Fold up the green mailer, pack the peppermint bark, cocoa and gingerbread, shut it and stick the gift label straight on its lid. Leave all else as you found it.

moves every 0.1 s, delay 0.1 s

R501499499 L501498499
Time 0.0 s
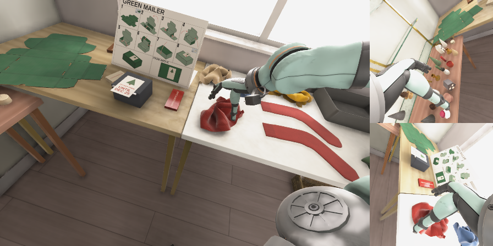C548 R541575336500600500446500584081t513490603i518589604m503590605e606500274 L356549247500600500554500416081t513510603i518411604m503411605e382547168 E466535

E509498
E532493
L501499499 E564487
E597480
E623474
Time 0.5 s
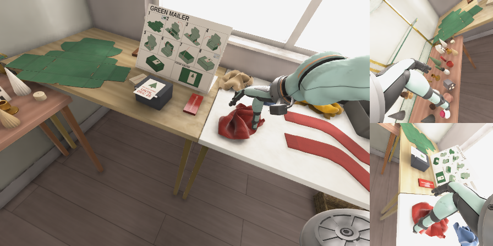C548 R558575327500600500461500592081t513490603i518589604m503590605e612500256 L361549270500600500539500408081t513510603i518411604m503411605e374547188 E476533

E637471
R501498499 E638471
E625474
E599479
E564486
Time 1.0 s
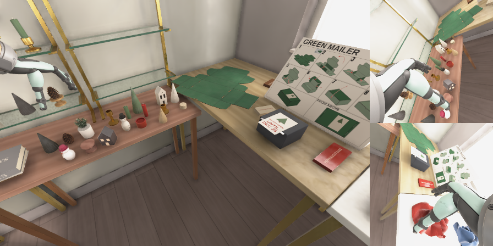C540 R608578267500600500528500596081t513490603i518589604m503590605e606503177 L419552346500600500473500404081t513510603i518411604m503411605e377550275 E517524

hold
hold
hold
hold
hold
hold
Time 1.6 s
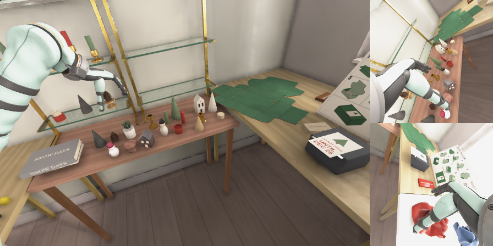C537 R613579249500600500542500591081t513490603i518589604m503590605e596504161 L439553357500600500458500409081t513510603i518411604m503411605e386551294 E526522

hold
R500496498 L499495498e498492497
R500489498501500500500e500490501 L499488497501500500500e494475489
R499481498e502481501 L499481496e493462485
R499476496e505478500 L498475496e495458486
R500473497e505478499 L498473497e498461491
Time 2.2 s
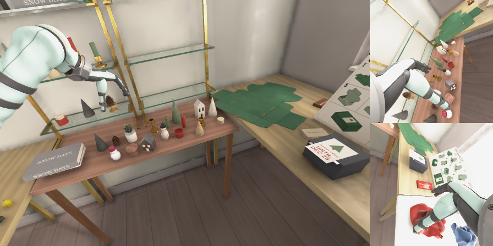C536 R614579252500600501543499591081t513490603i518589604m503590605e597506163 L441553360500600501457501410081t513510603i518411604m503411605e386547293 E526522

R501475499e506481499 L499475499e500470495
R500479500e507484499 L500479500500500499500e501478499
R500480500e507485498 L501480500e501482500
R500481499e508487498 L500481499e501483500
R500480498e508487498 L500480498e502483500
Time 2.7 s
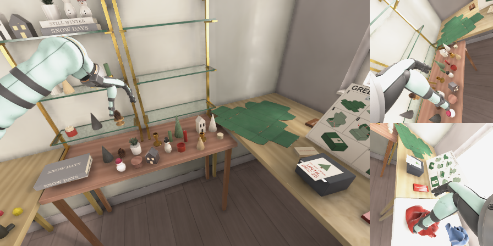C532 R618582259500600500543500590081t513490603i518589604m503590605e602510170 L445555368501600501457501410081t513510603i518411604m503411605e389544298 E526522

R500480498e509488498 L500480498e502482501
R500480499e510490498 L500480499e502482501
R500480499e509491497 L500480500e503482501
R500482499e509492497 L501481500e503482501
R501481500e510494498 L500482500e502481500
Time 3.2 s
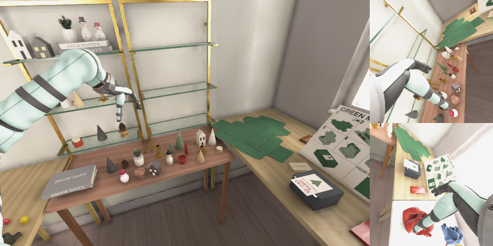C529 R622585266500600500543500590081t513490603i518589604m503590605e609516175 L449558375501600501457501410081t513510603i518411604m503411605e394548305 E526522

R501480500e510495497 L500481500e503480500
R500483499e512499497 L500483499500500501500e502481500
R500489499e515508497 L500489500e501484499
L501496500e501491500
R500500499500500500500
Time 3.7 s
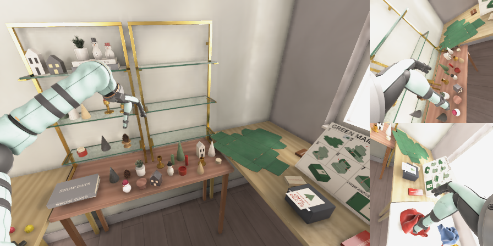C527 R625590272500600500544500590081t513490603i518589604m503590605e618527178 L452563382500600500456500410081t513510603i518411604m503411605e397550310 E526522

R500499500
L499497500
hold
hold
R500499498
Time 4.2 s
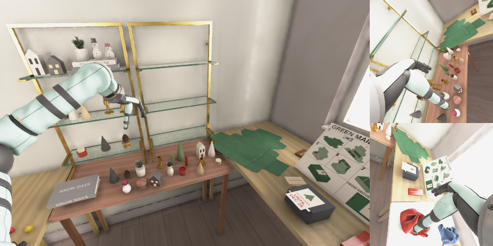C527 R625590272500600500544500590081t513490603i518589604m503590605e619529178 L452563382500600500456500410081t513510603i518411604m503411605e397549310 E526522

R503502499501499501500
R507508502503498502500
R509515505504498502500e513533498
R509522509505497502500e516546500
R505529515505494503500e516553506
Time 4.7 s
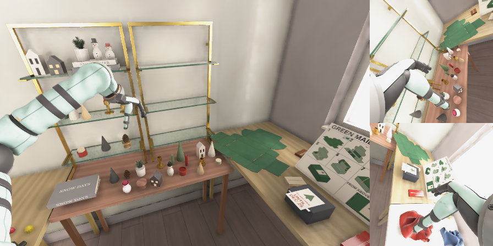C527 R628595274497600504541497591081t513490603i518589604m503590605e622537177 L452563382500600500456500410081t513510603i518411604m503411605e397549310 E526522

R498538521505492503500e515560513
R487544529505489503500e511565523
R473548537505487503500e505569532
R458549544504484502500e499568541
R443545549504481500500
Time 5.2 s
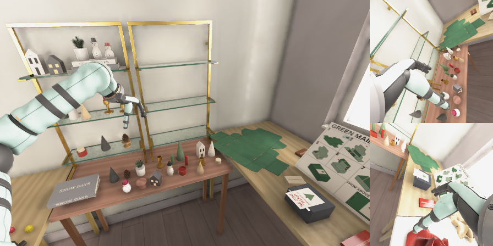C527 R620619290489599511522491597081t513490603i518589604m503590605e628570187 L452563382500600501456500410081t513510603i518411604m503411605e397549310 E526522

R431541549505479498500
R422532547505478497500
R418523542505478496500
R419515535506479495500
R427509527506481495500
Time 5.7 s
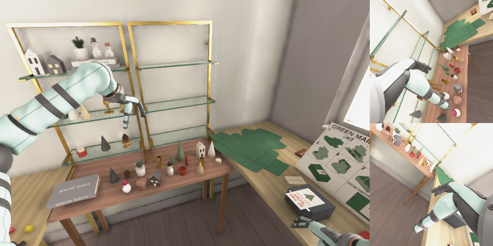C527 R580638316489598514482484597081t513490603i518589604m503590605e619598216 L452563381500600500456500410081t513510603i518411604m503411605e397549309 E526522

R439504519505484496500
R455501511504488497500
R473499505503493498500
R489498501
R498498499501499500500
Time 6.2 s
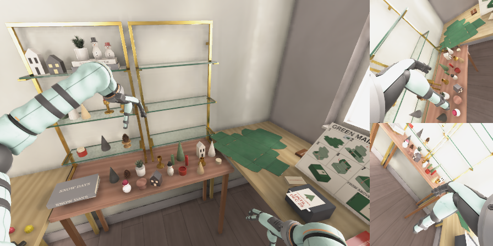C527 R555641324492598518459480589081t513490603i518589604m503590605e608606233 L452563381500600500456500410081t513510603i518411604m503411605e397548309 E526522

R501498499
hold
hold
hold
R501498498
R501497497
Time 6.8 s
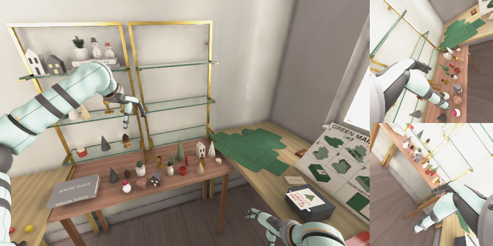C527 R555641324491598519459480589081t513490603i518589604m503590605e607606233 L452563381500600500456500410081t513510603i518411604m503411605e397549309 E526522

hold
hold
hold
L502500499500501500500
L508508499499503501500
L517522499499507503500e509516510
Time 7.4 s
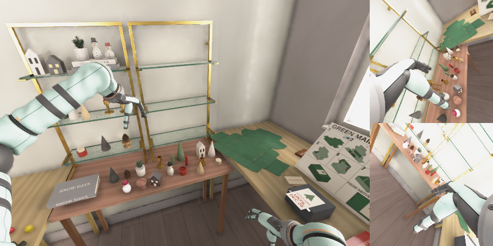C527 R555640324491598519459479589081t513490603i518589604m503590605e608606233 L453564382500600500455500411081t513510603i518411604m503411605e397549310 E526522

L526536498500511505500e513530514
L534549496500514506500e518541516
L540559492500517505500e523552515
L544566486500519504500e526562510
L545570479500519502500e529570501
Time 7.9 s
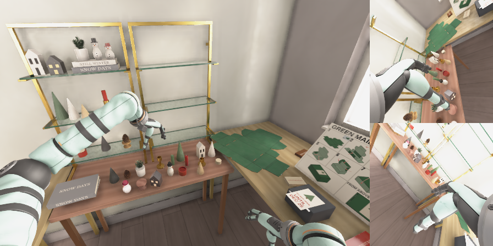C527 R555641324491598519459480589081t513490603i518589604m503590605e607606233 L470590380491600500434494425081t513510603i518411604m503411605e405567316 E526522

L544569472500517499500e531575490
L540566466501514497500e532576478
L534562462501511496500e533574467
L527555462500507496500e534566458
L520548463499504496500e533556452
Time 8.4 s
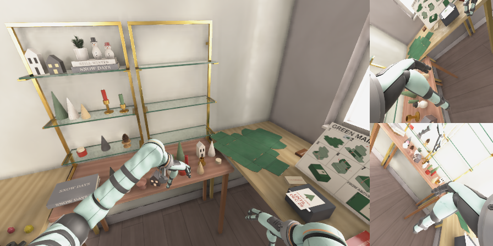C527 R555640324491598519459479589081t513490603i518589604m503590605e607606233 L491627363494600503416497445081t513510603i518411604m503411605e421607308 E526522

L514541465499501496500e531546450
L508534469499498497500e528536452
L503527474499497499500e524526458
L500520480498497500500e519517468
L499513486498498500500e513510478
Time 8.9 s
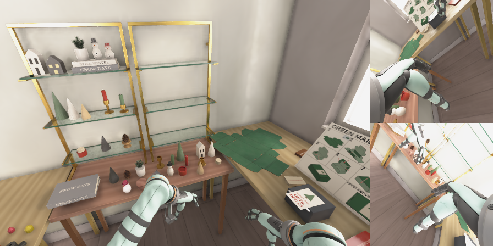C527 R555640324491598519459479589081t513490603i518589604m503590605e607606233 L496648347500600501417500444081t513510603i518411604m503411605e436630282 E526522

L500506492499499500500e507504489
hold
hold
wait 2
L499497499
hold
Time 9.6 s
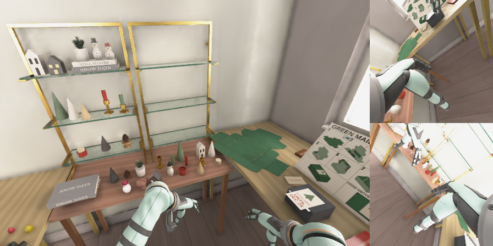C527 R555641324491598519459479589081t513490603i518589604m503590605e607606233 L496651344500600500418500443081t513510603i518411604m503411605e440633276 E526522

L500497499
hold
hold
hold
B503501499
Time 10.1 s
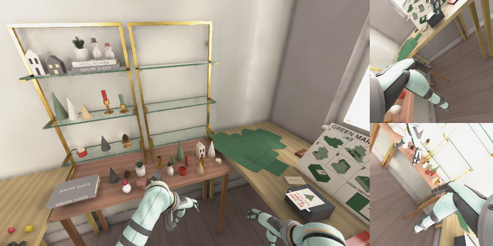C527 R555641324491598519459479589081t513490603i518589604m503590605e607606233 L496650344500600500418500443081t513510603i518411604m503411605e440633276 E526522

B508504496
B514508492
B521511488
B528514484
B535517481
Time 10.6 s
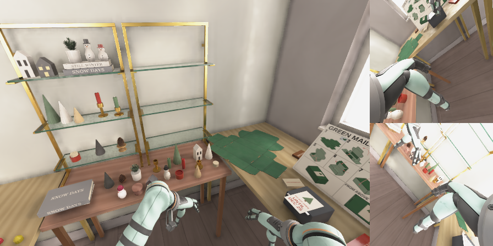C527 R555640325491598519459479589081t513490603i518589604m503590605e607606233 L496650345500600500418500443081t513510603i518411604m503411605e440633275 E526522

B540519479
B545521476
B549524473
B553526471
B557527469
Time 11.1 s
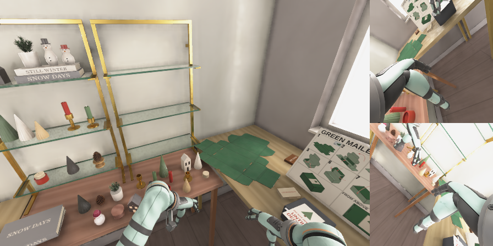C527 R555641325491598519459479589081t513490603i518589604m503590605e607606232 L496650345500600500418500443081t513510603i518411604m503411605e439633273 E526522

B560528467
B562529466
B563530466
B563530466
B564530465
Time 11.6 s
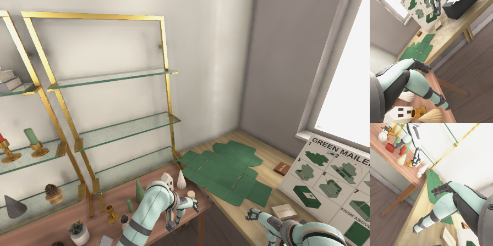C527 R555641324491598519459480589081t513490603i518589604m503590605e607606231 L496650344500600500418500443081t513510603i518411604m503411605e439633271 E526522

B563529465
B561529467
B559528468
B556527470
L500498498 B552525472
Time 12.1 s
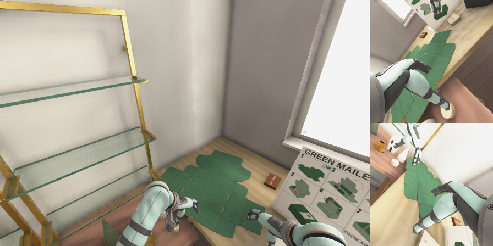C527 R555641324491598519459480589081t513490603i518589604m503590605e607606230 L496650344500600500418500443081t513510603i518411604m503411605e439633271 E526522

B548523474
B543520476
B537518479
B531516483
B526513486
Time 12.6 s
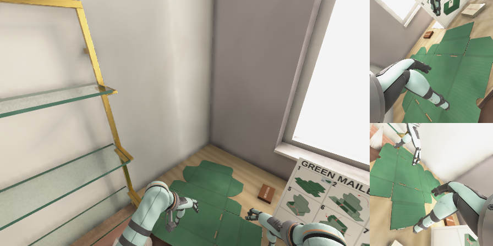C527 R555641323491598518459480589081t513490603i518589604m503590605e607606231 L496650344500600499418500443081t513510603i518411604m503411605e439633272 E526522

B519509489
B513506493
B506503497
hold
hold
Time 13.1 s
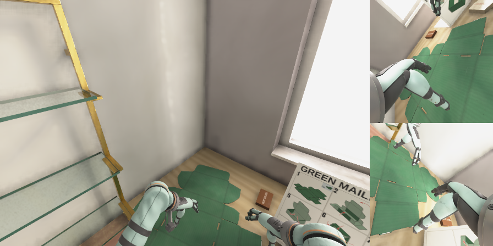C527 R555641323491598518459480589081t513490603i518589604m503590605e607606232 L496650343500600499418500443081t513510603i518411604m503411605e439633274 E526522

hold
hold
hold
hold
hold
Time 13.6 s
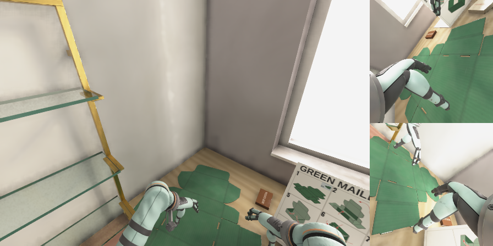C527 R555641324491598519459480589081t513490603i518589604m503590605e607606233 L496650344500600500418500443081t513510603i518411604m503411605e440633276 E526522

hold
hold
Ri499500500m500492500
Ri497500500m500471494
Ri496500500m501454476
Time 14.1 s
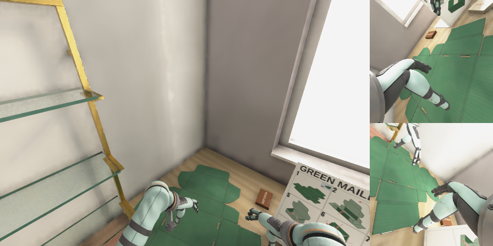C527 R555641324491598519459479589081t513490603i517589604m503584605e607606233 L496650344500600500418500443081t513510603i518411604m503411605e440633276 E526522

Ri496500500m502459464
Rm503478468
hold
hold
Rm500499495
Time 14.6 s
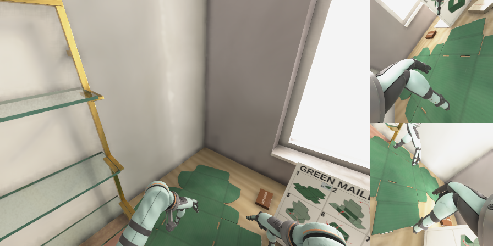C527 R555641324491598519459479589060t513490603i513588604m505537566e607606233 L496650344500600500418500443081t513510603i518411604m503411605e440633276 E526522

E499505
E494524
E486553
E480578
E477587
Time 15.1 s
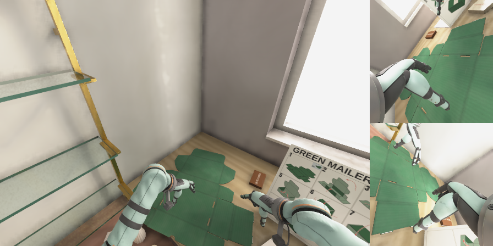C535 R552638327491598518456479587060t513489603i513588604m505536562e607603237 L492647345500600500420500440081t513510603i518411604m503411605e438630274 E524530

E481572
hold
hold
hold
hold
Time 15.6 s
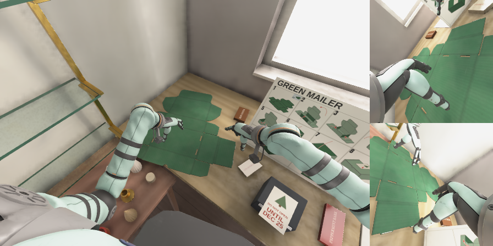C552 R544631333489598518449479584060t513489603i513588604m505536562e606597248 L483641347500600500425500434081t513510603i518411604m503411605e435624272 E520546

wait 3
R500500499t500504501i500496501 L499501500t500496501i500504501m500504500
R501503499t500508500i500490497 L499503500t500490501i500510501m500510500
R502507499t500511496i500488491 L498505500t500489501i500513501m500512500
R503509500501500500500t500513490i500490488 L498508501t500488500i500511500m500512500
R503510500501500501500t500512487i500491489 L497509501t500495500i500501500m500501500
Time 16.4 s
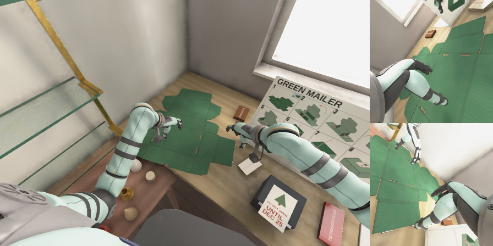C552 R544633333489598518449479583045t513498603i513576603m505536562e606597248 L483643347500600500425500434069t513502605i518421606m503419605e435624272 E519547

R503511499501500501500t500511490i500497494 L497508501t500484500i500509500m500505500
R503512499t499504495i500497497 L497508501t500499500i500499500m500501500
R503512499501500500500t500503498i500498499 L498508501t500488499i500508500m500506500
R503511499t500503499i500495499 L498508501t500504500i500499500m500502500
R503511499501500501500t500501500i500498500 L498508501
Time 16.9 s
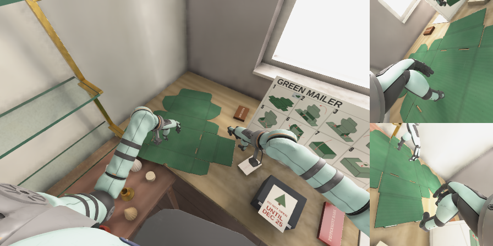C552 R546640334488597519449478583028t513512591i513567591m505536562e605600246 L481648348500600500425500434050t513490605i518428606m504426605e434624271 E519547

R503511499t500503500i500497500 L498508502
R504511500501500500500t501500500i500501500 L497508502
R503511500502500500500i500501500 L498506501
R503512499t500499500 L498505500
R503511499501500501500 L499505499
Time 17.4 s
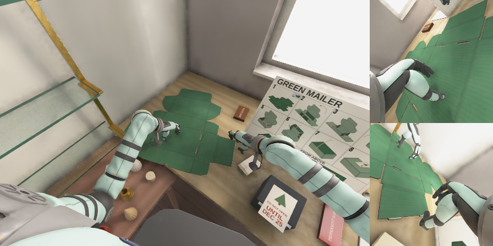C552 R548647334487597521449475583024t513514590i513565591m505536562e604602244 L480653349500600500425500434053t513493605i518428606m504428605e433624271 E519547

R503510499 L500505499
R502507499 L500506499
R502505500 L500507499
R501508500 L499507499i500499499m500499500
R500511501
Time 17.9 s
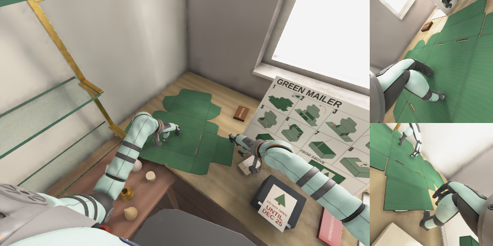C552 R550653334487597522449474582025t513513590i513565591m505536562e603603244 L480656350500600500425500434053t512494605i518429606m503428605e433624271 E519547

R499508501 Lt501501499m500499500
L499507499i500498500
Lm500498501
Lm500497501
Lt501500501
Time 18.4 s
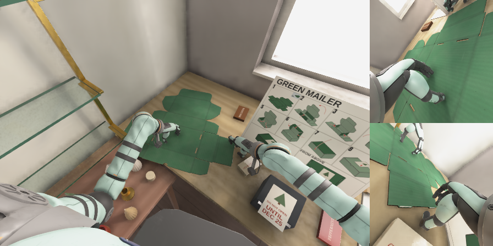C552 R550656335487597522450474582025t513513590i513565591m505536562e602604244 L480656350500600500425500434053t512494604i518428605m503428604e433624271 E519547

Lm500497502
R499499501 Li500497501
R498499502
hold
Li501498500m500496501
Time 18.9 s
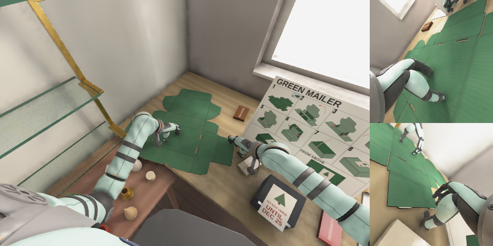C552 R549656335486597522450474582025t513513590i513565591m505536562e602604245 L480656351500600501425501434053t512494604i518428606m503429605e433624271 E519547

hold
Lm500496501
R499501501 Lm500495501
R497505501
R494505502
R491502503
R491500503 Li500498500
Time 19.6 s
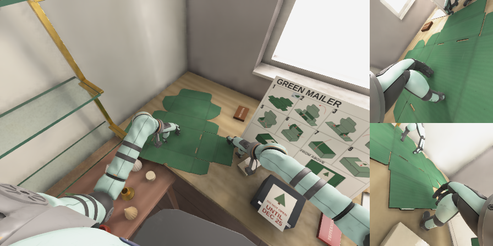C552 R548658336487597522450474582025t513513590i513565591m505536562e601605246 L480656351500600500425500434054t513494605i518427606m504428605e433624271 E519547

R493500503 Lm499494501
R494497502
R494494502t502500500
R493488503t503501500
R492481503t504502499
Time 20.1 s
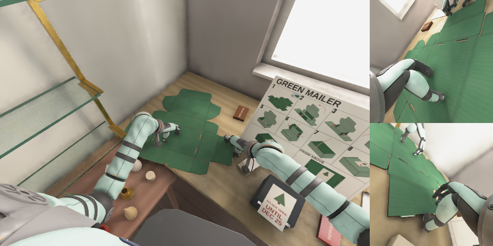C552 R545657336487597522449475582027t510511591i513565591m505536562e598605247 L480655351500600501425500434054t512494605i517427605m503428605e433624271 E519547

R489476504t505503499
R485474505t506504498 Lm500493501
R482476506t506504498 Lt502500500
R480479507
R480484507t506503499 Li501499500m501493502
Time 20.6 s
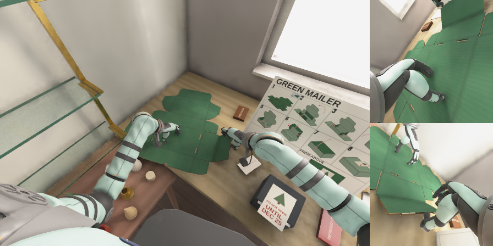C552 R540644339487597522449475582025t512513590i513565591m505536562e599604249 L480656351500600501425500434054t512494604i517427605m503428605e433624272 E519547

R483488505t504501500 Lt503500501
R494487502t499499501
R508485498t497498501
R514489500500501500500 Lt502501500i500501500
R510496508500502500500t498499500 Lt501498500i499502500m500499500
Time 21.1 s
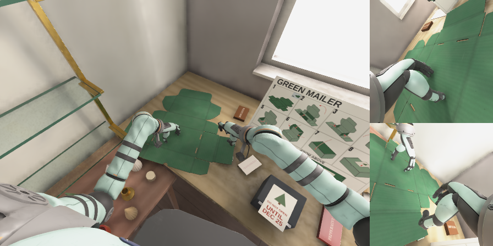C552 R538637339487597522450474582025t515514590i513565591m505536562e598602252 L480655351500600500425500434054t513494605i518426605m504428605e433624271 E519547

R508502521500504500500 Lt500493500i499505500m500502500
R509506533499506500500 Lt501487499i499508500m500504500
R510511539499507499500 Lt501488499i500507500
R511518539498508499500 Lt501490499m500503500
R510525533498509499500 Lt501494500i500504500m500501500
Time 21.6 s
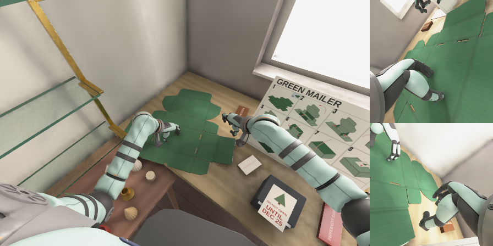C552 R543641354489597521458476587025t513513590i513566591m505536562e593599259 L480655351500600500425500434050t512491604i517429605m503429605e433624271 E519547

R508530525499508498500 Lt500497500i500503500
R505529515499506498500 Lt500499500i500502500
R502523506 Lt500501500i500501500m500499500
R500514501500502499500
R500505500 Lt500502500
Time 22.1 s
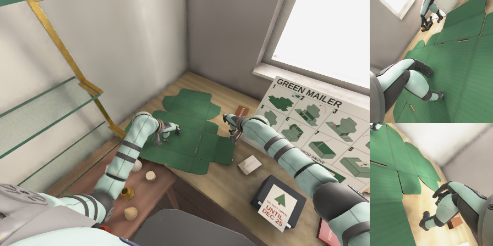C552 R547656364493598520467479592025t513513590i513566591m505536562e581598267 L480655350500600500425500434049t513490604i517428605m503429605e433624271 E519547

Li501500500
hold
Lt500503500
R500500497 L499505498t500503501
R500503491 L499503498
R501503488 L499502498500501500500
R501501487500501500500 L499502498500503500500
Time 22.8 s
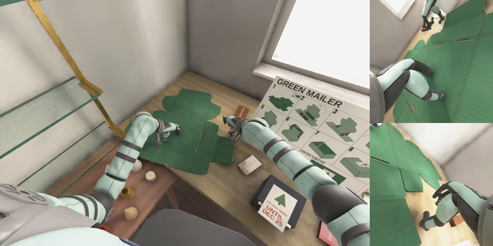C552 R547657362494598520468479592025t513513590i513566591m505536562e581600265 L480655350500600500425500434049t513489604i518428605m503428605e433624271 E519547

R500499483500503500500 L499502498500506500500t500504500
R499498479500504501500 L499502498500509500500t500505500i499499500m500499501
R499499475500505500500 L499502499500511500500t499505500e497498506
R498500472500506500500 L499502499500512500500i499498500m500498501
R497500472500506500500t501499500 L499502499500511500500t499503500m500497501
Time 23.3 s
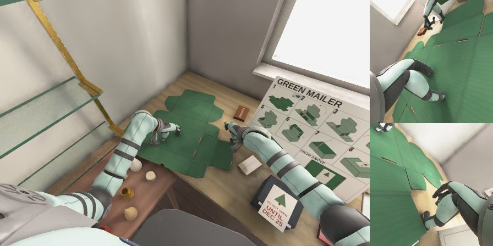C552 R547658352494598520473479594025t513514590i513566591m505536562e585607255 L480655350500600500417500444052t513493605i518428605m503429605e431623273 E519547

R496499473500506500500 L500502499500511500500m500496501
R495499478500505500500 L500502500500510500500
R496500484500503500500t501498500 L499501500500507500500t499499500m500495501
R497500490500502500500 L500501499500504500500
R499499495 L500502499t499498500m500495501
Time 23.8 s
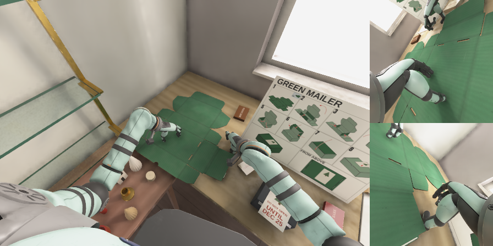C552 R545658339496598521482479596025t513514590i513566591m505536562e584616242 L480655350500600500408501460056t513497605i517427605m504429605e429621277 E519547

R501497501 L500499499499501501500
R505495508500501500500t502499500 L500495499t500497500m500495501
R509493517501504500500t501500500 L504494504t500495500i500505500m500504500
R512491527501508500500t500501500 L512495512t500490500m500510499
R514491536502511500500 L521497523t500495500i500505500m500511499
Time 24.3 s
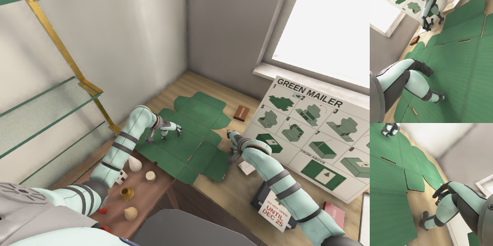C552 R547656342497598521485479597026t515512590i513566591m505536562e584615243 L481654350500600500407500462054t512493605i517428605m504426606e429620278 E519547

R513493541503514500500t499500500 L530498533t500496500i501505500m500505500
R513496542503515500500t499500500 L536498538t501500500i500501500m499500500e536483537
R512500540504514500500 L537498540t501487498i500509499m500503499e539477538
R510503532503511499500 L537497540t500499500i500502500m500501500
R507503521502507499500 L537497540t500494500i500504500m500503500
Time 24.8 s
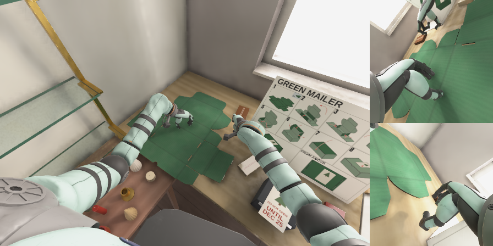C552 R554655364502597525509474596025t514513590i513566591m505536562e572608259 L497654368500600499407499462037t513485604i518436605m503435605e445612296 E519547

R504502510502504499500 L533497535t500503501i500498501m500500501
R502500503 L526497527
L516500516t500503500m500499500
L507507505
L501509499
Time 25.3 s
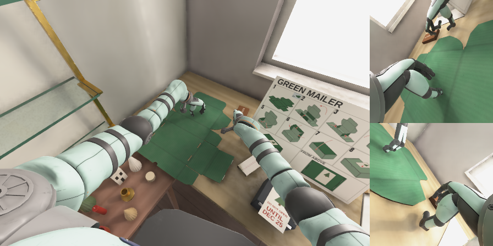C552 R556656370505596527516472595025t513513590i513566591m505536562e567603266 L512655385500600499407499462035t513484605i518437606m503437606e463590314 E519547

Li500498500
Li500497500
L498507497
Li500497500
hold
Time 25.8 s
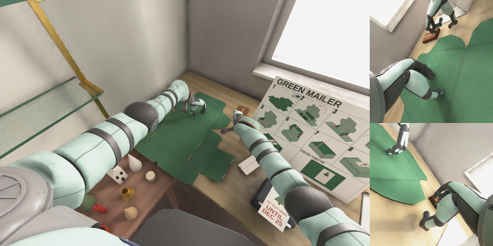C552 R556656371505596528516472595025t513513590i513566591m505536562e567603267 L513656387500600500407500462035t513485604i518438605m503437605e468582319 E519547

R497499502500499500500 Li500496501
R493499505500496500500
R492501506
R494505505500498500500 Li500495501m500499501
R494505505
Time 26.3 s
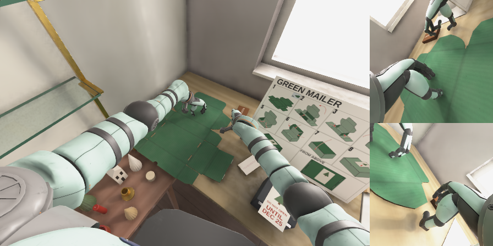C552 R554657373504596528512472595025t513513590i513566591m505536562e566601269 L513655387500600500407500462035t513485604i518438605m503437605e468582319 E519547

R493502505
R493500505 Li500494501
R494500504
R495498504
R495494504e501494505 Lt500500501i500493501
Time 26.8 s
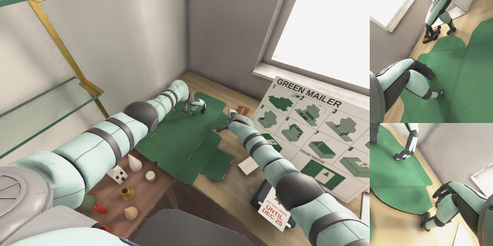C552 R551658375504596528511472595026t511513590i513566591m505536562e561597274 L513655387500600500407500462035t513485604i518438605m503436605e468582319 E519547

R495491504t505501500e504496503 Le498507497
R494488504e502498501
R493486504t507502499e500498501 Le499506497
R492485504t509502499e499497502 Li501493500
R490485505e497496503
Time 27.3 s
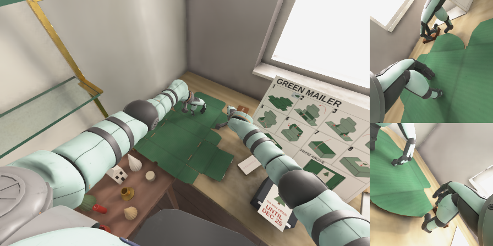C552 R550654377504596527511472595027t508512591i513566591m505536562e563596274 L513655387500600500408500462036t512485605i517437606m503437605e468581319 E519547

R489485506t510502499 Le498508496
R488487507
R488489507t511501499 Lt503499499i501498500
R492490504t511501500 Lm501498500
R500490498t510499500 Lt504499499i501500500
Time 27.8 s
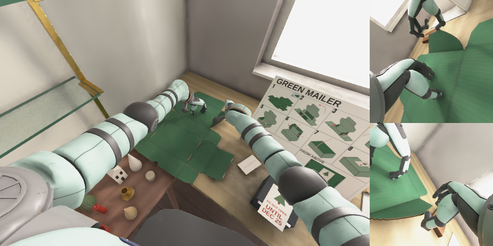C552 R546646379504596528511472595024t512515590i513566591m505536562e562594276 L513655387499600500407500462039t510486605i518433605m503437605e468582319 E519547

R505491494500502501500t506493503i500506503 L498504497t504503500i500495500m500492501
R505494494500503503500t495488509i499512509 L498497496t504504500
R502498492500506506500t492487512i499512511 L495494492500499500500t503505501m499491501
R500498487499509509500i500507507 L489494486t499503500i499499500
R499497483499510511500i500502503 L481496477t498501500i499502500m500501499
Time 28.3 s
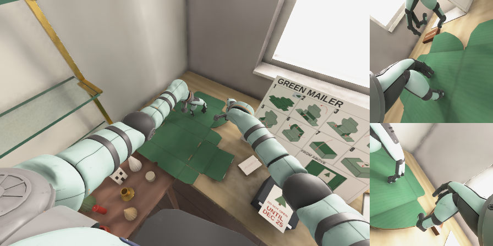C552 R547643375500596527517473595040t517504598i512577600m505536562e565598271 L512654385500600500408500462048t515490604i518428605m504429606e463591313 E519547

R500497482499511513500t498498501 L473497468500499500500i500503500e466539470
R501498482499512513500e500511487 L469497463m500503500e463535467
R501499483499512513500e503510489 L469498463500499500500
R501500484499512513500e505509489 L469499464i500501500m500501500
R500500484499512513500e506509490 L469499464499499500500
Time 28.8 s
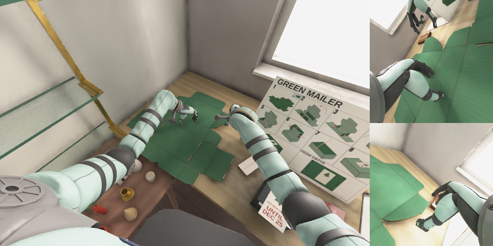C552 R547643367483595527543483589046t513499602i512579603m505536562e566606263 L499654370500600501408500460047t513491604i518431605m503431605e446612297 E519547

R500499483499512513500e506508489 L469498464
R501500483499512513500e506508489 L469498463499499500500
R500500485500511513500e505506490 L472498467
R499502488501511513500e505505491 L478498474
R499505492503511513500e505504492 L487502484
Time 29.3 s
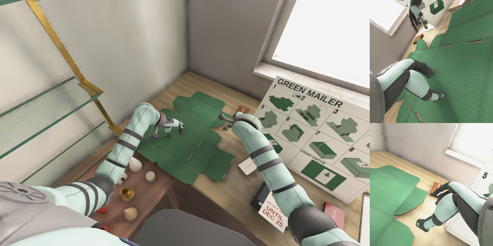C552 R546643359466589532564497577046t512499602i512579603m505536562e570611256 L482653352500600501409500459047t513491604i518431605m504431605e431621279 E519547

R499507495504511513500e505505493 L495510493
R499507496505511513500e504504493 L499511498
R498507496506511512500e503504493
R497508497506511512500e502504494 Lt499499500
R496510499506510513500e501504495 Lt499498501
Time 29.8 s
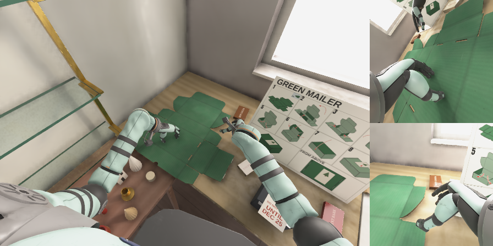C552 R545646357454575547578509561046t512499602i512579603m505536562e572614252 L479656349500600500409500459047t513491604i518432605m503432605e428622276 E519547

R496510502506510513500e497503497
R497511504506509512500 Lm500499501
R497510505506507510500 L499505499500499500500i500499501
R498507504504505507500
R498504503502503504500
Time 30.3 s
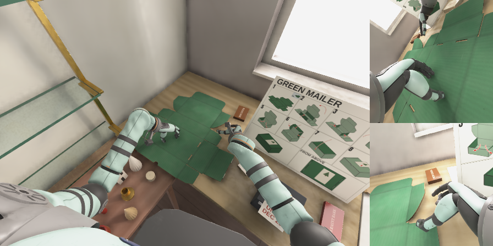C552 R543652359449558563585522549046t512499602i512579603m505536562e569616250 L479655349500600500409500458046t513491605i518432605m503432605e428622276 E519547

Lt500498500i499499500
hold
Lt500498499
hold
R495500504501497500500
R485501512501493500500
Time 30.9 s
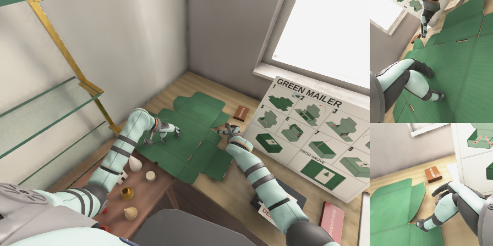C552 R542653360448555566585524547046t512499602i512579603m505536562e568616251 L479655349501600500409501458047t513491604i518432605m503431605e428622276 E519547

R480501515500490500500 L500505499t500497500
R480499513499489500500
R483499511499489500500
R486499509500489500500i501500500 Li500498500
R491494505501492502500
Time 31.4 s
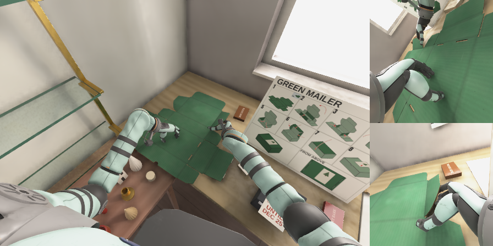C552 R532654367436555555574524563046t512499602i512579603m505536562e567610260 L479655349501600500409501458047t513491604i518432605m503432605e429622276 E519547

R497485501503496505500i501500500e512497501 Lt500496501
R498475496505498507500e515503493
R497469492507498506500m500501500e515507487
R494466486509496504500e516508484 Lt500496500
R490464480511493502500 Lm501499501
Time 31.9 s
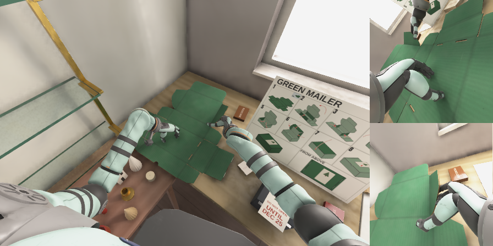C552 R529643365428544554568524570047t512499602i512581603m505537562e572610258 L479655349500600500409500458047t513490605i517431605m503431605e428622276 E519547

R486465473512490501500m500500501 L500505498500501500500
R482467466511489500500i502497501
R479473461510489501500t500499501i502497502 L500505498500502500500
R476480457508489502500i502496503e513509475
R474487456505489502500t500499502i502497504e512507478
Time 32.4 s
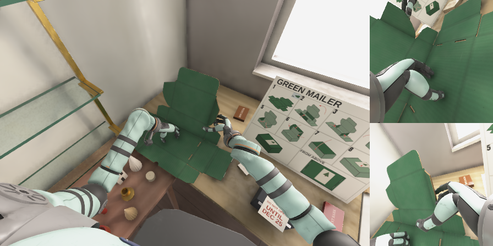C552 R520627347419533548554511584049t512498603i512583603m505537563e581615246 L479655349500600500409500459047t513490605i517431605m503431605e428622276 E519547

R474493458502489502500t500498501e510504481 L499505498500502500500i501500500
R476499463500490501500t500497501i503496502e510501487 Lm500498501
R480502470498491500500e511498494 L500505499499502500500
R485503479497492499500e508497498 L500505499499502500500
R491502489e503498499 Li500501500
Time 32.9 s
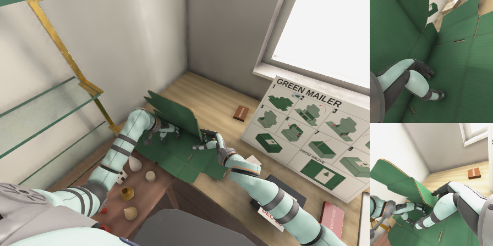C552 R509625328412532534539511591052t512495604i513582606m505537563e586617237 L479655349500600500408500462047t513490605i518431605m503432605e428621277 E519547

R499499501500501500500t501502500i500502499e498501500 L499505499500501500500t499496500
R507496514502506501500t501508501i499498500m500500499 Lt498496499m501498501
R515495526503509501500m500500497 Lt498496499
R522498537502512500500t500507501i499498500
R526503542500513499500t500506501i500499500m500500497
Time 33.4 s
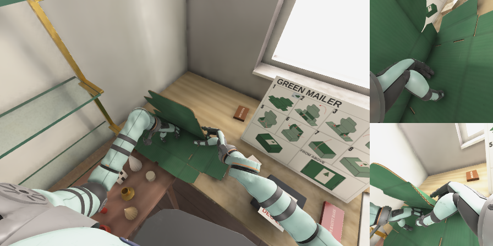C552 R512624335414530542546509588042t513501605i513575607m505537561e584618237 L479655349500600501407501462045t513489604i518431605m503431605e428621277 E519547

R527509542496512499500t500505501i500499500e490495520 Lt498497500i499502500
R525516539493512499500t500505500i500499500e490492523
R522522535491512499500t500505500i500499500m500500499 Lt498498500
R517522528491511499500t500504500i500499500
R512521520493509500500t500504500i500499500m500500499
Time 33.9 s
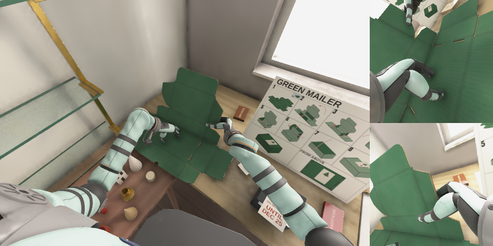C552 R526633356425537555564517575031t513509606i513569608m505537558e577616247 L479656349501600501407501462045t513489604i518431605m503432605e428621277 E519547

R510515509495506500500t500504500i500498500
R513506498t500504500i500498500m500500499 Lt498498501
R519501487499501499500t500504500i500498500
R527500477t499484498i499519497m500500505e527503479
R526499472500498498500t500487494i499515493e532501476 L500501498t497499500m500498501
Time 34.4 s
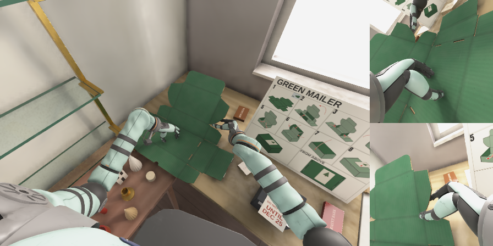C552 R535638356430541558569521569024t513514606i514563608m505537557e576616247 L479656349500600500407500462044t513489605i517432605m504431605e428621277 E519547

R517500470499495494500t500496488i499507488 L500495498t497500500i500499500
R504501470498493490500t500505486i500498487 L501491500
R492502470497491488500t500508489i500493488 L502491503t501502500m500500499
R486503470497490486500t499502499i500498500 L505492506501500498500t502502500m500501499
R484505471497489486500t500509499i501490498m500500498e511496496 L510492509
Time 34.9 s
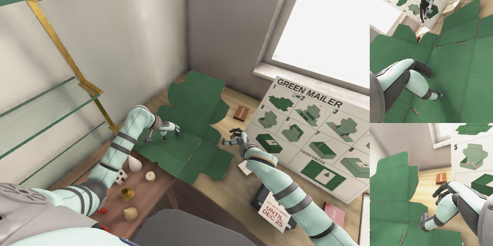C552 R538640339431554549564513576030t513511592i513569593m505537562e589616235 L480653349500600500407500463046t511489605i517432605m504430606e428621277 E519547

R483505472496489486500t500502499i500498498m500499500e510496498 L513491512501500498500m500501500
R484505472496489486500i500501496m500500501e507497499 L513490514501500497500
R483504472497490485500i500501498m500500501e504498499 L513489515501500497500
R482504472497490485500t500499499i500500499 L513489515502499497500
R479504474497490485500 L513490514502499497500
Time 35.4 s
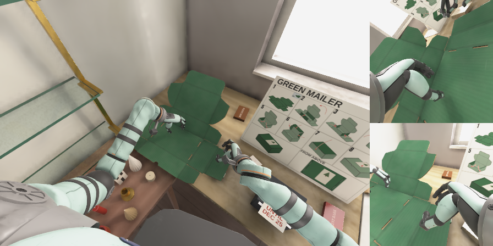C552 R529644323442575532550502587026t513513591i513566591m505537562e593615233 L487648357505600502407506463046t512490605i517431605m504431605e432619284 E519547

R474503478498492484500 L512490513501500497500
R469503482499493484500 L510491511501500498500
R465503485499494483500e471508512 L507494508
R464502486500495483500e466508513 L504496504501500499500
R464501487500495483500e463507511
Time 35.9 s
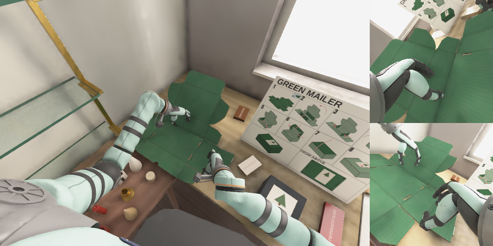C552 R514647312464590523536490593026t513513590i513566591m505537562e583618236 L492645364509600503408510462046t512490605i517431605m504431605e437616290 E519547

R463502487500495483500e461506510
R463502486501495483500e460504508
R464502487501495483500e460502507
R464503489501495484500e461498510
R464506494502495487500e467491519
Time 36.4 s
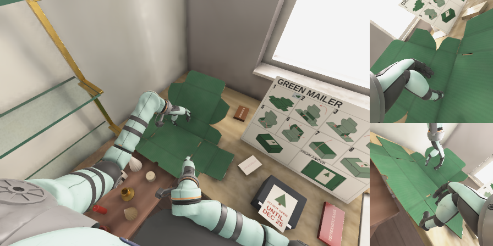C552 R495649306493597522522480595026t513513590i513566591m505537562e562621241 L493644364510599504408510462046t512490605i517431605m504431605e437616290 E519547

R465509502503495491500e473484528
R471509507503496495500e478482528
R479508508502497498500e484484523
R488504506e491489516
R496501502501499501500e498495508
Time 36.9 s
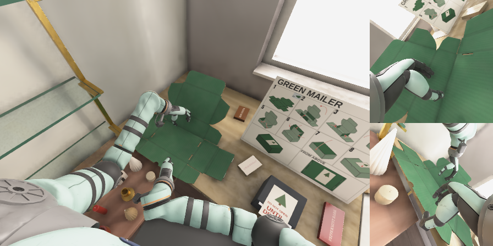C552 R479654308505596527512472595026t513513590i513566591m505537562e547614253 L493645364510599504408510462046t512490605i517431605m504431605e437616290 E519547

R500499499
hold
hold
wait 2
R501499498
hold
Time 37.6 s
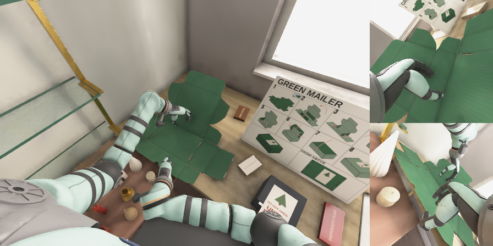C552 R479654309504596528512472595026t513513590i513566591m505537562e547613254 L493644364510599504408510462046t512490605i517431605m504431605e437616290 E519547

hold
hold
R506498500500497500500 L501503504500496500500
R510498500500494500500 L502508509500493500500
R508499500500495500500 L504508509500495500500
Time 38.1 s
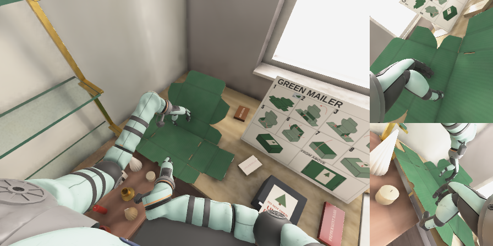C552 R480654309503596528509472596026t513513590i513566591m505537562e549613255 L493646365510599504410511459046t512490605i517431605m504431605e438616290 E519547

L504505506
L503503503
R500499499 L503503502
R504502504 L502501501
R508506509
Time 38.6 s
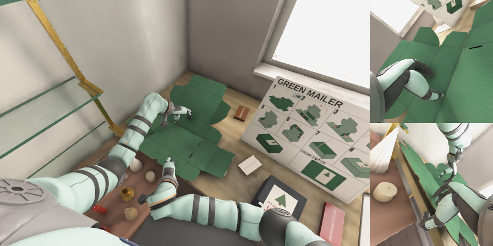C552 R482654309502596528506472596026t513513590i513566591m505537562e552613256 L494649369510599504411510456046t512490605i517431605m504431605e440615292 E519547

R509505511
R509501511 L499499497500500501500
R505499506 L492500487498500505500
L485503477496500509500t500497500i500503500m500503500e493506489
R500498499 L486508479497500507500t500495500i500505500m500505500
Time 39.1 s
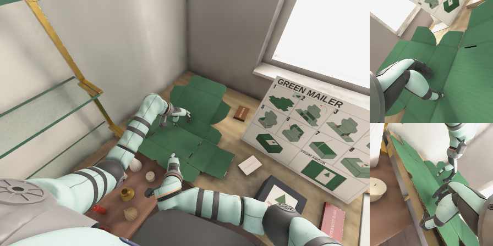C552 R485657314502596528506472596026t513513590i513566591m505537562e554611258 L492650365504600502410505456046t512490605i517432605m504432605e439616291 E519547

R501497499e501497504 L492513485t500499500i501500500m500501500
R503492502501502500500e502494508 L496514492t501491498i500506499m500503499
R506485505502504500500e503491511 L499512497t500498500i500502500m500501500
R510477510504506500500e505488515 L500509499t501494500i500504500m500503500
R514472515505507500500e506485517 L501508499t501486498i500508499m500505499
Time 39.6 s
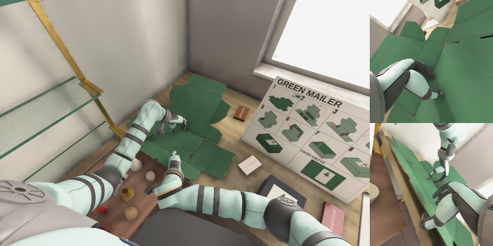C552 R487653316503595530510470595027t513512591i513566591m505537562e555609262 L488655361500600501410500456036t512485604i518437605m504436605e437619287 E519547

R517475520506508499500t500502499e506485516 Lt501501500i500499500m499500500
R520480524506508498500e506485515 Lm500498500
R522489527504508499500t501503499e506488512 Lt501505501i500495501
R523497528502507500500e506490509 Lm500498501
R521506526499504500500t500503499e506491508 Lt501506502i501494501
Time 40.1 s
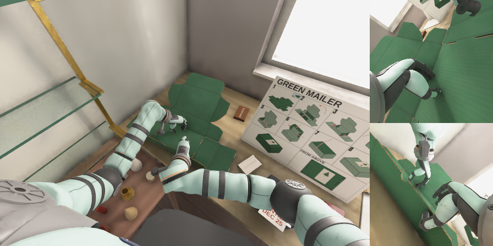C552 R497643329509592538523461589027t515512591i513566591m505537562e559601270 L488656361500600501410501456030t512481603i517440605m504437605e438618287 E519547

R518513524497502500500e505491508 Lt501507502i501493501
R513513517496501501500 Lt501508502m500498501
R508510510497500501500t498501500 Lt502509502i500495501
R505505504 Lt502510501
R503502501t497500500
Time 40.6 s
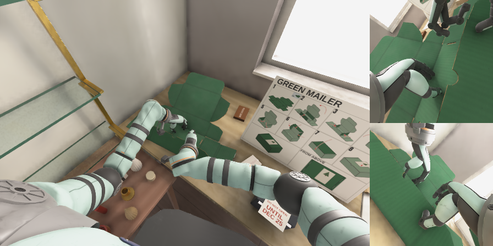C552 R503648337509594533526465590025t516514590i513566591m505537562e560597273 L488655361500600501410500456033t512482605i518435606m503436605e437618287 E519547

Rt496500500 Lt502511500
Li500498500
Rt496500500 Lt502511500
R502502501t496500500
R503503502t495500500 Li500499500
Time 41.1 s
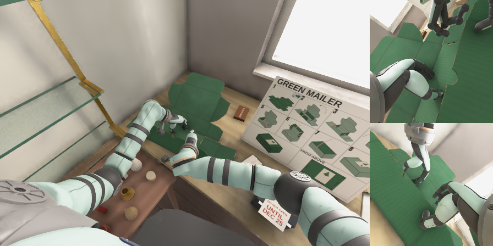C552 R503648337509594533526465590025t515514590i513566591m505537562e561597273 L489655361501600501410501456039t513487604i518435606m503436605e438618287 E519547

Lt500499501i500502500m500501500
R503503502500499499500 L499507498499500501500t500490499i500506499m500503499
Rt496500500 Lt500484498i499510499m500506499
R504504502 L500507499t501481497i499513498m500506499
Lt501485497m500503499
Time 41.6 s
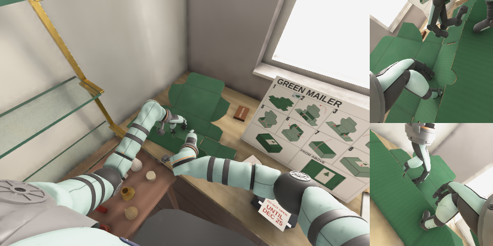C552 R503648338509594533525465590025t514514590i513566591m505537562e561597274 L489655361501600500410501456030t513480604i517435605m503440605e438618287 E519547

R504504503t496499500 Lt500497499i500509499m500499500
R504504503500499500500t496499501 Lt499514502i501500500m500495501
hold
R504505503t497500501
Lt499509502i501501501m500497501
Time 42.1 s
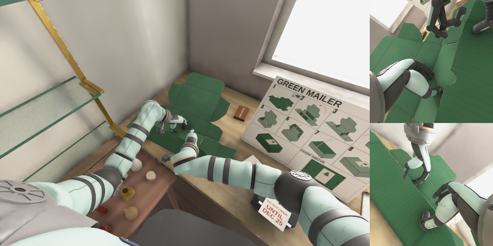C552 R504648338508594533525466591026t513513590i513566591m505537562e561597274 L489656361501600501410501456029t513478603i517435605m503438605e438619287 E519547

R504505503t498500500 Lt499509502
Lt499510502i501502501m500497501
R505506504 Lt499510501
R505506504501499499500t499500500 Lt499510501
R504506504 Lt499510501i501502500
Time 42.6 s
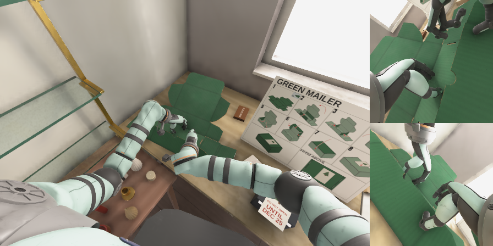C552 R504649339508594533525466591026t514512590i513566591m505537562e561597274 L489655361501600501410501456035t513483604i518435606m503436605e438619287 E519547

R504506505 Lm500499500
Lt500508500
Rt499501501
R504501501500499499500 Li500502499
R502495495500497499500t500501500
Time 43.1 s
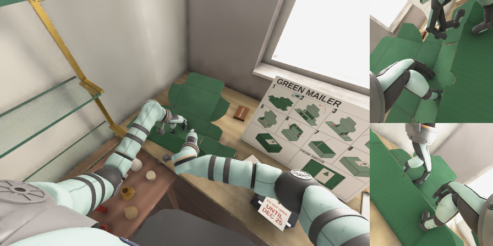C552 R504648339508594533524466591027t515512590i513566591m505537562e561596275 L489655361500600501410501456039t512488605i518436606m503435605e438618288 E519547

R497489486500496500500t499501500e509500498 Lt501504500
R491486478500496500500e506503497 Lt501502500
R487489475499496500500e502506495 Lm500499500
R487492476497496500500e501507494 Lt500500501
R496488479496499501500e505506494 Lt500499501m500499501
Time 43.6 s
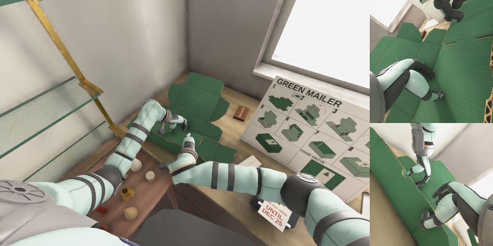C552 R499643329506595532517468593026t515513590i513566591m505537562e564598273 L488655361500600500410500456040t513489604i518437605m504436605e437618287 E519547

R507482483495502503500t499497501i500503500 Lt500499501
R521480491495505506500t498492505i499509506 Lt500498501i499501501
R533481501496508509500t499488510i500511511 L499506499t500503500i499496501m499495501
R540486510498508513500t499490510e538495493 L499501499t500510499i499488500m499488500
R543491516500508515500i500505505e543490493 L498495500t500513499i499485500m499486500
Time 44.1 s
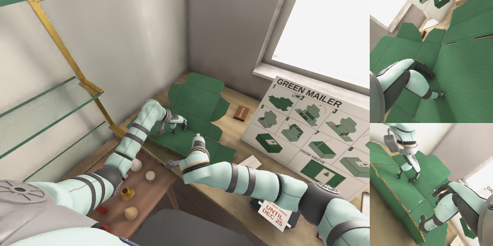C552 R509634324496597524528478594041t513503598i512577600m505537562e573601268 L488655361500600500410500456040t513488605i518437605m503434605e437618287 E519547

R544493517501508515500i500502502e541490489 L491494502500497500500t500508500i499485500m500487500
R542493516502509515500t500501499i500498497e537490487 L480495503501494500500t500501500i500496500m500495500
R534494515502509515500t500504495i500495496 L468497504501491500500i501502500
R526496516503510515500t500509499i500492501m500500499 L459498506501488500500m500503500
R521499517504510514500t500500498i500500498m499500500 L455497508501486500500t500499500m500504500
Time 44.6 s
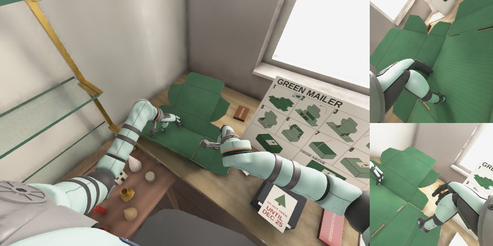C552 R530631333473592529548487587040t513503599i513575600m505537562e594596262 L477654362500600500415500447062t513497604i518424606m503421605e432619284 E519547

R517501517504511514500t500502500i500497499m499500500 L454498508501486500500
R516501517504511514500t501511498i501488497m500500498 L455498508501487500500e486499494
R516501516504511514500t500499498i500501498m501500500 L456498508501487500500
R516500516504511514500t500501500i500500499e501503496 L456498508500487500500
R515500516504511513500t500506500i500495499m500500498e500503497 L457498508501487500500
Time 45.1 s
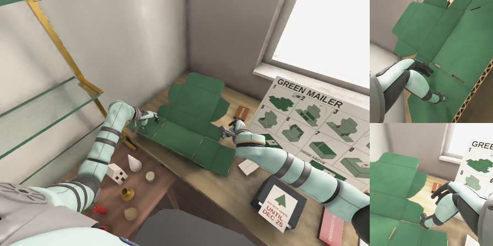C552 R539631343456579542567497574032t513509598i513569598m505537561e597598257 L452653367500600502432501427059t513496604i518425606m503425605e423618280 E519547

R515502517504510513500t500497500i500502500m500500501e498504498 L465498506501489501500
R515505520504509513500t500501499i500499499m500500499 L475499504500492501500
R514512525505507511500t501505499i501495499m500500497 L487505502
R512520529506505509500t500507499i501494499m500500497 L497511500
R507526531507503506500t499493498i499508500m500500502 L501508499501500500500
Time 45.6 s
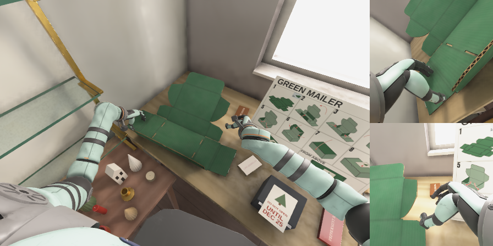C552 R546635356448564556577509563025t513513598i514565597m505537559e595600256 L438655370499600502443501418059t513496604i518425606m503425605e418617279 E519547

R503528529507501504500i499511500m500500504
R499523521506500502500 Lt501498500m501500500
R497516513504500501500
R497509506502501500500e484506501
Lt501497501
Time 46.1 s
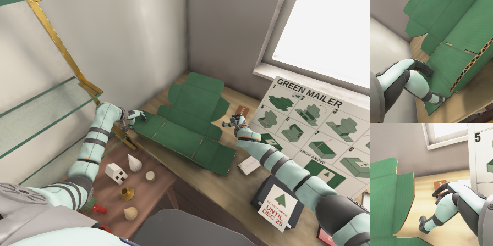C552 R547647369445555563578507562038t512505596i513574597m505537562e583603262 L438655371499600502444502417060t512497604i518425606m503425605e418617279 E519547

hold
Li499501500
Lt502497500
Lt501498500i499500500
Lt501494500i500503500m500502500
R499498500 Lt501489500i500506500m500504500
Lt501490500m500503500
Lt501492500i500504500
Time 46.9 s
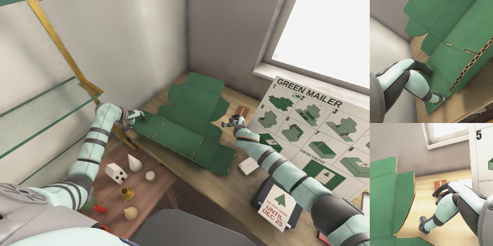C552 R547648369445555563578507562039t512504596i513574597m505537562e581604261 L438655371499600502443501418058t512497604i517426605m504426605e418617280 E519547

Lt501494500i500501500m500499500
Lt501496500
R496497505501498501500 Lt501497500i500499500
R490494512503496502500
R481489519504493503500 Lt501498501m500499500
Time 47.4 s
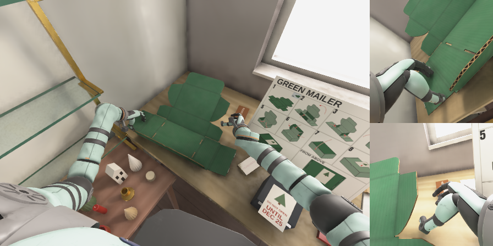C552 R545647371443553563577507564039t512504596i513574597m505537562e580604262 L438656371499600502443502418057t512497604i517428605m504427605e418617280 E519547

R472484523504489504500
R469479516504487505500
R472476503503485505500t501500500 Li500499500
R477476491503484503500t500497503i500503503
R481480483502483501500t500497504
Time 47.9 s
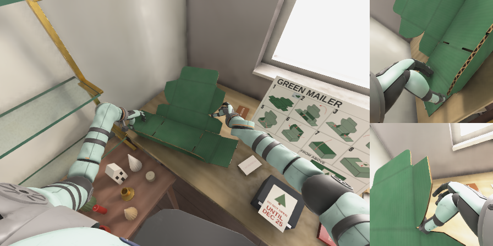C552 R530637377426544551559507580039t512504596i513575597m505537562e576596271 L438655371499600502444501417058t512498604i517428605m504426605e418617279 E519547

R481486480501483497500t500496503
R481491479501484493500t500496502i500500501
R480497478501485491500t502495503i500502503 Lt501498500
R480502479500486489500t502497502e507477511
R481506481499487487500t502497501 Li500499500
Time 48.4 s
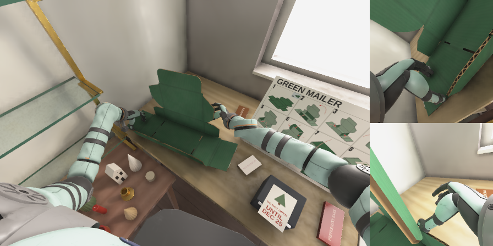C552 R519632365419551528534501594046t511500602i512579602m505537562e586588273 L438655371499600502443501418058t511497604i518427605m504426605e418617280 E519547

R485510483499490485500t501499500
R487512485499492484500
R488513487499494483500t500500499
R490513490500496482500
R491513492500497482500
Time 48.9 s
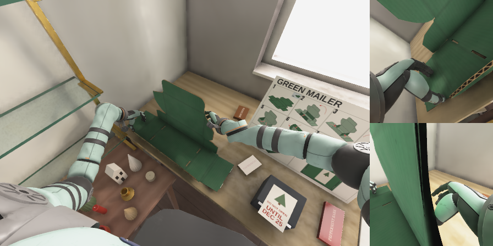C552 R513639356434574516517495598044t512501602i513580603m505537562e584577280 L438655371499600502443501418058t511497604i518426605m504426605e418617280 E519547

R491516493501498481500e478487512
R490519496503499481500t500494499
R490520499504500483500t500491498
R492521501505501485500t501489498
R493521504505502489500t501487498
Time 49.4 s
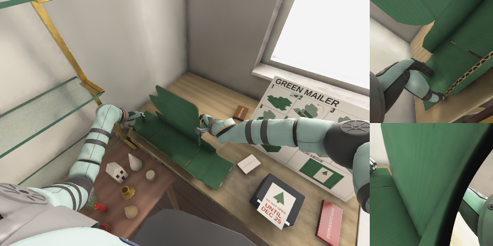C551 R511641354458589514510489599037t511509602i513580603m505537562e577566288 L438656372499600503443502418057t512495604i517426605m504426605e418617282 E519547

Rt502486498
Rt503485497
hold
R499520508505501497500t503485497
Rt503483496
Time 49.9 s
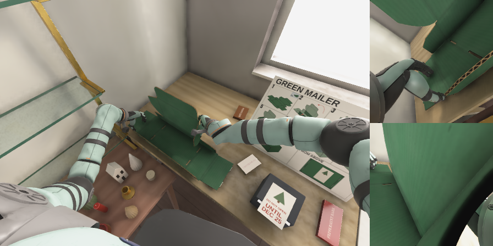C551 R510641354462591515510488599037t509509601i513580603m505537562e575565289 L438656372500600503443502418056t512495604i518426605m504426605e419617282 E519547

Rt503481496
R499517506 L500505504
R499512505t505483496 L500507504
R499505503 L500508503
R499499501t506486497
R498497501503500501500t506487497e503502498
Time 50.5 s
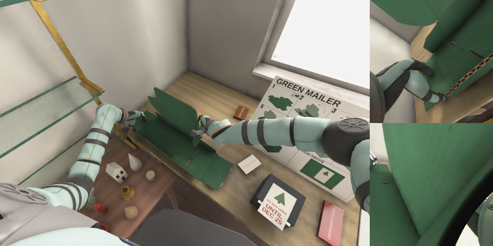C552 R510641352464592516510487599043t509503599i513580603m505537562e575565288 L438656371500600504443503418057t513497604i518428605m504427605e418617281 E519547

R498498501501500505500t506489498
R499499501499500509500t508490498 L499508499
R500499501498500512500t508492498
R501500501498500515500t508493499
R500501501498501516500
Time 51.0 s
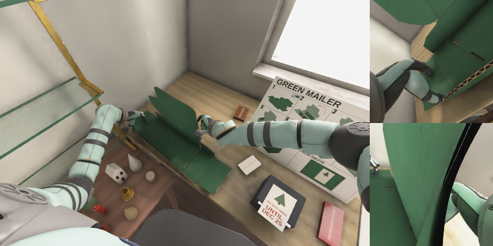C552 R510640352454587515511489599052t513494598i513580603m505537562e580567285 L438656371501600504443504418057t510497604i518428605m504426605e418617280 E519547

R500501501499502516500
R500501501500503517500
R502501500500503515500t502497499
R502501500500502512500t499497499
R500500500500501508500
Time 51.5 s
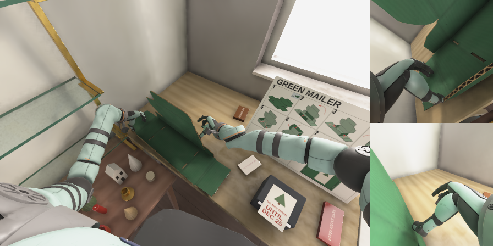C552 R510640352431571514516495599055t519490598i513580603m505537562e586579278 L438656371501600504443504418057t510497604i518428605m504426605e418617279 E519547

R500500500t498497500
Rt498496500
Rt498497500
Rt497496499
Rt496496499
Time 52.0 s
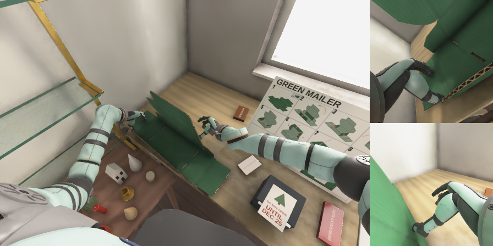C552 R511640352426566515517497598057t516489598i513580603m505537562e587583276 L438656371501600504443504418057t510497604i518428605m504426605e418617280 E519547

R498500496
R496500492500501499500t497498500
R493502488499501497500e501499501
R490505486499500495500e499498503
R489508486500500492500e495499503
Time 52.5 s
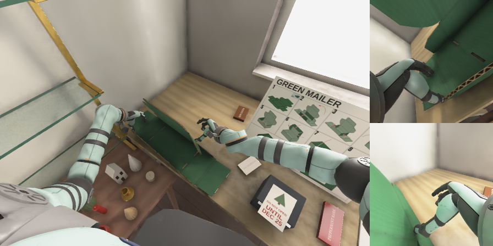C552 R509641349428567515518497598057t513489599i513580603m505537562e588583276 L438656371501600504443504418057t510497604i518428605m504426605e418617280 E519547

R489510487500501489500
R489510490501503487500
R490510491503504486500t497496499
R492509492503503488500
R493508494502503491500t495497499
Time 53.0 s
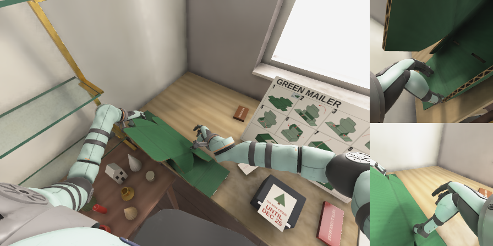C552 R505645343443580519520491598058t514488599i513580603m505537562e583582278 L438656371500600504443504418057t509496604i518428605m504426605e418617280 E519547

R495506497502502495500t494498499
hold
Rt494497499
hold
R497506500t493496499
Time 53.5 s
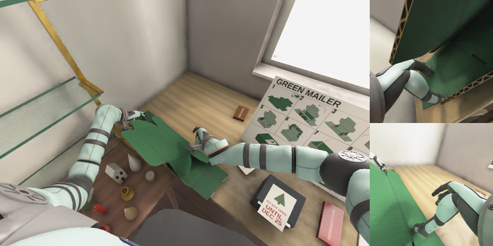C552 R504646341450584520521489597056t514489599i513580603m505537562e581583279 L438656371500600504443504418057t509496604i518428605m504426605e418617280 E519547

R497506500502501499500
hold
hold
hold
hold
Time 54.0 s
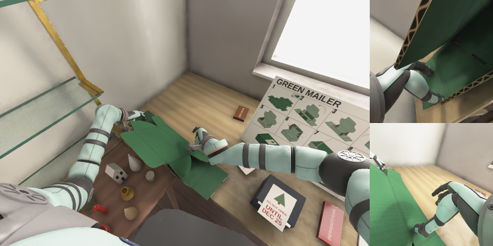C552 R504646341450584520522489597057t514489599i513580603m505537562e580583279 L438656371500600504443504418057t509496604i518428605m504426605e418617280 E519547

Rt495497499
hold
Rt496497499
Rt497497500
hold
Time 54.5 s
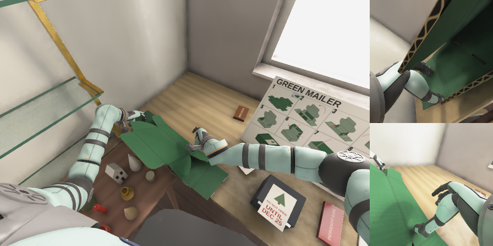C552 R504647341450584521522489597057t514488599i513580603m505537562e580583279 L438656371500600504443504418057t509496604i518428605m504426605e418617280 E519547

Rt498497500
hold
Rt497497499
R498504500
Rt495498499
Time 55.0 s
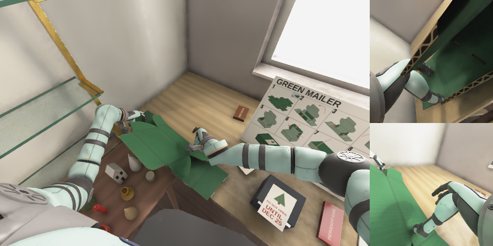C552 R504647341450584521522489597058t515488599i513580603m505537562e580583279 L438656371500600504443504418057t509496604i518428605m504426605e418617280 E519547

hold
hold
hold
Rt494498499
hold
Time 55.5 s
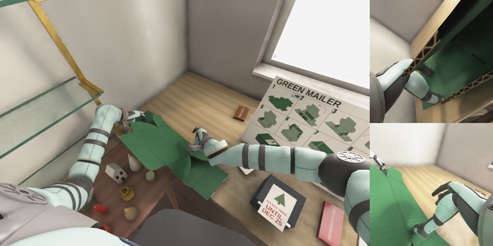C552 R504647341451584521522489597058t514488599i513580603m505537562e580583279 L438656371500600504443504418057t509496604i518428605m504426605e418617280 E519547

hold
Rt496497500
hold
hold
Rt495498499
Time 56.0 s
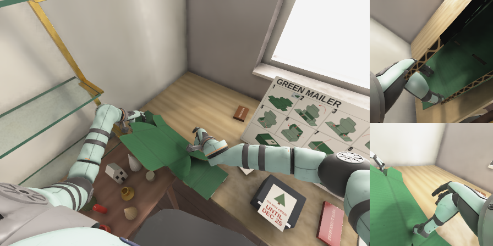C552 R504647341451584521522489597058t514487599i513580603m505537562e580583279 L438656371500600504443504418057t509496604i518428605m504426605e418617280 E519547

Rt494498499
R499504500
R499504500t493498499
hold
hold
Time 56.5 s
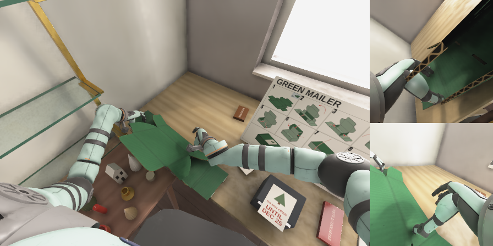C552 R504647341451584521522489597058t514488599i513580603m505537562e580583279 L438656371501600504443504418057t509496604i518428605m504426605e418617280 E519547

R499504500
hold
hold
hold
hold
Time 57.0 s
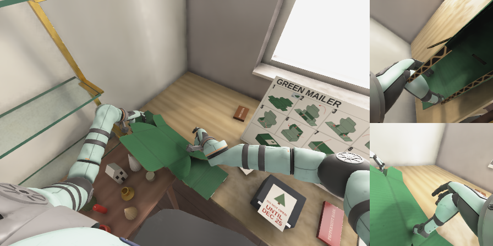C552 R504647341450584521522489597058t514488599i513580603m505537562e580584279 L438656371501600504443504418057t509496604i518428605m504426605e418617280 E519547

R499504500
hold
hold
R500502500502500502500
R501500499504501505500e506508494
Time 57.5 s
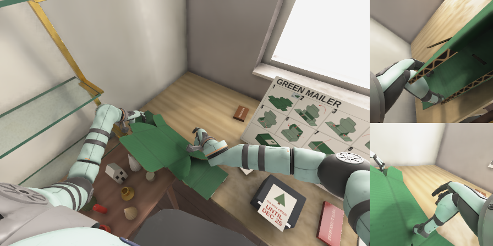C552 R504647341450584521522489597058t514488599i513580603m505537562e580584279 L438656371501600504443504418057t509496604i518428605m504426605e418617280 E519547

R503497498505501509500t493498499
R505495497506501514500e516524478
R508492501508501516500e516531470
R510491505509499517500t498497499e512533468
R512492509509498516500e507532468
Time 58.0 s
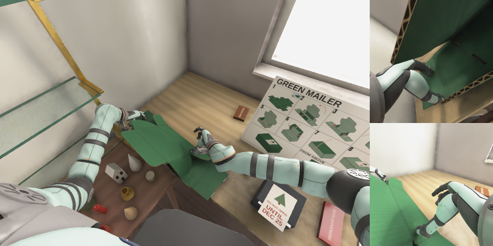C552 R505644341435571528526486595057t508488599i513580603m505537562e587592270 L438656371501600504443504418057t509496604i518428605m504426605e418617280 E519547

R514494511508498515500t501498499e501532469
R517496512506499511500t502498500e498526474
R519498512504500507500e498516483
R521498510502501503500t502504501e504503493
R523498507499503499500t502509503e512493500
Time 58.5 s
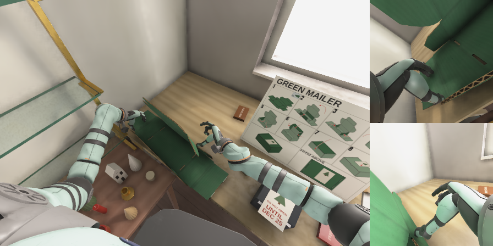C552 R513640346421551533527481594060t510485598i513580603m505537562e588604257 L438656371501600504443504418057t509496604i518428605m504426605e418617280 E519547

R526495501496507496500t502512503
R528493493494509494500t502509502
R531490485492510492500t500505501
R531489479491512490500t500502500e531473496
R528490475491512489500t500501500e525478494
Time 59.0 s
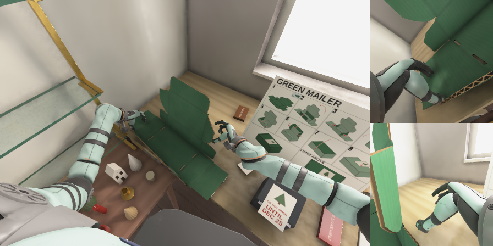C552 R529638344430560539538486591047t512498602i513580603m505537562e601596257 L438656371501600504443504418057t509496604i518428605m504426605e418617280 E519547

R523492472490511489500t501501500i500499500e519486491
R512497467490510490500t499501499i500499499e511496490
R500501463492509491500t499501499e502506491
R488505462493507492500t500500499e493517492
R480508463494505493500t501500500e486524492
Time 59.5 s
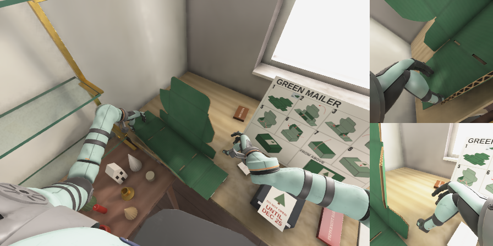C552 R539636328451577540554491584045t512500601i513578602m505537562e609591252 L438656371500600504443504418057t509496604i518428605m504426605e418617280 E519547

R482506471496504495500e485522493
R487504481497503497500e487519491
R493502491e492512493
hold
hold
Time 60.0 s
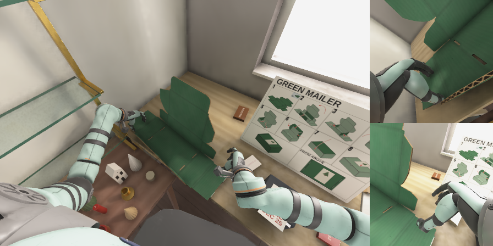C552 R532639314460584537559493580045t513500601i513578602m505537562e603601248 L438656371501600504443504418057t509496604i518428605m504425605e418617280 E519547

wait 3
R500500501
hold
R499500501
hold
hold
Re499503498
R499499501e492517484
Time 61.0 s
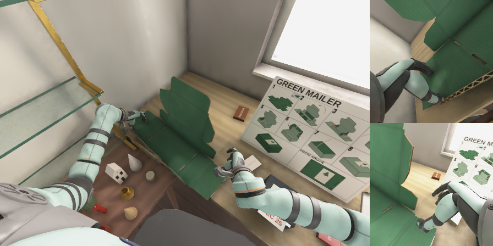C552 R532639314460584537559493580045t513500601i513578602m505537562e603601247 L438656371501600504443504418057t509496604i518428605m504426605e418617280 E519547

Re483530470
Re476534464
Re470533463
Re465530464
Re460526466
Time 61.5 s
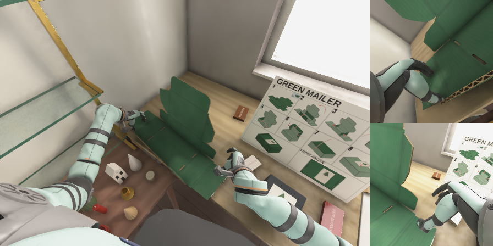C552 R532639314460584537559493581045t513500601i513579602m505537562e593615233 L438656371501600504443504418057t509496604i518428605m504425605e418617280 E519547

Re462521471
hold
Re492503495
L500508500
hold
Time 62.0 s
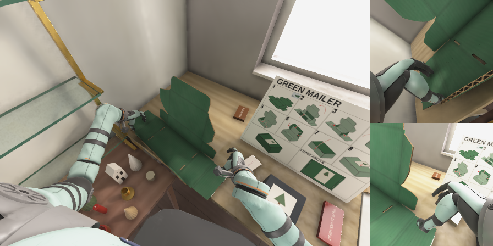C552 R532639314460584537559493580045t513500601i513579602m505537562e579624221 L438656371500600504443504418057t509496604i518428605m504425605e418617280 E519547

hold
R500499501i500501501m500500501
Rt500497501i501504502m499501511
Rt500495503i503506503m498511529
Rt502491502i505508502m498537539
Rt501492501i504504501m499545529
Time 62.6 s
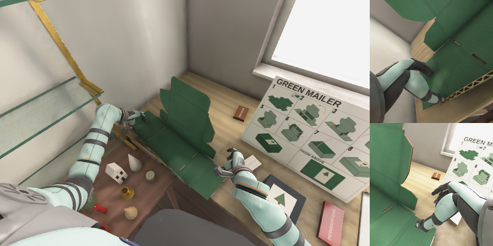C552 R532639314460584537559493580055t513496603i515585604m504541584e579624221 L438656371501600504443504418057t509496604i518428605m504425605e418617280 E519547

Rt500495499i502503499m500540512
Rt499498500
Rm500510500
Rt500502501i501500500m500501500
R492502495498500498500t500508501i500495500m500493500
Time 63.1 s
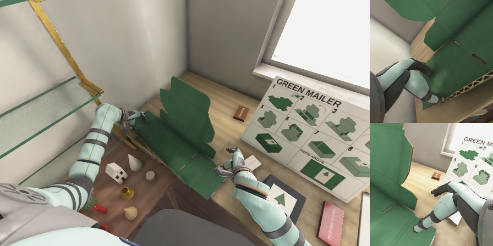C552 R532639314460584537559493580081t513490603i517586605m503588605e579624221 L438656371501600504443504418057t509496604i518428605m504425605e418617280 E519547

R480505485495501495500t500509501i500492500m500489500
R471508479492501493500t500510501m500496500
R466510477490500492500t500502501i500502499m500496500e465507496
R468509489490497490500t500500499i500500499
R473506507491494488500t500499499
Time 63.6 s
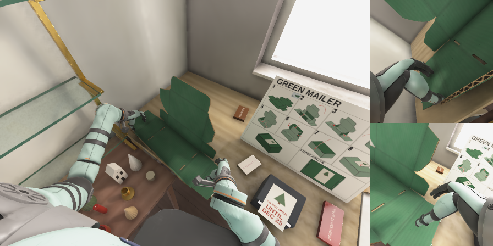C552 R520644305470592526558496581068t513499606i517580606m503579605e567627219 L438656371501600504443504418057t509496604i518428605m504425605e418617280 E519547

R476505517491492488500t500501499 L500504500
R477505519491491488500t499500500i500501500m500499500e482491538 L500498500
R477504520491491488500t500507501i500496501m500497500e490487545 L498495498500501500500
R478504519492492487500t500502500i501500500m500500499e490483547 L496495496502503499500
R477505520493491490500t500504500i500497500m500499500e493479547 L494495493504505499500t501500500i500499500m500499500
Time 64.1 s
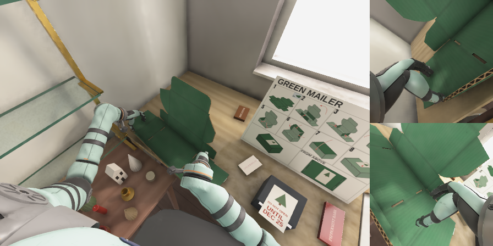C552 R507647312491599507545498589062t513502605i517576606m504576605e555623235 L438655370501600504442504419057t512496604i518427605m504426605e418617278 E519547

R477508524495489493500t500509500i500494500m500497500e497474549 L492496492505506498500
R477512530497489496500t500498499i500502499m500501500e501468551 L494500494503504498500
R479514534499489499500e502462550 L496505497
R487510530500492501500i500505500e502467538 L500505501
R498505521e502480522 L502503503
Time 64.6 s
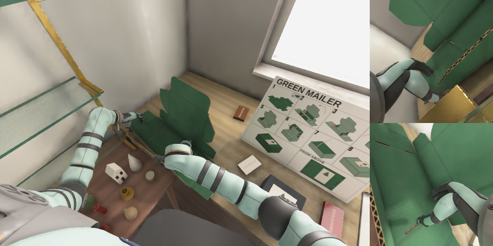C552 R496654328502600500527500596062t513503604i518577605m504577605e552608263 L435655368503600509437509423058t513496604i518426605m504425605e415617276 E519547

R503502514t500499500e505489512 L503502505
R505501512500498501500e507491510 L504501506500499500500
R508501515500496501500e509488511 L505501508500497500500
R511501518500496501500e510485513 L507501509499496500500
R512501518499496500500e510483514 L507501510500495500500
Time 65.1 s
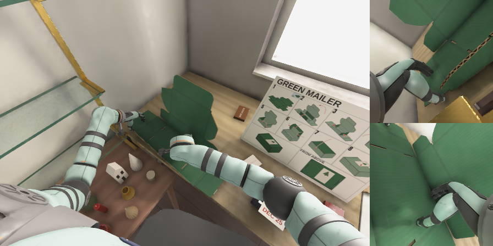C552 R498655336500600501522499598064t513501604i518578606m504577605e555600272 L437656371503600509439509421059t512497604i518426605m504425605e417618278 E519547

R512500517499495500500e508483514 L506501509500495500500
R509499513500496500500e506486510 L505501505500497500500
R506498508 L505501501501498500500t500494501
R504498503500499501500 L503501500
R502498501500499501500 L502501500501499499500t502493501
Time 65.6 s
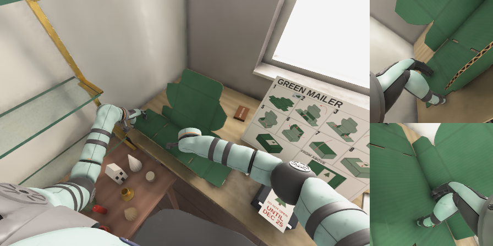C552 R503655342501600500516500599064t513501604i518578606m504577605e558592277 L439655373501600508444508417062t511500604i518426605m504425605e420618279 E519547

R493498493e497497502 L502497499t502492501
R481498483e491493504 L502492499i500499500m500499500
R481500483e490492505 L503490502501501500500
R491502490e493494504 L506491507501502502500t500502499i500499500
R499504496e495496502 L512493515500503504500t500504499
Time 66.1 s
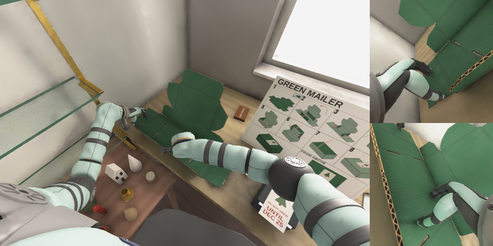C552 R497655337500600500515500599064t513501604i518578606m503578605e556589278 L441653374502600509444508418055t513493605i518425605m504424605e420617279 E519547

R501506498e495497501 L518492523500504506500
R501507499i500499500m500499501e496499501 L522493528500502505500
Re497501500 L524495530499498501500
L523496528498495498500
R501507498 L522497525497492495500
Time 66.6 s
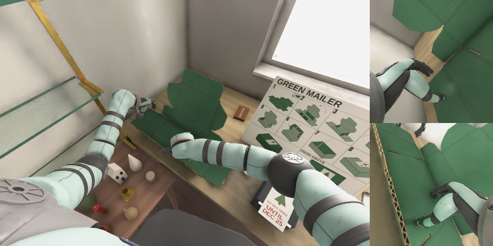C552 R496656338500600501515499599065t513500604i518578605m503578605e555587280 L451651389496600507442504418060t513497604i518425605m504424605e428612294 E519547

L518498519497492494500
L513498512499494496500
Rt500501501m501499502 L507498506500496498500
L503498502
hold
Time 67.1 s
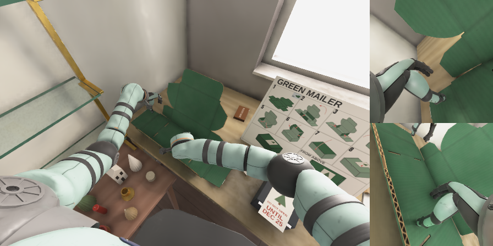C552 R496656338500600501515499599065t513500605i518578605m503578605e555587280 L458650396503600504452504412060t513497604i518425605m504424605e435607303 E519547

Rt500501500
Rt500503500i500498500m500498500
Rt500508500i500495500m500497500
Rt501513500i500492500m500495500 L501499500
Rt501511500i500494500m500496500 L505498502499500498500
Rt501509501i500496501m501497501 L509498502498501497500
Rt501505501i500498501 L512500499497501495500
Rt501503500i500499500m500499500 L513500496496501492500
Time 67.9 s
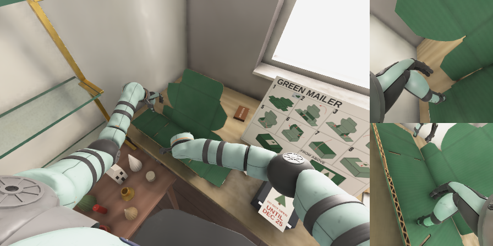C552 R496656338500600500515500599061t512503604i517576605m503577605e555587280 L460650397505600502452504413060t513497604i518425605m504424605e436606304 E519547

Rt500501500m500499500 L512501494495501491500
Ri500501500 L512501493495500492500
Rt501500500m500500501 L512500490495500491500
L512500488494501490500
L512500487494501489500
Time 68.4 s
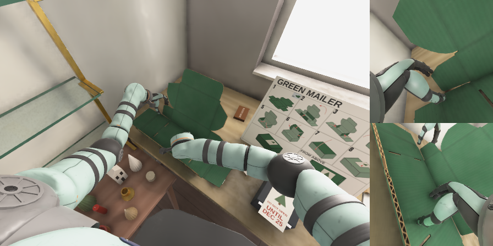C552 R496656338500600500515500599061t512503604i517575605m503577605e555587280 L468651393521598493452505413060t513497604i518425605m504424605e438606304 E519547

L508499486495500490500
L492497480497500496500
Rt500499500 L477494473498501502500
L474492467495501504500e483515476
L478491464493502504500
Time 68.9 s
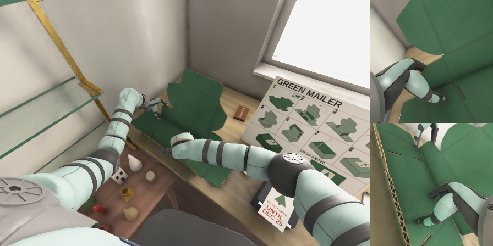C552 R496656338500600501515499599061t512503604i517575606m503577605e555587280 L466650382531594486451503413060t513497604i518424605m504424605e435611297 E519547

L489491463494504505500
L500492464497505505500t500503500i500499500m500498500
L511495470500504505500m500497500
L518498478501503504500
L514500488501504501500t500504500i501497500m500496500
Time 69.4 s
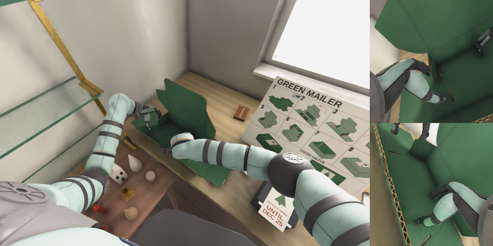C552 R497656338500600501515499599061t512503604i517575606m503577605e555587280 L462646364521595479447493416064t513499604i517421605m504423605e429618284 E519547

L504501498501505499500t500502500i501499500m500498500
L488501511502505496500t500507500i501493500m500493500
L475501522504504496500t500509499i501492499m500490500e494492514
L475500522506504502500i501492498
L481500517507503507500i500496499m500496500
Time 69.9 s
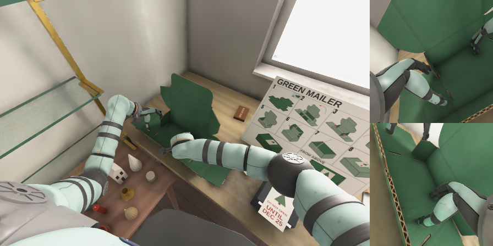C552 R496656338500600501515499599061t512503604i517575606m503577605e555587280 L460647366522596481440498420080t513507604i518414605m504414605e428617285 E519547

L484499515508502510500i500499500
L484500513508502510500
L483501507509502509500
L482503501509502508500
L482504499509502508500
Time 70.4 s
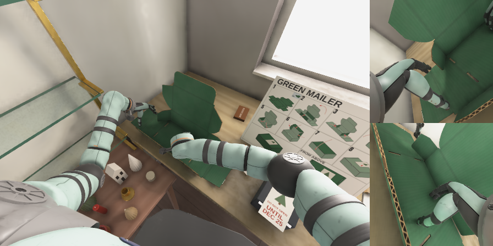C552 R496656338500600501515499599061t512503604i517575606m503577605e555587280 L449648373506600495436500423081t513510603i518410604m504410605e425615288 E519547

L484504499508502507500
L491501500505501504500
L498500500
hold
hold
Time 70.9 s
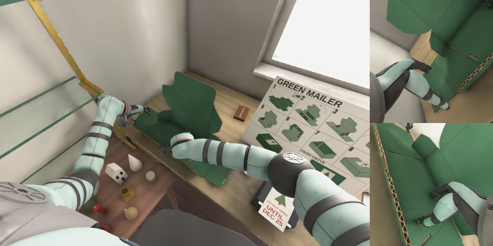C552 R496656338500600501515499599061t512503604i517575606m503577605e555587280 L443650374497600506434503425081t513510603i518411604m504410605e422616284 E519547

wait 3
L501500500
hold
hold
L499499498
L493501488498499499500
L489503478495498497500e494505484
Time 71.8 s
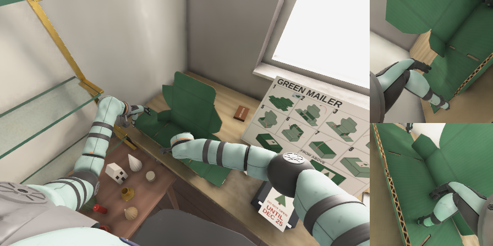C552 R496656338500600501515499599061t512503604i517575606m503577605e555587280 L442650373497600506434502425081t513510603i518411604m504410605e422616283 E519547

L497503478493497493500
L508502485491497491500
L513501489490497490500
L515500491490496489500
L516499503492492490500
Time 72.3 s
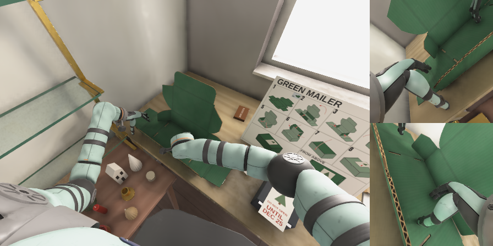C552 R497656338500600501515499599061t512503604i517575606m503577605e555587280 L443652364510599493438500421081t513510603i518411604m504410605e421618279 E519547

L518498517494487491500
L517497525497484493500
L515497527499485496500
L515498524501491498500
L516499518502498498500
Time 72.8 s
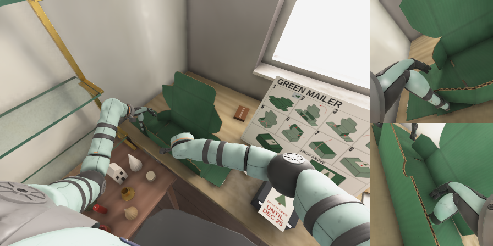C552 R496656338500600501515499599061t512503604i517575606m503577605e555587280 L453651372527595488458500409081t513511603i518411604m504410605e427617285 E519547

L517500504501506496500
L517501489500513494500e505501500
L517502477501516496500t501498501
L518504472502515499500t502498501
L521504473504511503500
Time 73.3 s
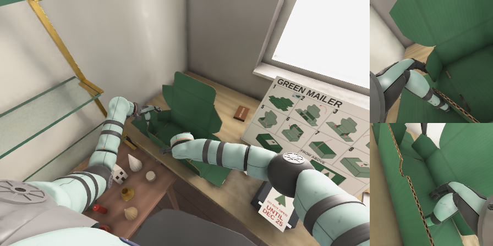C552 R496656338500600501515499599061t512503604i517575606m503577605e555587280 L462652371532594485446505416081t511511603i518411604m504410605e431617287 E519547

L522503475504506505500t503499500
L523502477504502505500
L523501480504500505500t505501500
L520500485503500504500i501500500
L515499489502500503500t503502499
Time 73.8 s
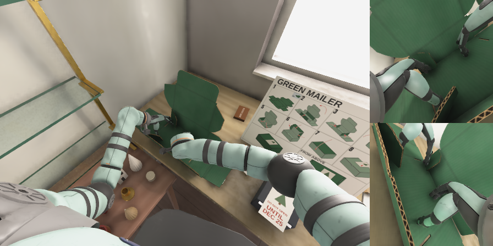C552 R496656338500600501515499599061t512503604i517575606m503577605e555587280 L473654359523597490437506423081t512508604i518411604m504410605e434623276 E519547

L508499493
Lt501502499
Lt502502499
Lt502501499
hold
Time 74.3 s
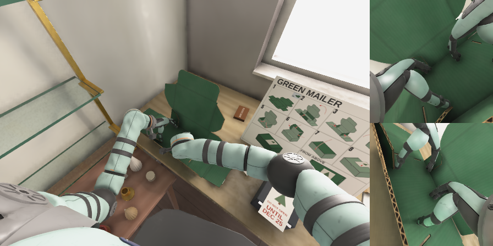C552 R496656338500600501515499599061t512503604i517575606m503577605e555587280 L477654355520598491437506423081t515510603i518412604m504410605e435624273 E519547

Lt500500499i500499499
hold
Lt497499500i500498499
Lt499498500
Lt500498501
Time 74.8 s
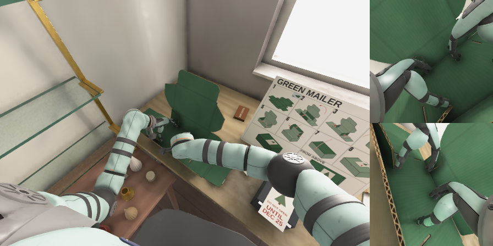C552 R496656338500600501515499599061t512503604i517575606m503577605e555587280 L477654356520598491437506423081t516509602i518411604m504410605e435624273 E519547

Lt501498500
Lt500499500i499499499
Lt498500500
Lt501501500i499501500
Li500502501
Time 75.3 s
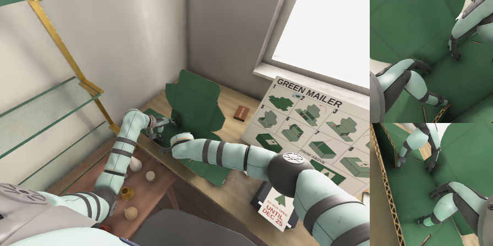C552 R496656338500600501515499599061t512503604i517575606m503577605e555587280 L477654356520598491437506423081t515506603i518411603m504410605e435624273 E519547

L500499501t501501500i500504502e496499502
L495499505499500499500i500505502e489496506
L489499509498500497500t497500499i500506501e487494511
L481499515497500496500t501500500i500505501e488492516
L476500519496501495500i500499500e489490520
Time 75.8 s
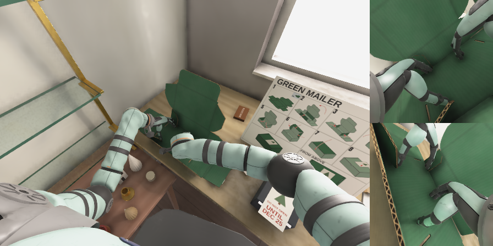C552 R496656338500600501515499599061t512503604i517575606m503577605e555587280 L474654358522597490437506423080t515506603i517417606m504411605e432622276 E519547

L477499519496501495500t501501500i500496500
L480498516496500496500i500493499
L483493514498499499500t497503500i500495498
L484486513500498503500t497495502i500502500m500503500
R502501498 L487477512501497509500t497492502i500509500m500509500
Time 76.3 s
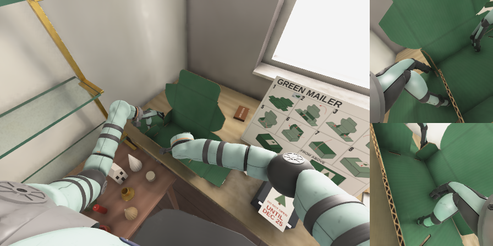C552 R496656338500600501515499599061t512503604i517575606m503577605e555587280 L463653367529594483437506422081t515507603i517413605m504411605e427617286 E519547

R502495498 L492469509502496515500t499493501m500511500
R507492495499502500500 L502468501502495517500i500500499m500505500
R513490489500505500500t501499500i500501500 L513471491502495517500t500501500i500498500e504498504
R521488481500508500500 L521475485501496515500t500494500i500503500m500502500e510501503
R529486476500510501500 L526481481501499512500t500499500i500502500
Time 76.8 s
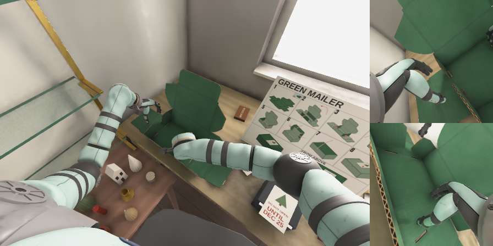C552 R499653334500600500519500598062t512502604i518576606m503577605e560587279 L461639369505599487444493418068t513500605i517419606m504420605e424613288 E519547

R531488475502512503500t500499500 L529492476503505506500t500496500
R529490477503512505500e534506489 L530503472504511501500t500502500i501500500
R526492479505510508500e534506487 L521516476503514498500
R524494481506510510500e533508483 L509528484503516496500
R523496483507510512500e532509480 L502535490503517496500
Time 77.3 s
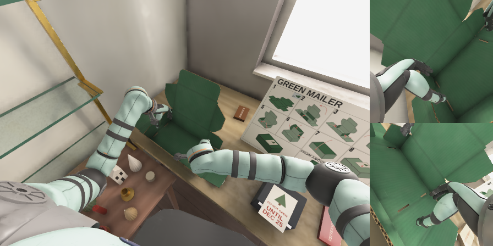C552 R514647323492599506538498593063t513501604i518577606m503577605e578590274 L474638357494600494435491424063t513498605i518422606m504422605e426617284 E519547

R522496483507509512500e531508478 L499536493503516496500
R522496485507509511500 L498531495503511497500
R522497488507510510500t500502500i500499500m500498500e523513473 L499522497502506498500
R524501499506511508500t500504501m500499500e515519471 L500514498500503499500
R525505512504513505500t500510500i500496500m500497499e504522474 L500508498500501500500i499500500
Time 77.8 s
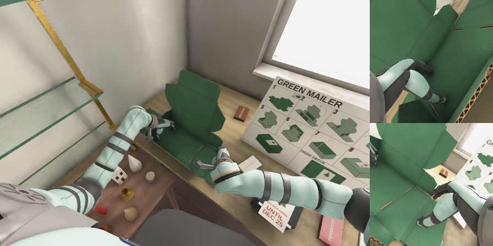C552 R526645316473594522555496583063t513501604i518577606m503577606e594596261 L474655354500600499419499442064t513499605i518423606m504422605e424620277 E519547

R525509523502514502500t500501500i500501500m501500500e495518484
R523511529501514500500t500505500i500498500m500498500e491509497
R517508525501511499500t500496500i500501500m500501501e491503504
R511504517501507499500m500501500e494501505
R505501509m500501500 Li501499499m500499501
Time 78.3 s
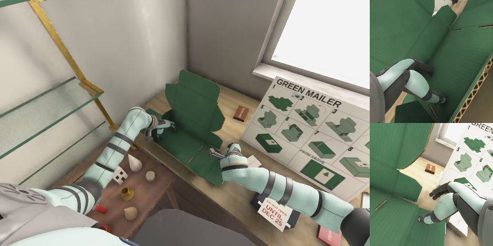C552 R538650328476591532573495568055t513507605i518575606m503575605e593603256 L474656355500600500418500443064t512499605i517423606m503423605e424620278 E519547

R501499503500501500500
R500499500500501500500 Lt501500500
hold
Li500500501m501498502
R501498503
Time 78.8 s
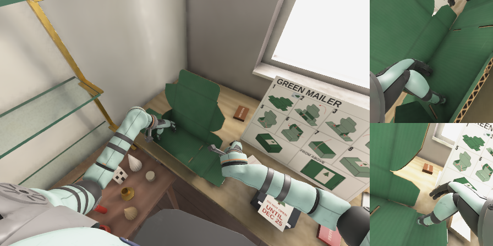C552 R540651330477591534576495565059t513504605i518576606m503576605e592603256 L474656355500600500418500443064t512500604i518422605m503423604e424620278 E519547

R502499507
R495501513 Lt501499500
R484501519 Li499501500
R476501522e474497520 Lt502499500m500497502
R472500517e472497518
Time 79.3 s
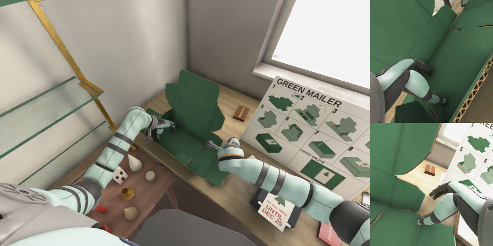C552 R537651335477591534576495565060t513504605i518576606m503576605e587603260 L474656355500600501418501443064t512500604i518422606m503423605e424620278 E519547

R473497496498500499500e479504505
R476494475496500499500e487511494
R475493469494499501500e489513491 Lm500497502
R471492472492498503500e485511494
R466493482491497502500 Lt502499500
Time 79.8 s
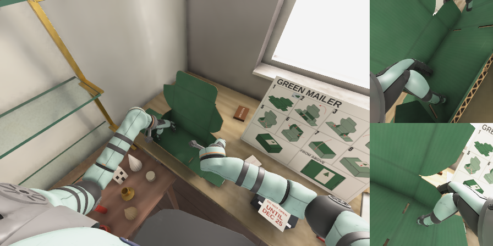C552 R523650331477593528575498566060t513504605i518576606m503576605e577606262 L474656355501600501418501443064t512499604i517423606m503423605e424620278 E519547

R464493493493496501500t500496500i500501500m500503500
R468495504495496499500 Lm500496502
R474498512496496497500t500496500i501501500m500503500 Lt502498501
R484499511499496498500t500496500i501503500m500504500
R496499504501496499500i501504500e501494506 L499508499
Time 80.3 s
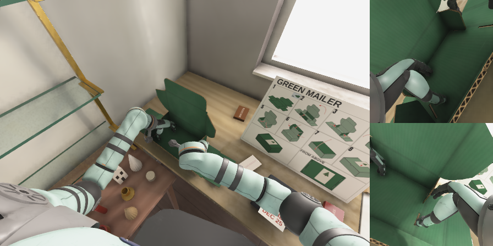C552 R506648328476596515571507570067t513500605i517580605m503579605e563606266 L474656355501600501418501443064t513499604i517423606m504423605e424620278 E519547

R514500491504495498500t500492499i501506500m500508500e520501497 L499508499497500501500
R529501480505495497500t500492499i501508499m500509500e536508485
R536501474504496499500i501509497e544508479 L500508499497500500500
R536502471503496501500i500504498e547505477 L500508499496500500500
R525505465504495501500i499501500e538506474 Lt501499500
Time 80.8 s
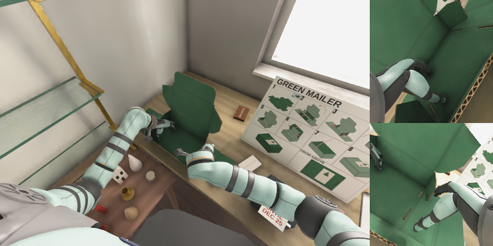C552 R514648322478596519565500576081t513491604i518589604m503589606e575607262 L474656355502600500418501443063t513499605i517423606m503423605e424620279 E519547

R510507459504496501500 L499508499496499501500
R490507461504498504500e501522466 L499508499496499500500
R474506471503501506500e480528466 L499508499496500500500
R468504494502504506500e467522481 Lt501499500
R471503516502507506500e466510501 L499508500496500501500m501495501
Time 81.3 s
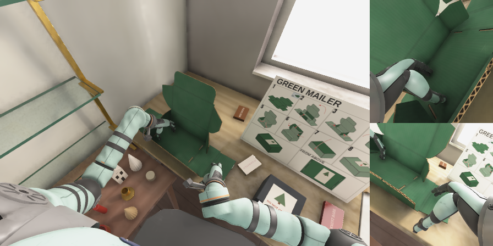C552 R515651303471592525561498579081t513490603i517589604m503590606e582616245 L474655356504600497418502443063t513499605i517423606m503423605e424619280 E519547

R492500526501511504500e478502508 L499508500495500500500t501500500
R516497530501514501500e490499506 L499508500495500500500t501500500
R528496530500515499500e495498505
R531496528500515498500e496497506 L500508499496500501500
R526497525500510497500e500495509 L500508499496500500500
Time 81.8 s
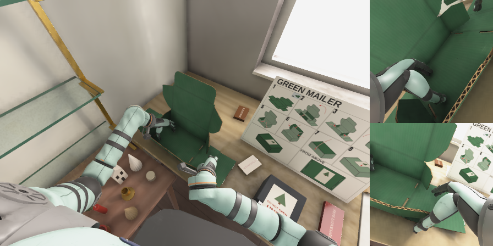C552 R515651315473590533577499564081t513489603i517590604m503590606e571618247 L474655356506600494418502443063t514498604i517423606m504422605e424619281 E519547

R516498522500502496500 L500508499496500500500
R500499518499494496500 Lt500501500
R485500516498487496500 Lm500495502
R475502513498484495500t501502501
R470504512498485495500e487486523 Lt499500500
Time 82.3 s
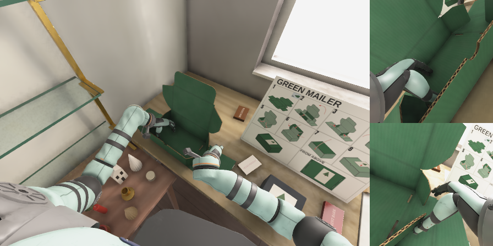C552 R519651327479593531576495565081t511489603i517590604m503590606e571613254 L474655356508599492418502443064t513499604i517423606m504423605e424619281 E519547

R469504514497490495500t502501500e478485523
R471504517495494495500t503501500e471483525
R473503518495497495500t504500500i502498501e469479526 Lm500494503
R476500518496500495500t505499500e468478523
R481499515497501496500i502500501e470484513
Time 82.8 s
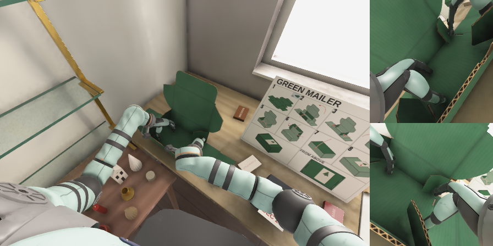C552 R503654334484596522563493577081t511492603i516589604m503590606e558604268 L474655356508599492418502443064t513499604i517423606m503423605e424619281 E519547

R486499511498500498500t503498499e476491505
R493498506499500499500
R499499502 Lm499494502
Rt500499499i501502499
Ri501503499
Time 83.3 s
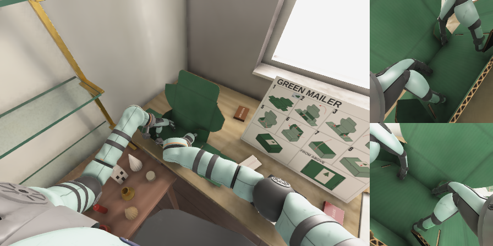C552 R497653339489598518563493577081t515491603i518587605m503590606e548599271 L474655356509599492418503443064t513499604i517423606m504423606e424619281 E519547

Rt500500499
Rt498501500i500504498 Lm499493502
Rt497502500 Lt499501501
Rt500503501i499503499 Lm499493501
Rt498502501 Lt499501500
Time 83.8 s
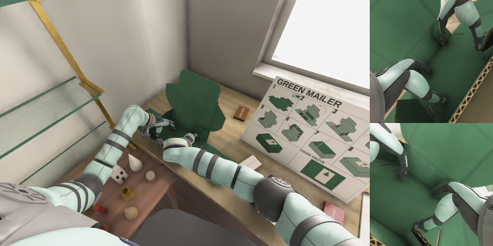C552 R498653339489598519563493577081t514492602i519588605m503590606e548599271 L474655356509599492418503443063t513499605i517423606m504423606e424619281 E519547

Rt502502501 L500509499t499502500m499496501
Rt501500500i499503499 Lt500494500i500505500m500502500
Rt504499499 Lt501486500i500510500m500505500
R500499501t502499499 Lt501482500i500511500m500506500
Ri500501500 Lt501483500i500506500m500505501
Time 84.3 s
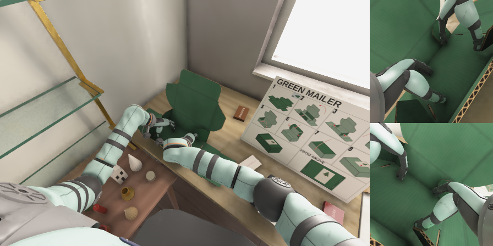C552 R497654339489598519563493577081t515495603i518591604m503590606e548599271 L474655356507599491418501443061t513499605i517428606m503423604e424618281 E519547

Lt500489500i500499500m500504501
R501499500i500499500 Lt500494500i500495500m500502501
R504500497500500501500 Lt500498500i500494500
R509500493501500502500 Lt500500499i500495500m500501501
R517500487503499504500t499499500 Lt500501500i500496500m500500501
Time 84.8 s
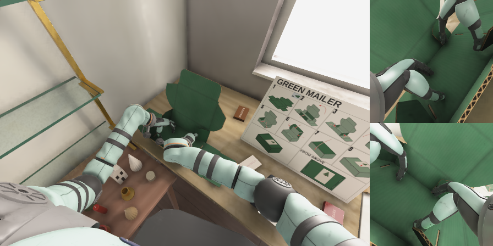C552 R498653339488598519563493577081t517495603i517590604m503590606e549600271 L474655356507599491418500443055t513494605i517429606m504423604e424618282 E519547

R522499483504499505500 Lt500502500
R523499482504500505500t498499500e537512487 Li500498500
R522500482504500505500i501500500e534509486 Lt500503500i500498500
R520498481504501505500t498498500e531510483 Lm500499501
R519494479503503506500t498496501e527510481
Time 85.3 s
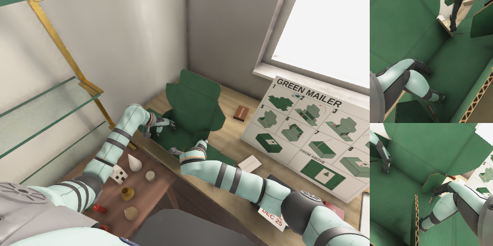C552 R508653330480595525563493577081t515494603i518590604m503590606e567607264 L474655356507599491418500443058t513495605i517425606m504424604e424618282 E519547

R519490474503507508500e524516472
R520486469504510510500t499498500e517524458 Lt500503500
R521487467506513509500e507529447
R521491467506514506500i499499501m500499500e497527443
R519498468507515503500e489524443 Li500499500
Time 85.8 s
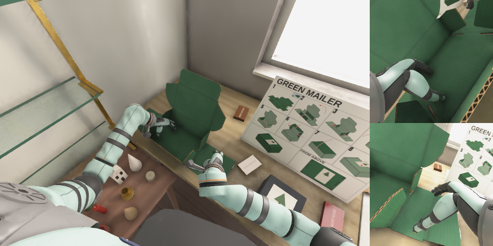C552 R519647315470588537574498567081t513490603i518589604m503590606e578617244 L474655356507599491418500443058t513495605i517424606m504424604e424618282 E519547

R519503470508517501500e485519444
R519505470508517500500e482514446
R518506471507517499500e481510448
R518507473507517499500e480506453
R518508478507516499500e480502459
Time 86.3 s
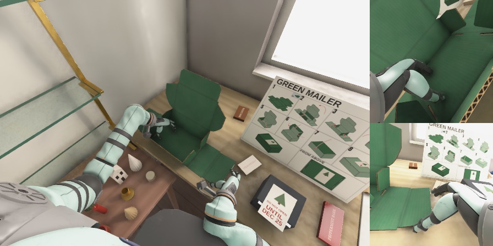C552 R531648299481581556591493541081t513490603i517588604m503589606e571626214 L474655356507599491418500443059t513495605i517423606m503424604e424618282 E519547

R519510488506514498500e483500471
R518513496505512498500
R514511501503509499500
R509507504502505500500
R504503503501502500500
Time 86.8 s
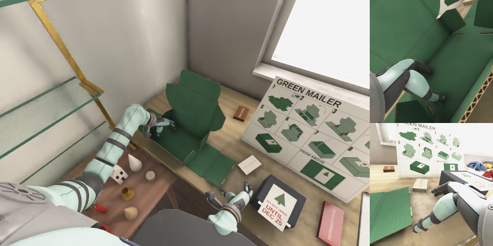C552 R541654293497574567598488517081t513490603i517588604m503589606e564627202 L474656356507599491418500443058t513494605i517423606m503424604e424618282 E519547

hold
hold
R495500506
R490500512501500501500
R483498517503500503500
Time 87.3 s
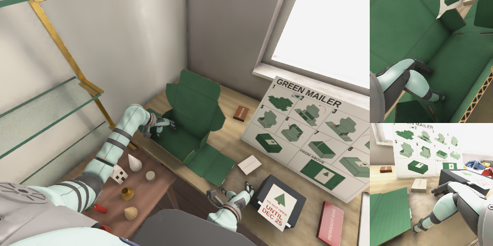C552 R541655295499574568598488515081t513490603i517588604m503589606e563627203 L474656356507599491418500443058t513494605i517423606m503424604e424618282 E519547

R478497520505500506500
R476495522507498509500e493501518
R477491522508495510500e502500518
R482487520508490508500e513500516
R488483519507486505500t501501500
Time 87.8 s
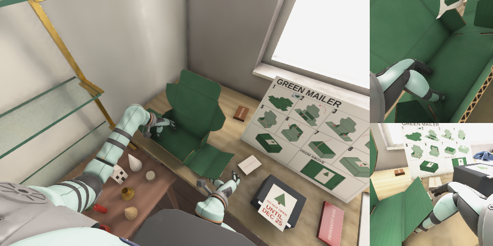C552 R530653305488565575598498518081t512490603i517588604m503589606e559628212 L474656356507599491418500443058t513494605i517423606m503424604e424618282 E519547

R489482519506483502500
R488484518506483499500t503500500
R485486517506484495500t504499500
R480489515506485492500
R476492507506488490500t504499499
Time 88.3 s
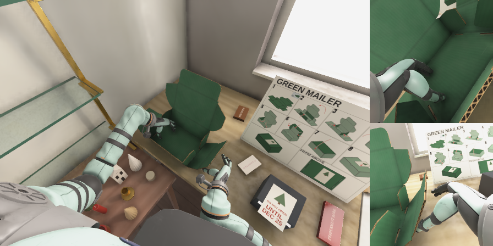C552 R522644315465556575589495546081t511492603i517588604m503589606e570626222 L474655356507599491418500443059t513495605i517423606m503424604e424618282 E519547

R473493498505490487500t504500499
R472495495504494485500t504499499i500501500
R472496496504499484500t502501500
R474497498504504484500t500500501
R477497501503506485500t498501502i501498501m500499500e466499508
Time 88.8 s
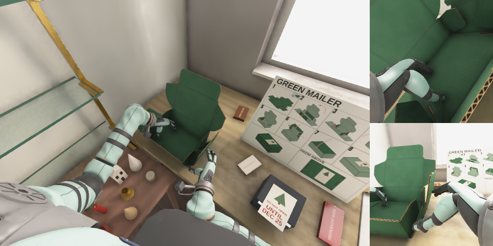C552 R508641315468558575576469557081t515492603i517589604m503589606e565625228 L474655356507599491418500443059t513495605i517423606m503424604e424618282 E519547

R482496508502507487500t498498501i501500501m500501500e471495516
R489496514500507488500t499498500m500501500e478493522
R498497517499502490500i502500500e494492524
R504497517498497493500m500499500e510492523
R504498512497494495500e515494518
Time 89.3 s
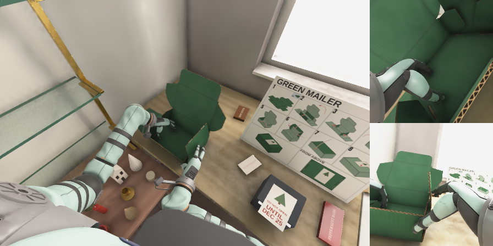C552 R502640320491561579571449548081t513489603i517588605m503590606e553623237 L474655356507599491418500443058t513494605i517423606m503424604e424618282 E519547

R501499507496493496500t500502501e515496512
R498499506493490497500i501502499
R497500507491486497500t499503501
R496502507489485497500t499503501i501503499
R496503507488486498500t499503501
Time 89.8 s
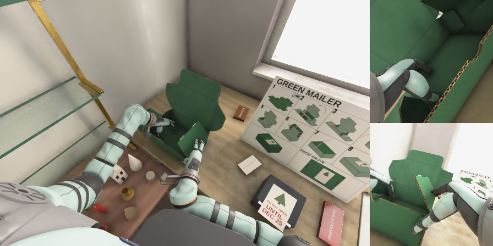C552 R502640324484569570558449564081t513488603i518587605m503589606e561620245 L474655356507599491418500443058t513494605i517423606m503424604e424618282 E519547

R496505507486487499500t499503501i501503499
R495508507485489500500t499504501e511490516
R495510507486492502500m502493502
R496510507488494502500i500499500m502488504
R497508505491496502500m500483505
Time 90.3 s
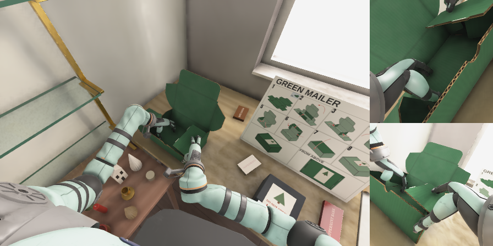C552 R499642326474583550543464583081t512491604i519591604m504601601e567616252 L474656356506599491418500443058t511494605i517423606m503423604e424618283 E519547

Rm499480506
Rt501502501i500499501m498477506
Rm497475506
Ri500498501m497474505
Rm494472505
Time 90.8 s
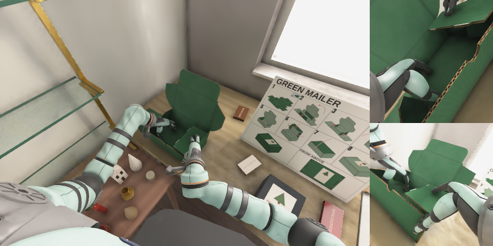C552 R499642327472584546540467585081t511489603i518590604m508600602e568615253 L474655356507599491418500443058t512494605i517423606m503423604e424618283 E519547

Rt502503501m493471504
Ri500497501m493469504 Lt501502500i500504500m500503502
Rm493468503 L498504499t501493500i500510500m500508501
R499510502495500502500m493466503 L498497499t502480498i500517499m500512500
Ri499499500m493465502 L499493500498502501500t503468494i500522497m501517499
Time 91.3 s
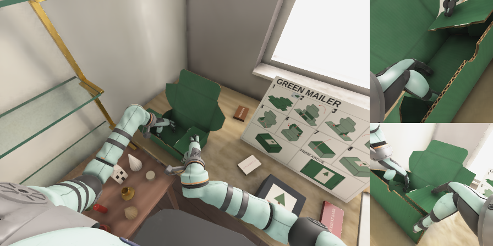C552 R499641327472584546540466585081t513490603i518588605m508597603e568615253 L474655356507599491418500443056t512493605i517427606m503423604e424618282 E519547

Rm494464502 L501489502497505503500t503468490i500523494m501517497
R500510500m495463501 L502486503497509506500t502478491i500517495m500513498
Rt500503501m495461501 L504482504497513507500t498520504i500488502m500497502
Ri500501500 L504481504496514507500t498525507i500484504
Rt500504501m495461500 L502488502497509505500m500493502
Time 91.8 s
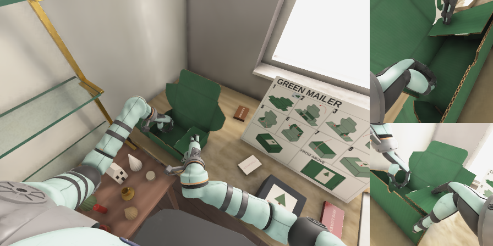C552 R499641327473584547540465585081t513490603i517587605m506596603e568615253 L475649356498599487411492455004t514463599i518450602m504444603e423614289 E519547

Rt500504501m495461500
R500511499
R500499500500500500500m494461500
Rt499504501m494460499
hold
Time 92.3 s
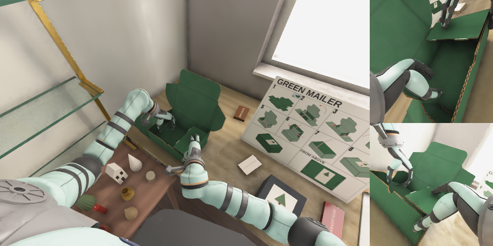C552 R499640327474583549539462584081t514491604i517588604m503589605e568615252 L475647356492598484408487462036t513485605i518437605m504437605e423611293 E519547

Rm499472497
Rt499505501m499473498
Rt499506501m499475498
Rm499476499
R501507498496500503500m499477499
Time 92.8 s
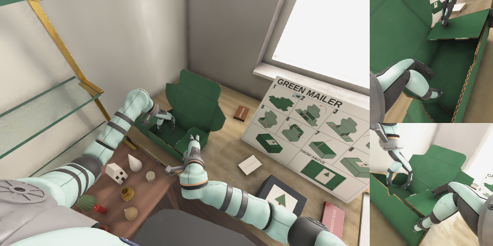C552 R499639327475583550539462584081t513491603i517588604m501583605e568615252 L475646356492598484408487462036t513485605i518436605m504437605e423611293 E519547

R501512498492501505500m499478500 L500501499501498499500
R501517498488501507500m499479500 L500502499502498499500
R501517498489500506500m499479501 L501495500500504502500
Rm497477502 L503486503497511506500
Rt500497500 L503482506497515507500
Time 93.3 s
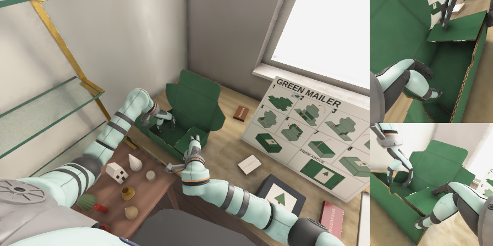C552 R499640327471585545541469586081t513495604i517588604m505589604e568615253 L475645357490598485407486465036t513485605i518436605m504437605e423611294 E519547

R500516502t500495499 L503483507498515505500t500499500i500501500
R500516502493500503500 L501488509501514500500t500494500i500503500m500501500
Rm494475503 L499492511503514494500t500498500i500502500
L497493512505513491500t500495499i500503499m500502499
R500515502t500499500m494475503 L496495512506513490500t500501500i501500500m500501500
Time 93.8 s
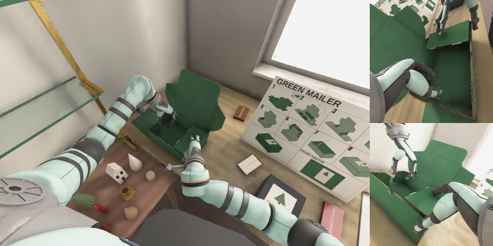C552 R499640327471584545541468585081t513491603i517588604m506589604e568616253 L475638361487599491401486492031t513482605i517439605m504438605e425605303 E519547

Rm493475503 L496496513506513489500t500502500i500499500
L497496514505513489500
L497496513505513489500
L497496513506512489500
L497496513506512489500
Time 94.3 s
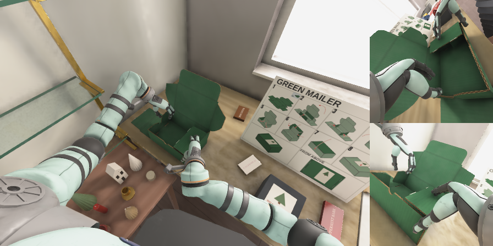C552 R499639327471584546541468585081t513490603i517588604m505589605e568616252 L473635367507600503402507516032t513483604i518438605m504438605e426603305 E519547

Rm493474502 L497497513506513490500
L498500513505512492500
Rm492474502 L499504511504509495500t500497500i500502500m500503500
L500512507503505503500t500495500i500505500m500505500
L501519504502502510500
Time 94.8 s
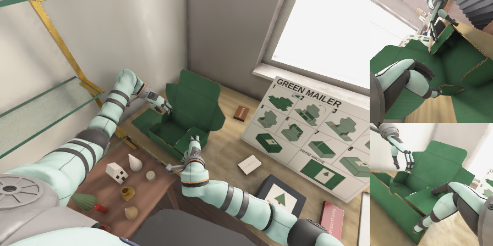C552 R499639327471584546541468585081t513490603i517588604m504589605e568616252 L473636373523597509409518537029t513482604i518439605m504440605e430599310 E519547

L502518502501500511500t500496500m500501500
L502513502501499509500t501487497i500508498m500504499
Lt500498500i500502500m500501500
L501502501500500502500t500503500i500499500
Lt499506501i500496501
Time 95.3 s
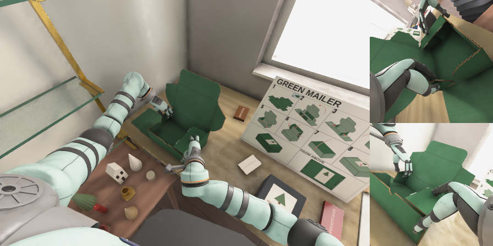C552 R499639327471584546541468585081t513490603i517588604m504589605e568615253 L472642373509599511407504537015t513473603i518446605m504444605e432599311 E519547

Lt500501501i500501501m500502501
L501500502t500495500i500503500m500501500
Lt500499500i500502500m500502500
hold
Lt500498500i500502500m500503500
Lt500496499m500501499
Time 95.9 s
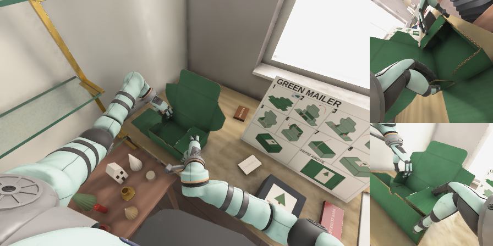C552 R499639327471584546541468585081t513490603i517588604m504589605e568615253 L473643373509599511407504538016t513475604i518446605m504446605e432599311 E519547

Lt501487496i500508497m500504498
Lt500499500i500501500m500501500
Rm493474502 Lt501494498i500505498m500503499
Lt501488495i500508497m500505498
Lt501486494i499510496m500505498
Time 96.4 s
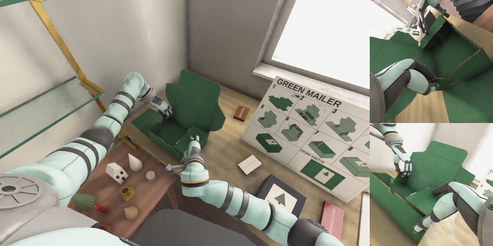C552 R499639327471584546541468585081t513490603i517588604m504589605e568615253 L473643373509599511407504538003t513467602i518453604m504450604e432599311 E519547

Lt503480490i499513494m500508497
Lt503478488i499515493m500509496
Lt504477488i500515493m500510496
L500501501i499516493
Rm493474502 L498503497502498498500t504476487i500516492m501511496e497511489
L496507493504495495500m501511495
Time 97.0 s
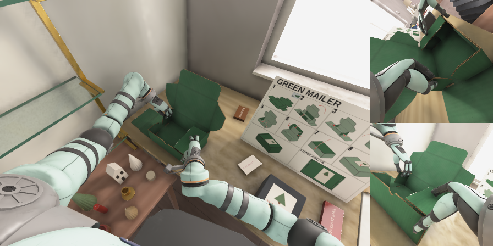C552 R499639327471584546541468585081t513490603i517588604m504589605e568615253 L472643373509599512407504537000t512464602i517455604m503451604e432599310 E519547

L493512490505494495500i499517491m501512495
L492515490505495495500
L494515493
L497515497500499500500
L498513499
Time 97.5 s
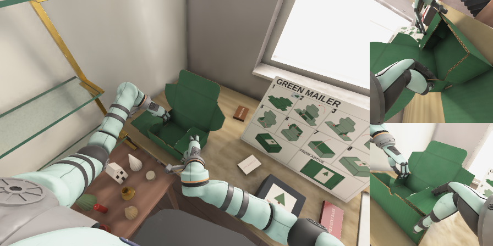C552 R499639327471584545540468586081t513490603i517588604m504589605e568615253 L471645370517596521405510531000t504462600i517456603m505452605e428608301 E519547

hold
Rm492474502 L497512499
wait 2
R501513503494501502500
R501510502496501500500
R501507501497501500500 L497511498
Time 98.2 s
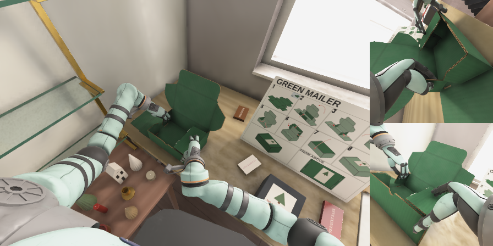C552 R498639327472584546540467585081t513490603i517588604m503589606e568615253 L471645370517596522405510530000t503461600i517456603m505452605e428608301 E519547

R501504500498501500500e500499501 L496512497
R501504500m496476500 L496512495
Rm498479499 L496510495
Rm499482499 L496510495
Rt500502501m499483499
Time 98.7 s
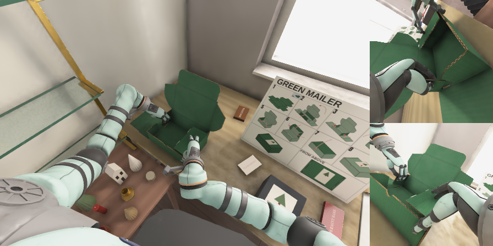C552 R498638326475584548539463584081t513489603i517588604m498583607e568615253 L470646368517596521405510530000t503461600i517456603m505452604e427609299 E519547

Rm499485499
Rm499486499
Rm499487499
R500504498499500500500m499488499
R499502498501500499500m500489500
R499499498502501498500m500493500
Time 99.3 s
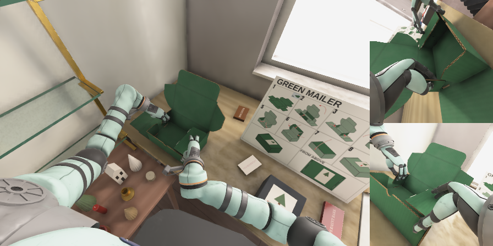C552 R499639326475584548539464585081t513490604i517588604m499581606e568615252 L469647368517596521405510530000t504462600i517456603m505452605e427609298 E519547

R499496497503501498500m501500500 Lt511477488m499510495
R500497497502500499500m501503500
R501499498501500500500t500499500m502505501
Rm502507501
R500500500m502507500
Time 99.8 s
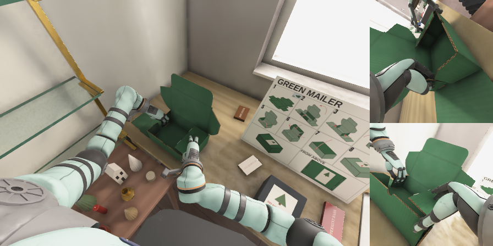C552 R499638325478583552538458583081t513490604i517588604m500579606e567615251 L469648367517596521405510530000t504462600i517457603m504452605e427609297 E519547

Rm501506499
Rm501505499
Rm501504499
Rt500501500m502503499
hold
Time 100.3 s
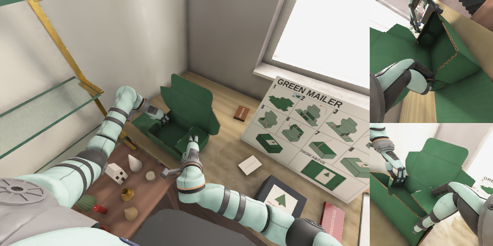C552 R498638325478583552538459583081t513489603i517588604m502588605e567615251 L469648367517596521405510530000t504462600i517457603m504452605e427609297 E519547

Rm501501500
hold
L500502499t510477488
L499504498
R501500499m500499501 L499506497
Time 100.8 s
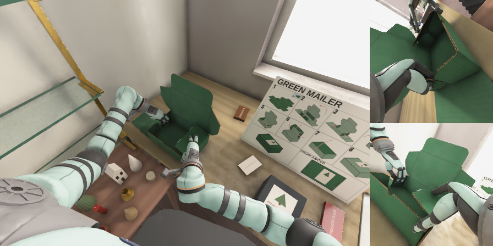C552 R498638325478583552538459583081t513490603i517588604m504591605e567615251 L469648367517596521405510530000t504462600i517457603m504452605e427609297 E519547

R502503499500501503500t499501500 L499508497
R504507500499502506500m500498501 L498509496
R504510501495501507500
R504510502492500506500
R502508502491498504500m498497500
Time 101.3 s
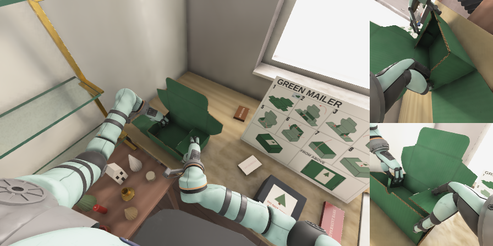C552 R499641325473583550542464583081t513490603i517588604m505591605e568616250 L469650366517596521405510530000t503462600i517457603m504452604e427610297 E519547

R500505502492498502500t500500499e503496507
R500502501495499501500t500501499
Rm498496501
R500500500t500502501
Rt500503501
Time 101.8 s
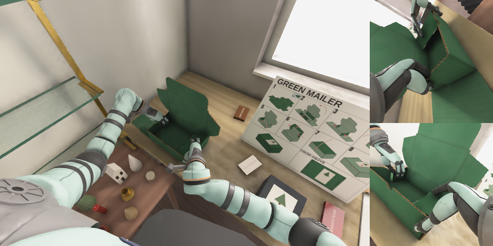C552 R499643326469586540542474587081t513491602i517588604m504590605e569615252 L468650366517596521405510530000t503462600i517457603m504452604e427610296 E519547

Rt500504501
hold
hold
Rm499496500
Rt501501500
hold
Rm499496501
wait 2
Rm499495501
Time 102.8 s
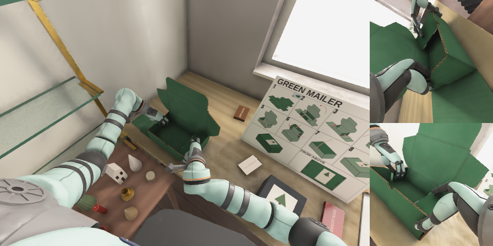C552 R499643326469586540542474587081t513494603i517588604m503590605e569615252 L468650366517596521405510530000t503462600i517457603m504452604e427610296 E519547

hold
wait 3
R502500497497493499500t500505502i500497501m499491501
R503499495496486498500t500503501i501498501m499493501
R504499495495484497500t499500500i501501499m499496501
R504500496495484497500t498501500i501500500m499494501
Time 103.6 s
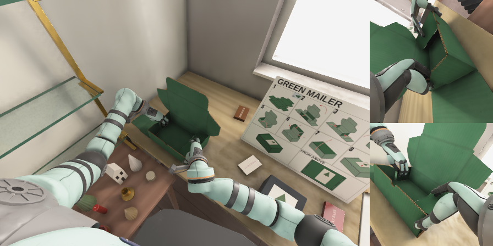C552 R500643325467588534532476592079t514495604i517587605m503587605e573613254 L469650366517596521405510530000t503462600i517457603m504452604e427610296 E519547

R505500498495485497500t498500500i500502499m499496501e521481516 Lt510478488
R505499501496486496500t499504501i500501500m499494501e519479517
R506499502496487496500t499502500i500503499m499496500e516479516
R506499503496488497500t498504501i500501500m499494501
R504500503498491497500t499502500m499495500
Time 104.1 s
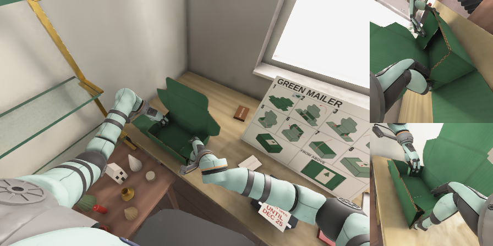C552 R502643324466592519504482598079t513495604i518587605m504586606e584603261 L468650366517596521405510530000t503462600i517457603m504452604e426610296 E519547

R502501502499495497500t499500501i500496500m499494500
R501501502500498497500t500498501i500497500
R500500502500499497500t500501500i500500499m499498500
R500500502500498497500i500501499m499501500
R500500502500498498500t500504500i500502499
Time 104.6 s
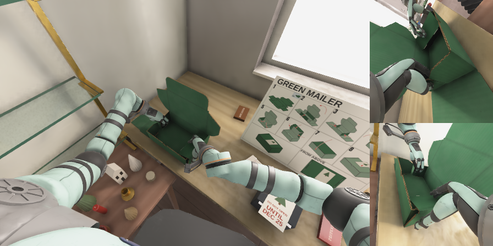C552 R503643325470594515494483598073t512496605i518581607m504582605e585599265 L468650366517596521405510530000t503462600i517457603m504452604e426610296 E519547

R500500502500498498500t500502500i500502499m500502500
R501500502500498498500t500504500i500500498
R501500502501496499500t500505500i500499499m500497500
R501500502502494500500t500506500i500503499
R501500502502494500500t501507500i500502500m500494500
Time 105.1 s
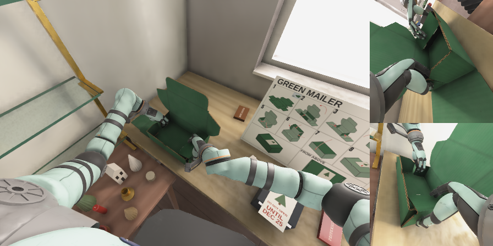C552 R503644327473595514488482598068t512501605i518579606m504584605e585597266 L468650366517596521405510530000t503462600i517457603m504452604e426610296 E519547

R501500501502493500500t501507500i500500501
R501500501502493500500t501507500i500497500m500495500
R501500502502494501500t501508500i500497500
R500500502502494501500i500497499m500496500
R500501502502493500500t500509500i500497500m500496500
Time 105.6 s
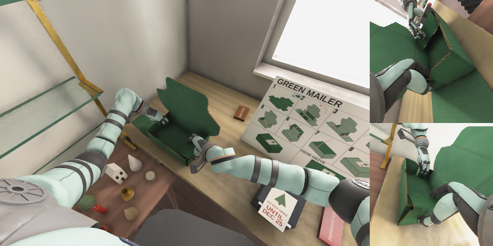C552 R503644328470594515476478594061t513504604i518578607m504578605e588594267 L468650366517596521405510530000t503462600i517457603m504452604e426610296 E519547

R501502502501493496500t500511500i500497500m500496500 L500504499
R501503502499494493500t501513500i500496500m500496500
R501504502498495492500i500496500m499495501e495483514
R502506501498495491500m499494500e494483514
R502507501498494491500t500506500i500501500m499496501
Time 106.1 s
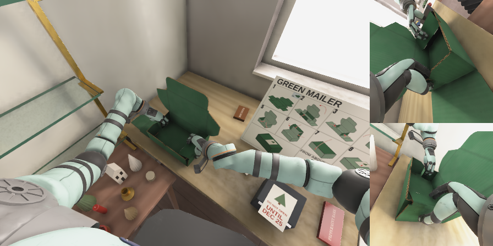C552 R504646329476596512463479590054t513508605i518573606m504576605e588588272 L468650366517596521405510530000t503462600i517457603m504452604e426610297 E519547

R502508502498494490500
R503509503497495489500m499495501
R503509504497495487500
R504509504497495486500
R504510505496496486500
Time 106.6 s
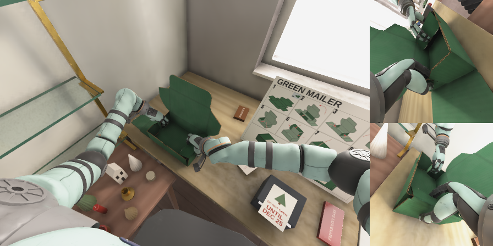C552 R505647330493599510449488585054t513511605i518575606m505580605e584580279 L469650367517596521405510530000t503462600i517457603m504452604e427610297 E519547

R505511505497497486500
R505512505498497487500
R506513505498498488500
R507514505499499488500
R505508505502498490500t501506500m499494500
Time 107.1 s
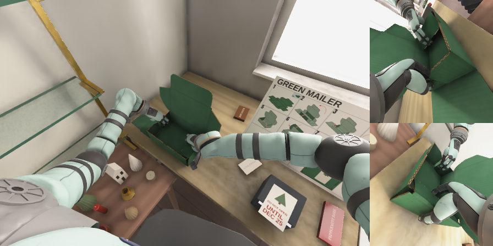C552 R507650333515599509441501581056t512509604i518578606m504578605e576574284 L469650367517596521405510530000t503462600i517457603m504452604e427610297 E519547

R507507505505497491500t501508500i499495500m499494500e493499502
R508507505507497492500t501509500i499493501
R510508505507497493500t501510500m499493500
R512508505507497494500t501510500i499492501
R513509505508497496500t501511499i499490500m498492499
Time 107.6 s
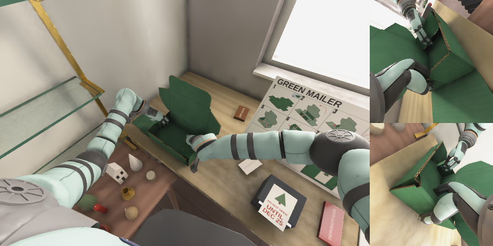C552 R508650334527594520435503576055t513511604i519579606m505578606e574572286 L469650367517596521405510530000t502461600i517457603m504451604e428610297 E519547

R513509504509497497500
R513509503510498497500t502510499i499489501m497490499
R512509503509500498500
R511508502507502500500t502510500i498485502
R509507502507503501500
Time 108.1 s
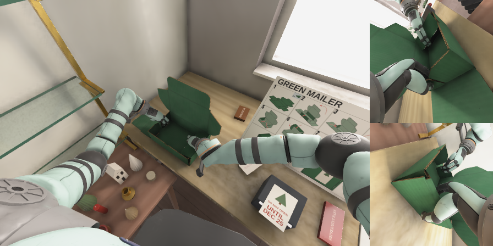C552 R511650334528590532429497570052t511517603i520583604m508581606e577574284 L469650367517596521405510530000t502461600i517457603m504451604e428610297 E519547

R508506502507504500500t503510499i498482502m496486499
hold
Rt503510498i498480501m496485498
R506504502t503511498i498479501
hold
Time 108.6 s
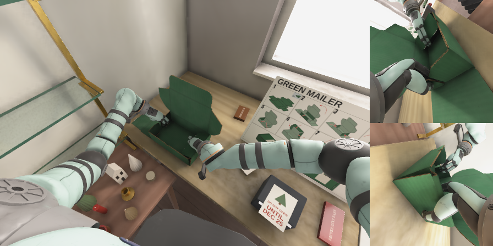C552 R512651334525589537428492569050t511520603i520583604m508581606e579576282 L469650366517596521405510530000t502461600i517457603m504451605e427610297 E519547

Rt503513497i498478501m496484498
hold
Rt503515496i497477501m495483498
hold
R505503502t502512497i498482501m497487499
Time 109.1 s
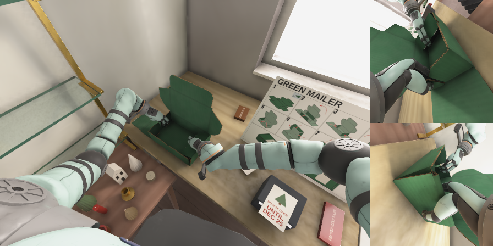C552 R512651334526589537429492569048t511521603i520582604m508581605e579576282 L469650366517596521405510530000t502461600i517457603m504451605e427610296 E519547

R502502501502503500500t501504499i499494501m499495500
R499500501502502501500t500499500i500501500m500501500
R498499501497502505500t500499500
R497499500491503509500t501499500i500501500m500502500e501494502
R496498500488503511500t501499500i500501500m500502500
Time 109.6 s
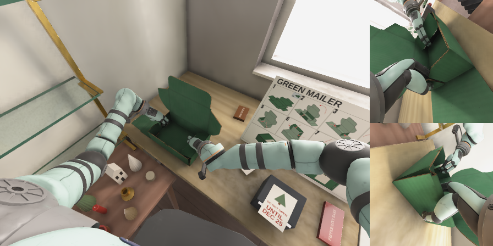C552 R510651334521591535429490569054t510518603i520585603m509583605e579576282 L468650366517596521405510530000t502461600i517457603m504451604e426610296 E519547

R496497500488502513500t501494501i500504501m500505500
R497494500490501515500t501479501i499504500m498506500
R497491499493501517500t502472499i498503500m496504500
R497488497496501517500t502474496i498500500m496502500
R497486495498502517500t501499500i499500500m497498500
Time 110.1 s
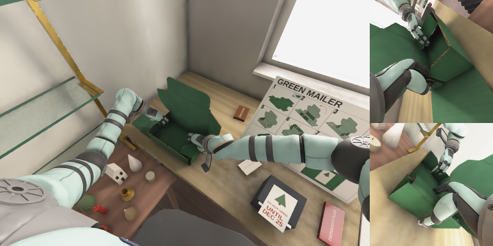C552 R508649333497598517433485573079t512498605i519589604m507589605e584574280 L469650366517596521405510530000t502461600i517457603m504451604e427610296 E519547

R497487494499507514500t500510501m498492499
R497490494499512511500m499489500
R498494494500515508500t500508501i500499500m500495500
R499497494501516505500m500495500e500529482
R498499494502517503500t500511501i500493502e495529483
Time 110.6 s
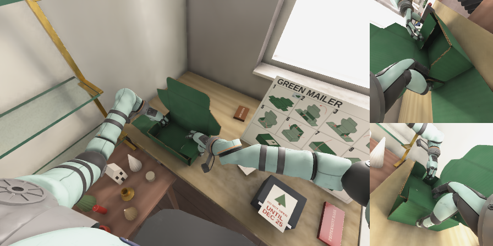C552 R506643330476595518451472583073t513499604i518589604m503580605e591585272 L468650366517596521405510530000t502461600i517457603m504451604e426610296 E519547

R498499494502517503500t500501500i500495501m500498500e491530482
R498498494502517504500t501498500i500493501m500499500e489529482
R497499494502518504500e486528482
R497499494502518503500i500496500
R498499495502516503500t501499500i500496500m500499500
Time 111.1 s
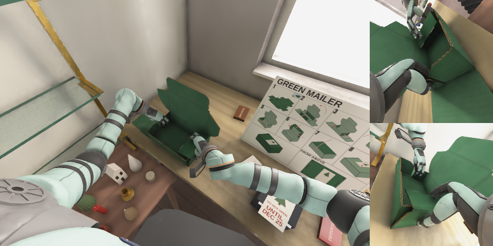C552 R505643328477593528483467593067t511500605i518581606m503578605e586601262 L468650366517596521405510530000t502461600i517457603m504451604e426610296 E519547

R498499497501510502500t502507500m500497500
R499500498
Rt503508501i500499500m499496500
Ri500499500m499495500
R499499499t502505500i500499500m499495500
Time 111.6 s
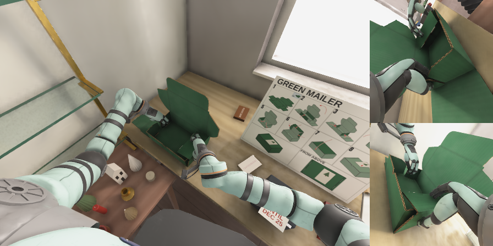C552 R505643327479592533498465594064t510501604i518576606m504579605e582607258 L468650366517596521405510530000t502461600i517457603m504451604e426610296 E519547

R497500495499496500500t501502500m500498500 Lt512477487i500515492
R495500490498492501500t500499500i500501500m500501500
R494500488498491501500
R494500487499492502500
R491501485500500504500e498506493
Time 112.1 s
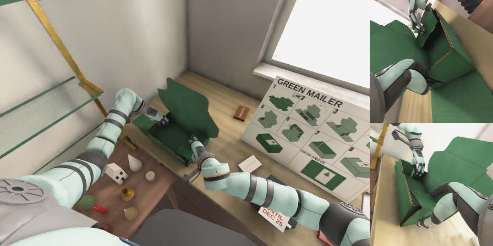C552 R502643323475592529488467594066t510501604i518577606m504581605e584606258 L468650366517596521405510530000t502461600i516457603m504451605e426610296 E519547

R488501485501508507500
R491500492501512507500m500496500
R495500499500514505500
R497501502500514504500m500495500
R497501503501514505500
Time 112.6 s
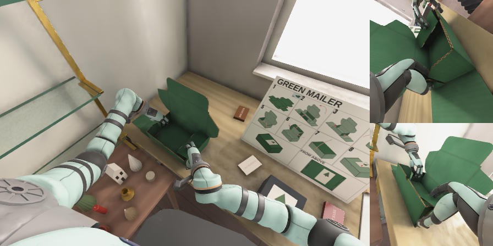C552 R498643319471589535507465594067t510500604i518577606m505582605e578613251 L469650366517596521405510530000t502461600i516457603m504451605e427610296 E519547

R498501503501514505500m499495501
R499501504500514504500e479508492
R502502507499512504500
R506503510497510504500
R506504508492504503500m497498501
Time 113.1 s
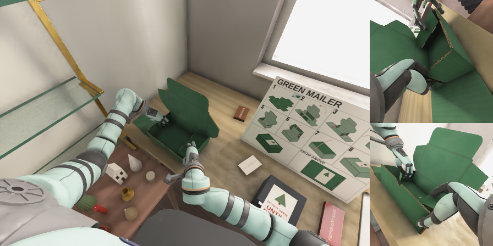C552 R497643322473586542531466589065t510500604i518577606m507579605e568619246 L469650367517596521405510530000t502461600i516457603m504451605e427610297 E519547

R504505505490497503500
R503504501492492501500
R504503498495489499500
R503503496496487498500t502501500i500502499m495495500
R503502495496486497500t502504501i500499500m497497501e521488513
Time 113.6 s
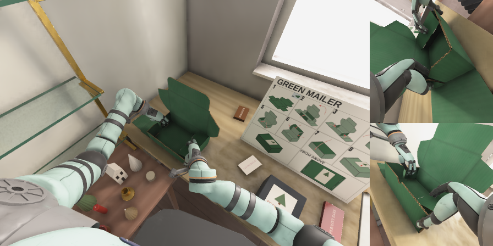C552 R498644323468590530520476595069t511499604i518577606m506584605e571617249 L469650367517596521405510530000t502461600i516457603m504451605e427610297 E519547

R502502495497486497500t501509501i500495501m498494501e520486514
R502501495497486497500t501514501i500492501m499491501
R503500498496488496500t501513500i500492500m499489500
R505500501496489496500
R507500503496490495500t500506500i500497500
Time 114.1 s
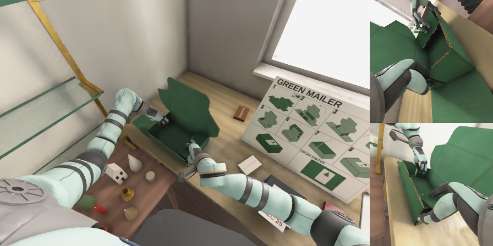C552 R499644321468593518495479598057t514508605i518571606m505586605e580610255 L468650366517596521405510530000t502461600i516457603m504451605e427610296 E519547

R508500504496492495500t498506499m499491501
R508501511496502495500t497504500i499500500
R508501517496510494500t497506500i500499500
R506501515497505494500t500510500i500498500m499493501
R504502510497495495500t503514500i500497500e501486515
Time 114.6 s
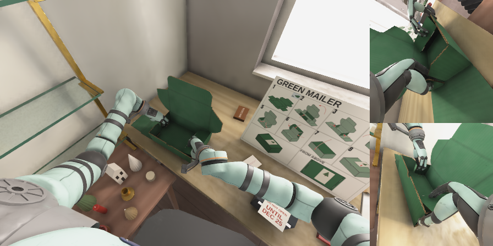C552 R502644326477597513492485599059t509503605i518569606m506580605e581605261 L468650367517596521405510530000t502461600i516457603m504452604e427610297 E519547

R503503507497490495500t504516499i500497499m498494500
R503503506497489495500t503518499i500497499m498494500
R502503505496489495500t503519499m498493500
R502503506496489494500t502519499i500497500
R503504507495489491500t502520499m499492500
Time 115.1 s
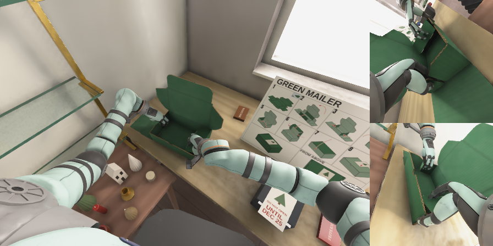C552 R504645328485599505472491596057t512504605i518566605m504580604e583597268 L468650367517596521405510530000t502462600i516456604m504452604e427610297 E519547

R504505507493489488500t501521499i500496500
R504506507492489486500t501522499i499495500m500492501
R504506507492489486500t500523498i499494500
R504506506495490488500
R505506506499490489500t500528495i500489498m500488499 Lm501509496
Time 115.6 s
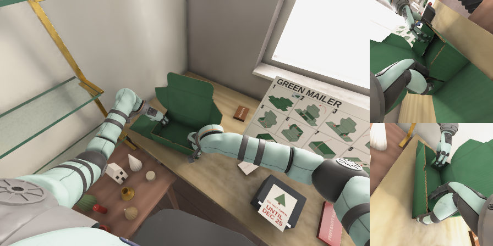C552 R506646330507600494453508588052t515507605i517565606m503577605e579587277 L468650367517596521405510530000t503462600i516455604m504453604e427610297 E519547

R505507505501491489500i500488497
R506509505502492490500t498528495i500487497 Li500518490m500508497
R507509504504493492500t498529494m500491499 Lm499507497
R506510503507494495500
R506508504509495496500t499531491i500484496m500488498 Li499520489
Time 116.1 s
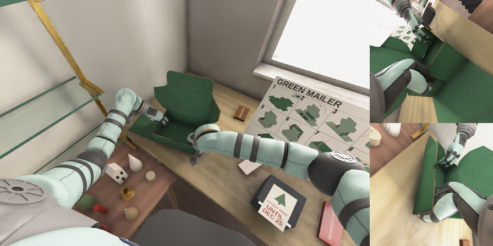C552 R509649332523597503441511580038t516514604i517560604m504569604e576584279 L469650367517596521405510529000t504462600i518454604m504453605e427610297 E519547

R506507503509495497500t501532490i500484495m500489498
R504505502509495497500t502532489i500484495m500489498
R503503501509496497500t500520493i500486496m500491499
R504504501509496496500t497520492i499486495m500492499
R505505500510496496500t495521491i499488496e503504496
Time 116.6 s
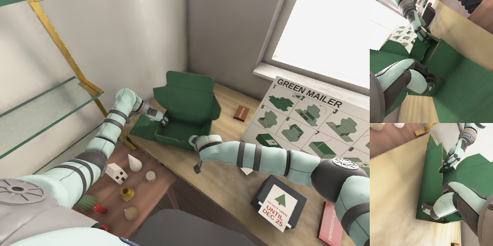C552 R511651333526594520436502577008t522531601i518547602m504555603e579587277 L468650366517596521405510530000t504462600i517455604m504453605e427610296 E519547

R506506499511496496500i500492497
R507507500511497497500t494522490i501492497
R509507500512497497500
R509508501512496497500
R508509501510496497500 Lt512477488i499518490m500510495
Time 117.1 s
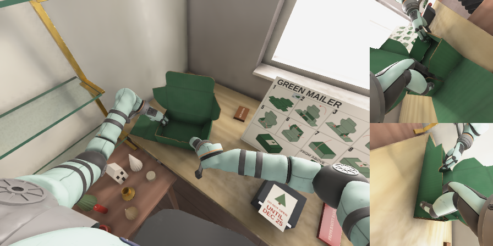C552 R512651334528590533435493575004t527532601i516545601m504552602e581590275 L469650367517596521405510530000t504462600i517455604m504453604e427610297 E519547

hold
hold
hold
hold
R503504501504501498500 L501505499
R499500499502504498500 L501502499
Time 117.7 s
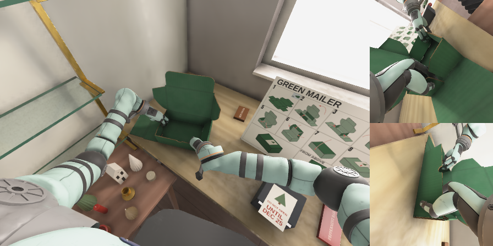C552 R512650334528589535435491575004t527532601i516546601m504552602e581591274 L469650367517596521405510530000t504463601i518455604m502453604e427610297 E519547

R496499497502504499500 L501502499499501501500
R493500493502504500500 L501501499499502501500
R488500487500506502500 L500501498500503501500
R485500485498509503500t495521489i501495498 L499502498500503501500
R483499485498510504500e483513495 L499502499499503500500
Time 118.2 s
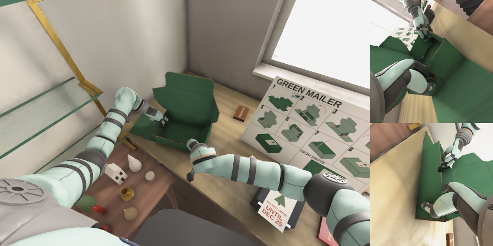C552 R508650329529592526447493584002t523533601i516543601m504552602e576596271 L468649366517596520406509532000t505463601i519456604m502453604e426609297 E519547

R482499485498510504500 L500502500499503500500
R482499486497510505500 L500501499500503501500
R482499487497511505500 L500500499500503501500i498515492
R482499487498512506500t498523489i499489496m500492499 L501499499500503500500
R482499488498511506500 L501499498500503500500
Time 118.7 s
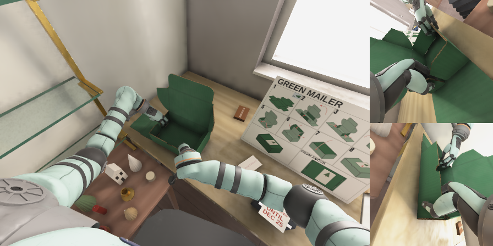C552 R499650322524596512467496594000t523536600i517544601m504552602e566603267 L468650366518597519408510537000t505463601i518457603m502453605e427608298 E519547

R485500490498509505500i500486494m500491497
R490500493498507504500t497516492i502484493m500490496 L500500499500501501500
R495500496 L500503499
Rt496517491i500483491m501493497 L500507499
R500501498 Li499513493m502512494
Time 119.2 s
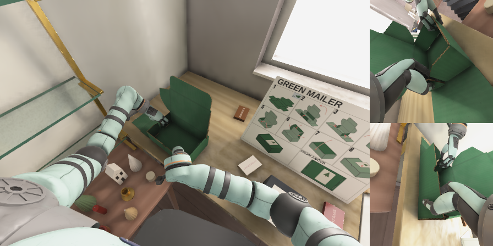C552 R493650319519598507479497598000t525540600i517543603m503548603e559607264 L468650366518597518409510540000t504463601i517458603m502452605e427608299 E519547

hold
L500506499
Li498512494
Rt497513494i501487494m500496499
R501500497498499502500t499504498i500496498m500499499 L500507498
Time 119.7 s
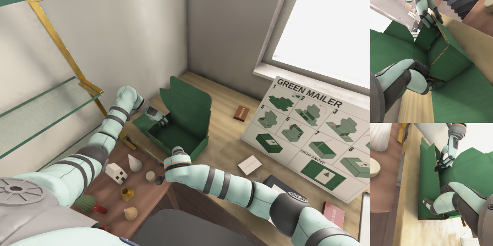C552 R493650319519598507478497598000t525540600i516543603m504547602e559607264 L468650366518596519409510539000t504463601i517458603m505453604e427608300 E519547

R502499496496497503500t500499500i500501500m500501500 L500508498i500514493
R503498496496497503500t500498500i501501500m500501500 L501508499500501501500i501515492m499510496
R504498497498498502500t500497500i501500499m500501500e508497502
R504499498499498502500t500497500i501500499m500501499
R504499499499498502500t498491502i501503500m500504500
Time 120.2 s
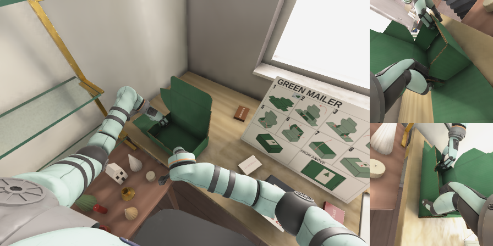C552 R493650317514599504474500597000t526539600i515549604m505552603e562606265 L469651367519596519409510540000t503462600i517458603m505453604e428608300 E519547

R504498499499498502500t493482504i501512501m499512501 L501507498499500501500
R504498499499498502500t491477505i502521501m499517502
R504499499500498502500t491480503i502519501m498521501
R503498499500498502500t494487501i501510500m498518499
R502498499499498502500t496493500i500502500m499506500
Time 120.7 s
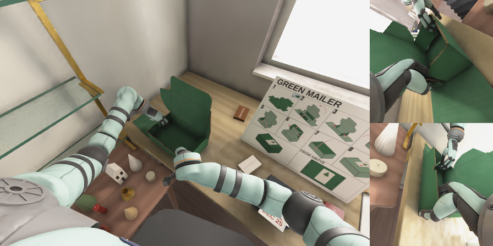C552 R494650317510599503470500595045t516514605i517570605m503574605e566606265 L468651367519596519409510540000t503463600i517458603m505453604e428608300 E519547

R503498499499498502500i500499500m500497501
R503498499499498502500m501492501
R503498499499498502500t499499500
R503498499499498502500m500493500
R503498499m500493500
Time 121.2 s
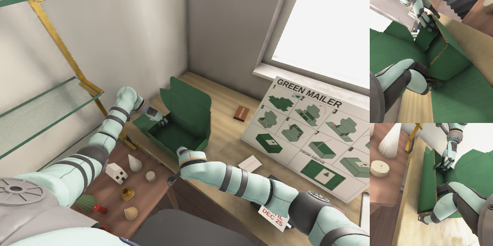C552 R495649316506600502466500594051t513509605i517570605m504575606e569605265 L468651367519596519409510540000t503462600i517458603m505453604e428608300 E519547

R503498499499498502500m500493499
R503499498m500493499
Rm499492499
Rm499492499
hold
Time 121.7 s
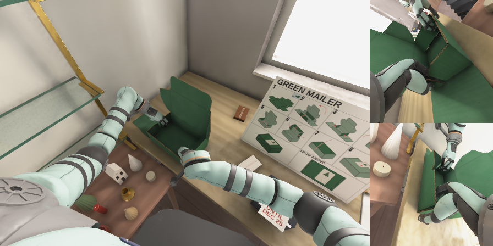C552 R496648316504600501464500593050t513509605i517570605m504573606e572605264 L468651367519596519409510540000t503462600i517458603m505453604e428608300 E519547

R502499500500500500500m499491499
hold
hold
R502500500m500491498
R506500504501498497500
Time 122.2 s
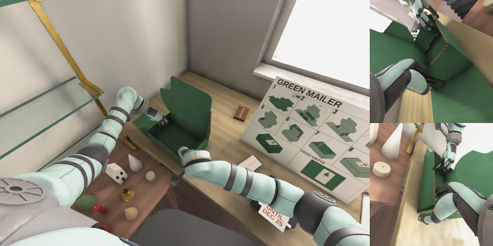C552 R496648316504600501464500593049t513509605i517570605m503572606e572605264 L469651367519596519409510540000t503462600i517458603m505453604e428608300 E519547

R510499509502495493500
R514499515503492492500m499494499
R517499520502490491500t500502500i500498500m499498500
R519500522502490490500t500504500i500497500
R520501521502490491500t500507500i500496500
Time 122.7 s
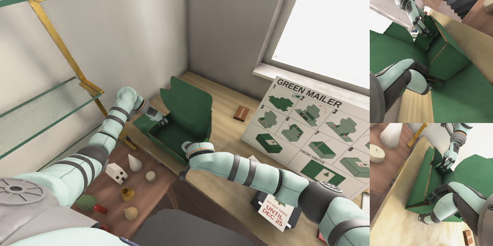C552 R503648324516598507451502587045t513510605i517569605m503566604e574600269 L469651367519596519409510540000t503462600i517458603m505453604e428608300 E519547

R517501519502491492500e506483512
R514501517501491492500i500498500e503484512
R509501511500493493500t500505499i500495499m500495500
R504501505500496496500
R502501503500497497500t500504499i500495500m500496500
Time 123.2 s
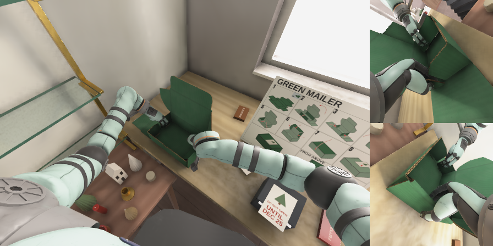C552 R510649332529595513439508579034t513518604i518564605m503565604e576592274 L468651367519596519409510540000t503462600i517458603m505453604e428608300 E519547

R502502502500497497500t500504499i500496500m500497500
R502503501501497498500t500505499i500496500m500497500
R503503499502497500500t500506499i500496500m500497500
R503504499503498501500t500508499i500495500
R503505499505498501500t500508499i500494499m500496500
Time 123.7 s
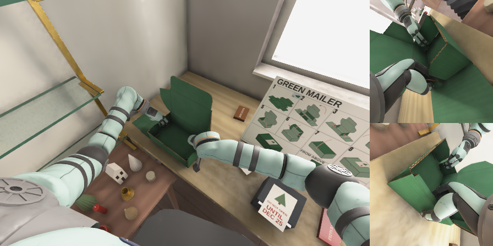C552 R511650333530594517434508575029t513520604i518561605m503561605e577591275 L469651367519596519409510540000t503462600i517458603m505453605e428608300 E519547

R504505499507498501500t501509499i500494499m500496500
R505506499509498501500t501510498i499493499m500496500
R505505499509499500500t501510498i499492499
R505504499508499500500t501510497m500496499
R505504499508499501500t502510497i500491498m500495498
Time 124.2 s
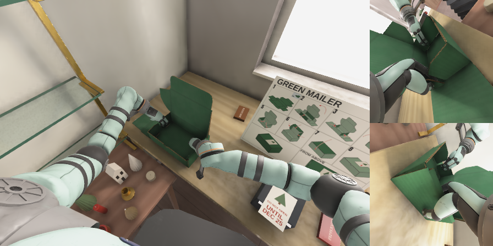C552 R512651333528591531431496573022t512524603i518558605m503559605e580595271 L469651367519596519409510540000t503462600i517458603m505453605e428608300 E519547

R505503499507500501500t502511497
R503503499t502512497i499488497m500492498
R503503500501501500500t502512497i499487497
Rt503513497
Rt504514496i499487496m501492497
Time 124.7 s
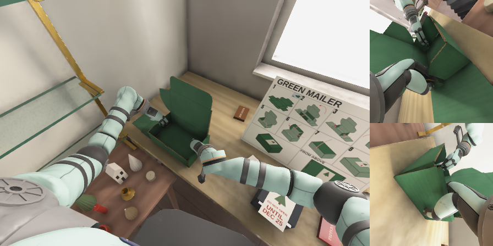C552 R512652333527588539431490571018t512526603i518557605m503558605e582598268 L469651367519596519409510540000t503462600i517458603m505453605e428608300 E519547

R502502500i499487496m501492497
Rt504515495i499486496m500491497
hold
Rt504517494i500485495
hold
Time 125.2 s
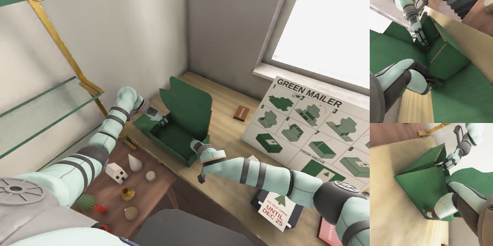C552 R512652333527588539431490572017t512527603i517556605m503557605e582598268 L469651367519596519409510540000t503462600i517458603m505453605e428608300 E519547

R503503500500499500500t505517494m501491497
R503505500500497500500t504514495i499488496m501492497
R502506500t504509497i499492497m500495498
R502507500t504507498i499493498
R502508500t504505499i499494499m500496499
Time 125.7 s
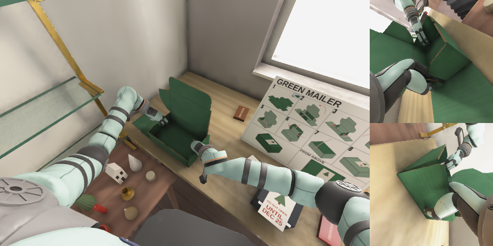C552 R513653333526588540429490569013t512529602i518554604m503555604e582597268 L468651367519596519409510540000t503462600i517458603m505453604e428608300 E519547

R502508500500500500500i500495499m500497499
R502508500t503505499i500496499
R502508500t503505499m500498499
R502508500t501506498m501499500
hold
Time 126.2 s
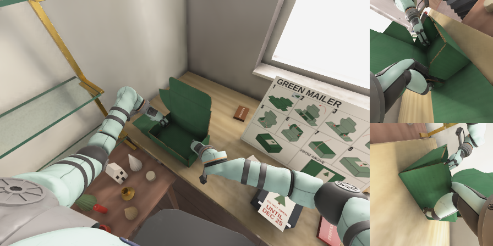C552 R513654333526588540429490569015t513527603i517554604m503555604e582598268 L469651367519596519409510540000t503462600i517458603m505453605e428608300 E519547

Rt501508498i500494499m500496500
Rm500496500
hold
Ri500495499
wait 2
R502508500499500498500
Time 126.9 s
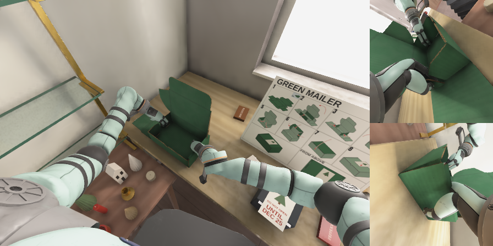C552 R513654333526588539429490569014t512527603i517553604m503554605e582598268 L469651367519596519409510540000t503462600i517458603m505453605e428608300 E519547

R502508501498500497500
R501508501498500496500
R501508501498500496500
R501508501497500496500
R501508501497500496500e494497505
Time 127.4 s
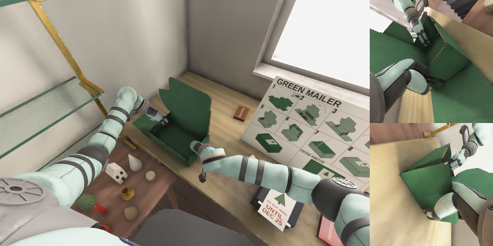C552 R512654333529589536428496569013t512527603i517553604m503554605e580596270 L468651367519596519409510540000t503463600i517458603m505453604e428608301 E519547

Re496498503
hold
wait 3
L500505499
L500504499
hold
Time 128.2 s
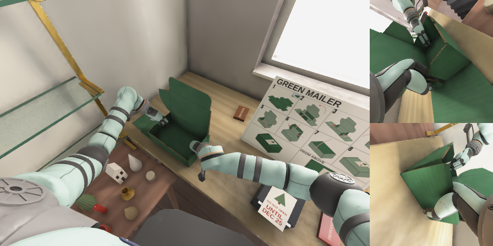C552 R512655333531589533428500569013t512527603i517553604m503553604e579595272 L469651367519596519409510540000t503463600i517458603m505453605e428608300 E519547

hold
R502507500501501499500t502506499 L500504499
R501509501502501500500t502505499i500497499
R501510500502500501500t502504500i500498500
R502511500502500501500m500499500
R503512500503500501500t502505499i500499500
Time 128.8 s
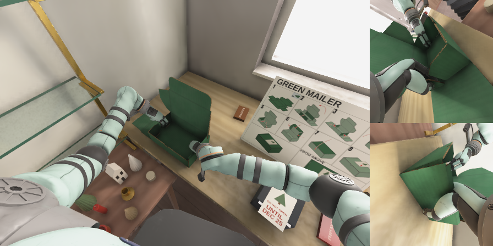C552 R512655333530589534428498569015t511525604i517552604m504553604e580595271 L469651367519596519409510540000t503463601i517458603m505453605e428608300 E519547

R503513499t502505499
R504514499503500500500
hold
Rt502505499
hold
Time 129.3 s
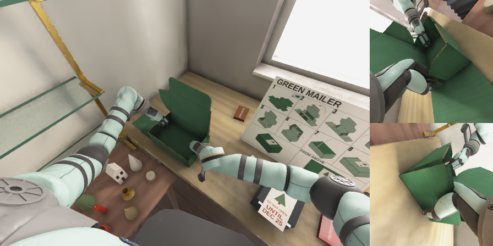C552 R512655333528590534428496570016t511524604i517551604m504552604e580596271 L469651367519596519409510540000t503463601i517458603m505453605e428608300 E519547

Ri501500500
Rm500501500
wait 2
R504513500505500497500t503513496i500495499m500497499
R504512500506499496500t504524491i500488496m500493498
R504512500504499496500t505532485i499483492m500490496
R503513500503499496500t505532485
R503512500504499497500t505532485i499487494m501494498
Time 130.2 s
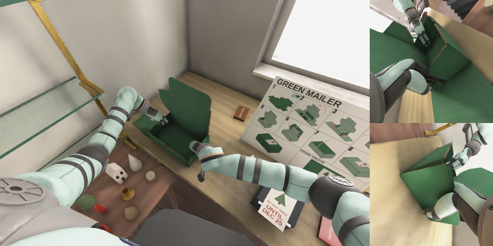C552 R512655333531589534428498570009t512525604i518546603m503548603e579596271 L469651367519596519409510540000t503463601i517458603m505453605e428608300 E519547

R503512500504499497500
hold
R502513501
hold
hold
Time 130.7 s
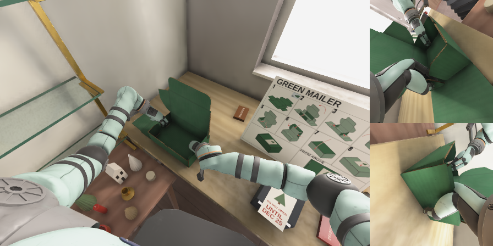C552 R512656333533589532429501570004t511527604i515543602m504545602e578595272 L469651367518596519409510540000t503463601i517458603m505453605e428608301 E519547

hold
R503514501t505526489i501494497m499499499
R502515501t504522492i501496499m499500500
Rt504519493i501498499m500501500
R503516501t503517495i501499500m500502501
Rt503515495i501500500m500502501
Rt503514496i501501500m500502501
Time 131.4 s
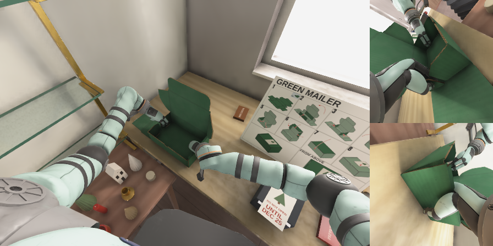C552 R512656334532589532428501570006t511526604i517543602m504546603e578595272 L468651367518596519409510540000t503463601i517458603m505453605e428608301 E519547

Rt503513496
hold
Rt503512496i500502501m500501500
Rt503512497
Rt503515496i500500501m500499500
R503513501t505526490i500494498m500496499
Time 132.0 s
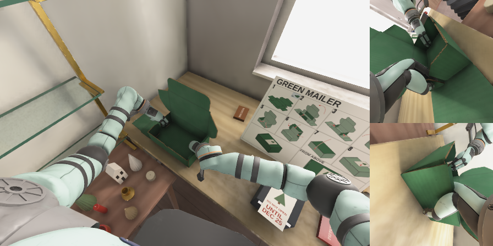C552 R512656334532589533428501570008t511526604i517543602m504548603e578596272 L469651367518596519409510540000t503463601i517458603m505453605e428608301 E519547

R504511500t506532485i500490495m500494497
R503511500m500495497
R503510500
Ri497492496
R502511500
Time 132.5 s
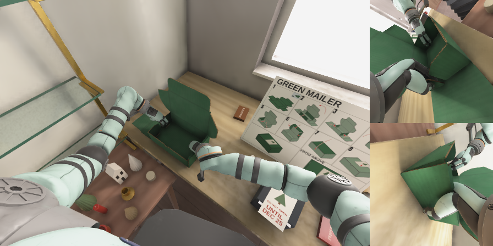C552 R513655333533588533429501570004t512527604i520542602m504545602e578596271 L469650367519596519409510540000t503463601i517458603m505453605e428608300 E519547

hold
R502512500i498490495
hold
hold
R503512501
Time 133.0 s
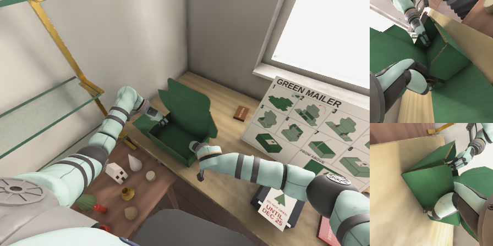C552 R512656333533589532429501570004t511527604i515543602m504545602e578596272 L468651367518596519409510540000t503463601i517458603m505453605e428608300 E519547

hold
R503511501t506528487i502492496m500498499
R505507501508499501500t505523490i502495498m500499500
R507503501510499503500t504520493i502497499m500501501
R507503501511499504500t503517494i501499500m500501501
R506504500511498506500t502515495i501499500m500501501
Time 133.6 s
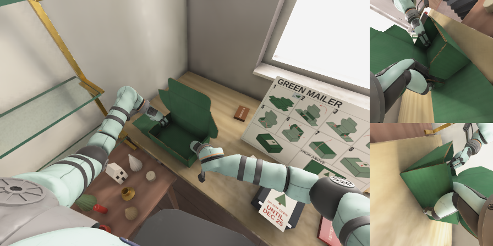C552 R513655333531588535429496570006t513527604i517544602m503546603e580596270 L469650366519596519409510540000t503463601i517458603m505453605e428608300 E519547

R506506500509498504500t501515495i501500500m500501500
R505510500t501514496m500501500
R504513500t500513496i500501500m500501500
R505515500
R505517500t500513496m500501500
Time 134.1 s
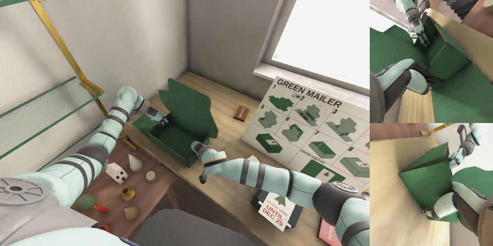C552 R513655334527588540429490570009t513525604i518545603m503548603e582598268 L469651367519596519409510540000t503463601i517458603m505453605e428608300 E519547

R505518500
Re500508493
Rt502513496
hold
Ri500501500
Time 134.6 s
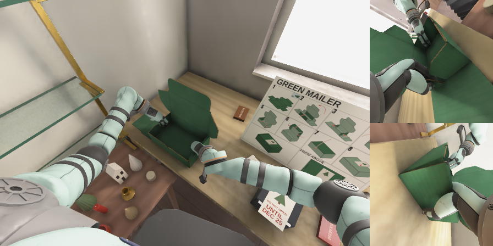C552 R513655334525589539429490570010t512525604i518545603m503548603e582597269 L469651367519596519409510540000t503463601i517458603m505453605e428608301 E519547

hold
hold
Rt502513496
hold
hold
hold
hold
hold
hold
hold
hold
hold
hold
hold
hold
Lt511477487m499510494
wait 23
L500504502
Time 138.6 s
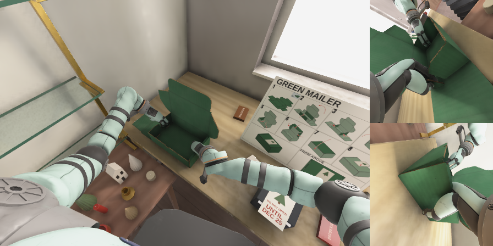C552 R513655334525589539429489569011t511524604i518546603m503548603e582597269 L468651367518597519409510540000t503463600i517459603m504452604e428608301 E519547

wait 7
Lt511477488m501512494
hold
hold
Lm499510495
hold
hold
Rt503517495i500498499m500499500 L501502501
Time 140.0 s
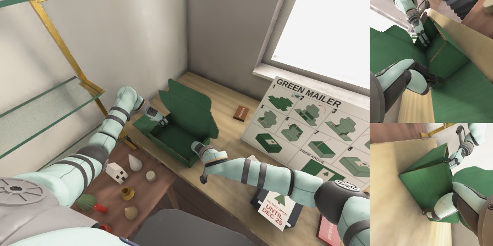C552 R513655334524589539429489569011t511524604i518546603m503548603e582597269 L468651367518596519409510540000t503463600i517459603m505453604e428608301 E519547

Rt504527489i499491496m500496498 L501500501
R504518502t505534484i499487494m500493497
hold
Rt506534484i500491496
R500500502500500500500 L500500502
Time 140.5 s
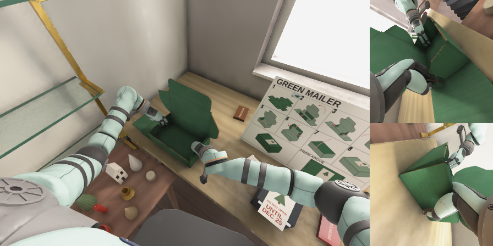C552 R513655333525589539429489570005t511525604i517541601m503544602e582597269 L468650367518597519409509540000t503463600i517459603m505453604e427608301 E519547

Rm501497499
Rt505532484 L501500501500500500500
hold
Rm500495498
Rm500495497
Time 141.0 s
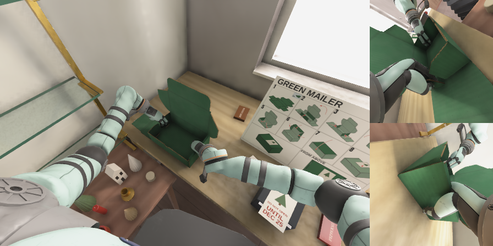C552 R513655333525590537429491570004t512527604i521542602m504545603e582597268 L468650366518597518409510539000t503463601i517459603m505453604e427608299 E519547

R501503498
R502505499
R503508500
R503510500
R503512500
R503514500
R503515500
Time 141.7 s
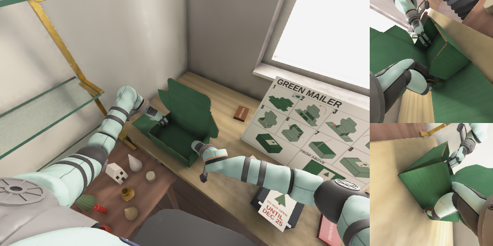C552 R513655334525590536429491570004t512527604i521542602m504545602e582597269 L468650367518597519409510539000t503463601i517459603m505453604e428608300 E519547

hold
hold
hold
R503516500t505530486i496493496m500497499
Rt505526489i496496498m500498500
R503517501t504523491i497497498m500499500
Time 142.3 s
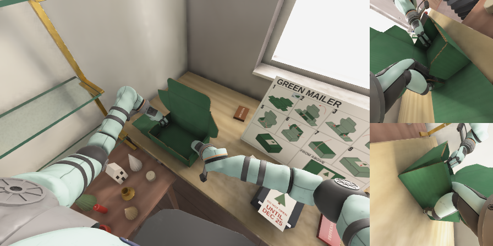C552 R513655334524590535430491570004t511527604i520542602m504545602e582597269 L468650367518597519409510539000t503463601i517458603m505453604e428608300 E519547

R503517501t504520493i499497499m500499500
Rt504519493i500498499m499500500
Rt505518494i500499499
Rt505517494m500501500
Rt504516495i500499500
Ri500499500
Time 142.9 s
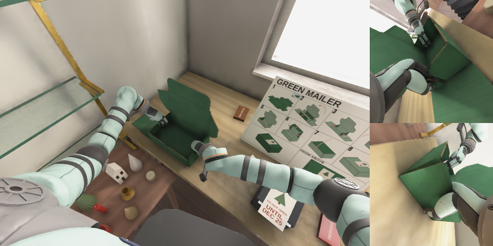C552 R513656334523591534430492570006t510526604i517543602m503546603e582597270 L468650367518597519409510539000t503463601i517458603m505453604e428608301 E519547

Ri500499500
Rt504516495
Rt504515495i500499500 Lm499509496
R504515501506499498500t505517494i500498499
R504509500511498498500t505518494i500497499m500499500
R504503498517498498500t505519494
R504501497520499498500
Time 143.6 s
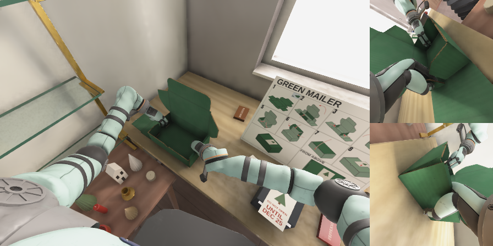C552 R513655334524590537429490570007t511526604i517544602m504547603e582597269 L468650367518597519409510539000t503463601i517459603m505453605e428608300 E519547

R503501496520500499500
R502506496516499499500
R502511496e498509490
R502513497508498499500
R502516497t500522492
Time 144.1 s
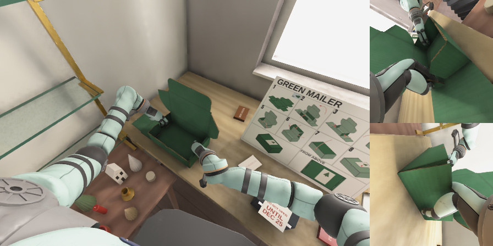C552 R513653333525582552430478568009t515523605i517542602m504546603e583603263 L468650366518597519409510539000t503463601i517459603m505453605e427608300 E519547

R502517497
hold
R503518496
hold
hold
R501518497
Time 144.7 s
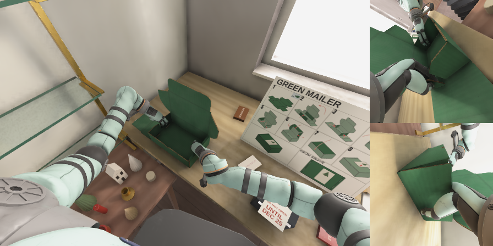C552 R513653334524581553429477567010t516522605i517542602m504546603e583603263 L468650367518597518409510539000t503463601i517459603m505453605e428608300 E519547

R500519498
R500521498
R501522498
hold
R501520498
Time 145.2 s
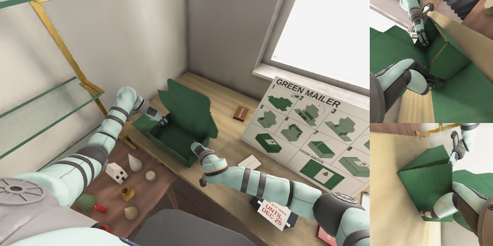C552 R512653335524581554429477566010t515521605i517541602m504546603e582603264 L468650367518597519409510539000t503463601i517459603m505453605e427608301 E519547

R501516498
R501511497
R501510498
hold
hold
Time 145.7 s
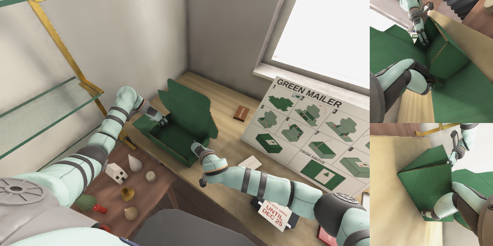C552 R512653334524582552430478568010t514521605i517541602m504546603e582603263 L468650366518597518409510539000t503463601i517459603m505453605e427608300 E519547

R501506499t502532487i500494497m500497498
R501504499t503537483i499491495m500495497
Rt503538482i499490495m500494498
Rt503538482
R500508500
R500513500i500491495
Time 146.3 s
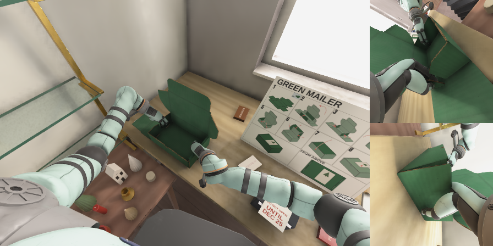C552 R513653333525582552430478568006t514523605i516539601m503543602e582603262 L468650366518597518409510539000t503463601i517459603m505453605e427608299 E519547

R500515500
R500518501
R499521501
R499523500
R500524500
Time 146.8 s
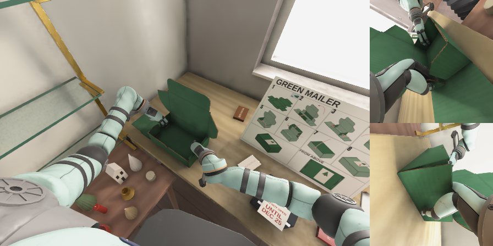C552 R512653335524581554429477567006t514521605i518538601m504542602e581603264 L468650367518597519409510539000t503463601i517459603m505453605e427608301 E519547

R500501503499500500500t503540481 L499501503
hold
Rt503537482i499490494m501495497
R499500499 L501499498500500500500
R499500499506499499500
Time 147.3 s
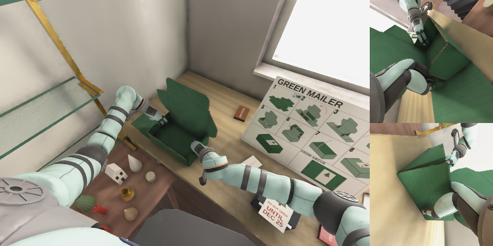C552 R512653334524584549430480568005t514524605i517540602m504544603e582602263 L468650366518597518409510539000t503463601i517459603m505453605e427607299 E519547

hold
hold
Lt505487495i500507497m500505498
L502500498t499500500i500501500m500501500
Lt500501500i500499500m500499500
Lt500501500i500499500m500498500
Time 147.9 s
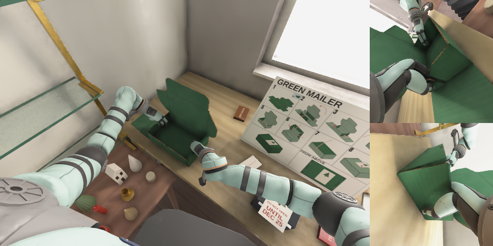C552 R512653334524583551430479568005t514524605i516541602m505544603e582602263 L468650366518597518408510539000t503464601i518458604m505453605e427608299 E519547

R500501499t504535483i500488493 Lt501501500i500498500m500497500
Lt501502500i500497500m500497500
Lt504511501i500489500m500492500
Lt507512502i500489501m499493500
Rm499492496 Lt507509502i500491501
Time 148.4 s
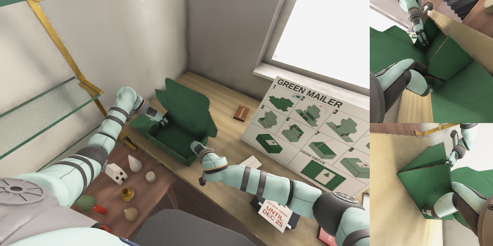C552 R512653334523583551429478567005t515525605i518541602m505545603e582602263 L468651366518597518409510539006t504469602i518452604m505448605e427608299 E519547

Lt505504502i500495501
Lt503502501
L501498498
L502497497m500499500
L501496495
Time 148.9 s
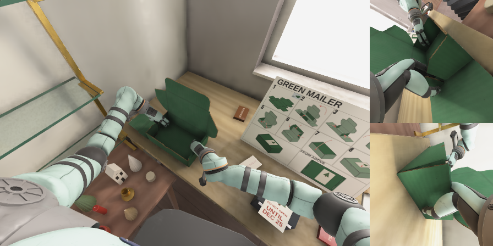C552 R512653334523582552429478567005t514525605i518541602m503545603e582602263 L468650366518597518409510539023t512479604i518443605m504443605e427608299 E519547

L498495491499501501500
L493493487497502504500t501500500
L489493485496503505500
L487493485495504505500
L491494488496503504500
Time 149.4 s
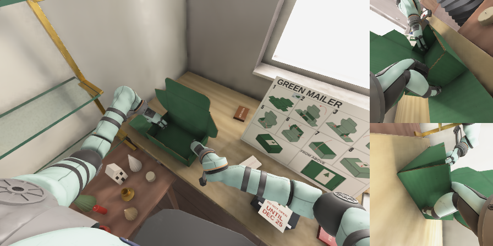C552 R512653334523582552429478567005t514525605i518541602m503545603e582602263 L466648360514598515409507541024t513479604i518443605m504442605e423608296 E519547

L496497494498501502500
hold
hold
Li500499500
Lt501493499i500504500m500502500
Lt500499500i500501500
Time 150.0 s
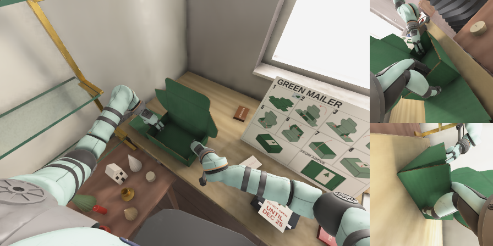C552 R512653334523583552429478567005t514525605i518541602m503545603e582602263 L463647357511599511410505543024t513479604i518443605m504442605e420607296 E519547

Lt500495499i500502500
Rt504533484i498486492m501492495 Lt501486496i500508498m500505499
Lt500498500i500501500m500501500
Lt501493498i500506499m500504499
Lt501487495i499510497m500506498
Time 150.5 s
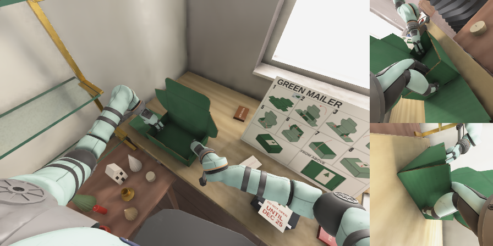C552 R512653334523583552429478567005t514525605i518541602m502545603e582602263 L463647357511599511410505543008t514468602i518449604m504446605e420607296 E519547

Lt502483493i499512495m500507497
Lt501489496i500507497m500505498
Lt502484492i500511495m500507497
Li500510496m500507498
Lt503481489i499513494m500508497
Lt504480489
Lt504478488i499515493m501510496
Li500516493m501511496
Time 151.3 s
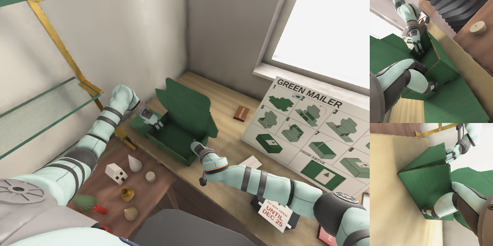C552 R512653334522583552429478566005t514525605i517541602m502545603e582602263 L463647357511599510410505544000t513463601i517454603m504450604e420607296 E519547

L501499500
L502502501t504477487
L502504501
L502505501
L502504501
hold
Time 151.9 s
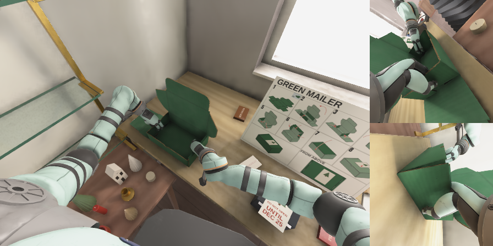C552 R512653334523583551429478567005t514525605i517541602m502544602e582602263 L463649358511599510410505544000t513464601i516455603m504451604e421607297 E519547

hold
hold
L502502500t505476486
L502504500
L502505501
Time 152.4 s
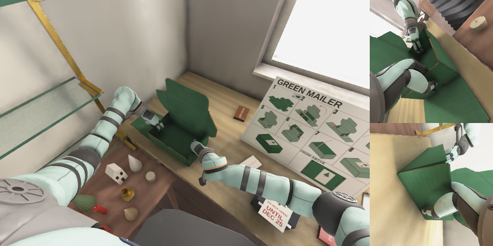C552 R512653334524583550429479568005t514525605i517540602m502544602e582602263 L464650359511599510410506544000t513464601i516455603m504451604e422607297 E519547

L502506501
L501504500500500501500
hold
L501503500
hold
R500501499
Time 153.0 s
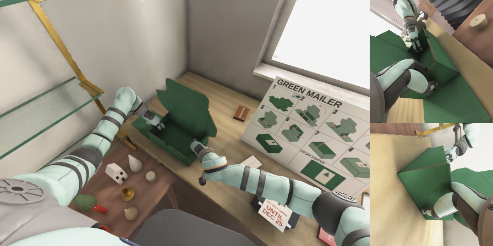C552 R512653335524583550429479568005t514525605i517541602m502544602e582602263 L464651360511599510410505544000t513464601i516455603m504451604e423607298 E519547

R500504499 L501502500
R499508499 L501501500
R499511500t503536482i499490494m502495498 L501501500
R499514500
R499515500 L500501501
R499516501i498491495
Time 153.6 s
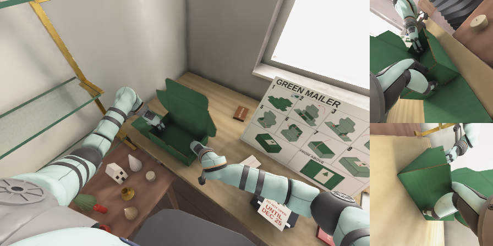C552 R511654336523584549430479568005t512524605i518540601m504544603e581603265 L464651360510599510410505544000t513464601i516455603m504451605e423607299 E519547

Lt506475486m500511494
R499500502500500500500
hold
L499500501
hold
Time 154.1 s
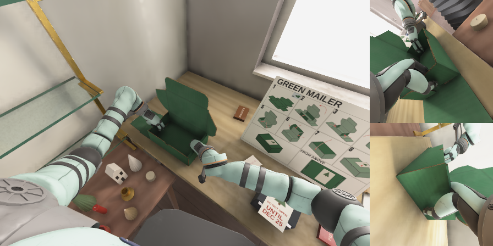C552 R512654335522586546430481569004t512526605i520540602m504544603e581601264 L464651359510599510410505544000t513464602i516455603m504451604e423607298 E519547

Rm500494497
R499502498
R498505498504499498500
R498509498505499497500
hold
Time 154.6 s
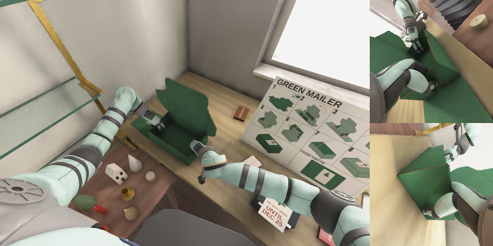C552 R511654335523585548430480569004t512525605i520540602m504544603e581602264 L464651359510599510410505544000t513464602i516455603m504451604e423607298 E519547

Lt507475485i500514493
R499509498
hold
Rt505532485i497493496m500496498
R499510498t504525490i497497498m500498499
R499511498t503520493i498500500m499500500
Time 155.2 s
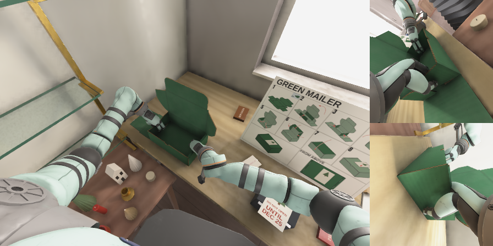C552 R511654335523585547430481569005t511526604i518541602m504544603e580602264 L464651360510599510410505544000t513464602i518456603m504451604e423607298 E519547

R499513499t503516495i500501500m500501500
R499514499t503514496i500502501
R499515499t503512497i500503501m500501501
R499516500t503511497i500503501m500501501 Lt507474485i499513494
R500518500t504510498
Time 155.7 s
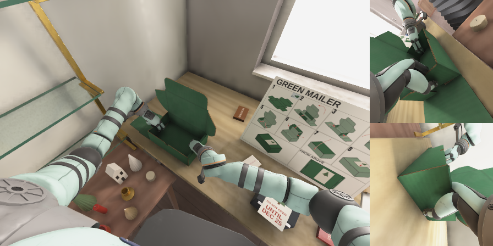C552 R511654336522586546430481569009t510524605i517544603m504546604e580602265 L464651360510599510410505544000t513464602i518456603m505451604e423607299 E519547

R500519500t504510498i500502501m500501500
R500500501500500500500t504510498i500502501m500501500
L500500502
L500500501500500500500
hold
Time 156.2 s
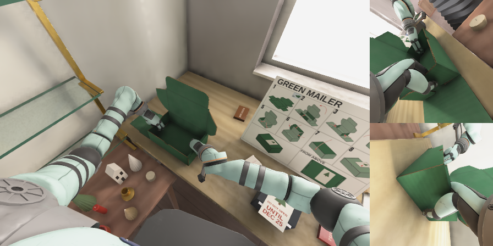C552 R511654335520588543430482569012t510523605i517547604m504548604e581601265 L464651359510599510410505544000t512464602i515455603m504451604e423607298 E519547

R499501499
L500500499
Rt502512497i500499499
R499501499t503522493i500492497m500496498 Li502514493
R500500498503499500500t505533486i499486493m500492496
R500500498t506537482i499485492m500491495
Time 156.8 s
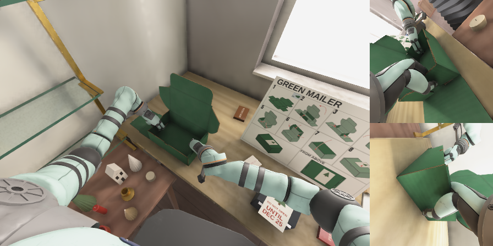C552 R511654335521587545430481569010t511524605i517545603m504548604e580602264 L464651359510599510410505544000t512464602i516455603m504451604e423607298 E519547

R500500498503498500500t506536482i500488494m500493497 Lt508474484i499513494m499512494
R501499497504498500500
R501499497505498500500 Lt506479489i499510496m500509496
Rt505535482 Lt503491496i499504498m502504498
Lt500501500i500499500m501500500
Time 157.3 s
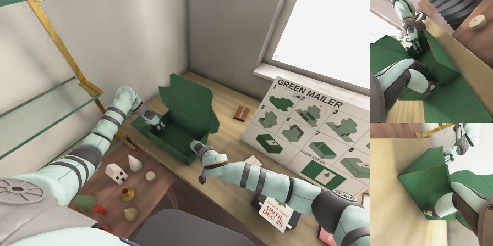C552 R511654335521586546429481568005t511526605i516542602m503545603e582602263 L464651359511599510410505544000t513464602i518456604m502451604e423607298 E519547

Rm501493496 Li500499500m501499500
Lt500501500i500498500m501498500
Lt501501500i500498500m501497500
Lt500506500i500494500m500495500
Lt500516501i500487501m500489500
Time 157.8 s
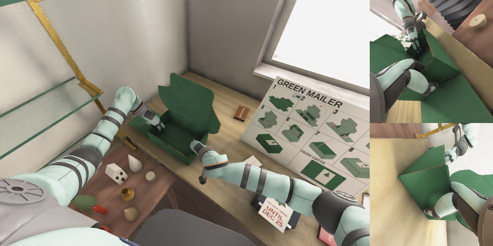C552 R511654334521586547429480567004t510527604i515543603m503545604e582602263 L464651359510599510410505544004t513467602i518453604m504448605e423607298 E519547

Lt500518502i500484502m500487501
Li500488501
Rt504533483i501486493m501492496 Lt500507501i500493500m499496500
Lm499499500
hold
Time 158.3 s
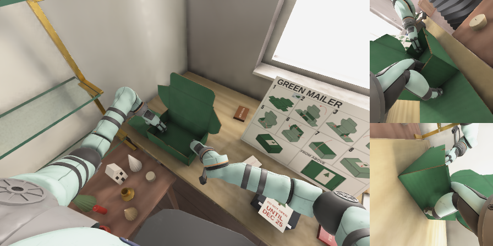C552 R511654334520586548428479567004t510528604i516543603m503546604e582602263 L464651359510599510410505544037t513485604i518436605m504435605e423607297 E519547

Lt500501500i499499500
hold
L500497499
L501495499
L503486504499500499500
L505476509497499498500
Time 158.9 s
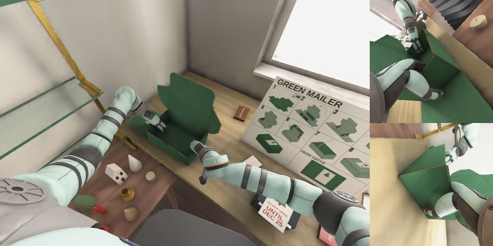C552 R511654334520586548429479567004t511528604i517543603m504546604e582602263 L464650359511599510410505544040t513487604i517434605m503435605e423607298 E519547

L506472511496498498500
L507472510497499498500
L513480501498500498500
L519490490
L530494482500500501500
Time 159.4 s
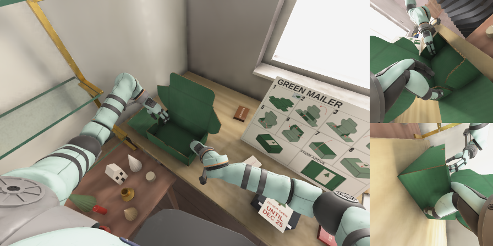C552 R511654334520586548429479567004t511528604i517543603m504546604e582602263 L469638363514599505410511542040t513487604i517434605m503435605e423601304 E519547

L540493477500501502500
L546491477500503502500e519507499
L548490480499505503500e525504504
L548491480499504503500e525503505
L546495478500503502500e524504501
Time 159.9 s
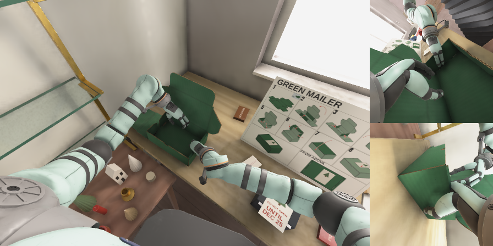C552 R511654335520585548429479567004t511528604i517543603m504546604e582602263 L492634352509600504412506546040t513487604i517434605m503435605e431605303 E519547

L540498478e522506497
L533502479
L521506485
L509507494
Rt503532483i499487492m500491495 L502505498
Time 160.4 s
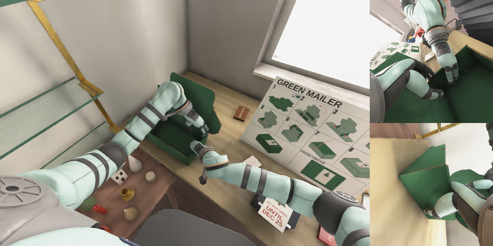C552 R511654335520586548429479567004t511528604i517543603m504546604e582602263 L509636342508600504413505548040t513487604i517434605m503435605e440608301 E519547

hold
hold
hold
Ri499487494
L499499499
Li501501501
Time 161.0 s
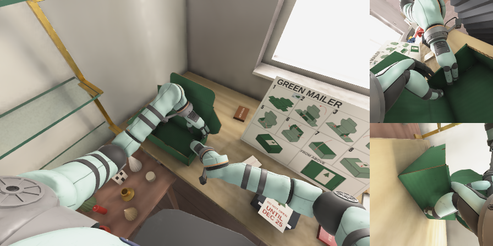C552 R511654334520586548429479567004t510528604i516543603m503546604e582602263 L509637342508600504413505548040t513487604i517434605m503435605e441609301 E519547

Rt502532483i501486492 L499499499
hold
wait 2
L499501499i500502499
L499503499
L499505499
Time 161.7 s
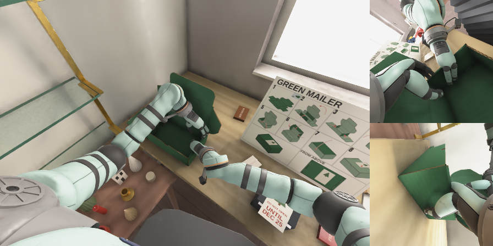C552 R511654334520586547429479567004t510528604i516543603m503546604e582602263 L509637342509600504412506548041t513487604i518433605m503435605e441609300 E519547

L499506499i501503500
L499508499i501504500
L499510499
R500499499
L498510500i501504501
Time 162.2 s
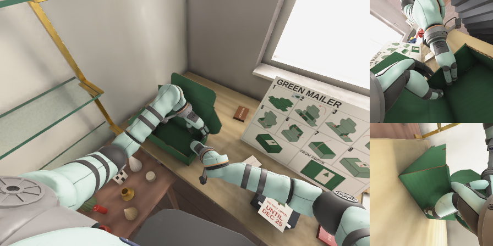C552 R511654335519586548429479567004t510529604i516544603m503546604e582602264 L509638343510599503413508548041t513487604i517433604m503435605e441610301 E519547

Li501505501
hold
Rt501529486i500488494
R500501499t500525489i501491496m501492496
R500504499t499522491i500493497m501493497 Li501506501
R499507499t499519492i498496498m500494497
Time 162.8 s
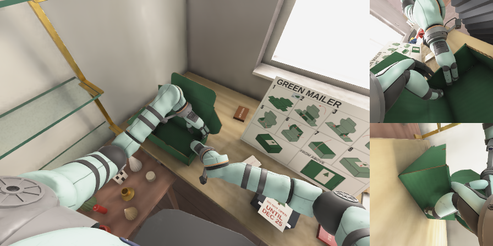C552 R511654335519586548429479567004t510529604i519543603m504546604e582602264 L510638343511599502413508548041t513487604i517433605m503435605e441610301 E519547

R499509500t499518494i498497499
R499509500t505518494i499495498m500497499 Li502506501
Rt506517494m500497499
Ri500495498
Ri499496498
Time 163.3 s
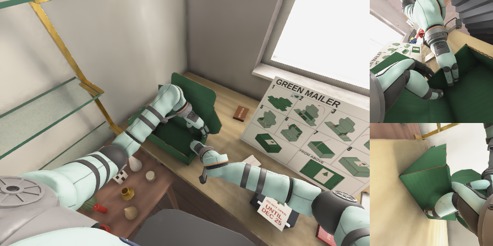C552 R511654336519586547429479567005t510528604i518544603m504547604e581602265 L510638343511599503413508548040t513487604i518435606m503435605e441610302 E519547

Rt504516495m500497499
R499509500 L496512501
R500510500i500496499 L495513502
hold
R499511501t504515495 L495514502i502505500
R499511501 Li502506500
Li502507500
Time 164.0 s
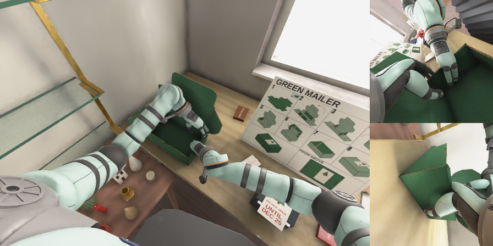C552 R511654336519586547429479567005t510528604i517544604m503547604e581602265 L509638344511599503413509548041t513487604i518433606m503435605e441610302 E519547

L496514502
Li502508500
L496513501
R499510501503500497500 L495505501501499504500i501509499
R499509501502500495500 L492497502501498504500
R499507501502500494500 L483491508502496502500i501510499
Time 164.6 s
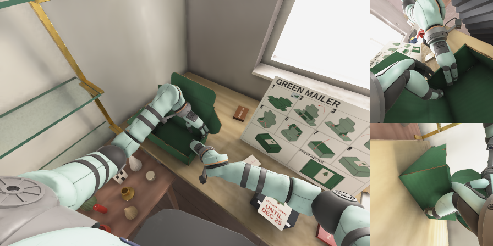C552 R510654336519587546429480567005t509528604i517544604m503547604e581602265 L508638344511599502412508547041t513487604i518432606m503435605e440609302 E519547

R499506500502500495500 L473489515503494500500i500507499e485497500
R499505500502500495500 L466492520503494498500i499497500e483497499
R499504500501500495500 L462497523502494497500i499494501e482496499
L461499525502494497500i499494501e483496500
L461499525502494498500e484495501
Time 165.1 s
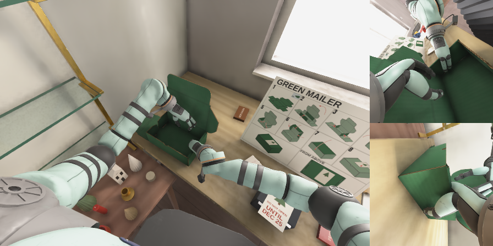C552 R511654335525587543428487568005t510528604i517544604m503547604e579600266 L494634352512599507408509538039t513487604i518438605m503435605e432608300 E519547

L460500524502494498500e486494502
L461501524502494497500
L465505522502495497500
L471509518502496498500t500499500i500501500
L482514511501497499500t500495500i500504500m500502500
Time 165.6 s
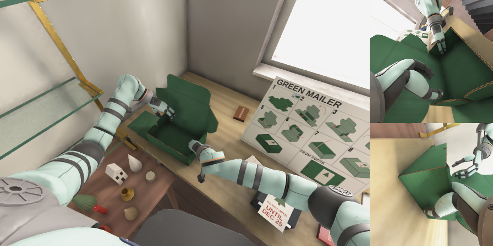C552 R511654335525586544427487568005t510528604i517544604m503547604e579601266 L473635365517598511405513528040t513487604i518434606m503435605e424605301 E519547

L493517504t500498500i500502500
L499511501t500495499i500504499m500503499
Lt500501500i500499500m500501500
hold
L500499499i500498500m500499500
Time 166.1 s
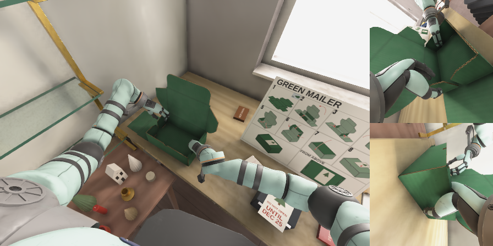C552 R510654335525586544427487568005t510528604i517544604m503547604e579600266 L468641368518598513404514526034t513484604i518437605m503437605e425605301 E519547

Lt500499500i500502500m500501500
L499501500t500496500i500504500
L499503500501501500500t500498500i500502500m500502500
L499504500t500495499i500503499
L499505499500501501500t501487497i500509498m500505499
L499504499500501501500t500497500i500502500m500504500
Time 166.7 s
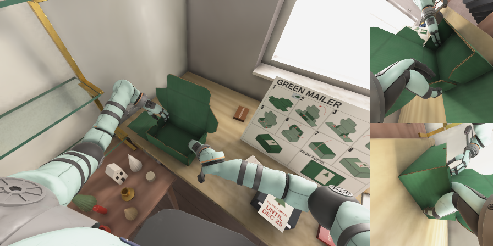C552 R510654335525586544427487568005t510528604i517544604m503547604e579600266 L468643369518598513405514527030t513482604i518440605m503439605e425605301 E519547

L499504500t500492498i500505499m500503499
L499502500500501500500t499504502i500498501m500501501
Lt500496500i500503500m500502500
Lt500505502i500497501m500500501
Lt500501500i500500501m500502500
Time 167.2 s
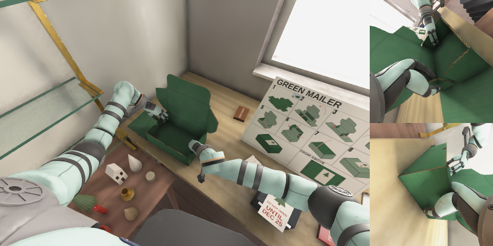C552 R510654335525586544427487568005t510528604i517544604m503547604e579600266 L467645369517598513405513528018t513475604i518445605m503443605e425605302 E519547

Lt500499500i500501500m500501500
Lt500498500m500503500
Lt500497500i500503500m500501500
Lt501490497i500507498m500503499
Lt500499500i500501500m500501500
Lt500493498i500504499m500504499
Lt501486495i500509497m500506498
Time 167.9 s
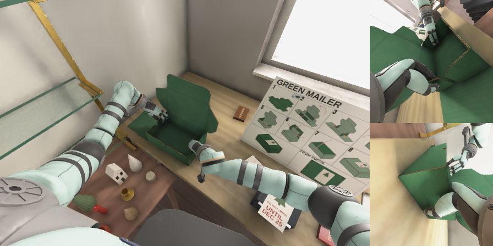C552 R510654335525586544427487568005t510528604i517544604m503547604e579600266 L467645369517598513405513528009t514470603i518450604m503447605e425605302 E519547

Lt503475488i499516493m500510496
Lt502482492i499511495m500508497
Lt502485493
Lt503480489i500514493m501510496
Lt504479488
Lt504477487i500516492m501511495
Lm501512495
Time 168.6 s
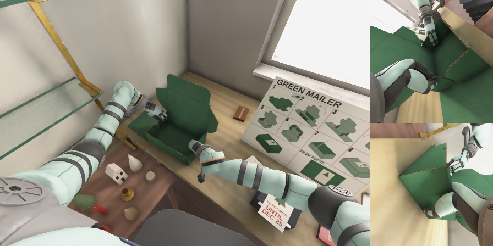C552 R510654335525586544427487568005t510528604i517544604m503547604e579600266 L467645368517598513405513528000t513463602i517454603m504450604e425605302 E519547

hold
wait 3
L499502498501498499500
L498506496502497498500
L498508495502498498500
L499509496502498499500
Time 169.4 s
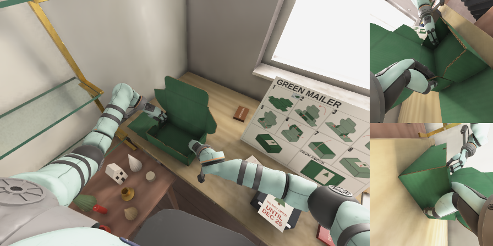C552 R510654335525586544427487568005t510528604i517544604m503547605e579601266 L467646368519597515405514526000t513463602i517455603m505451604e425607300 E519547

L499509498
L499509499500499500500
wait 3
R500506500 L500507500
R500508500 L500506500
R500510499 L499505500
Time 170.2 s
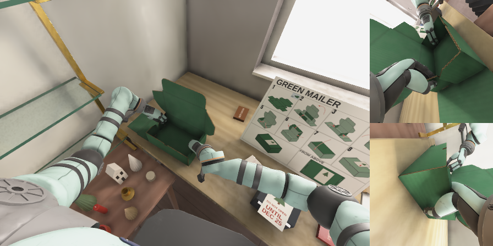C552 R510654336525587543428487568005t510528604i517544604m503547605e579601267 L467647368520596518404515525000t512463601i517454603m505451604e424609298 E519547

R500512500
R500513500
R500515500
hold
R501515500
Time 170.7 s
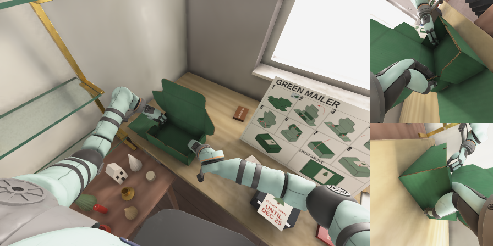C552 R510655336524587542428487568005t508528604i517544604m503547604e578601268 L467647368520596518404515525000t512463601i517454603m505451604e424609299 E519547

L499506501
hold
hold
Rt506514496i500498499m500498499
R501515500t506513496
R501516500t505512496i500499499
hold
Rt505511497
Ri500499500m500499499
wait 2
R501517500
R501518500
R501518501
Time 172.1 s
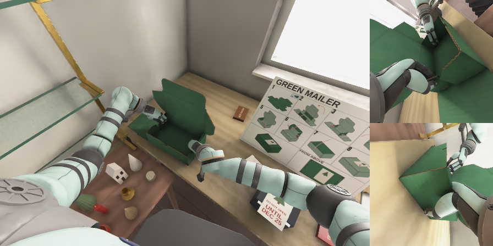C552 R510655336524588541428487568006t508527604i517545604m503547604e578600268 L467647368520596518404515525000t512463601i517454603m505451604e424609299 E519547

R499500502500500500500 L499501502500500500500
Rt506511497
hold
hold
Rm500499500
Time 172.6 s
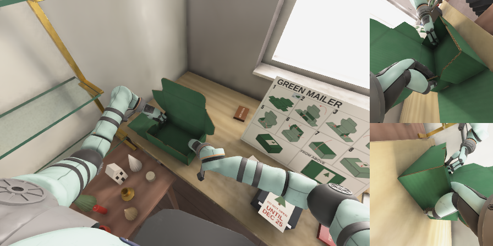C552 R510655335523589540428489568006t509528604i517545604m503547604e579600267 L467646367520596518404516525000t512463601i517454603m505451605e424608297 E519547

Rt504517494i500495498m500496499
Rt506528488i499488494m501492497
R500502499t507533483i499485491m501491495 Lt502487494i500509497m499506498
R500503498i500485492 Lt500499500i500501500m500501500
Rt507533482m500490495 Lt500501500i500499500m500499500
Rt507533483 Lt500501500
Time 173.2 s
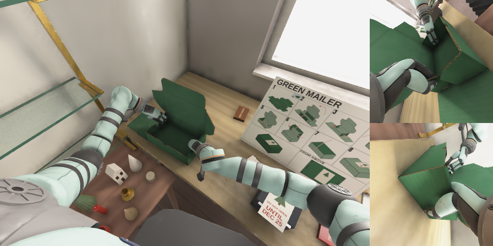C552 R510655335524588540428488569003t509529604i517543603m504547604e579600267 L467647367520596518404516525000t512464602i517454604m504450605e424608297 E519547

Ri499485492 Lt500502499i500498499m500498499
Lt500502500i500498500m501498500
Lt501510501i500491501m500493500
Lt501512502m499495500
Lt501510502i500494501
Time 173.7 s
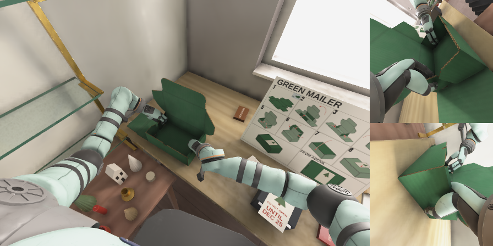C552 R510655335524589540428488569003t508529604i518543603m503547604e579600266 L467647367520596518404515525008t512468602i517449604m505446605e424608297 E519547

hold
Lt500503501
Li500499501
L501498499t500503501i500497501m500497501
L500490499500501500500t500508500i500491500m500491500
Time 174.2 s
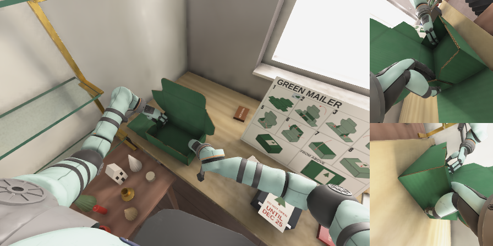C552 R510655335524589540428488568003t508529604i518543603m503547604e579600266 L467647367520596518404515525024t512479604i517443605m504443605e424609297 E519547

L499480500500502501500m500492500
L504474497499503502500
L512473492499504502500
L523481484499505502500
L533491477499506503500
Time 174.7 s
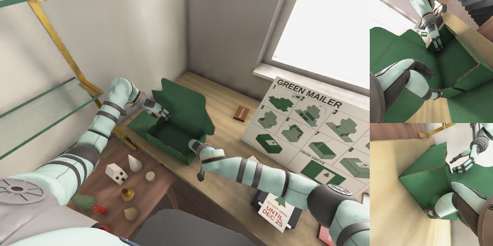C552 R510655335524589540428488568003t508529604i518543603m503547604e579600266 L470636365518597516405513530040t512486604i517434605m504434605e422606299 E519547

L539496474499506503500
Rt506532483 L540498474498506503500e517507498
L540497474498506502500e519507499
L539497474499506502500e518505501
L538498475499506503500e518504502
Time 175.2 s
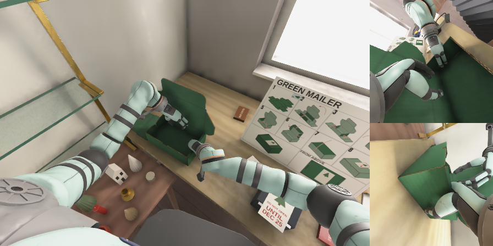C552 R510655335524589540428488568003t508529604i518543603m503547604e579600266 L491635351514598512409508540040t512487604i517434605m504434605e428609297 E519547

L536499476499506503500e520503502
L528503482499504502500
L516507489499502501500
L507508495
L502507498
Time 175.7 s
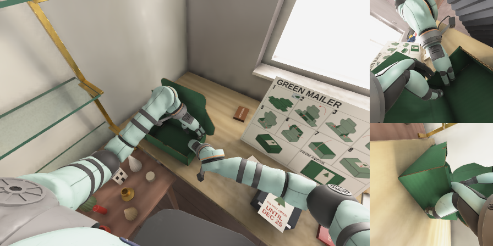C552 R510655335523589540428488568003t508530604i518544603m503547604e579600266 L505637341510599510412505547040t512487604i517434605m504434605e436611297 E519547

Ri498486493m501489494 L499507500
L498509501i501498501
R500503499 L498509501
L498508500i501496501
Li501496501
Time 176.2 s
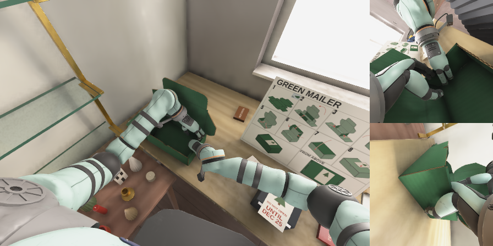C552 R510655335523588541428488568003t508530604i520544604m504547604e579600267 L505640342511599509412506547038t512487604i518437605m504436604e437612297 E519547

Li501496501m500497502
hold
Li501496500
L500502499i500496500m500497501
L500496499
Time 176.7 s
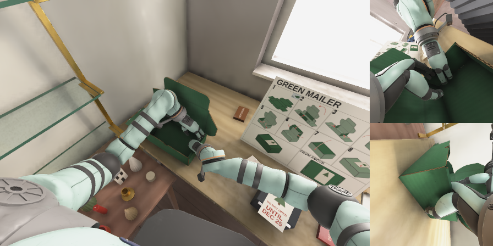C552 R510655336523588541428487568003t508530604i520544604m504547604e579600266 L505640342512599509412506546039t512487604i518435606m504435605e437612296 E519547

L500489499
L502488498
L503493497m500500499
L503497497i500501499m500501499
hold
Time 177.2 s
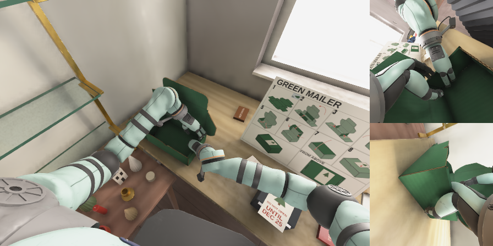C552 R510655335524588541428488568003t508530604i520543603m504547604e579600266 L506637341510599510412505546042t512487604i518432606m503433605e436611297 E519547

Li500502500m500501500
hold
Ri497485492
L500501500
L499504500
R500503499 L499506500
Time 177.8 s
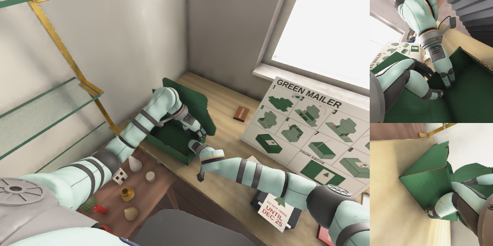C552 R510655335524588540428488568003t508530604i516544603m504547604e579600266 L506637341511599510412505547040t512487604i518434606m504434605e436611297 E519547

R500504499 L499509500
R500505499 L499511500i500501500
R500506500 L499513501
R500506500 L499514501
R500507500t510532483i500484491m500490495 L498515501
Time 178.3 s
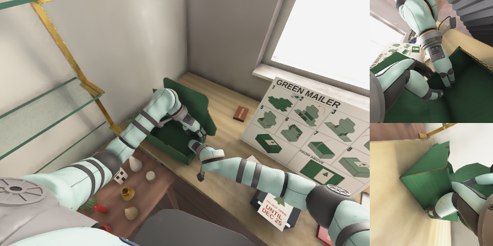C552 R510656336523588540428488568003t507530603i516544604m504547604e579601268 L506638342513599509412507547040t512487604i517434604m504434605e437612298 E519547

hold
hold
Li502501502
hold
hold
hold
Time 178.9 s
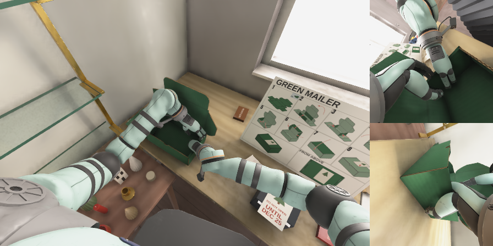C552 R510656336524588541428488568003t507530603i518544604m504547604e578601268 L506638342514599508412508546040t512487604i517434605m504434605e436612298 E519547

L498512502i502502502
R499503500 L495503501502500503500
R499500500 L491493500503498503500t500503500i502499501m500497500e493501497
R501500498501500499500 L485486500501495503500t500509500i503493500m500491500e488499498
R504500495501502500500 L479481501499492503500t500510500i501491499m500491500e482495501
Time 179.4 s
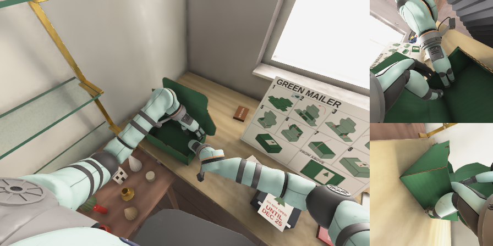C552 R510655335524588540428488568003t507530603i518544604m504547604e578600266 L504637341512599510411507545041t512487604i518433606m504434605e434612296 E519547

R509500491501504500500 L476486502497490504500i499493499e481493503
R513500488501505500500 L478493503494489505500i498497499m500497500e484493503
R517500485501506500500 L483496504493490506500e489492505
R519500484500507500500 L487496506493491505500t500502500i499499500m500498500
R520500483500508500500 L491497508493490503500t500507500i500493500m500493500
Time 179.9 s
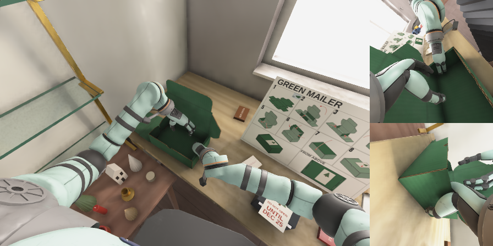C552 R515655330527588539433488574003t508531603i519545604m504548605e583604261 L493631342503600503404502528060t512497604i518425605m503425605e426609297 E519547

R519500483501509500500 L495499510493490502500t500512500i500491500m500488500
R519500483501508500500t509530484e510507483 L498499511493491500500i500492500m500489500
R519500483501508500500e510506484 L501498513493491500500i500494499
R519500484500509500500e509507483 L503499515494490500500
R519500484500509500500e508508483 L504499516494490500500
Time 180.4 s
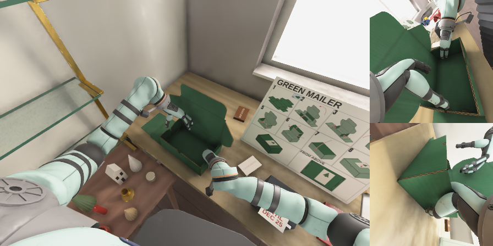C552 R525655322533588534445488583003t507531603i519544604m504549605e588608252 L490631348501599489401502510081t512509604i518413605m503412605e426605301 E519547

R519500484501508500500 L504499517493491501500
R518500484501508500500m500487493 L505499518493490501500
R516500486500507499500 L504499520494489501500
R513500488500506499500 L502499520494489500500
R510500491501505500500 L497501518493487499500i500496499
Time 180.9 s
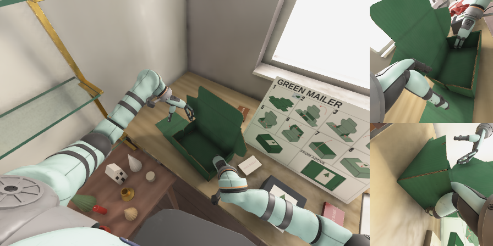C552 R535655314537588529458488590003t507531603i519544604m504549605e592612242 L492631358503597476400501491081t512509604i518415606m503411605e431601307 E519547

R507500494501503500500 L493503516493485498500
R504500496 L488504514493484498500
R502500498500501500500 L485506513493484497500
L484506513493483496500
L484505512493483496500
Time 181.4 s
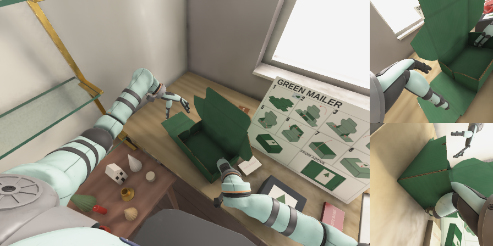C552 R538655312538588527463488592003t507531603i519544604m504549605e593613239 L488633367516592465407502463081t512509604i518412605m503411605e432599309 E519547

L484505512493483497500
L485505512493484497500
L488504509494487497500
L492503506496490498500
L496501503
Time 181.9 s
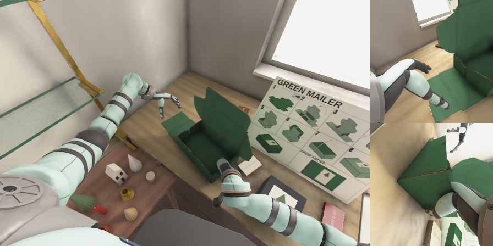C552 R538655312538588527463488592003t507531603i519544603m504549605e593613239 L480637374533585460422500437081t512509604i518412605m503411605e429599308 E519547

L499499500
hold
hold
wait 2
L501498498
L502498498
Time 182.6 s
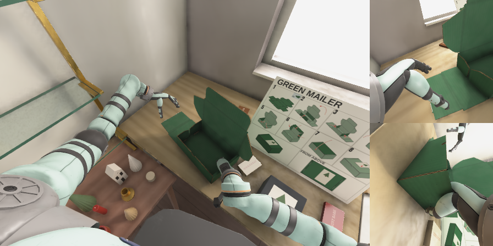C552 R538655312538588527463488592003t507531603i519544604m504549605e593613239 L479637375535585460425500434081t512509604i518412605m503411605e428599308 E519547

hold
L501498499
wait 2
R499500499 L498498499500499500500 B500499499
R495500501500499500500 L492498500500498500500 B499498496
R490500504500498500500 L485498500500498500500 B499495491
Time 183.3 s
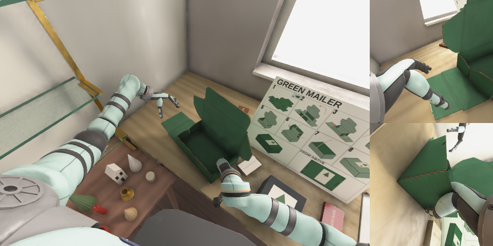C552 R537655312539588527463488592003t507531603i519544603m504549605e592613239 L478637375536584460426500433081t512509604i518412605m503411605e428599308 E519547

R485500506501497500500e491498513 L479498500500498500500 B498493486
R482500508501496500500 L476498501500497500500 B498491483
R480500509500496500500 L473498501500496500500 B498490482
R479500509500496500500 L471499500500496501500 B497489481
R480500508501496500500t511530485i498484492m500486493 L472499500500496501500 B497490481
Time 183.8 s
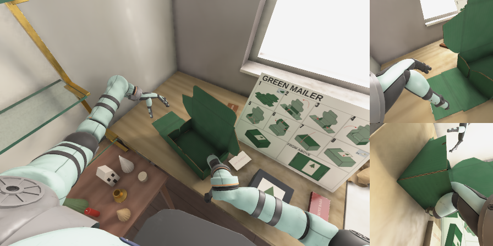C552 R528655317537588529457488590003t507531603i519544603m504549605e586613246 L465637376538584462430500429081t512509604i518412605m503411605e421599306 E519547

R482500506501497500500 L476498499500497500500 B498491483
R486500505500498500500 L480498499500498500500 B498493487
R491500503500498500500 L487498499500498500500 B499495491
R496500501 L494498499
R499500500
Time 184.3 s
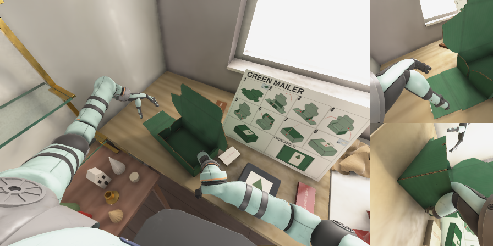C552 R519655320536588531453488587003t507531603i517545604m505548605e580613250 L454637377540584464433500425081t512509604i518412605m503411605e416598304 E519547

hold
L500499499
hold
hold
R501499499500503501500 L499500500499497499500
R501500499499506501500 L496503502498493497500
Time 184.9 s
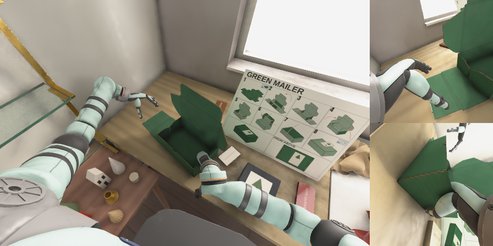C552 R519655320535588531453488587003t507531603i517544604m505548605e580613250 L454637377540584464433500425081t512509604i518412605m503411605e416598304 E519547

R501500499499507501500 L494505505497488495500
R501500499501507501500 L492507507496485493500
R501499498504505503500 L492509507496484492500
R502499498507502506500 L492510506496483492500
R502499497509500507500 L494514505496483492500
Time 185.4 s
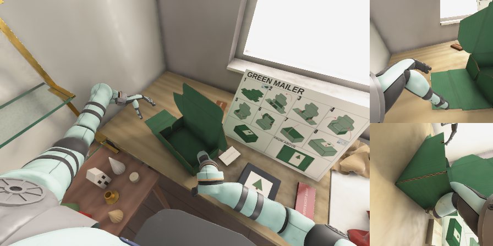C552 R520655320536589529462485591003t507531603i517544604m505549605e577615248 L451641380556577470452501412081t512509604i518412605m503411605e416600302 E519547

R502498497510500508500 L496518503497483492500
R502498498510501508500 L498517501498486494500
R501498498510500507500 L499512500499491496500
R500498498506500505500 L500506500500495498500
hold
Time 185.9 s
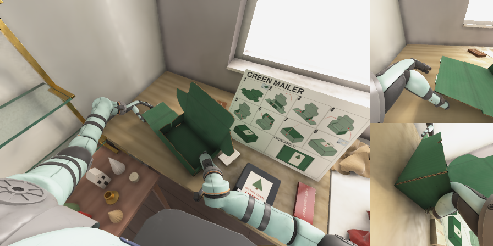C552 R520655320524587544466465587003t506531603i517544604m505549605e582616243 L449650383572567483477500403081t512509604i518412605m503411605e418605297 E519547

R501499499501500500500 L501498498
hold
Rm499485492
L501498499
hold
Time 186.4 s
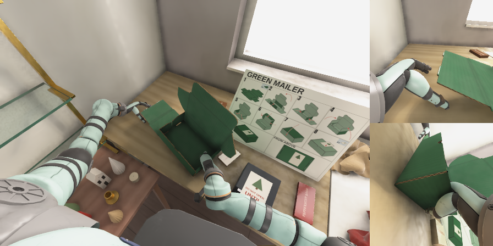C552 R520655320522586545466463587002t506531603i517544604m506548605e582616242 L449650383573567484479500402081t512509604i518412605m503411605e418606297 E519547

R501498499
R502498498
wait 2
Rm498485491
hold
L502498498
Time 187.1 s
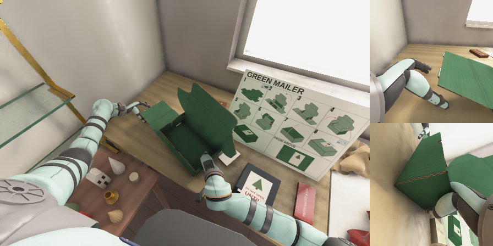C552 R520655319523586545466463587003t506531603i517544604m505548605e582616242 L449650383573567484479500402081t512509604i518412605m503411605e418606297 E519547

L505497497500499499500
L509496494500498499500
L512496492500498498500
R500498499499499499500 L513496492500498498500
R500499500494497495500e501494511 L510496494500498498500
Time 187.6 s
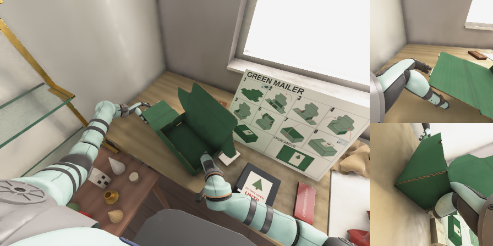C552 R520655319523586545466464587003t506531603i517544604m505548605e583616242 L453650381574565486481500402081t512509604i518412605m503411605e417608293 E519547

R500500500491496492500 L507497496
R499500500490495491500
R499500500489494490500 L502498497499501499500t501501500
R500501500489494490500 L504496495499503498500
R500503500491496492500 L507495494499505497500t501501500
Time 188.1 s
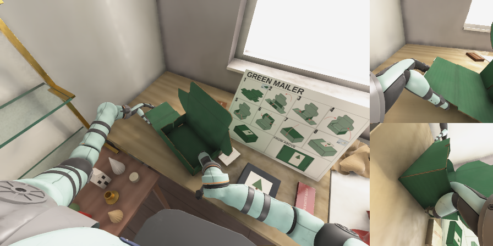C552 R520655320533589532454486588003t508531603i517545604m505548604e582613248 L456649379576564485481500402081t512510603i518412605m503411605e418610291 E519547

R500507499m500487493 L511494491498508496500
R501509498 L513494490498509496500
Rt509532483i500483491m498490496 L511495492498508497500
L507496495499505498500
hold
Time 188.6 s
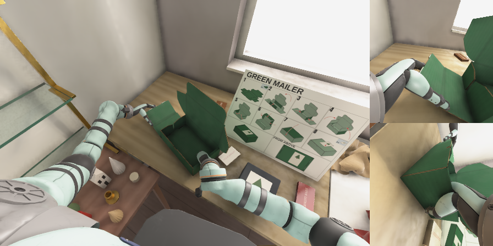C552 R520656320537589528452493587003t507531603i516545604m506547604e580612252 L461647375577558474469498405081t513510603i517411604m503411605e419609294 E519547

hold
Li501501500
L501499499
R502508499499500499500 L500499499501502499500t500499500
R502508499498500498500 L499498498503504498500
R502508499498500497500e499498504 L498497497505507497500
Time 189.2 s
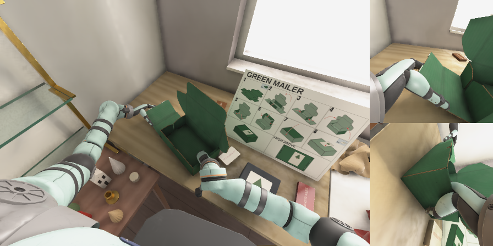C552 R520656320537589527452494587003t506531603i516545604m504547605e580612252 L461647375577557472467499406081t513510603i518414605m503411605e420609295 E519547

R502508499498500497500 L497496495508510495500i500497499
R502508499498500498500 L498495494510511493500t500501500i500495498m500499500
L502495493511512493500i500495498
R503508499499500499500 L504494493511512494500i501495498
L506494492511512494500
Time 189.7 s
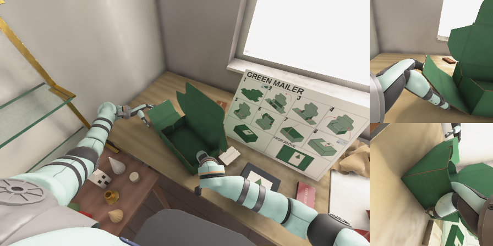C552 R520656320539589524451498587003t506531603i516545604m504547605e579611254 L460645372578554467451518415081t513510603i517413605m503411605e422606299 E519547

L508494492511512494500i501496498
L510494492511512495500
L514494493508510497500t500499500i501499500m500501500
L521493495504507500500
L525492496501503503500i501501500m500502500
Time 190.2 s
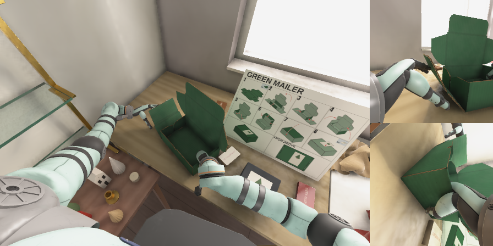C552 R520656320539589524451498587003t506531603i516545604m504547605e579611254 L465643368575553461438538432081t513510603i517411604m503411605e427602305 E519547

L525491495499500506500m500501500
L522492493499500507500t500497501i500502501
L516493491503503504500t500498501m500502500
L510494490507507501500i500502501
L508496489510511499500
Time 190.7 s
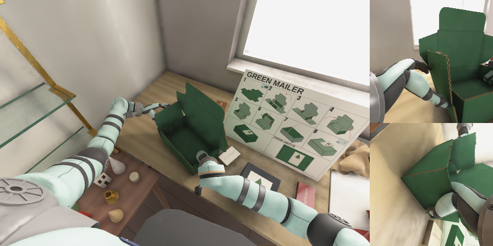C552 R520656320539589524451498587003t506531603i516545604m504547605e579611254 L476639365568561459432534436081t513508604i517413605m503413605e428609299 E519547

L506497490511512497500
L504497492508509497500
L503497495505506499500i501501500
L502498497
Li502502501
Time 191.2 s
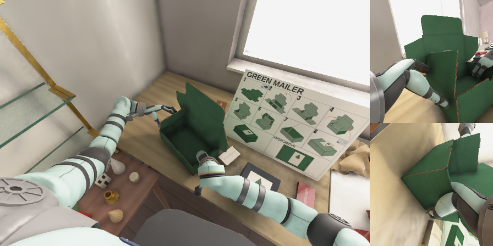C552 R520656320539589524451498587003t506531603i516545604m504547605e579611254 L478638361564565458424545454081t513507604i516413605m503414605e430608299 E519547

Li503502501
hold
L502499498501502500500t500498501i501502501
L503499497502507501500t500492502i501505501m500503500
L504500496503511501500t500484503i500510503m500505501
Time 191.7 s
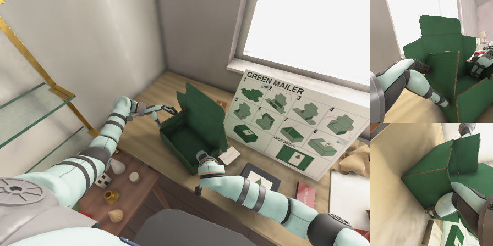C552 R520656320539589524451498587003t506531603i516545604m504547605e579611254 L478638360563565458423546456081t513507604i517413605m503414605e430608300 E519547

L505501494505514502500t500479502i501515503m500507500
L506500493505515502500t500487501i501511502m500505500
L506501493505516502500t501497500i501503501m501502500
L507501493505515502500t502501499
L507501493504513502500t502504499i500497499
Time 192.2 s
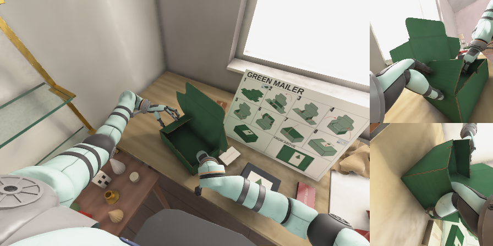C552 R520656320539589524451498587003t506531603i516545604m504547605e579611254 L480638358550571450414547480059t510493607i517424608m503419605e434601308 E519547

L506503494504511503500t503497500i500501500m500502501
L505505495505509504500t503489500i500505500m500504500
L504505496506508505500t503485500i500506499m500505500
L503506496507507505500t502493500i500499499m500503500
L504506496507507504500t502501500i500493498m500500501
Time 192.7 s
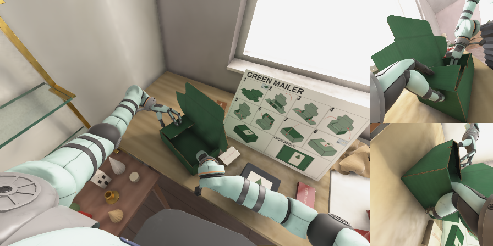C552 R520656320539589524451498587003t506531603i516545604m504547605e579611254 L481640356536578449410543502058t511494606i517429608m503419605e439597313 E519547

L505506496506507504500t501503500i500491499m500499500
L504506497507506505500
L503504498509505506500t502498500i500500499m500503500
L502503498511504507500
L502502499511504507500
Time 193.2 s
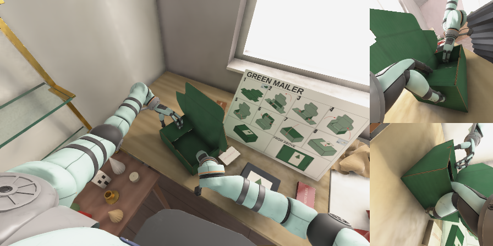C552 R519656320539589524451498587003t506531603i516545604m504547605e579611254 L482643355523588458407533519064t512497605i517422607m504418605e439598312 E519547

L502502499511505506500t500497500i500501500m500504500
L502502499511505506500t500498500m500503500
L502503499510504507500
L502503499510504507500
L503503500511506507500
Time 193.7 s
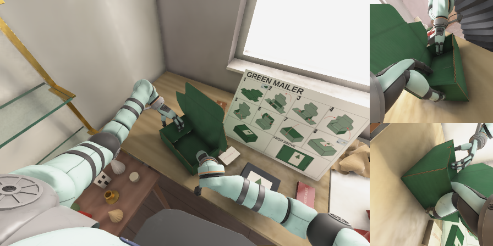C552 R519656320539589524451498587003t506531603i516545604m504547605e579611254 L482644356509597476407516532059t513493605i517424606m504420605e437602308 E519547

L504503502512509507500
L505503503513511506500
L506503503513511506500
L505504504513510505500
L504504504511509502500
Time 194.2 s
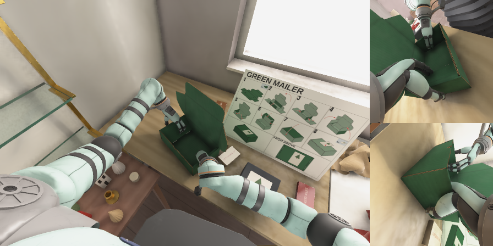C552 R519656320539589524451498587003t506531603i516545604m504547605e579611254 L484646357495600499413496549058t513493605i517424606m504421605e438604306 E519547

L504504504510509499500
L504504504510509498500
L503504503508508496500t500498500i500502500m500503501
L502504503505506493500m500503500
L501504504503505492500i500503500
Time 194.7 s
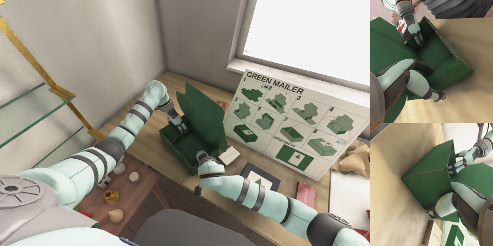C552 R519656320539589524451498587003t506531603i516545604m504547605e579611254 L486649360499598519422487562057t513493605i517424606m504422605e439607304 E519547

L501505505503505491500t500498500m500502500
L502504504503505491500t500498499i500503500
L502503503502504491500t500498499i500503500m500502500
L501502503502504491500t500497500i500504500m500503500
L500502503503503491500t500496500i500506500m500504500
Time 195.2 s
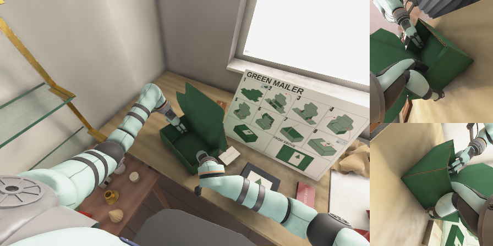C552 R519656320539589524451498587003t506531603i516545604m504547605e579611254 L487651362518596523427497569052t513490605i518426606m504425605e440607303 E519547

L501502503503502492500m500504500
L501501503502502492500t500496499i499506499m500504499
L501500503501501491500t500496499i499506499m500504499
L500500504501500491500t500496500i500506500m500504500
L500500503501500493500t500497500i500506500m500504500
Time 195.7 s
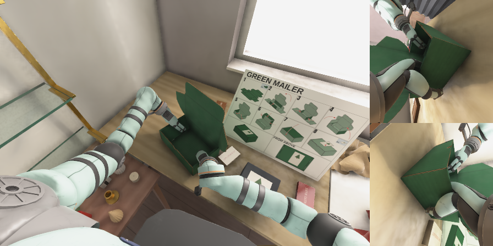C552 R519656320539589524451498587003t506531603i516545604m504547605e579611254 L488652364535590525431507572041t513484604i518430605m504431605e440608303 E519547

L500500501t500496499i500507499m500504500
L500501500t500494499i499508499m500505500
Lt500494499i500508499m500505500
Lt500493499i500508499m500505499
Lt500494499i500509499m500505499
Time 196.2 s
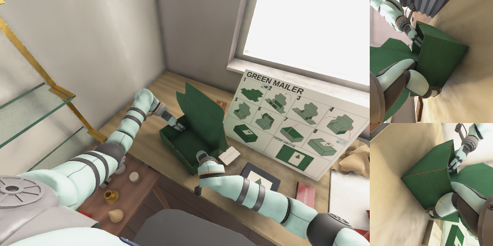C552 R519656320539589524451498587003t506531603i516545604m504547605e579611254 L488653365541588526431510572029t513477603i518436605m504436605e440608303 E519547

Lt500493499i499510499m500506499
Lt500494498i499510498m500506499
Lt501492498i500511498m500506499
L499499501499500500500t501491497i500512498m500507499
L499498501498500499500t501490497
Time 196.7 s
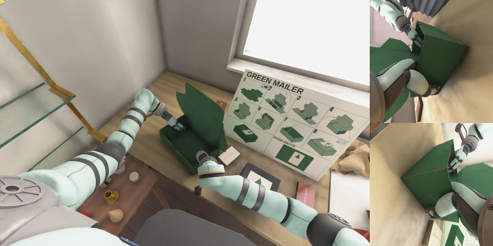C552 R519656320539589524451498587003t506531603i516545604m504547605e579611254 L488652365541588526431510572021t513473603i518439605m504439605e440608303 E519547

L499498501497500497500t501489496i499512497
L499498501497500497500t501488496i499513497m500507498
L499497501497500497500t502487496
L499497501496500496500t502485495i500515496m500509497
L499497501496500496500t502484494i500516496m500510497
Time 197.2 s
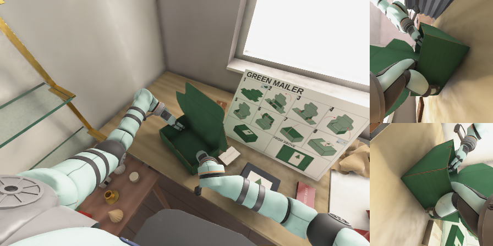C552 R519656320539589524451498587003t506531603i516545604m504547605e579611254 L488652364545587521432517571020t513472603i518440605m504439605e441606304 E519547

L499497501496500497500t503483493i499516495
L500496500496500497500t503482493i499517495m500510497
L500497500t503481493i499517495m500511497
Lt503479492i499516495m500510497
Lt504478491m500510497
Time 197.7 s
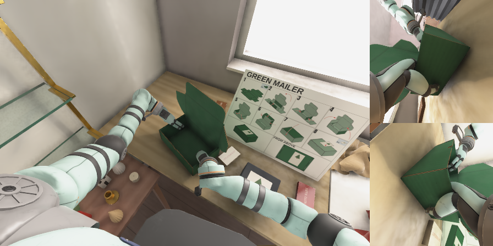C552 R519656320539589524451498587003t506531603i516545604m504547605e579611254 L488652364550585516433526570014t513471603i518445605m504443605e442604307 E519547

Lt504477490i499515495m500510497
Lt504476489i499515495
Lt504475488i499514495m500509497
Lt504474487i499512495m500508497
Rt509529487i501484492m500491496 Lt505472485i499513494m500508496
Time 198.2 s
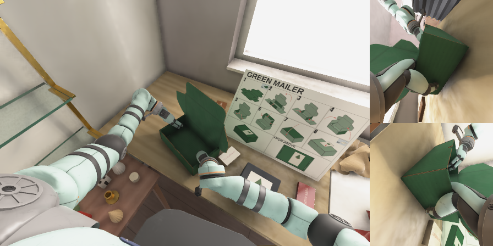C552 R520656320539589524451498587003t506531603i516545604m504547605e579611253 L488651365550585516433526570005t513468603i518452604m504449604e442604307 E519547

R502505499t504514495i501493497m500496498 L502499498501500501500m500509496
R502502499500500500500t500499500i501500500m501500500 L502501498502500502500t506472484
R501499499i500501500m500501500 L502502498503500503500i500514494
R501496499501500501500t500499500i499502500m500502500 L501502497503500503500
R500494498t501499500i499502500m500502500 L500502497503500503500
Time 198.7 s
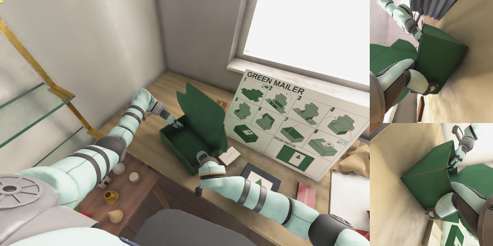C552 R520655320539589524451498587007t505528604i516546604m504548605e579611253 L488652364547586518433522571004t512467602i516451604m503449604e441605305 E519547

R499493498t501497500i499504500m500504500 L500503497504499503500
R499491498501499500500t504491500i501510501m500509500 L500503497503499502500
R499487498502499501500t505486500i501516501m500514500
R498477497503498502500t505488501i502514501m500512501
R495467495503496503500t503493500m500508500e507495503
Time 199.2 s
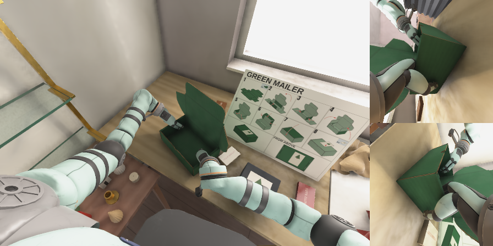C552 R519651319537589527450495586025t509519604i516557605m504558605e580611253 L487653364544587523432516571004t512466602i516451604m503449604e440607303 E519547

R493463498501498505500t502498500e502495507
R492464505496503508500e493496509
R488473516494504509500e485494516
R483484529495502507500
R479492537496500505500
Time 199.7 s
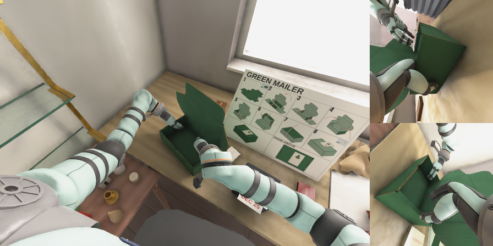C552 R514634322526593524451491587040t512513604i517565605m504566605e578609257 L487653364544587523432516571004t512466602i516451604m503449604e440607304 E519547

R477496541497499505500
R477498543498498505500
R477499544498498504500
R478501543498498504500
R479503541498498505500e470465525
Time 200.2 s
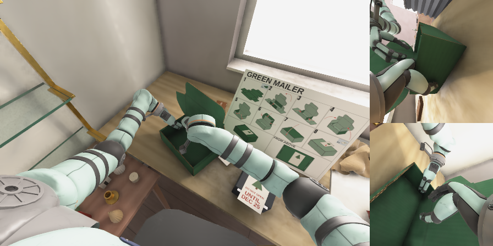C552 R501632344518597518450493586040t512513604i517565605m504566605e564598272 L487653364544587523432516571004t512466602i516451604m503449604e440607303 E519547

R484507533498499504500e475465522 Lt506474486
R491510522499500503500e479475514
R496508512e487487505
R500502504
R501500500
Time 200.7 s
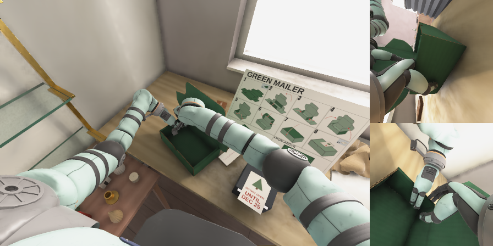C552 R493637359512598514449494586040t512513604i517565605m504566605e551584281 L488653364544587523432516571004t512466602i516451604m503449604e440607303 E519547

hold
hold
R502499498
R504500497e506499501
R504502497e506497502 L500503498500500501500
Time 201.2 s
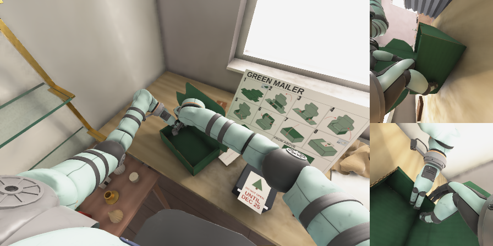C552 R494637360512598515449493586040t512513604i517565605m504566605e551584281 L487653364544587523432516571004t512466602i516451604m503449604e440607303 E519547

R502505498e501497501 L500503498501500502500
R501508499500499500500e498498500 L500504498
R502511499e497499500 L500505498501500501500
R502513499i502500500e496499500 L500505498501500501500
R503514499i502500501e495499500 L500506499501500501500
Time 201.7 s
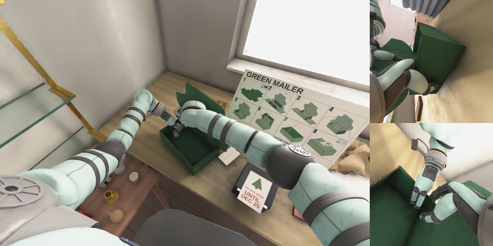C552 R494638360510598517448491585040t512513604i516566604m504566605e553582283 L487653365542587524431514571004t511466602i516451604m503449604e440607304 E519547

hold
R502513499 L500505499500500501500
hold
Ri503499502
Lt507476489
R502505497e499497502 L501503499t503489496i501506498m500504499
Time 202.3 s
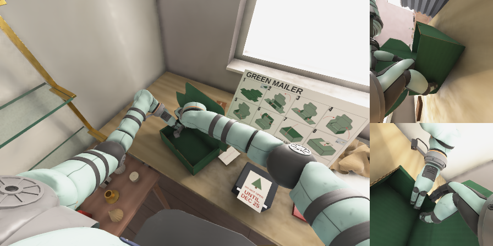C552 R494639361509598518449489585041t512513604i516566604m504566605e554582284 L487654365542587525431512571004t510466602i515451604m503449604e440607304 E519547

R501495494497501498500t500498500i504500502m500501500e506490505 L501501499t500501500i500499500m500499500
R501487484496503500500t500493500i504505501m500507500e517492504 L501498499
R505479470496506503500t500490500i502509500m500510500e530498500 L501494497501500501500
R511481457496509505500i499508499e537506494 L498482492
R514486450496511507500i498504499m500504500e537512488 L494468488500499502500t500501500i500499500m500499500e489504492
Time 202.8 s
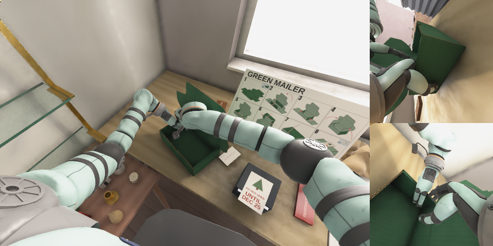C552 R495634352508599513453492588052t512507604i520572606m504572605e563579282 L488652363541588525431512571008t510469603i515449604m503447605e439608300 E519547

R515491450496512508500i498501499 L492464487497495503500t501509500i500492500m500492500
R516494453496513507500 L492466487494491505500t502519501i501483500m500484500
R516497459497514506500t500497500i499502500m500503500 L494472487492489507500t502522501i501481501m500482500
R517500466498516506500 L498479488491488507500t501510501i502490501m500490500
R518501469498517505500i500502500m500502500 L505487488491488507500t501500500i501501500m500503500
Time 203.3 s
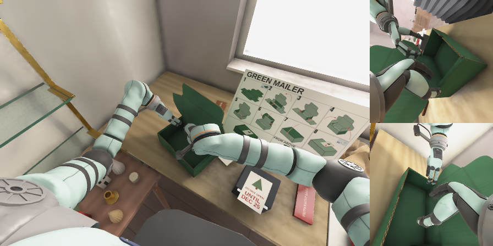C552 R503630327497600507476492597061t512502604i518576605m504576605e580589275 L483636358530592524422510562039t512485604i516434605m503433605e430610297 E519547

R518501470499517505500 L509494487491488507500t501496500i501506500
R518501471499518505500e508520479 L510498487490487507500
R517501471499518505500 L511499487490487508500
R517501472499518505500 L511499487491488508500
R517502472498518504500 L510499487491488508500
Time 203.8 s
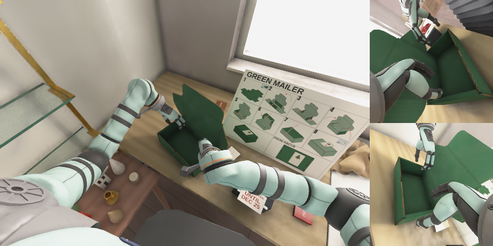C552 R512631312489599508509493599065t512500604i518578605m504578605e585600263 L487633351512599511408506539036t513485604i518436605m503436605e427610297 E519547

R516500476499518504500 L509506489492489506500
R514498481500518504500e494520476 L508518492494491504500e510509493
R511496488501517504500 L506531494497494503500e514513487
R508494495501517504500 L504541496499497501500e514514484
R507493498501518504500 L503539497500498500500
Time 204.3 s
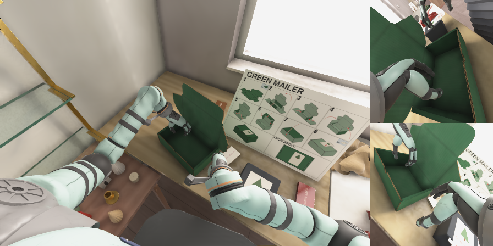C552 R519630301483598512541496591065t512500604i518578605m504578605e583612249 L491642346500600500402500521036t513485604i518437605m503436605e431613294 E519547

R507493498502518504500 L501530498
R506493498502518504500 L500520499
R506493498502517504500 L500511499
R506494498502515504500 L500505499
R505496499501511503500e478508486 Lt500500501
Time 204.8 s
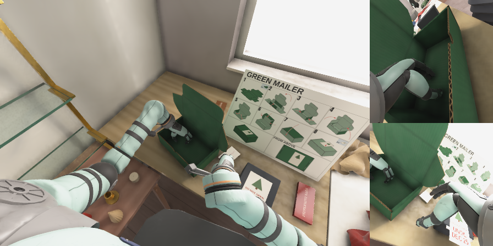C552 R523627301480596520569499572065t512500604i518578605m504578605e570621239 L492656346501600500402501520036t513485604i518437605m503436605e435616290 E519547

R503498500500506501500 Li500501500
Lt500495500i500503500m501501500
L499506499t501491499i500505500m501503500
Lt500492499i500504500
Lt500493499i500503500m500501500
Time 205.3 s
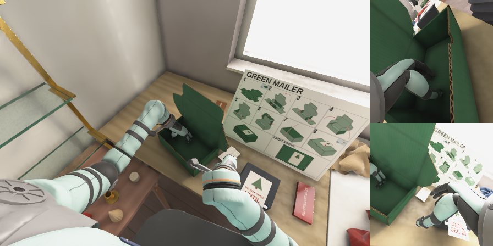C552 R524626301480595523577501564065t512500604i518578605m504578605e564623235 L492656346500600500402500519034t513484604i518438605m504438605e435616291 E519547

R500498501 Lt500496500i500501500
R505498503 Lt500499500m500499500
R521499510500497500500 Lt500500501i500499500
R527499518500496500500 Lt500501500m500499500
R511499527500497500500e520487523
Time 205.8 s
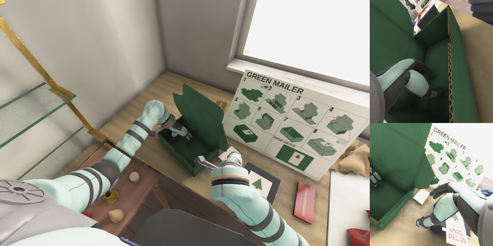C552 R530626304479595523575501566065t512500604i518578605m504578605e569623237 L492656346500600500402500519031t513481604i518438605m504438605e435616291 E519547

R489499527501498500500e501488527 Lt500502500
R473499509503497498500e488495517
R469499493504495497500e486500505
R481499492502496498500e491501501 Lm500499501
R494499497
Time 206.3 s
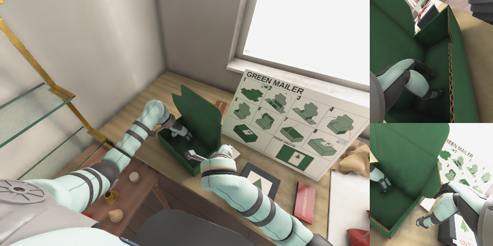C552 R522626310481595525570496571066t512500604i518580605m504578605e570619245 L492656346500600500402500520032t513482604i518438605m504438605e435616290 E519547

Lt500502501
Ri500497500
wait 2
R498499500i500497501
Ri501497501
hold
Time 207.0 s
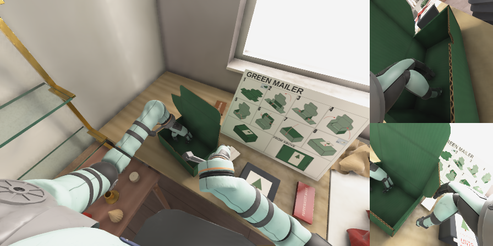C552 R521626310481595524570496571066t512500604i517579605m504578605e569619246 L492656346500600500402500520032t513482604i518438605m504438605e435616291 E519547

R499499500
hold
hold
R494496502502498498500
R488493504503496497500
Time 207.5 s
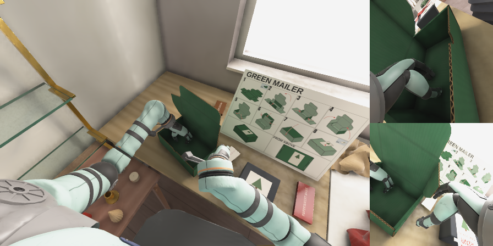C552 R521626310481595524570496571065t512500604i518578605m504578605e569619246 L492656346500600500402500520032t513482604i518438605m504438605e435616291 E519547

R484493506504494497500
R482495509504493496500
R484496514506495495500e500487522
R487496519507497495500e501484524
R493496525508498494500i501500500e502483524
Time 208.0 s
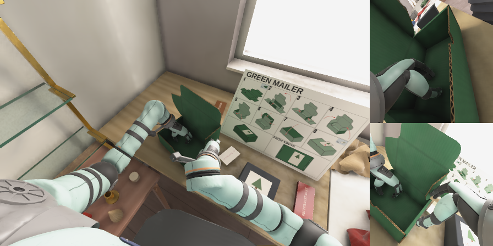C552 R513624314485594531563485576064t512500604i517576606m504578605e567615254 L492656346500600500402500519032t513482604i518438605m504438605e435616291 E519547

R499498529509499493500i501501500e505481524
R507502535510499493500e510477524
R513505538509500493500i501503499e513476522
R513505528506500496500e511482515
R509503514
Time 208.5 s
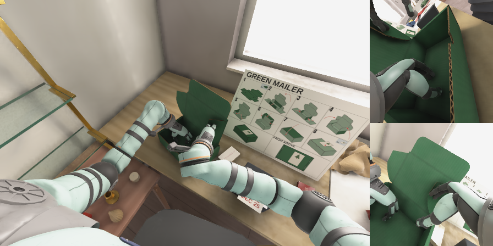C552 R515625332497589546558464573064t512500604i518577606m503577605e571604266 L492656346500600500402500519032t513482604i518438605m504438605e435616291 E519547

R505501505i499501500
Rm500502500
hold
Rm500503500
hold
Rm500504500
hold
Rm500505500
Rm500505501
hold
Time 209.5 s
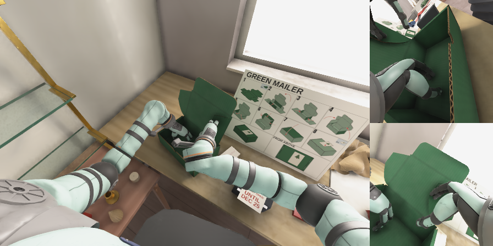C552 R517626336498588548558462572065t512500604i517579605m503577605e573601268 L492656346500600500402500519032t513482604i518438605m504438605e435616291 E519547

hold
Rm501505500
hold
Rm501506500
Rm500506500
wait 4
R500499500
R498497496498500501500m500506499
R495496490
R492494481496500503500m500506499
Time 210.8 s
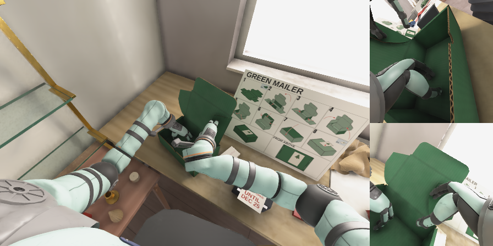C552 R517625335497588547558463573066t512500604i517579605m504578606e572602268 L492656346500600500402500519032t513482604i518438605m504438605e435616291 E519547

R490493473494500505500e493515487
R493494470492500506500m500501500
R497496469491500506500 L498504499m500499500
R504499471492500506500m500497500 L497498499t500506501i500495501m500495501
R509500474493501505500m500496500 L496488498t500513501i500489501m500489501
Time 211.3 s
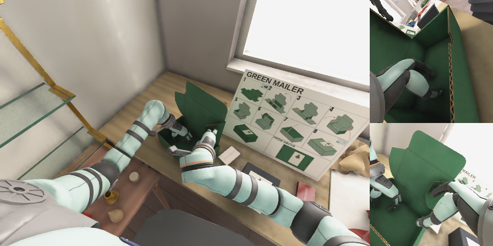C552 R513623321489593536561477576068t512500604i517578605m504583605e569610259 L492656346500600500402500520032t513482604i518438605m504437605e435616290 E519547

R508500476493499503500m500496500e503511482 L496471498500499500500t500516500i500486500m500486500
R503500477494496500500t500504500i500496500e503506488 L494458498i500489500
R494500478495491497500t500510500i500491500m500493500 L491456499500497500500
R485501482496487494500t500514500i500487500m500488500 L488460501499495500500m500498500e486489510
R484503493495485494500i500493500m500488500 L484470505497491499500
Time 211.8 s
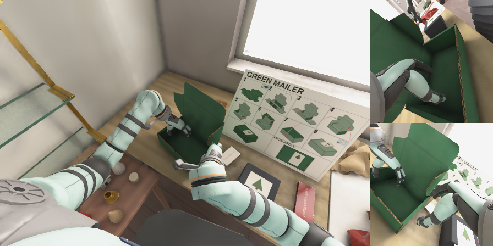C552 R514623307484596524556488582059t512504604i517574605m504577605e569616249 L489641345500600500401500517063t513498604i518422606m504423605e428613293 E519547

R487505505495484494500t500505500i500495500m500495500 L480481510495487499500
R490508516495483494500t500503500i500497500m500496500 L478488513495485500500
R493509523495483495500t500502500i500497500m500499500e517470534 L477491513495484500500
R495509526495483495500t501513498i500491499m500495500 L476492513495483500500
R495509526495483495500t500501500i500499500m499500500 L477492513495483500500
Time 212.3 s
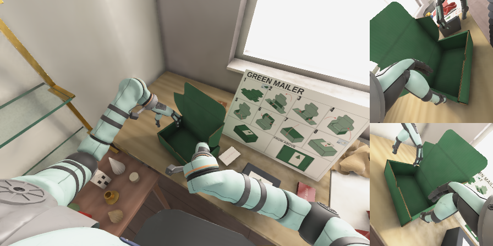C552 R507628311491599511527491596038t512515604i517564605m504566605e574607261 L478630351502600492400501493065t513499604i518422606m504422605e420608294 E519547

R495509526495484495500t500497500m500499500 L481492514495483499500e495496502
R496512524496485495500t500494501 L487494517495484499500
R497520520497488497500 L494495519495484499500
R497530515498493498500 L499495521494483499500
R498538509 L502495522494484499500
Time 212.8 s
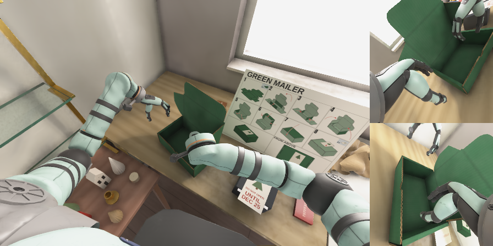C552 R505636324499600501498499600036t513515604i517563605m504564605e575595271 L469627360507598483408500461065t513499604i518422606m504422605e417606296 E519547

R499541504500500500500e491508496 L502496521495484499500
R500535501e493507496 L501496520495484499500
R500525499501501501500e494506496 L501495519495486499500
R501515499 L501496514497489499500
R501508499 L501497508498493500500
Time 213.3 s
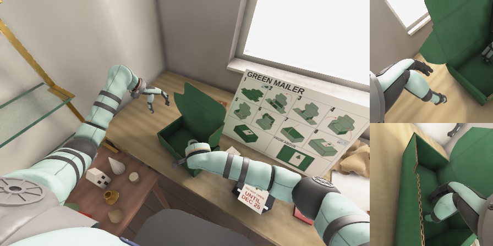C552 R504655327500600500497500600036t513515604i517563605m504564605e571599270 L469626372516595475423496436065t513499604i518422606m504422605e421602303 E519547

L501498504499497500500
hold
Ri501500500
hold
Ri501501501m499500501
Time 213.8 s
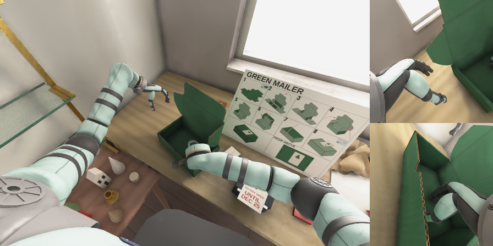C552 R504656328499600500497500600037t512514604i517563605m504564605e570599270 L470626375518595474428495431065t513499604i518422606m504422605e422601305 E519547

Rt501501501
R501507500 L500499500
R500507501 L499499502 B498498500
R499507504t501502500 L498499505 B496496500
R498507505 L497498506 B495494500
R497507507t501503500m500502501 L496498508 B494493500
R496507509i501502500 L495499510 B492491500
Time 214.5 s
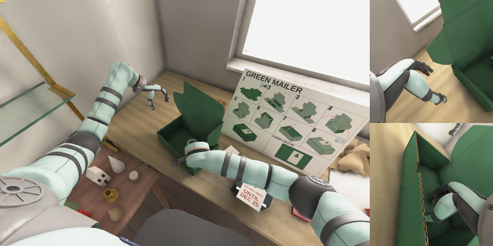C552 R503656330499600500497500600036t512514605i518563605m503563605e569598271 L469626377518595474427495431065t513499604i518422606m504422605e423600306 E519547

R495507511 L494499512 B491490499
R494507511t501504500 L494498512 B490489499
R494507512i500502500 L494499512 B490489500
R495507512m500502500 L494498512 B490489500
R495507511 L493499512 B491490500
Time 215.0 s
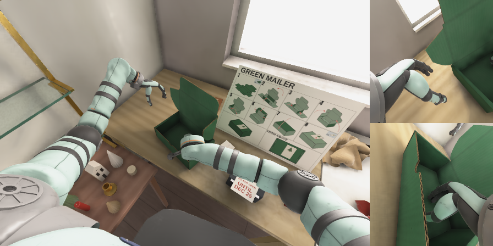C552 R499656337500600500497500600037t512514605i518564605m503563605e562596274 L465626383518595474427495431065t513499604i518422606m504422605e425596311 E519547

R496507511m501502501 L494499512500499500500 B492491500
R496507510t501503500 L495499511 B492492500
R497507508 L496499509 B493493499
R498507505i499501501 L497499506 B495494499
R499507503 L498499504
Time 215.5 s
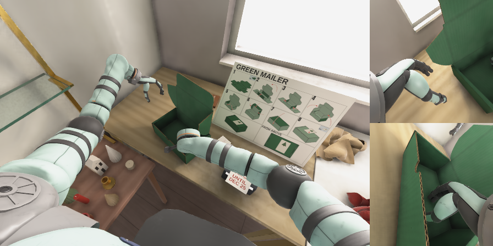C552 R496656342499600500497500600037t513515604i518564605m504564605e555593276 L462625389518595474428495431065t513499604i518422606m504422605e427590315 E519547

B499499500
Ri499500500m500501501
R502507500
Rm499501501
hold
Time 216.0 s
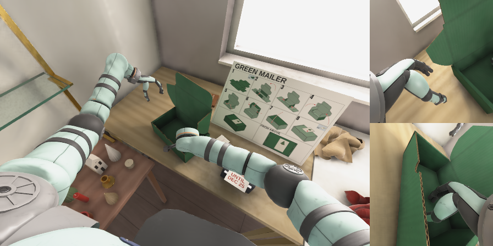C552 R495656343499600501496499600037t512514604i518564606m504564605e554593276 L461625390518595474428495431065t513499604i518422606m504422605e428589316 E519547

hold
R501503499t502504500 L516499511
R502506499e498498501 L530499518500499501500
R503507499499500500500t502504500m500501500 L531498501
Ri500501500 L523498479501500500500
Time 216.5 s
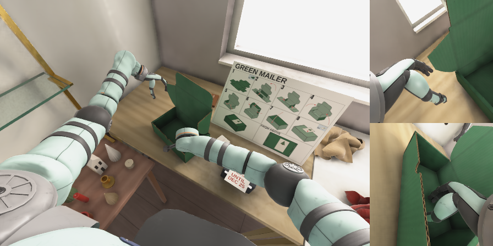C552 R495656343499600500496500600036t512515605i517563605m503563605e554592276 L469625394518595474428494430065t513499604i518422606m504422605e434585319 E519547

L499501469502503497500
L478502469503505496500
L477502473504507495500
L486500477503507495500
L494498486502504497500i500505500
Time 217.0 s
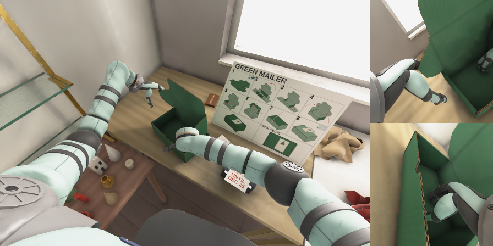C552 R495656343500600500496500600036t512515605i517564605m503564605e555592277 L466626380521595478423503436067t513499604i517417605m504422605e424598308 E519547

Rm500501501 L499498495
Li501506500
Ri500499500 Li501506500
Li501506501
Li501506501
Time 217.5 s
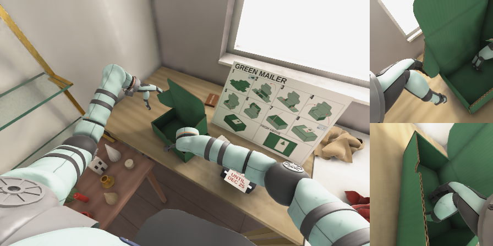C552 R495656343500600500496500600036t513515605i518564605m504564605e554592277 L465626377522595479422505438066t513499604i517420604m504422605e421600305 E519547

L500499499i501506501
L500497494500502499500
L501495488502503498500i501506501
L503495484503505496500
L507496482503506495500
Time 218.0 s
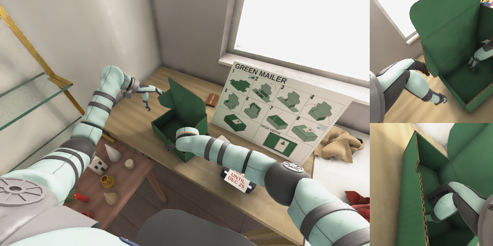C552 R495656343500600500496500600036t513515605i518564605m504564605e554592277 L465625374524595480420508440064t513499604i517423605m504422605e420602303 E519547

L513495484503505494500
Rm499501501 L519494486504504493500i501501500
L524496490506503491500i501499500
L529498495506501490500i501498500e520516491
L536501502506500490500i501497500
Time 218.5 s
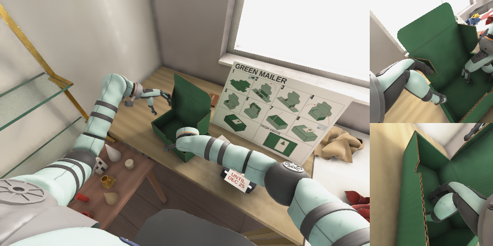C552 R495656343500600500496500600036t513515605i518564605m503564605e555592277 L475623367536592487418524448062t513499604i518427606m504422605e420608296 E519547

L541505508506500490500i501496500
L532506509505500493500m500499500
Rm500501501 L519504508i500498500
L509502505
Lm500497499
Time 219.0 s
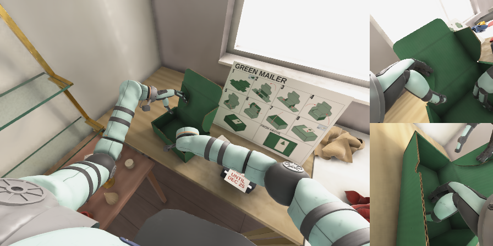C552 R495656343500600500496500600036t513515605i518564605m503564605e554592277 L490625371547588494422538450063t513499604i518423606m503424605e433612296 E519547

L501500500
Li499500499m501496500
hold
Lm501495500
Li500499500
Ri500498500 Lm500495500
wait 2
Lm500494500
Rt501503499
Lm500494501
Lm500494501
hold
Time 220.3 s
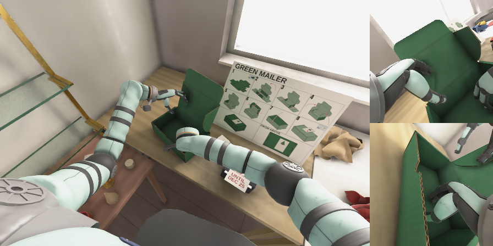C552 R495656344500600500496500600035t513515604i518564605m503563605e555592277 L490625371547588494422538450065t513499604i518422605m503423605e434612296 E519547

Rm500502501 Lm500494500
Rt501502500
hold
Rt501501501
Rt500501501i500499501
L497498499499501501500m501493499
L492497497498501502500
Rt500499500 L484495494497500504500
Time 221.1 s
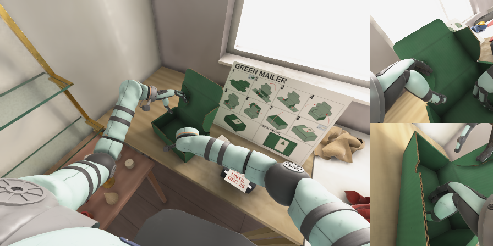C552 R495656344499600501496499600034t513517604i518563606m503564605e555592277 L489625371546588493422537450066t513499604i518422605m504421606e433612296 E519547

Ri500499500 L475493492496500506500m500496499
L470494495495500508500m499499500
L469495499494500509500m499501500e481488506
Rt499499501 L471497505494500509500m499502500e486486510
Rt499498501 L475499511495499509500m500504500
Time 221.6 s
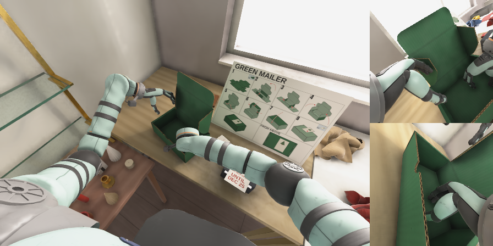C552 R495656344499600501496499600034t513516604i518563606m503563605e555592277 L474623369535593486418523447067t513499604i518422605m504417605e423609297 E519547

L479495514496498507500m500504500
Rm500502501 L481488514497498504500t500497500i500502500m500502500
Rt499497500i499500499 L486477511500498502500t500492500i500508500m500506500
L492467507504498501500t500487500i500513500m500511500
Rm500503501 L503462504509497500500t500488500i500513500m500512500
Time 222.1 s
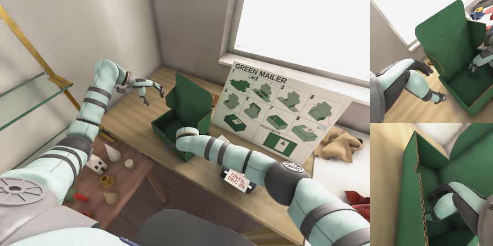C552 R495656343499600500496500600034t513516605i518563605m503563605e555592277 L464616375527595483418513444056t513494604i518427605m504424605e418600303 E519547

Rt498497500 L513460503513496498500t500489500i500512500m500512500e502501500
Rt498496500i501500500 L521461500515495497500t500490500i500507500m500512500e507506499
R502506498 L525463497515495498500t500496500i500505500m500507500e508507499
Ri501501501 L528464491514494498500t500498500i500504500m500505500e508507498
L531466484512494497500i500501500m499500500e510507497
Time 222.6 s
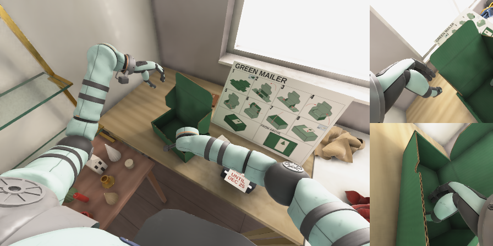C552 R495656343500600500496500600035t513516604i518563605m503563605e554592277 L473595376530595510424530442027t513480604i518441605m504441605e418600304 E519547

Rt498496501 L533470484510494497500t500490497i500507498m500503499e513506500
L534477488508495498500t500498500i500501500m500502500e518505504
Rt498495501 L534488500505497498500t500493498i500505499m500503499
Rm500503501 L533498513503498499500t500503501i500497501m500500501
L527503517
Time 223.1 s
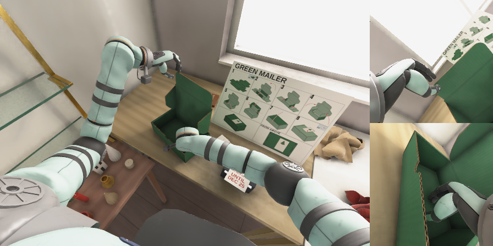C552 R495656344500600500496500600035t513516604i518563605m504564605e554592277 L491583373532591527431542441017t513474603i518447604m503444604e427602305 E519547

L518504514i500497501
Rt497494500i500502500 L509503507
L503501502
hold
hold
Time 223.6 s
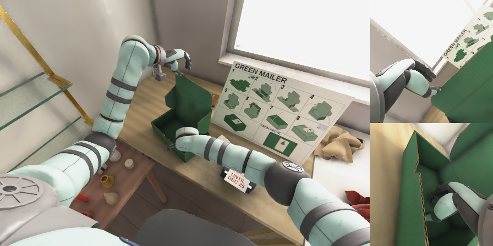C552 R495656343500600500496500600035t513516604i518563605m503563605e554592277 L498585378532591528431542441022t513478604i518443606m503443606e434601308 E519547

Ri500503501
Rm500504502
Rt497494501
L500500500
L500500501
hold
Rt499495500m500504501
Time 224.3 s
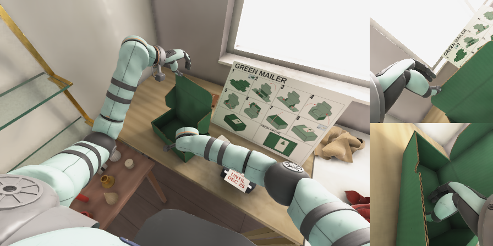C552 R495656343500600500496500600036t512514605i518563606m503564606e554592277 L497585378532591528431542441022t513478604i518443606m503443606e434601308 E519547

Ri501503500
Rt499496500 L500501499t499496500i500505500m500505500
L498507497i500506500m500506500
Rt499496500i500503500 L497512496t500498501
Ri500503500 L496513496t500496499i500504499m500502499
L497511496500500499500t501491498i500506498m500503499
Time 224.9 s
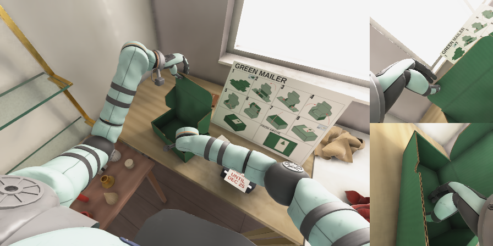C552 R495656343500600500496500600037t512514605i518564605m503564605e554592277 L496589377532591528431542441014t513475605i518449606m503449606e433603306 E519547

Rt500497500 L498505497501500498500t500496500i500502500m500503500
L500501499502500498500t500498501i500503501m500504501
L501500500502500498500t500499501m500504500e504505495
L500500499503500497500t500496500i500505500m500505500e504506494
L498500497503500496500t500498500i500505500
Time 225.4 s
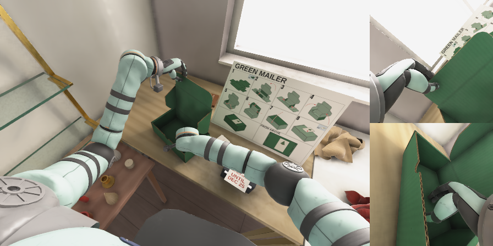C552 R495656343500600500496500600037t512514604i518564605m503564605e554592277 L495592376535589530433546442004t513470605i518453606m503454605e432607302 E519547

Rt500498500 L495500495504501495500t500492497i500507497m500502498
L492502492507501492500t502484493i499511494m500503497
L490504490509500489500t502479491i499514493m501504497
Rt501501500i499500500m500501500 L489505489511500488500t502481492i499512495m501505498
Rt501506500i500496500m500498500 L490507489511500488500t502483493i497512495
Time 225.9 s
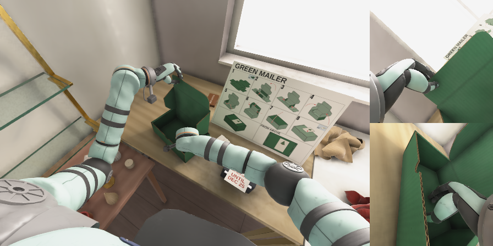C552 R495656343500600500496500600037t512514604i518564605m503564605e554592277 L491592373548578540441563449000t513467604i521456605m504455604e431613293 E519547

Rt501510499i500494499m500497499 L491510489511500487500i495513494
Rt501512498i500493499m500496499 L492514491511500487500m500506497e505516466
Rt501510499 L493517493511500487500e507514469
Rt501507499i500497500m500500501 L495522496511500487500e509511472
Rt501502501i500499501m500501501 L498526499510500488500t504488495i502516493m500509495
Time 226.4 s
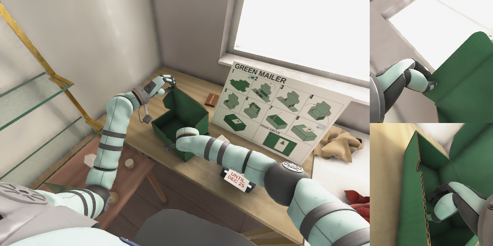C552 R495656344500600500496500600029t512519603i518560604m503560604e554592278 L487597368564554555459584465000t511463602i515453605m504453606e431622277 E519547

Rt501501501i500500501m500502501 L501529502510500488500e519507483
Rt501499500i500502500 L504530505510500488500e523505491
Ri500502500 L507530508509500489500e526503499
Rt500498500 L511529511508500490500t503484493i503513494m500507496e527500507
Ri500503501 L512526512506499492500i503513495m500507497e524497512
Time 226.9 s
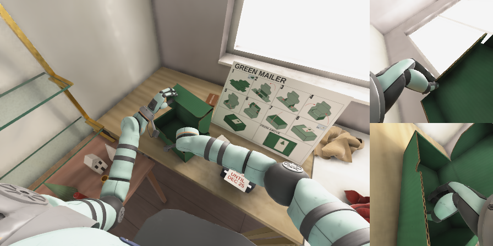C552 R495656344500600500496500600029t513519603i518560604m503561605e554592278 L488609370574526562480597484002t513468604i514455605m504452605e441626269 E519547

Rt500497501m500502501 L510522511503499496500
L509520508500500499500
L508517506m501516494
hold
R501501503 L501501503499500501500
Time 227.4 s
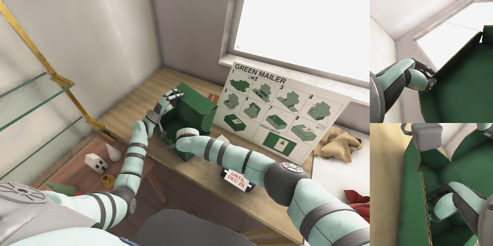C552 R496656344500600501496499600030t512519604i518561605m503562605e554592279 L491613374575514565489599491002t514456600i525442608m503441609e450624275 E519547

hold
R502502502500500500500
hold
hold
R501504501 L501504502i492521492
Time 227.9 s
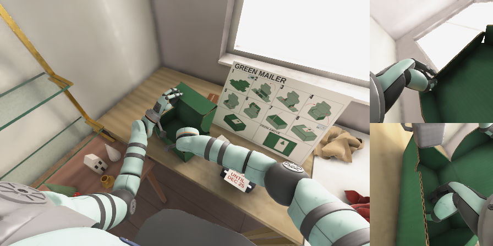C552 R495656344500600501496499600032t513517604i518562605m504562605e554592278 L490612373575514565490599491001t515460601i525447608m503446608e449624273 E519547

R501505501e498497501 L502502502
Re499497501
Rt500499500
L500503502
R501506500
hold
Lt501491496i496514495m501509496
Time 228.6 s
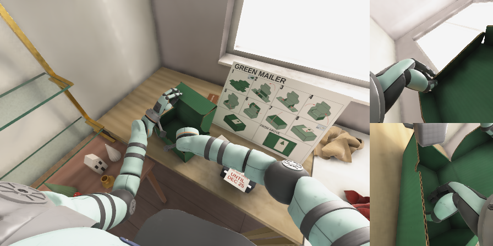C552 R495656344500600501496499600032t513517604i518561605m503562605e554591278 L490611373575514565489599491001t514461602i521448607m503447607e449625273 E519547

L500500501498500502500t500497499i498505499m500503499
L499495500496500505500t500501500i501500500m500499500
L497487497493501508500t500501500i501499500m500499500e472501495
L495482494491501511500t500502500i501498500m500498500e457499496
L493480492490501513500t500502500i500498500m500498500
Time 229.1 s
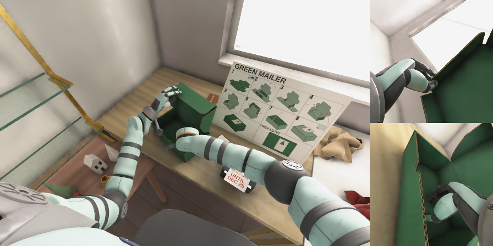C552 R495656344499600500496500600033t513516604i518560605m503561605e554591278 L489608371574526563480597483004t514462602i522446607m503446608e443625271 E519547

R501505499 L491480490489500513500
L490481489489500512500t500509501i499493498m500495499
L489481488490500511500t500506502i498500499m500501499
L489481488491501511500t499512502i497497498m500498498
L490482489492501510500t499515501i498494499m500494498
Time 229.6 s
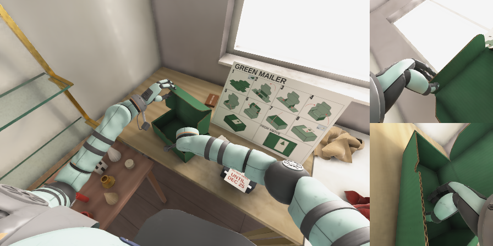C552 R495656344500600500496500600033t513516604i518560605m503561605e554591278 L484599365564554555458584465015t513470603i520442606m503443607e409614275 E519547

L492487492493500507500i498494499
L495492495495500505500
L498496498t500504500
hold
hold
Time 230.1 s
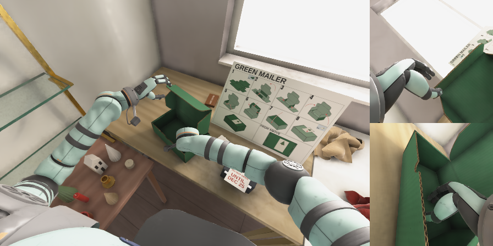C552 R495656344500600500496500600033t513516604i518560605m503561605e554591278 L480595362558565549450576459035t512484604i518436605m503436605e400607278 E519547

hold
R502497498e503495504 L500495499499501502500t500503500i500497500m500497500
R502487497e509488508 L499490499499503505500t500509500i500492500m500492500
R502470497500499500500t500499500i500502500m500501500e514483510 L500484498500506508500t500514500i500487500m500487500
R503456494500497500500 L500478497500509511500t500515500i500485500m500485500
R504452488499496500500 L500475497499510513500
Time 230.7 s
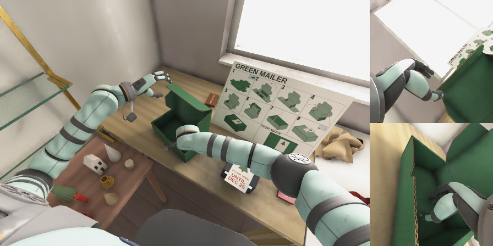C552 R496650342500600500496500600035t513516604i518563605m503563605e559586279 L480591361555569546443572461051t512492604i518429605m503429605e397601281 E519547

R505455481499495500500t500497500i500503500m500503500 L501475498499510514500
R507462471499493501500t500492500i500508500m500508500e529488502 L504480503499510514500
R509470461498491502500t500487500i500513500m500513500e533490498 L507484508499511514500
R512474457498490503500t500485500i500514500m500515500e534493495 L510488513499511514500
R515478457498489503500m500510500 L512491516499510514500
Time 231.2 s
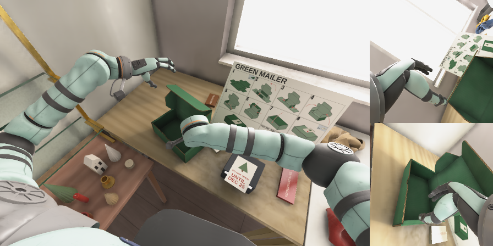C552 R499629330498600499484500599050t513508604i518571606m503571605e574579281 L481581363543583535420553473072t512503604i518418605m503418605e392581297 E519547

R523485464498489502500t500494500 L513493516499510514500
R533491475497489502500 L513492516499510513500
R543498485497489502500 L513493517499510513500
R550504492498489502500 L513493517500511514500
R554506495498489503500 L513493516500511514500
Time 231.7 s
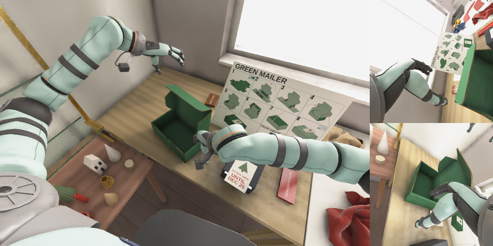C552 R514622314494600495464502593071t513497604i518581605m503581605e597577273 L486578372526593525405530490072t512503604i518418605m503418605e405569313 E519547

R554506495498489503500 L513493516500510514500
R553506496498489502500 L513493515500509514500
R553506496498489502500 L512493513500508512500
R553506496498489502500 L508495510500506509500
R553506496498489502500 L505496506500504506500
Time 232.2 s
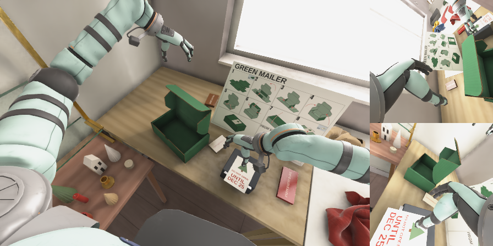C552 R542626312491599491445503584071t513497604i518581605m503581605e618570254 L492575381507597521401505509072t512503604i518418605m503418605e423558324 E519547

R552506496499489502500 L502497502500502503500
R552506496499489502500
R550507495498489502500
R548509493498488502500
R543515487499488502500
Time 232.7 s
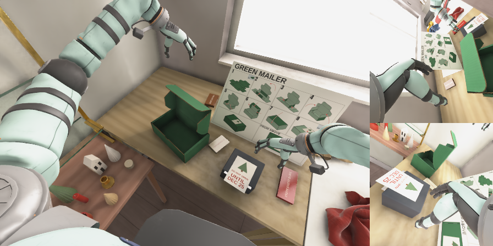C552 R572630310489598485429502571071t513497604i518581605m503581605e627565240 L493574383502598521401499513072t512503604i518418605m503418605e428555326 E519547

R536521479499489502500
R529526474498489502500
R522527473498490502500
R515521478499493501500
R510513486500495500500
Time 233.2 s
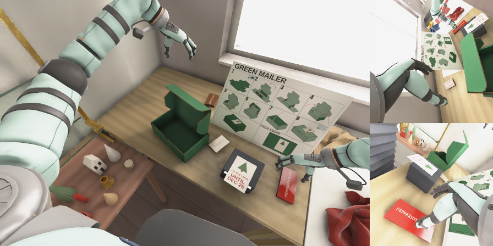C552 R590643299487597480416500555071t513497604i518581605m503581605e628572231 L493574383502598521401499513072t512503604i518418605m503418605e428555326 E519547

R504506492
hold
R500498499499500500500
hold
hold
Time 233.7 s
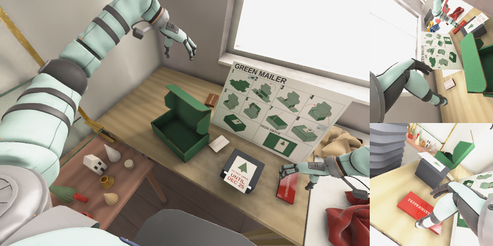C552 R593647295488597479414500551071t513497604i518581605m503581605e628574229 L493574383502598521401499513072t512503604i518418605m503418605e428555326 E519547

R499499499
hold
L498498499
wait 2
R499499499 L499499498
hold
R499498499
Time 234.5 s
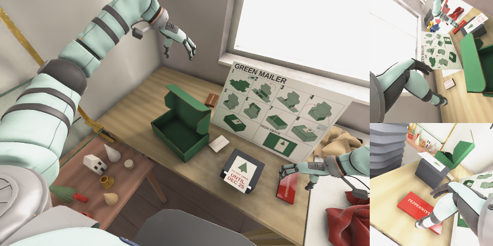C552 R593647295488597479414500551071t513497604i518581605m503581605e628574229 L493574383502598521401499513072t512503604i518418605m503418605e427555326 E519547

R499501499
R499508500500501500500
R499514501500502500500
R498517501501502500500
R499515500
R499511499 L499498499
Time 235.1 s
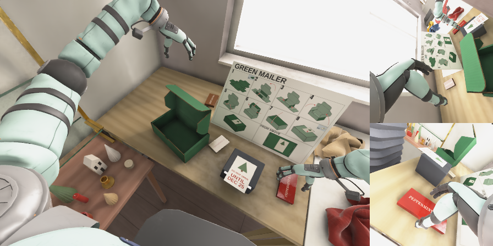C552 R593653296487597479415500553071t513497604i518581605m503581605e626578230 L493574383502598521401499513072t512503604i518418605m503418605e427555326 E519547

R499506499
hold
hold
Rt500503500i500498500m500498500
Rt500506500i500495500m500495500
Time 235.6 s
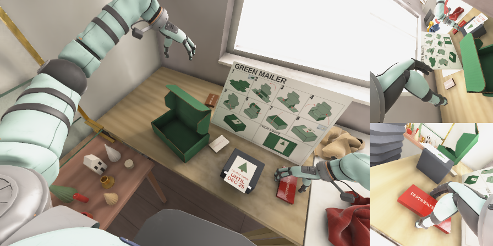C552 R593656296487597480415499553071t513497604i518580605m504581605e625580231 L493574383502598521401499513072t512503604i518418605m503418605e428555326 E519547

Rt500506500
Rt500506500i500496500m500495500
Rt500506500i500495500m500495500
Rt500506500m499495500
Rt500505500i500495500m499495500
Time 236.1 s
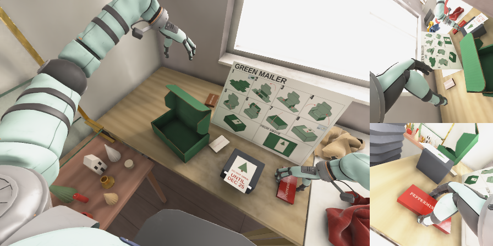C552 R593656296487597480415499553056t513506604i518573605m504577605e625580230 L493574383502598521401499513072t512503604i518418605m503418605e428555326 E519547

Rt500499500i499500500m500495500
Rt500499500m500495501
Rm500495501
Ri501500500m500495500
Ri501500500
Rt500501500m499500500
Rt500506500i500497500m500499500
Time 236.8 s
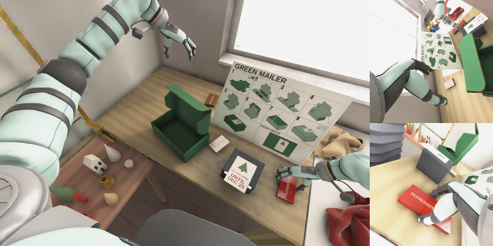C552 R593656296487597480415499553054t513506604i518573605m504572605e625580230 L493574383502598521401499513072t512503604i518418605m503418605e428555326 E519547

Rt500511500i500494500m500497500
Rt500514499i500492500m500496500
Rt500512499m500495500
Rt501512499i499491500m500494500
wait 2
R500491499
R499481499499501499500
R497468500499502500500
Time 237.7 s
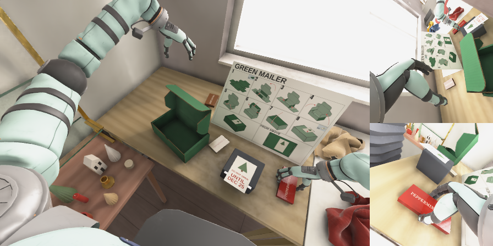C552 R593655296487597480415499553050t513509605i517571606m504572605e625579230 L493574383502598521401499513072t512503604i518418605m503418605e427555326 E519547

R492457500500504500500e510473496
R483453501500508500500e510469495
R474455501500511500500
R467460503500514500500
R462466505500517501500
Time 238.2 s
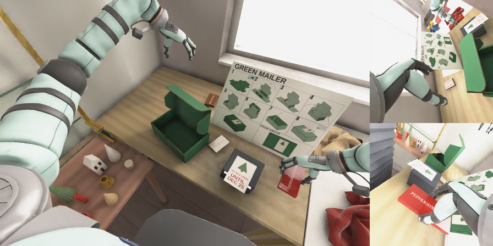C552 R586634297486597481422500563050t513508605i517571606m504572605e630565227 L493574383502598521401499513072t512503604i518418605m503418605e427555326 E519547

R458475507500518501500
R456484507500519501500
R454489508500519501500
R452490509500518500500
R452491509500519500500
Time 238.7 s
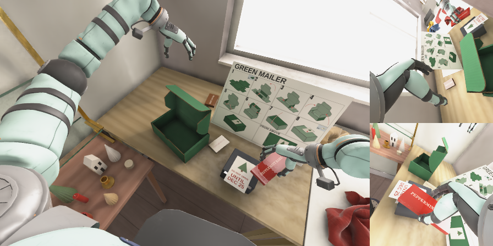C552 R563622301480597487447500585050t513508605i517571606m504572605e630559233 L493574383502598521401499513072t512503604i518418605m503418605e427555326 E519547

R453491510500520501500
R454493510500520501500
R454495512501520500500
R454499514501519500500t499513499i500492499
R454503516500519500500
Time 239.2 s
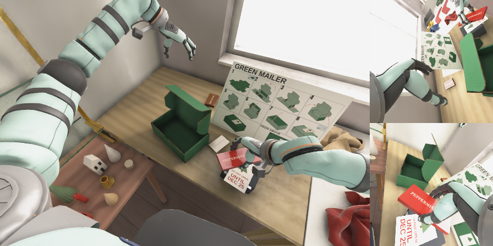C552 R537619307477597495481500598050t513508605i517571606m504572605e618572253 L493574383502598521401499513072t512503604i518418605m503418605e427555326 E519547

R455505517500519500500
R455506518500519500500
R455507518500519500500
R455507517501519500500
R456507517501519500500
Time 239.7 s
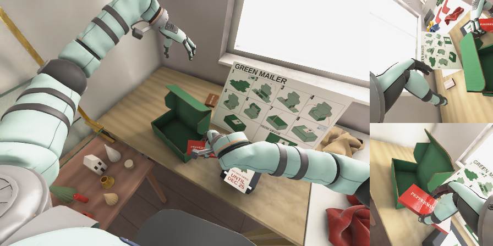C552 R512622318476597503516500599050t512508605i518571605m504572605e591584272 L493574383502598521401499513072t512503604i518418605m503418605e428555326 E519547

R457508519500519500500
R463509523500518500500t502513499e443502510
R471511528500516500500e451488511
R484514534500513500500e462474514
R494514537500510500500e469468514
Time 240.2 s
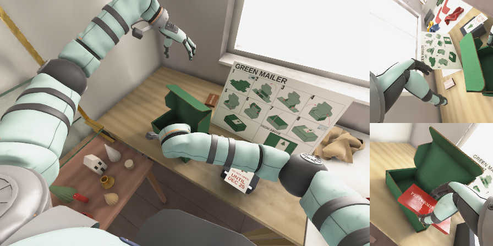C552 R490627331479597512548500588051t512508605i518571605m504572605e559586280 L493574383502598521401499513072t512503604i518418605m503418605e428555326 E519547

R500510531500507501500e476474510
R502505522500505501500e483483505
R503502510e491491502
R503499502e497497501
hold
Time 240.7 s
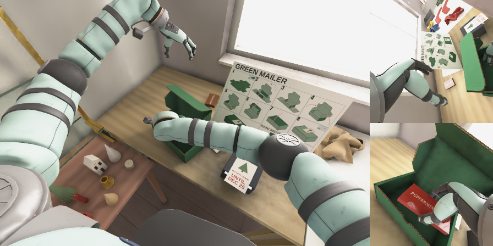C552 R488633345481597514558500581051t513508605i518571605m504571605e547575284 L493575383502598521401499513072t512503604i518418605m503418605e428555326 E519547

hold
hold
hold
hold
R502498498
hold
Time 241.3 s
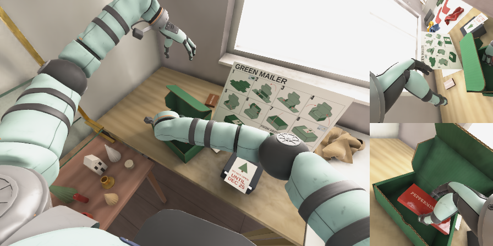C552 R489633345480597514558500581051t513508605i518571605m504571605e548574284 L493575383502598521401499513072t512503604i518418605m503418605e428555326 E519547

hold
hold
R503508500e497500500
R506520503e494505498
R508530505e491512495
R509537506
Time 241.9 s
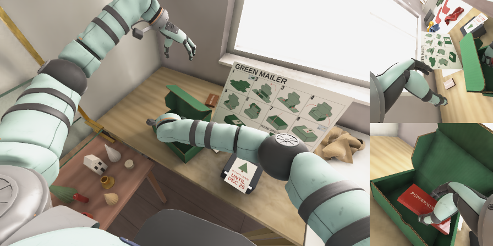C552 R490638346480597514558500581051t513508605i518571605m504571605e547575284 L493574383502598521401499513072t512503604i518418605m503418605e428555326 E519547

R508533505
R506525502
R503517500
R502510499t500510499i500495500m500496499
R502503499t500503500i500498500m500499500
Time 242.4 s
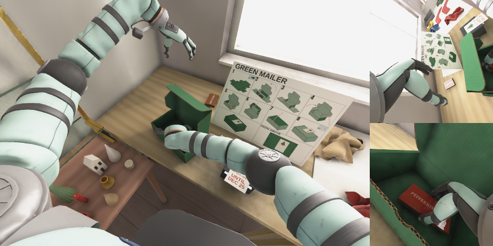C552 R493655349480597514558500581051t513508605i518571605m504571605e541583279 L493574383502598521401499513072t512503604i518418605m503418605e428555326 E519547

R501500498t500499500i500501500m500501501
Rt500499500i500502500m500502501
Rt500499500i500502500m500503501
Rt500498500i500503500m500504500
Rt500495500i500504500m499506500
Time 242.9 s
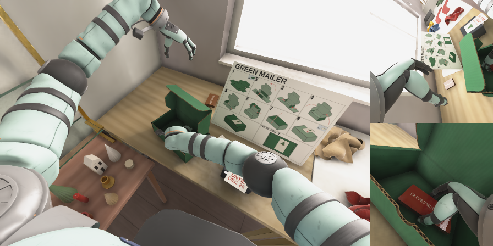C552 R493655349481597514558500581054t513506605i518573605m504572605e540583279 L493574383502598521401499513072t512503604i518418605m503418605e428555326 E519547

Rm499507500
Rt500497500i500502500m499507501
Rm499506501
Rm499506501
hold
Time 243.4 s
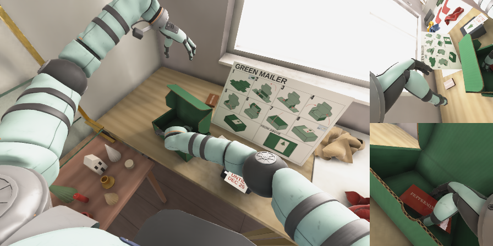C552 R493655349481597514558499581063t513501605i518577605m504577605e540583279 L493574383502598521401499513072t512503604i518418605m503418605e428555326 E519547

Rt500501500
hold
Rm499502501
R501499498m499501501
R500492498m499500501
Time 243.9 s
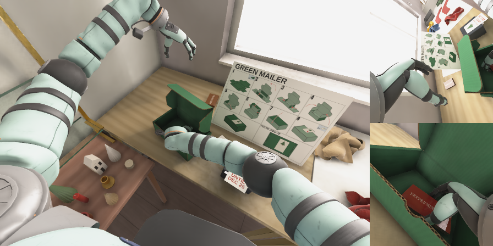C552 R493655349481597514558499581065t513502605i518577605m504581605e540583279 L493574383502598521401499513072t512503604i518418605m503418605e428555326 E519547

R499483497m499499501
R497468494m500497500e513485511
R494457491m501497499e515480512
R494455484500499500500e516481511
R495458475500498499500t500498500i500502500m501500500
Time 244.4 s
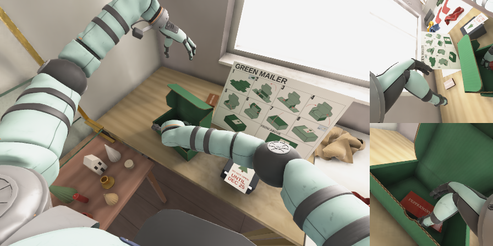C552 R491643347480597514558500581063t512502605i518577605m503578606e546578282 L493574383502598521401499513072t512503604i518418605m503418605e428555326 E519547

R498467465499496499500m500501500
R504476458499494499500
R514483456499493498500
R523487459499491498500e536493501
R533491464498489498500
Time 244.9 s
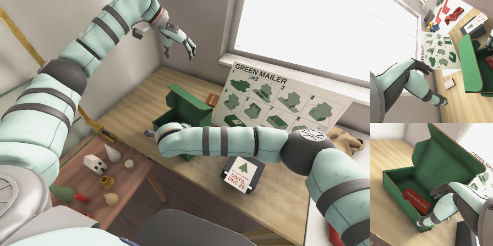C552 R493628329481597512551499586066t512500605i518579605m504579605e561573285 L493574383502598521401499513072t512503604i518418605m503418605e428555326 E519547

R542494469498489497500
R546495471499488496500
R547495472499488497500
R547495472498488497500e552487480
R547496472498488496500e551484476
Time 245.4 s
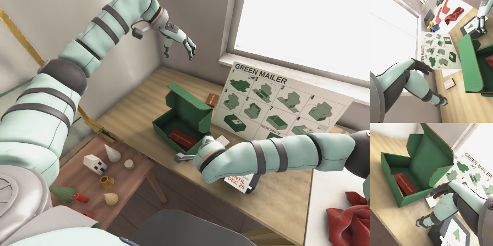C552 R514624312483598508531498595066t512500605i518579605m503579605e587569280 L493574383502598521401499513072t512503604i518418605m503418605e428555326 E519547

R547496472498488497500e550484470
R546495472498488497500
R545495473499488497500
R542496475499489497500
R531497481499492498500
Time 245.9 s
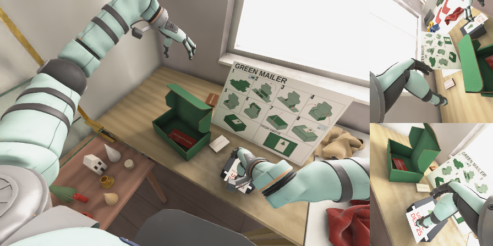C552 R539622297487599502508499600066t512500605i518579605m503579605e614560263 L493574383502598521401499513072t512503604i518418605m503418605e428555326 E519547

R520498487499495499500
R509498494
R502498498499499499500
Re500495502
hold
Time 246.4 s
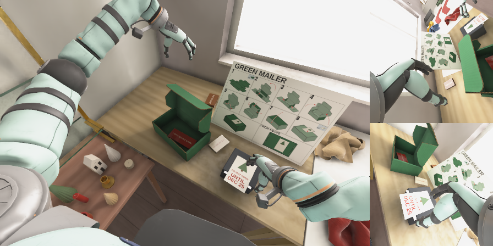C552 R549622292490599500499500600066t512500605i518579605m503579605e623555251 L493574383502598521401499513072t512503604i518418605m503418605e428555326 E519547

hold
hold
hold
hold
R499499500
hold
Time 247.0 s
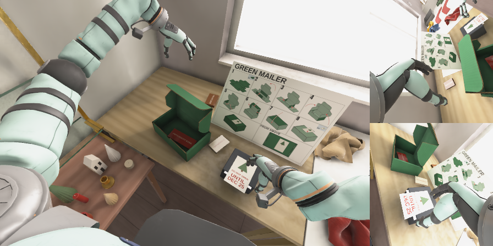C552 R549622292490599500499500600066t512500605i518579605m503579605e623555252 L493574383502598521401499513072t512503604i518418605m503418605e428555326 E519547

hold
hold
B500501496
B501504485
B502508469
B502512454
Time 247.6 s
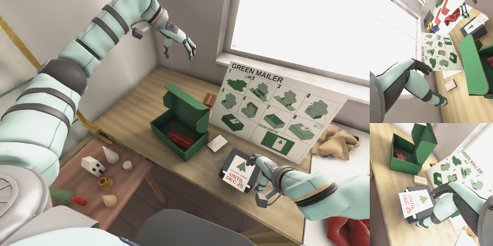C552 R549622292490599500499500600066t512500605i518579605m503579605e622555254 L493574383502598521401499513072t512503604i518418605m503418605e426555326 E519547

B503514443
B504516436
B504517433
B503516435
B503514442
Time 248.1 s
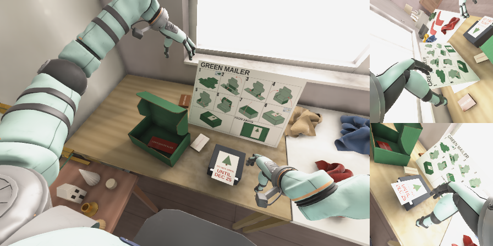C552 R549622292490599500499500600066t512500605i518579605m503579605e623555255 L493574383502598521401499513072t512503604i518418605m503418605e426555324 E519547

B502511454
B502508468
B501504484
hold
B500500499
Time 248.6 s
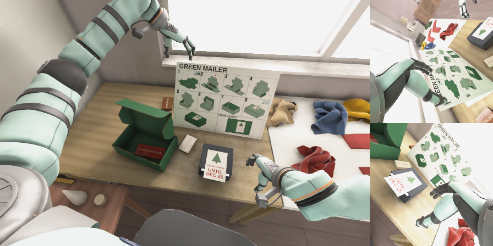C552 R549622292490599500499500600066t512500605i518579605m503579605e623555252 L493574383502598521401499513072t512503604i518418605m503418605e428555326 E519547

B500501497
B500501495
B500501494
B500502493
B501503492
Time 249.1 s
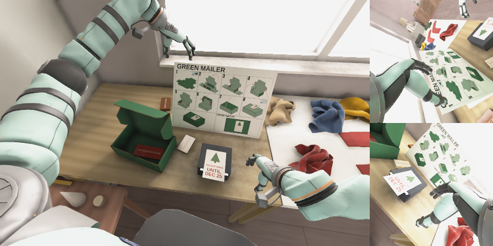C552 R549622292490599500499500600066t512500605i518579605m503579605e623555252 L493574383502598521401499513072t512503604i518418605m503418605e427555326 E519547

B501503490
B500503488
B500503487
B501503487
B501503486
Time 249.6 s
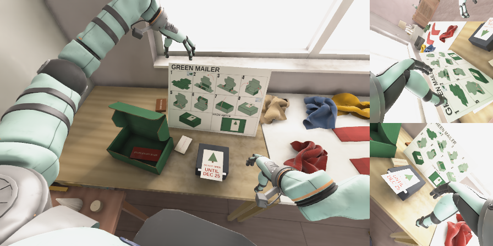C552 R549622292490599500499500600066t512500605i518579605m503579605e623555253 L493574383502598521401499513072t512503604i518418605m503418605e427555326 E519547

B501504485
B501504484
B500504483
B500504483
B501504483
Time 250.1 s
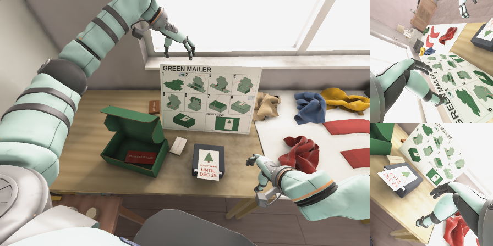C552 R549622292490599499499500600066t512500605i518579605m503579605e623555253 L493574383502598521401499513072t512503604i518418605m503418605e427555325 E519547

B501504483
B501505483
B501505483
B501504483
B501504483
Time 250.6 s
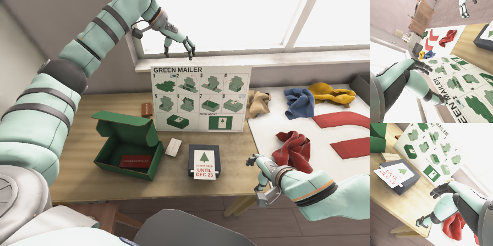C552 R549622292490599500499500600066t512500605i518579605m503579605e623555253 L493574383502598521401499513072t512503604i518418605m503418605e427555326 E519547

B500504484
B500504484
B501504485
B501503486
B501503487
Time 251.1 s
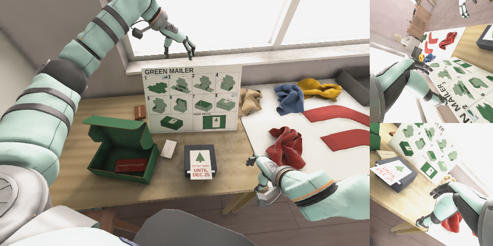C552 R549622292490599500499500600066t512500605i518579605m503579605e623555253 L493574383502598521401499513072t512503604i518418605m503418605e427555326 E519547

R500499499 B500503488
B500503490
B500502491
B501502492
B501502493
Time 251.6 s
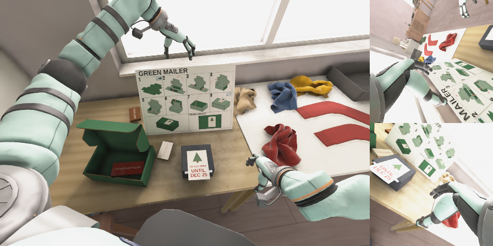C552 R549622292490599500499500600066t512500605i518579605m503579605e623555253 L493574383502598521401499513072t512503604i518418605m503418605e427555326 E519547

B500501495
B500501496
hold
hold
hold
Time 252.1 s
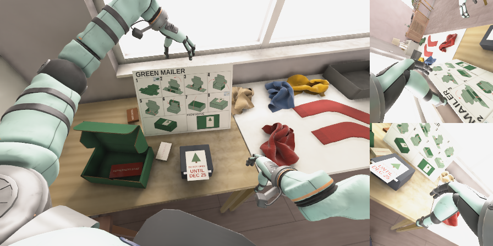C552 R549622292490599500499500600066t512500605i518579605m503579605e623555252 L493574383502598521401499513072t512503604i518418605m503418605e428555326 E519547

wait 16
L499498498i500501500m500501500
L493498498500498500500t500502500i500498500m500498500
L484499498500496500500
L471499497500493500500
L460499497499491500500
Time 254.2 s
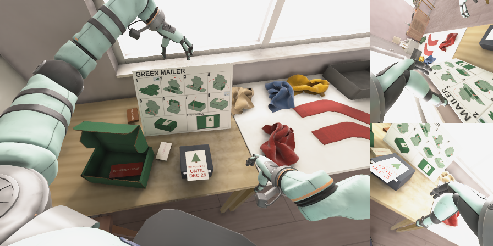C552 R549622292490599500499500600066t512500605i518579605m503579605e622555252 L489574383501598521401499510075t512504604i518417605m503417605e424556325 E519547

L451499496499489499500
L447499496499487499500
L446498496499487500500
L446499496499487500500
L447499496499487500500
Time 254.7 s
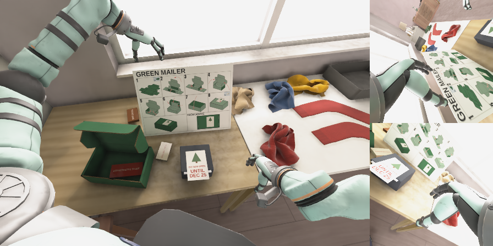C552 R549622292490599500499500600066t512500605i518579605m503579605e623555252 L463574382498598519401500488076t512505604i518416605m503416605e404555316 E519547

L448499496499487500500
L448500497499487500500
L450503497499488501500
L458511499499490501500
L468521501500493500500
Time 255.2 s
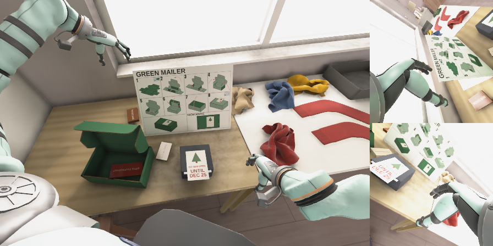C552 R549622292490599500499500600066t512500605i518579605m503579605e623555252 L434576381494598517407500464076t512505604i518416605m503416605e389551302 E519547

L479534503500496500500
L488544505500498501500
L493549506
L497551505
L501551503500500500500
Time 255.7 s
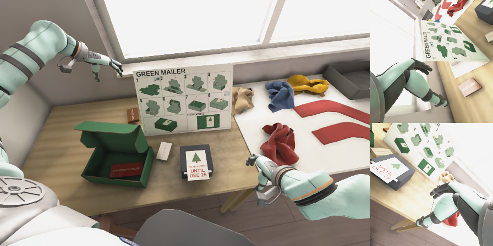C552 R549622292490599500499500600066t512500605i518579605m503579605e623555252 L423596383493598516409500458076t512505604i518416605m503416605e386559299 E519547

L504550502
L506547501
L507542500
L506530499
L504518499
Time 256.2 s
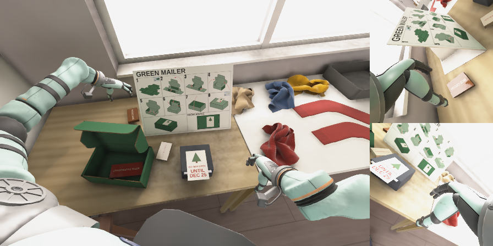C552 R549622292490599500499500600066t512500605i518579605m503579605e623555252 L424624385493599515409500458076t512505604i518416605m503416605e392575300 E519547

L503507499
hold
hold
L500498498
Le499496501
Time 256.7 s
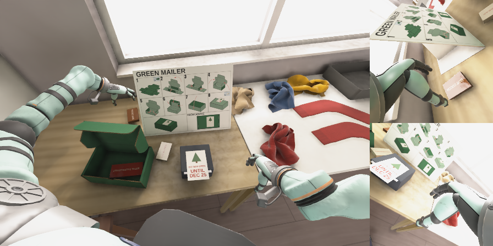C552 R549622292490599500499500600066t512500605i518579605m503579605e623555252 L425629385493599516409500458076t512505604i518416605m503416605e393578300 E519547

Le497486504
L501497499e496478506
Le497476507
Le499476507
Le501477508
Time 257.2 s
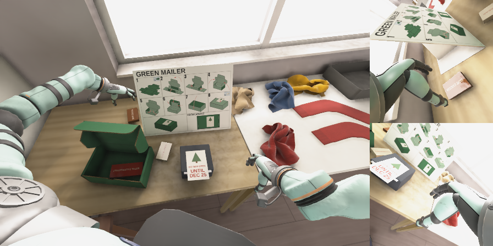C552 R549622292490599500499500600066t512500605i518579605m503579605e623555252 L425629385492598516409500458076t512505604i518416605m503416605e391569301 E519547

Le502479508
Le503481507
Le505483509
Le506482508
Le506486508
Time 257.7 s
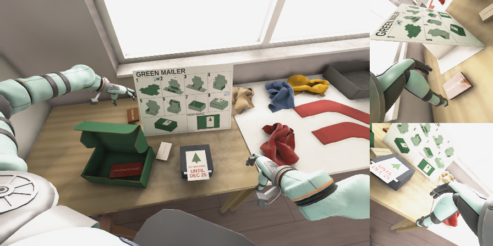C552 R549622292490599500499500600066t512500605i518579605m503579605e623555252 L425629385493598516409500457076t512505604i518416605m503416605e392557305 E519547

L500499498
hold
hold
hold
L502509499
L503521500
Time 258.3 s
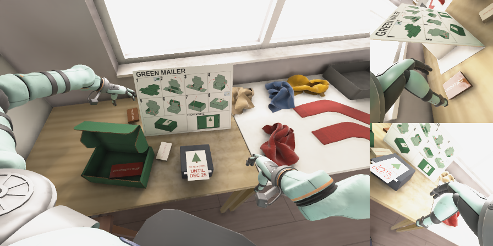C552 R549622292490599500499500600066t512500605i518579605m503579605e623555252 L425629385493598516409500458076t512505604i518416605m503416605e393554307 E519547

L505533500500499500500e509531504
L505542500e512543501
L504542499
L503535499
L502524499
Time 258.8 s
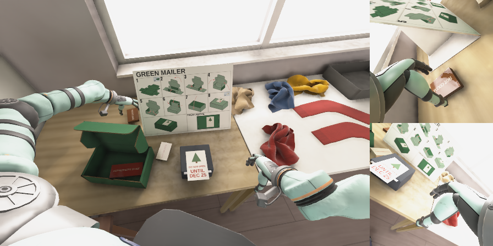C552 R549622292490599500499500600066t512500605i518579605m503579605e623555252 L427649386493599515410500457076t512505604i518416605m503416605e398570308 E519547

L501513499e508516498
L501505498
hold
hold
Lt501495500i500503500m500503500
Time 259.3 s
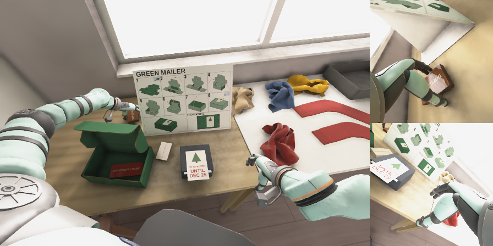C552 R549622292490599500499500600066t512500605i518579605m503579605e623555252 L428657386493599515410500457076t512505604i518416605m503416605e402578308 E519547

Lt501493500i500505500m500505500
Lt500494500i500505500m500505500
Lt500493500i500505500m500505500
Lt500493500i500506500m500505500
Lt500493500i500506500m500505500
Lt500494500i500506500m500505500
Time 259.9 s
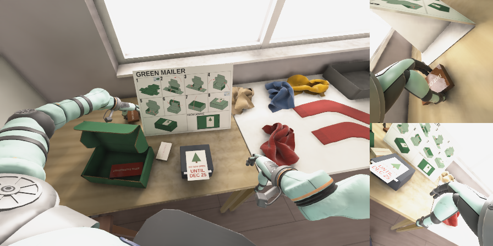C552 R549622292490599500499500600066t512500605i518579605m503579605e623555252 L428656386493599515410500457059t513495604i518423605m503424605e402577308 E519547

Lt500499500i500506500m501500500
Li500506500
Lt500496500i500502500m500501500
Lt500490500i500504500m500503500
Lt500485499i500507500m500505500
Li500508500
Li500509500m500506500
Li500510500
hold
Lt501487499
L500498499
L499493499
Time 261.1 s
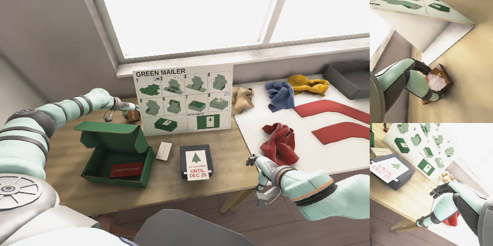C552 R549622292490599500499500600066t512500605i518579605m503579605e623555252 L428656386493599515410500457052t513491604i518428605m504426606e402577308 E519547

L499486498
L498474497
L497463496
L497455494
L497450492
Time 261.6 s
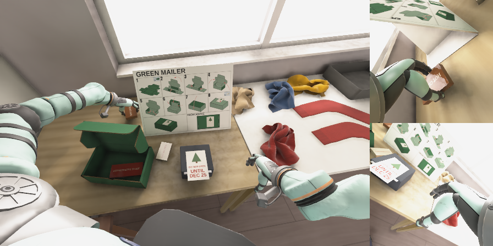C552 R549622292490599500499500600066t512500605i518579605m503579605e623555252 L426647385492598516410500457052t513491604i518428605m504426606e396570306 E519547

L497447490500500500500e483463490
L497447489e486463490
L499448487e488465488
L502449484
L507452479500499499500
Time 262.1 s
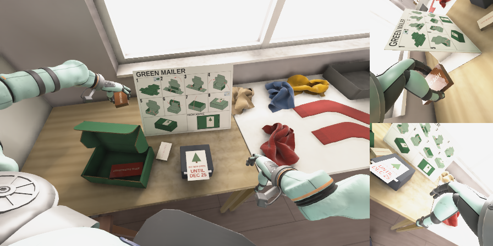C552 R549622292490599500499500600066t512500605i518579605m503579605e623555252 L425619380492598516410500456052t513491604i518428605m504426606e387550300 E519547

R501499499t500499500i500501500m500501500 L512454474
R505499500 L516456471499499500500
R509498501500499499500 L519459470499498500500
R516498503499498499500 L523462470
R522499506499497498500 L526466471500498499500
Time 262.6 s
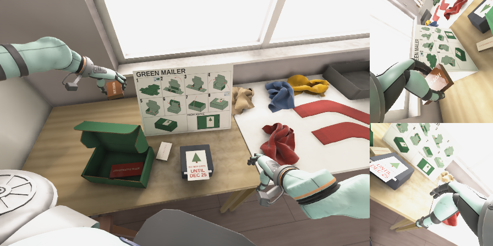C552 R551622293491600499499501600068t512499605i518579605m503579605e624554251 L431596367491598516411500454052t513491604i518428605m504426606e382533288 E519547

R527499508499496497500 L533475475
R529498508498496497500 L540484478499498500500
R530499509498496498500 L545492480499498500500
R530499509498496498500 L549496482500498499500
R530498508498497497500 L551498482500497499500
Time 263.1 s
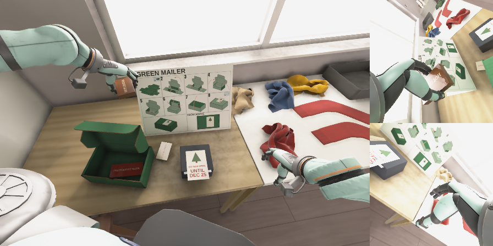C552 R565622298495600496492504600068t512499605i518579605m503579605e628546242 L450585354491598515413499451052t513491604i518428605m504426606e382529287 E519547

R530498508498497497500 L551498482500497500500
R528498508499497497500 L550498481500498500500e522514535
R524499507499497498500e500491496 L550499481500498499500
R518499504499497498500e499492499 L550499481500497499500
R511498502 L549499480500497499500
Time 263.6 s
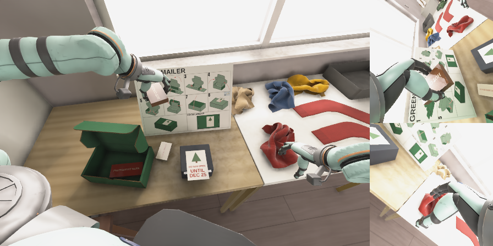C552 R581622302500600492486508599068t512499605i518579605m503579605e630540236 L478585344490598515415499447052t513491604i518428605m504426606e392537304 E519547

L548500479500497499500
R501498499 L548500478500497499500
L548500478500497499500
L548500479499497500500
L544500480499497500500
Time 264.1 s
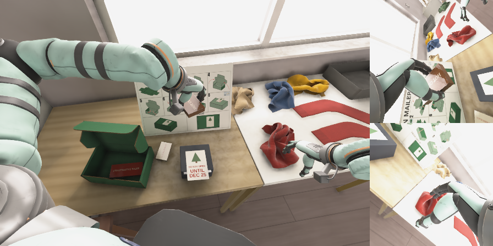C552 R584622303501600492484508598068t512499605i518579605m503579605e629539235 L505586333490598515419500442052t513491604i518428605m504426606e416542323 E519547

L539500482500498499500
L528499486
L517499491500499499500
L507499495
hold
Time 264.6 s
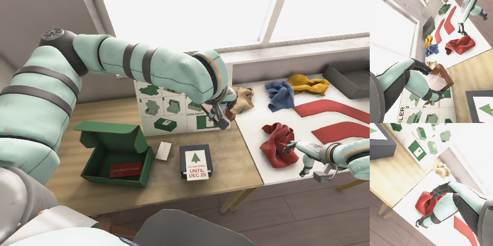C552 R583622303501600492484508598068t512499605i518579605m503579605e629539235 L523586325489598513421500439052t513491604i518428605m504426606e438541329 E519547

hold
hold
hold
hold
L499498499 B500500502
B500499509
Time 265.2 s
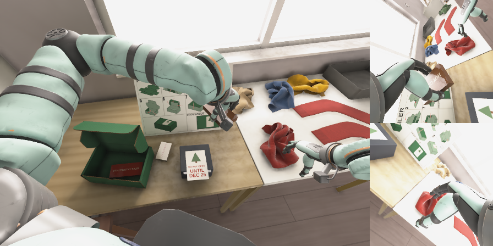C552 R584622303501600492484508598068t512499605i518579605m503579605e629539235 L524586325490599513421500439052t513491604i518428605m504426606e439542329 E519547

B499498519
B499498528
B499497537
B498496546
R499499500 B498495554
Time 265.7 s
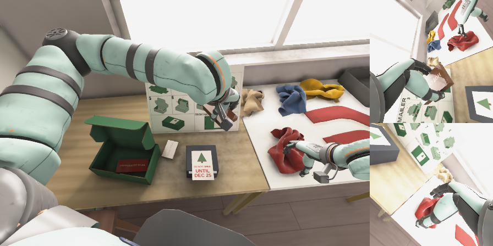C552 R583622303501600492484508598068t512499605i518579605m503579605e629539235 L524586325490599513421500438052t513491604i518428605m504426606e439541329 E519547

B498495560
B498495566
B497494571
B497493575
B497493578
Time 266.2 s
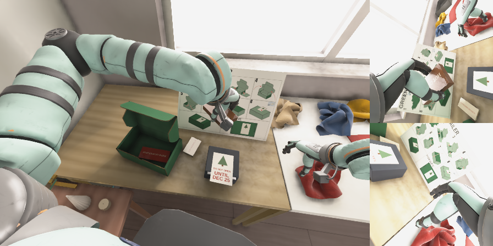C552 R583622303501600492484508598068t512499605i518579605m503579605e629539235 L524586325490599513421500439052t513491604i518428605m504426606e439542328 E519547

B498493579
B498493579
B497494578
B497494575
B498494572
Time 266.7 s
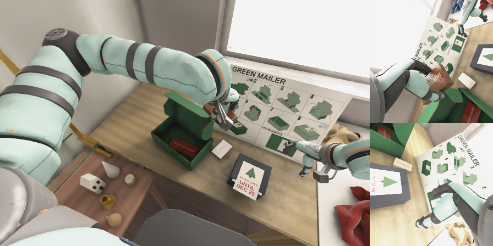C552 R583622303501600492484508598068t512499605i518579605m503579605e629539235 L524586325490599513421500439052t513491604i518428605m504426606e439542328 E519547

B498494567
B498495562
B498495555
B498496547
B498497539
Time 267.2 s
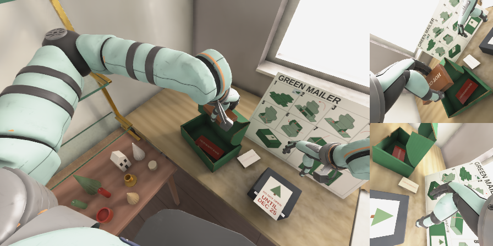C552 R584622303501600492484508598068t512499605i518579605m503579605e629539235 L524586325490599513421500439052t513491604i518428605m504426606e439542329 E519547

B499497530
B500498520
B500499510
hold
hold
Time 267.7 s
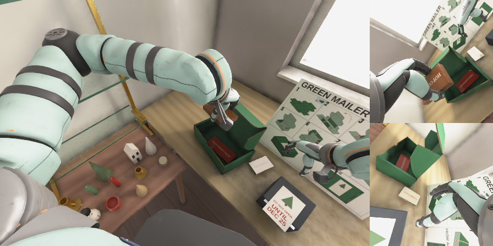C552 R584622303501600492484508598068t512499605i518579605m503579605e629539235 L524586325490599513421500439052t513491604i518428605m504426606e439542329 E519547

hold
hold
hold
L499507500
L498518501
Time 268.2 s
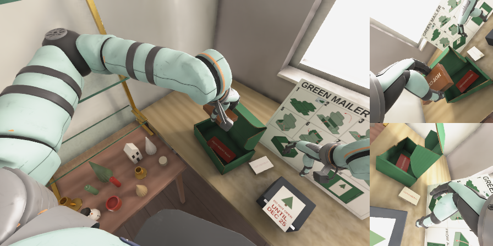C552 R584622303501600492484508598068t512499605i518579605m503579605e629539235 L524586325490599513421500439052t513491604i518428605m504426606e439542329 E519547

L497530502
L497540502500499500500
L496545502
L497546502501499500500
R497501502 L502544504
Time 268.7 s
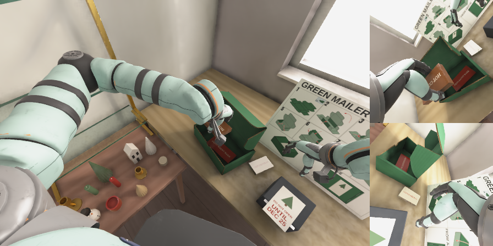C552 R584622303501600492484508598068t512499605i518579605m503579605e629539235 L523605326489599513422499438052t513491604i518428605m504426606e438555328 E519547

R495505505501499501500 L508542507
R492511508502498501500 L516540510
R490515512503498502500 L522537512
R489517514503498502500 L522536511
R489518514503498502500 L518535510
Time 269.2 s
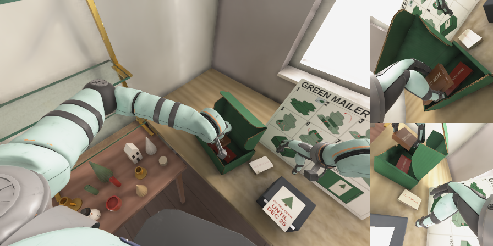C552 R581627307499600494482506598068t512499605i518579605m503579605e628544240 L530629331488598513422499437052t513491604i518428605m504426606e444571326 E519547

R489520513 L514533507e516518493
R490522511502499501500 L510531505e514516493
R491522508 L507526503e511514493
R494521505 L504520502
R496516503 L501514500
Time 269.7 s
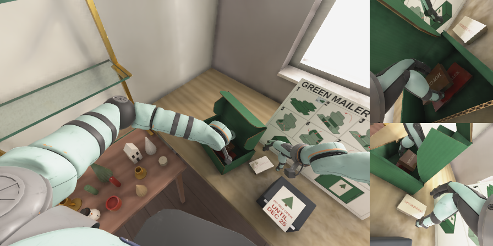C552 R575639314497600497480502598068t512499605i518579605m503579605e625555247 L537647335488598513422499437052t513491604i518428605m504426606e452581321 E519547

R497510501 L500508500t500490499i499506500m501504499
R498504500 L500503500t500497500i500502500m500501500
Lt500501500i500499500m500499500
Lt500501500i500499500m500499500
Lt500501500i500498500m500498500
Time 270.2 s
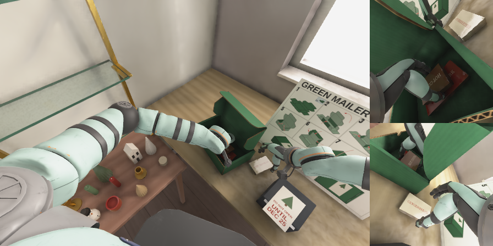C552 R574645315497600498480502598068t512499605i518579605m503579605e624560248 L538652335489598514422500437055t513493604i518426605m504424605e454584320 E519547

Lt500502500i500498500m500497500
Lt500506500i500496500m500495500
Lm500498500
Lm500501500
Lt500501500
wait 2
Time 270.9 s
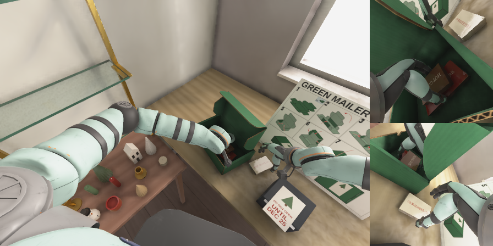C552 R574645315497600498480502598068t512499605i518579605m503579605e624560248 L538652335489598514422500437064t513499604i518422605m504422606e454584320 E519547

R498507500 L498492499
R498515500 L497485498
R499520500 L495476498
R499521500 L492467498
R499516500 L489463496e488478510
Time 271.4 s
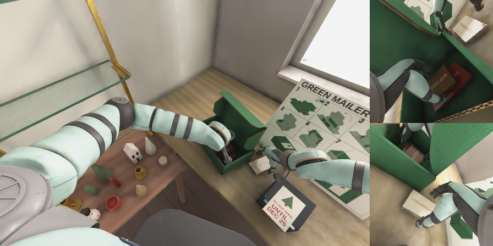C552 R574652315497600497480502598068t512499605i518579605m503579605e622565249 L536645335489598514422500437064t513499605i518422605m504423606e452582321 E519547

R499509499t500503500i500498500m500497500 L486462496
R499503499t500505500i500495500m500495500 L482463496
Rm500495500 L478466496
Rt500504500i500495500m500495500 L475468496
Rt500505500i500495500m500495500 L474468497t500503500i500497500m500497500
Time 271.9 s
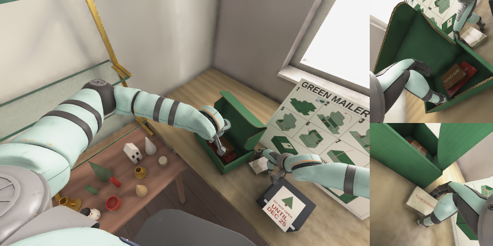C552 R574656315497600498480502598059t512503605i518575605m504575605e621569249 L527625333489598514422500437064t513499605i518422605m504423606e442570326 E519547

Ri500495500m500495500 L477466499498501500500t500505500i500495500m500495500
Rt500504500i500495500m500495500 L481465503497503500500t500504500i500496500
Rt500504500i500495500m500495500 L487463507497505500500
Rt500499500i500495500m500500499 L491462510496506501500
Rt500499500i500495500m500501500 L495462512496506501500
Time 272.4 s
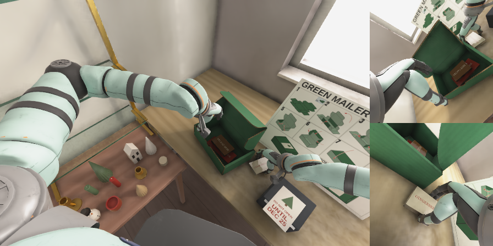C552 R574656316497600498480502598049t513507605i518567605m504569605e622569249 L517607335490599511419498442073t513504604i518418605m504418606e429557327 E519547

R499498499t500503500i500499500m500499500 L499463513496507500500
R499492499t501510500i500497500m500496500 L507465514496507500500
R500485499t501515499i500494499m500495499 L514468515496506500500
R501475498i500493499e504479501 L519471516497505500500
R501467498t500513499i500491499m500494499e505473501 L519474515497504500500
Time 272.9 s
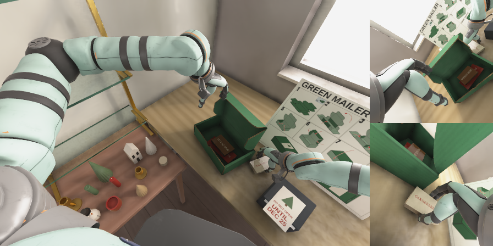C552 R574652315497600498480502598046t513509605i518566605m503569605e622567249 L521588343491599504412494453074t513504604i518418605m504418606e429545327 E519547

R501464497e506472498 L515480511498503500500
R501465496e505474497 L509487506499502500500
R500472497 L504493502
R500481498 L500497500
R499489499
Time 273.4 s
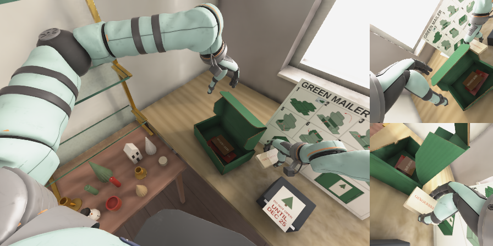C552 R575635314497600498480502598046t513509605i518566606m503568605e625553247 L527581347490600501410492457074t513504604i518418605m504418606e437541328 E519547

hold
hold
hold
R493495493500502500500
R484491486500504500500 L499499499500501500500
R474487478500506500500
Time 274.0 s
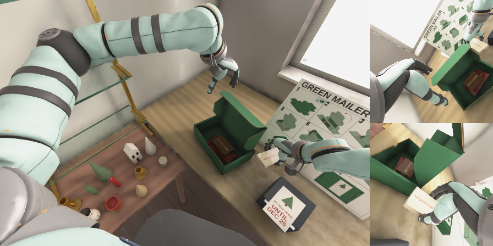C552 R574633313497600498481502598046t513509605i518566606m503568605e626551246 L527581347490600502410492457074t513504604i518418605m504418606e437541328 E519547

R466485472500508500500
R460486474500511500500
R457489480500513500500e483515528 L499498499
R455493488500516500500e473518540
R455496495500518500500
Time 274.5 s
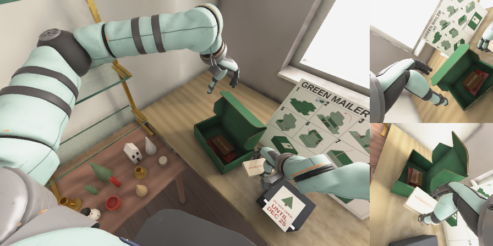C552 R555627301496600499499501600046t513509605i518566606m503568605e622557252 L527581347490600502410492457074t513504604i518418605m504418606e437541328 E519547

R461497504500518500500
R468498512500519499500
R475500520500519499500
R480501526500518500500
R483501530501518501500
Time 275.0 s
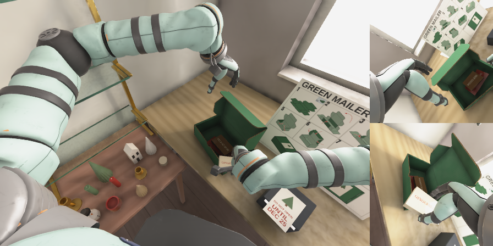C552 R536627305497600499533502594046t513509605i518566606m503568605e602566273 L527581347490600502410492457074t513504604i518418605m504418606e437541328 E519547

R486502531501519500500
R493504533500519500500
R500506535501518500500
R506510535501516500500
R511514533501514500500
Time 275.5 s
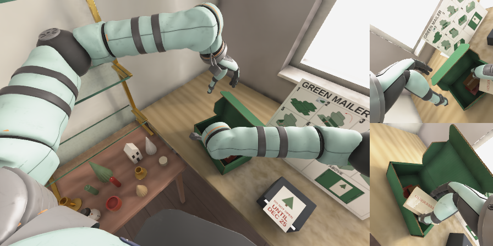C552 R530629324497600500564502577046t513509605i518566606m503568605e586568281 L527581347490600502410492457074t513504604i518418605m504418606e437541328 E519547

R515522524501510500500
R515528515501505500500
R512527508
R509524502e498511496
R506517499
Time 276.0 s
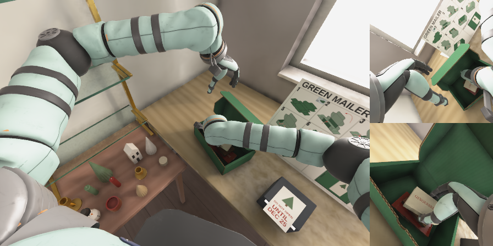C552 R536642336497600500575502566046t513509605i518566606m503568605e580575281 L527581347490600502410492457074t513504604i518418605m504418606e437541328 E519547

R502510499t501510499i499494499m500497500
Rt500503500i500498500m500499500
R501500499t500499500i500501500m500501500
Rt500499500i500501500m500501500
Rt500499500i500502500m500502500
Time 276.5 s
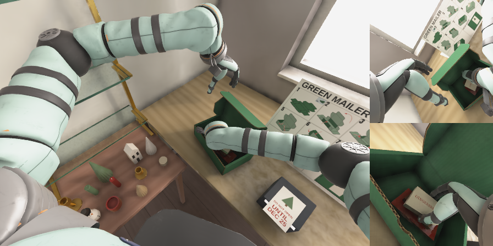C552 R538648336497600501575502566049t513507605i518567606m503569605e579578280 L527581347490600502410492457074t513504604i518418605m504418606e437541328 E519547

Rt500498500i500502500m500503500
Rt500495500i500506500m500505500
Rt500496500i500507500
Rt500499500i500505500
Rt500501500
hold
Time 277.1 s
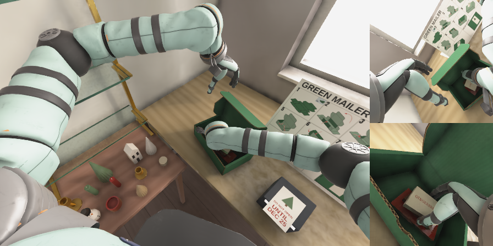C552 R538648336497600501575502566059t513503605i518575606m503574605e579578280 L527581347490600502410492457074t513504604i518418605m504418606e437541328 E519547

hold
R499490498
R496480497
R491469494
R487462489500498500500
R485467479500494500500
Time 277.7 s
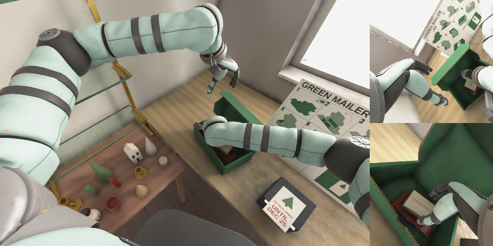C552 R535638334497600501575502566059t513503605i518575606m503574605e580574281 L527581347490600502410492457074t513504604i518418605m504418606e437541328 E519547

R485474471501489499500
R488481466501486499500
R492487464501484499500
R498493469504484499500
R504497475506484499500 L501499499
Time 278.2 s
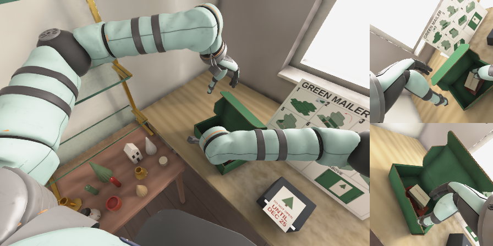C552 R529628319498600504557498582059t513503605i518575606m503574605e586568281 L527581347490600502410492457074t513504604i518418605m504418606e437541328 E519547

R507499479507484498500e520499490 L505500499
R509499481507485498500 L510502499500501500500
R510499481507485499500 L518505500499502500500
R510500481508485499500 L525507501498502500500
R510500482508485498500 L529508501499503500500
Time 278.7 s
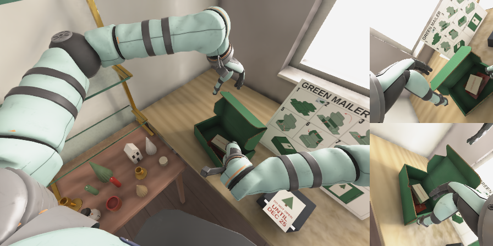C552 R533628308497598518530484594059t513503605i518575606m503575605e598568275 L533583348490600500409491459074t513504604i518418605m504418606e442543329 E519547

R510500482508485498500 L530509501499503500500
R510501483508485499500e519492487 L530509501499503499500
R510502485508485499500e518488488 L530509501499503499500
R513504491509485499500e518486487 L528508501499503500500
R516507497509485499500 L526507501499502500500
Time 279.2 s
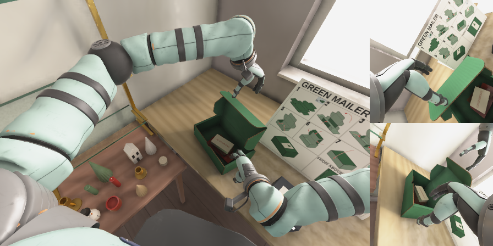C552 R538628300493595532502468595059t513503605i518575606m503575605e608565268 L549589349490599498407490465074t513504604i518418605m504418606e458547328 E519547

R518509500508485499500 L520506500499502499500
R519510501508485499500 L512503500
R518510502508485499500e516495480 L504500499
R516509502508486498500e517500477 L500499499
R513506501507489499500e512501482
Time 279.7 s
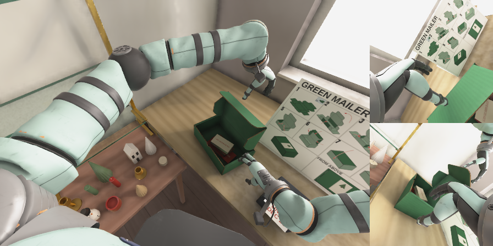C552 R548634301484589543475454585059t513503605i518575606m503575605e617559258 L557592349490599496406490467074t513504604i518418605m504418606e468550326 E519547

R509504501504492499500e507501488
R503502500502496499500
R500499500501499500500
hold
L498498499
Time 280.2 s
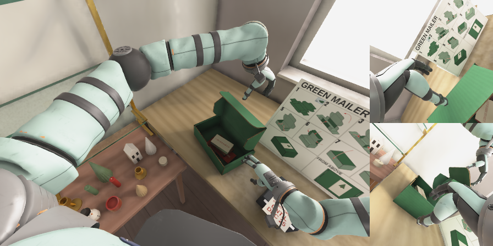C552 R552637302481587546466450580059t513503605i518575606m503575605e621560252 L557592350490599497406490467074t513504604i518418605m504418606e468550326 E519547

hold
hold
hold
R498498500
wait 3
Le503504500
L499498499e504517498
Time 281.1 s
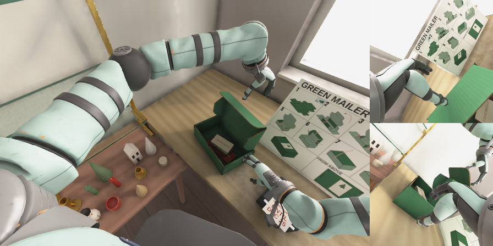C552 R552636302481587546466450580059t513503605i518575606m503575605e621560253 L557592350490599497406490467074t513504604i518418605m504418606e468550326 E519547

Le507526496
Le508528494
Le510527493
Le510524492
hold
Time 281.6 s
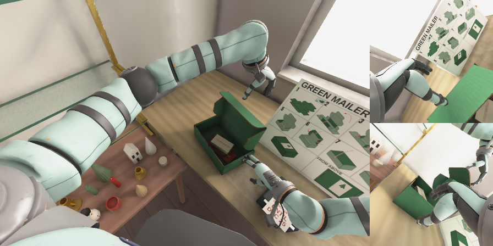C552 R552636302481587546466450580059t513503605i518575606m503575605e621560253 L557592349490599496406490467074t513504604i518418605m504418606e471562324 E519547

hold
hold
R497502502 L493509497499500503500
R495505506 L488519494498501506500
R495508508 L484521491499501505500
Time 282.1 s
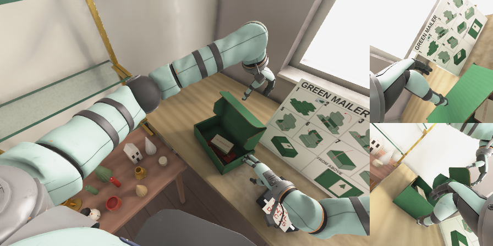C552 R551637303480586546466450580059t513503605i518575606m503575605e621561253 L556594349488599496406488467074t513504604i518418605m504418606e472566323 E519547

R495510507 L482517490
R496510504 L479514489
R497508501 L477512488
R499506500e496504504 L478512489
R500504500 L479514490499500499500
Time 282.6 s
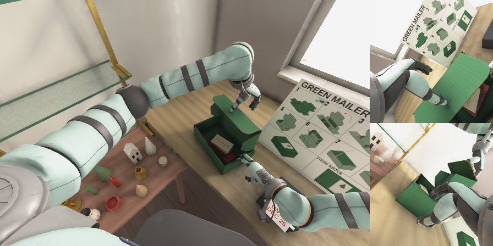C552 R549642306480586546466450580059t513503605i518575606m503575605e618566255 L546604344484599496407484468074t513504604i518418605m504418606e462573323 E519547

L480516490
R499503500 L481517491500500499500
Ri499498500m500497501 L483519492
L485520493e485519493
Ri500497500m500496501 L488518494500500500500i500503501e488517493
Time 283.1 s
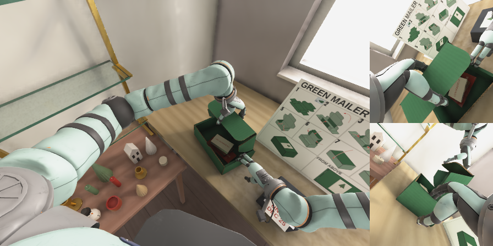C552 R550643306480586547466449579061t513503605i518576605m503577605e618566256 L536613339486599496406485468076t513505604i518416605m504417605e450581322 E519547

L489516496500500499500t500495501m500501500
Ri500497500m500495501 L489514498501500497500t500488502i500508502m500504500
Ri500497500m500495501 L489513500502500495500t499480503i500514503m500507501
L488513502502500494500t499481502i500514502m500507501
Ri500497500m500494501 L489512502502500492500t499493501i499507501m500502500
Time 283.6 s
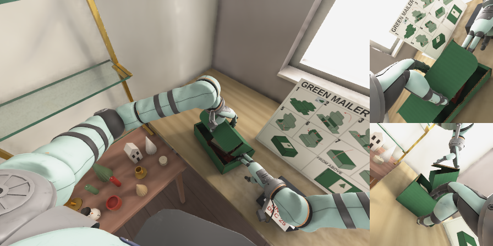C552 R550643306480586548466448579060t513504605i518575605m503577605e618566256 L531620337492600498406492468071t513501605i518417606m504418605e442589318 E519547

L493511501504500489500t499501500i499504500m500499500
Ri500497500m500494501 L495511501505500487500
L497508501504500488500t498499499m499500500
Rm500493501 L499506501503500490500t498496500i500501500m500501500
L500505500503500491500
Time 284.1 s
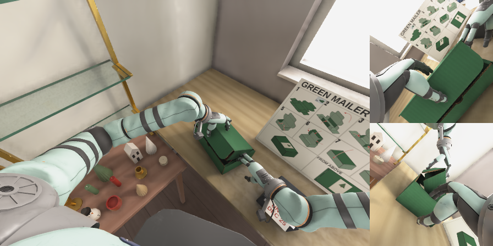C552 R550643306480586548466448579059t513504605i518574605m503576605e619566256 L528626338512599504406513468065t514499606i518423606m503420606e432599310 E519547

R500503500 L500505500503500492500t499495500i500501500m500501500
L499505500503500493500m500501500
L499504500503500494500i500501500
Ri500499501 L499502500502500496500t499496500i500502500m500502500
Rm501493500 Lt499496500
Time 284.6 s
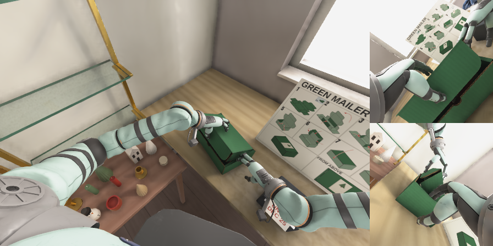C552 R550643307480586548466448579058t513504605i518573605m503576605e619566256 L528629337526596509409527469061t514496605i518424606m503421606e427604304 E519547

L501500501t499496500i500502500m500502500
Ri500499500 Lt499495500i500502500m500502500
Ri500500499m500492500 Li500502500
Lt499495500i500503500
Lt499495500m500501500
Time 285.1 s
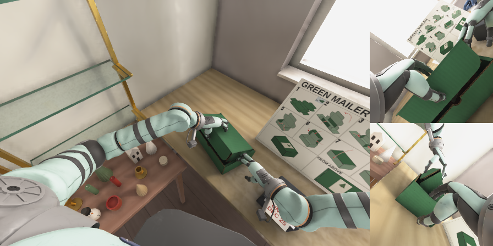C552 R550643307480586548466448579058t513504605i518574605m504575605e619566256 L528629337527596510409529469058t514495605i518426606m503424606e427605303 E519547

L502500501501500498500
Ri500501501 L502501501501500496500t499495500m500502500
L501503500502500494500t499494500i500503500
L500505500502500493500
L498508499503500492500m500501500
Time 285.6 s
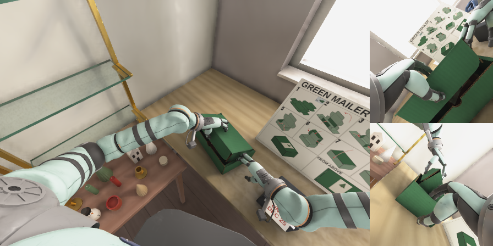C552 R550643307480586548466448579059t513504605i518575606m503575605e619566256 L528630338532594511411534470055t513494605i518428606m503425606e426606301 E519547

L496512498504500491500
L496510498502500495500t500494500i500502500m500502500
Rm500492500 L497504499499500503500
L499501499497500508500t500498500i500502500m500501500
Ri499499499 L499500499497500510500t500501500i500501500m500499500
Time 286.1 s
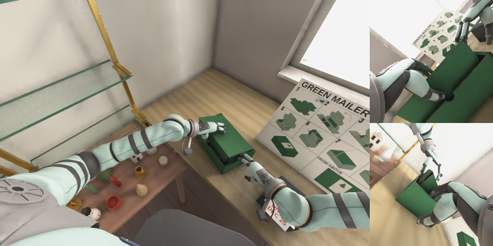C552 R550643307480586548466448579059t513504605i518575606m503575605e619566256 L527634337539591514414542471054t513493605i518426606m504426606e423609296 E519547

L497501499496500511500t500501500m500499500
Rm500491500 L495503498496500512500i500501500
Ri500499500 L494506497496500512500t500501500i500501500m500499500
L494508497496500510500i500501500
L494510497497501507500t500507500i500494500m500494500
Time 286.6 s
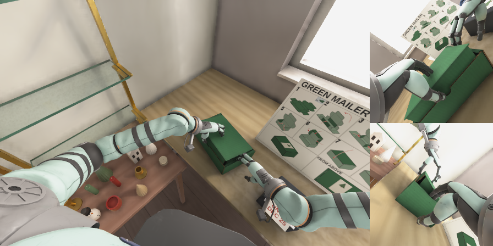C552 R550643306480586548466448579059t513504605i517574605m503575605e618566256 L524636336520598508408522468058t513495605i518425605m503423606e425605302 E519547

Ri501500500 L495511498499501504500t500509500i500491500m500493500
L497508499500500502500i500492500m500494500
L499503499i500497500
L500501499499500501500m500497500
Li500501500
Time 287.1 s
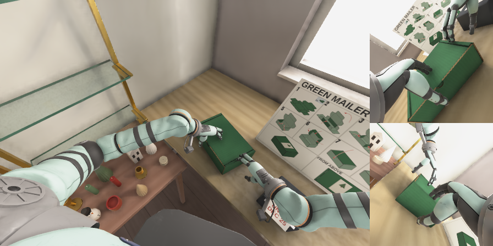C552 R550643307480586548466448579059t513504605i518574605m503575605e619566256 L522640335514599505406515468075t513504605i518416606m503416605e425605302 E519547

Ri500500501
Lm501499500
R500499499
R500492498i500501500m501493500
R498482490502498502500t500501500m500498500 Lm500500501
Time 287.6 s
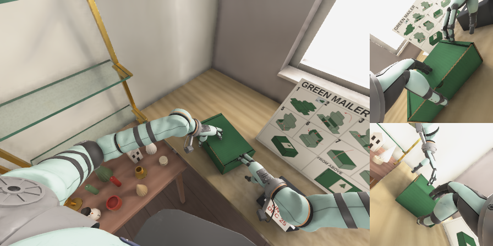C552 R550642306480586547466449579057t513504605i518575606m503572606e619566256 L522640335514599505406514468075t513504605i518417606m504416605e425605302 E519547

R496473480507496504500t500509500i500496500m500500499e510492486
R493473470511496505500t500510500i500494500e511500481 L500498499
R491478463514497506500t500501500i500499500m500496500e510512477 L500494499m500501501
R488488460516500506500t500502500i500496500m500491501e505528476 L501486501t500495500i500506500m500507500
R485496460516505506500t500507500i500491500m500489501e497544475 L502480502t500489500i500511500m500511500
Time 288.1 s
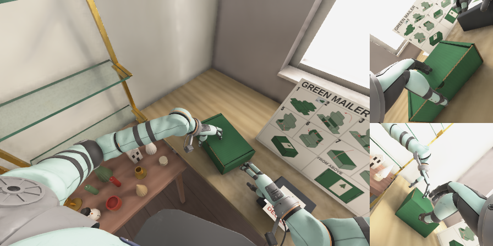C552 R546630292472575560467433567047t513510605i518572606m503568605e624565247 L522638334513599504406514468075t513504605i518417606m504416606e425604302 E519547

R484502460515509506500t500511500i500490500m500495500e491553473 L503480507500501501500i500511500m500511500
R484505460515511505500t500507500i500492500m500498500e486555470 L504484514500501502500t500491500i500510500m500512500
R493506463513513503500t501514497i500490498m500493498e485547466 L506488520499502503500t500491500i500511500m500512500
R504506468510515502500t500502500i500496500m500497500e488535464 L508491523499503503500t500491500i500511500m500512500
R514508473507516502500t500507498i500494498m500497499 L509493524499503503500t500492500m500506500
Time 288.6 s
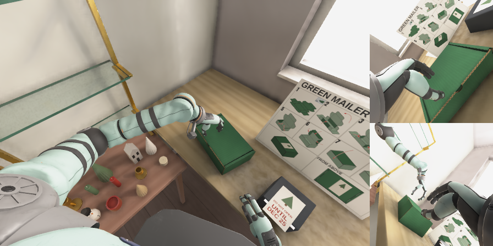C552 R541632273481554582485416552021t513524604i518557605m503557605e619591232 L524631342510599503405510471041t513489605i518435606m504435606e429598309 E519547

R521508476505518501500t499497501i500501501m500501501 L509494524499502503500t500491499i500506499m500506499
R524508478505519500500i500501500m500501500 L508494525500502503500t500496499i500506499
R523508478505518500500t500496501 L508494525500502504500t500500499i500501500m500501500
R523508478504518501500i500501500e490510465 L508494524500502503500t500499500
R523508479504518501500 L508494522500502503500t501487497i500507498m500504499
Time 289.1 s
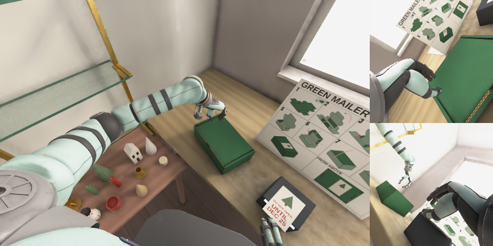C552 R554636260510545589503411545023t512522605i518557605m503557605e614602209 L529628356503600501403503475027t513482604i518443605m504442605e439591317 E519547

R518507483504515500500 L506495518500502503500t500498500i500501500m500502500
R513504488502511500500 L504496512t500496499i500503499m500502499
R507501493501506500500 L501497506t499504501i500497501m500499500
L500498501500500500500t499502501
Lm500499501
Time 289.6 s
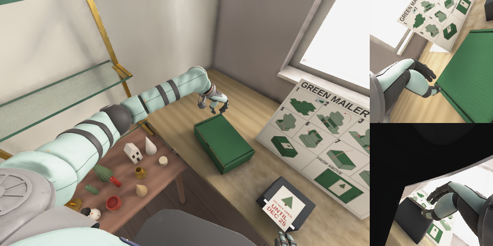C552 R562639253527541587512409539024t513521605i518558605m503557605e610604196 L532627363500600500403500477020t513477604i518445605m504444605e448586320 E519547

hold
hold
L499498499
R500499500
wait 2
R501500504
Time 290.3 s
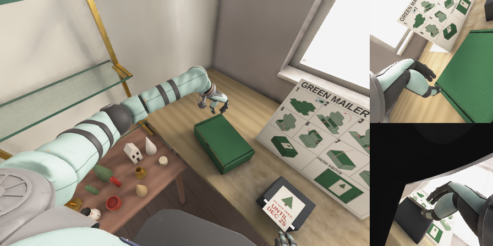C552 R562639254527541587512409539024t513521605i518558605m503557605e610604195 L532626363500600500403500478022t513478604i518444605m504443605e448586320 E519547

R503500509
R506500515
R507501518
R506501516e504499513
R504500511
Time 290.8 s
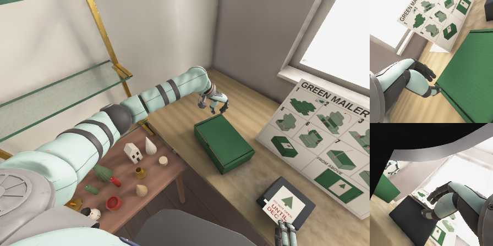C552 R565640261527541587512409539024t513521605i518558605m503557605e611604199 L532626363500600500403500478022t513478604i518444605m504443605e448586320 E519547

R502499505
hold
hold
Rt500506500i500495500m500496500
hold
Ri500495500m500496500
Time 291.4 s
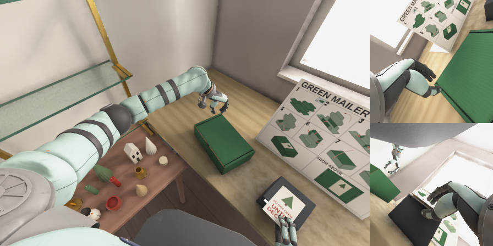C552 R566640263527541587512409539022t513522605i518557605m503557605e612604201 L532626363500600500403500478022t513478604i518444605m504443605e448586320 E519547

Rt500505500i500495500m500495500
Rt500505500i500495500
Rt500505500i500495500m500495500
Rt500505500i500494500m500495500
Rt500505500i500494500m500495500
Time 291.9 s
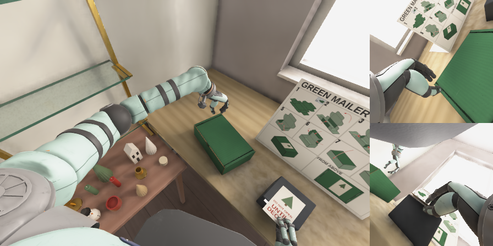C552 R566640263527541587512409539006t513531605i518548606m503549605e612603201 L532626363500600500403500478022t513478604i518444605m504443605e448586320 E519547

Rt500505500i500495500m500495500
Rt500502499i500497499m500499500
Rt500506498i499495498m500499499
Rt501506497
Rm500498498
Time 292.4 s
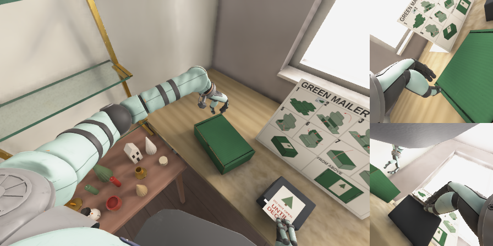C552 R566640263527541587512409539000t513533605i518544606m503546606e612603201 L532626363500600500403500478022t513478604i518444605m504443605e448586320 E519547

hold
hold
hold
R500497499
R501493498501500501500
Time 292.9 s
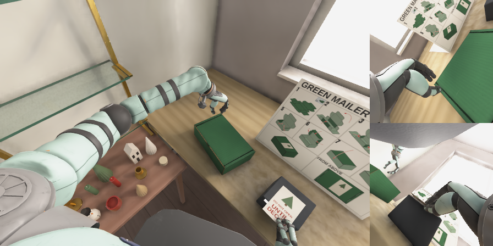C552 R566640263527541587512409539000t513534604i517543606m503546605e612603201 L532626363500600500403500478022t513478604i518444605m504443605e448586320 E519547

R504487497
R507483496502500501500t500506498i500499499m500499500
R510479496503500502500
R513477497503500502500
R516476501503500501500e514481500
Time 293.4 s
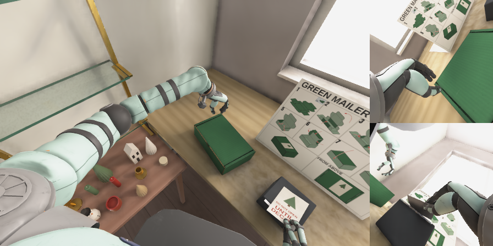C552 R569633262526539588514408536000t514533604i517542605m503546605e616599199 L532626363500600500403500478022t513478604i518444605m504443605e448586320 E519547

R517477507503501501500e514481504
R516478515503501501500
R512480523503500501500
R502485529502501500500t498506498i500500499
R490489533502502499500
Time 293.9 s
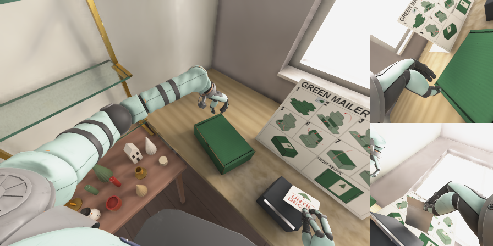C552 R578622269526535590517407532000t514533604i517542605m503546605e622589202 L532626363500600500403500478022t513478604i518444605m504443605e448586320 E519547

R478493535502503499500e487522532
R470496537502503498500e480528537
R467497538502503498500e475529537
R466498538501503498500e472527536
R466498537501503498500e469523536
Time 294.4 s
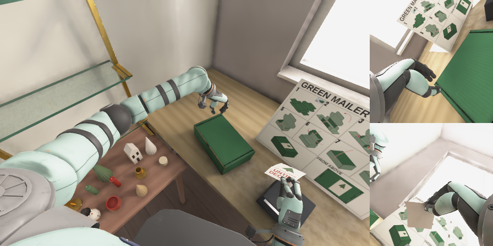C552 R567619289532531590516405527000t512534604i517542605m503546605e614601218 L532626363500600500403500478022t513478604i518444605m504443605e448586320 E519547

R466498537501503498500e467519536
R467498538501503498500e465516536
R467499538501503498500e464513535
R466498538501503498500e462509534
R466498537501503498500t501506498e461505532
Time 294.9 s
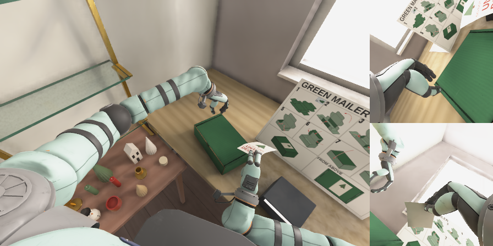C552 R549618310539527588514404523000t512534604i517542605m503546605e595612238 L532626363500600500403500478022t513478604i518444605m504443605e448586320 E519547

R468498536502502498500e461502529
R471499533501502498500e463499526
R478499524501502499500
R486499515
R494499507500500500500
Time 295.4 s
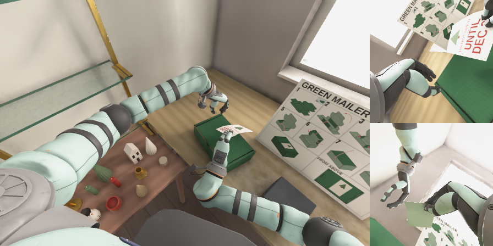C552 R533618329545523586512403520000t512534604i517542605m503546605e575613252 L532626363500600500403500478022t513478604i518444605m504443605e448586319 E519547

hold
hold
hold
hold
hold
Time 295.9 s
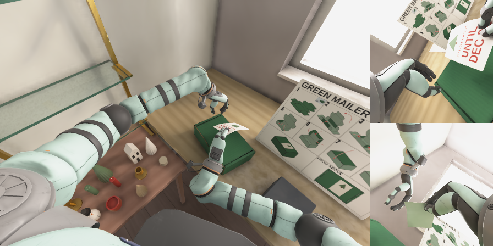C552 R532618331545523586512403520000t512534604i517542605m503546605e573613253 L532626363500600500403500478022t513478604i518444605m504443605e448586320 E519547

R501499498
hold
hold
Rt502506498i500500499
R500498499
R499502499
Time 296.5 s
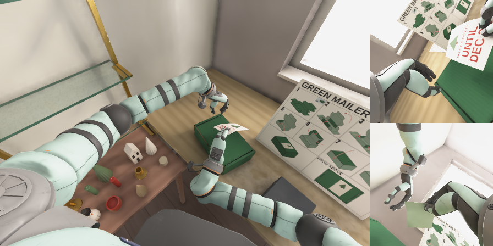C552 R532618331545523586512403520000t512534604i517542605m503546605e573613253 L532626363500600500403500478022t513478604i518444605m504443605e448586320 E519547

R497508498
R495515497
R494521497499500500500
R496521496497500502500
R498517494495500503500
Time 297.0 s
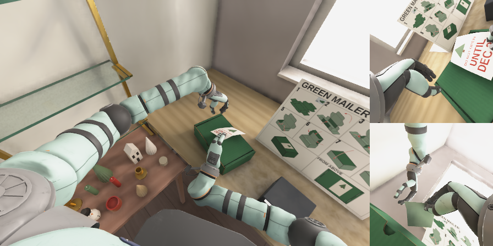C552 R530626330545524586512403521000t512534604i517542605m503546605e569615251 L532626363500600500403500478022t513478604i518444605m504443605e448586320 E519547

R500514493494500503500e501502496 L502500494
R502512493493499504500 L506502486
R502510494493499504500 L512504476
R501506496495500502500 L516506466
R500503497 L519506461
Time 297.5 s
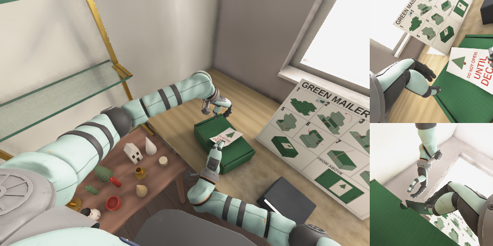C552 R530634327543537583518407532000t512534604i517542605m503546605e569617248 L535628356500600500403500477022t513478604i518444605m504443605e448587319 E519547

R500500498499500501500 L520505460e509514491
L518507464
L514507472
L509508482
L504510491
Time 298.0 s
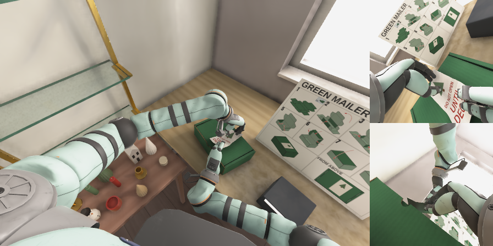C552 R530635327542538582519408533000t512534604i517542605m503546605e569617248 L544633338500600500403500477022t513478604i518444605m504443605e451594314 E519547

L501510496
L500508499
Rt502505499i500499499m500498499 L499504499
hold
Rt500505499i500499499m501500500 L500500499
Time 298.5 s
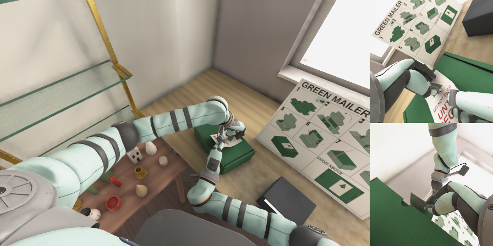C552 R530635327542538582519408533000t513533604i517542605m503545604e569617248 L545637336500600500403500477022t512478604i518444605m504443605e452596312 E519547

Rt500505499i500500499
Ri500499499 L500499499
L500501499t501500500
Rt500505498m499500500 L500504499
Rt500503499i501500500 L500505499
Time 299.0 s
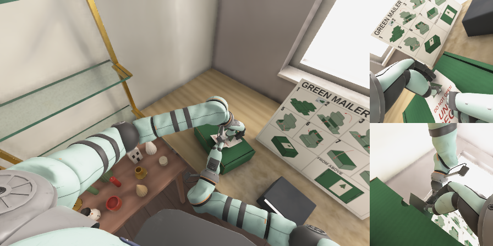C552 R530635327542539582519408533000t513532605i517542605m504545605e569617248 L545637337500600500403500478022t512478604i518444605m504443605e452597312 E519547

Rt500501500i500501500m501500500
Rt500501500i500502501m501501500
Rt500500499i500503501m501502500
Rt500499499i500504501m500503500 Li500499500
Rt501498499i500504500m500504500
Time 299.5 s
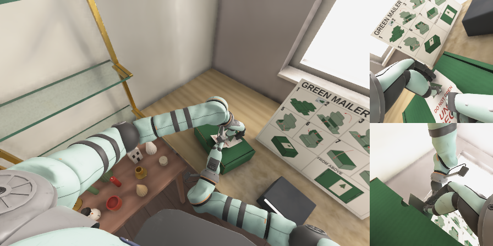C552 R530635327542538582519408533002t512530605i518543606m505546604e569617248 L545638337500600500403500478022t512478604i518444605m504443605e453597313 E519547

Rt501493500i499513501m500508501
Rt500494500i500512501m499506501
Rt500495499i500508499m499503500 Lt501499501m499500500
Ri501503498m499500500 Li500499501
Rt499499499
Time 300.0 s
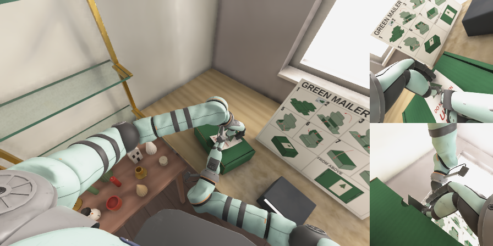C552 R530635327542538582519408533018t513522605i517552606m504553605e569617248 L545638337500600500403500478022t512478605i518444605m503443605e453597313 E519547

Rt499501499 Lt501499500
hold
Rt499502500 Li500498500m501500500
Rt499502500 Li500497500
Rt499503501
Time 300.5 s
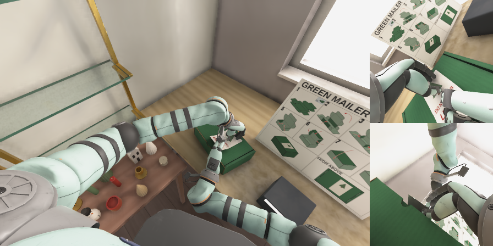C552 R530635327542538582519408533018t513523604i518553606m503553605e569617248 L545638337500600500403500478022t513478605i518444605m503443605e453597312 E519547

Rt500502501
R500499499t500499500i500502500m500502500 L499504499t501502499i501495501m500497500
R499499498 L498504499i501494501m500496500
R497498496m500502500 L497504498t501504500i501493501m500495501
R494497492 L497504498t500505500i500491501m500494501
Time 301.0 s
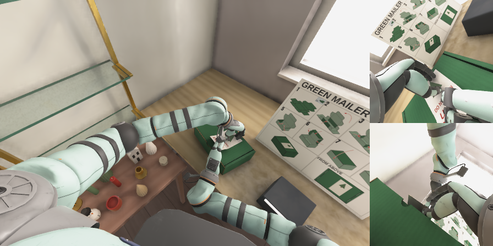C552 R529635326542538582519408533019t512524604i518555605m503555605e569617248 L545638337501600500403501478025t513480604i518442605m504441605e452597312 E519547

R491497489 L497504498i500490501m500494501
R488496485499500501500 L496504498t499505500i500488500m500492500
R484495481497500502500t501496500i500504500m500504500 L496504498
R480493476494500503500t501495500i500505500m500505500e491505491 L497504498t500505500i500487500m500491500
R478492474493500504500 L498504498m500493501
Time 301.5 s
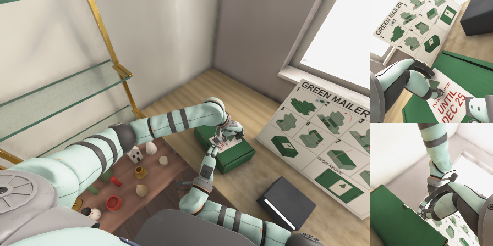C552 R522633318541542581521409537024t513521604i518557606m503557605e566620244 L543638336501600500403501478039t513486604i518434605m503433604e450597312 E519547

R482493479494500503500 L498504498t500507500i500487500m500491501
R489495486496500502500 L498504499t500504500i501487500
R495497493498500501500 L498504499t500505500i501487499m500491500
L498504499t500504500i501490499
L498504499t500506500i500493499m500489501
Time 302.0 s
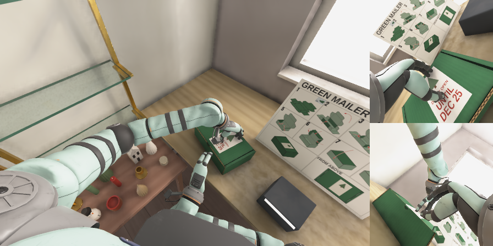C552 R515631310539551577525414544029t513518604i518560606m503560605e562622240 L542638336501600501403501478057t513493604i518419605m503427604e449598312 E519547

L497503498t500506500i500501500m500489501
L496503498t500507500i499504501m500487501
L497504499m500487501
L498504499t500504500i500501501m500486501
L498504499t500503500i500499501m500486501
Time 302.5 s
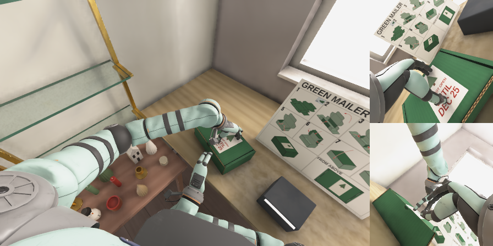C552 R515631310539550577525414544029t513518604i518560606m503560605e562622240 L540638336501600501403502478069t513501604i518419605m503420604e447598312 E519547

L498504499t500504500i500497500m500485500
L498504499m500487500
L498504499t500504500i500496500m500486499
L498504499t500504500i500496500
L498504498t500504499i500496499m500491499
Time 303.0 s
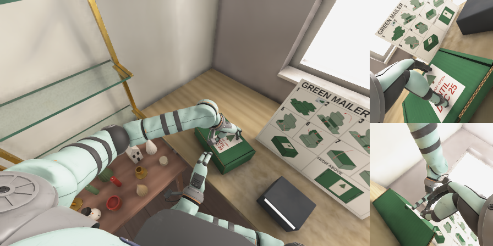C552 R515631311539550577525414544029t513518604i518560606m503560605e562622240 L538638335502600501403502477081t512507604i518414605m503405604e445599312 E519547

L498502498i500497499m500497500
R501499499 L499502499m501500500
Lm500503501
Lm500505502
Lm500508502
L500502499t500499500i500501500m500513502
Li500502500m500515502
L499499499m500516502
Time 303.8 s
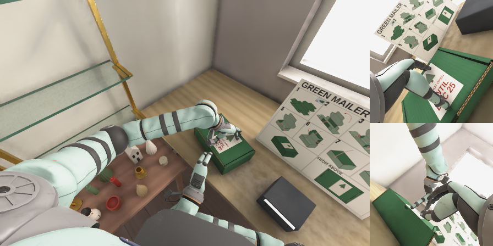C552 R515631310539551577525414544029t513518604i518560606m503560605e562622240 L538639335501600501403502477081t512510603i518411604m503401603e444599311 E519547

L499489499m501516502
L498482500m501515502
L497481504m500504501
L495484510m500496500
L490484519m500494499
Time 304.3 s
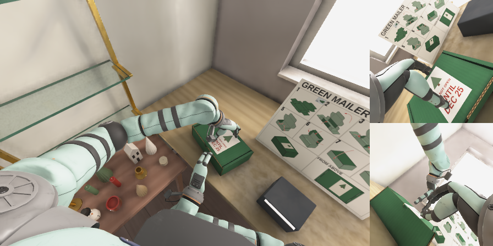C552 R515631310539551577525414544029t513518604i518560606m503560605e562622239 L537633335500600500403500477079t512509603i517416606m504419606e443596313 E519547

L485482528
L482481535m500498500
L480482537
L480482537
L483484532
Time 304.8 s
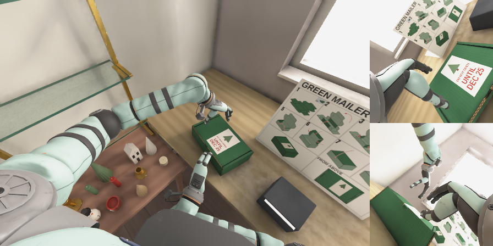C552 R515631310539551577525414544029t513518604i518560606m503560605e562622239 L528624352500600500403500478081t513509603i517416606m504413605e439588318 E519547

L488487523
L493492514
L497495506
hold
hold
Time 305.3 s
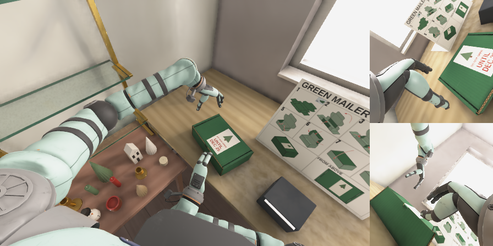C552 R515631310539551577525414544029t513518604i518560606m503560605e562622239 L522619364500600500403500478081t513509603i517416606m504413605e439583321 E519547

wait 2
L501499498
L502499498
hold
L501499499
hold
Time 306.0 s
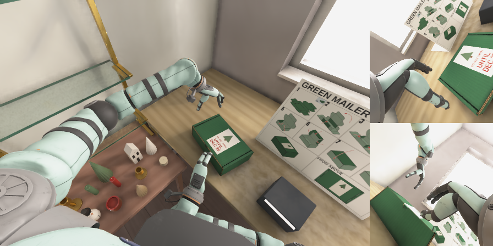C552 R515631310539551577525414544029t513518604i518560606m503560605e562622239 L523619363500600500403500478081t513509603i517415606m504413605e439583321 E519547

hold
hold
hold
hold
hold
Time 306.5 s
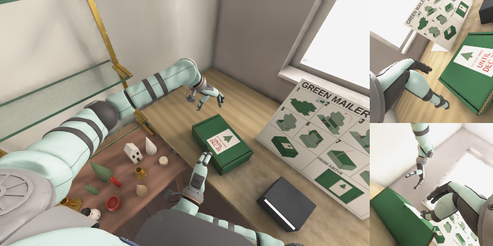C552 R515631310539551577525414544029t513518604i518560606m503560605e562622239 L523619363500600500403500478081t513509603i518415606m504413605e439583321 E519547

hold
hold
hold
hold
hold
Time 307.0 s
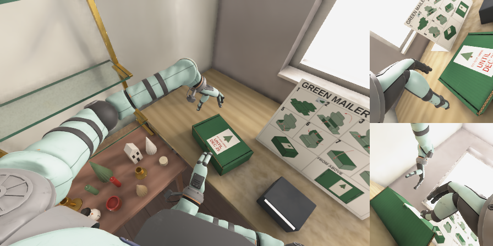C552 R515631310539551577525414544029t513518604i518560606m503560605e562622239 L523619363500600500403500478081t513509603i518415606m504413605e439583321 E519547

done
